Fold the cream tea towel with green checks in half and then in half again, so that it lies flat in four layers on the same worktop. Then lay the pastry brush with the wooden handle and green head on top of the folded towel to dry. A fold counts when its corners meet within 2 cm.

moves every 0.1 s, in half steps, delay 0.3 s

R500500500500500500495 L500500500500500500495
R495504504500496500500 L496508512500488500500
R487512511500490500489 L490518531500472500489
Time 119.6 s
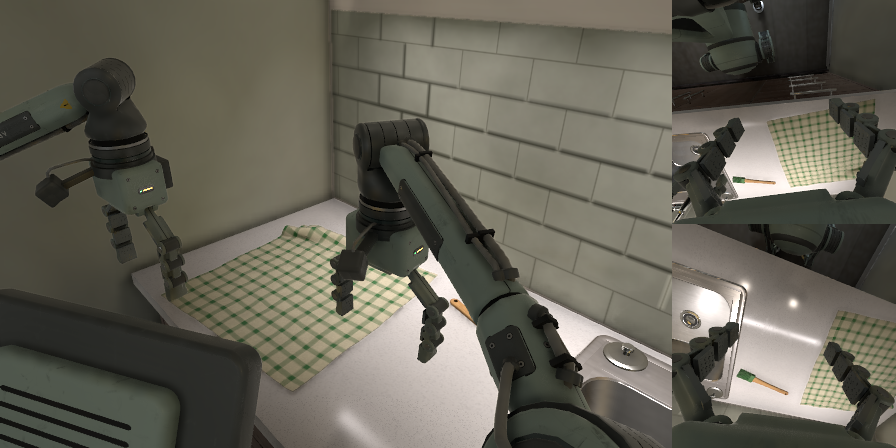C528 R517601365500600500427500569116e533559284 L442589379500600500427500569116e365562367

R479520518500486500500 L483528548500458500500
R476522521500484500484 L481532560500450500490
R474522522500482500500 L479532562500446500500
R474522522500482500494 L479532560500446500492
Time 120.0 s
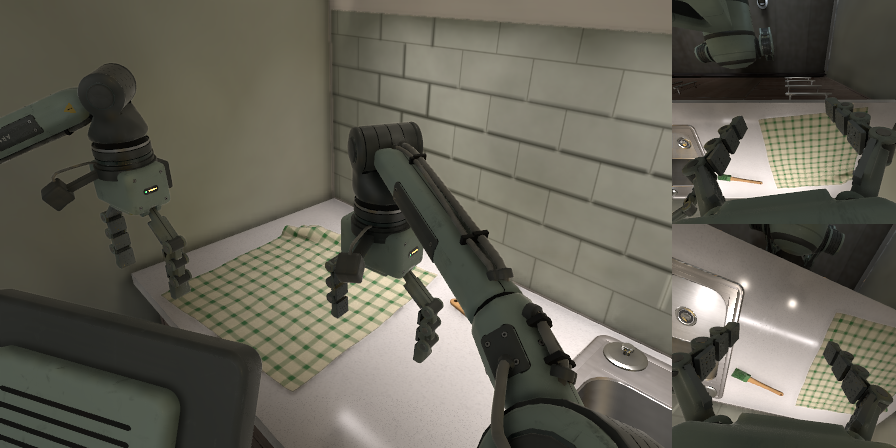C528 R515603367500600500424500565112e532560285 L441591383500600500418500557105e364563367

R474522522503482501500 L481534560502446499500
R476522521503482501492e492506520 L479534562503446501492
R476522521500482500500e488504521 L479532560501448502500e497500499
R474522522500482500492e490508525 L479532560500448500493e499498498
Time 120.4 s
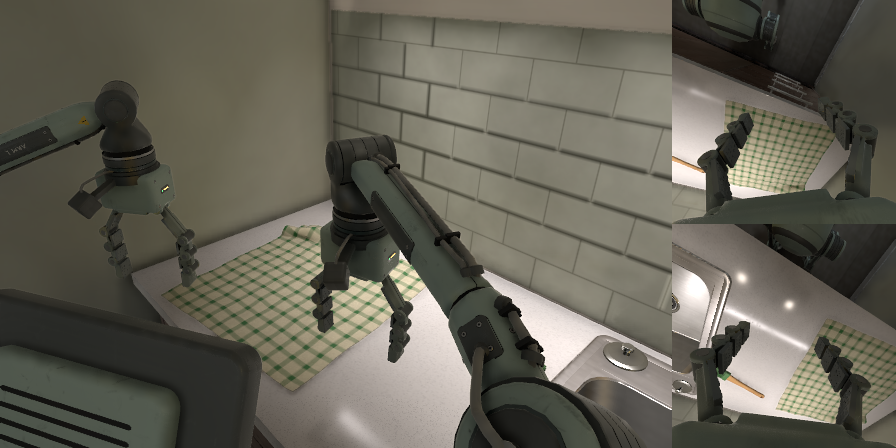C528 R509608371500600500416500554092e532562290 L436599397500600499402501519092e361566369

R474520522501482502500 L479532562502446499500
R474522522501482502493 L481534562503446501493
R474522522502482499500 L481532560503446501500
R476522521502482499493 L479532560502446499492
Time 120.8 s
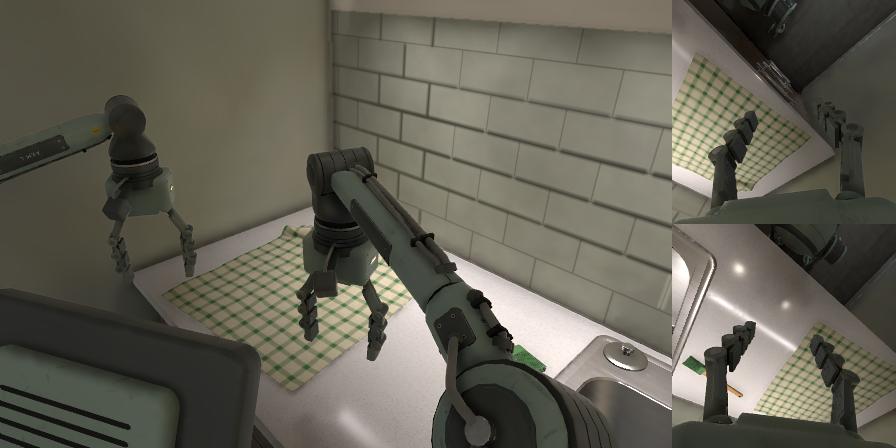C528 R503613376500600500409500542079e530564295 L431606411500600499403500477080e361567369

R476520521500482500500 L479532562502446499500
R474522522500482500492 L481534562500446500492
R474522522502482499500e486508522 L479534560500446500500
R474522522503482501493e486508520 L479532560503448501493
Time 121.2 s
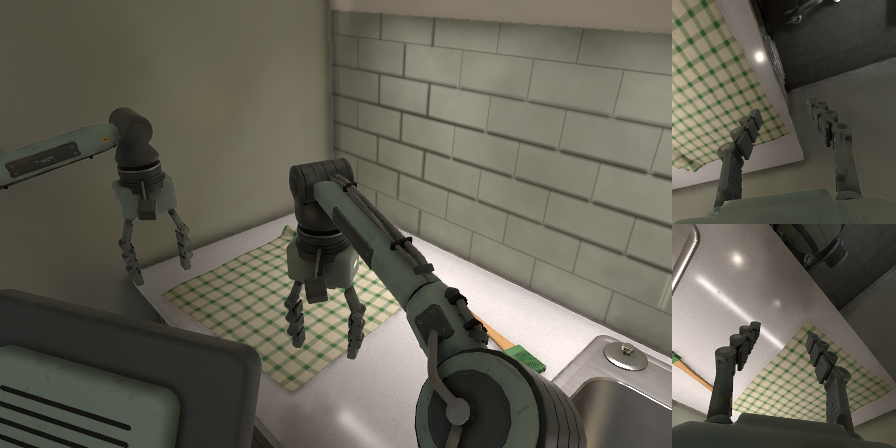C528 R498617381500600501405499530069e528567301 L427613423500600500418500443068e362568371

R473524520501482502500 L479532560503446501500
R476526521500482500494 L481536562502446499494
R476530521502482499500 L481542560502450499500
R475540519503484501496 L481546555500452500497e507522533
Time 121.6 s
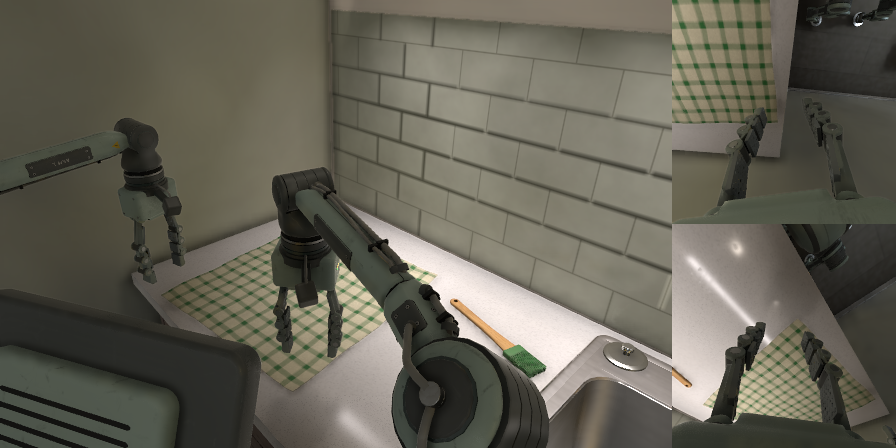C528 R491623386499600501401499514055e525569306 L422621438500600500453500412055e366567374

R481544517503486501500 L485546548500458500500e505524532
R486542513503488501500 L488544538500466500500e508516523
R490528508 L491528522501478502500
R496510501500498500500 L497510510
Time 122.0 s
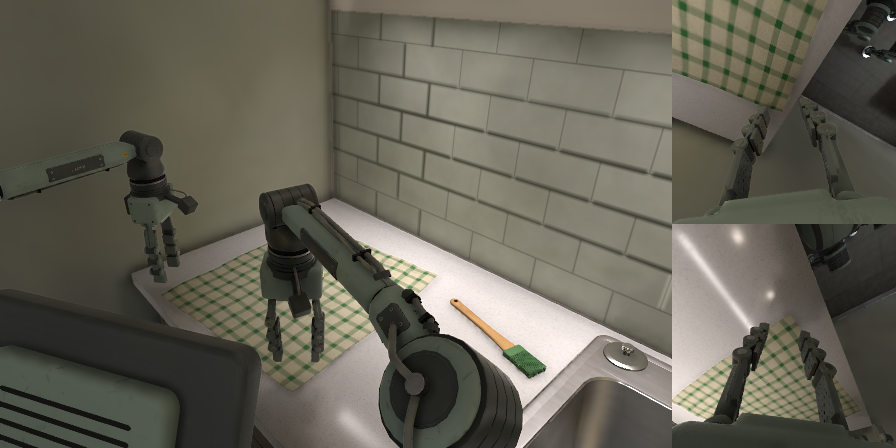C528 R486630390499600502400499503045e523573312 L418629450500600500486500401046e369570381

L500502500502500499500
hold
R500500500500500500490 L500500500500500500489
R500510500 L499508498
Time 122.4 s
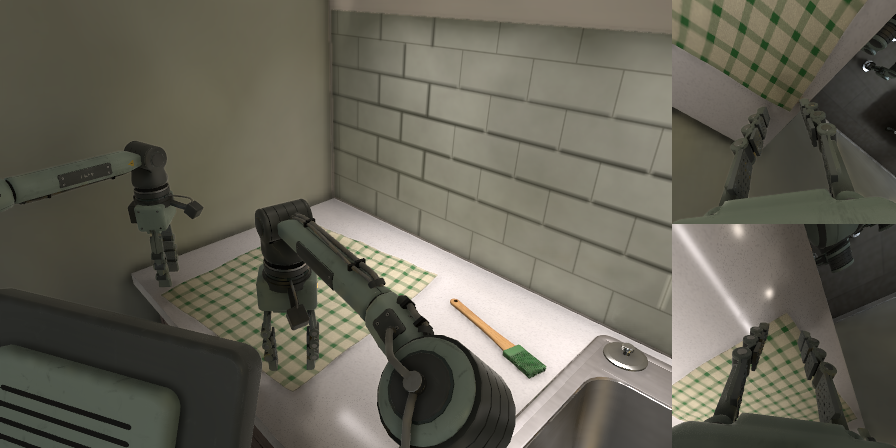C528 R484636392498600503400498497046e523576314 L416636456500600499504499400046e371572384

R498524501497498499484 L497522492500500500484
R497530499495498498500 L495530491
R497530499e494506508 L496532495502498499500
R497528499e498504505 L499528496
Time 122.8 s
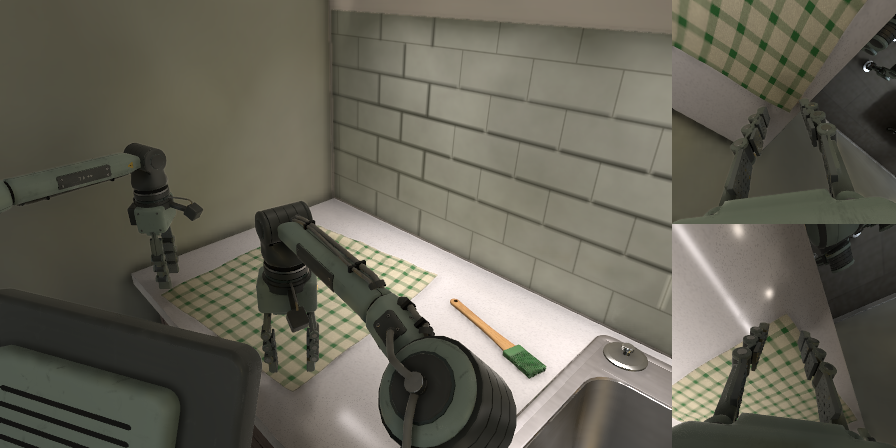C528 R484637392498600502400499496043e523576314 L416637455500600500503500400046e370572384

R497524499e501506504 L499522498500500500500
R500516500e501504504 L500516500
hold
hold
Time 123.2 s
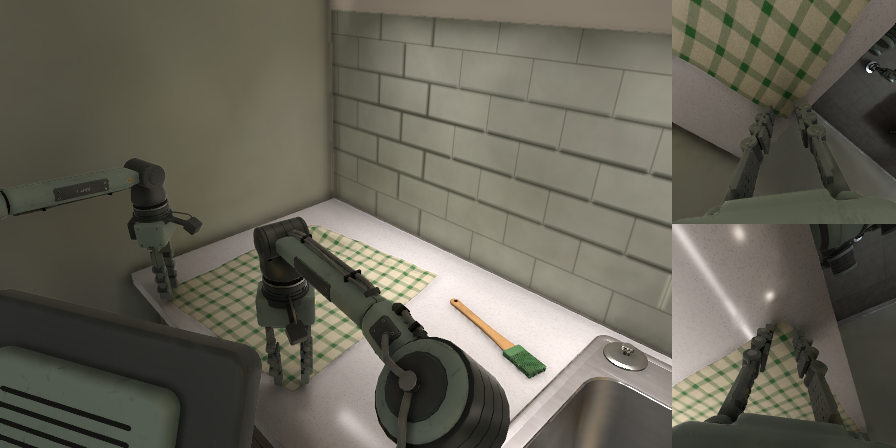C528 R484643392500600500400500496030e523578316 L415643454500600501504501400030e368574384

R500502500
hold
R500502500
R500504500 L500504500
R500506500
R500506500497500499490 L500506500500500500489
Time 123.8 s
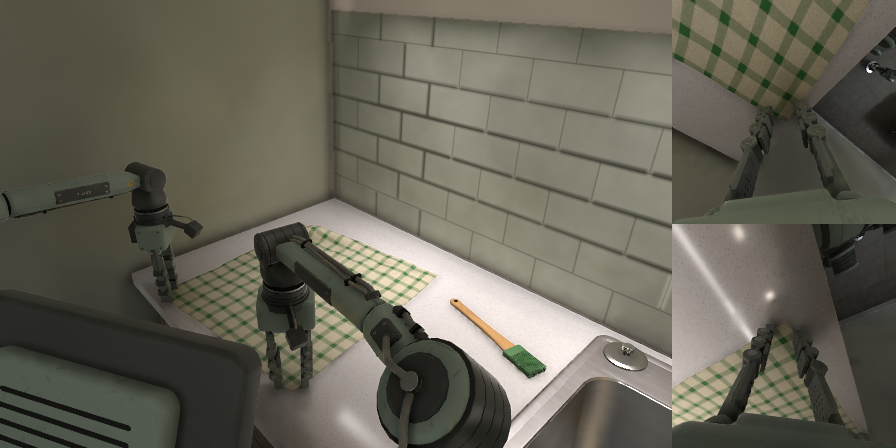C528 R483645392500600501400500496030e523578316 L415645454500600500504500400030e367575384

R499506503 L502506499
R497508503500500500490 L505506496498500501490
R496508506500500500490 L507506495
R494506506498500501490 L506506494
R492506507498500501490 L507508495500500500490
R494508506500500500490 L507506495500500500490
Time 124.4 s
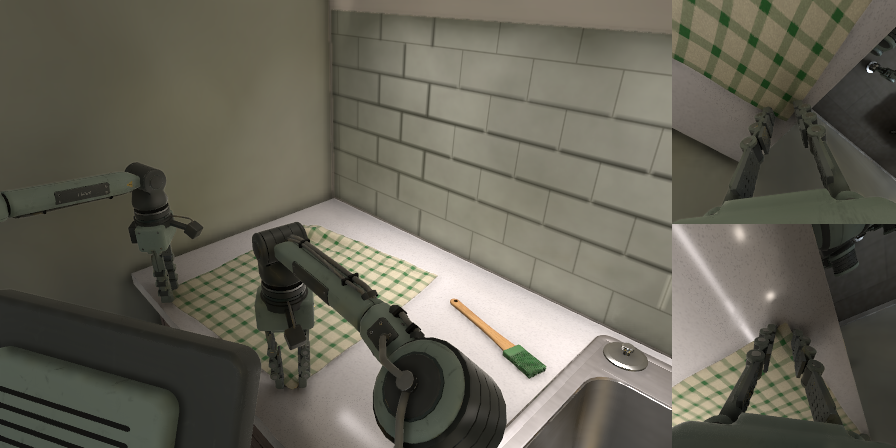C528 R483646392500600500400500496019e523579317 L416645454500600500504500400030e368575384

R496508506 L505508496500500500490
L502508499499500498491
L500506500497500499495
L500506500498500501500
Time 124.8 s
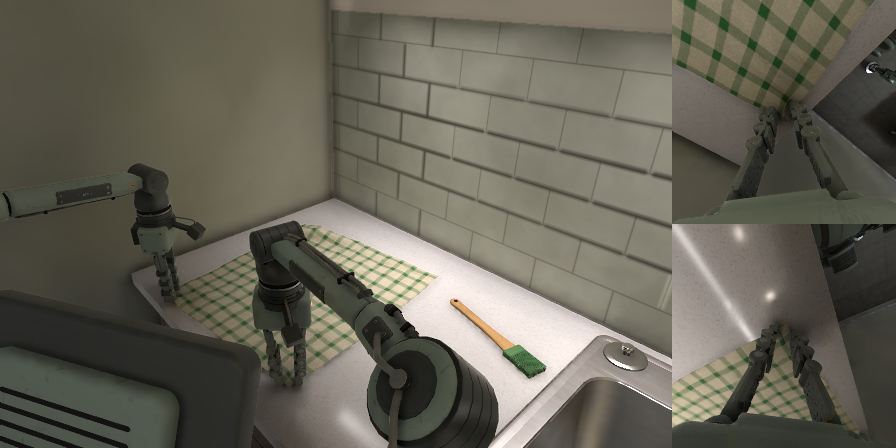C528 R482646393500600500400500496019e521579318 L417645452500600501504501400018e368574384

R500506500498500501493
hold
hold
hold
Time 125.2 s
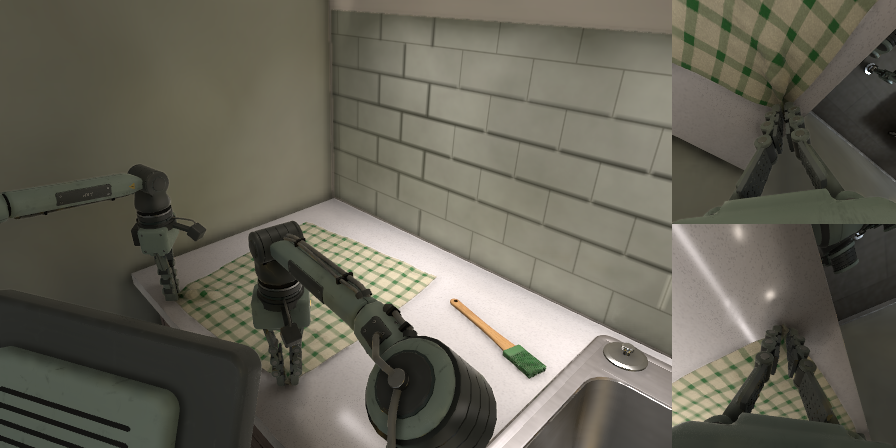C528 R482646394500600500400500496009e521579318 L417646452500600500504500400002e368574384

R498504501500500500495
hold
hold
R503478490503500497500 L504480494503500497500
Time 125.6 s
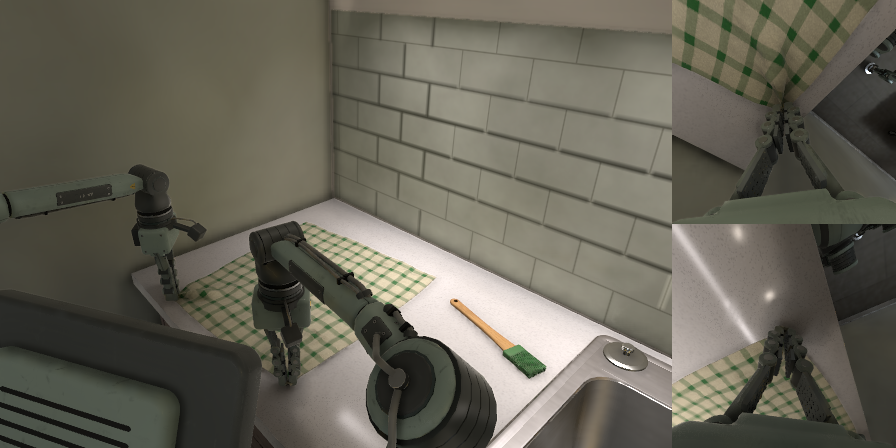C528 R482646393500600500400500496003e521580318 L417646452500600500504500400002e368574384

R508452480506502494500 L511452488506502494500
R510426469507504491500e500452458 L516426480507504491500
R515416463509504490500e499444448 L521416476509504488500
R518414455511504490500e507444436 L528414471510506486500
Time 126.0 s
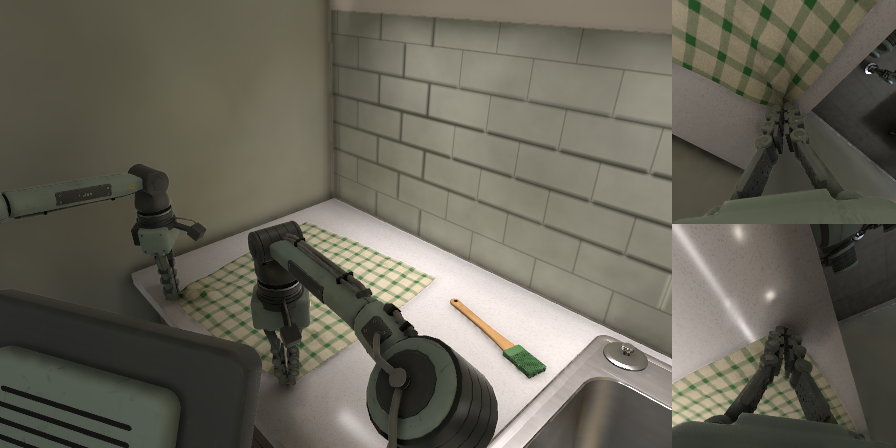C528 R482644393501600501400501496001e522578317 L418645452501600501504501400002e367574383

R525414449514506491500e514450430 L537414466512508485500
R528412446514508493500e515454423 L543414464512508485500
R529414443514508493500e516458418 L544416461512508485500
R529416443516508492500e514464419 L546416463514508485500e486496479
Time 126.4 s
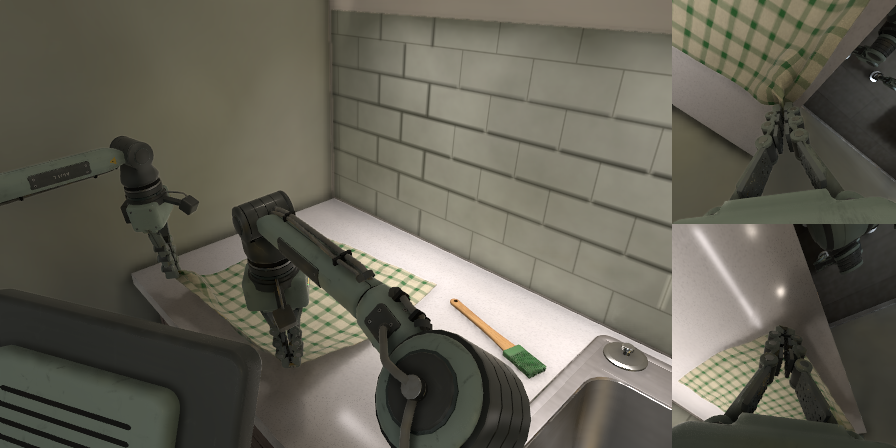C528 R485627385508599509400508499001e523567305 L423627446510599508501508400002e363570375

R529416443516508492500e512470418 L548416462513508483500e486504490
R529416443515508495500e510474418 L546416463514508485500e493498486
R529414443517508494500 L546416463514508485500e499490484
R529414443517508494500 L544414461514508485500e498498494
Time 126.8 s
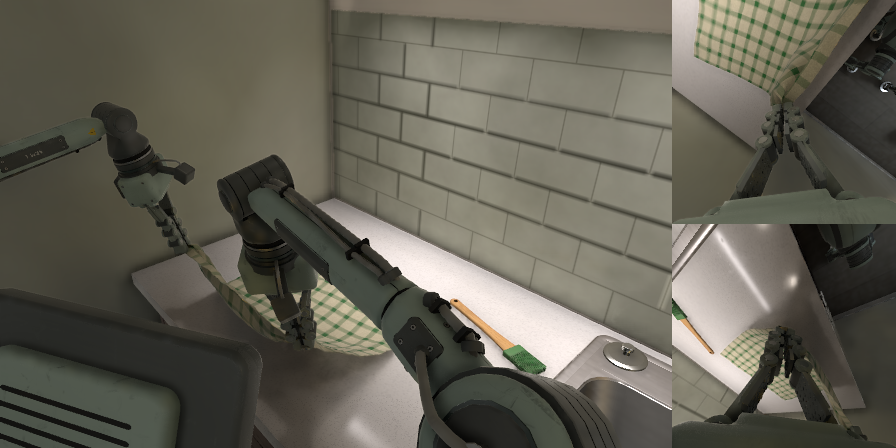C528 R491610374514597520401513506001e526557287 L431610439520597516497517401002e360567369

R526416448517508494500e515496440 L541414465514508485500e501498496
R523416456520506495500e520506455 L534418471513506483500
R519418464520504495500e511502458 L530418477513504483500e504494492
R513418470520502497500e500496458 L521418480513504483500e501500504
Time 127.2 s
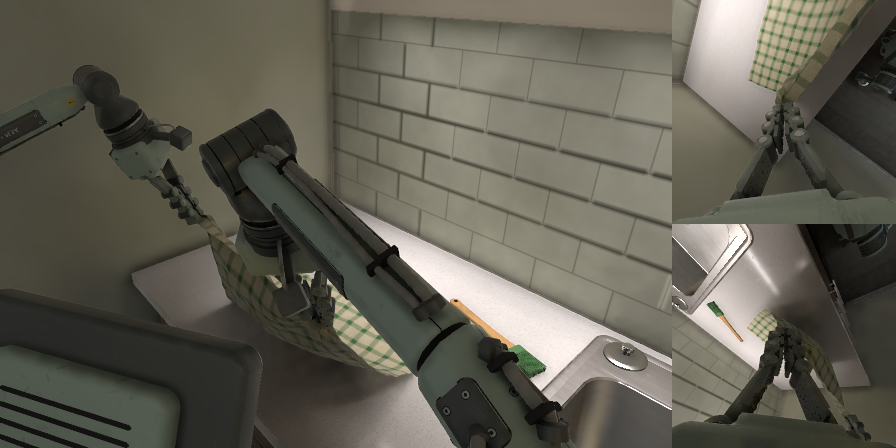C528 R498588359520592533402516515001e528552268 L443588429534590525493529405002e360566366

R507420478522500497500e495494461 L512422487513504483500e500498500
R505424485523500498500e499498473 L507426491511502483500e501494491
R505428490521500499500e507504489 L507426491511502483500
R505428490521498499500e506504492 L506428494511502483500
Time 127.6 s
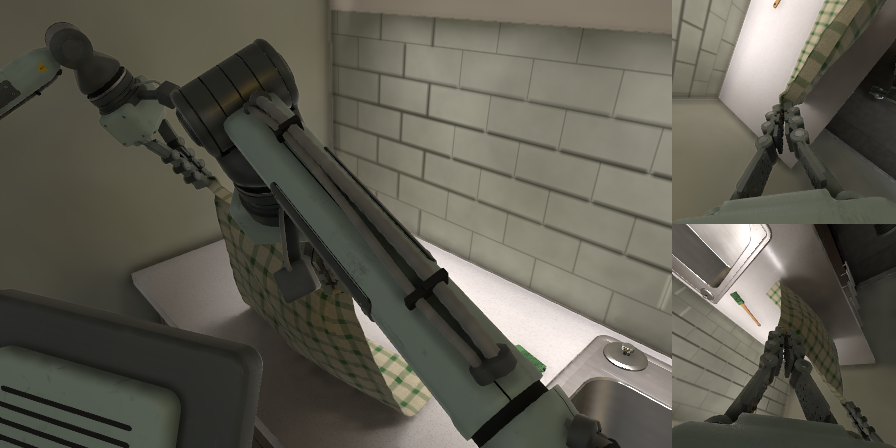C528 R502569350524585547403516520001e531553258 L449569423546582533494540409002e360565365

R503428490523498498500 L504428494511500483500
R502428489523500498500 L504426492512500485500e507494495
R505434490521500499500e499500492 L506434494512500485500e507498508
R516464503511500496500e512506509 L517468507e513498512
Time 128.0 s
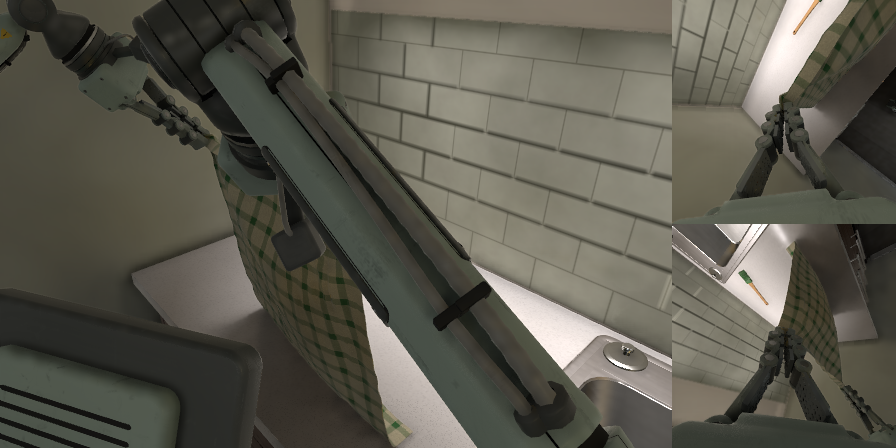C528 R503554348524577559403514522001e532553254 L451555421555574538497547412002e361563363

R527502516501502496500e514508516 L529504517501500502500e521492512
R531534523490504495500 L535532522497500510500
R531552521483506495500 L533548520493500511500e521500524
R531558523483506495500 L533558522493500511500e519510536
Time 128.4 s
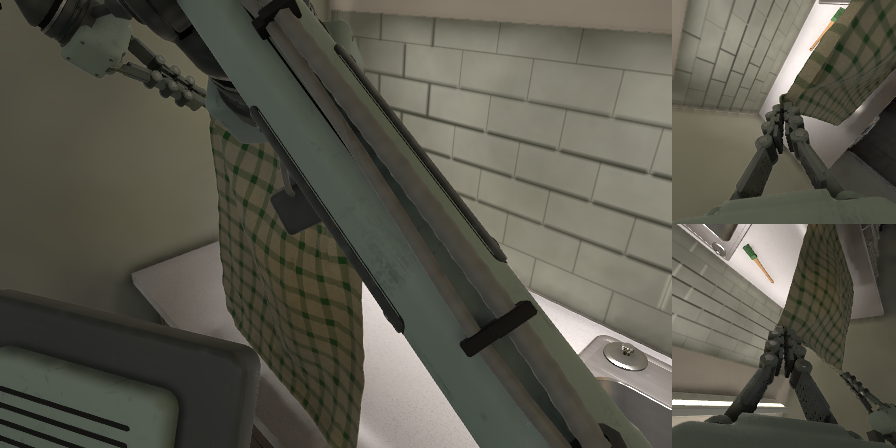C528 R505539346525567570403512523001e532553253 L453540420563564543503554416002e364562364

R536562530482504498500 L537562527494500508500e520508533
R546562535483502500500 L550564533496500506500
R556564540484502501500 L556566538497500503500
R559566543482502502500e517514526 L558566539496502501500
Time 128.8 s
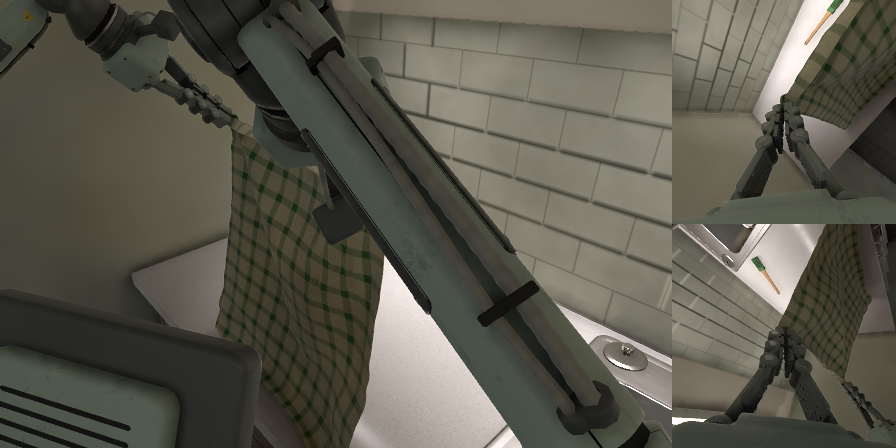C528 R511547350529571564405517525001e535555257 L459547425559570541499551414002e369561369

R559564543484504501500e513512525 L559566541496502499500
R559562543486504503500e516518533 L559566541
R561564542484502503500e518522538 L559566543497500497500
R562564544484502501500e515522543 L559566543497502497500
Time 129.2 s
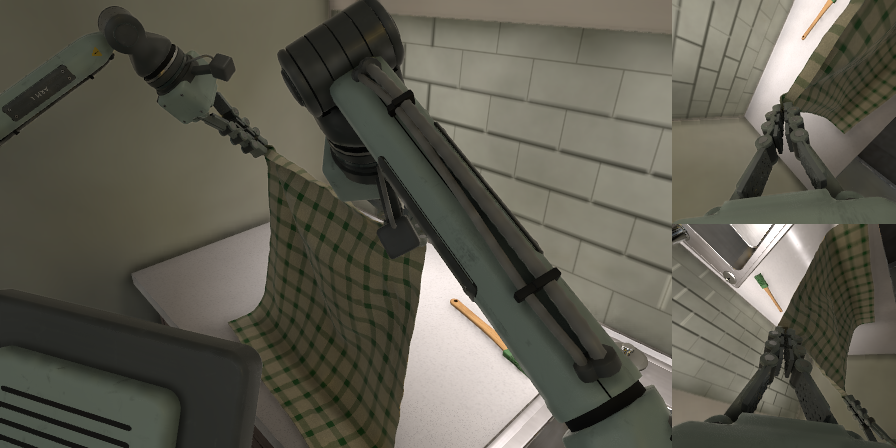C528 R522562358530579553405520524001e539559264 L471562432555574538497548412002e375562375

R560566545484502501500e512524547 L559566543497502499500
R559566543484502501500e510526547 L559564541497500499500
R559562541485502501500e508526548 L560562538497500499500e542526542
R550552535487502500500e504522543 L550554535497502499500e538528542
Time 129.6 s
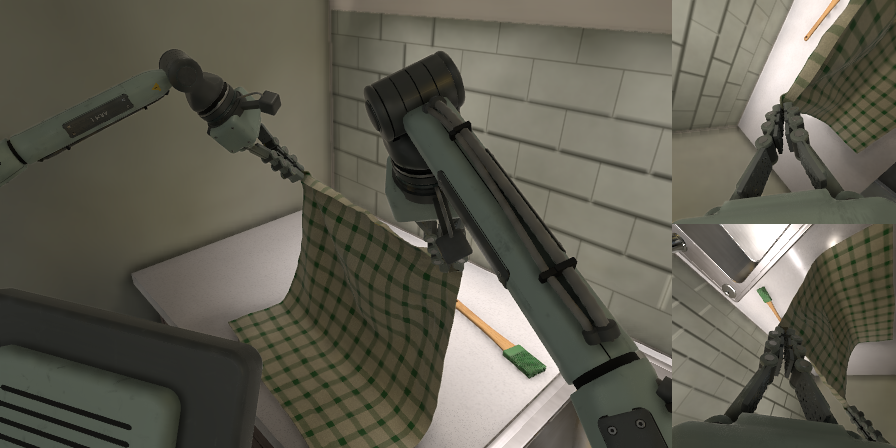C528 R536576368529586542405521523001e543563272 L484577442556575535496545411002e382564382

R537540527490502501500 L536542530e530518526
R519520512496502499500 L519520512
R505504502
hold
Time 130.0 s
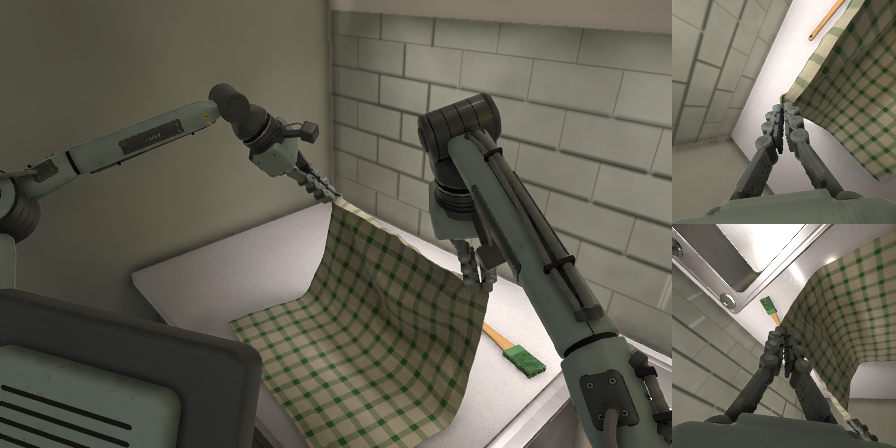C528 R549590378528591530405522522001e544569283 L497591450557575533495543410002e392569391

hold
L501500502
hold
L500500500
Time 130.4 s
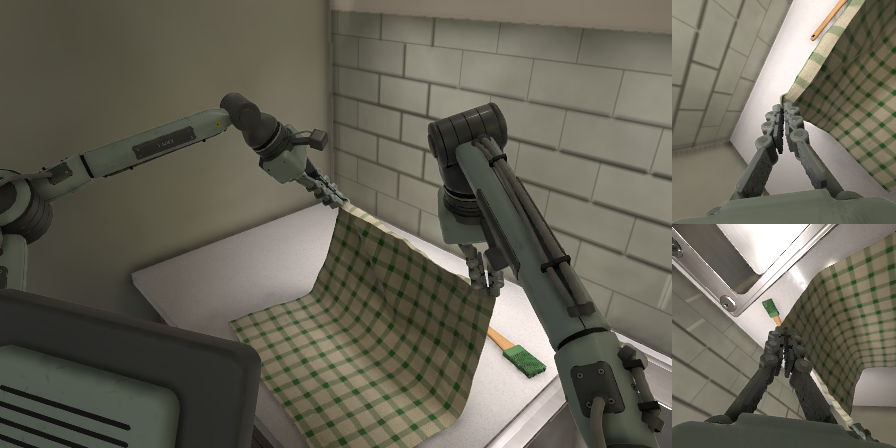C528 R552594380528592527405523522001e544570285 L501595453557575533495543410002e394569392

hold
hold
hold
hold
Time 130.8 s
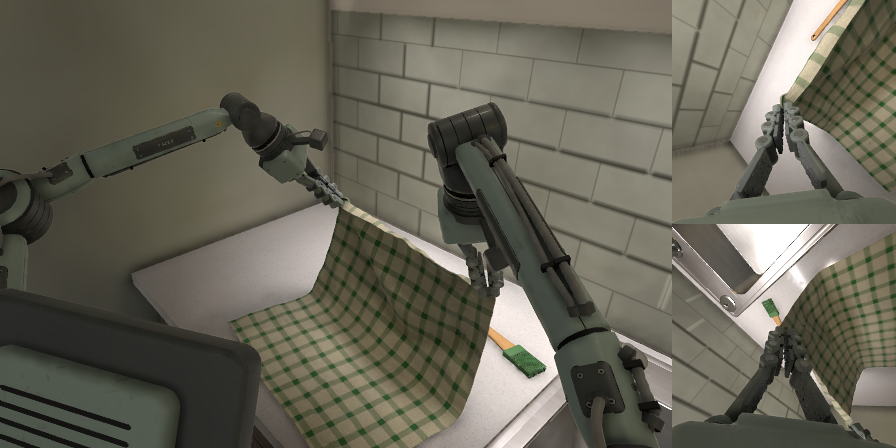C528 R552594380528592527405523522001e544570285 L501595453557575533495543410002e394570392

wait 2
R480514490495502504500 L482512491496500508500
R456528477493502509500 L462528483493502515500
R436540469489504510500 L448538478488504521500
R426546464486504513500e504500492 L440544472485504524500
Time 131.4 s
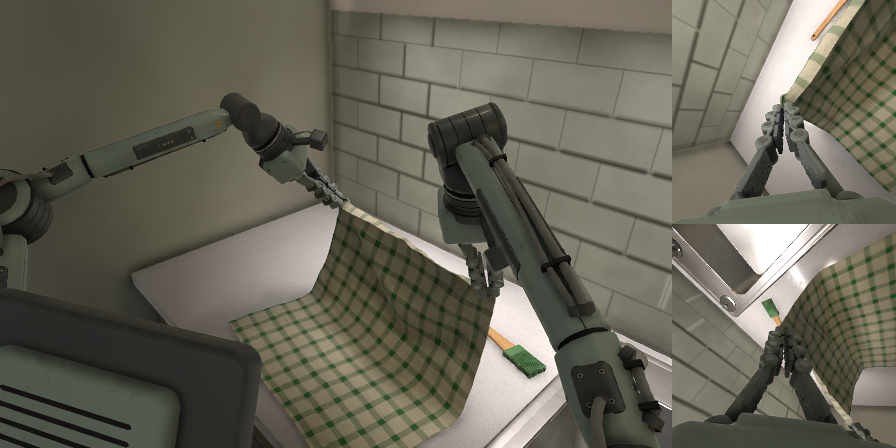C528 R552594380528592527405523522001e544570285 L501595453557575533495543410002e394570392

R424550463486504515500e504502494 L437548471486504526500
R425552462486506515500e507506495 L436552469486504526500
R430554463486504513500e508508499 L440552468486502526500
R433556466488502513500e510510499 L441554470488502525500
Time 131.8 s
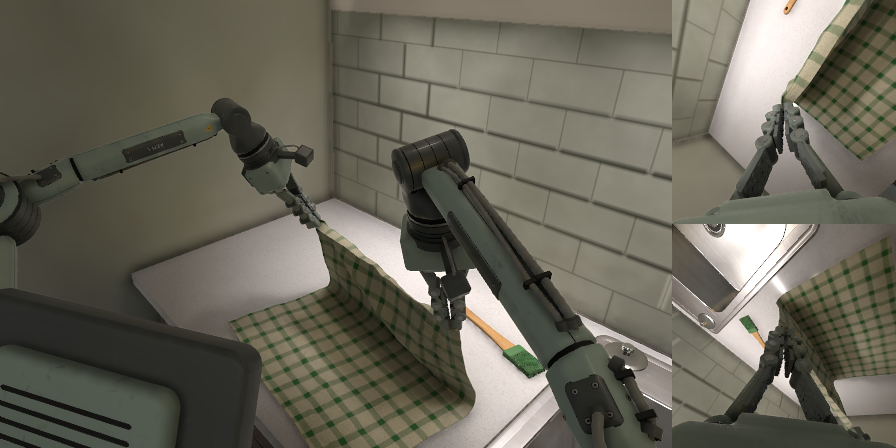C528 R537604373520596518404516523001e546570284 L489605448544587524486533407002e390570391

R439558466489502512500e510512499 L445558469487502524500
R442558467491502512500e512512498 L447558470487500524500
R445558469491500512500e513512500 L447558470487500524500
R446560468493500511500 L449560469488500521500
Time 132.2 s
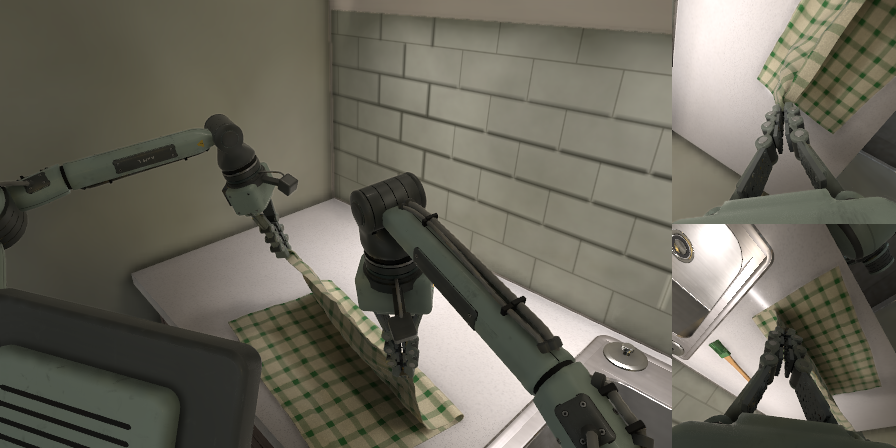C528 R522616365512599509403509524001e548572283 L475617441527595514479520404002e386571391

R446560468493500509500 L449560469488500521500
R449558469493500509500 L451558468488500521500
R460552476494500508500 L462552475491500516500
R471546483e504510505 L473546482495502510500
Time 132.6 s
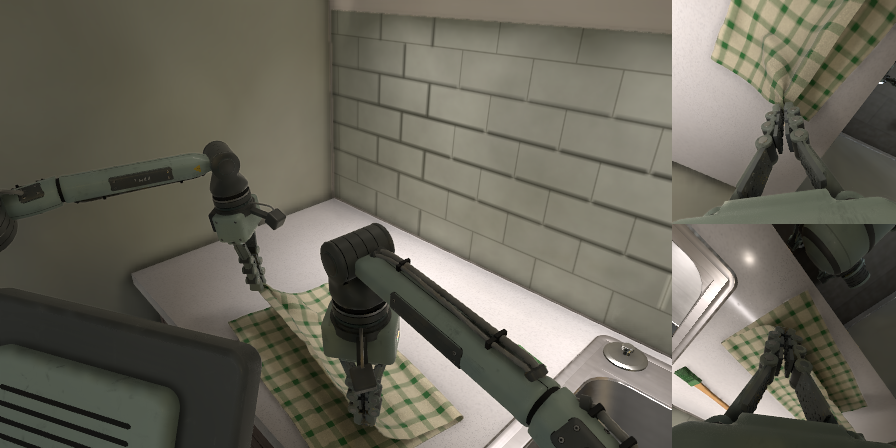C528 R509630358504600503403503524001e550575283 L464630434511599506477508403002e382573391

R482538490e501506504 L482538490498502505500
R489530493498500501538e503506503 L487530494499500503538
R497516497 L495518498
hold
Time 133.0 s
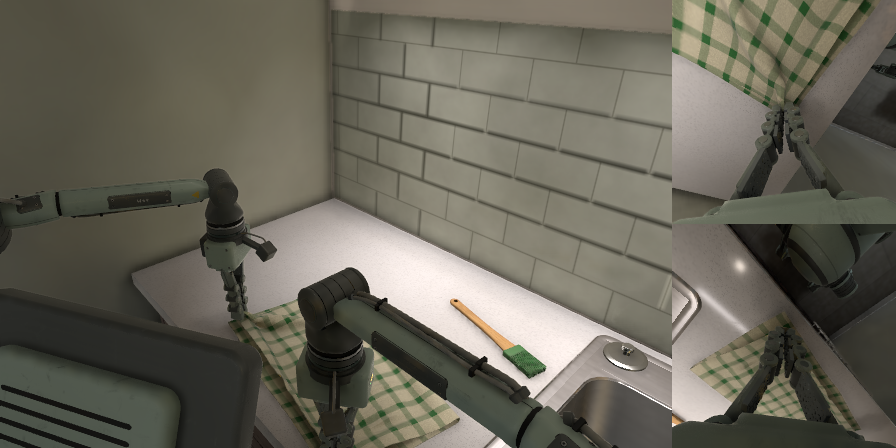C528 R501641353500600500403500524001e552578284 L456641429501600500476501403002e379575392

R500500500
hold
hold
hold
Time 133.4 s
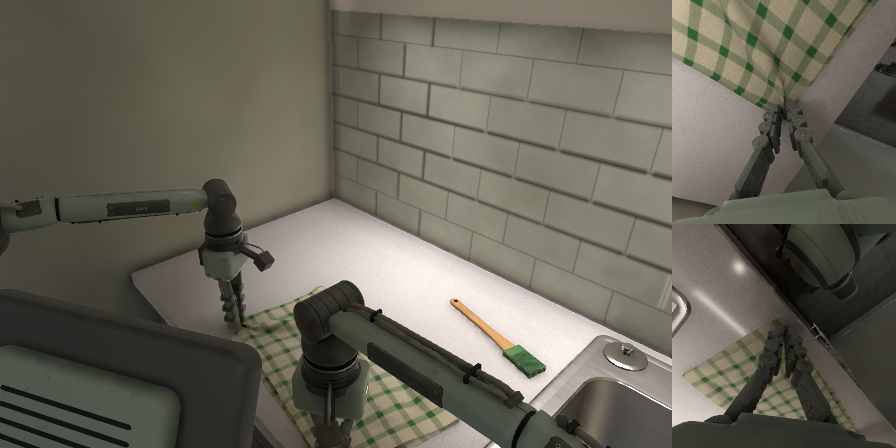C528 R500644352500600499403500524006e552579285 L455645428500600500476500403014e378577392

hold
hold
hold
R503476508502492499500 L502474495500508500500
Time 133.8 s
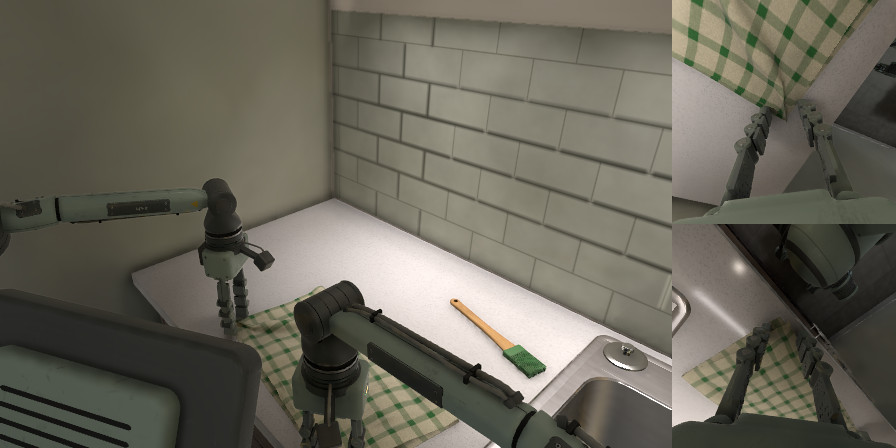C528 R500644352500600499403500524040e552579285 L455644428500600500476500403040e378577392

R506452517504480499500 L505450490500518500500
R508446529504466499500 L510444480502532499500
R510454541501454497500 L517452475501546497500
R513470549501448496500e486504532 L520468472499552498500
R511482549502446495503 L520484472500554500500
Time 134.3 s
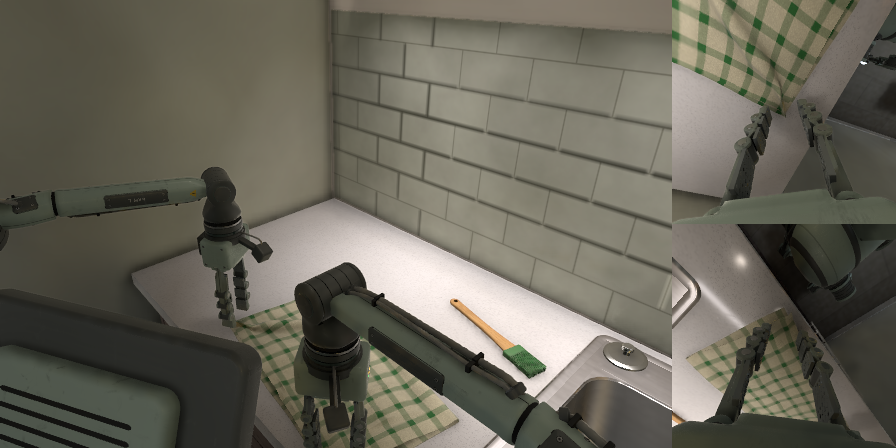C528 R501639354500600501401500517040e551578285 L455639427500600500470500405040e378575391

R511490549503446497500 L519492470502554499500
R513494549503446497500 L519494470502554499500
R513496549502446495500e489512529 L519494470502554499500
R513496549504446492500 L520494472501554497503
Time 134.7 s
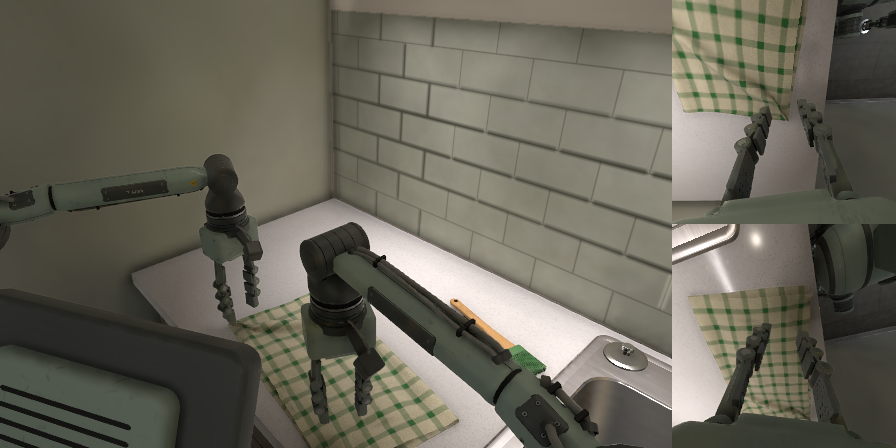C528 R504631365502600503404503473040e549579292 L460631420502600501432502427040e379574391

R513496549504446492500 L520496472499554498500e506510511
R513496549502446493500 L519498470500554500500e508508510
R511496549500446494500 L519498470502554499500e509504507
R511496549502446493500 L519496470504554499500
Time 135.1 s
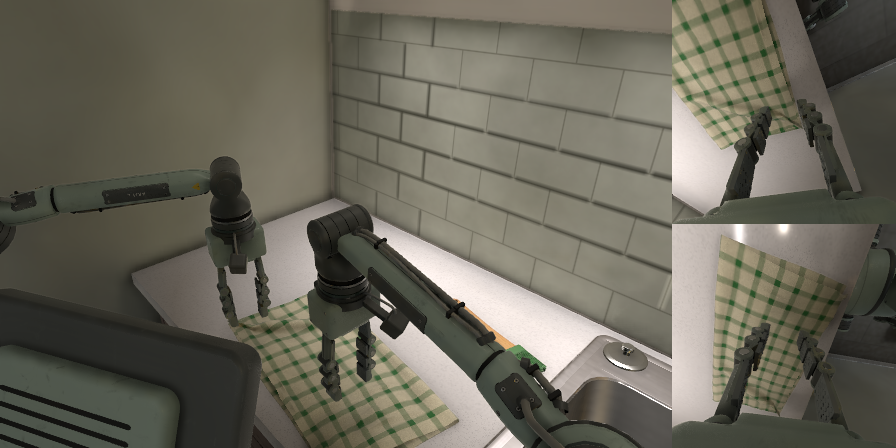C528 R507630376505600505423507437043e546583300 L464630414503600501408503461040e380575391

R513500549502446493500 L519498470502554499500
R513502549501446491503 L520500472502554499500
R511500549501444491500e476508528 L520500472502554499500
R511500549499444492500e473506526 L519500470502554499500
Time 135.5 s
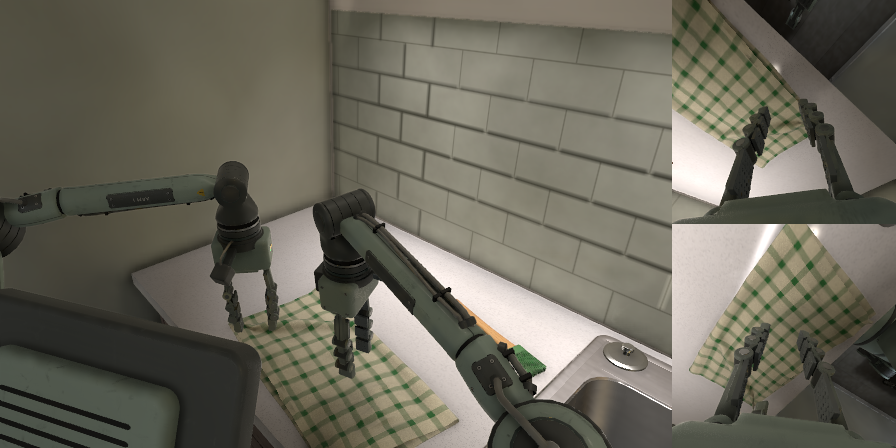C528 R509629386506600507451510413043e543586307 L468629408504600502400504498043e382576393

R513500549499446492500 L519502470502554499500
R513504549501446491500 L520506472504554499503
R511510549500446489500 L519512470504554499500
R513516549499448490500 L519516470502552499500
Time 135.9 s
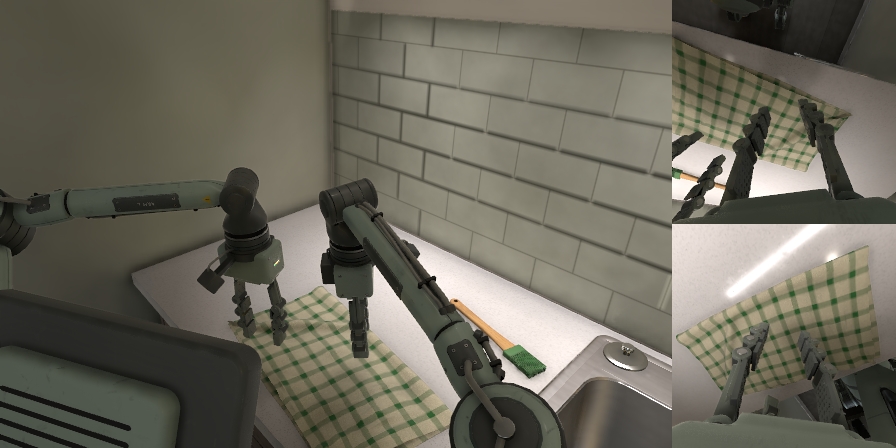C528 R512629398508599510498510401046e537589314 L473629400505600502410503544043e385576394

R511524545499450490500 L519524474502548499500
R509528539499458492500 L516528480504542499500
R505520521501476496500 L508518487502526499500
R502506506501492497500
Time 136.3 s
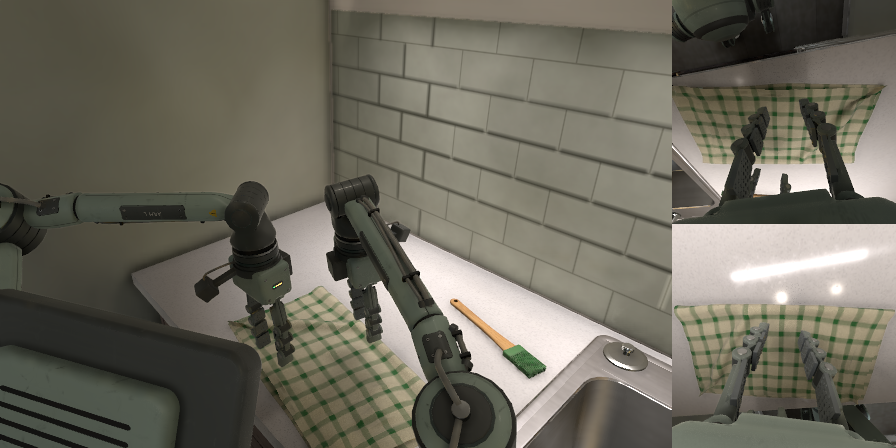C528 R515632409511599512538508408046e531593321 L477632394506600502436502576046e388576396

hold
hold
R504514501496502499497e495500504 L501514497501500502496e505508507
R511528500491504499494e488508508 L503528497501502502494
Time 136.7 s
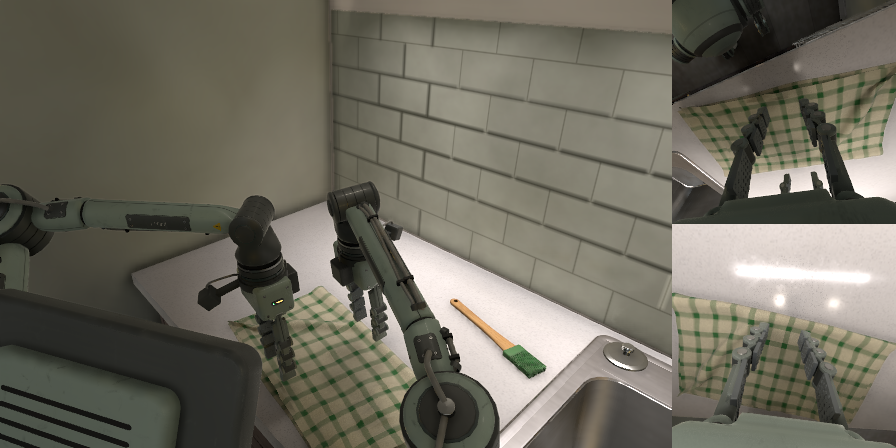C528 R516635413512598514552506415046e528596324 L479635391507600503449501586046e390577397

R511532500491504499500 L502534499
R509530501 L501530497499502503500
R506526500497502499500 L501526497
R504522501 L502522499500500500500
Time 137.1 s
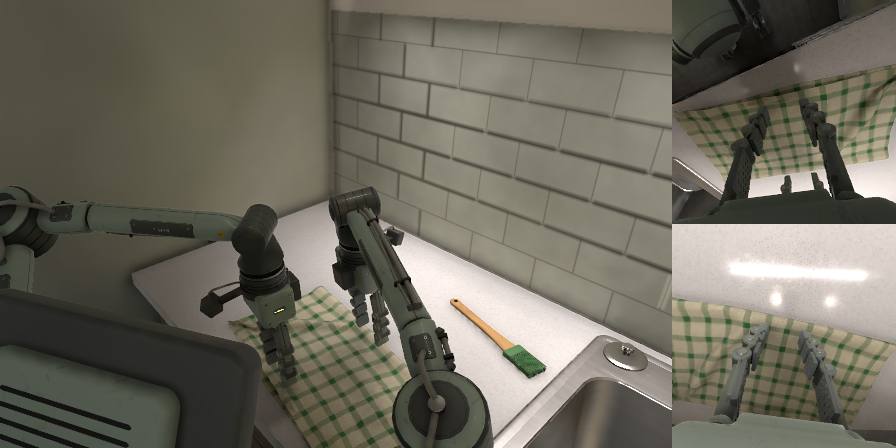C528 R517639413512599510551502414046e527596325 L479639391506600503449500586046e391578398

R501512502 L501512502
hold
hold
hold
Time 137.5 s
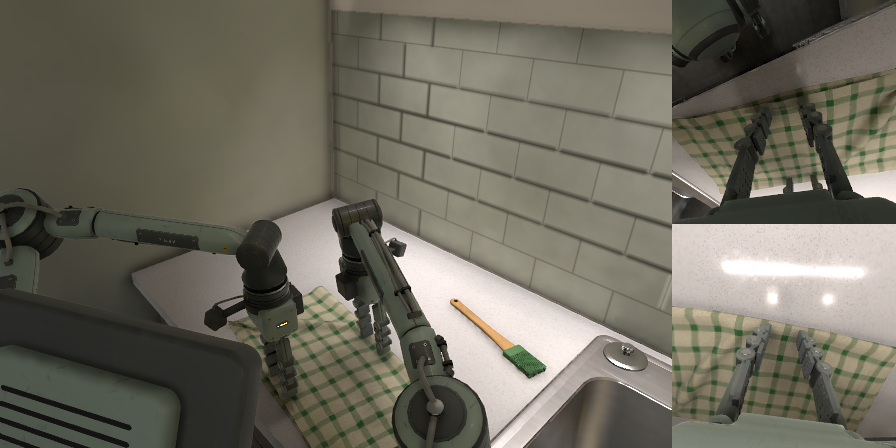C528 R518645413513599508550500413040e527600327 L480645391505600503450500586040e392580399

hold
R500504500 L500504500
R500508500 L500506500
R500508500 L500508500
R503508501500500500490 L500508500500500500490
R505510502500500500490 L503508501500500500490
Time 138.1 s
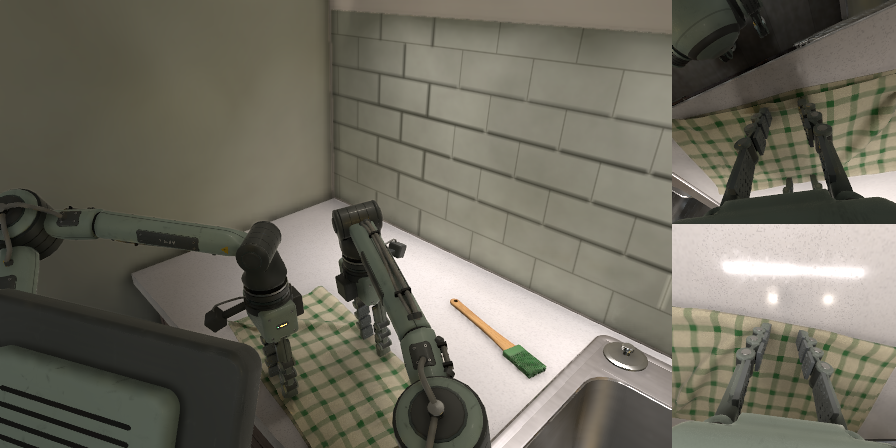C528 R518645413513599508550500413040e527600327 L480645391505600503450500586040e392580399

R506508504500500500490 L506508504500500500490
R508508506 L508508506
R510508505 L508508506500500500490
R508508506500500500490 L506508506500500500490
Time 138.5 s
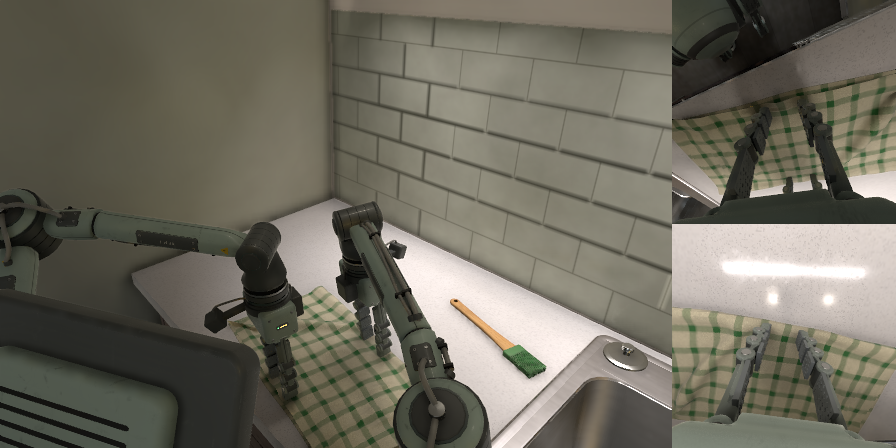C528 R518645413513599508550500413040e528600327 L480645391506600503450500586040e392580400

R509508507500500500490 L506508506500500500490
R506508506500500500490 L504508505500500500490
R503508503500500500490 L503508501500500500491
R501508502500500500490 L501508502500500500493
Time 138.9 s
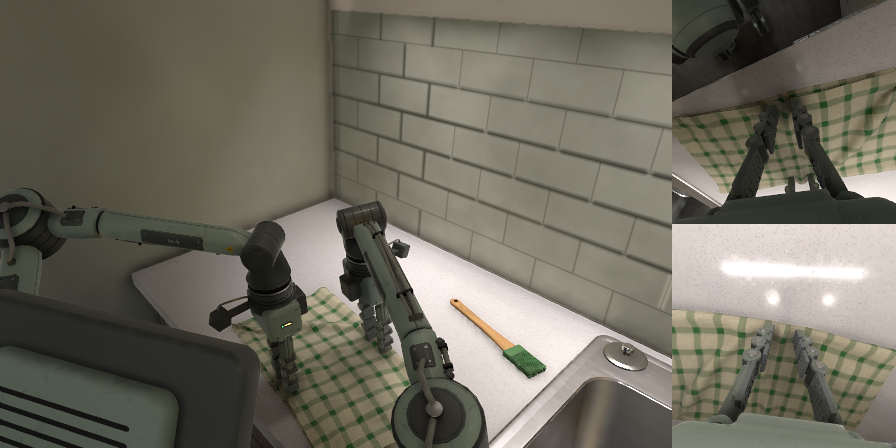C528 R520645414513599508550501413030e527601327 L481645392506600503450500586019e393580400

R501508502500500500490 L501506502500500500495
R501508502500500500490
L502506499
R501508502500500500492
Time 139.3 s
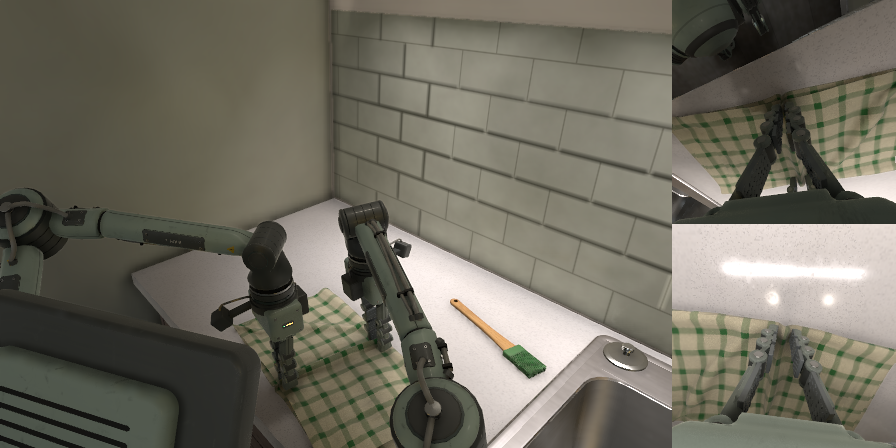C528 R520645414513599508550501413020e527601327 L482645392506600503450500586005e394580400

R501506502500500500495
R501506502500500500495
R503506501500500500495
hold
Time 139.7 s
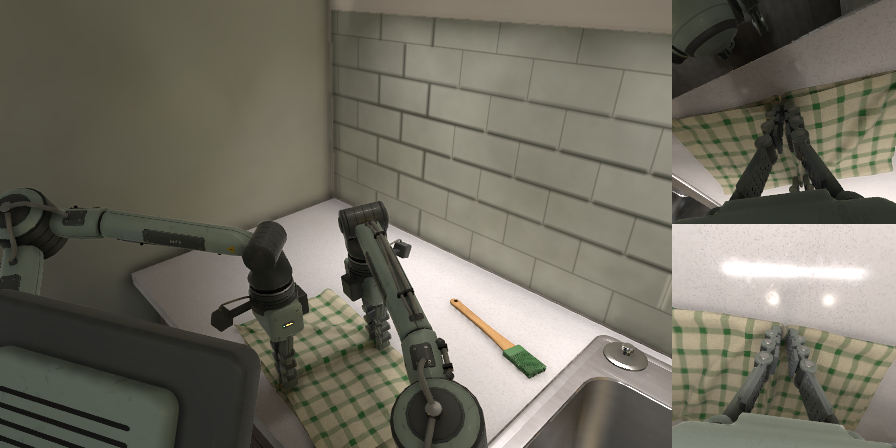C528 R520645414513599508550501413010e527601327 L482646392506600503450500586003e394580400

hold
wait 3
R501480504507502502500 L500480506502504495500
R503452509516504503500 L499452515507506489500
R503430516523506505500 L496430531516508486500
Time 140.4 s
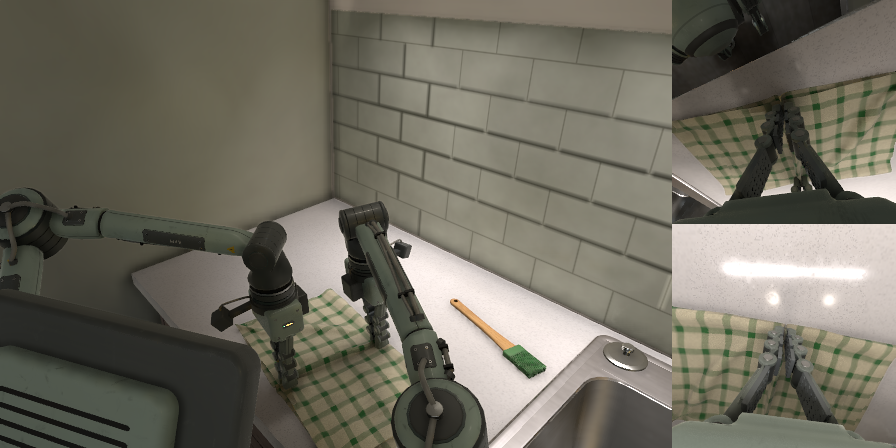C528 R520645414513599508550501413003e527601327 L482646392506600503450500586003e394580400

R502424525529510505500 L495424546526512484500
R504436537531514504500 L496436563537516485500
R503448545530516502500e499478490 L496450573545518489500
R504456549530518502500 L495458576550516491500
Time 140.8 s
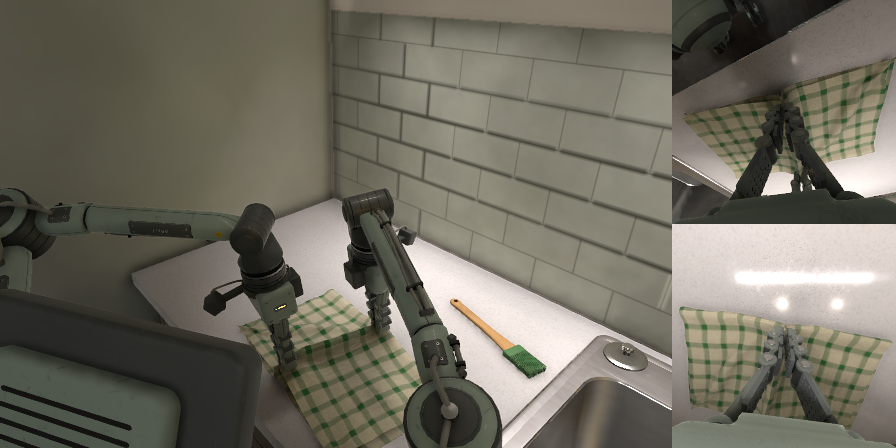C528 R521636417511598518547511413003e529597324 L481636396513599509453498588003e389579398

R504458549530518502500 L495462576552514492500e469514496
R504460549530518502500 L495462576551514495500e470520500
R504458549530518502500 L495460576551514495500
R504452547531516504500 L494452574551512495500
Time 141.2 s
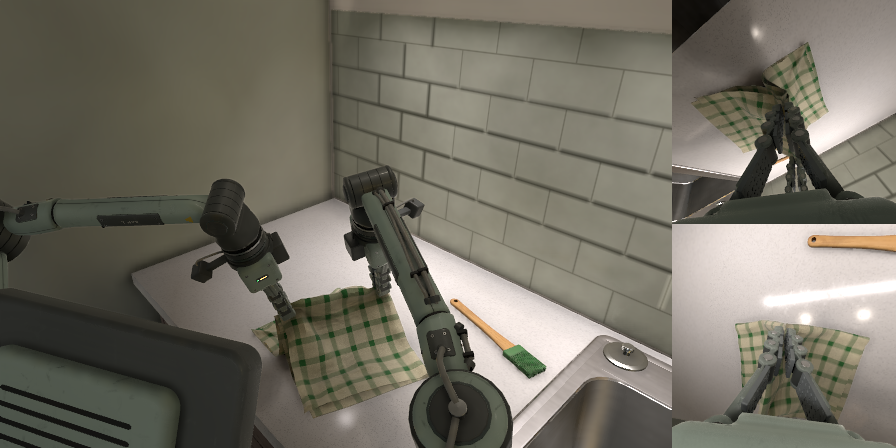C528 R522623426512591539536533413003e530593322 L480624411525589537463473589003e381579395

R503444545533514503500 L496444567549510494500
R502434535530508500500 L496436550537508491500
R500430523526504495500e495476491 L495430534525506487500
R499432515521502495500e494474489 L496432520516504486500
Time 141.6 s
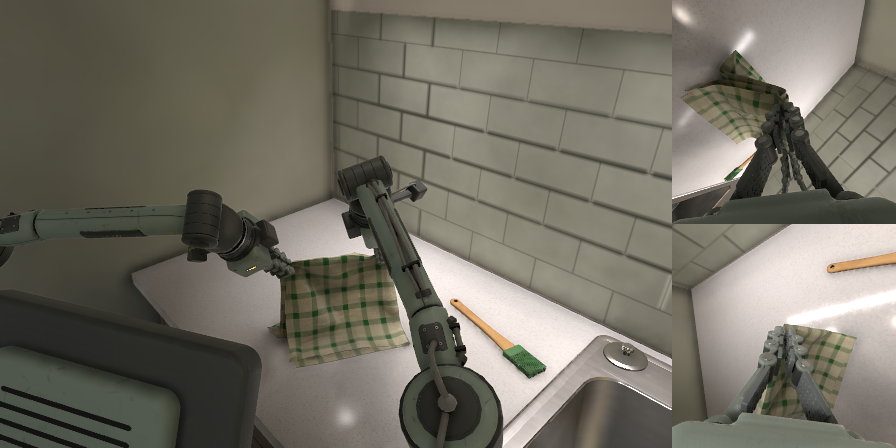C528 R523614437517580557523553418003e527591322 L479614428534568565470442576003e374583395

R500444511518500496500 L498444513511504488500
R500468506 L500468506
R501490502504500499500 L501492502501500497500
L500500500
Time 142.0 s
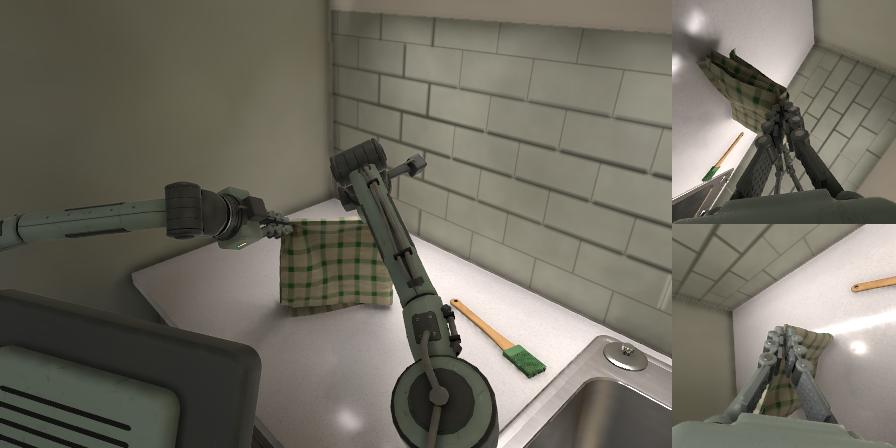C528 R523599443521567571521568429003e526587321 L478599437543549576468430563003e369586394

hold
hold
hold
hold
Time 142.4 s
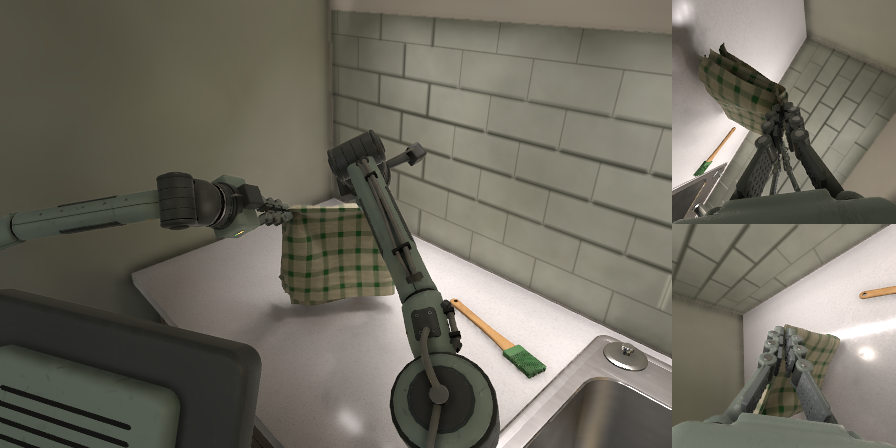C528 R523594444522564574522571433003e526586320 L478595438545546577466429562003e368586393

hold
hold
hold
hold
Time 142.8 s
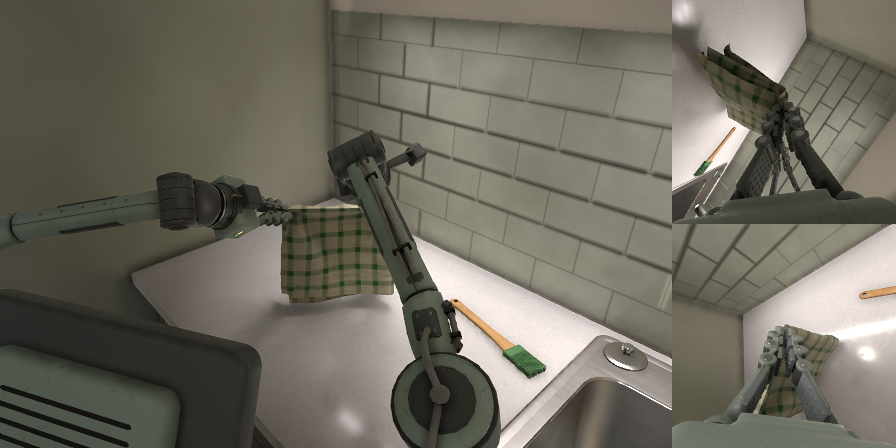C528 R523594444522564574522571433003e526586320 L478595438545546577466429562003e368586393

hold
hold
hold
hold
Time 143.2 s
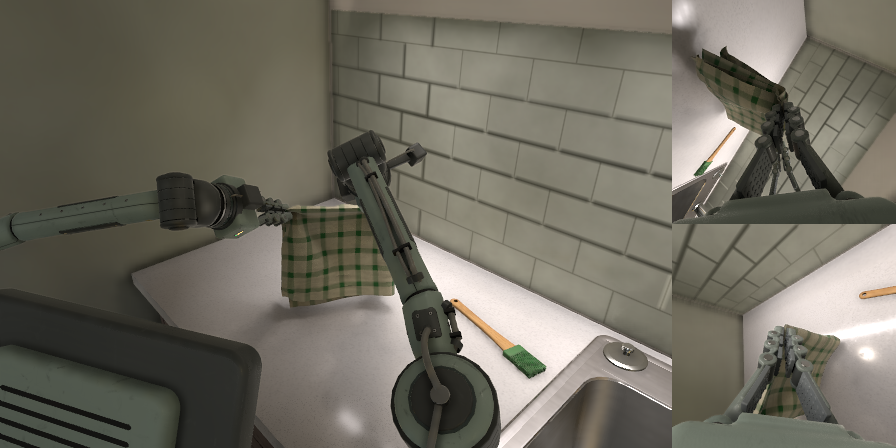C528 R523594444522564574522571433003e526586320 L478595438545546577466429562003e368586393

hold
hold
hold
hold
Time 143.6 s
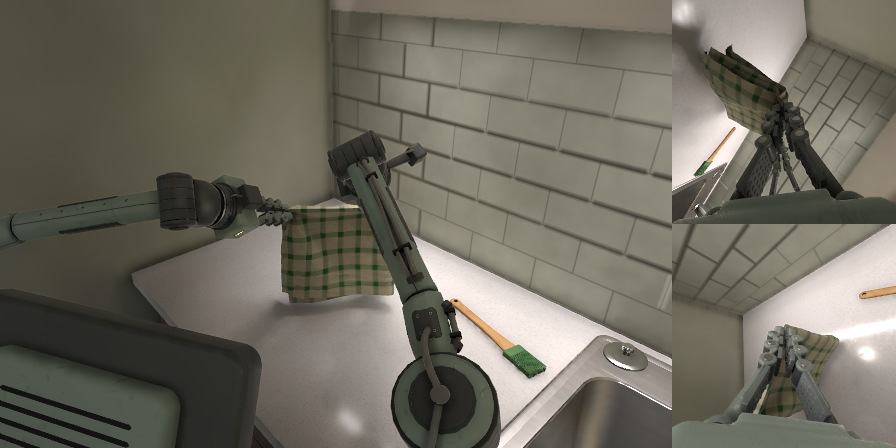C528 R523594444522564574522571433003e526586320 L478595438545546577466429562003e368586393

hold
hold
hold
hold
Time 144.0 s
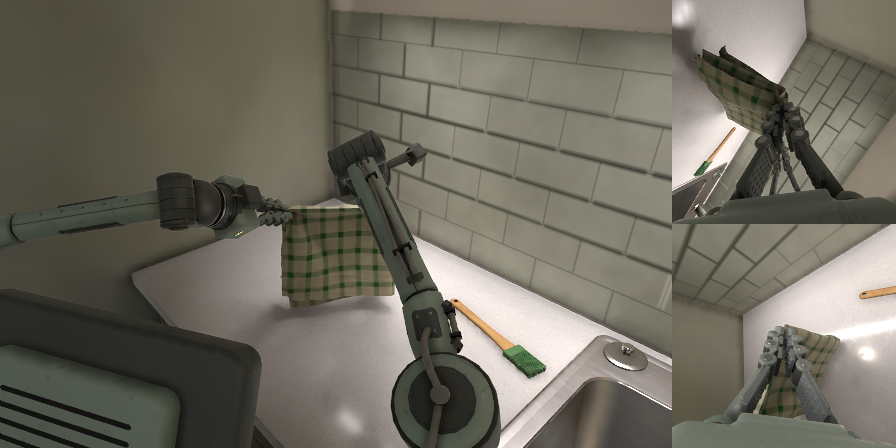C528 R523594444522564574522571433003e526586320 L478595438545546577466429562003e368586393

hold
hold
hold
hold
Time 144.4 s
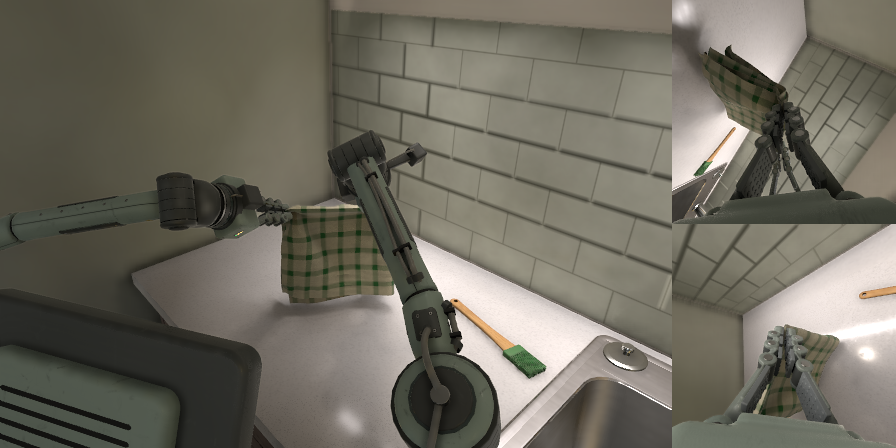C528 R523594444522564574522571433003e526586320 L478595438545546577466429562003e368586393

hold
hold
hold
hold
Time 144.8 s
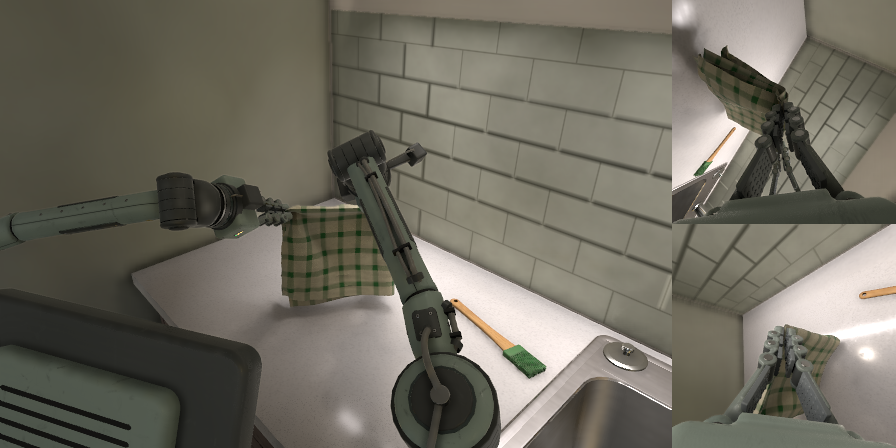C528 R523594444522564574522571433003e526586320 L478595438545546577466429562003e368586393

R501502497498500501500 L501502497e504504505
R508516487491500505500 L508516487498498505500e514494504
R516530473482498510500 L514530472495496510500e525476500
R523538462477496514500 L518536460492494513500e535464496
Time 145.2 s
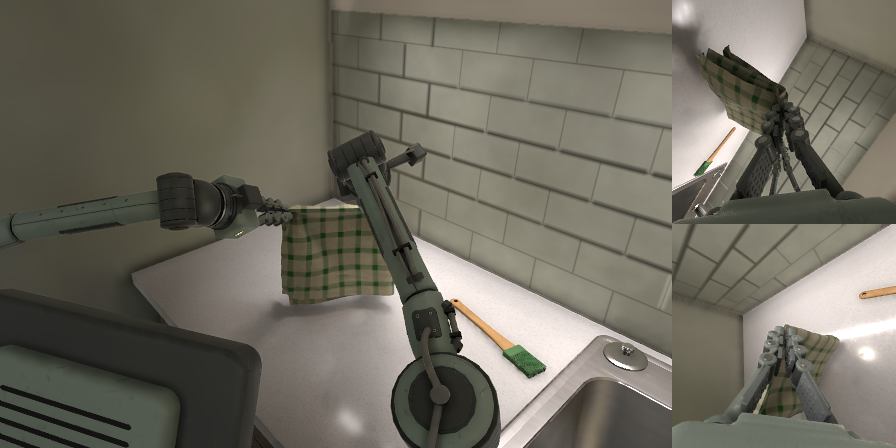C528 R523595443522564574522571433003e526586320 L478595438545546577466429562003e368586393

R522538454476496517500 L519540451489494517500e542460494
R518540441474494522500 L518542441483494519500e548458492
R516542431475492526500 L514540431479496520500
R516546425481494524500 L512542426479498518500
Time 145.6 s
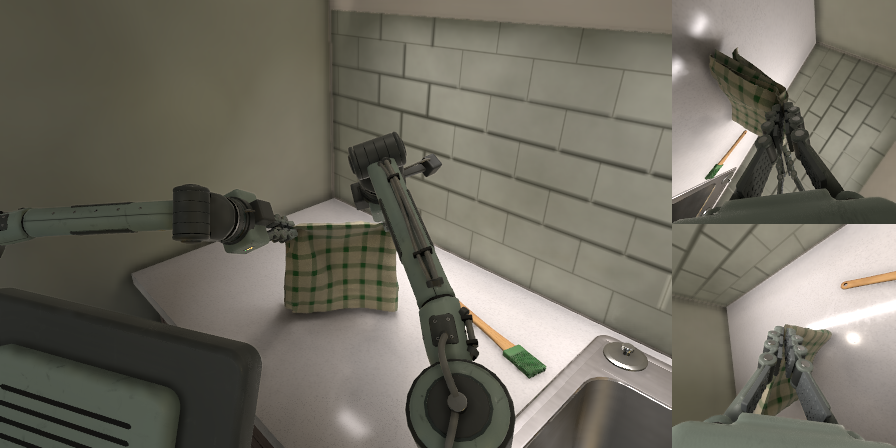C528 R526601437514575565518562424003e528587320 L481602431538553576470430564003e373582394

R514552425489496518500 L512548426478498516500
R512558424498496511500e586534432 L511556428477498512500
R512564424503498508500e584536418 L511560428477500508500
R509566423506500504500 L508562427479502505500
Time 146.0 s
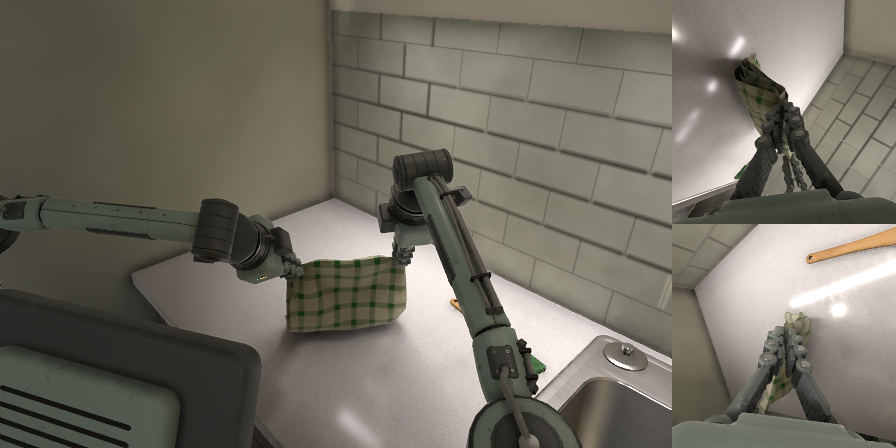C528 R530611422498585553512552416003e540592314 L484612415528568568477436574003e383573391

R507566423507500502500 L509562429478502503500e530500508
R509566423507498502500 L509564429478502503500
R508566427506498504500 L510562431479502505500
R507556436505500502500 L509552440480502505500
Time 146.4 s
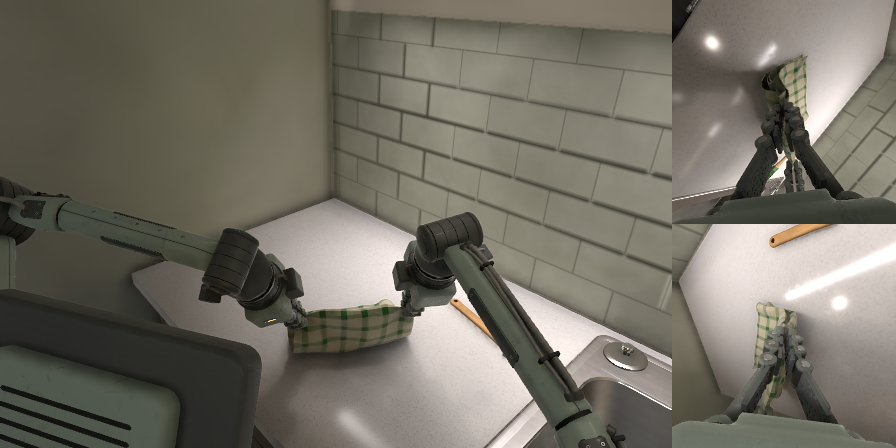C528 R532623407494583555510555417003e559600296 L486623401523579557481446582003e391569390

R506546445504500501500 L508542449482502502500
R504536456 L505534460484502501500
R503530465500500500515 L504528469485502501515
R502516482 L502516482
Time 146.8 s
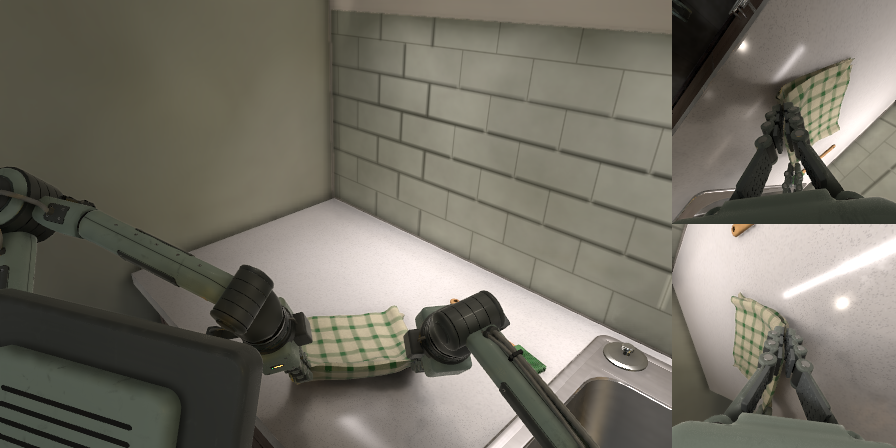C528 R534638389493579560510561421003e569610278 L489638385521588543483460590003e398569392

R500506494
hold
hold
hold
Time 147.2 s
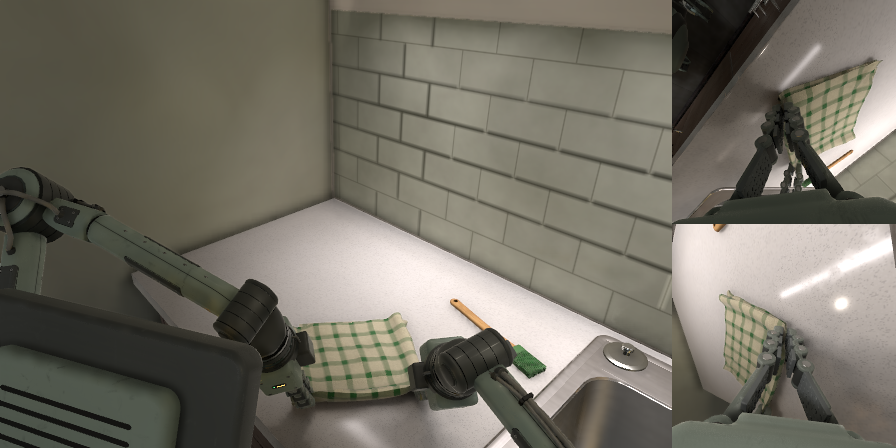C528 R535643383493579561510561422005e572614270 L489643379521591535484467593003e401569393

hold
hold
R501476491500500500506e499484490 L496474495500498500506e493500498
R504452482501502502514e499476484 L491448493498498501512
R515436488499508509500e497476491 L486432507496496501500
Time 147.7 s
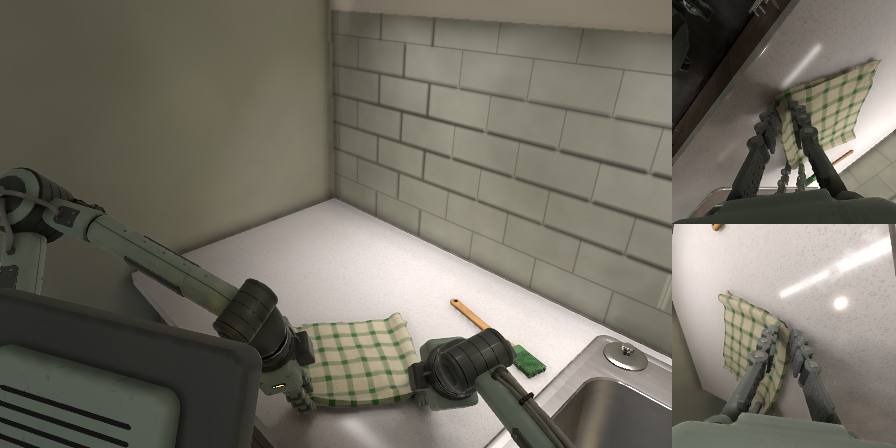C528 R535643383492579561510561421018e572614269 L489643379521591535484468593018e401569393

R529434509496518520519e494480508 L483432531496492499500
R546444541495532534500e490484533 L482446563492488501500
R561462566492542543506e487490549 L482462587490484501500
R570482579492548549500e484498563 L481484598488482502500
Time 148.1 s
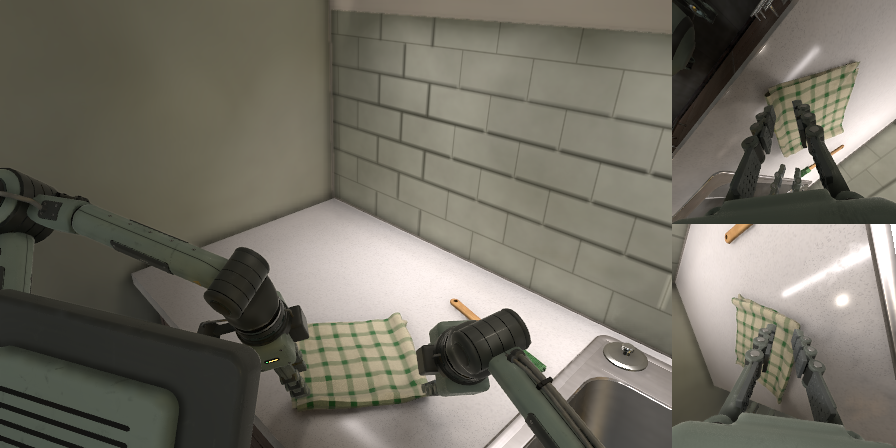C528 R537632381491579561503561421031e571610267 L487631380520592534482469593030e397569392

R573498582491550552506e480502570 L481496598490482501500
R576504584489552553500 L482502595492482501500
R573506582488552551505 L483504591492482501500
R569512576488548544500 L483502584492482501500
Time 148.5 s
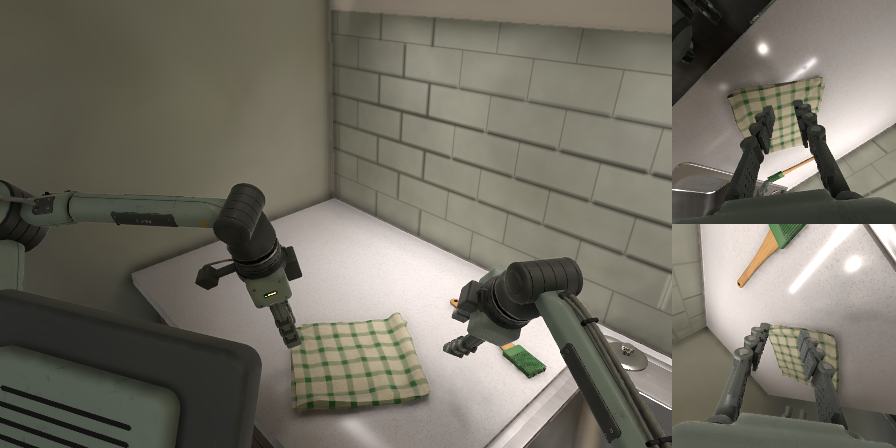C528 R551625396483579559457549424045e568608278 L483624399515595528471478593030e390574395

R562518567490544539500 L484502575492484503500
R549528555495536529500 L488502557496490501500
R535536541498528520500 L493502541498494501500
R521524522501518510500 L496500520500496500500
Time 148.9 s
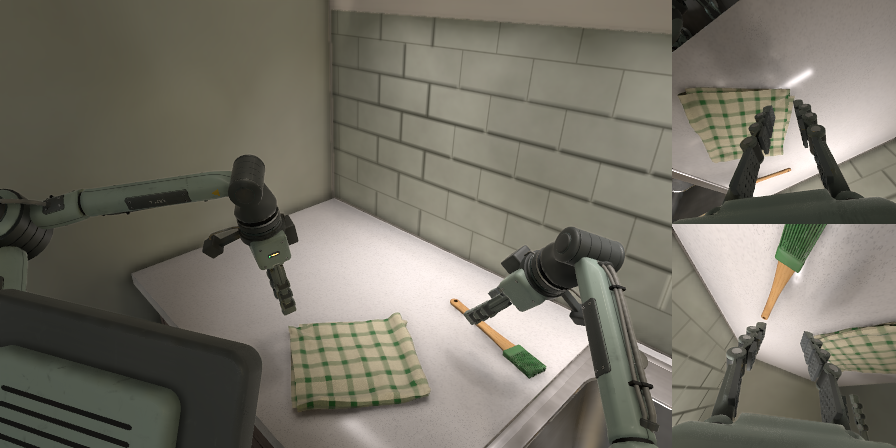C528 R567627413475577559419517443054e560609297 L479624419511597522459484590030e388579398

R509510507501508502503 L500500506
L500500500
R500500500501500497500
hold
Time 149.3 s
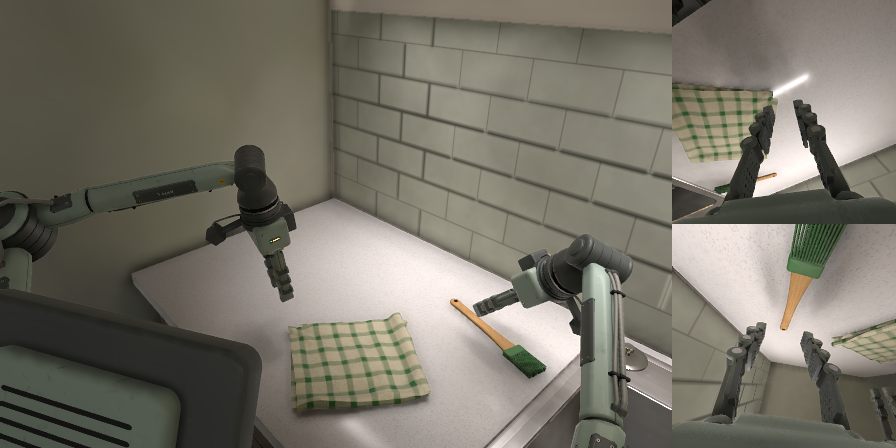C528 R573633420475574562409504458054e554611308 L477625426510597520455486588030e389580399

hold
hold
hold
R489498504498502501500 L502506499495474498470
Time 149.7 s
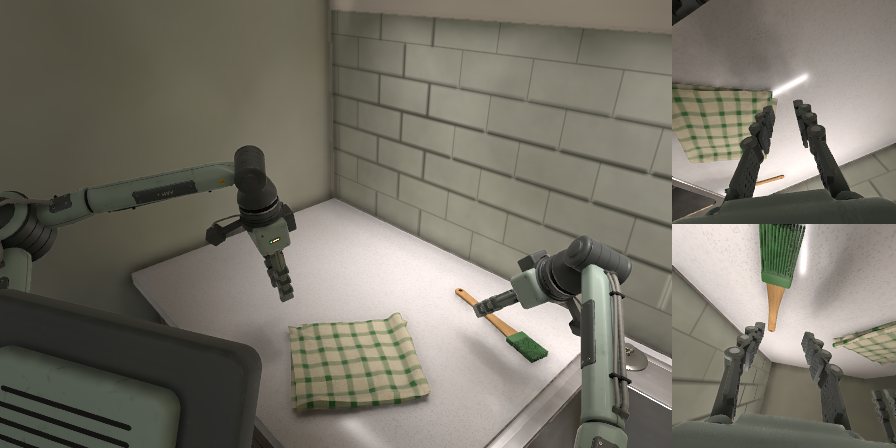C528 R573633420476574563409505459057e554612307 L477625426510597521455486588030e389580399

R477494506494506502500 L502512499489448493500e510500503
R471494508494508500500 L502516499488436491500
R471494508494508500500e496484499 L500516500486430490500
R471496508494508502500 L502514499487428492500
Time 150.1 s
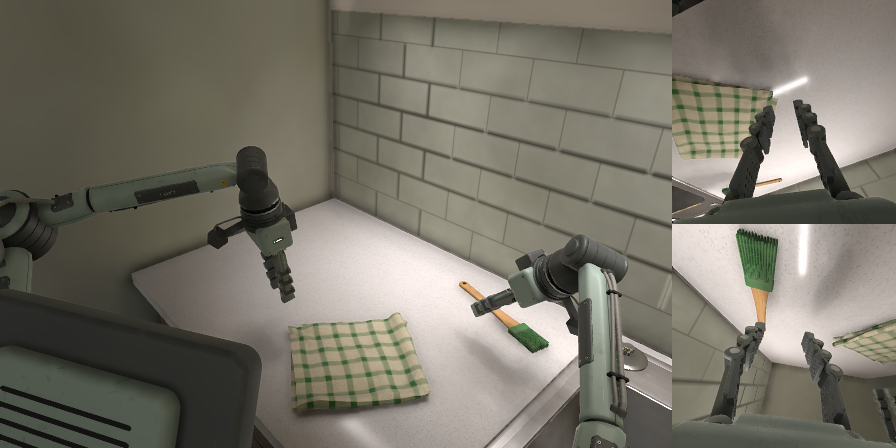C528 R572632420476575562409504460057e554611307 L478626426508598519443489581030e389580399

R469492509494508502497 L502516499489428493500
R467494509494508500500 L504518499489428493500
R467494507494508500496 L502516499489426493500e511498500
R467494507494510500500 L502516499490426495500
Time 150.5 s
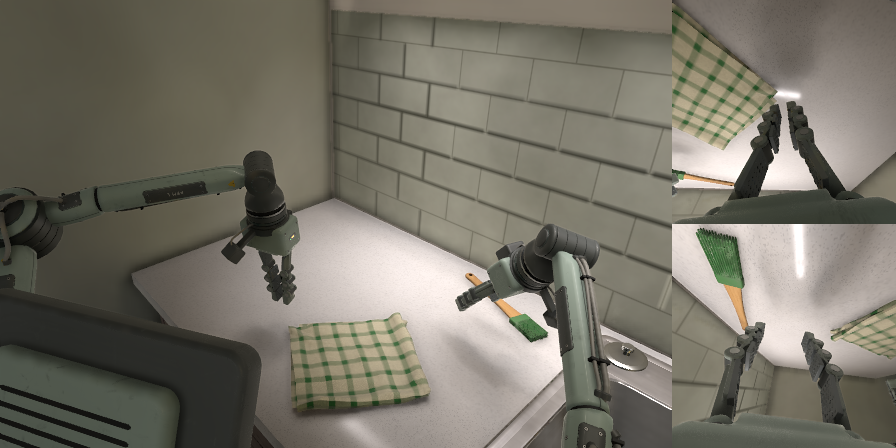C528 R565631422480578560406502466057e553608308 L478629426506599514409500541004e391579399

R469494509494510500500 L502518499489426498500
R467494509494508500500 L502516499489426500500
R467498509494508502500 L502516499491428499500
R469498509494510502500 L502518499492428501500
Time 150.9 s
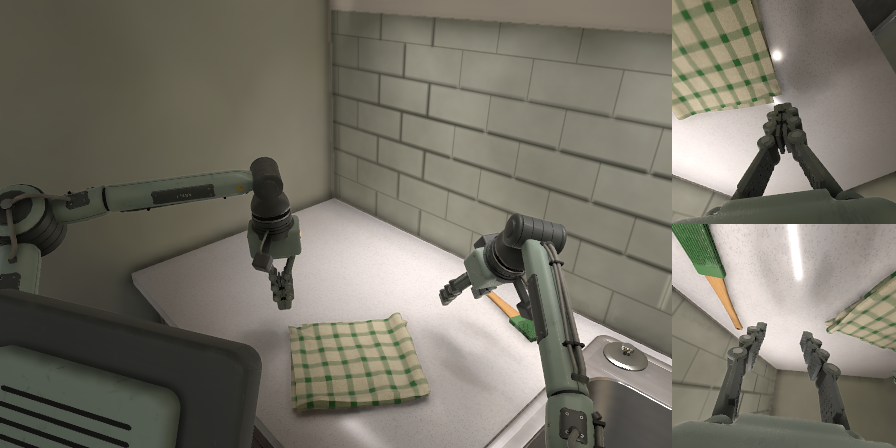C528 R559630424484580558404501472052e551606309 L478633426504600509400505492000e394578398

R467498507494510500500 L502518499492430501500e513498500
R467498507494508500500 L502526499494444502500e506512511
R467500509494508500497 L500536500496464501500e500522517
R469502509496510499500 L500538500498484501500e496520514
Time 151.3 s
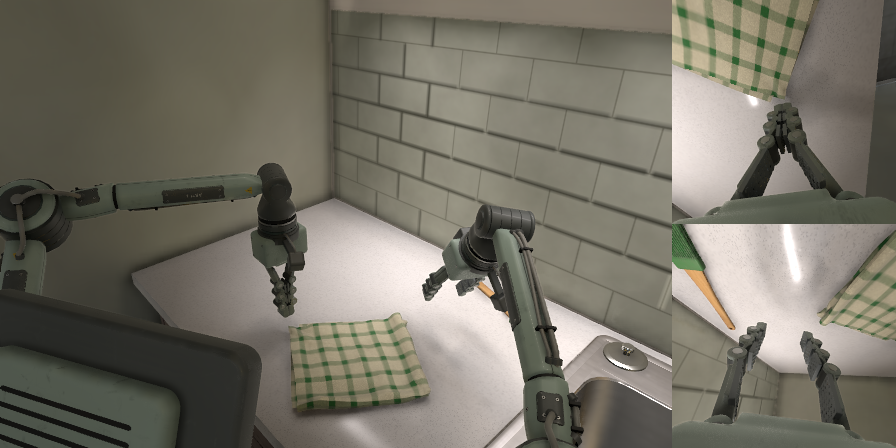C528 R550629426487583554402498480053e548604312 L479637426501600502425502434000e397575397

R469502509496510499500 L500532500500496500500e497514510
R467500507496510499500 L500516500
R465504508494510500500 L497506499
R469506509494510500500 L487500500
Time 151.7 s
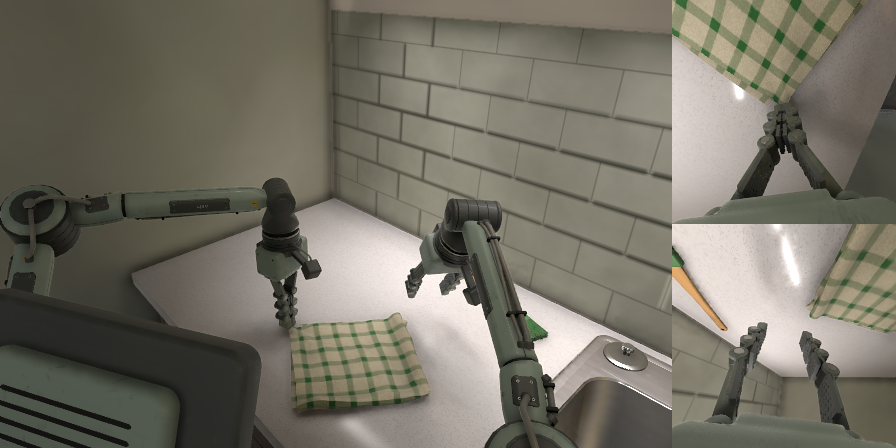C528 R543629428492585552401498487050e544601314 L479645426499600499442499418000e398579400

R469506509496510499500e479488512 L477500502
R467506509496510499500 L473502501
R467506509496510499497 L470500500
R467508509496508499500 L473498501
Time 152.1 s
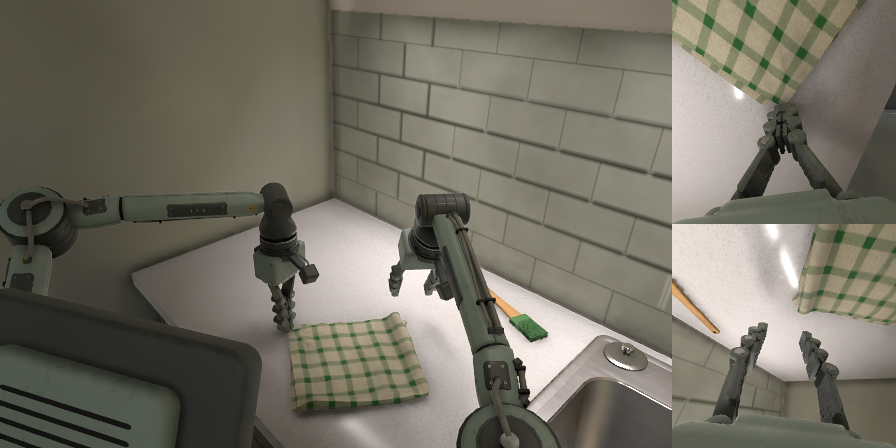C528 R536630430496587548400498495050e540600318 L477646426500600500442500418000e397580400

R469506509496508499500 L477498502500500500514
R468508507496510499500 L485486501
R468508507496510499500 L497472499500500500533
R471508508497510499500 L511466496
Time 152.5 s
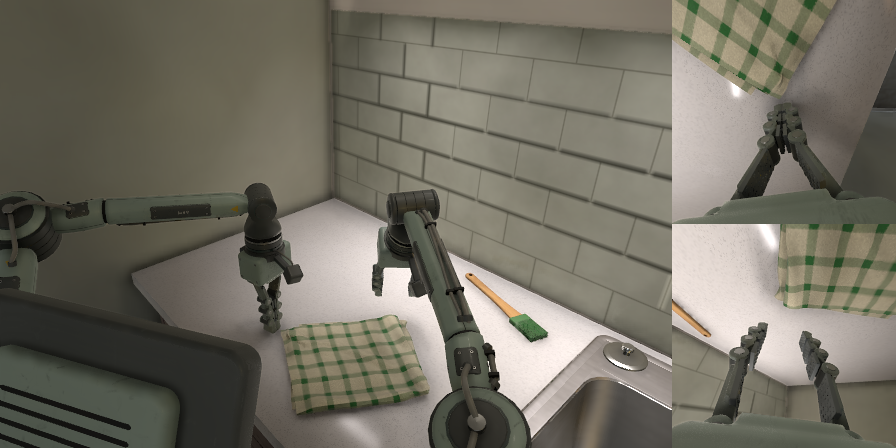C528 R529631432499589546400498502050e534598321 L472646426500600500442500419000e391581400

R473506507497510499500 L521466493500500500540
R475506507497508499500 L524472490501500502540
R475506507497506499500 L524478490500500500532
R484504503498504501500 L517488494500500500500
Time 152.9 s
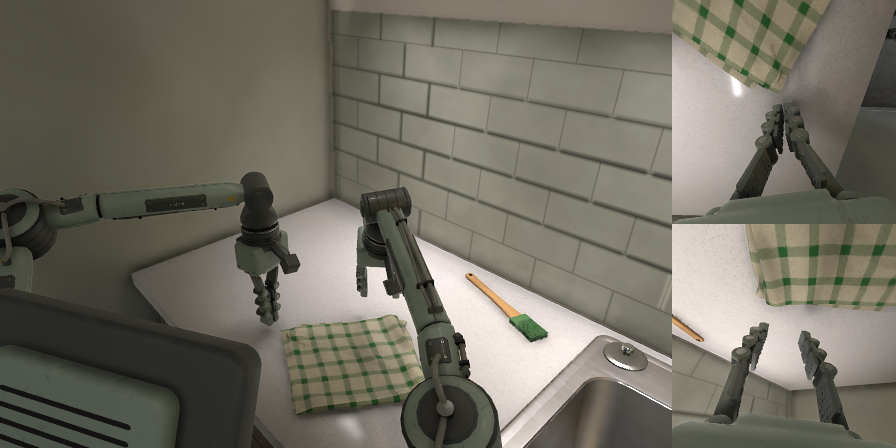C528 R522633433503590543400499509047e529597325 L471641425500600500442500419003e390580399

hold
hold
hold
L503504501500522500460
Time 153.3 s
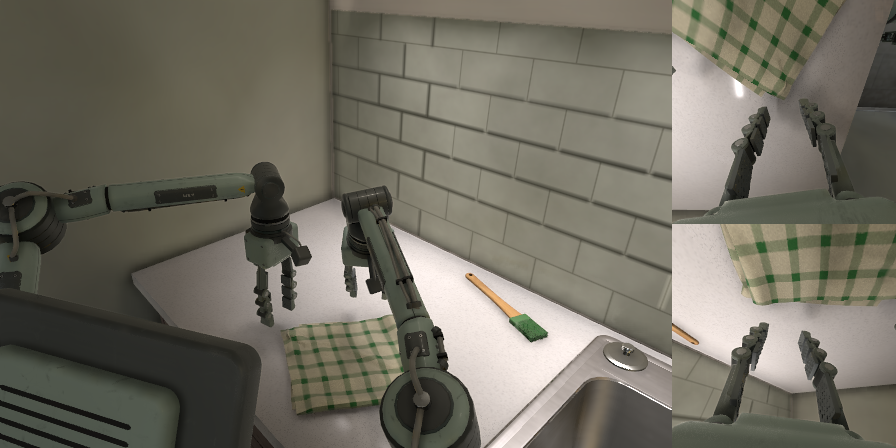C528 R517634435506591541401500514047e524597327 L475636424500600500442500419046e395576398

L509508501500544500460
L511510500500554500460
L511510500500556500500
L511510500499556498460e505520513
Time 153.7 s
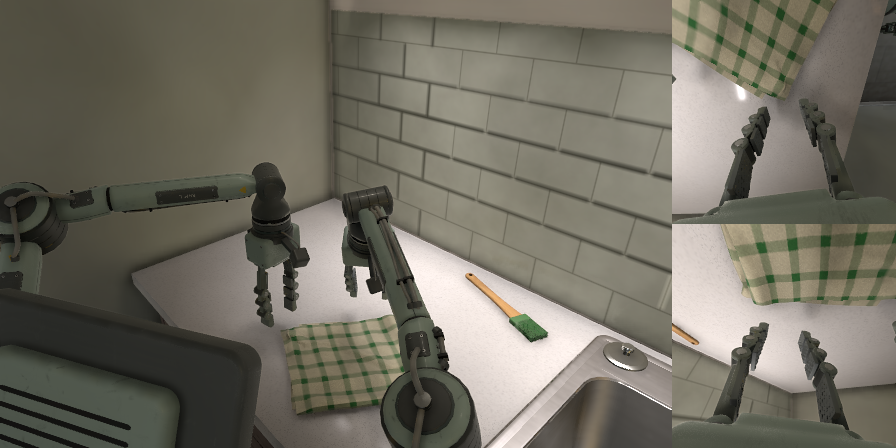C528 R518634435506591541401500514047e524597327 L476636424500600500433500426046e395577398

L510512499499556498500e505520513
L508516499500552500500e506514511
L508518499500544500500e506512511
L506524500500526500500
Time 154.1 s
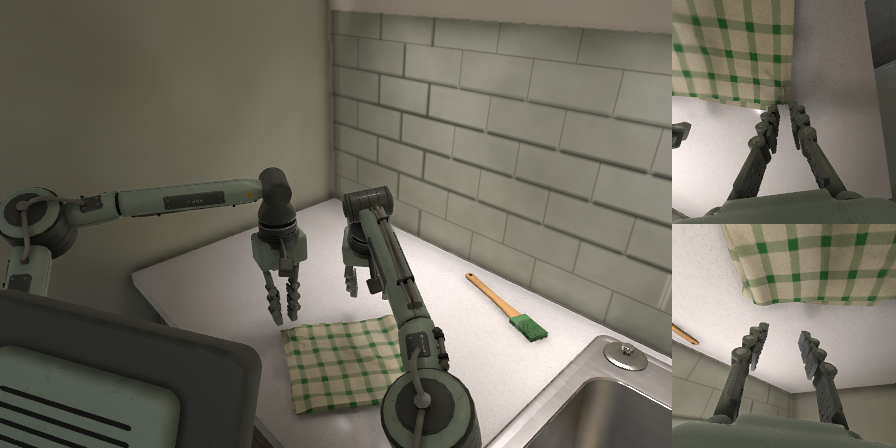C528 R518634435506591541401500514047e524598327 L479639424500600500408500461009e397580400

L501528502
L500518500
hold
L500500500
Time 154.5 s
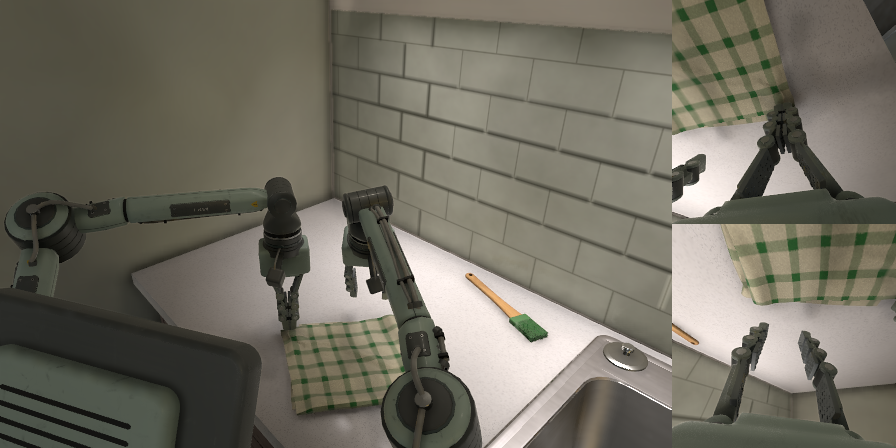C528 R518634435505591541401500514047e525597327 L480643424500600500401500487000e398583403

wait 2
L500502500
L500504500
L500506500
L498506501
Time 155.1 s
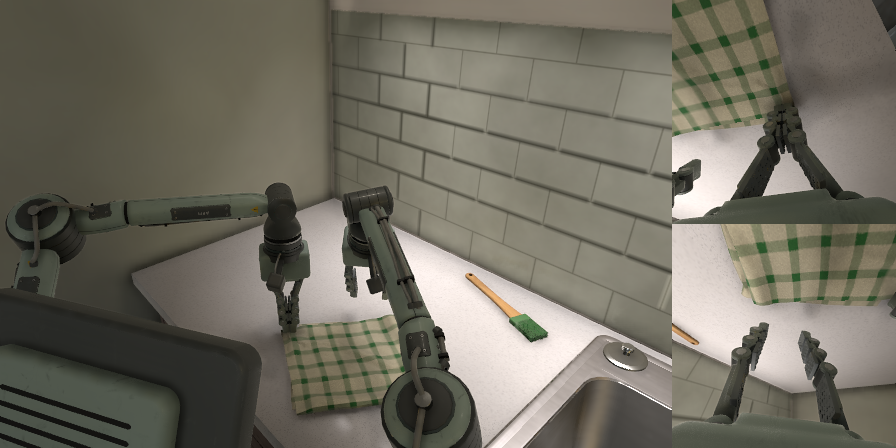C528 R518634435505591541401499514047e525597327 L480645424500600500401500486000e398583403

L494504500
L488506502
L480506503
L474504505
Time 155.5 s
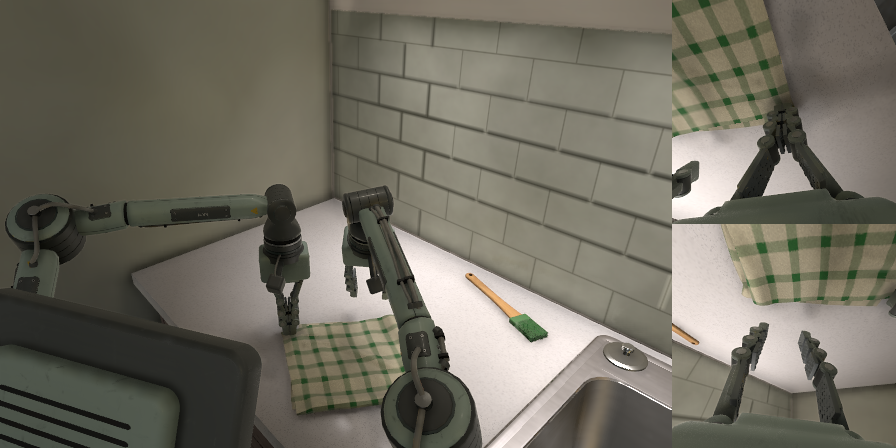C528 R518634435506591541401499514047e525597327 L480646424500600500401500486000e397584403

L470506506
L470506504
L472506504
L478506503
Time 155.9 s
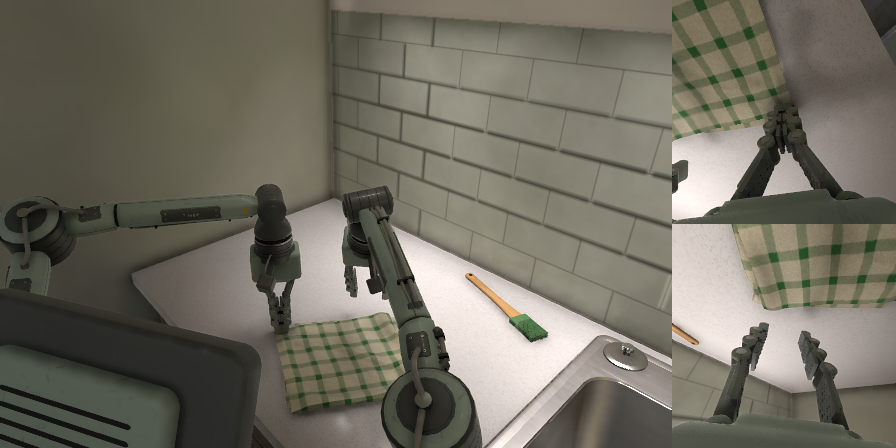C528 R518634435505591541401499514047e525597327 L476646424501600500401501486000e394584403

L488506502
hold
hold
R501500502 L498488501500500500516
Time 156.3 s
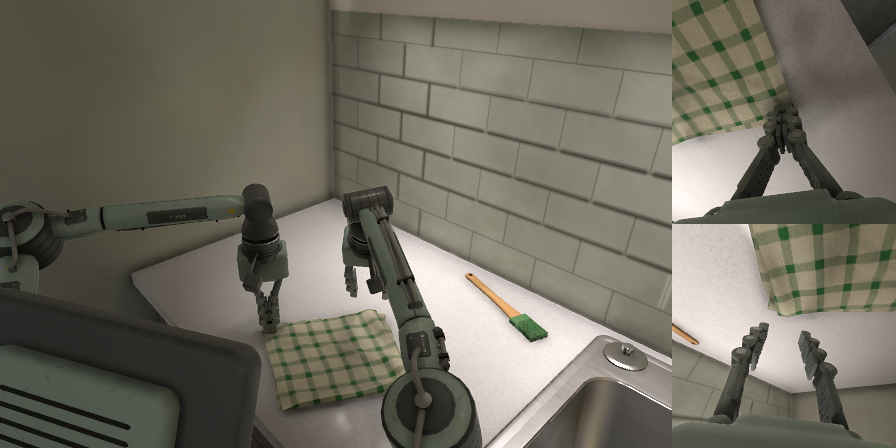C528 R518634434505591541401499514047e525597327 L471646425501600500401501486000e388586402

L498470501500496500527
L504468499501478502500
L508476497501458502534
L508484499500448500500
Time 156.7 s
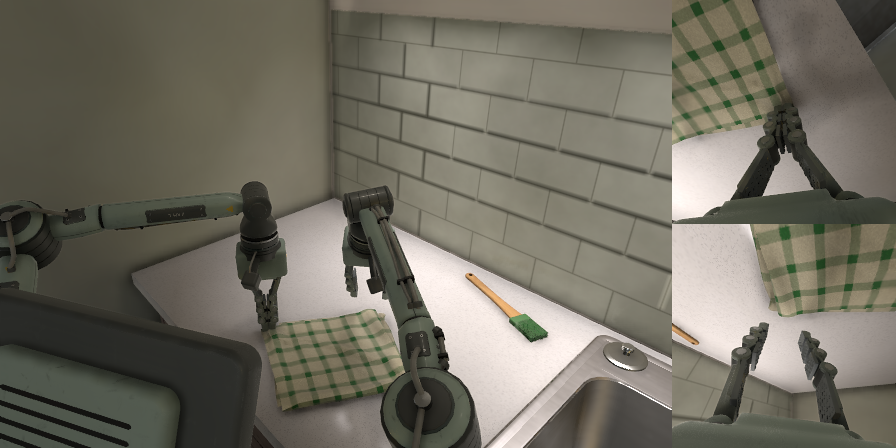C528 R518634435506591541401499514047e524597327 L470644425501600500401501486000e388586402

L508488497500444500528e511488494
L509492497501444502500
L509492497500446500507
L508490499500450500500
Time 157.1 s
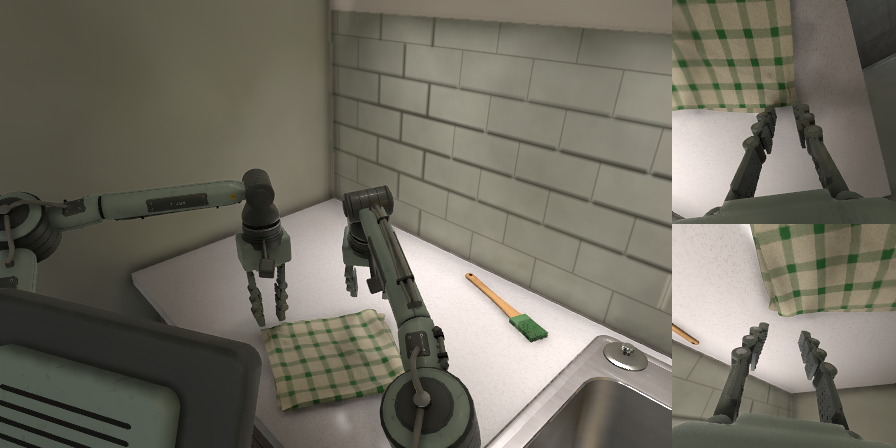C528 R518634435506591541401499514047e524597327 L472639425500600500408500460026e390581400

L506492498500456500500
L506498498500474500500
hold
hold
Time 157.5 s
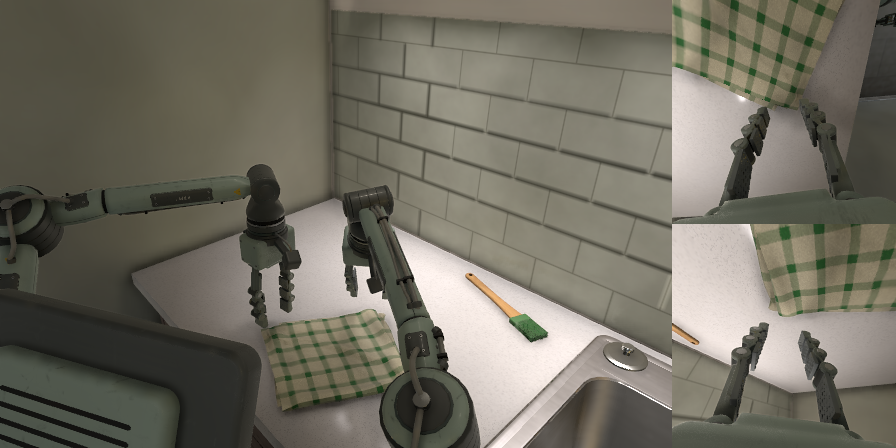C528 R518634435506591541401500514047e524597327 L474637424499600500436499423046e393578398

hold
R507506495497490499460 L496502501500522500460
R514510493493480498460 L492506503500544500460
R521512493491476499460 L491508503500552500460
R518512492492474501500 L491508503500554500500
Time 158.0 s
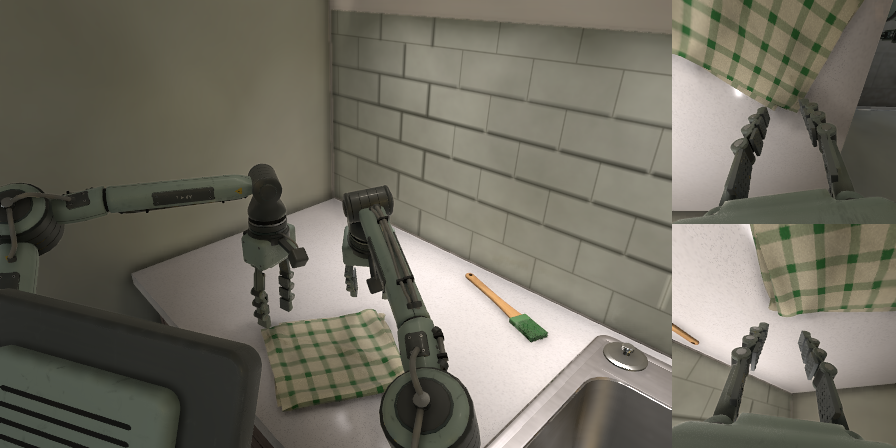C528 R518634435506591541401500514047e524598327 L474637424499600500442499419046e393577398

R520514491494474500460 L491508503500556500463e487522511
R520514491494476500468 L491510503500554500500e487522511
R515518495496480499500 L492514503500544500500e488518508
R511524494497484499500 L494520502500532500500
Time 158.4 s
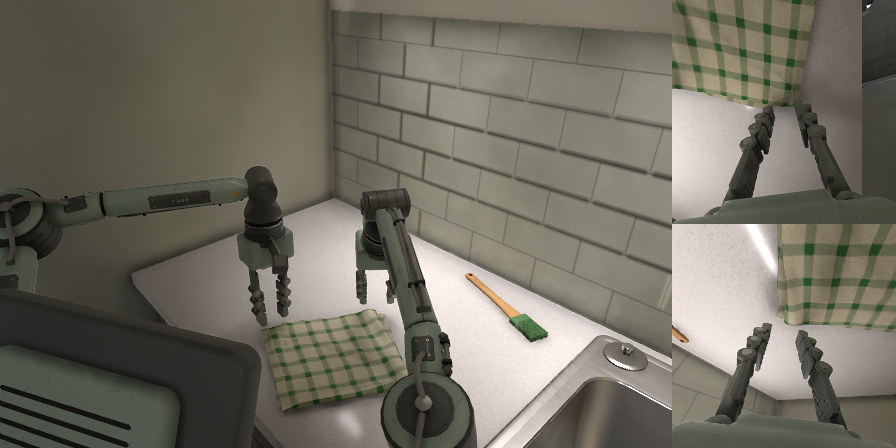C528 R521637433499593536400500497032e524600328 L472638425500600500416500446024e391580399

R508528497497492499500 L498524501500518500500
R502528499 L498524501
R498518501 L498514501
L500504500
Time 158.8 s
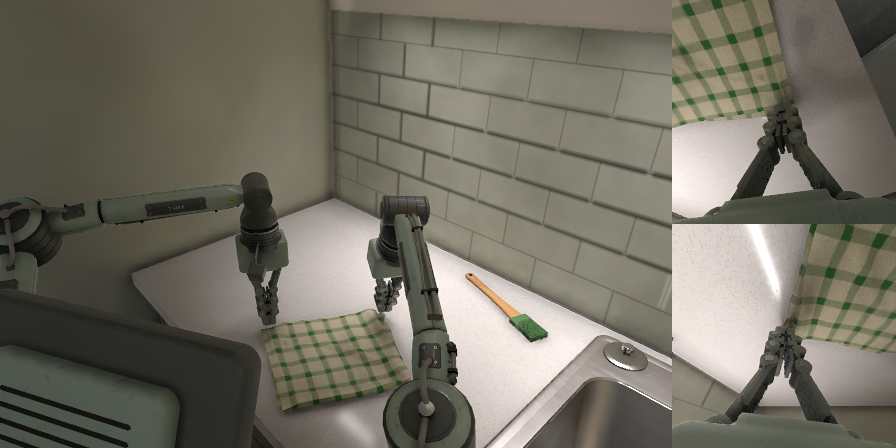C528 R525641431494594532402500480000e525603329 L470641425500600500403500478000e389584401

hold
hold
hold
R500502500 L500502500
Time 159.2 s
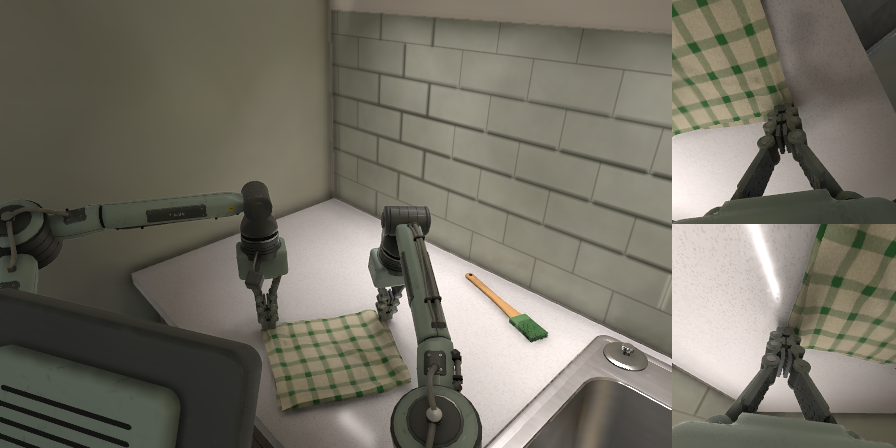C528 R525645431494595532402500480000e527605329 L470645425500600500402500480000e388585402

R500504500 L500504500
R501506502 L500506500
R501508502 L499506498
R499508503 L496506499
R499510504 L489508500
R499512504 L483508500
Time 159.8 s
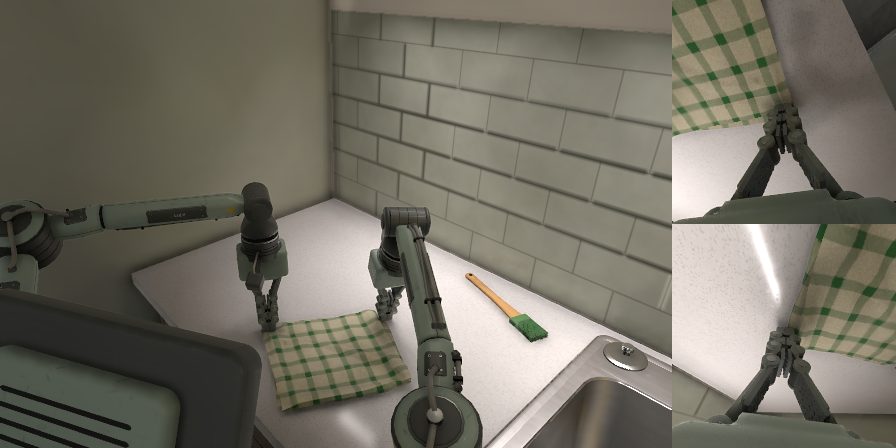C528 R525645431494595532402500480000e527606329 L470645425500600500402500480000e388586402

L479508501
L475508500
R499510503 L475508500
L477508502
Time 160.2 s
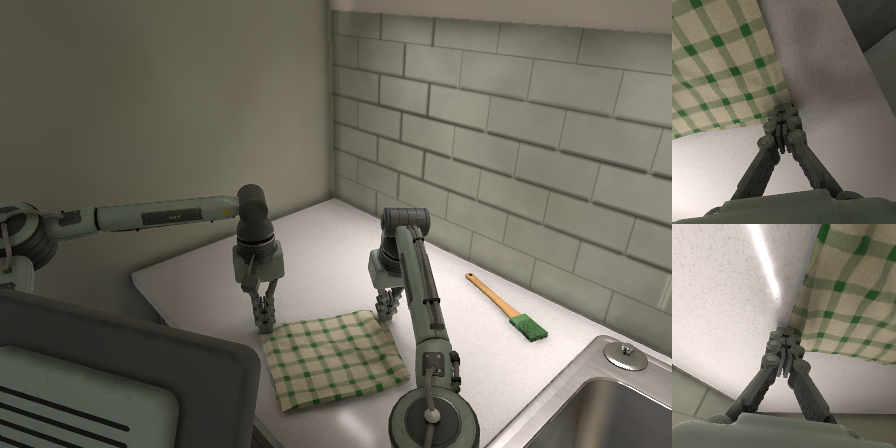C528 R525645432494595532402500480000e526606329 L468646425500600501402501480000e386586402

L481506500
L487506500
hold
hold
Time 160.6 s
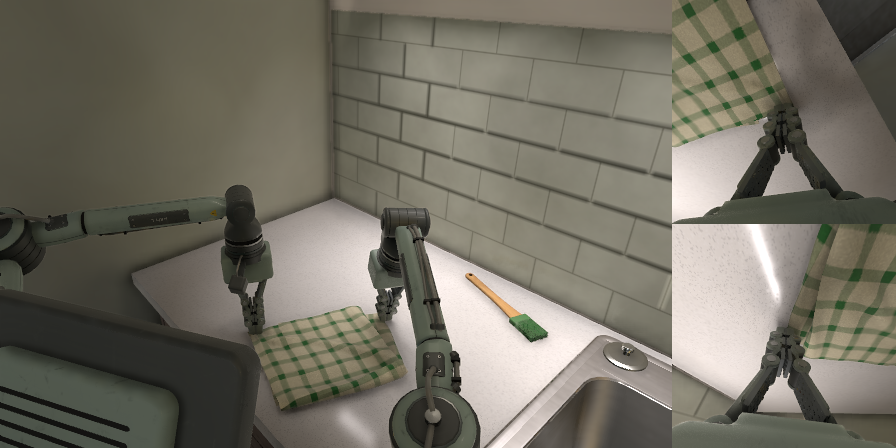C528 R525645432494595532402500480000e526606329 L464646424501600501402501480000e381588401

R499490503500500500510 L499494503499500503511
R499472503500500500516 L499480503498498501524
R491460505502504499500 L503468501500486500500
R477460506503510501527 L506468498503472501532
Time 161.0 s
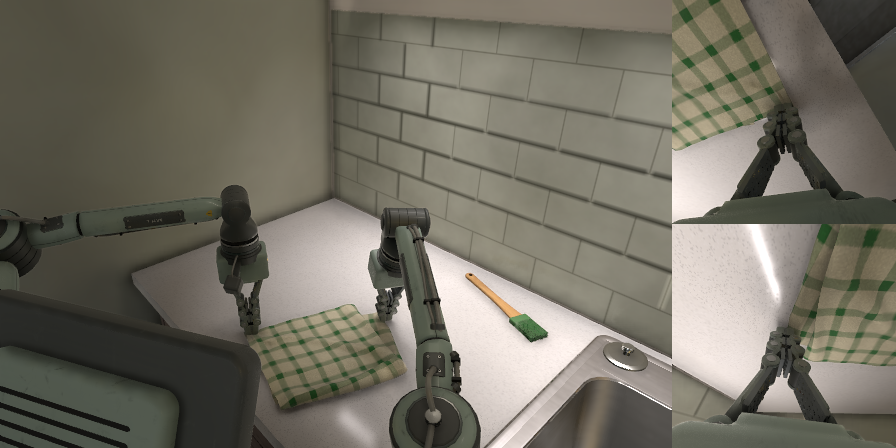C528 R525645432494595532402500480000e526606329 L462646424501600501402501480000e380588401

R463478511504518501500 L510478499500454500500
R455492516506522500523 L512488498500440500520
R453496516506524500500 L512492498500436500500e513484495
R452496515507524502513 L514490497500436500508e513486495
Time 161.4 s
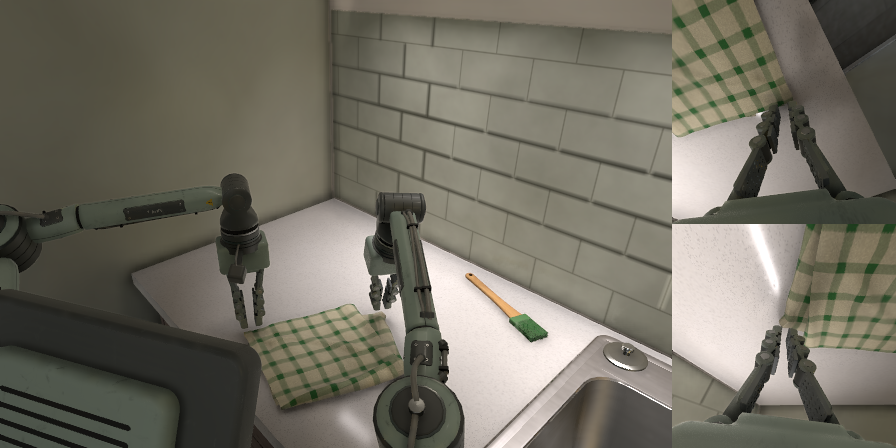C528 R523638433494594533401500483015e522603330 L463640424500600500405500469020e382585400

R456496513507520502500 L510492499500442500500
R466496512507516502500 L509494497500454500500
R479498507504510501500 L506496498500474500500
hold
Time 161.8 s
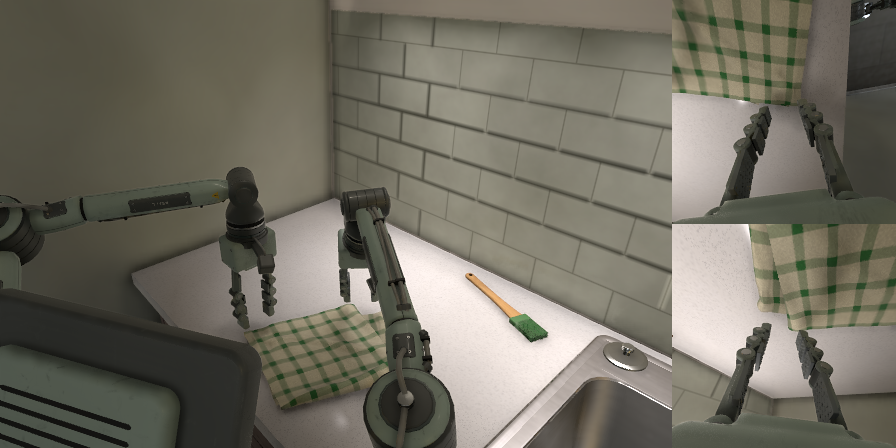C528 R512637436501593538400500502043e520601331 L465638424500600500430500429046e385581398

R500500500 L500502500500498500500
hold
L500500500
R500502500500498500490 L500502500500500500490
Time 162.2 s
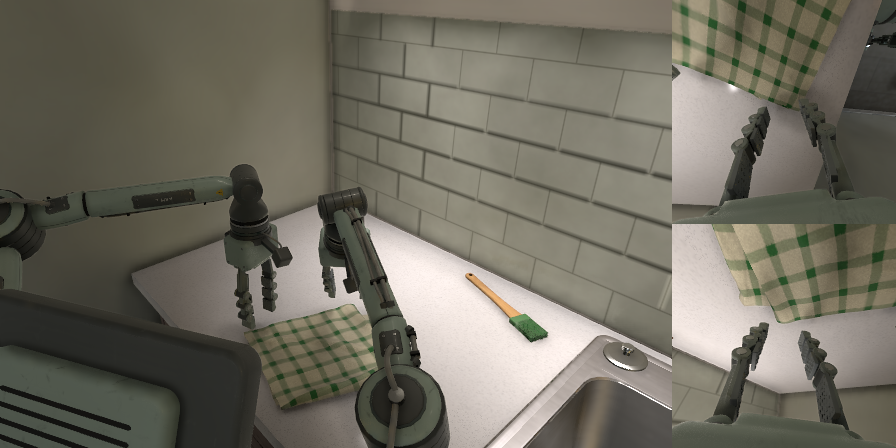C528 R507636438504591541400500510047e518600331 L467637424499600500447500415046e386579397

R503514497498490501500 L501512497500498500500
R506524494497482499485e518508496 L502522495500496500486
R505528496497484499500e516508497 L502528495
R504526501498488501500 L501526497499498498500
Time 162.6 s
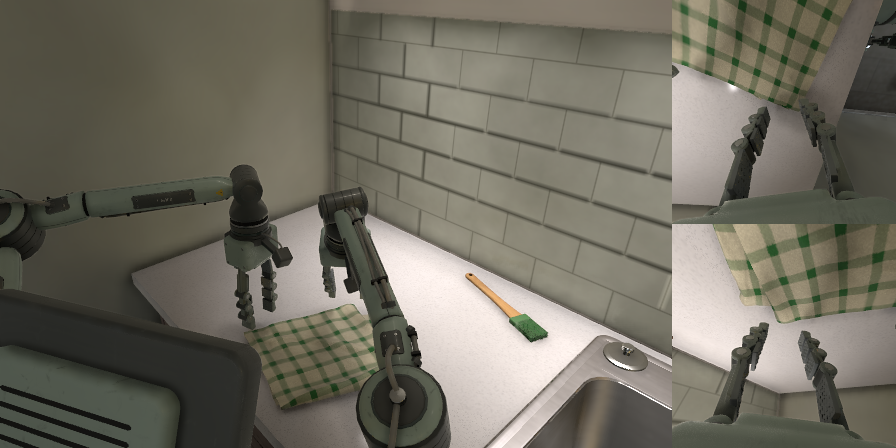C528 R507636438503591541400500509047e519600331 L467637424499600500448500415046e386579397

R501524504 L500522500
R500520506 L500520500
R498510505
L500502500
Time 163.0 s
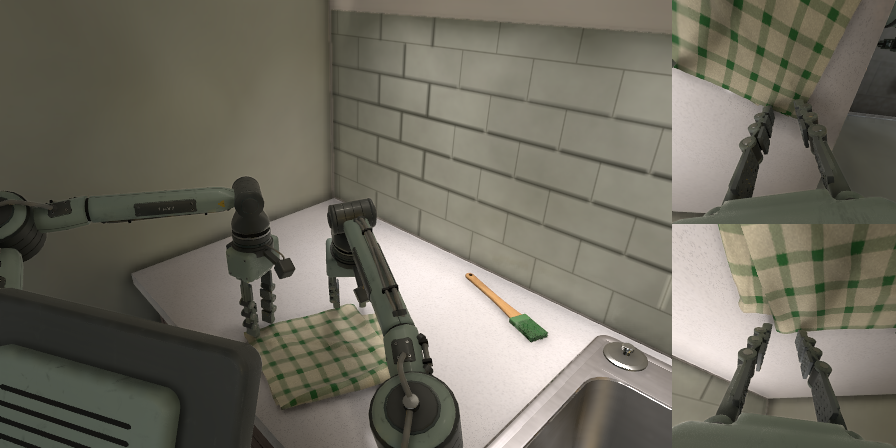C528 R508642437499592539400500498032e522602330 L467642423500600500450500413032e386580398

hold
hold
R501502502 L500502500
R501506502 L499506498
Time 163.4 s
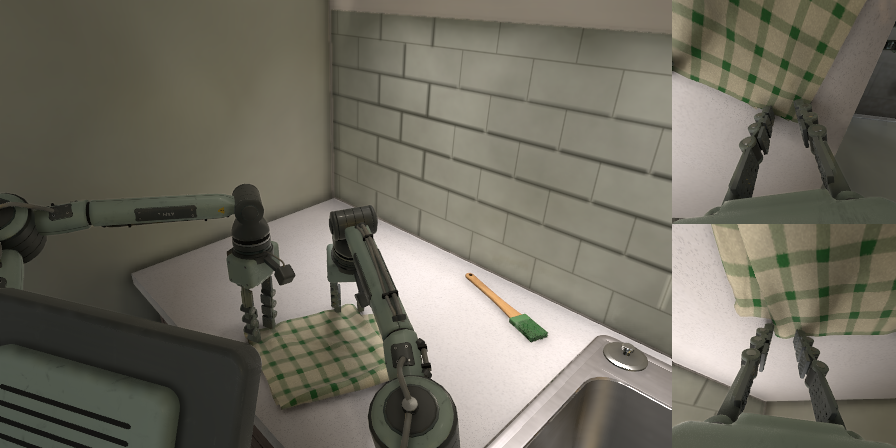C528 R508644438499592539400500497032e522604331 L467645423500600500450500413032e386581399

R501508502 L500508500
R501510504 L500508500
R499512504500500500490 L501508502501500502490
R496510501 L503508503
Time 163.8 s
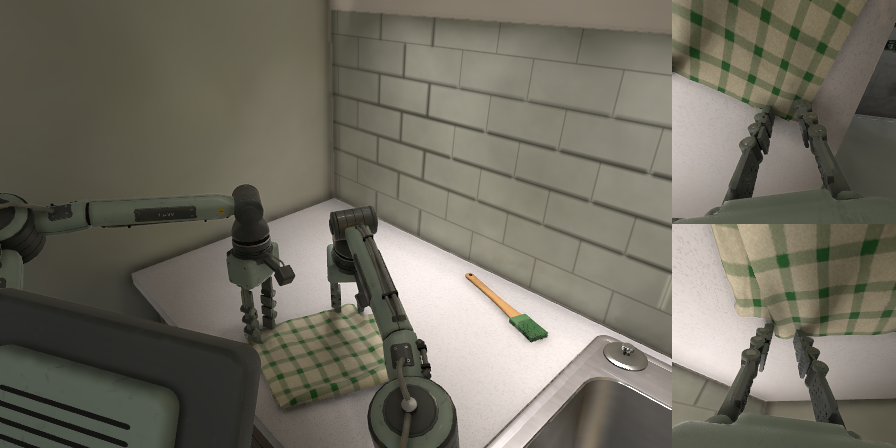C528 R508645438499592539400500497032e521604331 L467645422501600500450500413032e385581399

R496510499497500499490 L508510504498500501490
R494510500 L508508504
R494512500499500498490 L508508504500500500490
R493512498499500498490 L508508504500500500490
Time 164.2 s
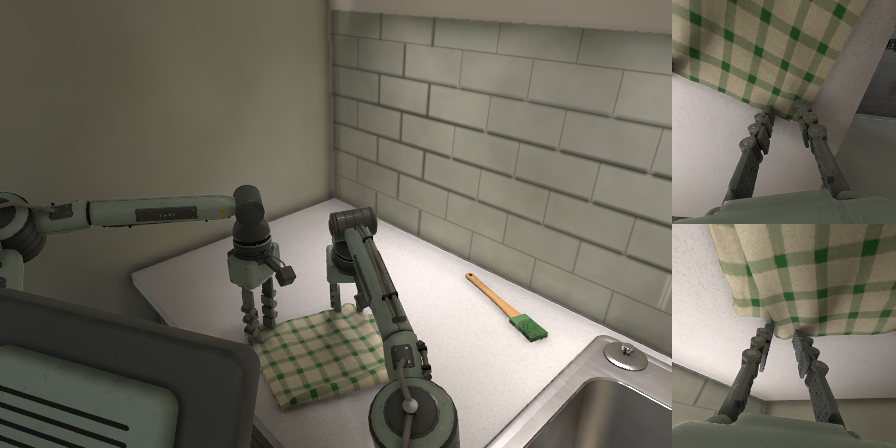C528 R508645438498592540400499497028e522605331 L468645423500600500450500413031e386581399

R495510498497500499490 L508508504500500500490
R497510499498500501490 L505508502500500500490
R500512500498500501491
R503512501498500501494 L501508502498500501493
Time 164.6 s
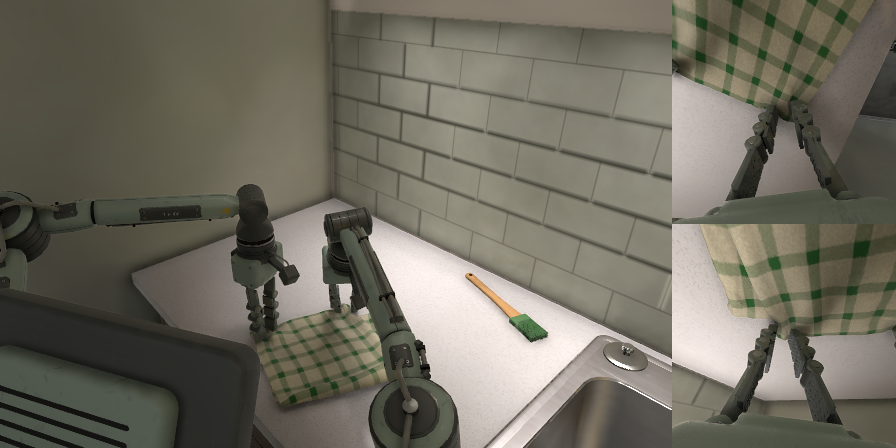C528 R506645438499592540400500497021e522604331 L469645423500600500450500413022e387581399

R501512502497500499494 L501508502498500501494
R503512501497500499494 L501508502501500502494
L501508502501500502495
hold
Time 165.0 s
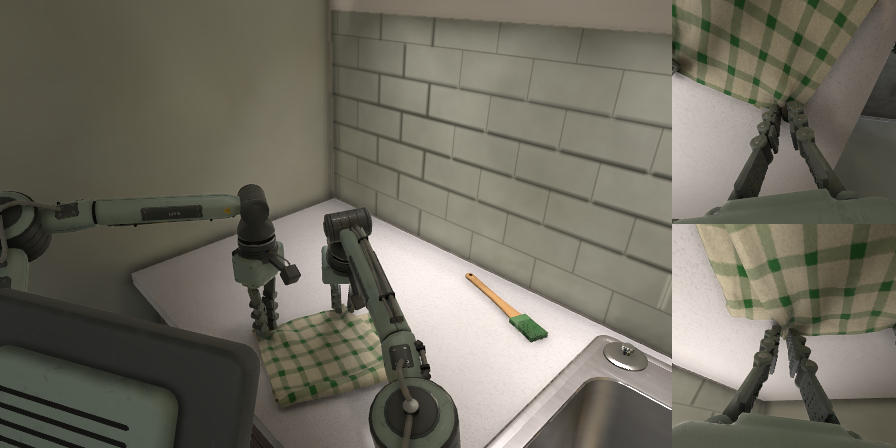C528 R506645438498592540400499497012e522604331 L469645423501600500450500413012e388581399

hold
hold
R504510501
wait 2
R509494495503500497500 L502488495502500495500
R513474489507502495500 L507468489506500492500
R517450483511502494500 L509446484509500488500
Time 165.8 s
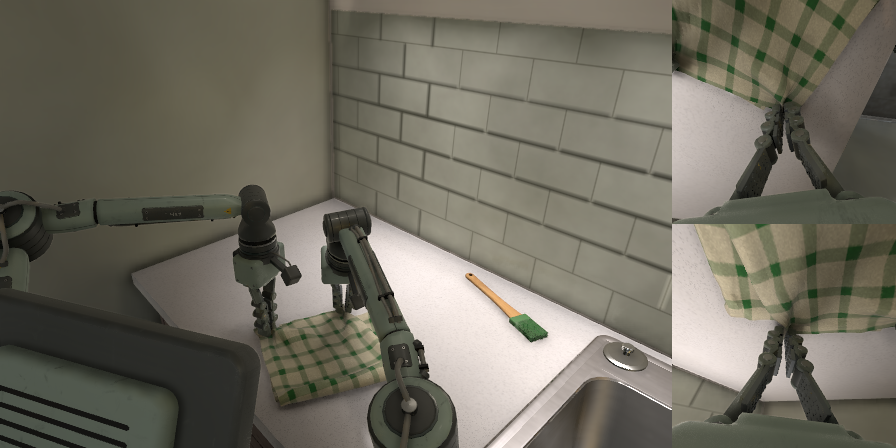C528 R505645438498592539400499497004e521605331 L470646423500600500450500413003e388580399

R518440479513502494500 L509436482511502488500
R517446481513502495500 L507444483511502488500
R515458488509502497500 L506458487507500491500
R511478494505502496500 L502478495502500495500
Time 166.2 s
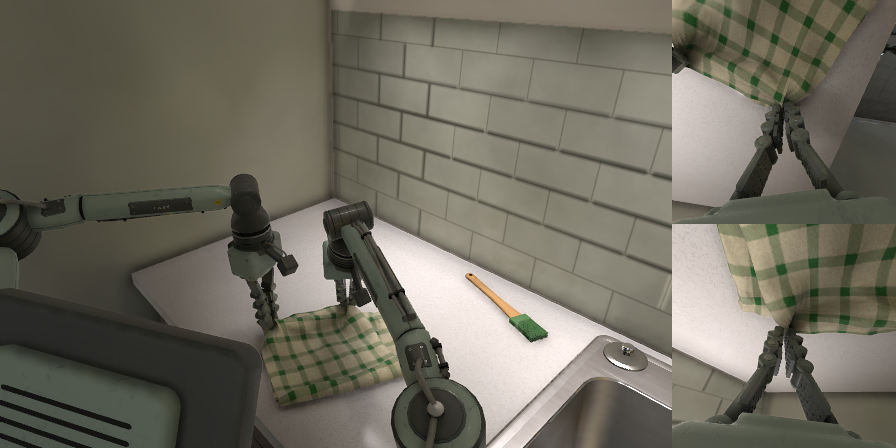C528 R508638435501589545400502498004e527601328 L471637421508600505451509413003e385579397

R506494498
hold
hold
R511472494502502495500e497478491 L504474494504500494500
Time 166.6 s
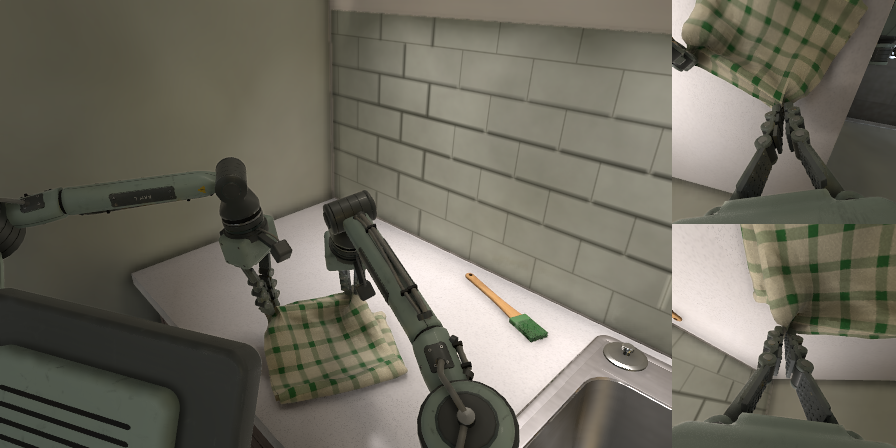C528 R509631432504587550400505499004e532597323 L472629419514599510451516414003e381577394

R519444489505504490500e495462485 L513446489509502488500
R523416481505506485500e490454482 L518422485511502483500
R529402479507508483500e485448480 L522406484514502478500
R529396481508508480500e481446477 L524400483515502476500
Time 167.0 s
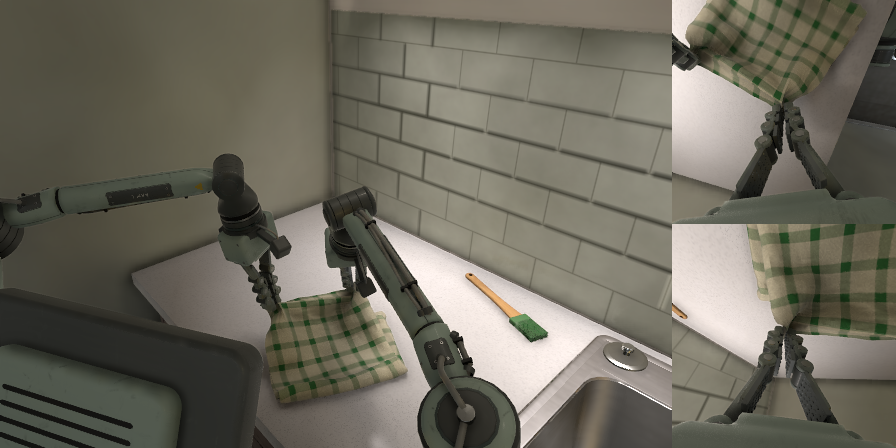C528 R511627432506586551400507500004e532595322 L474625418517598512451519415003e381576393

R531394479508508480500e478448478 L524398483515502476500
R529394479509508482500e476452479 L524398483515502476500
R528396482510508482500e474456481 L523400486515504476500
R523400486513506483500e476460481 L518402490515502476500
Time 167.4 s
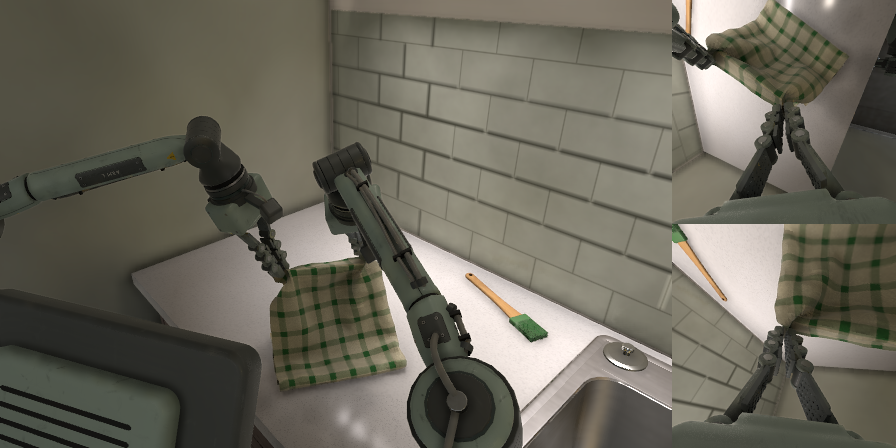C528 R515609428517582554402517505004e529584317 L478608415531593521454534418003e378573389

R516406490514504487500e479466482 L513406494514502478500
R511412496515502488500e480472484 L508410497512502479500
R508416499518500490500 L504414501510500480500
R505420502519500493500 L501420504511500482500
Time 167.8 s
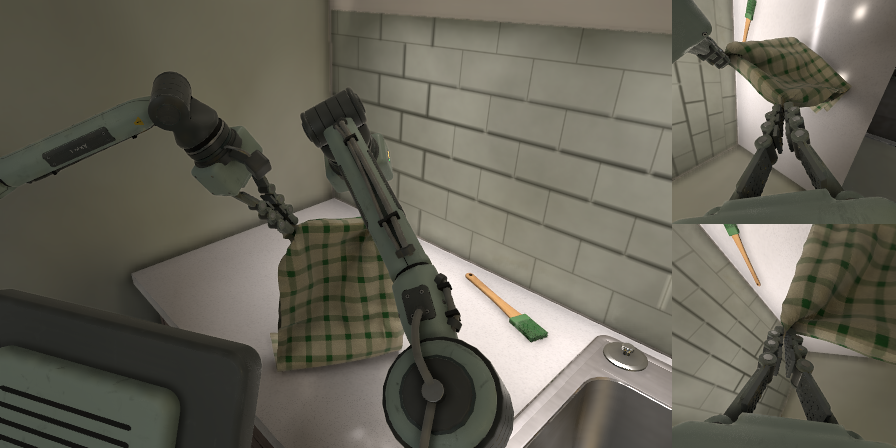C528 R521583423531574560405530512004e523574313 L483583412549581531461553424003e376569384

R505424502521500495500 L499422504510502482500e496498495
R503426503521500493500 L499422504511502482500e499498496
R503426503519500493500 L498424505509500482500e500494494
R506428500517500494500 L500426500509500482500
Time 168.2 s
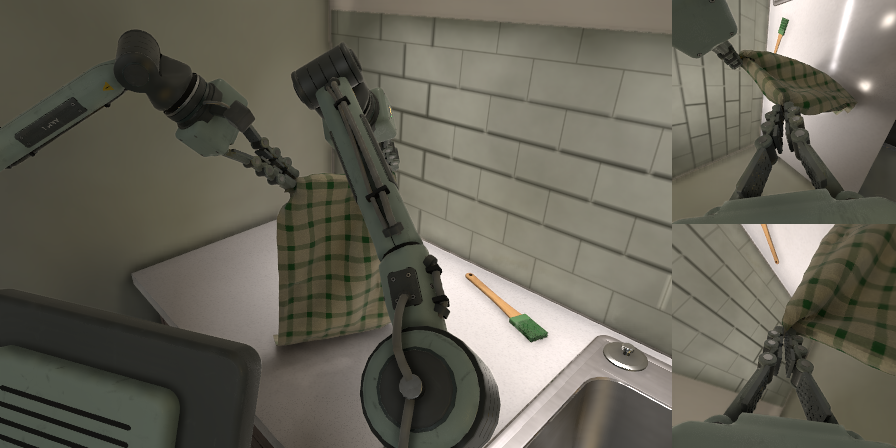C528 R522564423535564569407533517004e519569310 L484565412561570537469563429003e375567381

R508440493513500494500 L502438493507502485500
R510484480496502495500 L508482480502502493500
R515528469480506498500 L512528466495500504500
R518550466475508500500 L514550461493500509500
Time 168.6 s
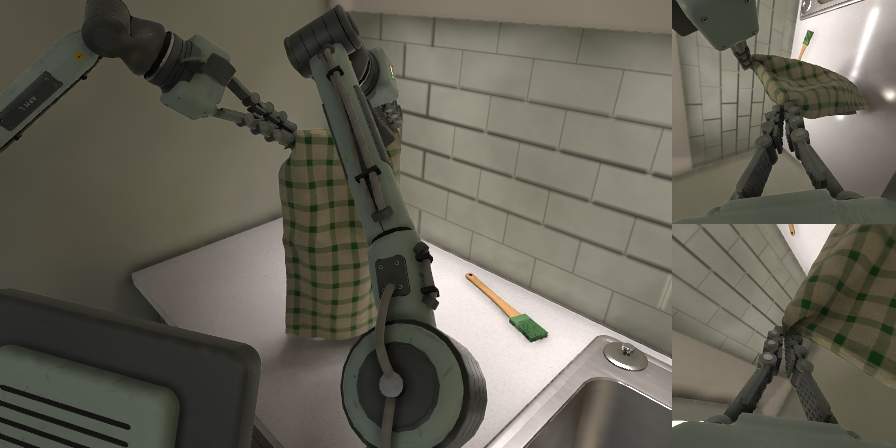C528 R523549423537553576409535521004e516565308 L484549412570559540478571434003e375566380

R517556464473506501500 L514554461491502510500
R517560458473506501500e518500490 L515556457489502510500
R520564453472506504500e526500484 L516560450486504509500
R523566443473504507500e543506479 L520564442486506507500
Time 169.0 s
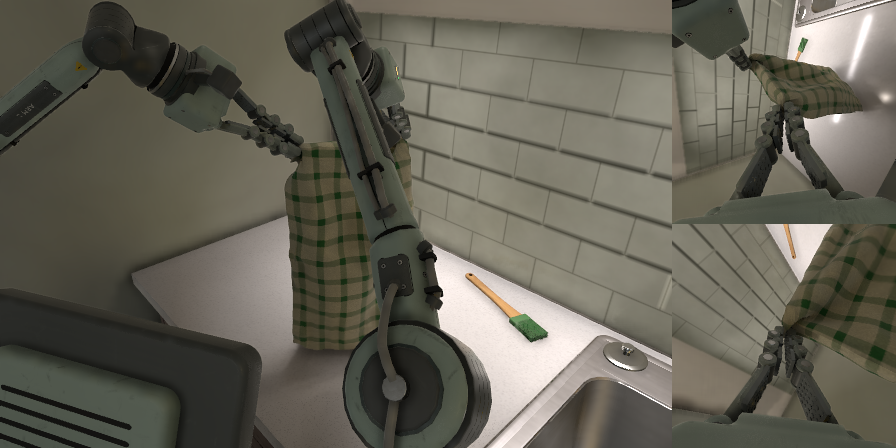C528 R525554416540562567410539519004e516564307 L487555405568562538475569431003e375565378

R525570438474504511500e554512473 L521568438483506506500
R526572436476504510500e555514470 L522570435483506506500
R526572436476502510500e555516470 L522568435481506507500
R526572434475502513500e553520471 L522570435481506507500
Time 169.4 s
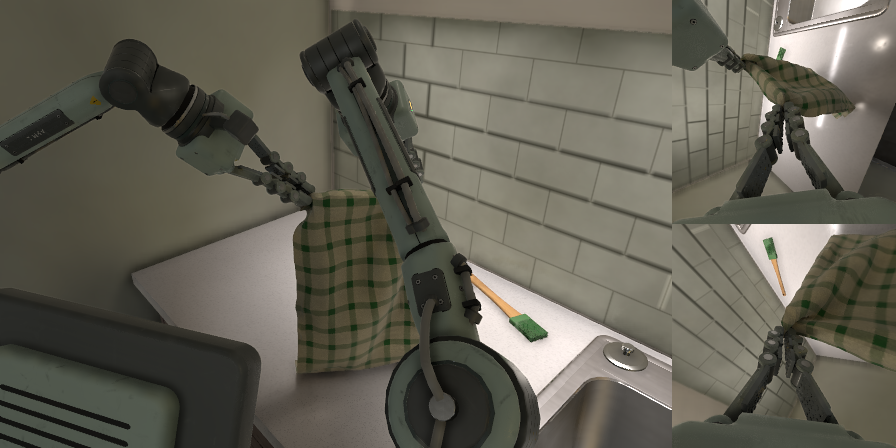C528 R529567405540575553409538514004e523565303 L491568393566569529469560426003e375565379

R526572434475502513500e550522472 L524570435480506505500
R526570436474502511500e548524473 L523570433480508505500
R524568436474502511500e544524474 L522568435482508504500
R521560444478502510500 L519558445484506503500
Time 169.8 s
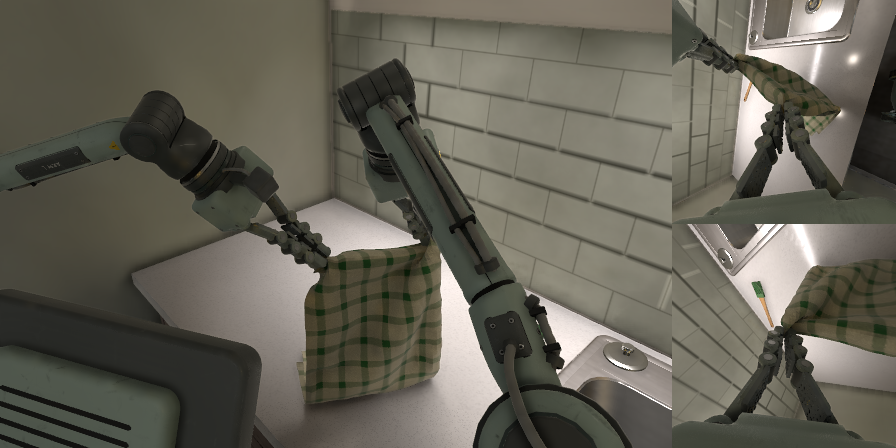C528 R535582390534586538406532510004e535568296 L496584379564575517464548420003e377565380

R516548456484502508500 L515546457487504505500
R509528476489502506500 L509528476
R503510490 Le505506509
hold
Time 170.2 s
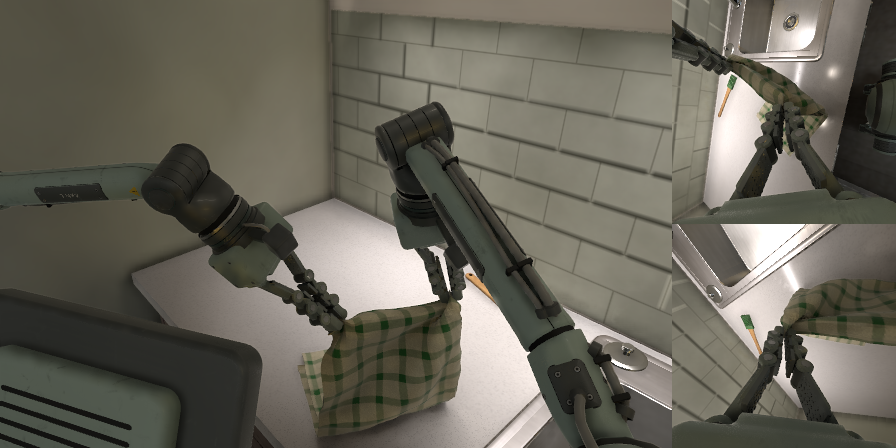C528 R540596378527593524404527506004e545573290 L500597366562578505460538417003e380564381

hold
R500502500 L499500498
hold
hold
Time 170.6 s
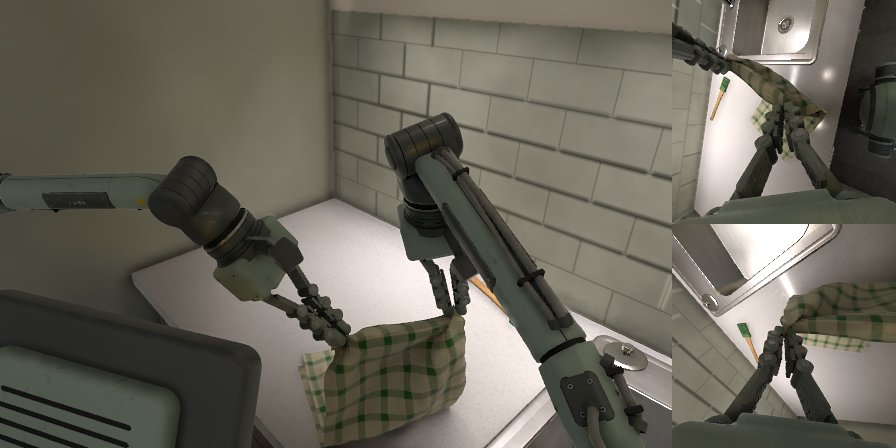C528 R540598376526594521403525506004e547575289 L501599364561579503459536416003e382565382

hold
hold
hold
hold
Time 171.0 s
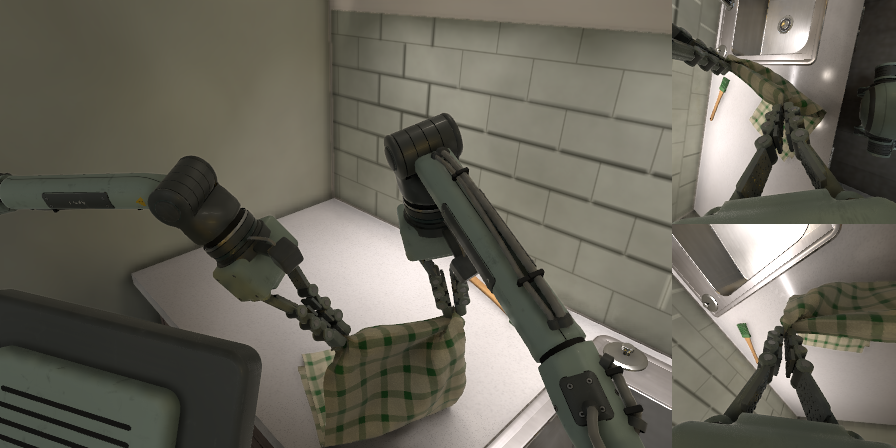C528 R540598376526594520403525506004e547575289 L501599364561579503459536416003e382565382

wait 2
R499496503 L499496503
R493482517505500496500 L493480517506500498500
R487464534513500494500 L485462537511498496500
R479444550518502490500 L479444554515498495500
R474434560521502488500 L476432564520498495500
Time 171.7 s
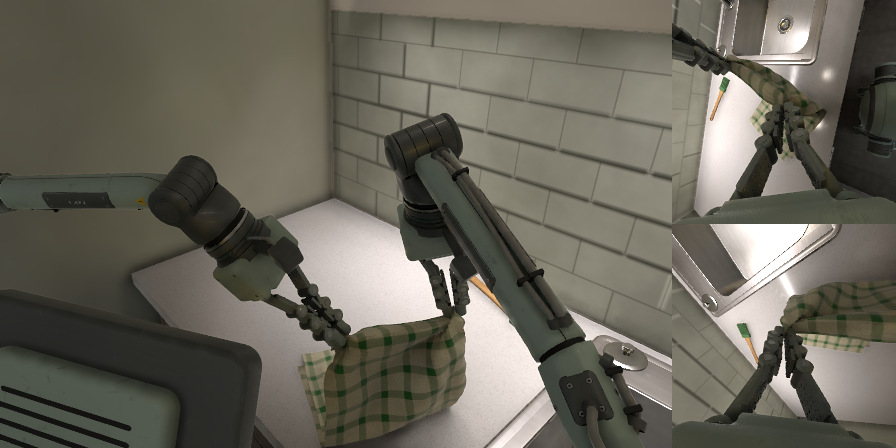C528 R540598376526594520403525506004e547575289 L501599364561579503459536416003e382565382

R473432562523502488500e448470527 L473428569521496495500
R473430562523500488500e443472526 L473428569521496495500
R474430564524500490500e444478528 L472430567522496497500
R474432566526500491500 L473430569521496495500
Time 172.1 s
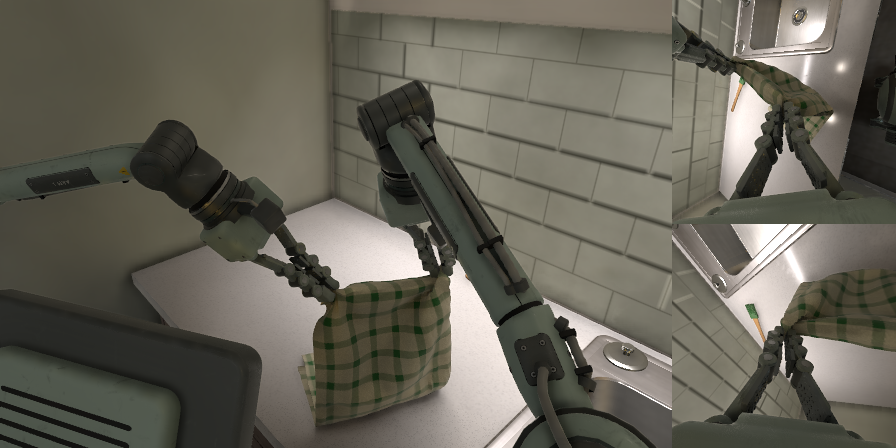C528 R536587386532590531405530510004e539571295 L497587375564576513461546420003e377566381

R476434564527500493500 L478432569520496495500
R478438565528498496500 L478436569520496495500
R481442566532494500500 L479438569517496494500e499504503
R481444566533492503500 L479442567514496493500e500506506
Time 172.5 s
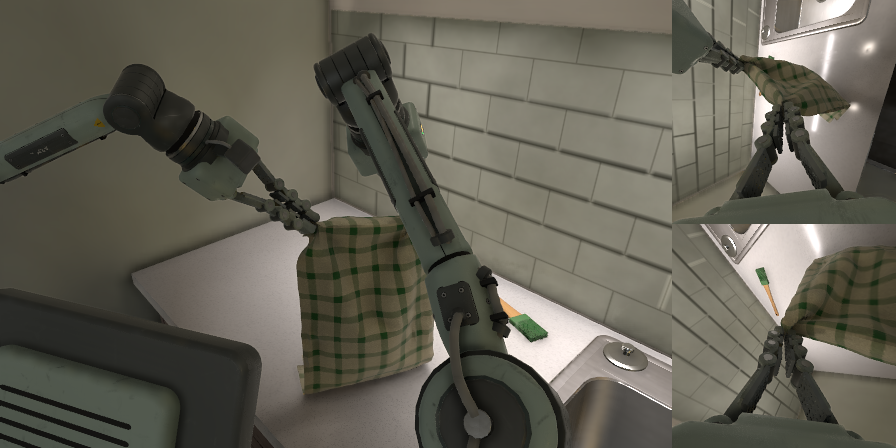C528 R530571400539580546408535517004e526566302 L491571391567570526465560428003e374566380

R483446565534490507500 L481446566514496493500e501504504
R484448565537488508500 L481448568514494493500e503500503
R487452566537488510500 L481450568513494494500
R487452566536488511500 L483452565513496494500
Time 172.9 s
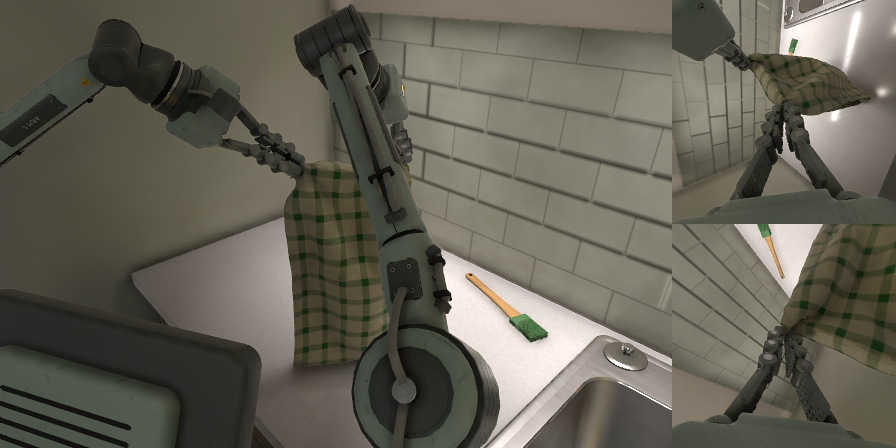C528 R525558415537568564407530521004e517565308 L486558406569563536469570435003e374567381

R486460558532490508500 L484458558511498494500
R491466546528492507500 L487466547509498495500
R496480525517496505500 L494480525
R501494508 L498492507502498499500
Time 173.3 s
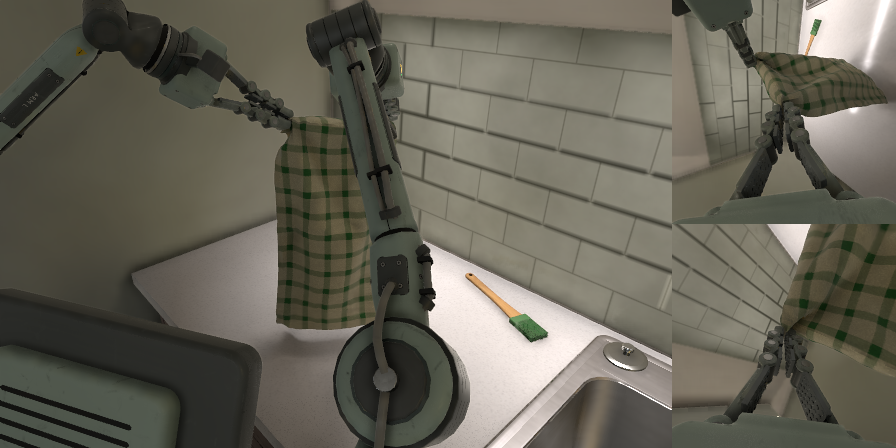C528 R522548427527553580404519519004e513568312 L482548419570557543474576441003e375567381

hold
hold
hold
R500500500
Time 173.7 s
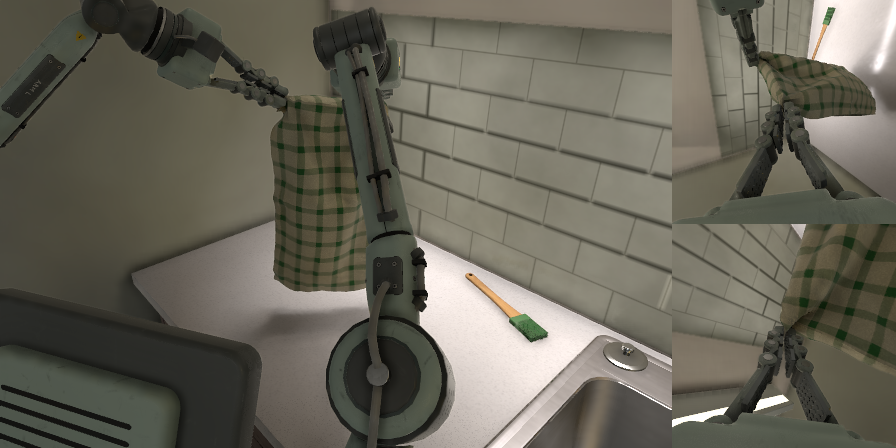C528 R520542435521541589402512518004e513569314 L480542428571553547477580444003e376567382

hold
hold
hold
hold
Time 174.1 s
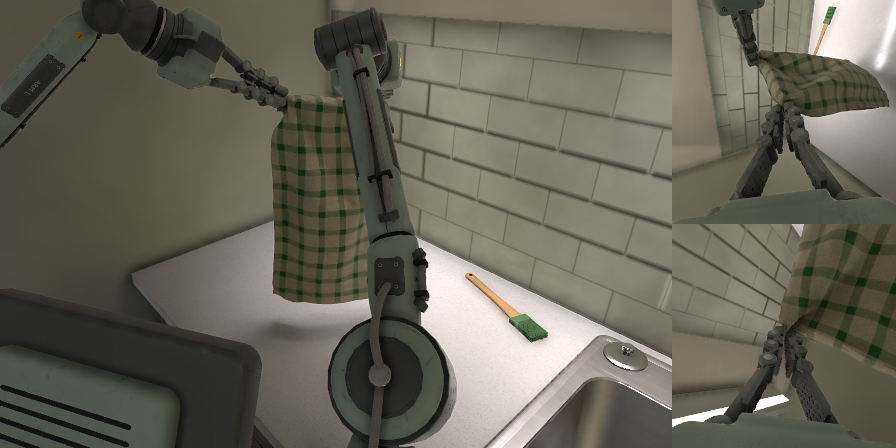C528 R520542435521541589402512518004e513569314 L480541428571553547477580444003e376566382

hold
hold
hold
hold
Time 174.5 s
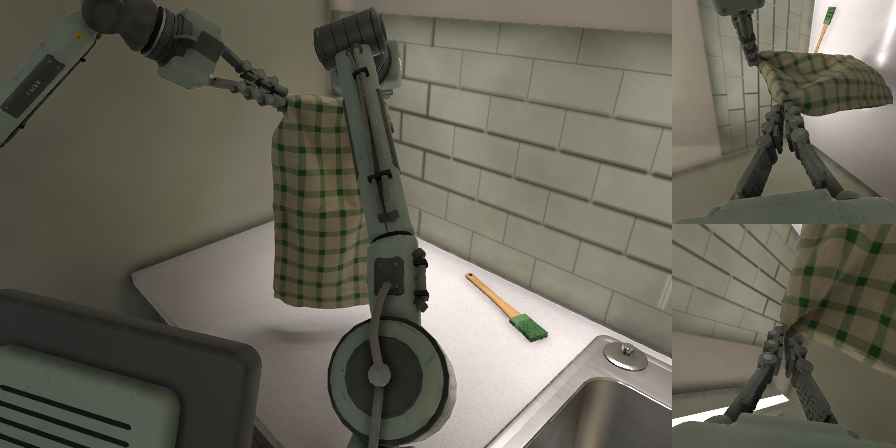C528 R520542435521541589402512518004e513569314 L480541428571553547477580444003e376566382

hold
hold
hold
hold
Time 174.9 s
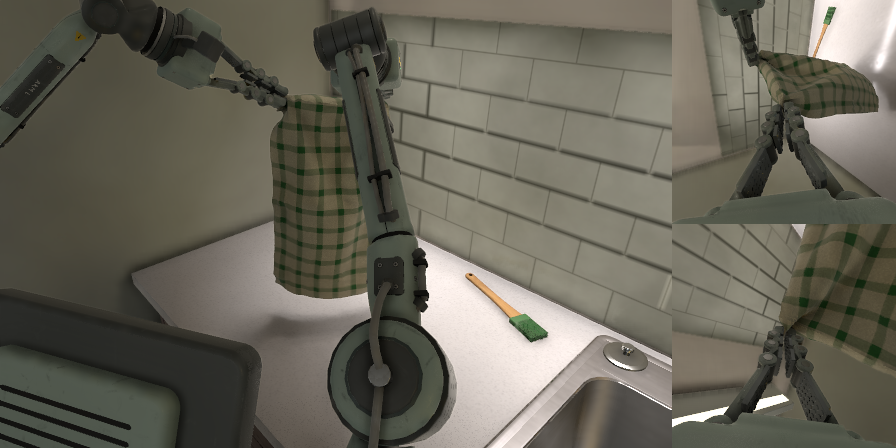C528 R520542435521541589402512518004e513569314 L480541428571553547477580444003e376566382

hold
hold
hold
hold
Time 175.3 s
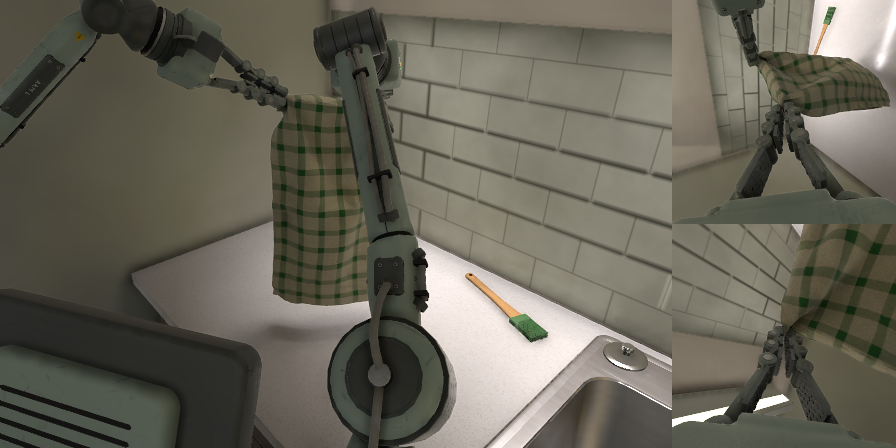C528 R520542435521541589402512518004e513569314 L480541428571553547477580444003e376566382

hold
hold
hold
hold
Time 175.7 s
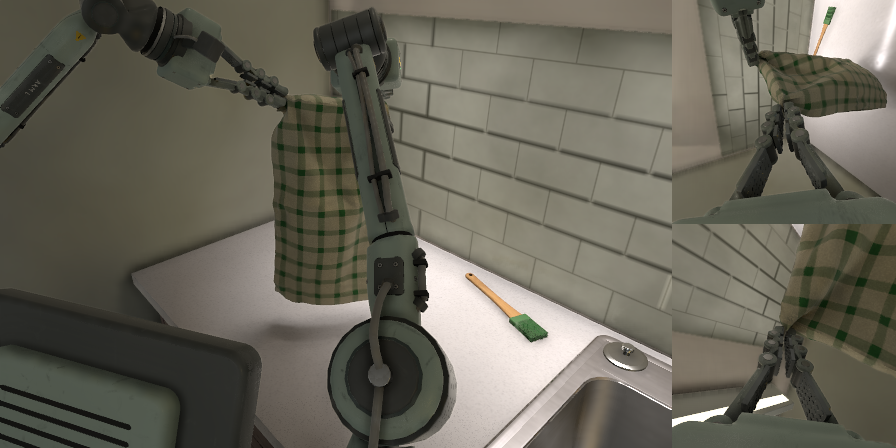C528 R520542435521541589402512518004e513569314 L480541428571553547477580444003e376566382

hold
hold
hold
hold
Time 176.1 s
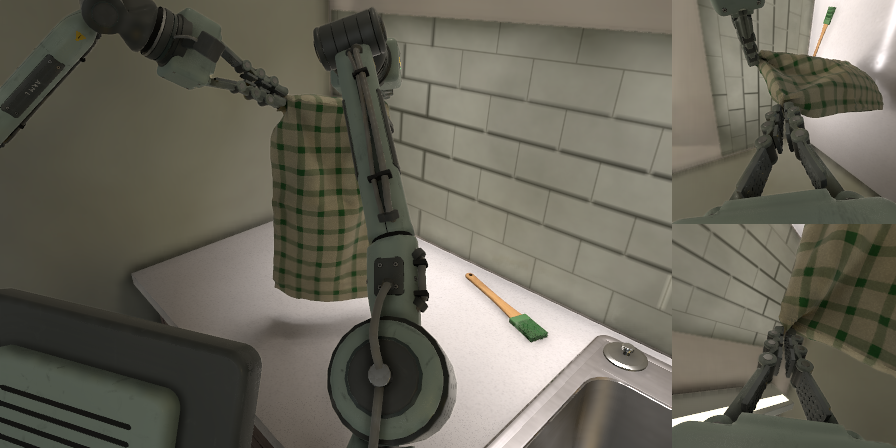C528 R520542435521541589402512518004e513569314 L480541428571553547477580444003e376566382

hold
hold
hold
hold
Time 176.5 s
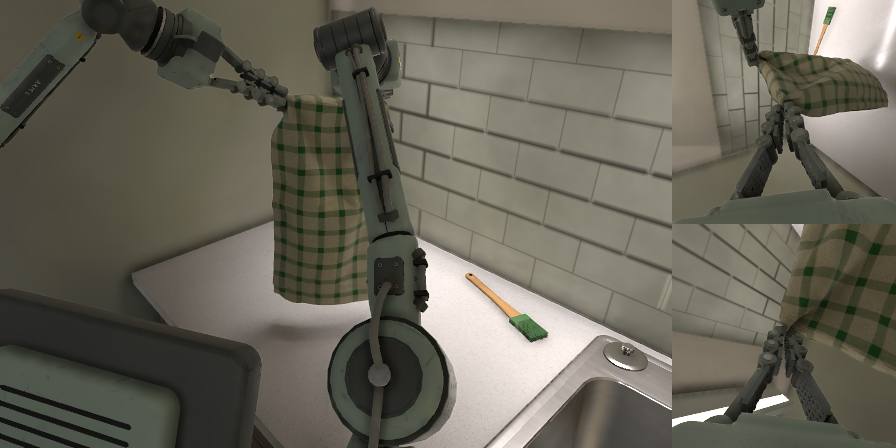C528 R520542435521541589402512518004e513569314 L480541428571553547477580444003e376566382

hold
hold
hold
R500518500497502497500 L499518498499500503500
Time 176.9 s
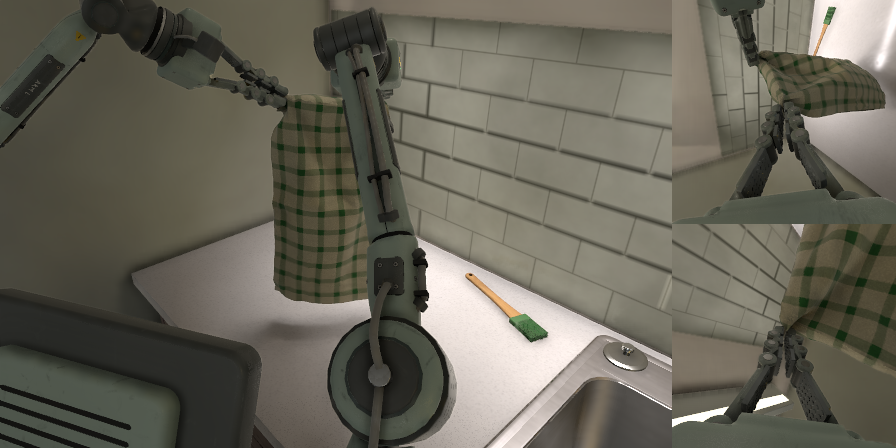C528 R520542435521541589402512518004e513569314 L480541428571553547477580444003e376566382

R499536498491504493500 L501536497496498508500
R503546497488508489500e510498492 L502546495495498510500
R503548490488508489500 L502550489493500511500
R504540480484508491500 L503544478493500511500
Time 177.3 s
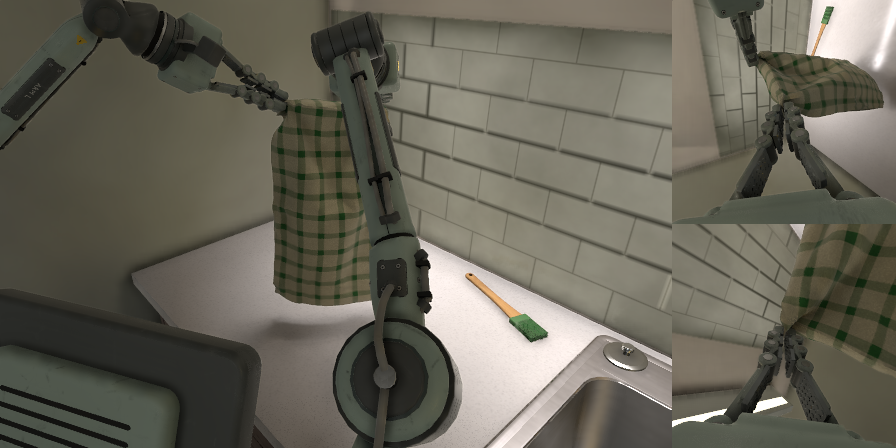C528 R520545435523542588403514518004e514570314 L480544427570554547476579444003e376567382

R507536470482510490500 L508536468494500508500
R509528465482510489500 L508530463494500506500e500500500
R510526463480510492500 L508526461494500506500e503500501
R510524463480510492500 L511524460496500506500
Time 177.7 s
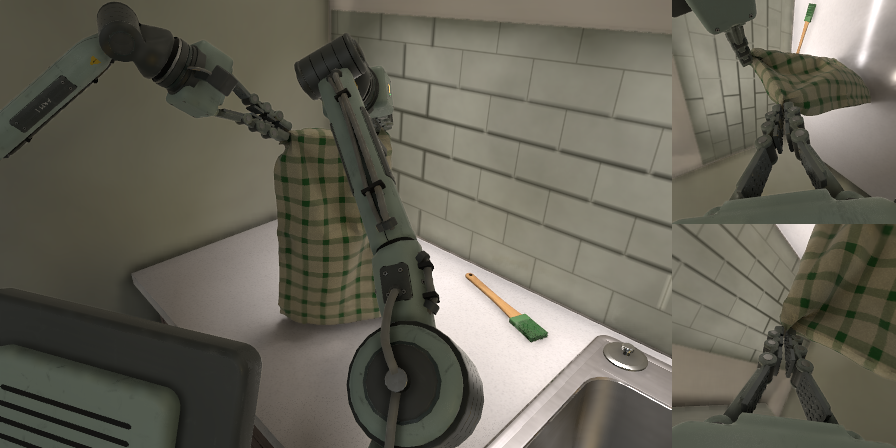C528 R520555432532549581406524522004e517569312 L481554424565562545471574440003e375568382

R511522460479508495500 L513522457495502504500
R512520456478506497500 L510520456494502502500
R512520456478506499500 L509520454494502502500
R512518456477506502500 L511518452494502502500
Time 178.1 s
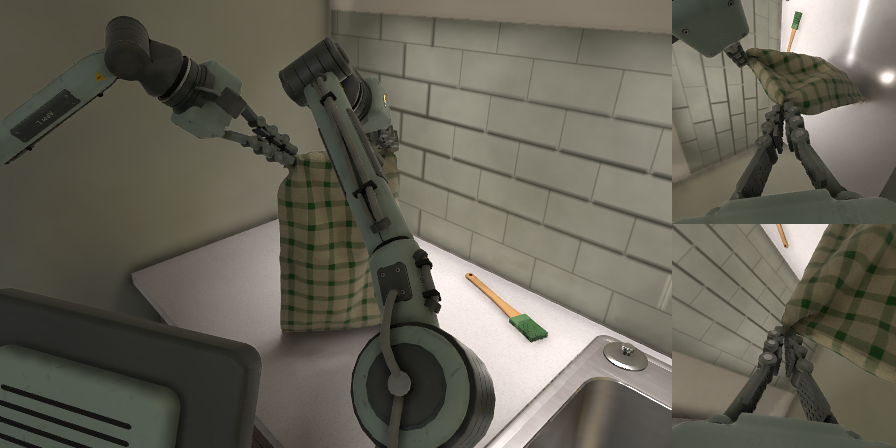C528 R522561424541558571409534525004e518567309 L484560415562566542468571437003e375567382

R512516456477506502500 L513518453494502500500
R511514460480504503500 L511516458494502500500
R508512470484504501500 L507512466494502502500
R505506483490502501500 L504508482496502501500
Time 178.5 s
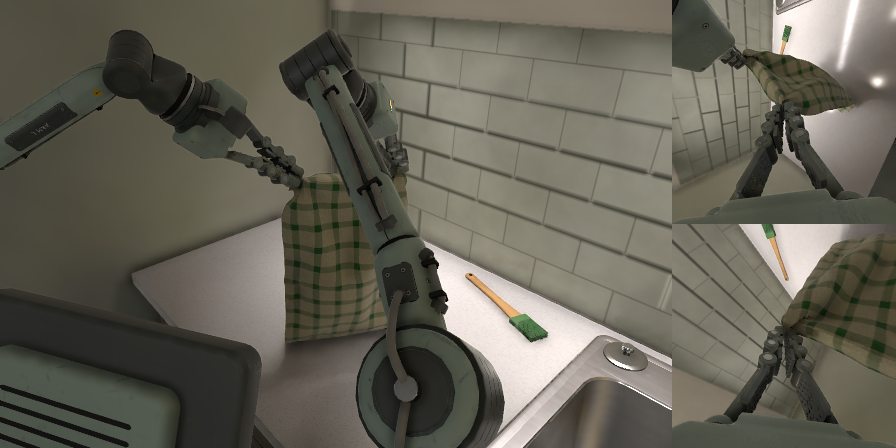C528 R525565414544568559410538522004e518566307 L486565405562568539466568435003e375566380

R501502496 L501502496
hold
hold
hold
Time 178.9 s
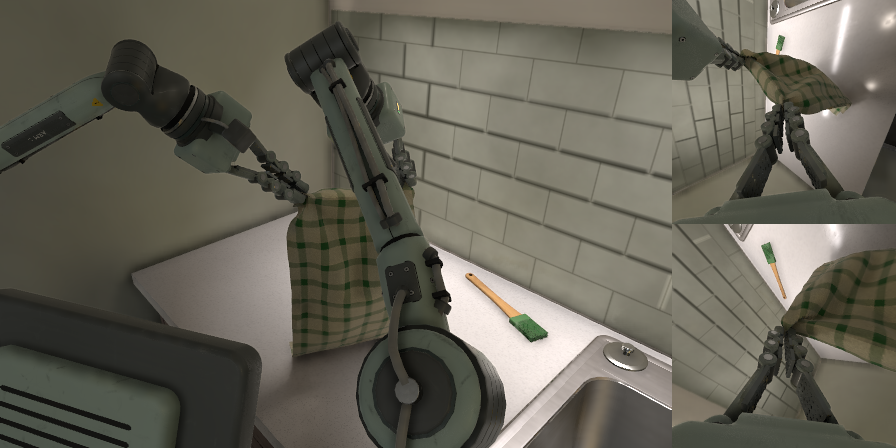C528 R527567408544574551410539521004e518566307 L488567399563569536465566433003e375565379

R500500500
hold
hold
hold
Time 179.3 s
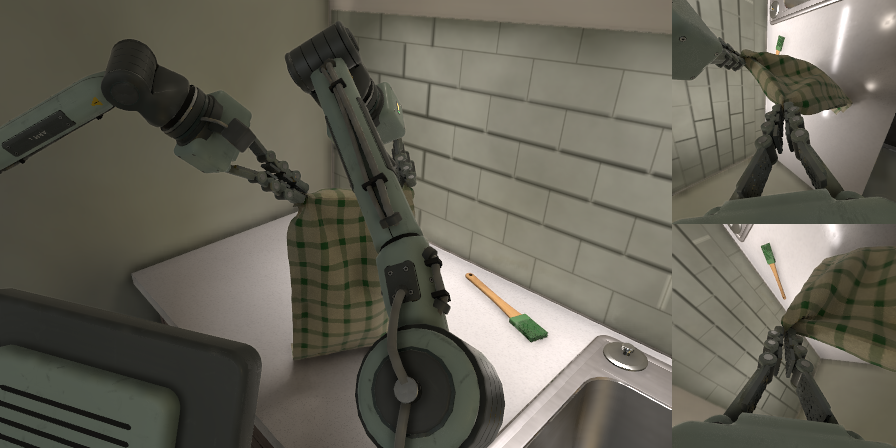C528 R526567408544574551410539520004e518566307 L488567399563569535465566433003e375565379

hold
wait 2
R495492487503506501500e499490485 L494492494504504501500
R490486472506510504500e505482473 L490486489510510503500
R486478460509514507500 L486478484514512504500
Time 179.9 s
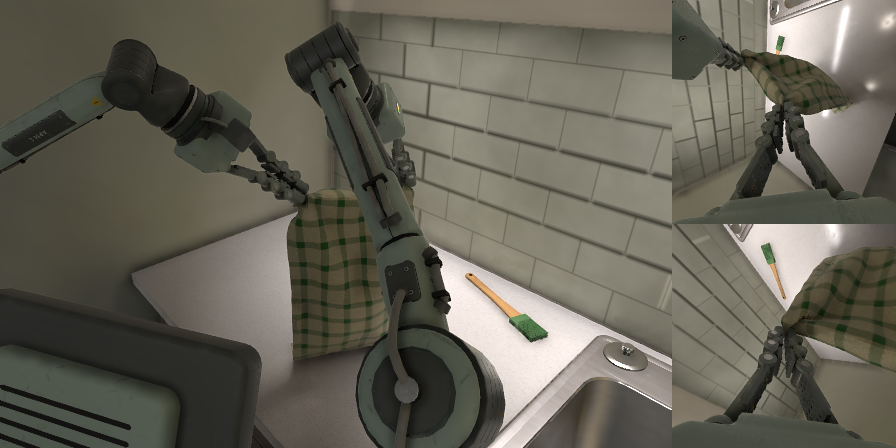C528 R526567408544574551410539520004e518566307 L488567399563569535465566433003e375565379

R484476455512516511500 L483474483516514503500
R482474453512516511500 L481476483516516503500
R481474452510516509500 L481476483517516505500
R482474453510516511500 L483474483518514504500
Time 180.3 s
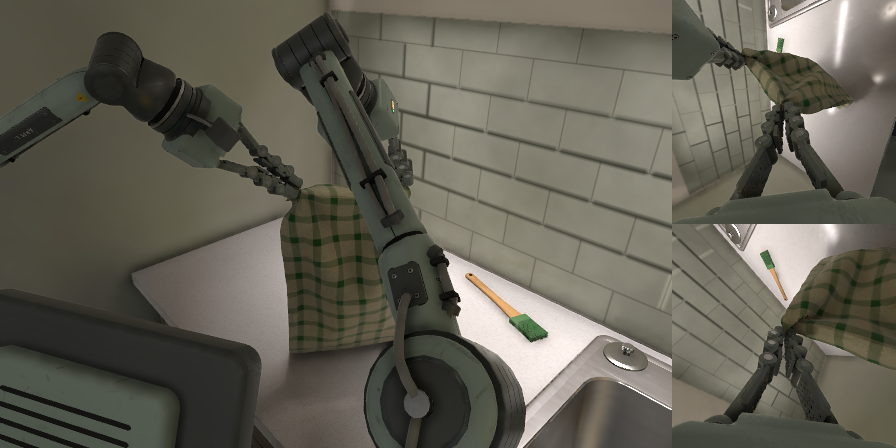C528 R524563402545573551411533530004e520563302 L485563396564568536459570442003e373565378

R484474453512518511500 L483474483518514504500e494504500
R483474451512516511500 L483474483517514505500
R482476453510516511500e498482465 L481474483516514503500
R482474453510516511500 L483474481517514505500
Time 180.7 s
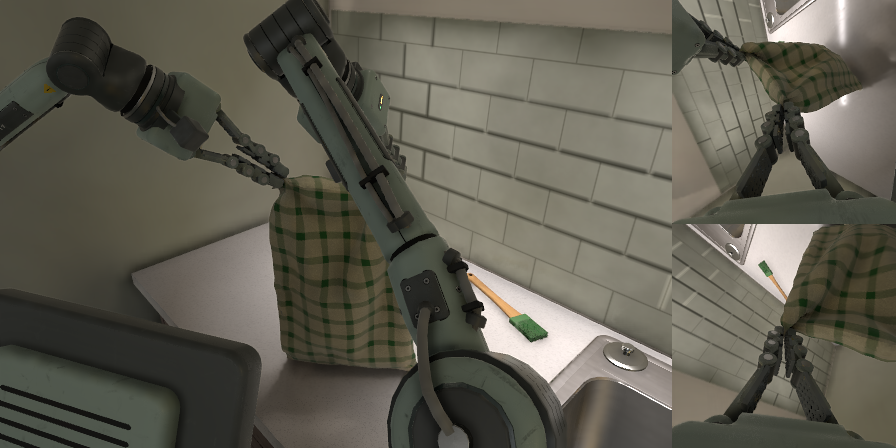C528 R520557391545572552413523544004e522559294 L481558393566565538451576457003e371566377

R482474455510516509500 L481476483517514505500
R487480462509514507500 L487480486514512504500
R489488474506510506500 L491488493511508502500
R499502496499506503500 L500502506506504504500
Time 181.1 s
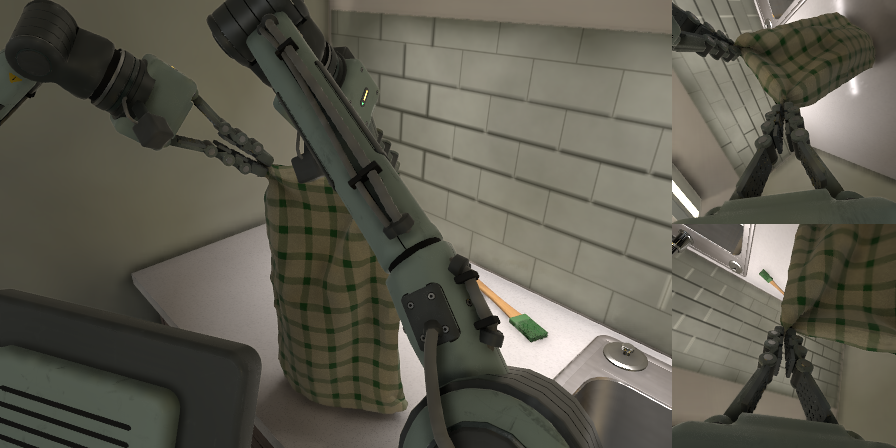C528 R516552380546571553418511556003e523555286 L477552389568562538444578473003e369567377

R505518520494504500500 L505516521503500508500
R510526535491504499500 L510526535501498508500
R513528538491502499500 L513526538499496509500
R511526538493502498500 L513526538499498509500
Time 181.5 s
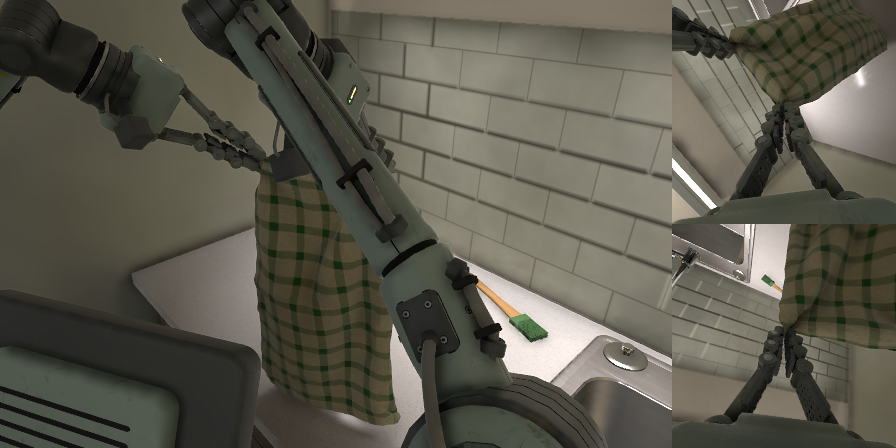C528 R514550377548571552422507562003e522554284 L476551388569561539441578481003e369567376

R512526540496502499500 L513526538499498509500
R513526544496502501500 L511526543498498507500
R513526544496500501500 L513524544500500506500
R514524546499498503500e491512529 L514524546499500504500
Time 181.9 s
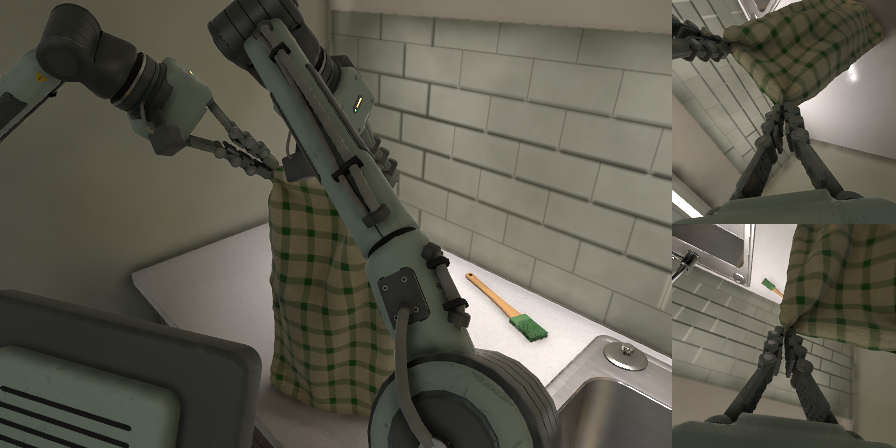C528 R517556385549574546423512563003e519556291 L479557396563566540436574480003e371566378

R516524547503498503500 L515524548499498504500e515508520
R517526549505498502500 L515524550498498505500
R518528551506498504500 L516528552498500505500
R517534555506496506500 L517532555499500504500
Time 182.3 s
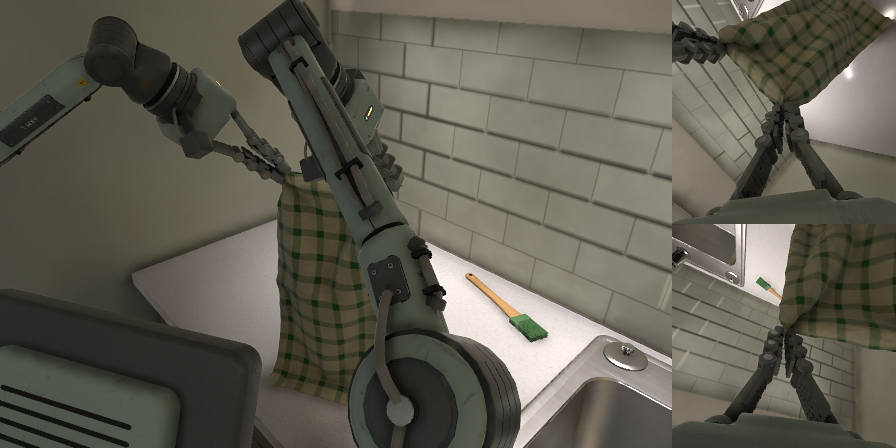C528 R520562395547576545423511562003e517559299 L482562407560569539432571479003e374567381

R518540557507496508500 L517540560498498505500
R520548559510496509500 L519548561498500505500
R521554560512496509500 L520554563498500505500
R521558560512494509500e526532519 L518556564498500505500
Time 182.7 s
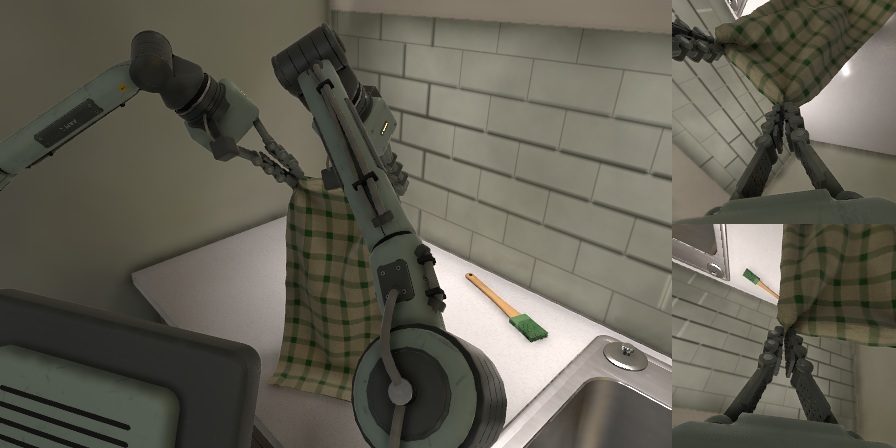C528 R524569407543576549421505561003e518564305 L486569419557573539430567477003e378569385

R521558560510494509500e522534520 L518558564496500506500
R521558560510494509500e521538522 L518556564496500506500e524520527
R522558562512494509500e519542523 L520556563498500505500e528520526
R520556559512496509500e514542523 L519554559498498505500
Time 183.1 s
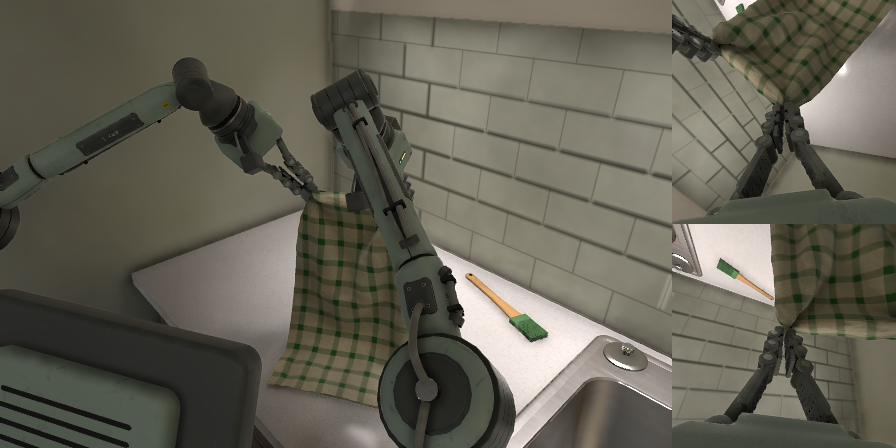C528 R528580419537575555419496559003e522572311 L489580431554576537427564476003e383572390

R518550553510496509500 L517548554497498503500
R514540542509496507500 L511538543499500503500
R510528528506496504500 L509528531499500503500
R505512513503498501500 L505514515
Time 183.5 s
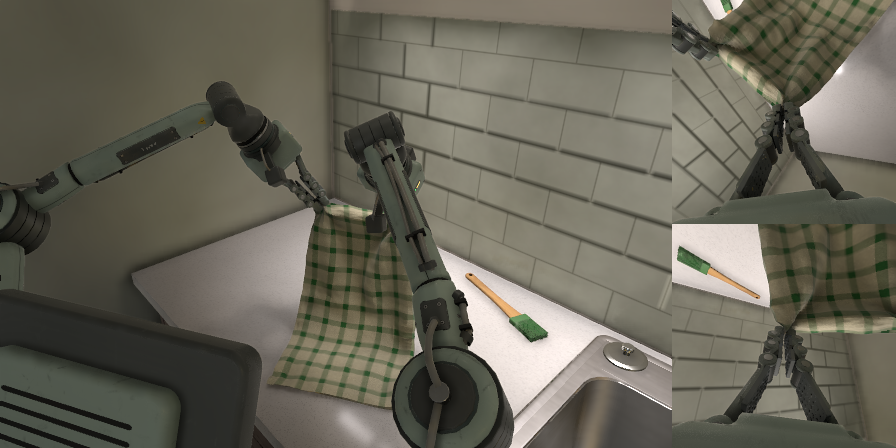C528 R533594434528573563417485554003e526581317 L494594447550579534424560473003e389576396

hold
hold
hold
hold
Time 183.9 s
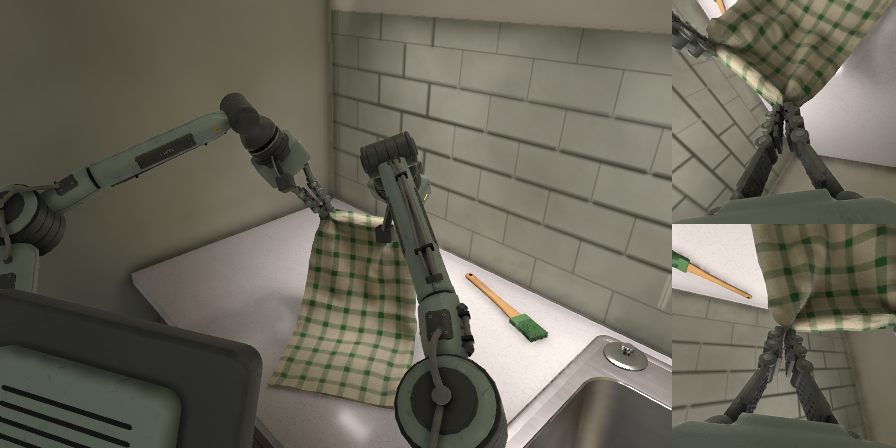C528 R535599440524571566417480552003e527586320 L496599452549581533423558473003e393578398

hold
R500500500
hold
R497502484494502500500 L496502482503498503500
R491504461485502501500 L492504458506498506500
R486504441480502498500 L489506438509496507500
R485508431477504500500 L488510428510494509500
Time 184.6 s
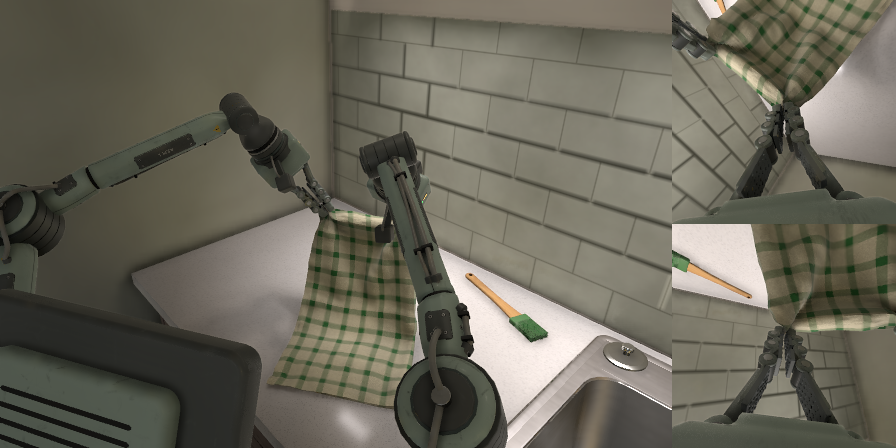C528 R535599440525571566417480552003e527586320 L496599452549580533424558473003e393578398

R484518429480504503500e523480469 L486520424510494511500e479486482
R484526429485500505500e542484456 L486530424511496513500
R486536429493498509500 L487538426513496512500
R486546429500498511500 L486544429512494511500
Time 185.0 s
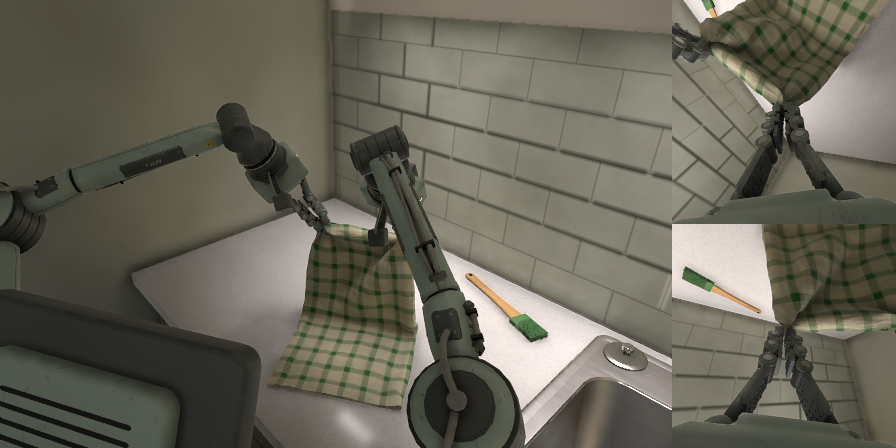C528 R532601428526579555418488556003e529583316 L494600440544580540421556474003e388574394

R487552432505498509500 L487548432510494511500
R486550437507496508500 L487550439510496511500
R485552439510496505500e554518437 L488550443510496509500
R485552444513498502500e546514437 L488548447507496508500
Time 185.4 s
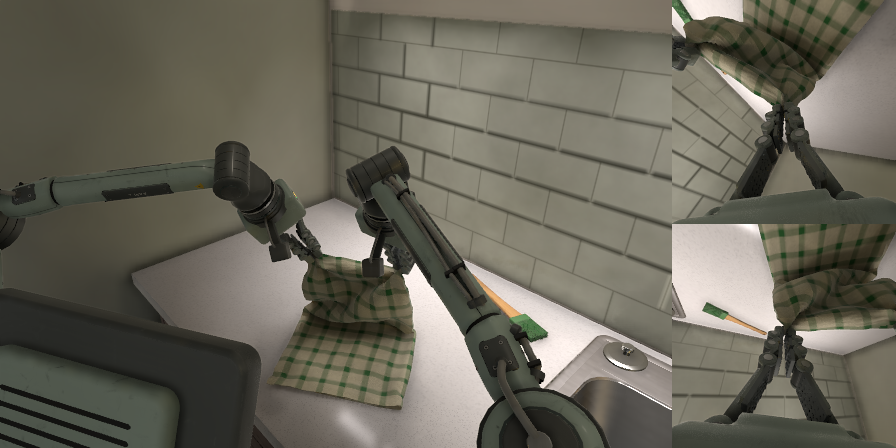C528 R529607414523583551418488557003e542582304 L491607425536579549418552476003e384570390

R484550448515500499500 L487548451507496508500e517498505
R485550452514500497500 L489548455506498506500e519508517
R486550454516498497500 L488550460506498504500e520504510
R487548456516498497500 L489546462506498504500e526506514
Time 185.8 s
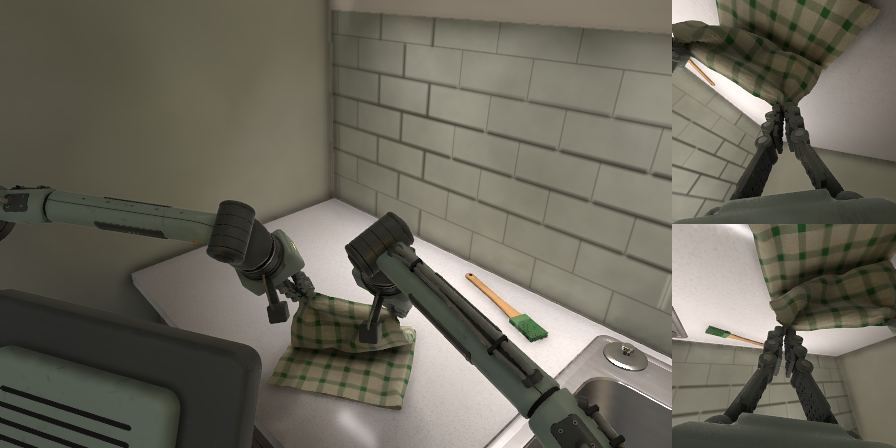C528 R526620399519578559418480553003e555586289 L488620410528577557415548477003e386566386

R490546465512500498500 L493542468504498505500e529508515
R493542479508500499500 L495540480503498503500e527510516
R495538485506500498500 L495538487503498503500e527516522
R496532489506500498500 L496534489e526514519
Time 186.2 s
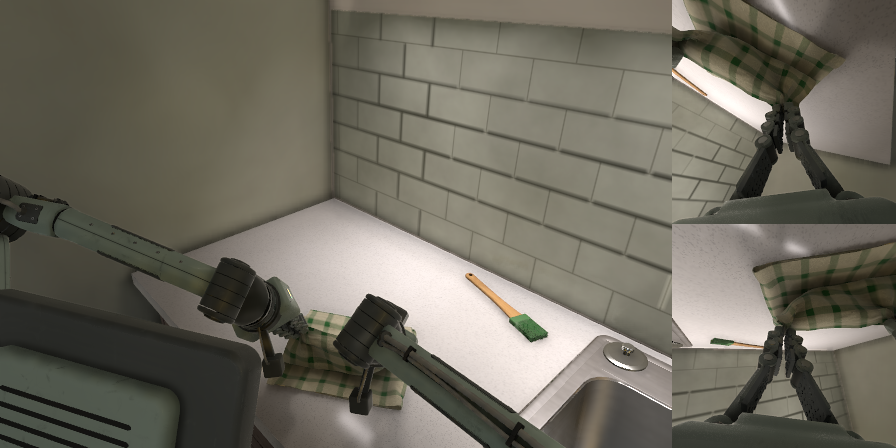C528 R522631388521569569417475550003e562590279 L485630400524574563414546479003e391567389

R497524492 L498522494501500502500e515506507
L499508498
hold
hold
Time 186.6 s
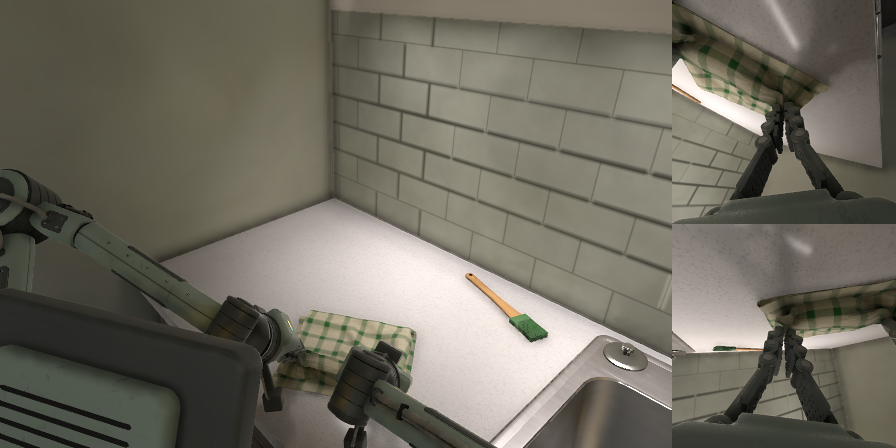C528 R521639384522565573416474548003e564594276 L484639397522573565413545478003e397570393

R503484509496500501500 L503486508497500499500
R507468519490500501500 L504468518495500498500
R507454527486500503500 L505456526492502496500
R507448533486500503500 L507448532492502496500
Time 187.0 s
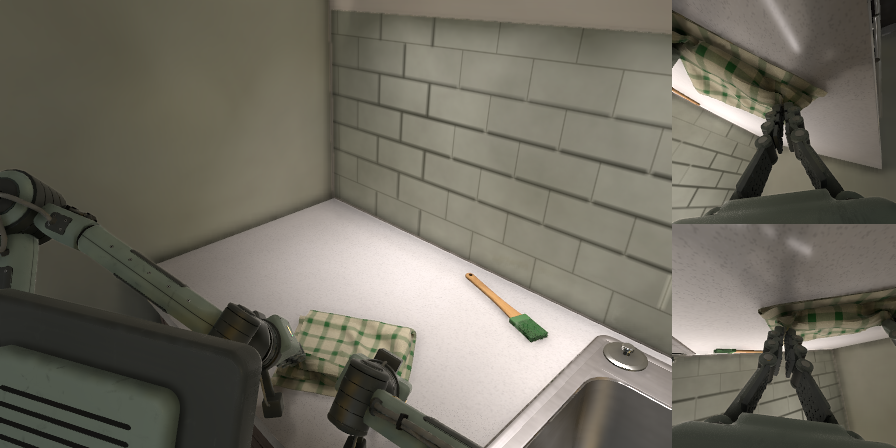C528 R521640384522565573416474548003e565595276 L484640397521573565413544479003e398570393

R510444541487500505500 L509446537492502496500e474514505
R511442545489500504500 L511444543490502497500e479516507
R513442550490500501500 L512444547490502497500e487512505
R514444552490500501500 L513444550492502496500
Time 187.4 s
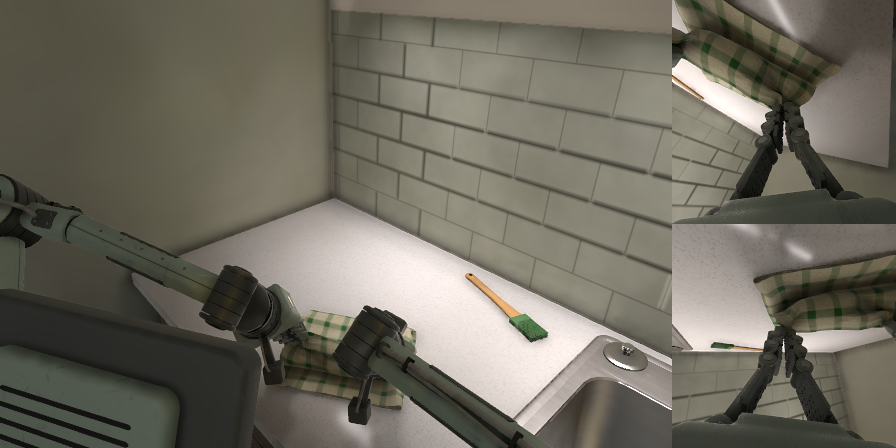C528 R523631390520572567417476550003e561590280 L485631402524576561414545477003e391572393

R515446554492500501500 L515448554492502496500
R516452558493502498500 L513454557492502496500
R517460562494504496500e450482556 L515460561494504494500
R519466566495504491500e443484560 L516466564495504491500
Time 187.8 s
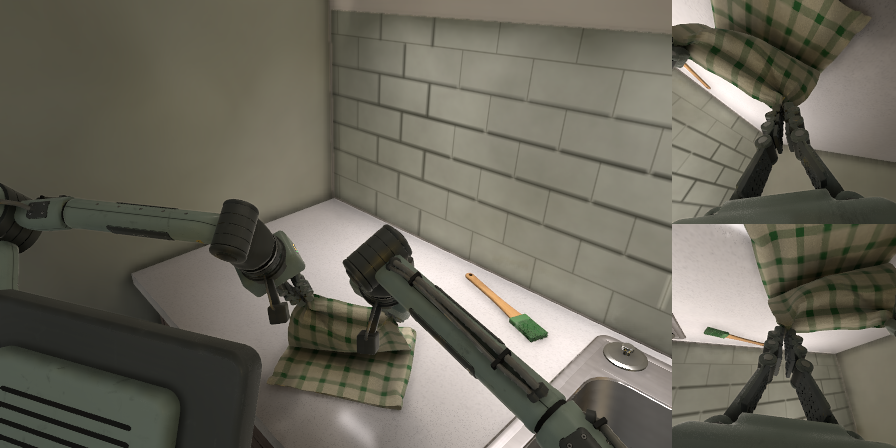C528 R525618401518578560417479552003e554585290 L488618412527580554414546475003e388574394

R518472570496504489500e436492565 L517474568495502491500
R518480570498504488500e432498566 L517482568495502491500
R520492563500504489500 L518492564497504491500
R517504554 L515504554497502492500
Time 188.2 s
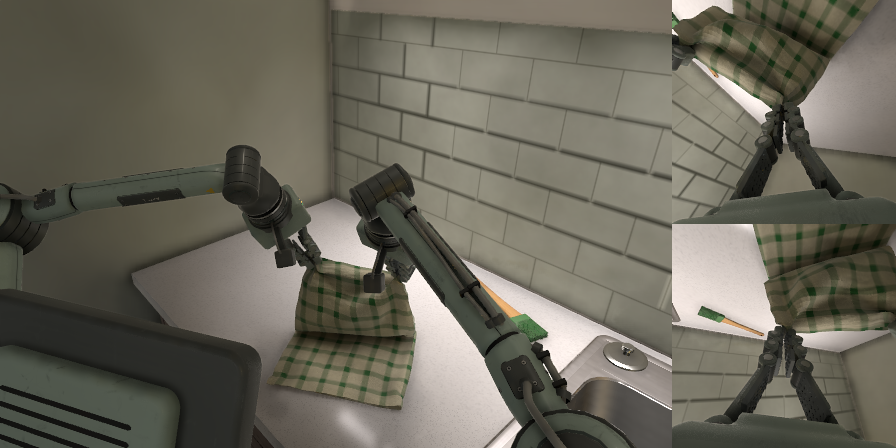C528 R529609414521581554418485555003e543582304 L491609426531582549416548474003e389576396

R514518540 L511518538
R510524524503500501500 L507524521
R503516497501500502500 L500516494503500501500e498508505
R494506470496500501500 L491508469504500505500
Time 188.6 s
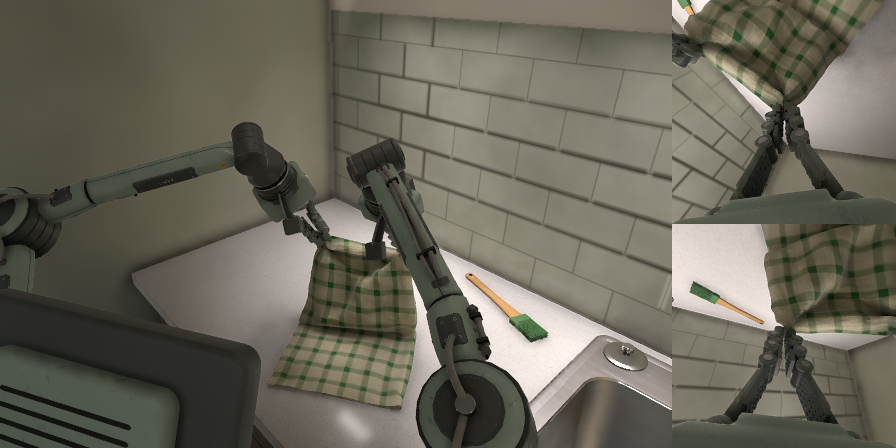C528 R532606427527581552418491557003e530584316 L495607439537582545418551474003e391579399

R488504453492500501500 L487504451505498507500
R485506446491500503500 L487506445505496507500
R485514444496500506500 L487514443505496507500
R486520441500500506500e548492449 L484520442506498506500
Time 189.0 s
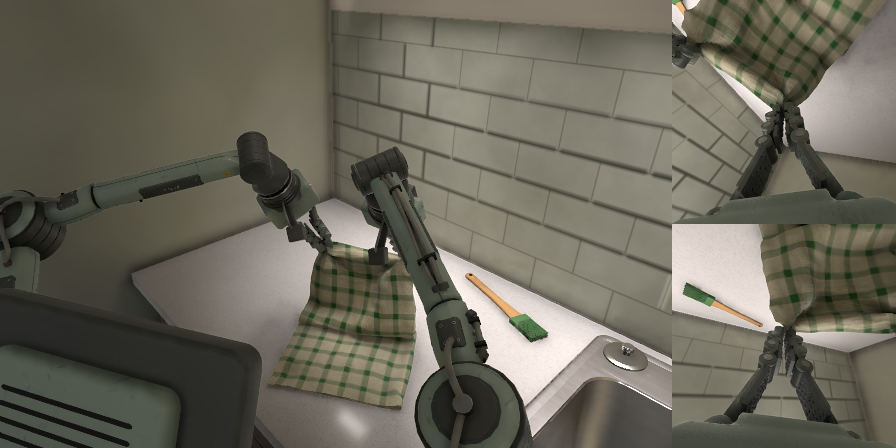C528 R533610428526582551418490557003e531586316 L495611439536582545417550474003e391580399

R485526439505498507500e554496441 L486524441509498507500
R483528440507496508500e557506440 L485528444509496507500
R487532443509496507500e554512441 L487532445508496506500e502492495
R486536448510498505500e548514443 L487534450506498504500
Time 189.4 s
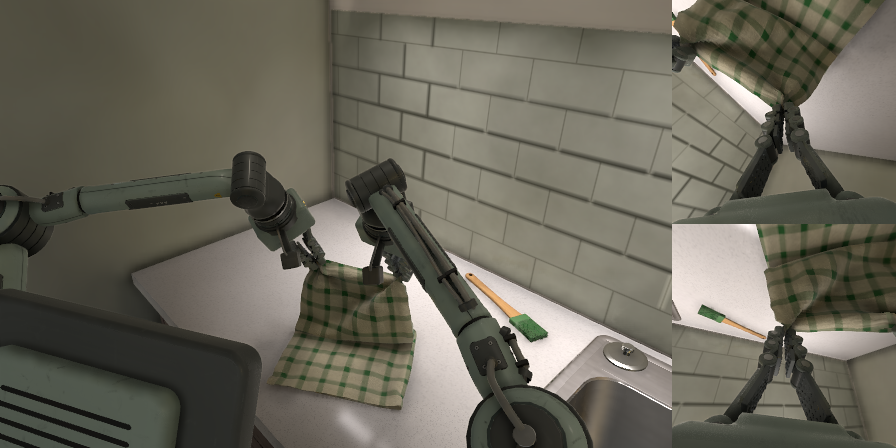C528 R530613416524584549418490557003e540584307 L492614427531581550416548475003e389577397

R487538450511498502500e540514446 L488536453506498504500
R488538453513498500500 L489536457508498504500
R489538455516500499500 L490538459508498504500
R488538460516500497500 L489538462506498504500
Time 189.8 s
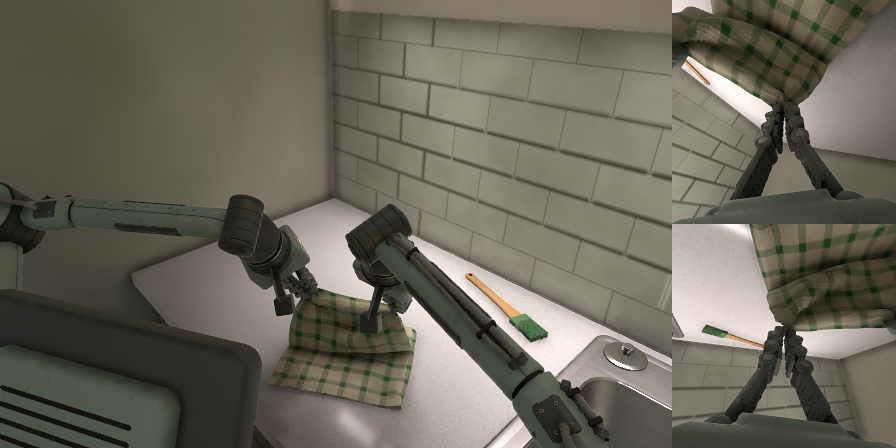C528 R526620403519580556418482554003e552586294 L489621415526578556414546476003e389575395

R489540462513500495500 L489538463506498504500
R490538465511500496500 L491536467505498502500
R492536471510500499500 L493534475503498501500
R493532479508500499500 L495532480501498502500e520498504
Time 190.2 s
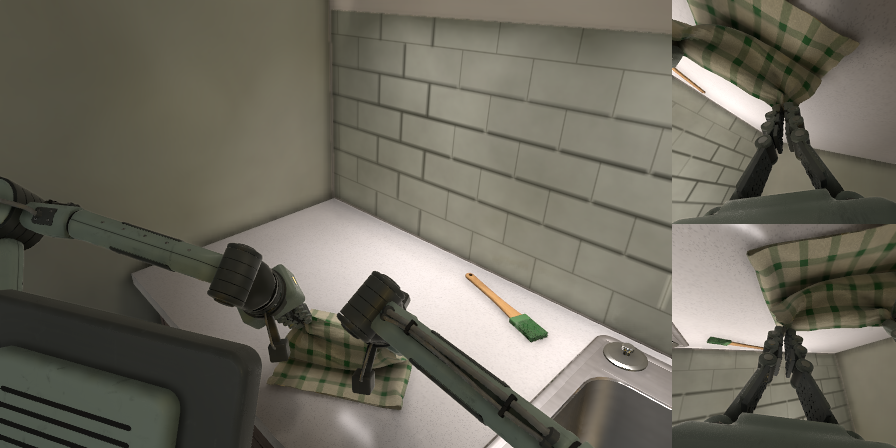C528 R523629393520572566417477551003e560589283 L486629405523575562414545478003e392572393

R494530483506500498500 L495530485501500504500e520502508
R495526487504500499500 L495524487e518508510
R497516491 L499514490500500500500e512510509
hold
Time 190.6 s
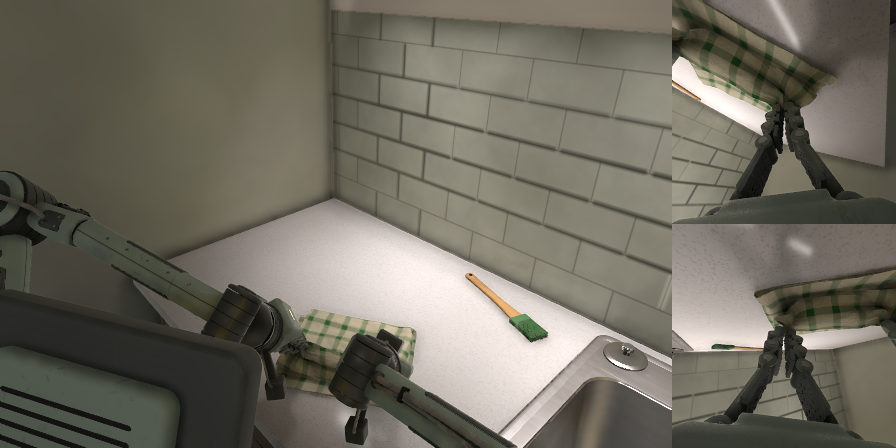C528 R521637386522566572417474549003e563593278 L485637399521574564413545478003e396570393

hold
hold
hold
R504484511496500499500 L501484510
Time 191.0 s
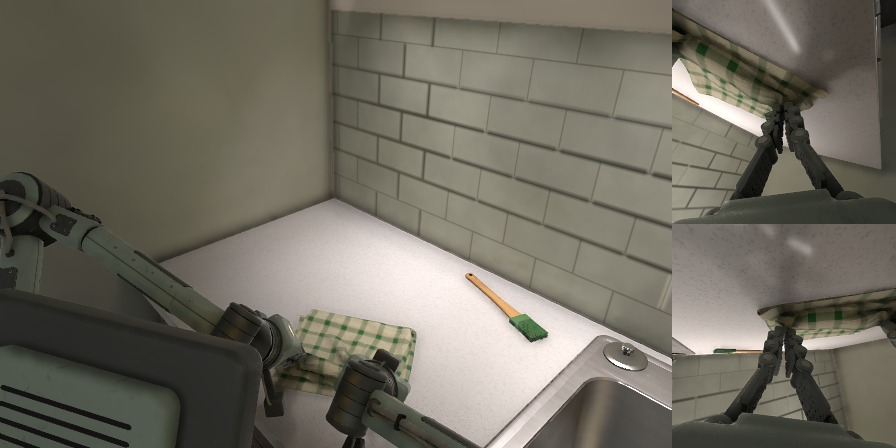C528 R521641384522564573416474548003e564595277 L484640397521573565413544478003e398572395

R508464523490500501500e485474512 L503466520495502498500
R509450533485500505500e479468518 L505454528492502496500
R511446538483500506500 L508446535492502496500
R514444546487500505500 L513444542492502496500
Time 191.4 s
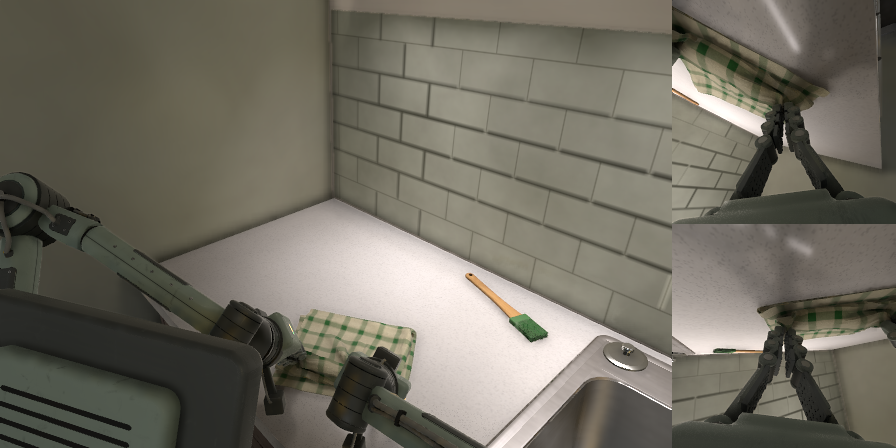C528 R521640384522565573416474548003e564594277 L484640397521573565413544478003e398572394

R514442552488500502500 L513444550490502497500
R516444558490500501500 L515446556490502497500e488514508
R517448562492500501500 L516448558492502496500e495512510
R519458566493502498500 L517458562494502496500e499510509
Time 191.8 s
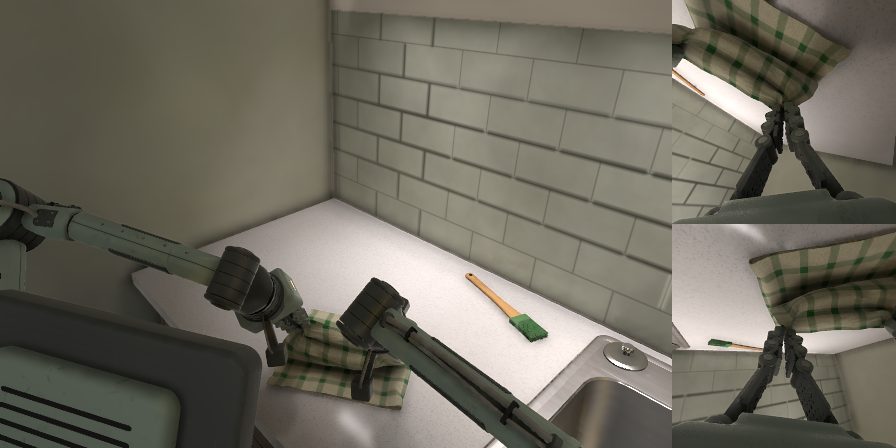C528 R524627394519574564417477551003e559588284 L486627406524577559414545477003e391574395

R520468569495504493500 L519468566496504495500
R521480571496504489500 L518480570497504492500
R521488571498504488500 L518488570499502492500
R518498564499504490500e453504548 L517500562502500495500
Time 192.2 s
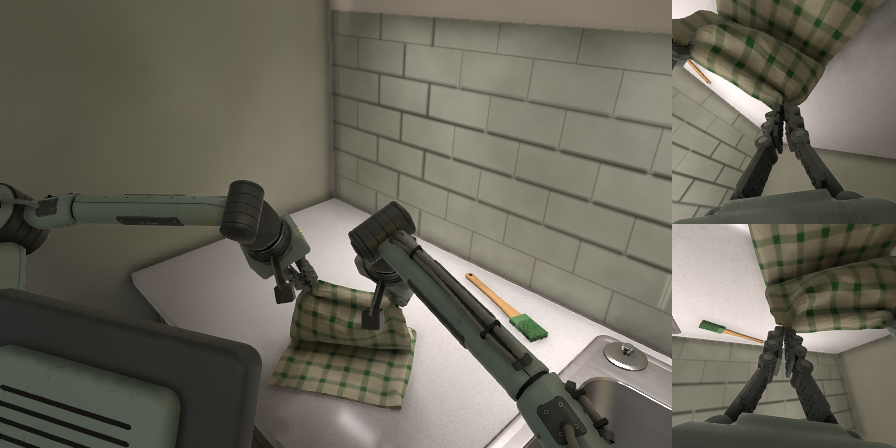C528 R527616407519579558417481553003e550584296 L490616419527580553415545475003e389576396

R517508554502502493500e463508540 L516508552505500496500
R515512543e477514531 L514514542505500496500
R511516532e488514521 L509516533505500496500
R503516503504500501500 L501516504506500500500
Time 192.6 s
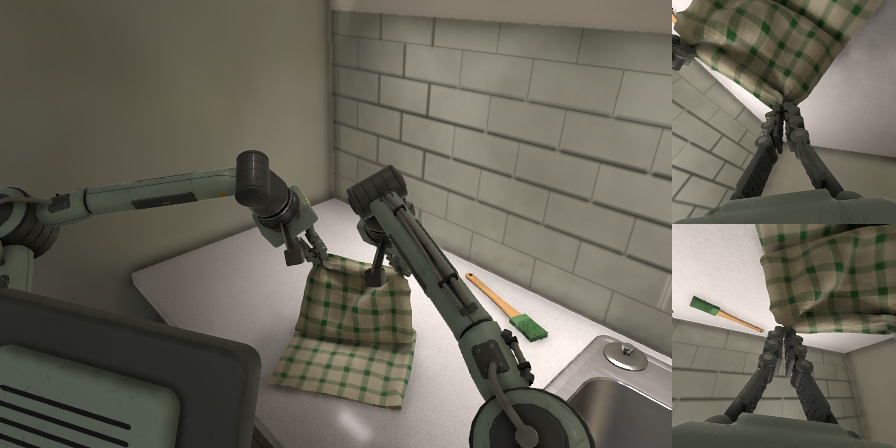C528 R531613421525580554418488555003e538585310 L493613432531580551416549476003e391579399

R495516474508498504500 L495514474506498506500
R493514456507498508500 L491512456509496507500e504492494
R489518451508496510500 L490518453509496507500e504492494
R487524451507496508500 L488524453507496508500e504488492
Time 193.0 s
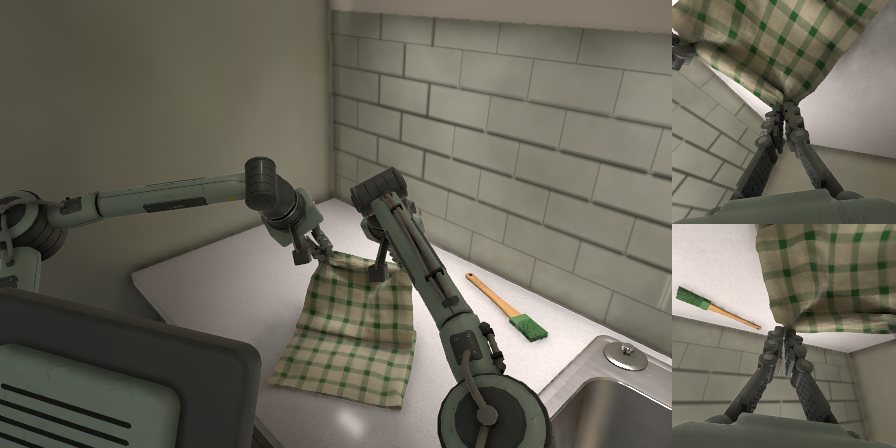C528 R533616429526579555418489556003e536587314 L496617440533577554417551477003e392581400

R489526451508498506500 L488526453508496506500e504488492
R488532453509498501500 L489532455510496503500e503494497
R487536456508498499500 L488536460509498501500
R487538458510500499500 L488538460509500501500
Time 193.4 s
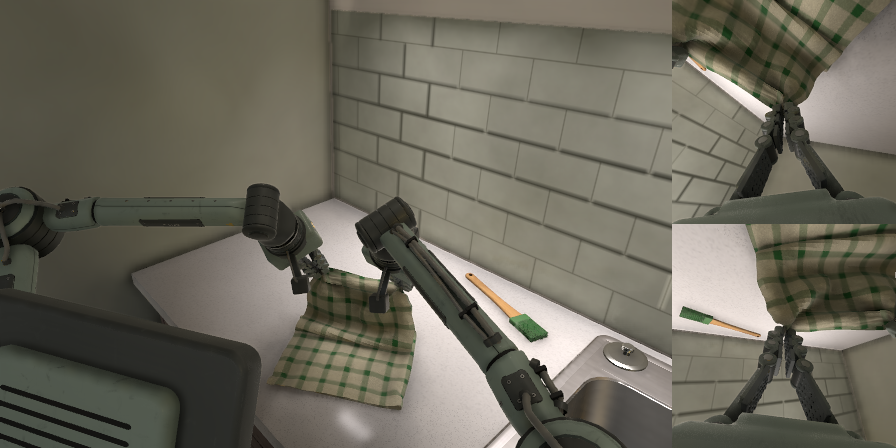C528 R531620420521577560417481553003e548588302 L494620432527576559415548478003e392578399

R488538460512500498500 L488538460509500501500
R491538461509500497500 L489536462506498500500
R491538463509500497500e519510470 L491536467504498501500
R491536469509500497500e516508473 L492534471504498501500
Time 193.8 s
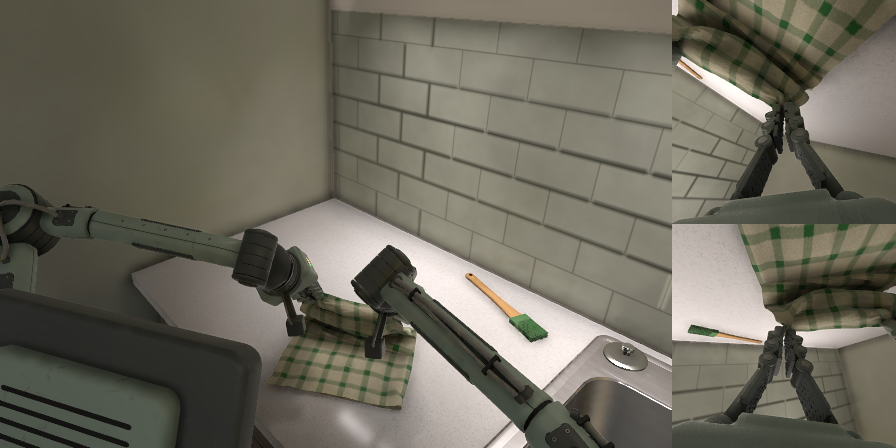C528 R528628408520571567417476550003e556590292 L491628421525571566415548481003e393577398

R491530474509500497500e514508478 L493530473503498503500
R493524473508500497500 L493524475
R492516471506500500500 L493516475501500502500
R492510471504500501500 L493508473
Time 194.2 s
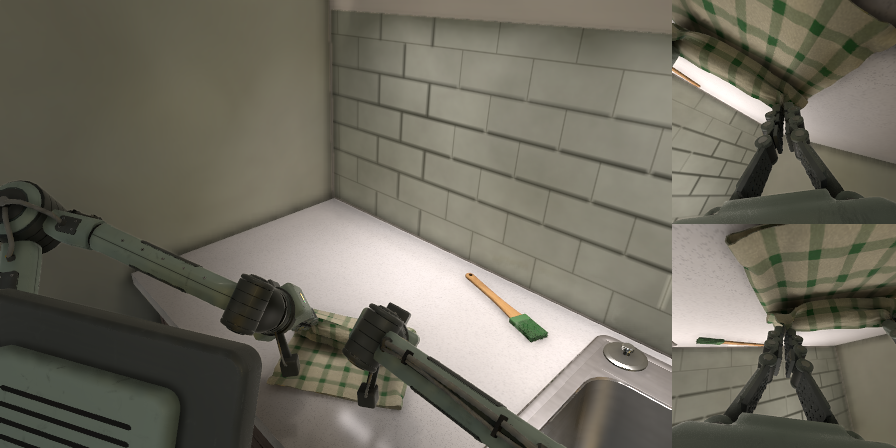C528 R526636400522564573416474548003e560593285 L489636413524567570415549482003e396576397

R493504475504500499500 L491502475
R495502487 L495502485
R499502496
hold
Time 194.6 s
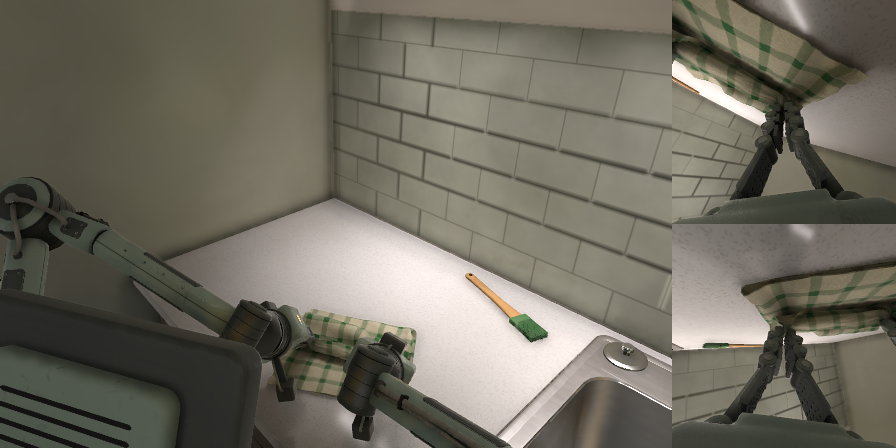C528 R524640394523560577416472546003e563595281 L487640407523566571414548483003e399574397

R500500500
hold
R502490506498500501500 L502490506
R505474515492500503500 L505474513496500499500e482508504
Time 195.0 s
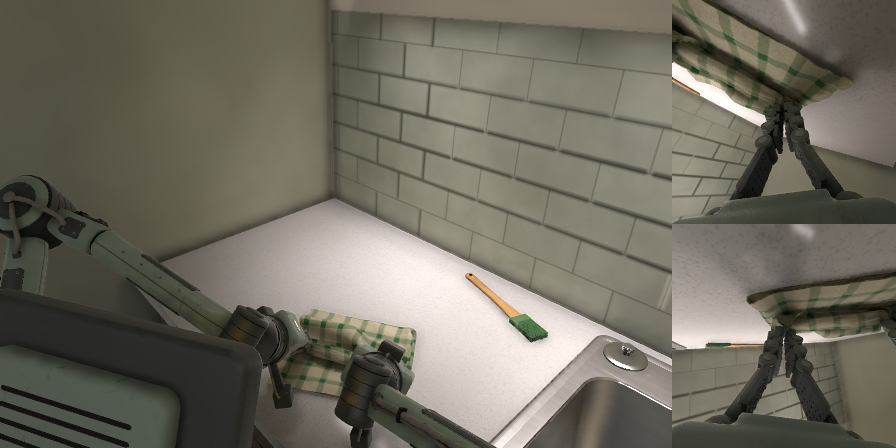C528 R523641392523559578416472546003e564595280 L487640405523567571414548482003e399573396

R507460525486500503500 L505460521493502498500
R507448533484500503500 L506450530490502497500
R511444543485500505500e471468531 L511446538490502497500
R515448554487500505500 L515450550492502496500
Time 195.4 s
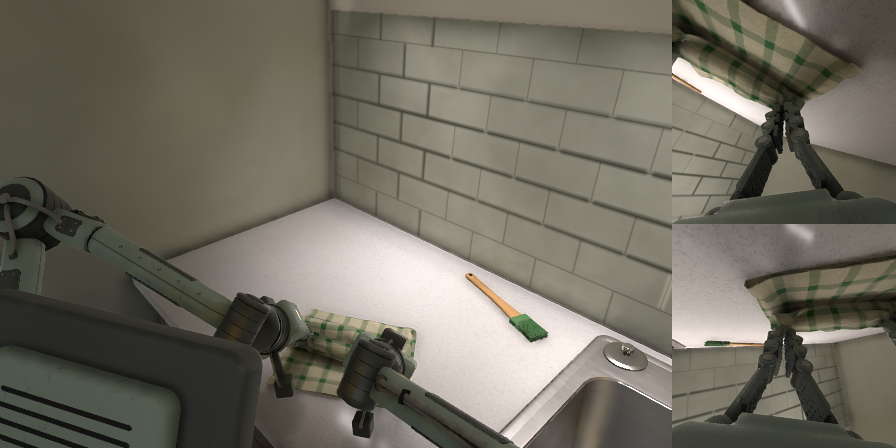C528 R524637394522562575416473547003e563594281 L487636407523568569414548481003e398574396

R519458567490500501500 L518460564492502496500
R523470577494500500500 L519470574493502498500e496518512
R524478581496500501500 L521478579495502498500e503520516
R525482583498500501500 L524482581496502495500
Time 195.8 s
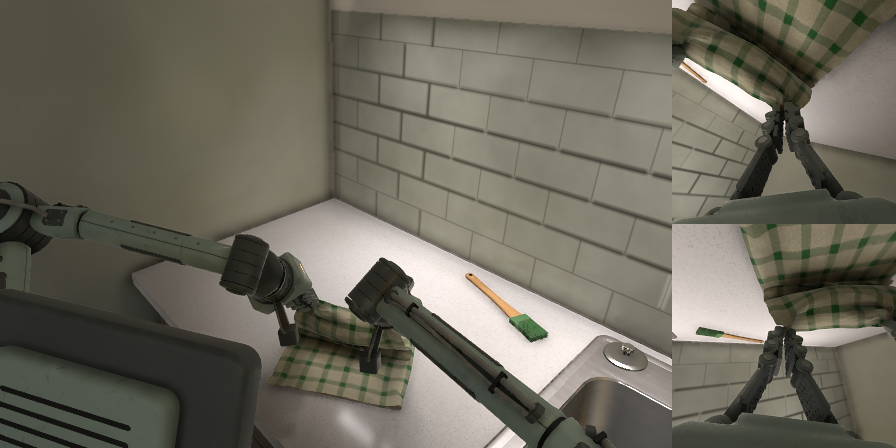C528 R527625405520571567417476550003e556587288 L490625417526572564415549479003e392576396

R525490583 L524492581498502494500
R525504583 L522502581502504493500
R526512582e455524560 L522512581503504490500
R526516582506502498500 L521518579503502490500
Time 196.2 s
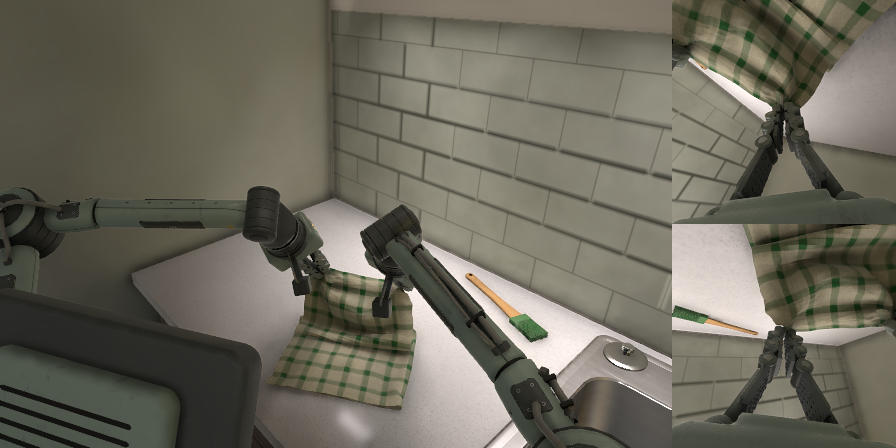C528 R532620423519574564417478551003e548589302 L495620434529575560416550478003e392579399

R524520574508500499500 L521520571506502492500e512526517
R519526561511498500500 L519522561506502492500e508528516
R517526549513500500500 L515526550506502492500
R513522538513500502500 L511524537506502494500
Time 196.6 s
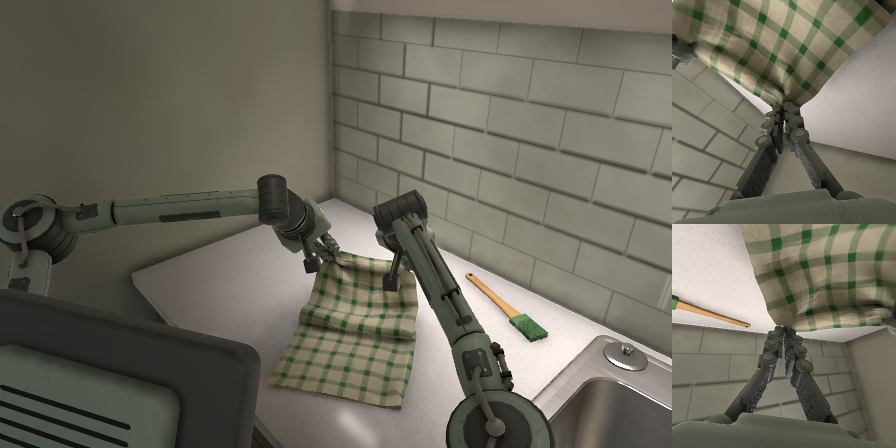C528 R537623441519573565417477551003e538594317 L500623452534572560419555480003e394583402

R506518517509498501500 L505518513
R499512485502500499500 L499512484503498503500
R491508463497502499500 L491506461503496508500
R487506451495502498500e534476465 L487504450503496508500
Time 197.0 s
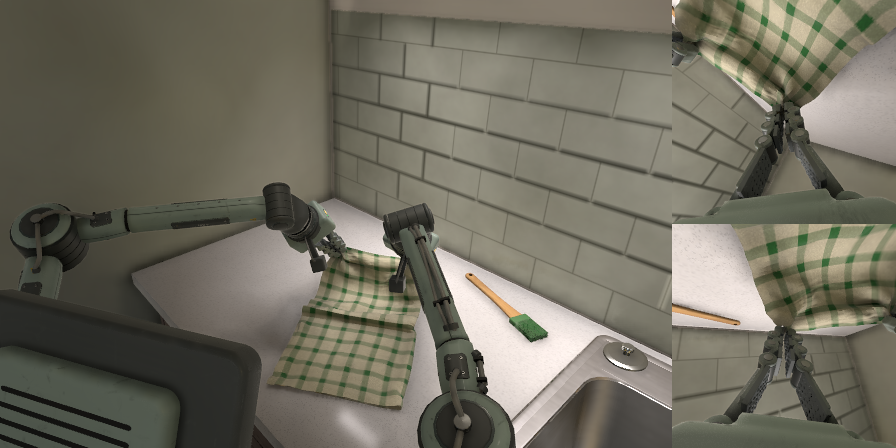C528 R540628451517569571417472548003e533602324 L502628463538569562421559483003e396588405

R485508450493500498500e532476464 L486510448501496510500
R484510448494500500500e530480464 L486510448501496510500
R486512448496502499500 L488512447503496509500
R484512448499502498500 L486512448505496507500e501492496
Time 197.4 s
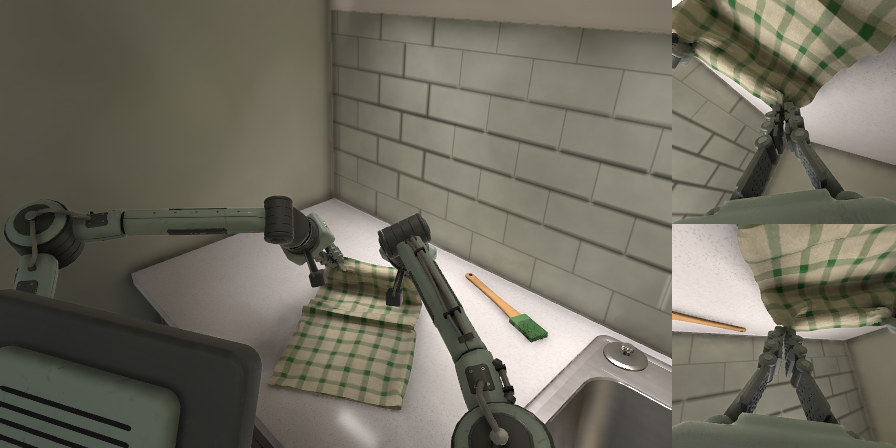C528 R538630443519570569417474549003e539600318 L500630454533569564419555483003e396586404

R483514446501500497500 L486514448506498504500
R485518446506500498500 L486518448505498502500
R486518448508500497500 L486518448507498502500
R485516450508500497500 L486516448507498502500
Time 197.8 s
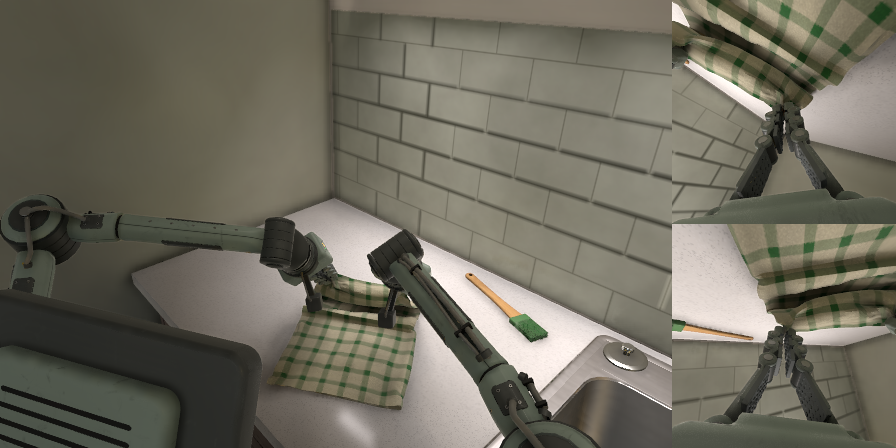C528 R535633431520570568417476550003e546595309 L497633442527569567416551482003e396584403

R485514450506498498500 L485514450
R485514450506498500500e522494460 L485512450503500501500e503496497
R485512450506500500500 L487510451503498501500e506496498
R485510452504500499500 L488510453501498502500
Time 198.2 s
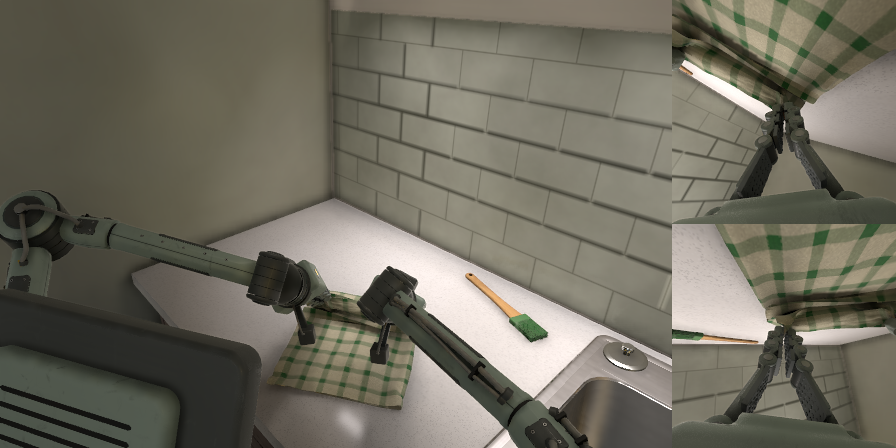C528 R531636419522565573416475548003e554594299 L494637430526565571416551484003e396581401

R488510453502500499500 L488508453
R489508455502500499500 L487506456499500503500
R487506458504500499500 L487506458
R489504462 L489504462499500503500
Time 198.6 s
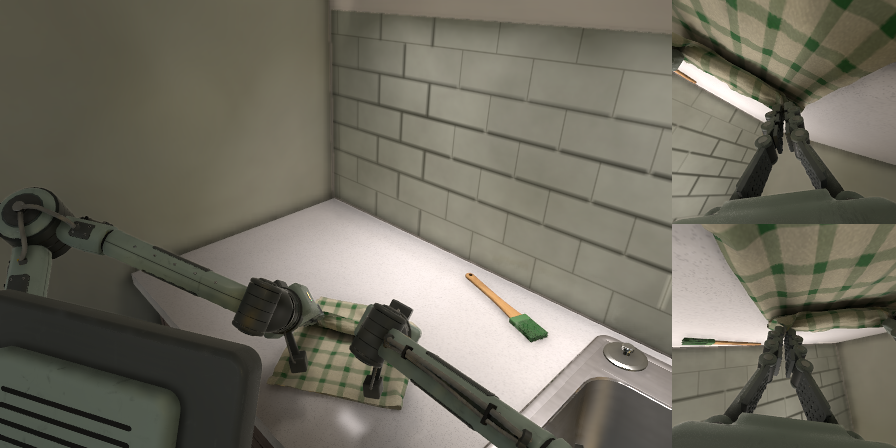C528 R528639408522562576416473547003e558593291 L491639419525564573415551484003e397580400

R489504463e505492479 L490504465497498503500
R489502468502500499500 L491504467e508494499
R491502469 L491502469496500501500
R492504471 L492502471496500501500
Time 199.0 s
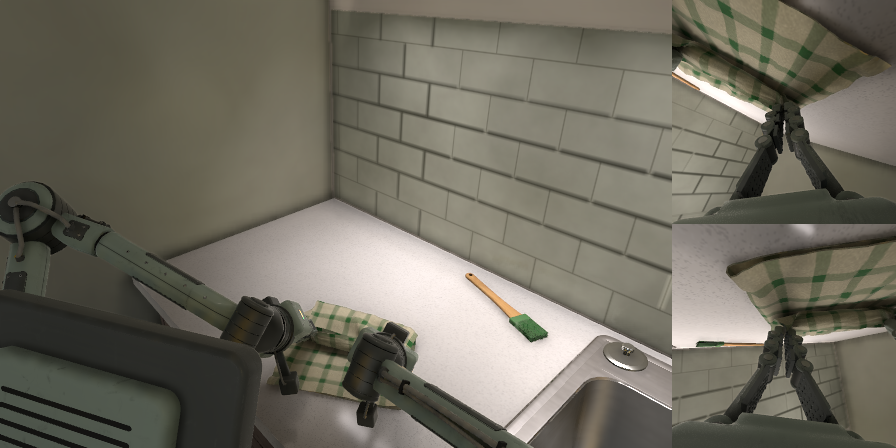C528 R526640400523560577415473546003e561594284 L488640411524565572415550484003e398577398

R495500479 L495500479
R497500491500500500500 L497500491499500503500
hold
hold
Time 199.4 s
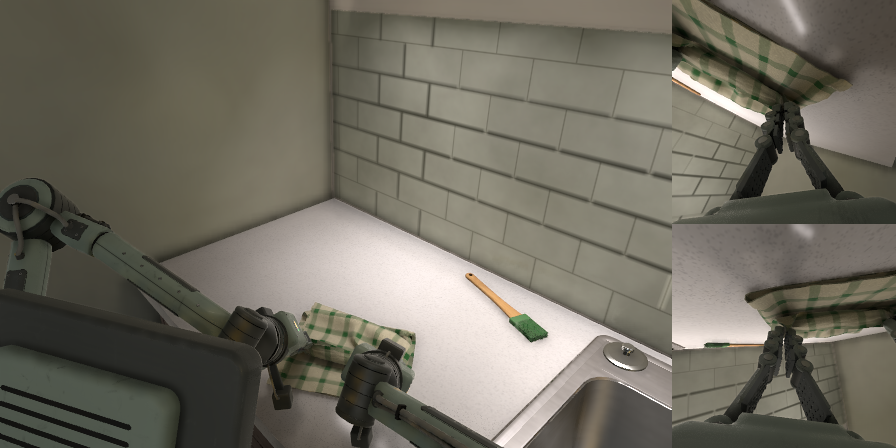C528 R523640392523559578415472546003e563593280 L486640404523567571414548482003e399575397

hold
R498500494 L498500494
R496500489502500499500 L496498489
R495498487 L495498487
R495498487502502499519 L496498489499500498519
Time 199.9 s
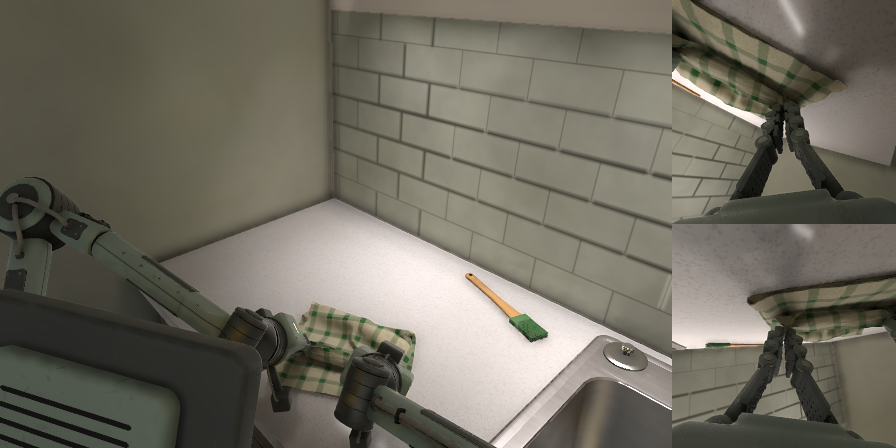C528 R523641391523559578415472546003e563593279 L486640403522567571414547482003e400574397

hold
R499500498
hold
hold
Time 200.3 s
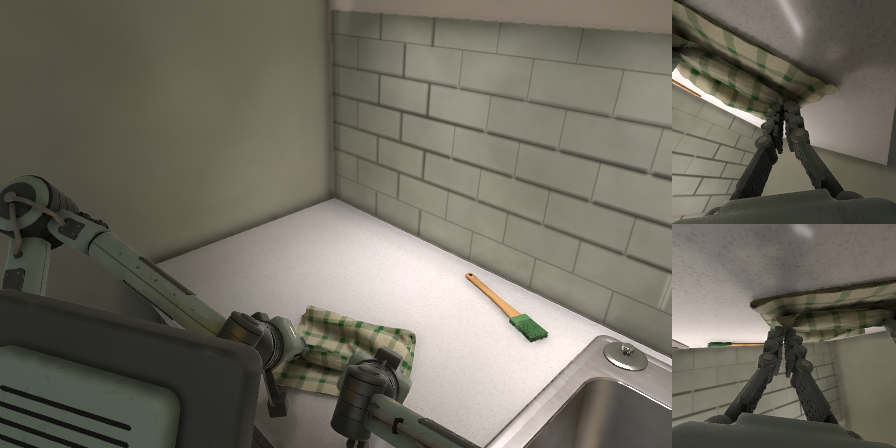C528 R522640389524558578416472546003e564593278 L485640400523567570414548482003e400574396

hold
hold
hold
hold
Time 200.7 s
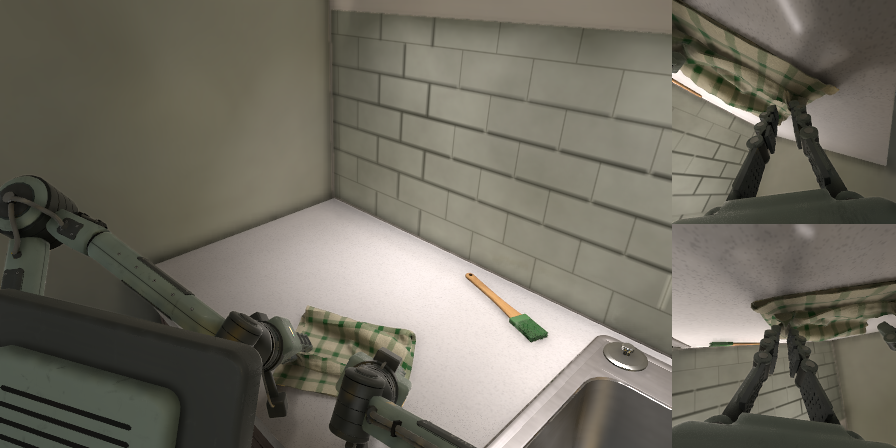C528 R522640388524557578416472546018e564593278 L485640400523567570414548482022e400574396

hold
R496488489496498501500 L495488487496500501500
R492476477492498503504 L491476475492502503504
R493462473489500504500e490466478 L490464472487502500500
R494456477481502507510 L491456475483502500510
R497450484469502509500 L494450483477502500500e464510500
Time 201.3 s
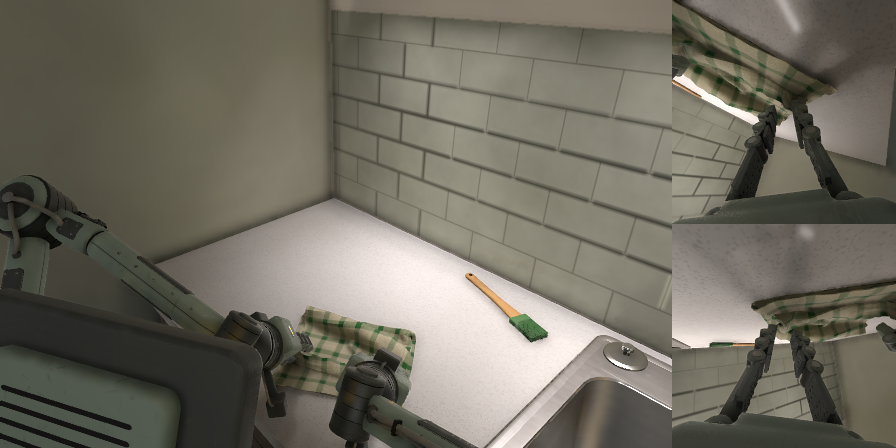C528 R522640388523559578415472546022e564593277 L485639399522568569414547481022e399573396

R497446492463500511513 L497450491473504501504e465518504
R497452499467498509500 L497456497475504500500e472516505
R497464499473500507500 L497464499480502498500
R499480498485500505500 L499480498
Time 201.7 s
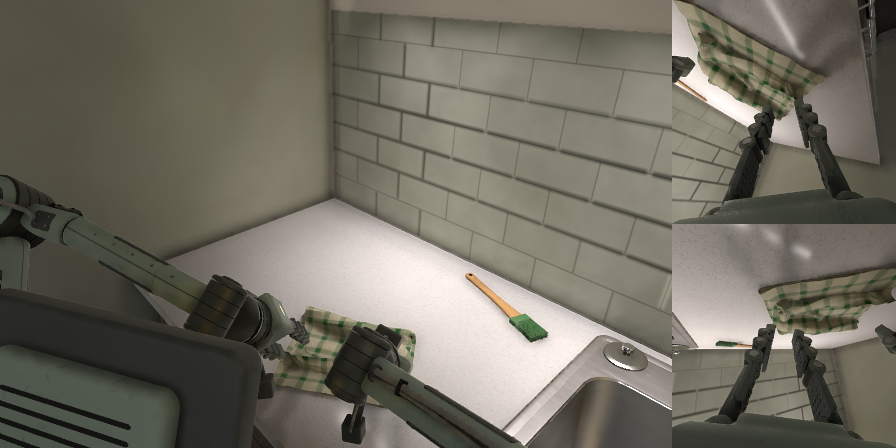C528 R521630382521571568417476550032e560585274 L483629394524577559413544477032e392573394

hold
hold
L501500502500500500500
hold
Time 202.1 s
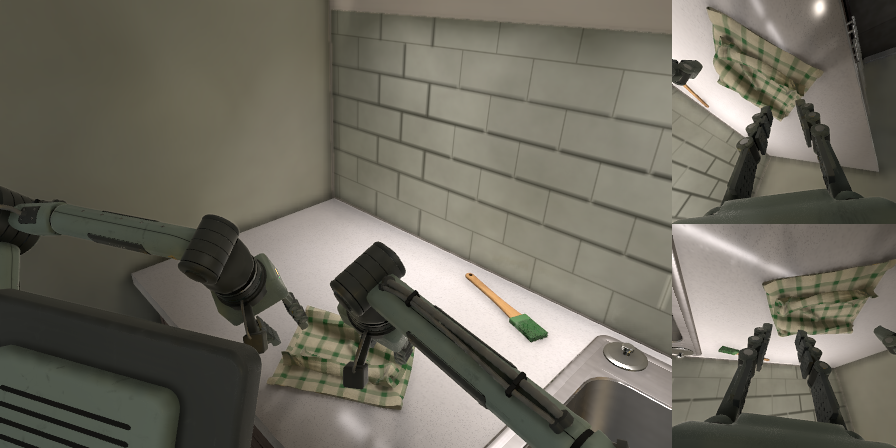C528 R520622382515584552418481554036e556580278 L482622393525585547413541472036e388575395

R501502504498500501494 L502502499499500498494
R505506520492494501500 L515508495494502496500
R512510540485488501484 L532516489487504492484
R519516559480482503500 L548522485481506488500
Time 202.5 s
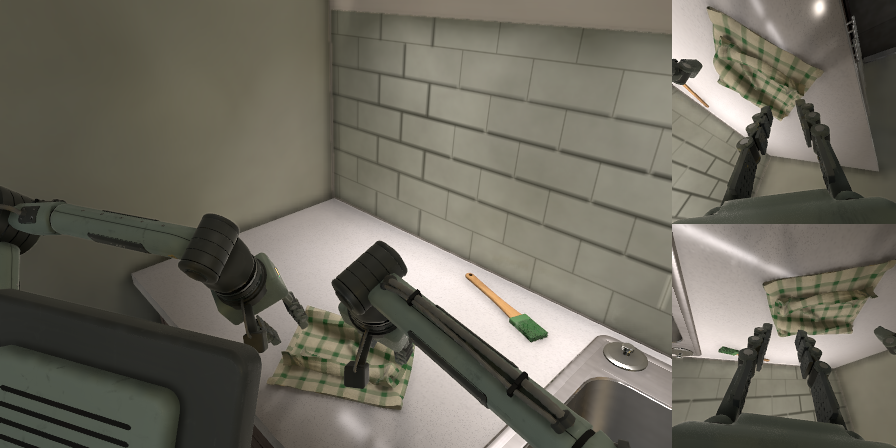C528 R520622382515584553418481554036e556580278 L482621393525585547413541472036e388575395

R521520573474478505474 L557526480478508484483
R523522579474476505500 L559526480474508481500
R523522579474474505485e447526597 L559526480474508481485e517530524
R521524571477476506500 L557528480477508483500e519532525
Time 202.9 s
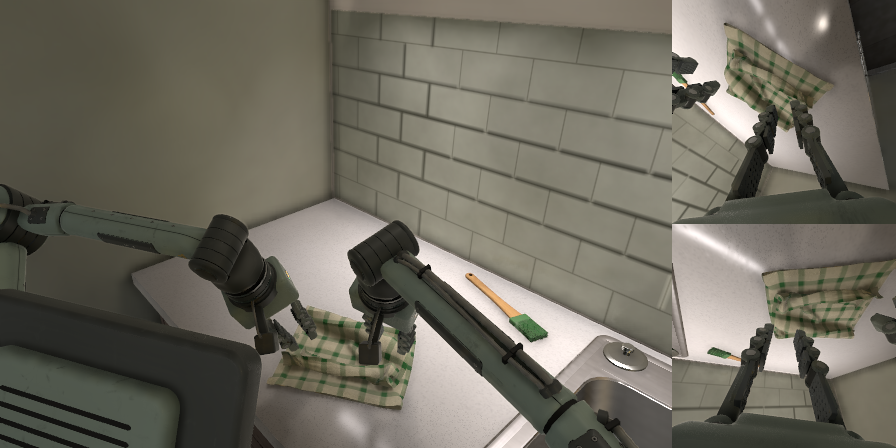C528 R523624390510589544414485548027e554583288 L489625391531587539415544471020e390577397

R518528564482480504500 L554532483480506484500
R514538546490486501500 L542538487485504488500
R509546526496494501500 L531544491492504494500
R506544513500498500500 L521542493
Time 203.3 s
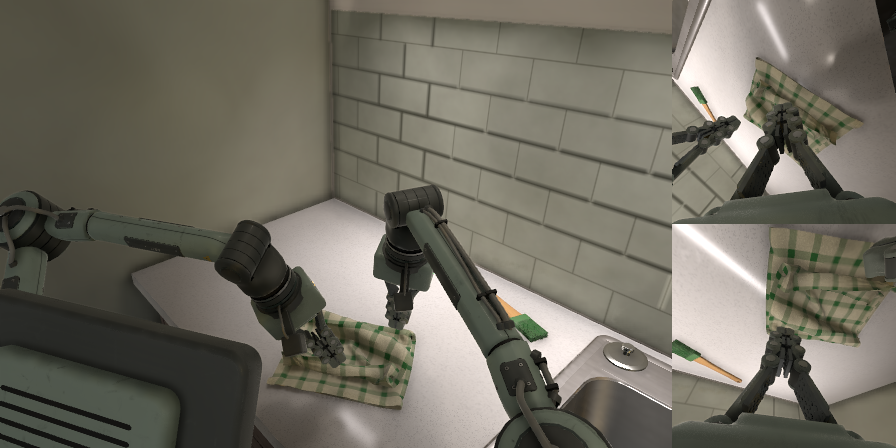C528 R527629407498597525406489534000e542590310 L502631386544588520419548467000e395582401

R503540508 L515536495
R501524504 L508522497
hold
hold
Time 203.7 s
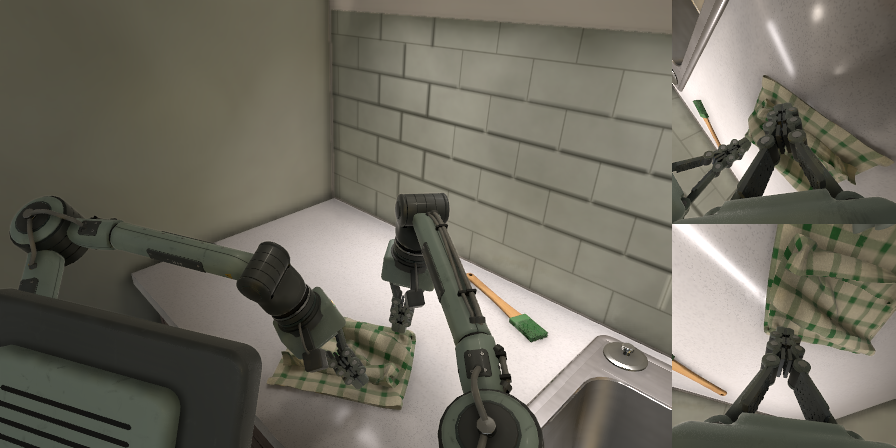C528 R530638414494598519404489527000e537597319 L510640384549586513421550465000e399585404

hold
R500502500 L500500500
R499506503 L504504501
R499510504498500501500 L507508502
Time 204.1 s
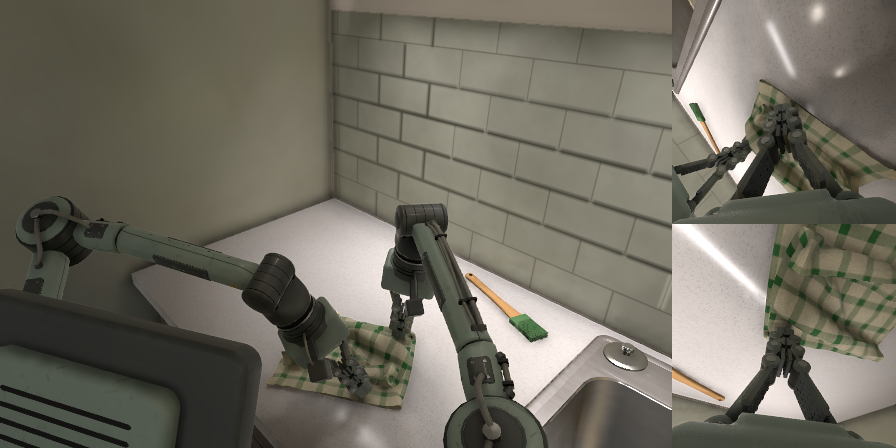C528 R530641414495598520404489527000e538599319 L511643384549586513421550465000e400585404

L503504503502498499500
hold
L499500498
R500500500
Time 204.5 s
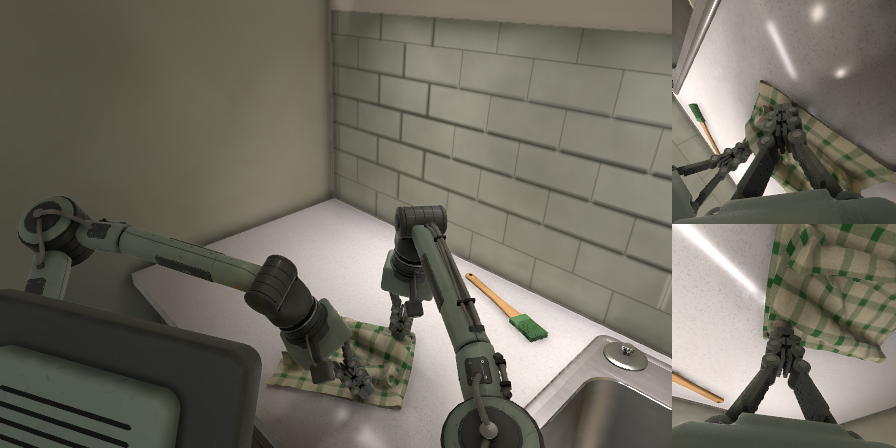C528 R530643415494598519404489527000e537599320 L511644384549586513421550465000e401585404

R503502509 L503504501
R506502517 L503504501
R508502523 L503504501
R507502525 L502504499
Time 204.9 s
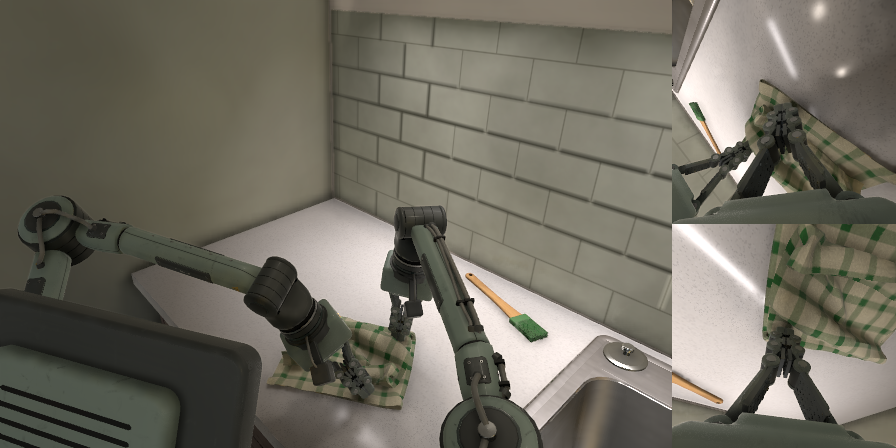C528 R530643415495598519404489527000e537599320 L511644384549586514421551465000e401585404

R507504525 L500504500
R507506525 L501504502
R503506516 L503504501
R500506506
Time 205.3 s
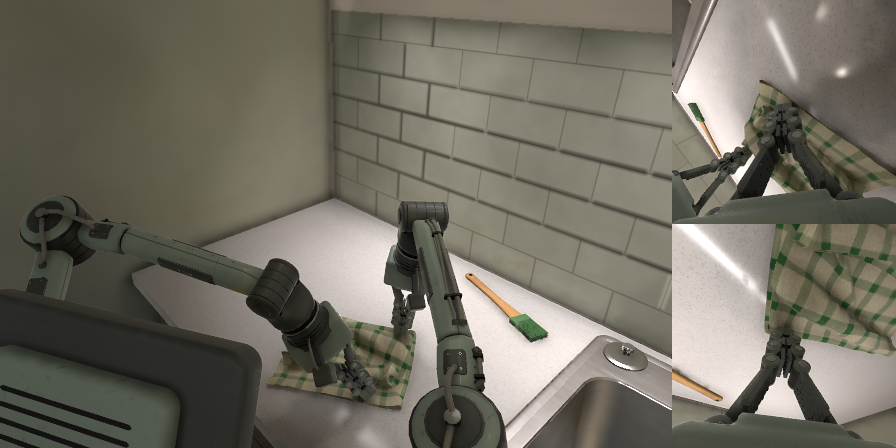C528 R531643420494598519404489527000e531601325 L512644384549586514421551465000e402585404

R503504501 L502502499
hold
R500500500
hold
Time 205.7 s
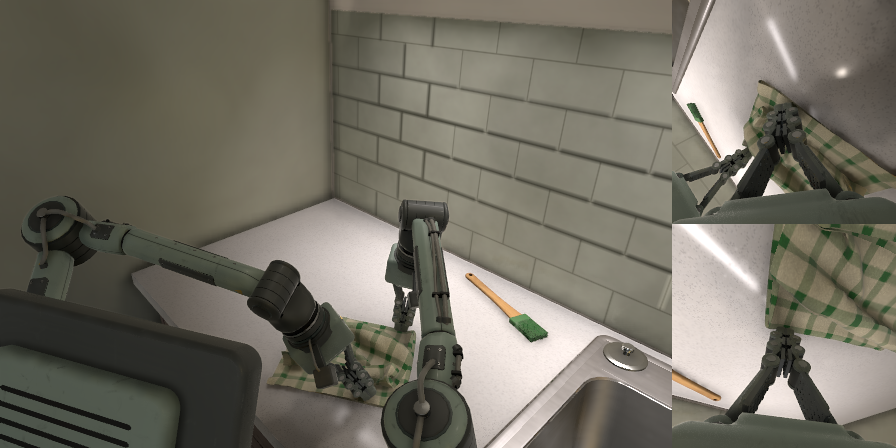C528 R532645423494598519404489528000e525603329 L512645384549586514421551465000e402585404

R500498500500500500513
R498482501500502500500 L500496500505500496500
R496462501501504497537 L497492499510498492500
R482462498501512491500 L494492496516496490500
R470474492504520486540 L497496497521496488500
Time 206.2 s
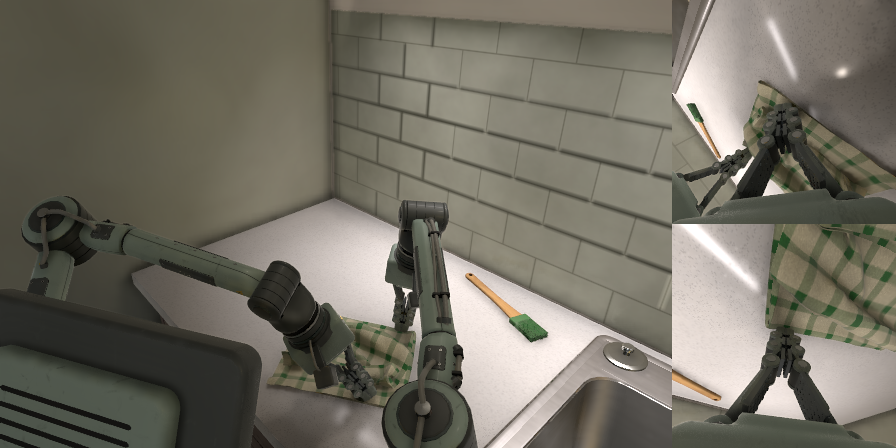C528 R532644423494598519405489528000e525603329 L512645384549586514421551465000e402585404

R464486487505524485540 L497500497521496488500
R462498483505526485540 L497500497519496487500
R470516481503518490530e523482475 L497502499512498492500
R484530478501508497500e528492477 L499504498
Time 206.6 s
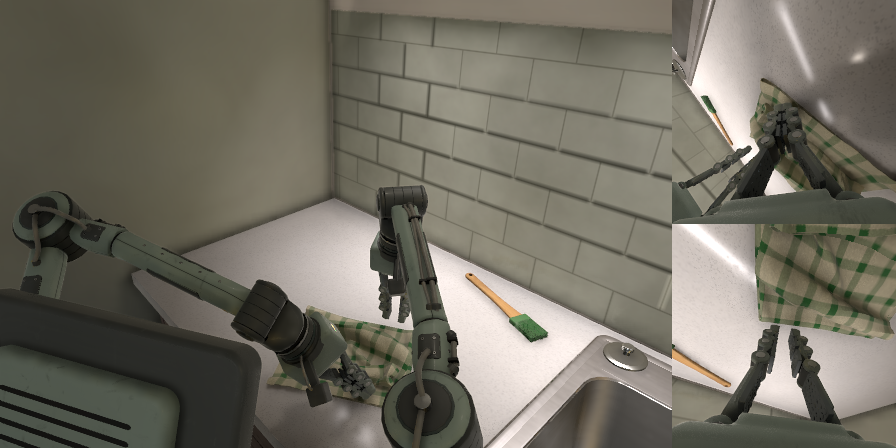C528 R527637422504598521408496538023e525598327 L512644384556579527427562471000e401582403

R495536485 L502506499
R497532492 L500506500500500500500
R499520498
L500502500
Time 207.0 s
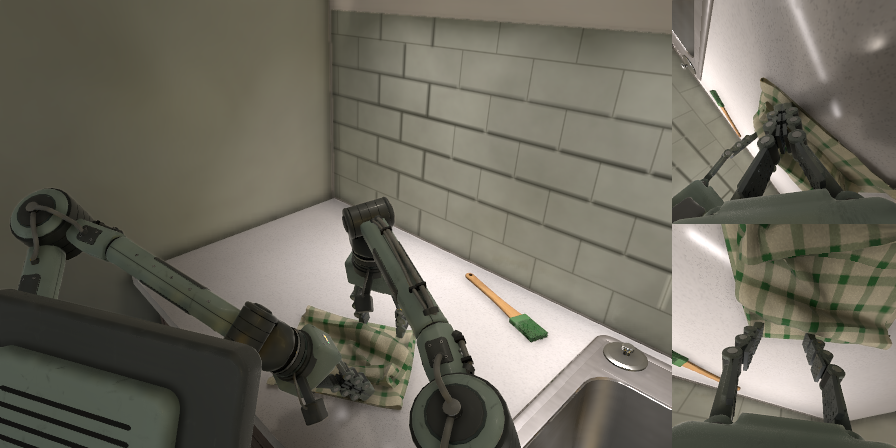C528 R522641418513596523412500548060e531594322 L511645383559574533430567475000e401581402

hold
R500500500
hold
R500502500
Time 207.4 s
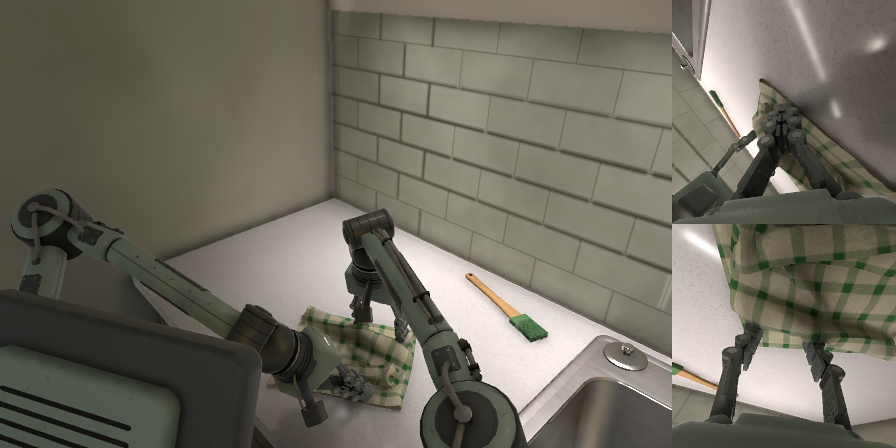C528 R522645417512597523412500548060e533596321 L511645383559574533430567475000e402581402

R501506502 L503502501
R501508502 L503504501
R501510502
L503504501
hold
R501510502500500500500
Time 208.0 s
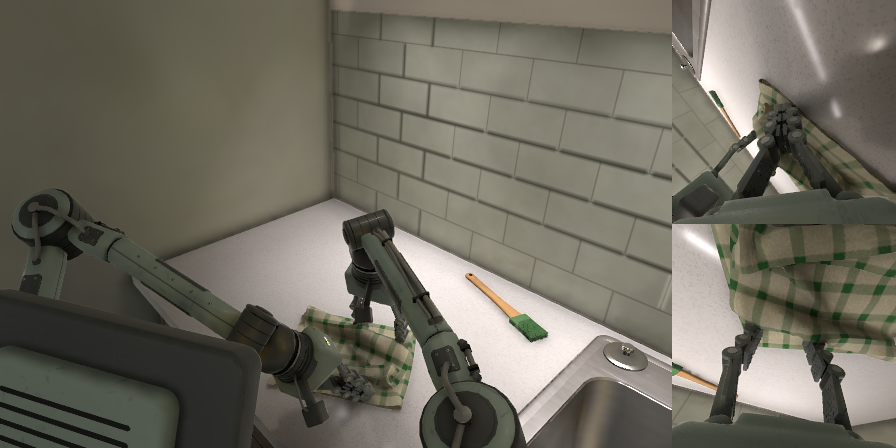C528 R522645417512597523412500548060e533596321 L511645383559573533430567475000e402581402

L503506501
hold
hold
R503510503
R505508507
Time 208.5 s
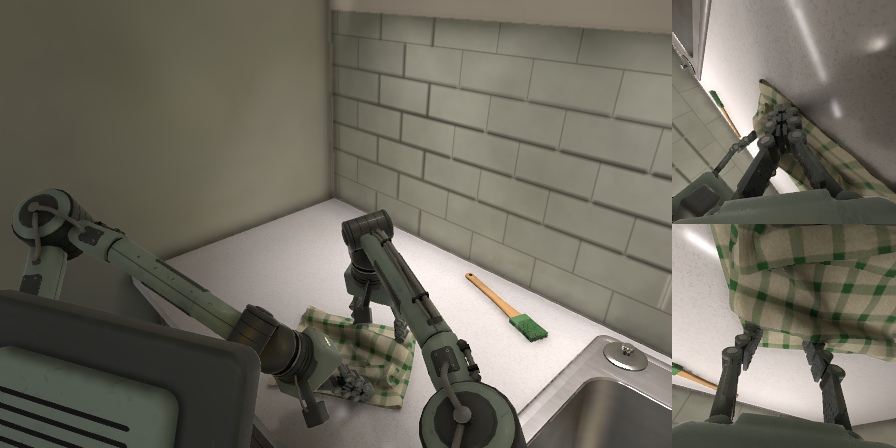C528 R522645417513597523412500548060e533596321 L512645383559573533431568475000e402581402

R505508513
R504508518 L501506504
R505508521
R508506523
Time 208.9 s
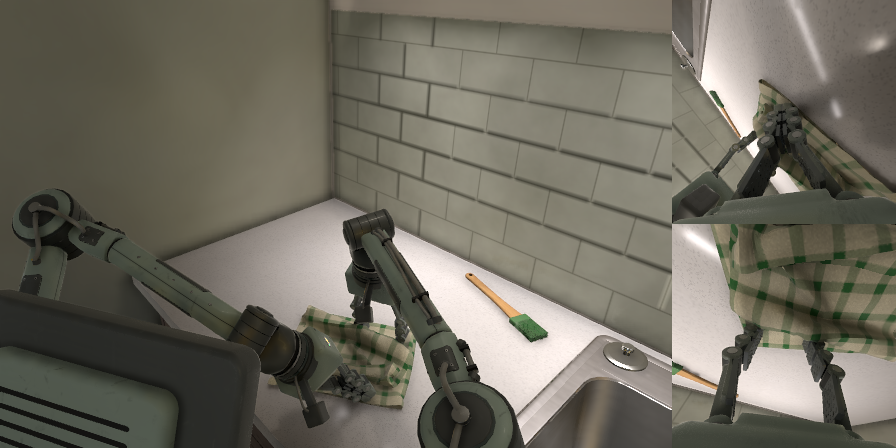C528 R522645418513597523412500548060e533596322 L512645383559573533431568475000e402581402

R505506521
R505506521
R505504520 L503508501
R505504513
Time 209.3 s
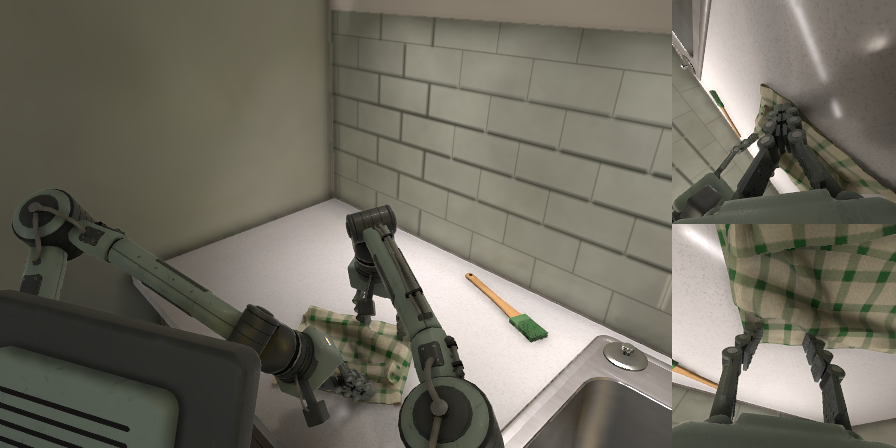C528 R523645422513597522412500548060e529598325 L512645384560573533431568475000e402581402

R502506506 L500506500
hold
hold
hold
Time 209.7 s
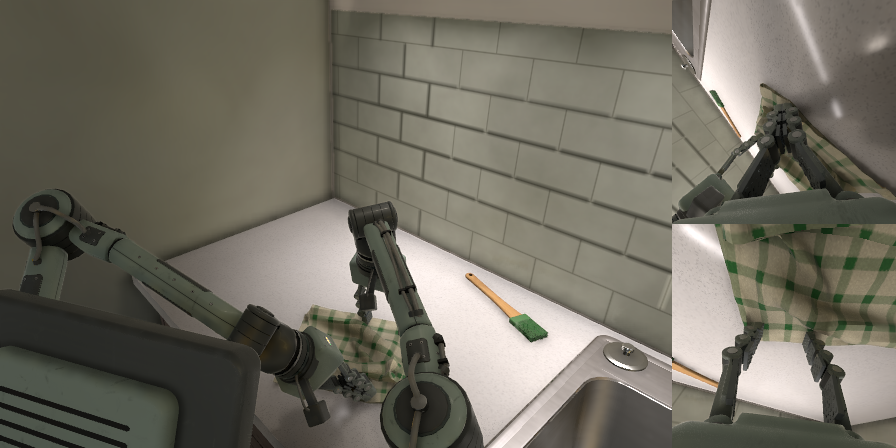C528 R524645425513597522412500548060e525600328 L512645384560573533431568475000e402581402

hold
R501506504
R503506509 L500508500
R505508513
R506508517
R507506519
R503506514
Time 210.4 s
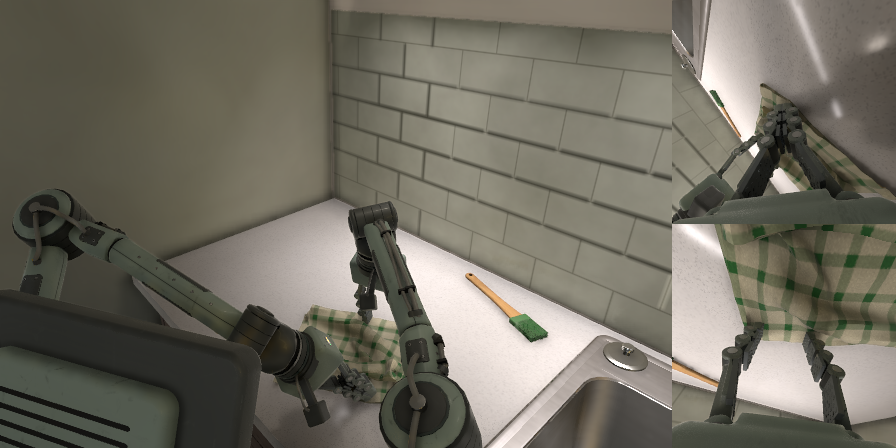C528 R524645426513597523412500548060e524600328 L512645384560573533431568475000e402581402

L503508501
hold
hold
R503484503 L496484501499500503500
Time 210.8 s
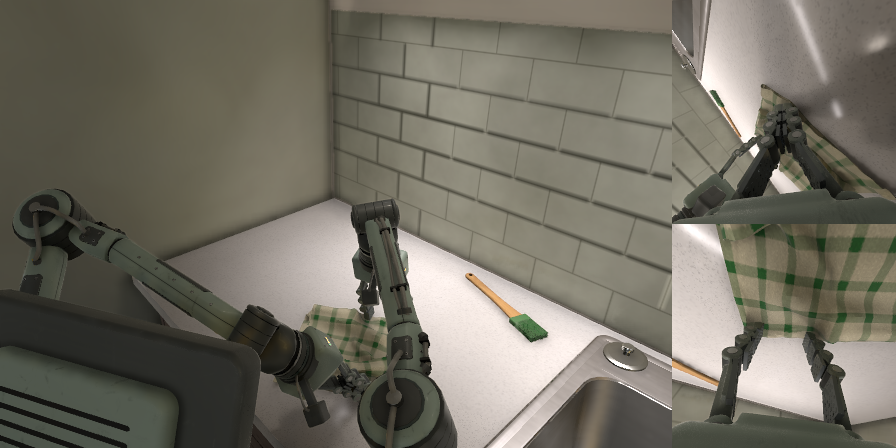C528 R525645428513597522413500548060e519602331 L512645384560573533431568475000e402581402

R504462501500498500495 L491460505496500506500
R507444491 L483440519492498513500
R510440480496496501475 L469438534488500521500e468498494
R509456459491488505500 L454456550481500530500e470512504
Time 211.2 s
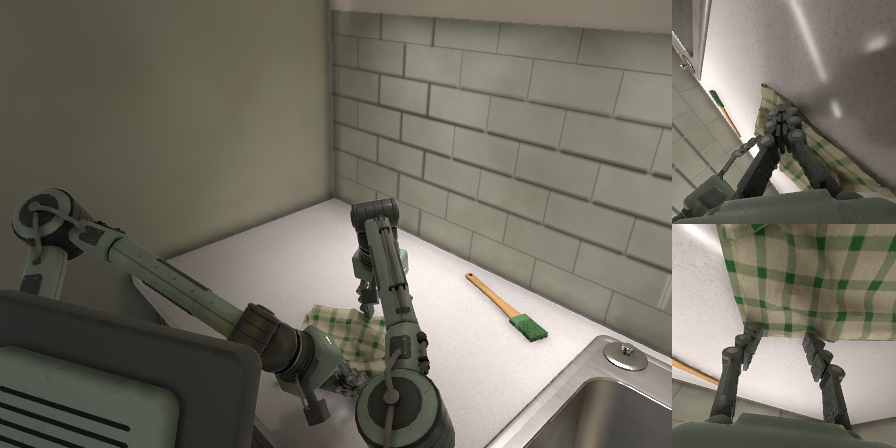C528 R526644429513597522412500548060e518601331 L512644384559574533430567475000e401581401

R502476440486482507464 L439476562475500536500e480518509
R507484428484482508500 L436486565472502542500e493516509
R503488429484482508477 L434490565472502541500e507510508
R502492440486482507500 L441492556477500538500e515504505
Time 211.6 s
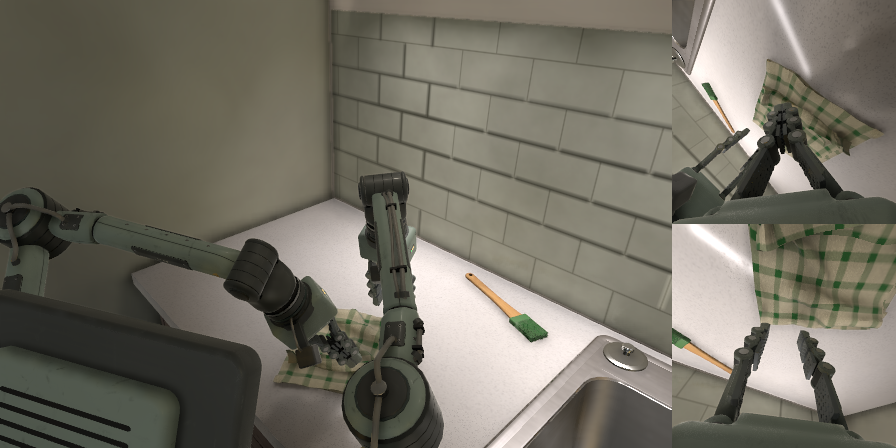C528 R527632424510598520410500544036e518596330 L505632391547585525421553469000e395580400

R501494453488486508500 L456494543483500529500
R499496473 L476498523491500518500
hold
hold
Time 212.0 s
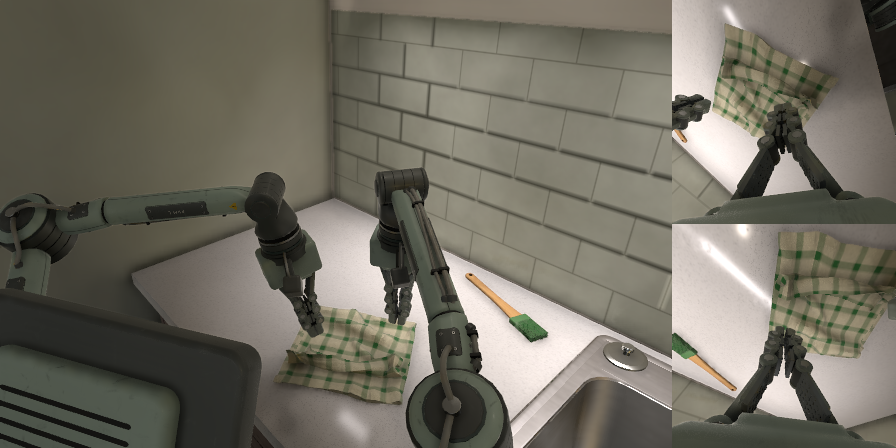C528 R528629409503599510405500531000e531593321 L491629405520598505410520462000e395583402

L498502501
R500502500500500500510 L501502502500502500500
R498506501499500498508 L505506507502518499500
R497510503497500499512 L508510512504536501500
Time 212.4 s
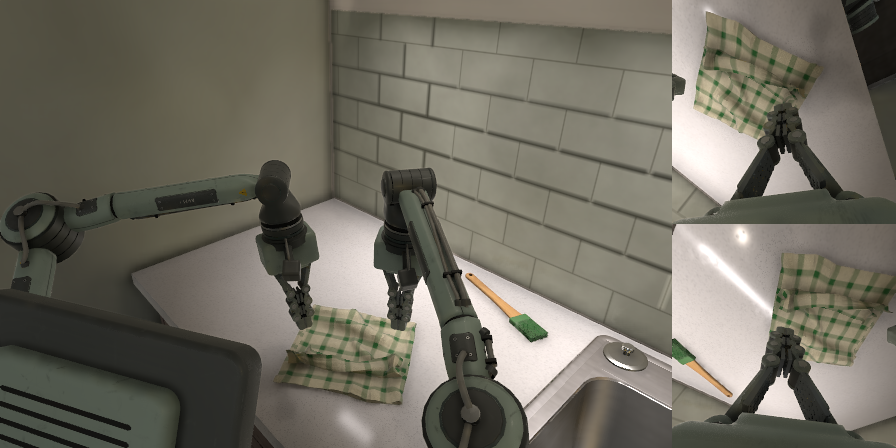C528 R528628406500600507404498528000e533592320 L488629408512599501408512462000e397583402

R494514506 L512514515506548500500
R492516507500500500514 L514518516508556499500
R492518507 L515518518508560499500e513520512
R492518507499500498507 L515516518508560499500e513522514
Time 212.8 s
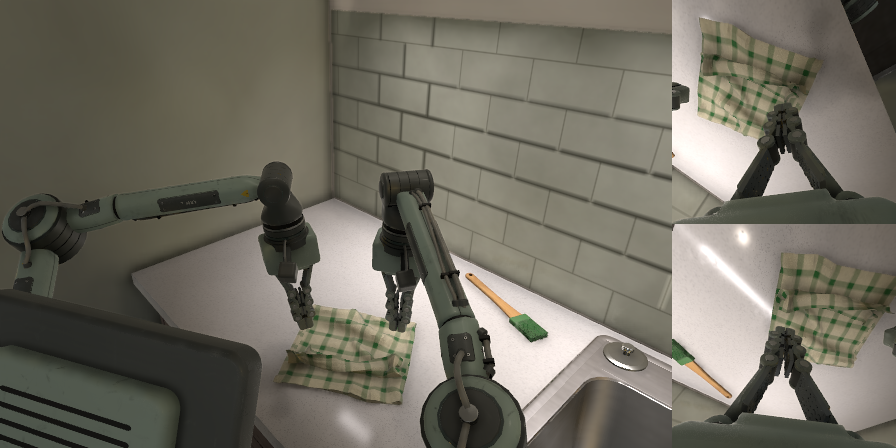C528 R527630406501600507404499528006e532593320 L489630409512599501404512475000e397584403

R492516507 L515516518508560499500e512518511
R491516505500500500505 L512518517508558499500e512516509
R492526503498500501500 L508528512507546502500
R496536501496500499500e501510504 L505538507504530501500e501506504
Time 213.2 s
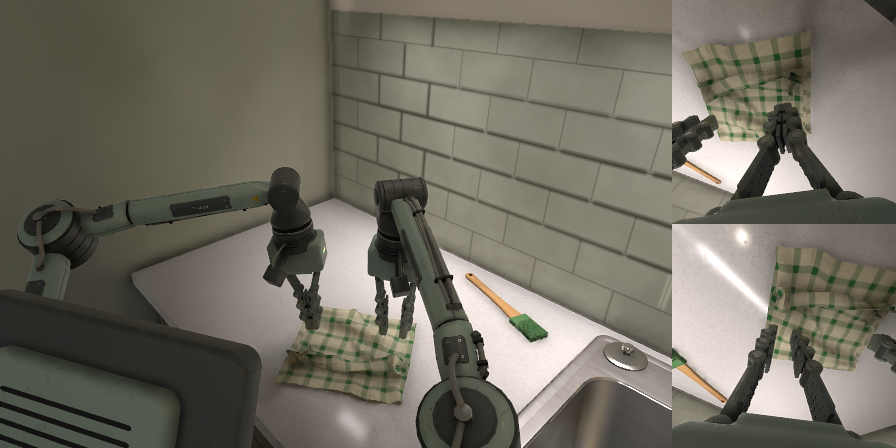C528 R526633407501600506404500528025e531595322 L492634413513599501403512520000e400587405

R496536495494500502500 L499538498503516501500e496498499
R496528489496500501500 L493528492501504502500e493496498
R497514480498500501500 L486516484499500503500
R495504474498500501500 L480506479499500504500
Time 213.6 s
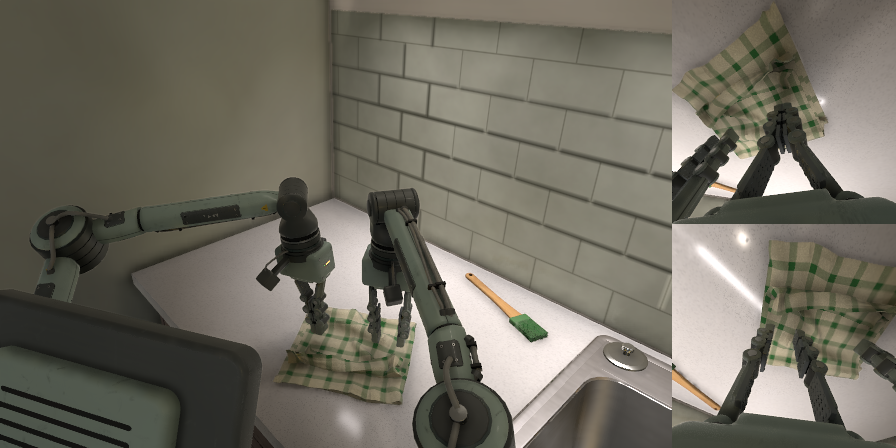C528 R524639408502600504404501528030e531597323 L494640416513599501416510553000e402590407

R494500470496500501500 L479500478499500504500
R494498470 L479498478499498504500
R495498472 L479500478499500504500
R493500473498500501500 L481500477498500505500
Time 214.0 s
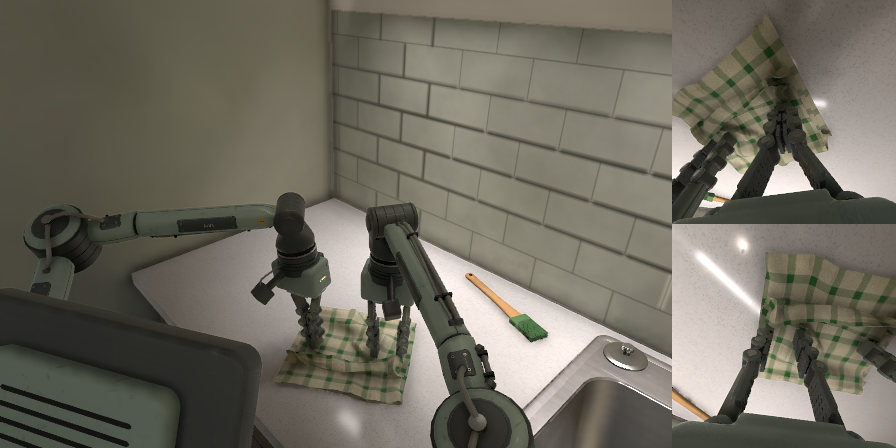C528 R523643405501600502404500528030e536598320 L492644413511599501417509555000e400589407

R493500473496500501500 L480500479498500505500
R495500474 L481502481499500504500
R497500484 L489500487
hold
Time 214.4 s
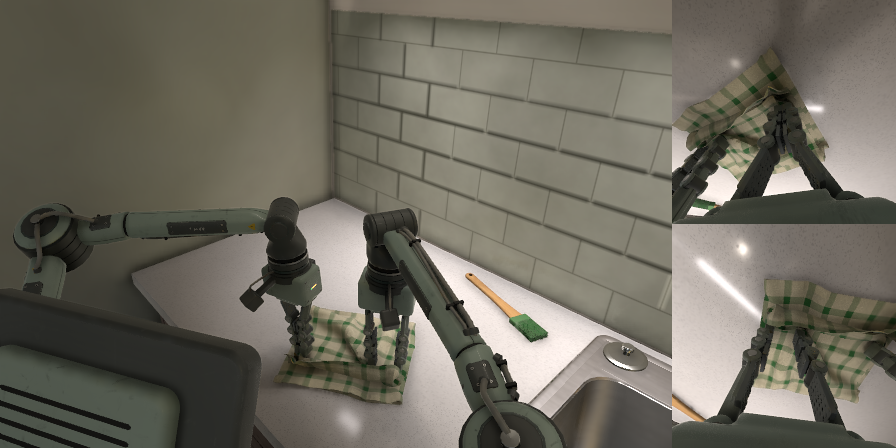C528 R522643398501600501404501528030e541597316 L487644407507600501417506555000e397589406

R500500500498500501500
hold
hold
hold
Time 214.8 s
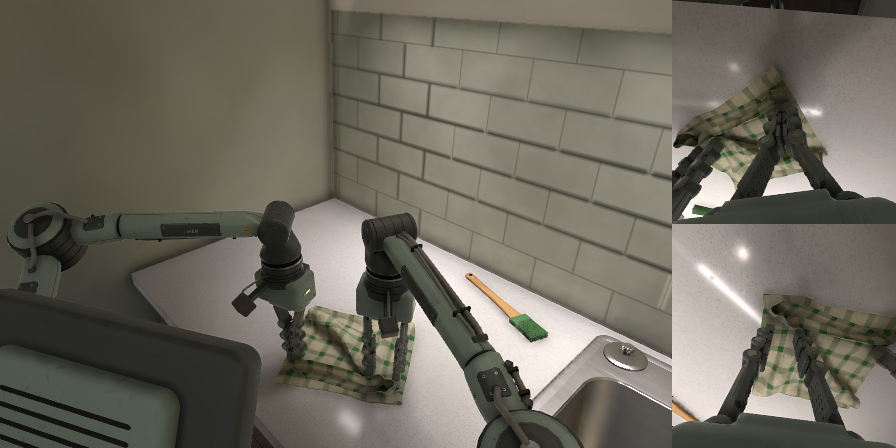C528 R521643394500600500404500528030e543597314 L484644405506600500417504555000e396588405

R500498500
R501480502 L503488501499494504500
R501464508503500501500 L502476499498488507500
R505468532506500500500e473484514 L498478488494488506500
R510482558509500497500 L495488479489492506500
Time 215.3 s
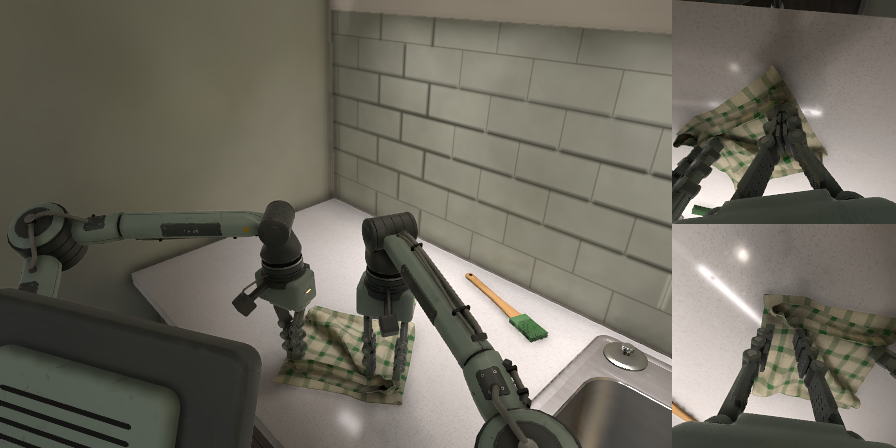C528 R521642394500600499404500528030e543597314 L484644405505600500416504554000e396588405

R510496573511500496500 L491498475485496505500
R512506572511500496500 L493502473487500505500e502510506
R510520554508500497500 L493512481491500503500
R506532530 L496520489494500502500
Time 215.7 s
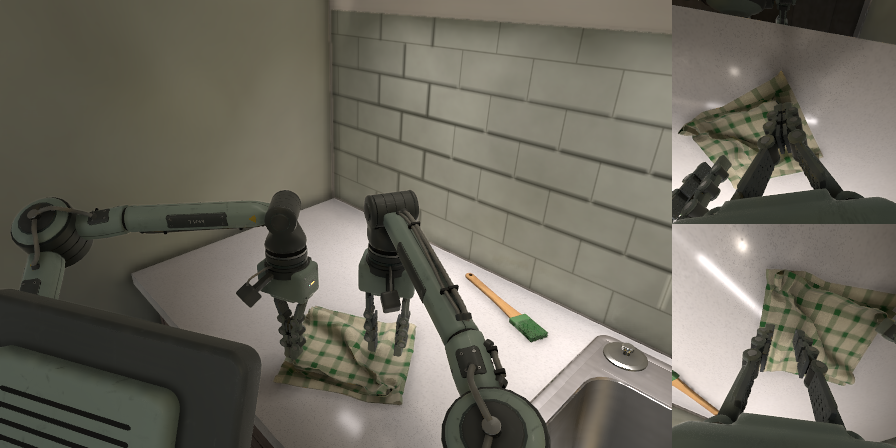C528 R522636403501600504404500528030e537594318 L484640402500600494412503548000e399586404

R505536515 L499522496
R503530508 L499518498
R499518503 L500510500
R501506502 L500504500
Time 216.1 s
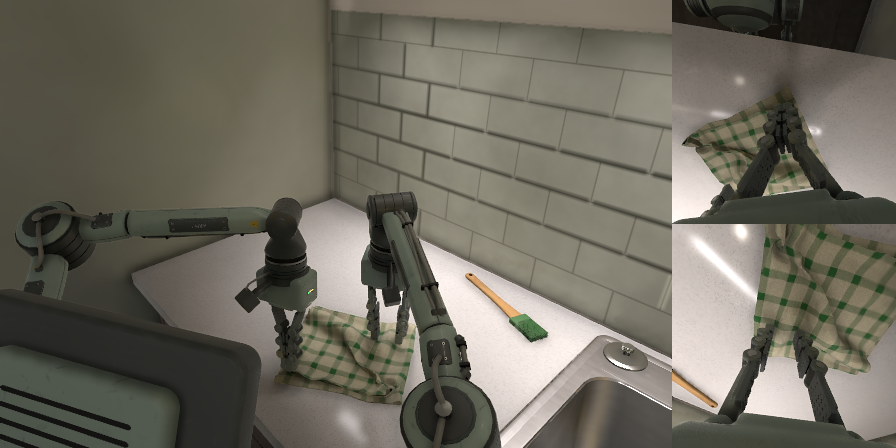C528 R524641413502600508404500528030e529598325 L482643398498599488412504547000e399588405

R503500508504500499500 L498500494
R505500515506500498500 L494500489
R506500517506500498500 L494500487
R504500518506500498500 L496500489
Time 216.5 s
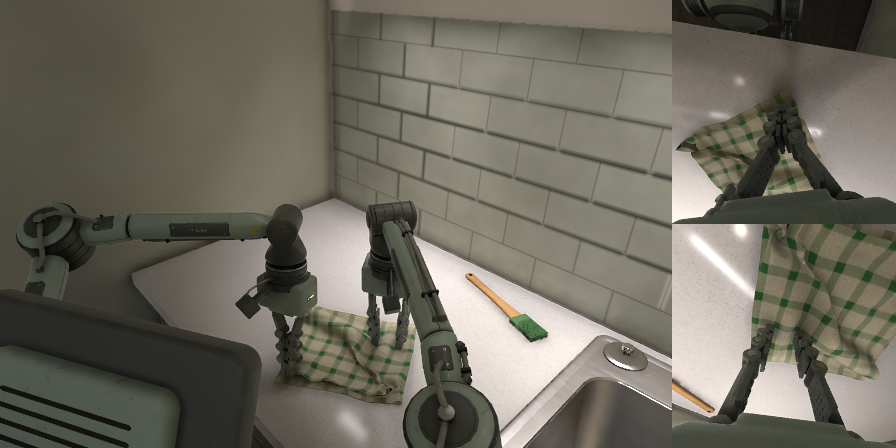C528 R524645414502600509404500528030e530600325 L482645398498599488412504547000e398588406

R506500517506500498500 L496500489
R506502517506500498500 L494500489
R504500511 L495500493
R501500504
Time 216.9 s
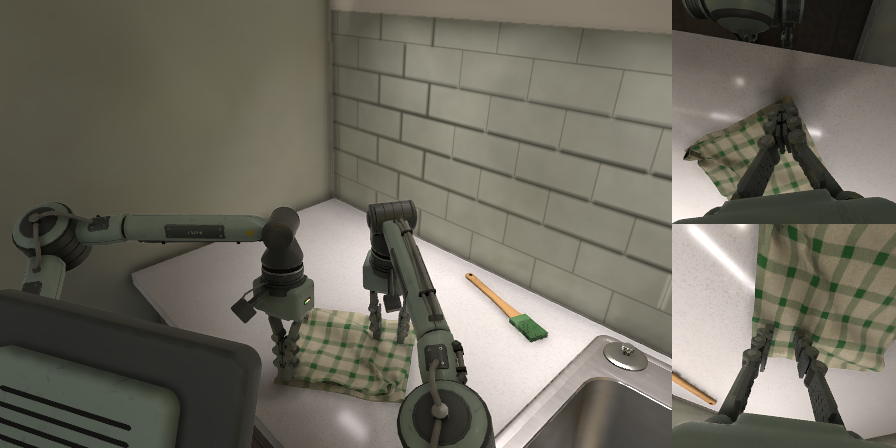C528 R525645417504599512404500528030e528601326 L481645395498599488412504548000e397588405

hold
hold
R501484496502500499500 L503482501
R503466490 L506464506504500499500
R507452472496500501500e505470483 L513452512509500497500
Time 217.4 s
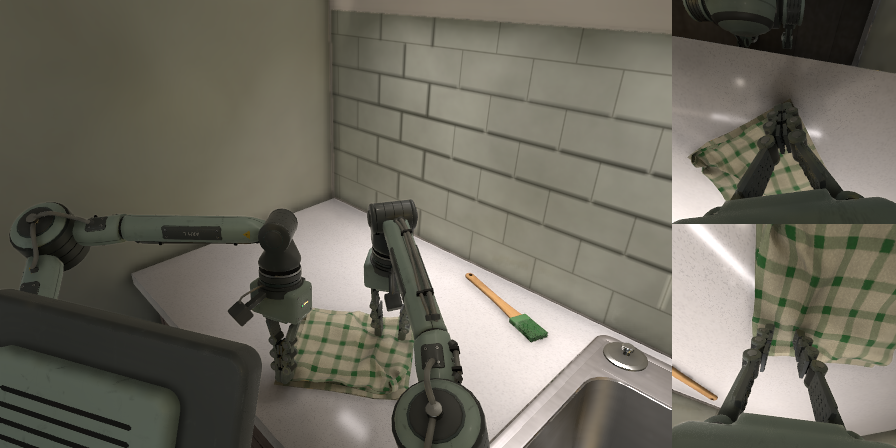C528 R526645419504599515404500528030e527601327 L480645394498599488412504548000e397588405

R509448459492500503500 L517452519513500495500
R510456461492500503500 L515460520513500495500
R507468470492500503500 L512472517511500496500e505492496
R503482484 L506486511508500497500
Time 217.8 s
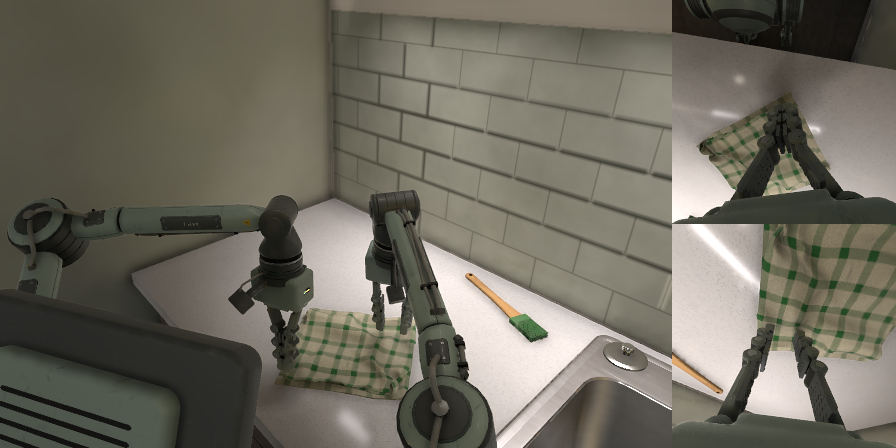C528 R527638416504599514404500528030e528597325 L482638395499600491412504548000e398585404

L501496504
hold
R500502500
R499502496498500501470 L500502500500498500500
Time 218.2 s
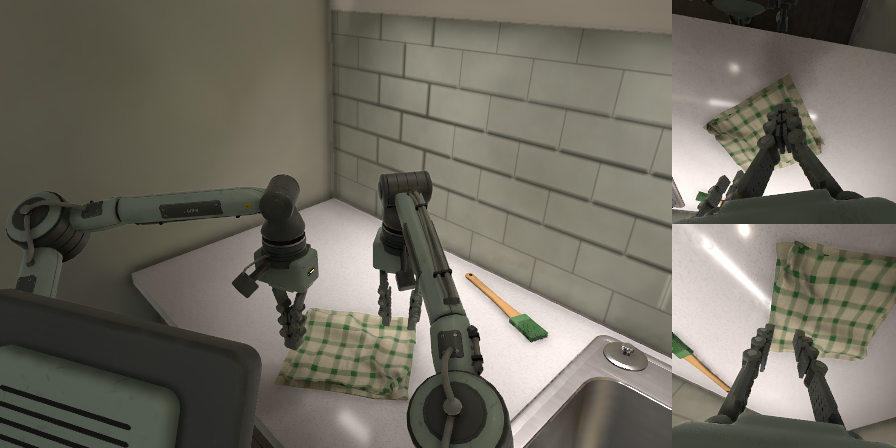C528 R529630410503599510404500528030e530593322 L485632399502600500412502548000e399582402

R488506479496500501500 L494508500502492506500
R477512459494500502500 L485516501503486514500
R470514445492500503500 L480522498503482516500
R468516437489500504500e537492466 L478526499505482515500
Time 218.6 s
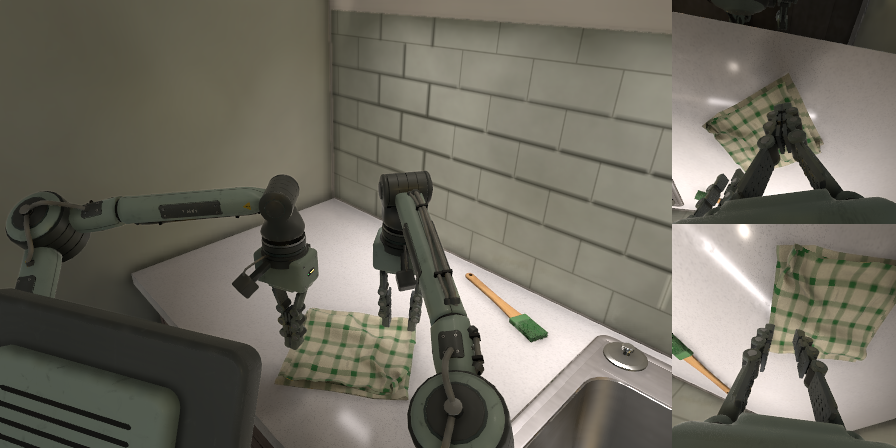C528 R528631409502600509404500528030e530593322 L484632399502600500412502547000e399582402

R469522441489500504500 L479528501506486511500
R473526448491500503500 L485528501503490509500
R481528462 L492528501
R491528475 L497526499
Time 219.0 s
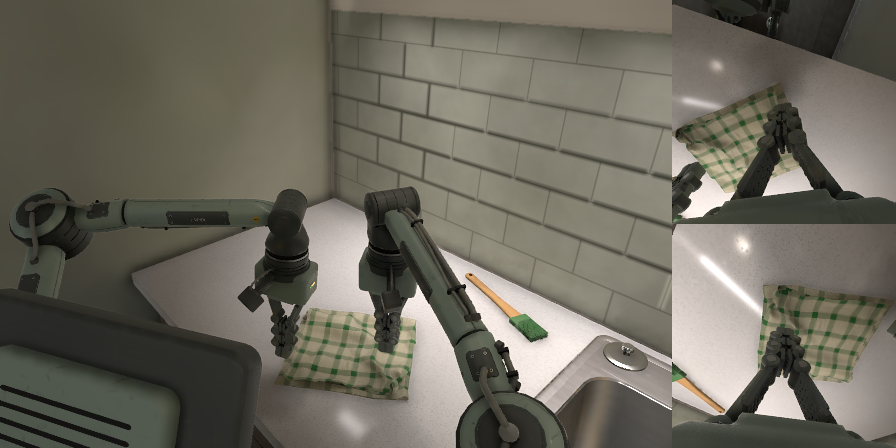C528 R521634397501600503404500528000e539592315 L480637399490599503407490535000e401581402

R502522487 L500520500
R508514493 L500514500
R515508495 L500510500
R517506494
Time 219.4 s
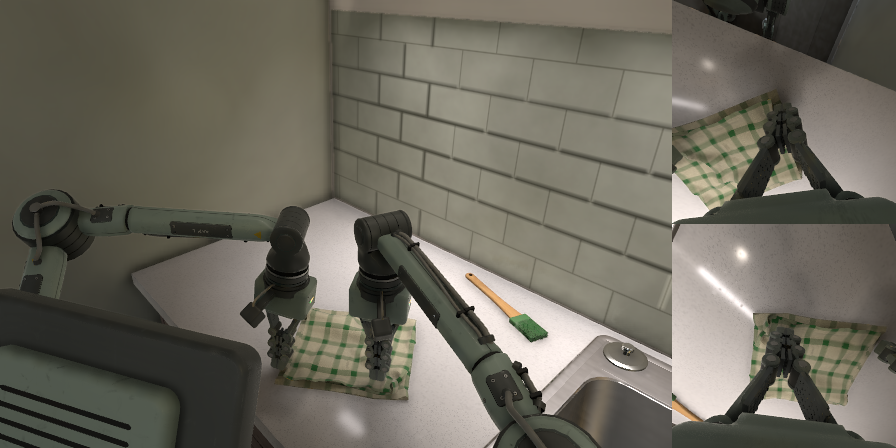C528 R518640389500600500404500528000e545594310 L478643399487599504406487532000e401582402

R519504493 L500502500
R519506493 L499500498
R519506493 L497500492
R516508492 L496500489
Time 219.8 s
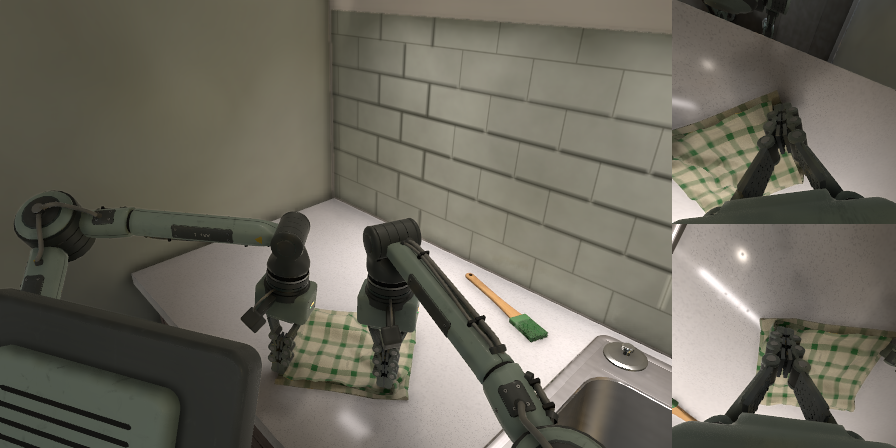C528 R521642388500600500404500528000e547595308 L478645399487599504406487532000e401582403

R511506494 L496500489
R509504497 L499500490
L499498492
R502496499 L499496496
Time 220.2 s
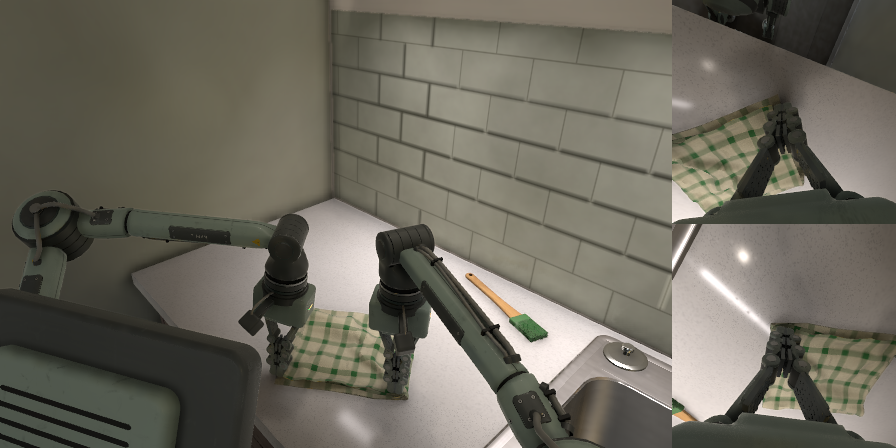C528 R525644386500600500404500528000e550597306 L478645398487599504406487532000e401582402

R498486501 L498486501
R499474503e490482501 L499476503
R501462510e480476509 L506464504499502498500e499496498
R503454520 L512456509498506494500e501496497
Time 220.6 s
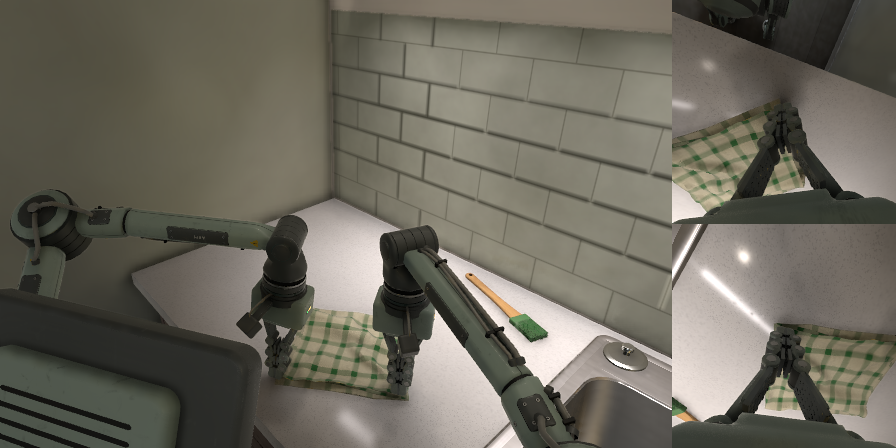C528 R526643386500600500404500528000e550597306 L477644396487599503406487532000e401582402

R504456530 L520456514497508492500e503496497
R506462534 L522462514497510492500
R503478522 L516478509
L505494502499502498500
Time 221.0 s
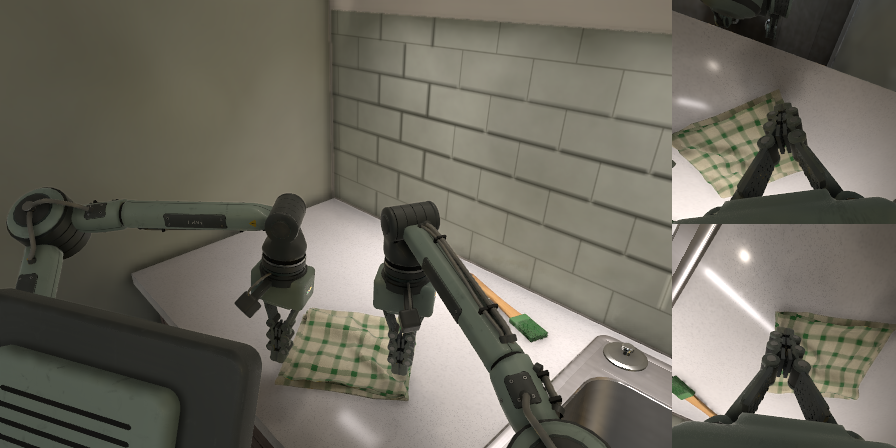C528 R527635389500600500404500528000e546593308 L479636397490599503407490535000e400580401

R500500500
hold
L498502501
L494514502504496505500
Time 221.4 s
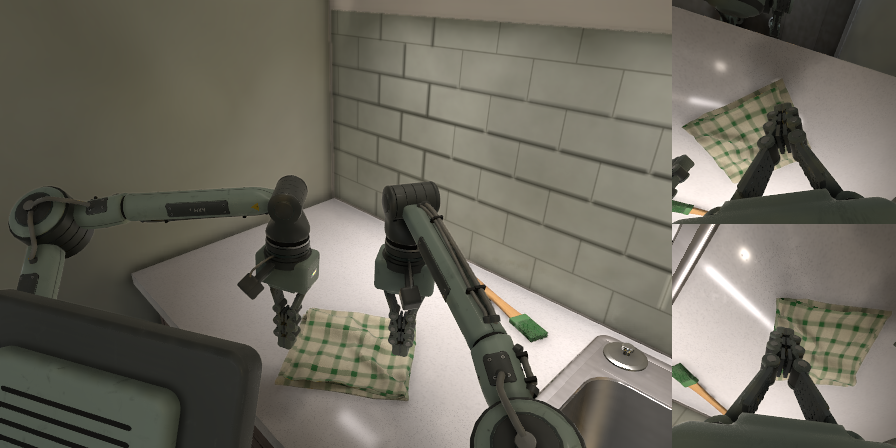C528 R527631393500600499404500528000e541591312 L482631399493600502408493538000e402580401

L489530504505490509500
L487538505503490509500
L489540504503492508500
L494534500
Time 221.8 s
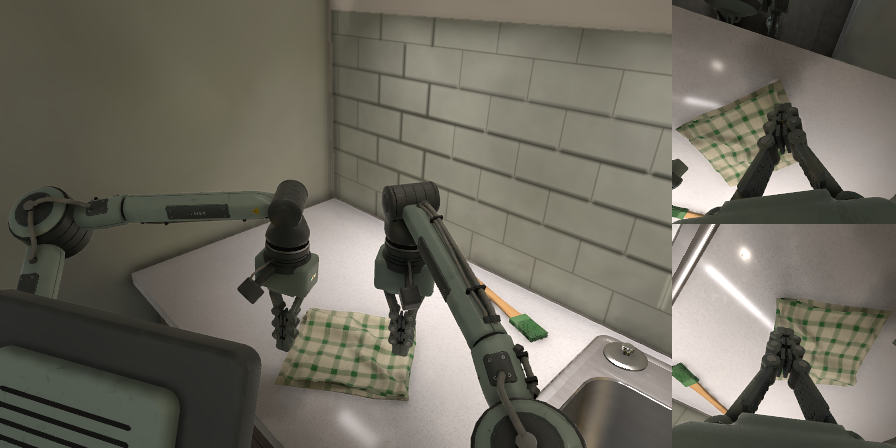C528 R527631393500600500404500528000e541591312 L481634399491600503407490536000e402580401

L498526501
L500520500
L500516500
L500510500
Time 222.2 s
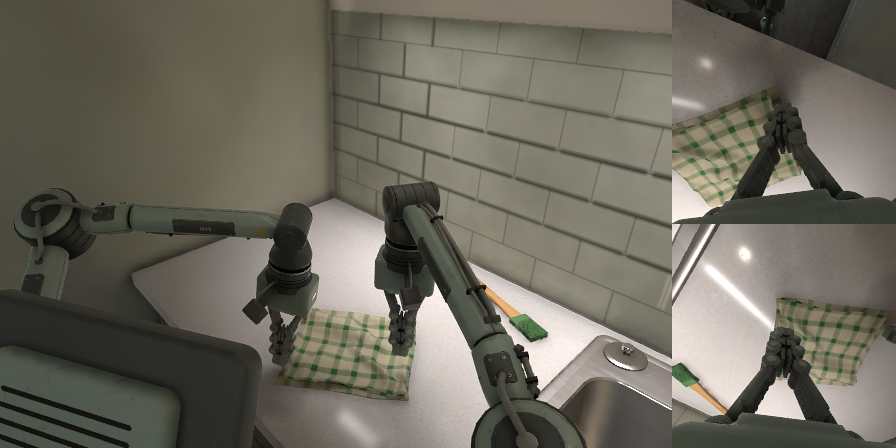C528 R527631393500600500404500528000e541591312 L479642400486599505406485531000e402581402

L500506500
hold
hold
L499500496
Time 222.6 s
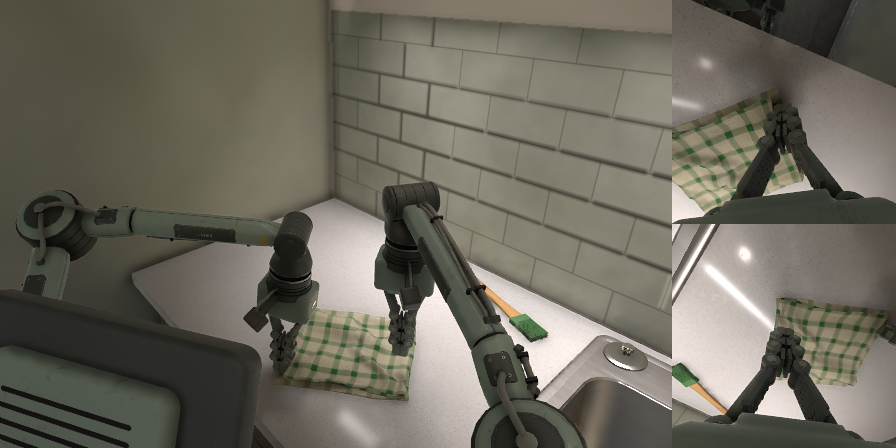C528 R527631393500600500404500528000e541591312 L479645400486599504406486531000e402582402

L498500494
L497500492
L498500494
L499500496
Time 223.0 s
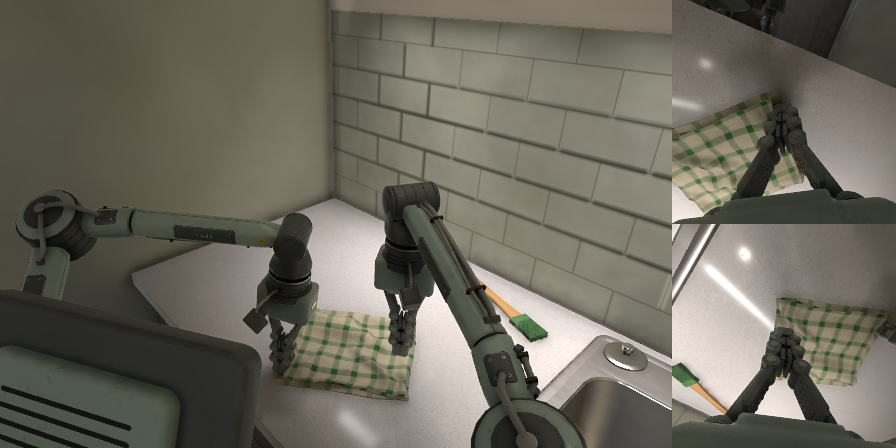C528 R527631393500600500404500528000e541591312 L479645399486599505406486531000e402582402

hold
hold
L499500498
L499500496
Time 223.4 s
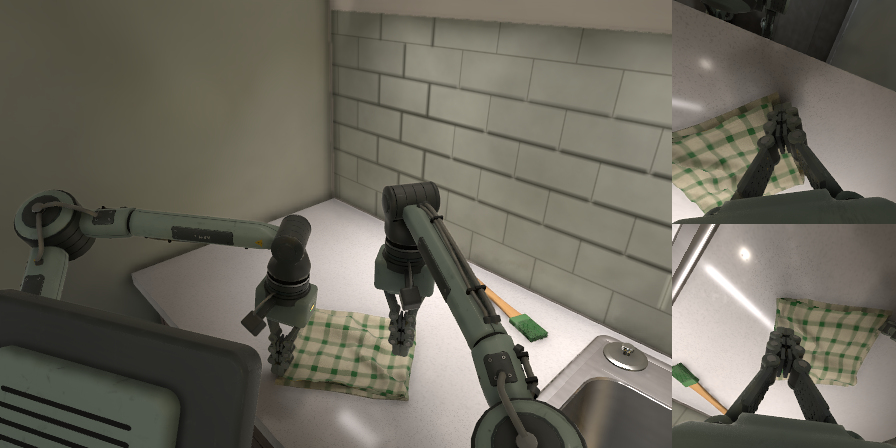C528 R527631393500600500404500528000e541591312 L478645398486599505406486531000e402582402

L498500494
L498500494e501504504
hold
L499498498
L500486500
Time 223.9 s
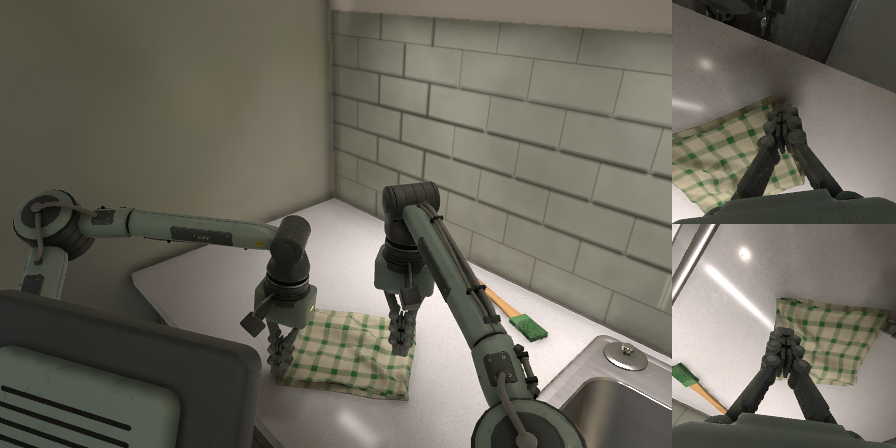C528 R527631393500600500404500528000e541591312 L478645397486599505406486531000e402582402

L500476500499502496500
L504474501497504492500
L511478502496506489500
L519486500495506487500
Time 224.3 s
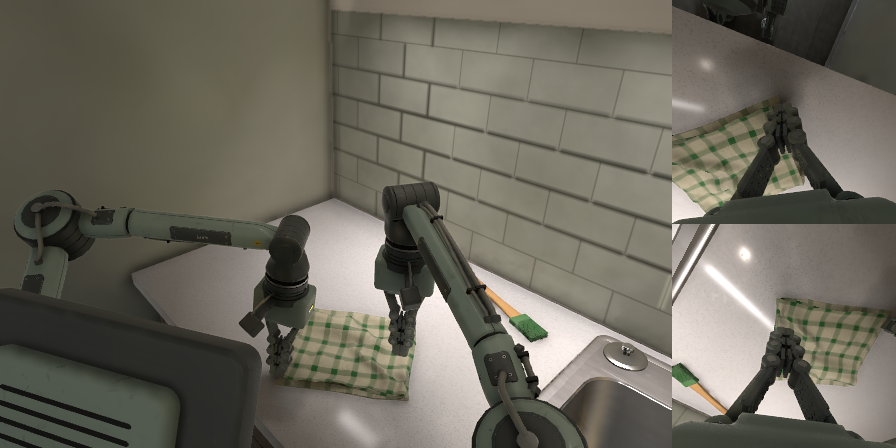C528 R527631393500600500404500528000e541591312 L478644397486599505406486531000e402582402

L522496497495506487500
L518510496496506489500
L511520496497504491500
L504522499498502494500
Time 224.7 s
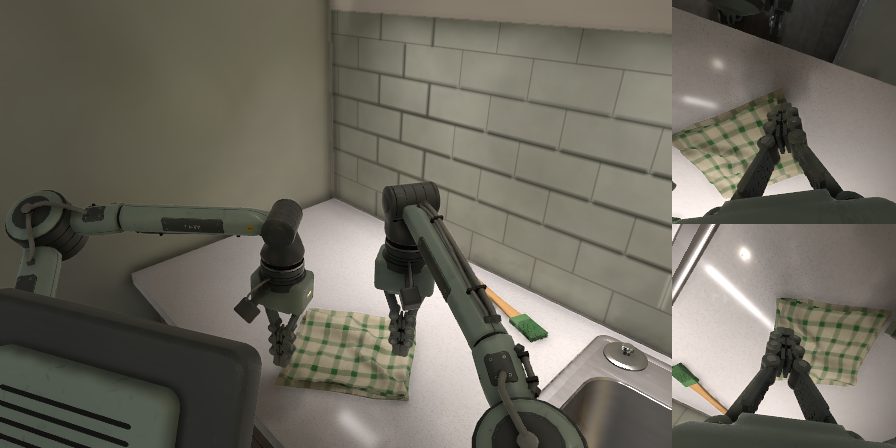C528 R527631393500600500404500528000e541591312 L480639397494600502407494535000e399582402

L500520500
L500514500
L500508500
hold
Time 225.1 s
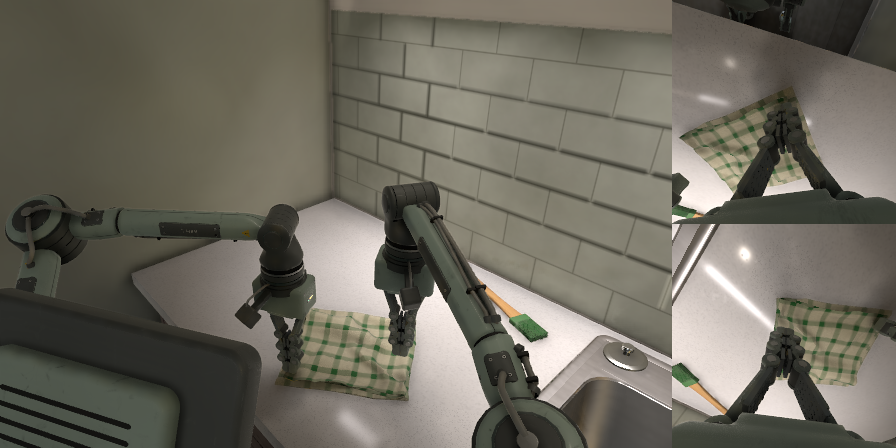C528 R527631393500600500404500528000e541591312 L483642396501600500408501538000e397584403

L497502499
L494502496
L492500496
L495498498
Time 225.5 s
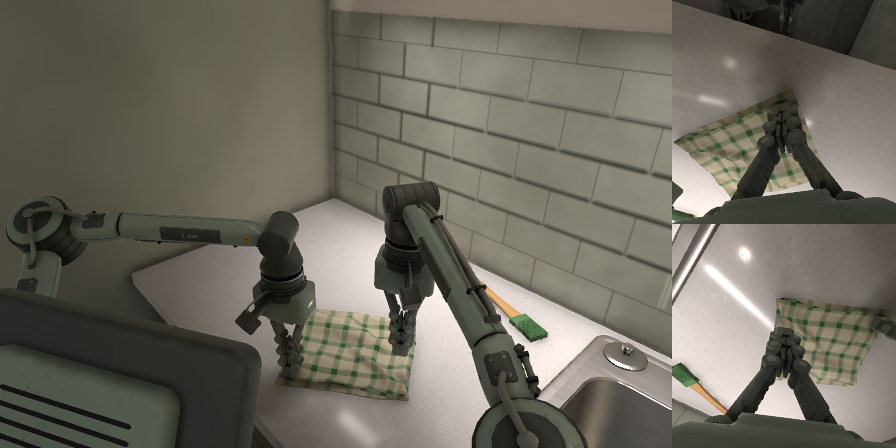C528 R527631393500600500404500528000e541591312 L483645396501600500408501539000e397585404

L497496499
L500484500e500502500
L501472504
L509462514
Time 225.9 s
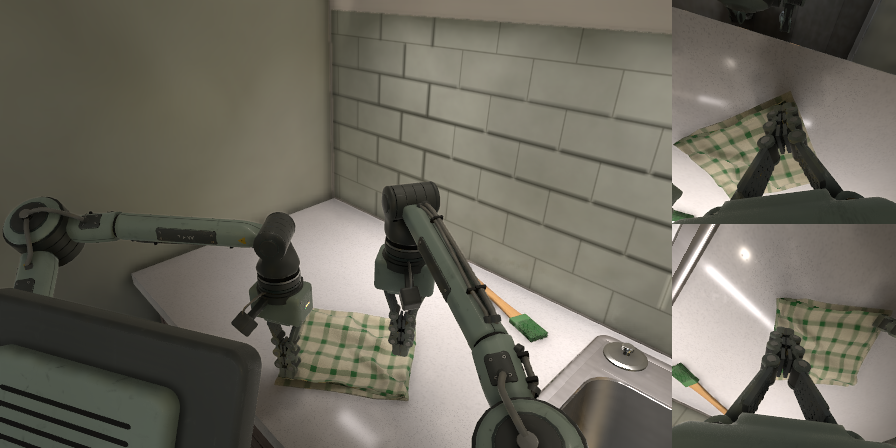C528 R527631393500600500404500528000e541591312 L482645396502600500408502538000e396585404

L519456523
L523462528
L520472527
L512484517
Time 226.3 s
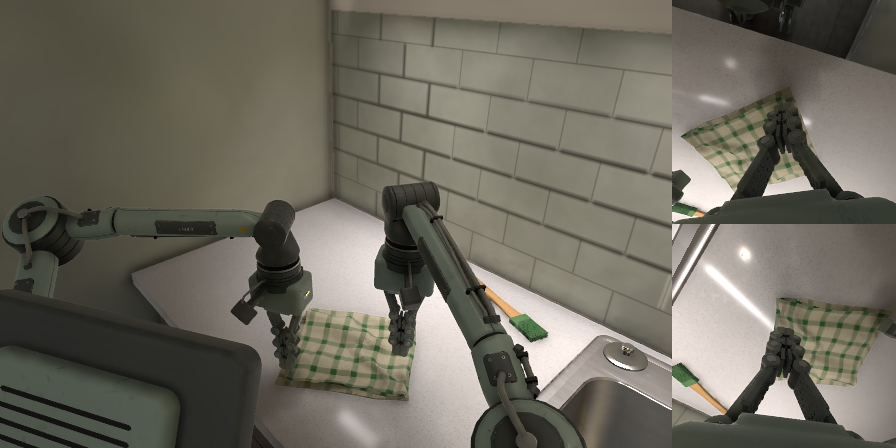C528 R527631393500600500404500528000e541591312 L482640396501600500408501538000e397584403

hold
hold
hold
R520498510508496499510 L510502524501498496540
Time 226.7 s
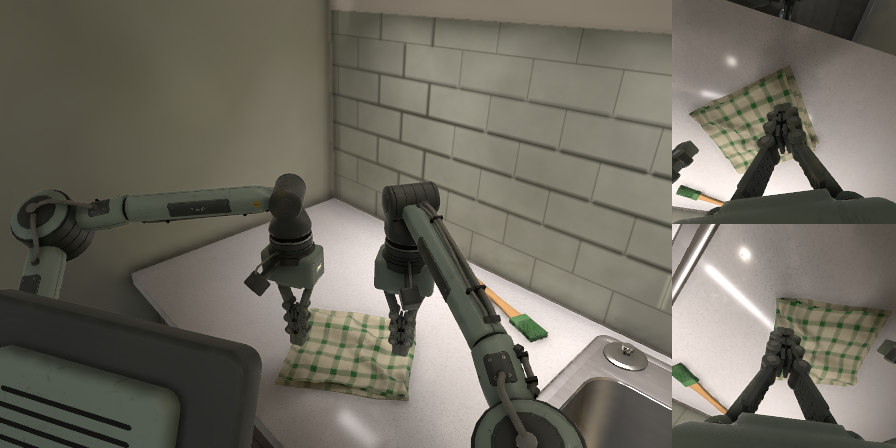C528 R527631393500600500404500528000e541591312 L487632402501600499408501539000e401581402

R539498520515490501500 L522504550502496493540
R550498527520488502500 L530508568503494490540e513516512
R552496528522488501515 L533508577504494488540e515520514
R552496528523486500500 L532510580504492488540e518518510
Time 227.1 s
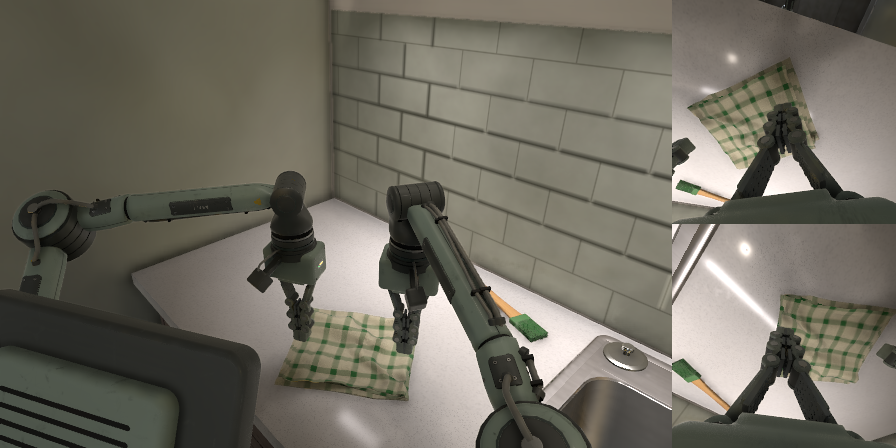C528 R530630394500600504403499526000e542591311 L488633406504600500407503537000e401582402

R554496528523486500512 L531514576503492490530
R554496528523486498500 L526528557502492495500
R554498528523488498505 L516540535501492502500
R554498528523488498500e521514482 L508540516
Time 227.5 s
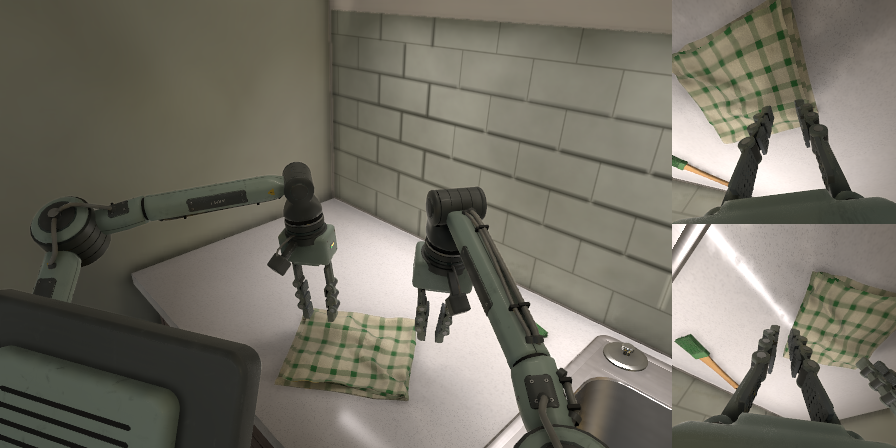C528 R542630401498598520401495515017e547594308 L495635423511599502406510532041e405586405

R554498528522486497506e519516481 L505532507
R552500526524488496500e521518486 L501518502
R552504528524488496505 L498502501
R557502529524488496500 L496480499501500497500
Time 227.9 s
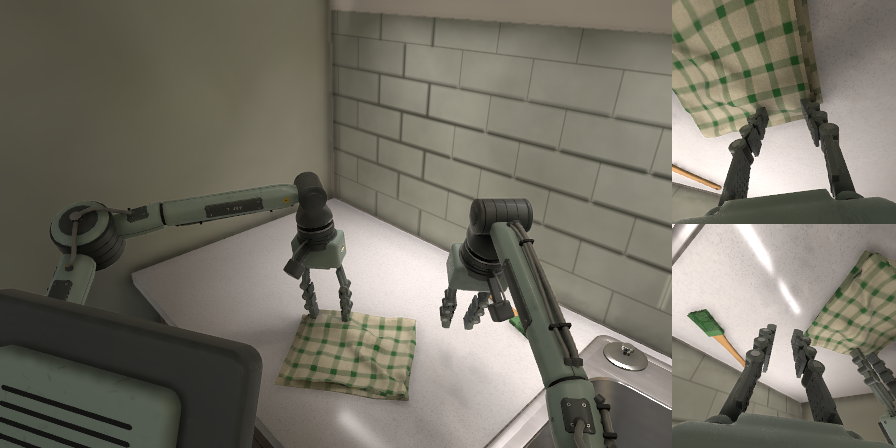C528 R554629407496593536400494504026e552598304 L499643430511599503405510529050e410588406

R554504528524488496505 L489460498502502495492
R552504526523490494500 L464448489501506497500
R553506526523490494506 L440448481501508502485e447494493
R552508528523490494500 L429454478499510504500e440500493
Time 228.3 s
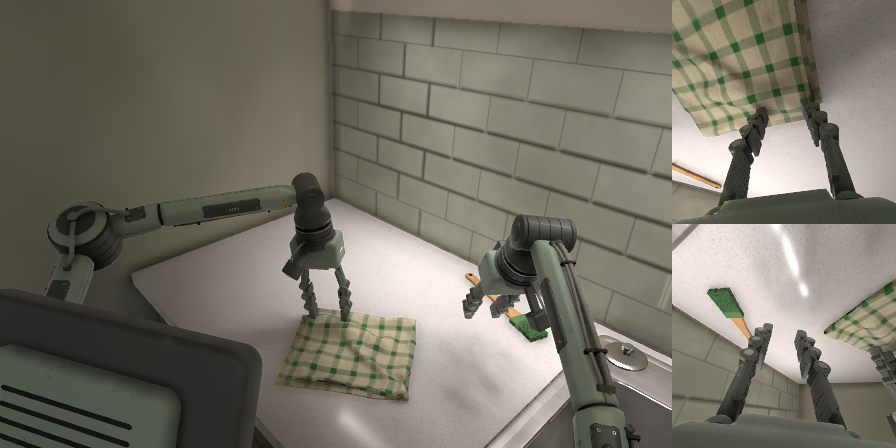C528 R565630412494586550400497494035e556603302 L498642430512599503405510529050e409588406

R552508528523490492504 L427458479498512507480
R547506526521492493500 L436464480498510507500
R541506522519494493500 L450472484499508504500
R525504512511496496500 L471484491
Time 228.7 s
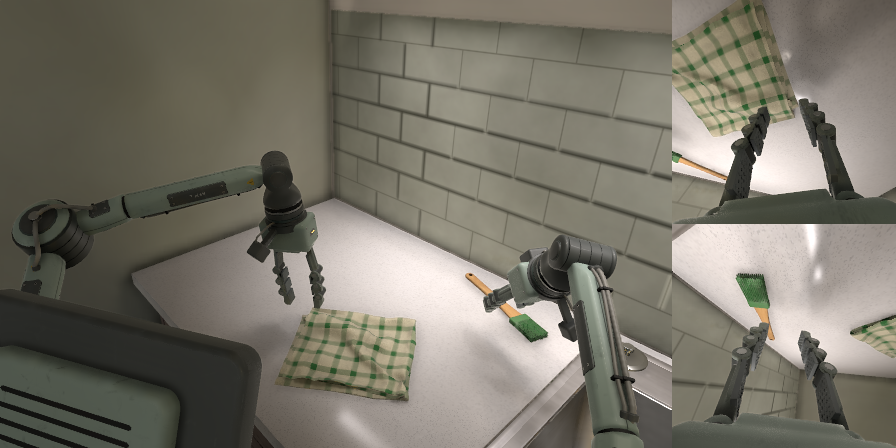C528 R578631419493575565401503485048e558610301 L485630426512599504407510535041e398587405

R508502504
hold
hold
R502514512501502502500
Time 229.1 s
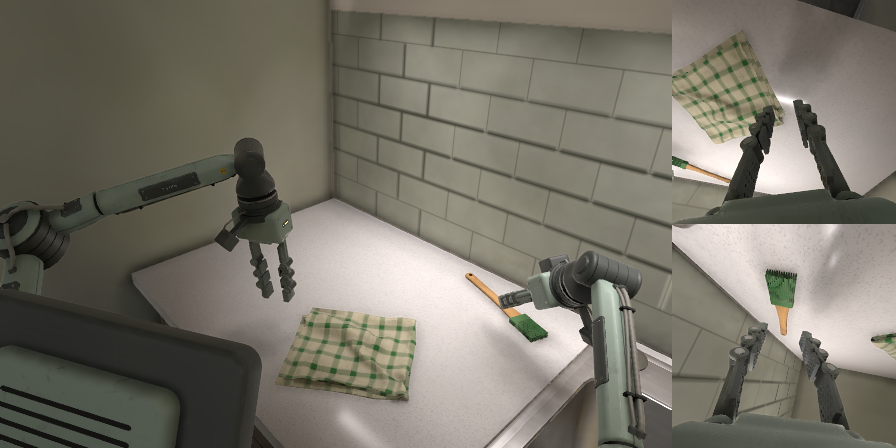C528 R585632423492568573402509481050e558614303 L476625423510599503409508540030e390586403

R500526523503504501497
R498534530503504501500
R499534528501502504500
R500530523501502502500
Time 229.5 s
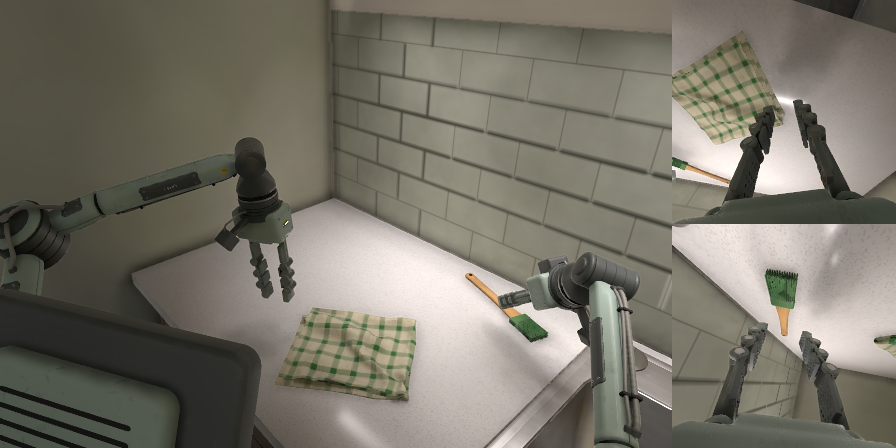C528 R585633424492568573402508482050e557615304 L476625423509600503409507540030e390586403

R500526517
R500526511
R500524506
R499512504
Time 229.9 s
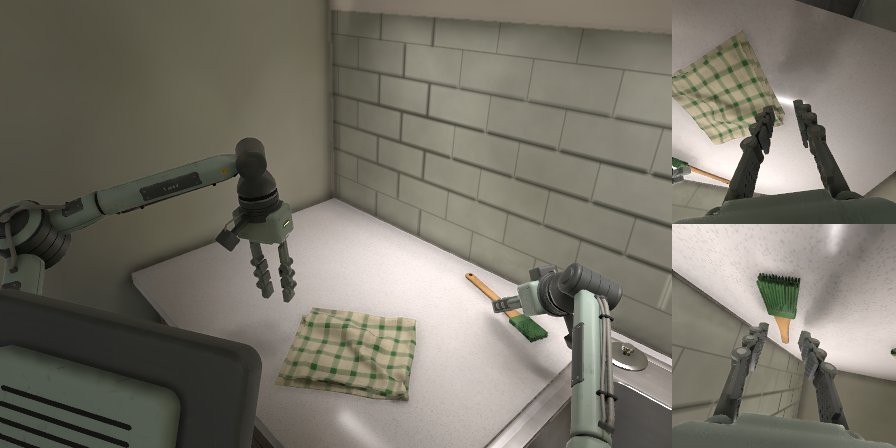C528 R585641430493567574402507484047e554618310 L476625423509600503409507540030e390586403

R499502503
hold
R500502500500500500460
R500502500500500500460
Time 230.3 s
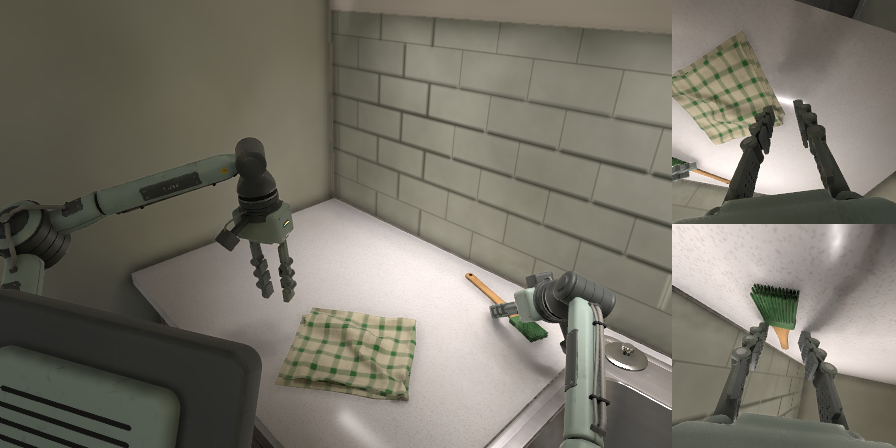C528 R585645432493567574402507484047e553620311 L476625423509600503409507540030e390586403

R500504500500500500460
hold
R500504500500500500460
hold
hold
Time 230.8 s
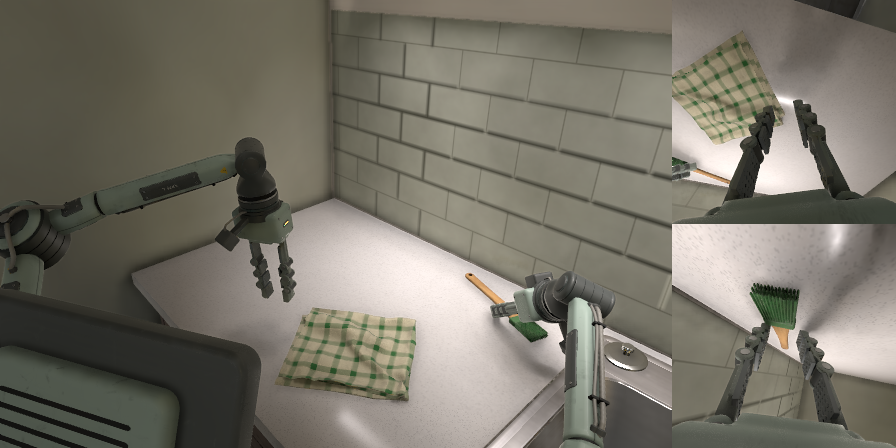C528 R585645432493566574402508484036e553621311 L476625423509600503409507540030e390586403

hold
hold
hold
R491484499e501484497
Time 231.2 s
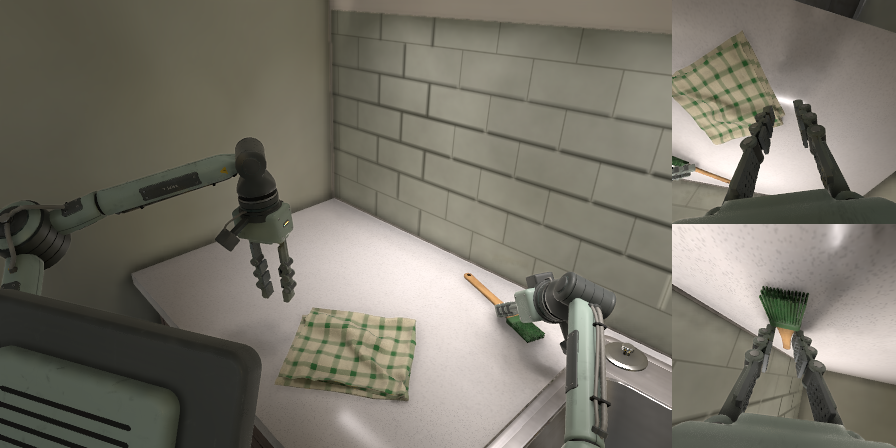C528 R585645432493566575402508484026e553621311 L476625423509600503409507540030e390586403

R481464494498498501500e505474490
R470448487500498500500e516474478
R457450481500496500500
R438466473500494500500
R418482465499492503500
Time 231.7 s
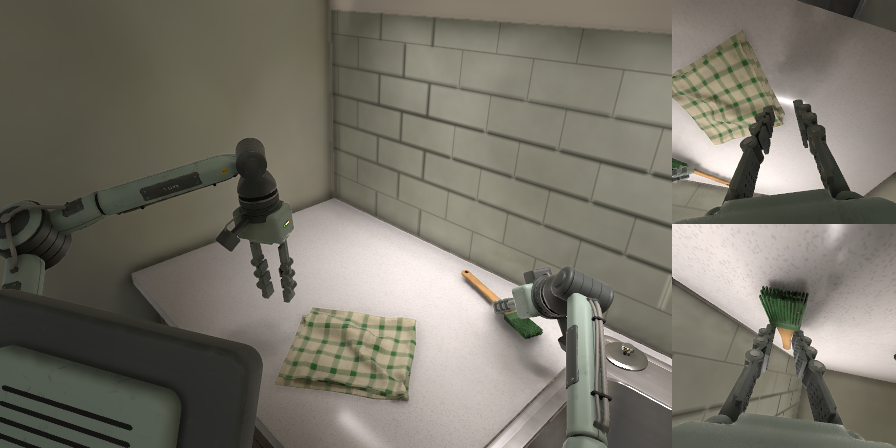C528 R583641431493567574402507484026e554618310 L476625423509600503409507540030e390586403

R410490459499490503500e531494445
R408494460500490500500e525488451
R406496461500490500500
R405498459499490503500
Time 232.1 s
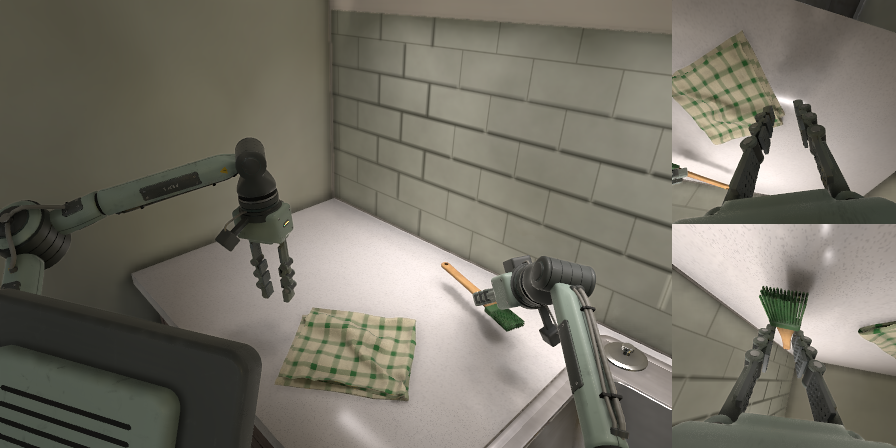C528 R569633425490567574402507480026e561615299 L476625423509600503409507540030e390586403

R406496461499490503500
R406496461498490501500e507484477
R406496461498492501500
R406496461500492500500
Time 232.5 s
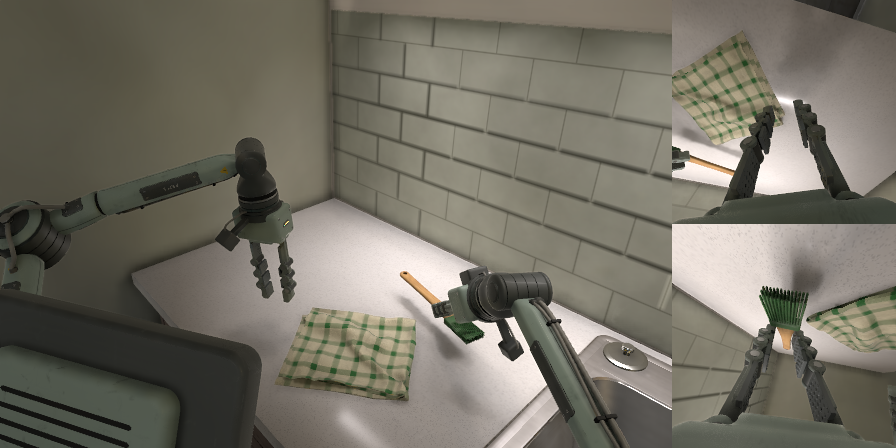C528 R549633416485567573404507474026e566613289 L476625423509600503409507540030e390586403

R413502465500492500500
R424510469501492502500
R441522476501492502500
R460528482e501502497
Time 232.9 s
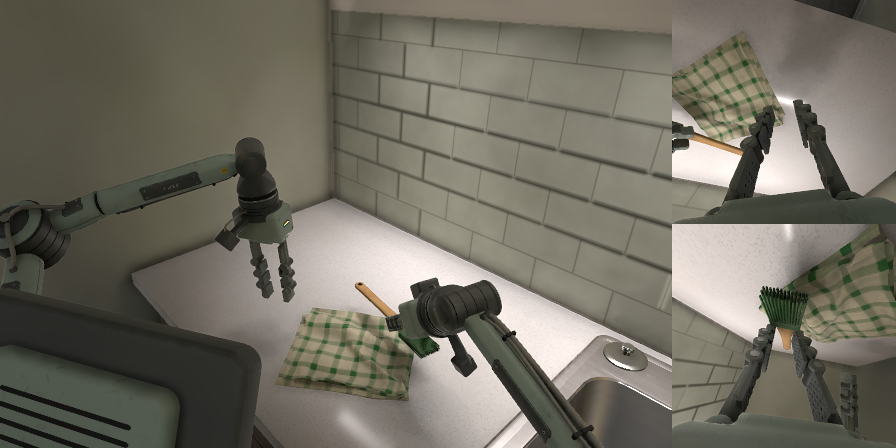C528 R528632407481567572405508468026e567610285 L476625423509600503409507540030e390586403

R480518492
R495504498
hold
hold
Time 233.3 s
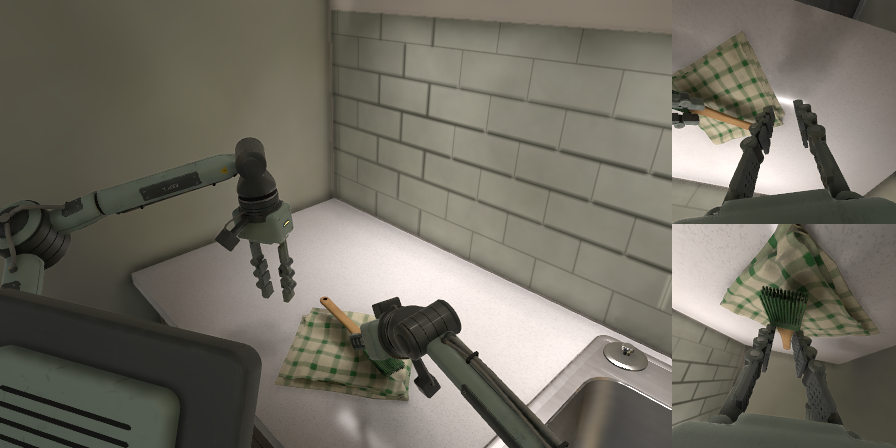C528 R514636402478566571407507464026e567610284 L476625423509600503409507540030e390586403

R501516502
R501530502
R501532502
R500526500500500500518
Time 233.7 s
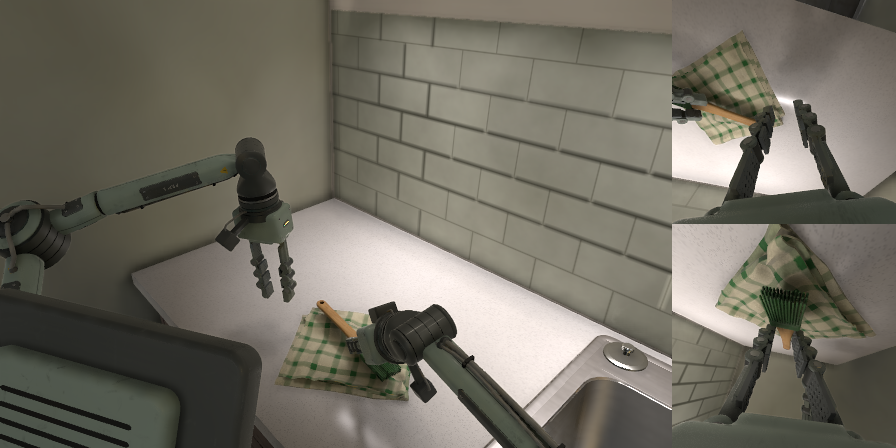C528 R513637401477566571407507464026e567610284 L476625423509600503409507540030e390586403

hold
R500504500
hold
hold
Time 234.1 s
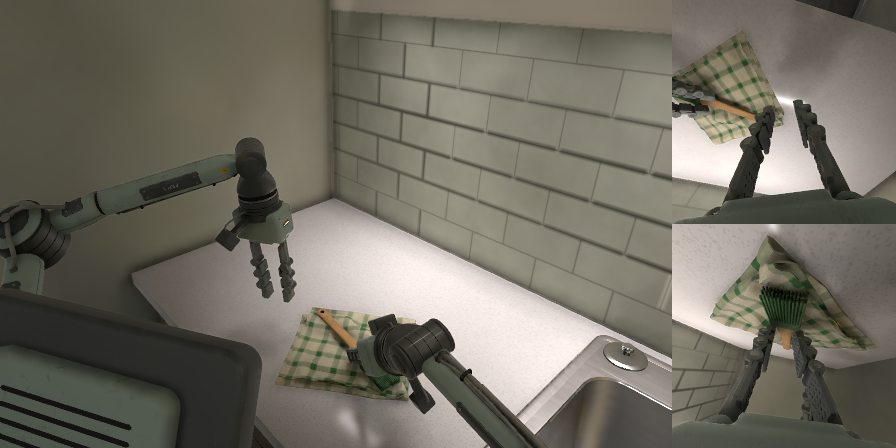C528 R513643402477566571407507464026e568614284 L476625423509600503409507540030e390586403

hold
hold
hold
R502478499499500498500 L492496503500500500506
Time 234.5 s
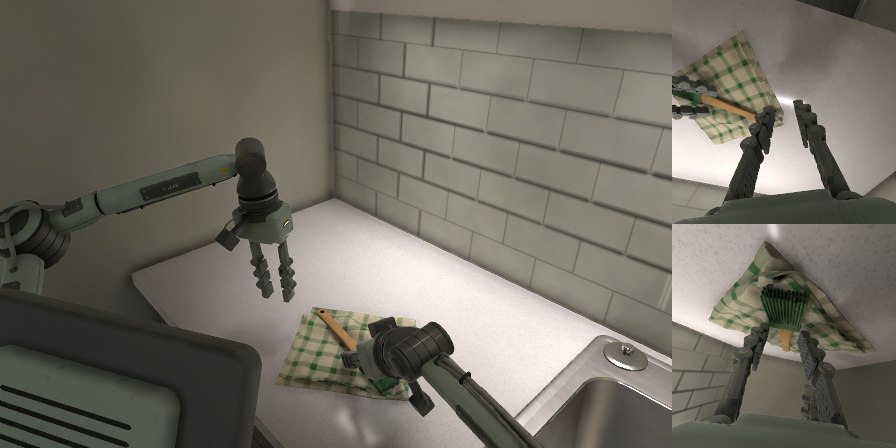C528 R513643402477566571407507464044e568614284 L476625423509600503409507540030e390586403

R503452497499500498507 L486492507500500500515
R505434485495500498500 L480488509
R510426475488500496512e491450493 L479486512500500500524
R516418467485500495500e487442492 L477484512
R517418462483500495516e487448492 L475486513498500501513
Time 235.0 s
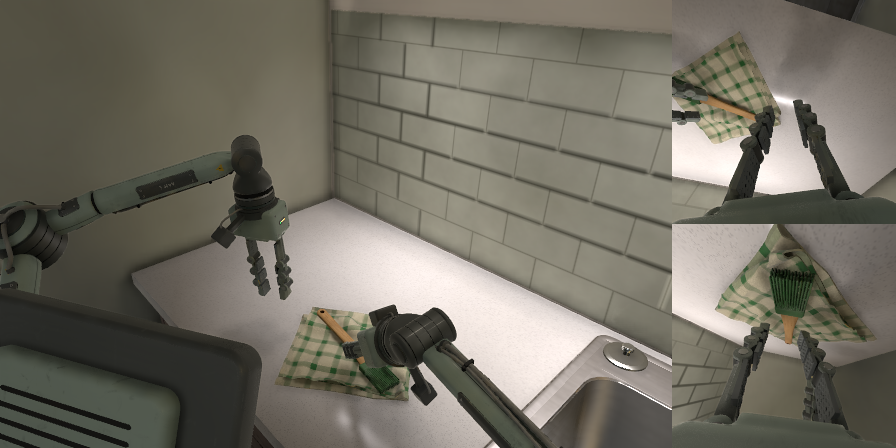C528 R514636401478567571407508464044e567611284 L474624424509600503409507540032e389586403

R515430465486500496500e486458496 L478488510
R512446475488500496500 L484490508
R508472487
R503492497
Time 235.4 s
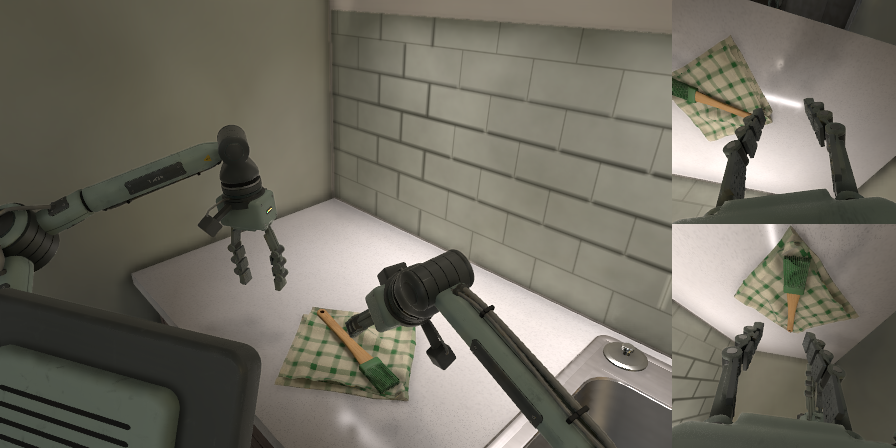C528 R518618393481575563407507463060e565600282 L469620427509600502409508540060e386587402

L500500500
R500500500
R499502503498500501460
R495516523487502498460
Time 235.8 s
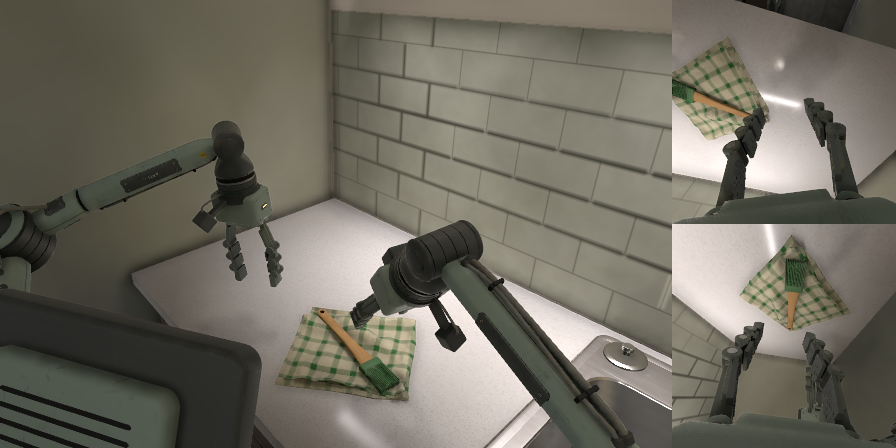C528 R519613391482578560407507463060e563596282 L467619428509600502409508540060e385587402

R495532535475506496460
R510546505468506494500
R531552466468506492500
R538558451468508492460e499496498
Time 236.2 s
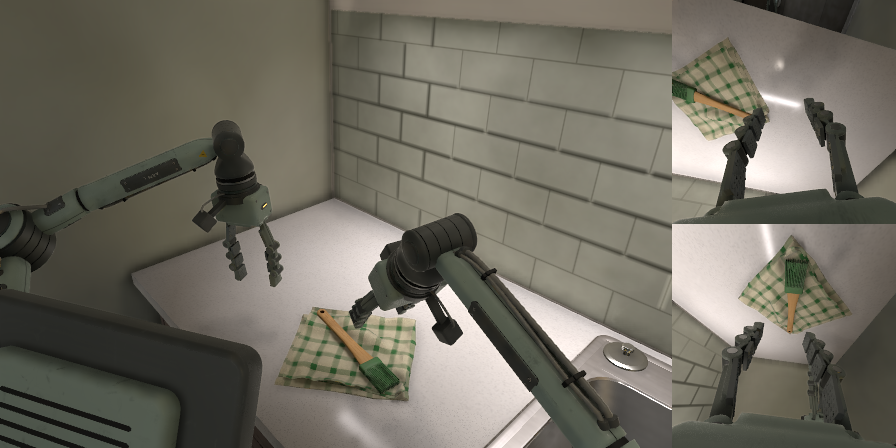C528 R519614392482581557407505463060e562595285 L467619427509600502409507540060e385587402

R532564459466508493462e496498506 L500500500
R522564471468506492500
R514560480470506492500
R507550489479506495500
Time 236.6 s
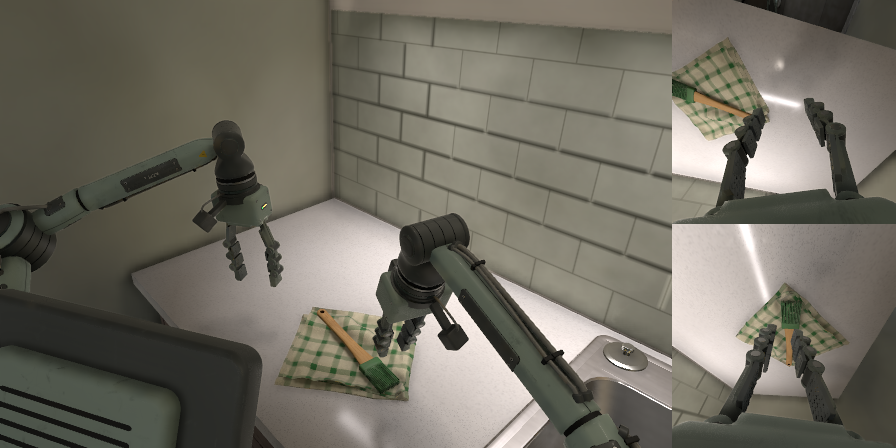C528 R524628387490594533405501468020e559594291 L467619427509600502409507540060e385587402

R502538495489502498500
R505528496495500498500
R505522496
R503516497
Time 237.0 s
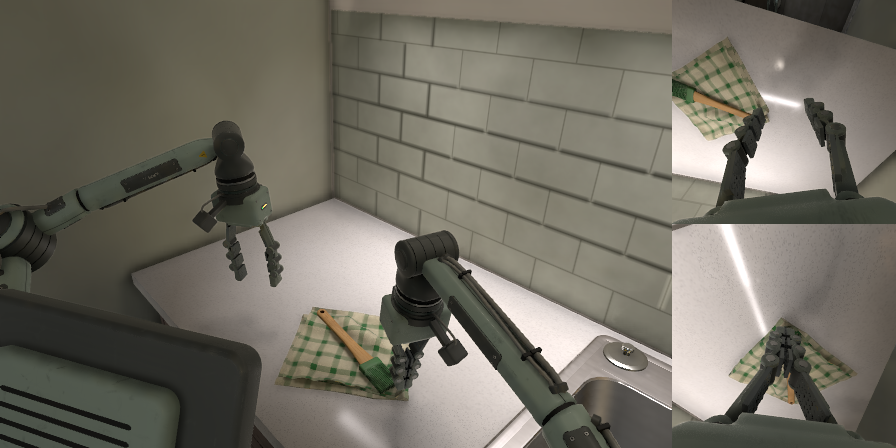C528 R527640384495599514404499472000e557596295 L467619427509600502409507540060e385587402

R504510499
R502504499
hold
R500490500
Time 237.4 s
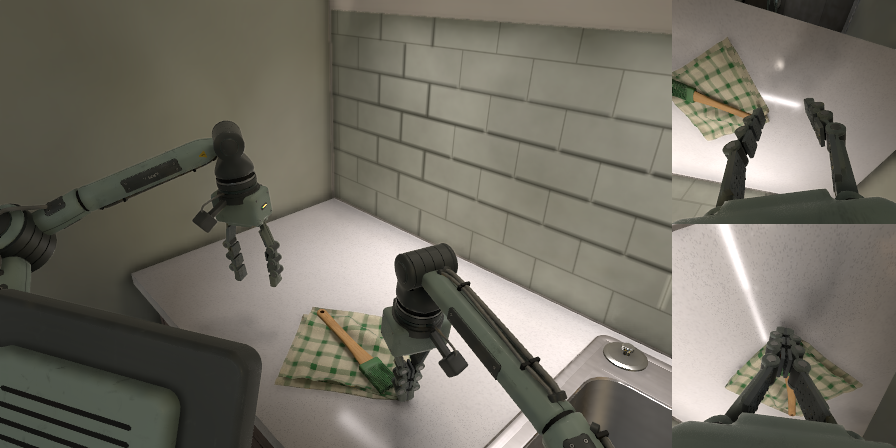C528 R528645383496599513404500472000e558598296 L467619427509600502409507540060e385587402

R500480500
R500460500e490476497
R501442502500500500540
R501428502500500500540
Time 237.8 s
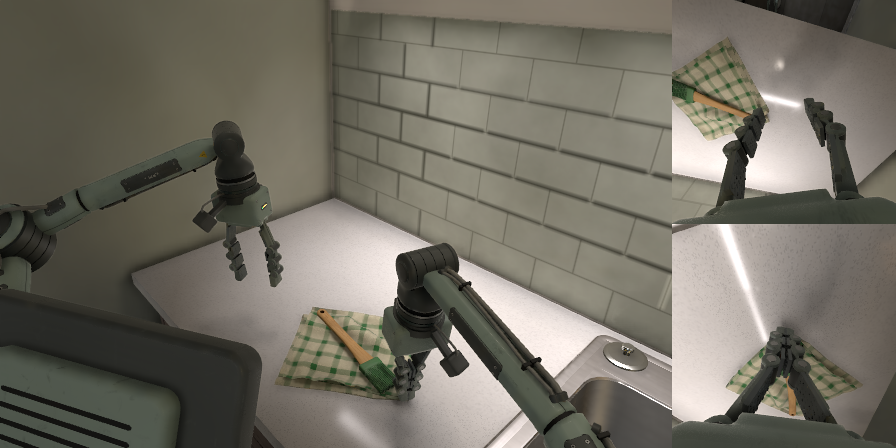C528 R528643383496599513404500472000e558598295 L467619427509600502409507540060e385587402

R503422501500500500540
R504422501500500500540
R504430501500500500540e476466504
R503448501500500500540
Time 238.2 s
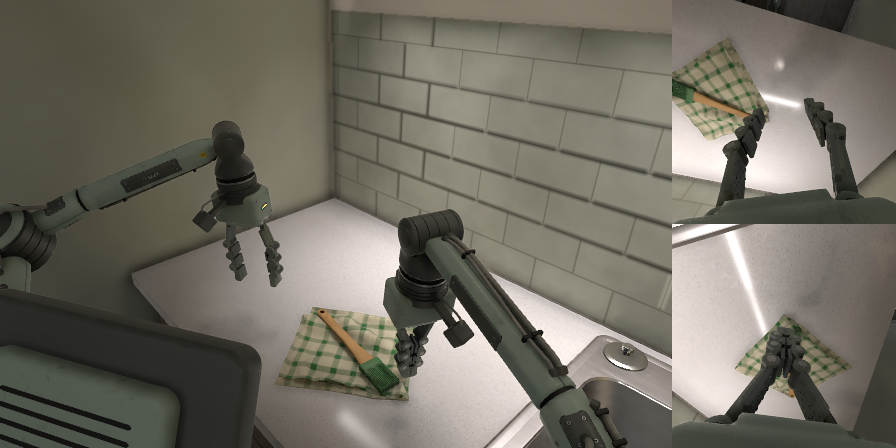C528 R528632383496599513404500472000e555592296 L467619427509600502409507540060e385587402

R500468500500500500540
R500486500500500500532
hold
hold
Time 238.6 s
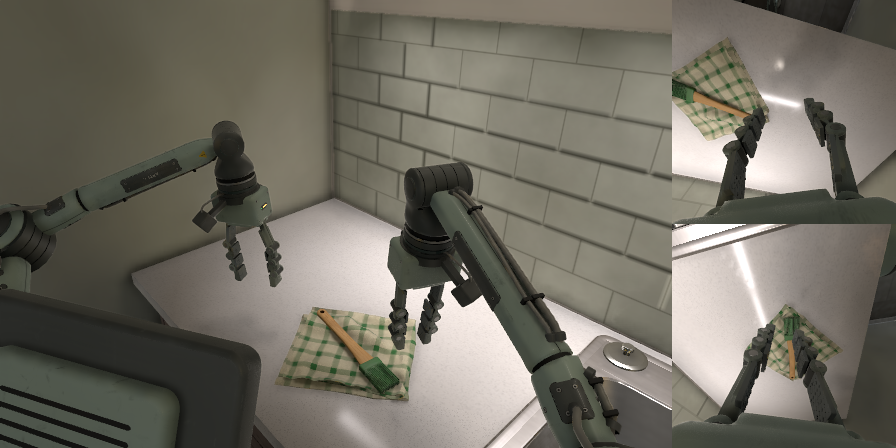C528 R529616383496599513404499472035e550586297 L467619427509600502409507540060e385587402

hold
hold
hold
hold
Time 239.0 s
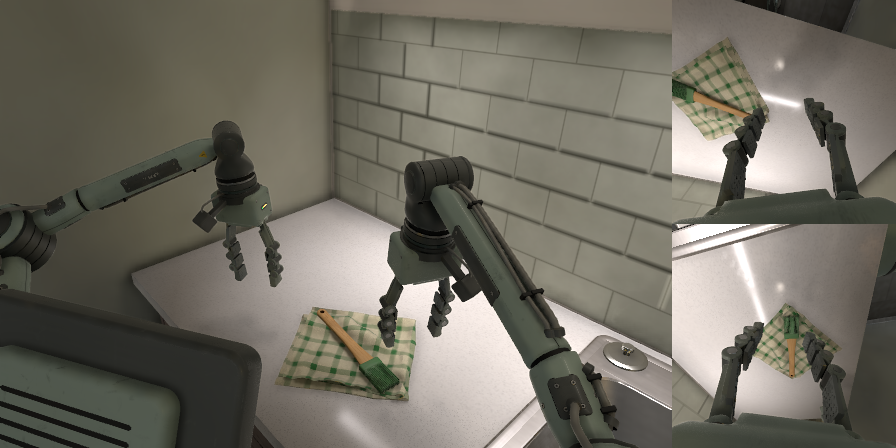C528 R529615383496599513404500472060e549585298 L467619427509600502409507540060e385587402

hold
hold
hold
hold
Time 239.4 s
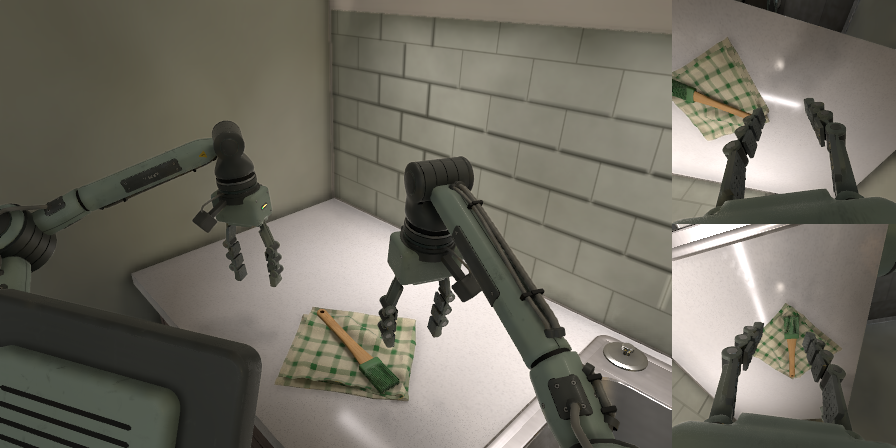C528 R529615383496599513404500472060e549585298 L467619427509600502409507540060e385587402

hold
hold
hold
hold
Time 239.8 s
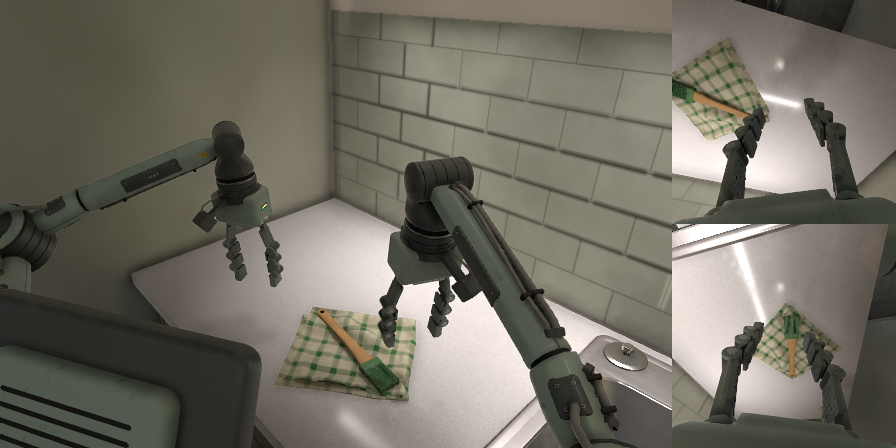C528 R529615383496599513404500472060e549585298 L467619427509600502409507540060e385587402

done
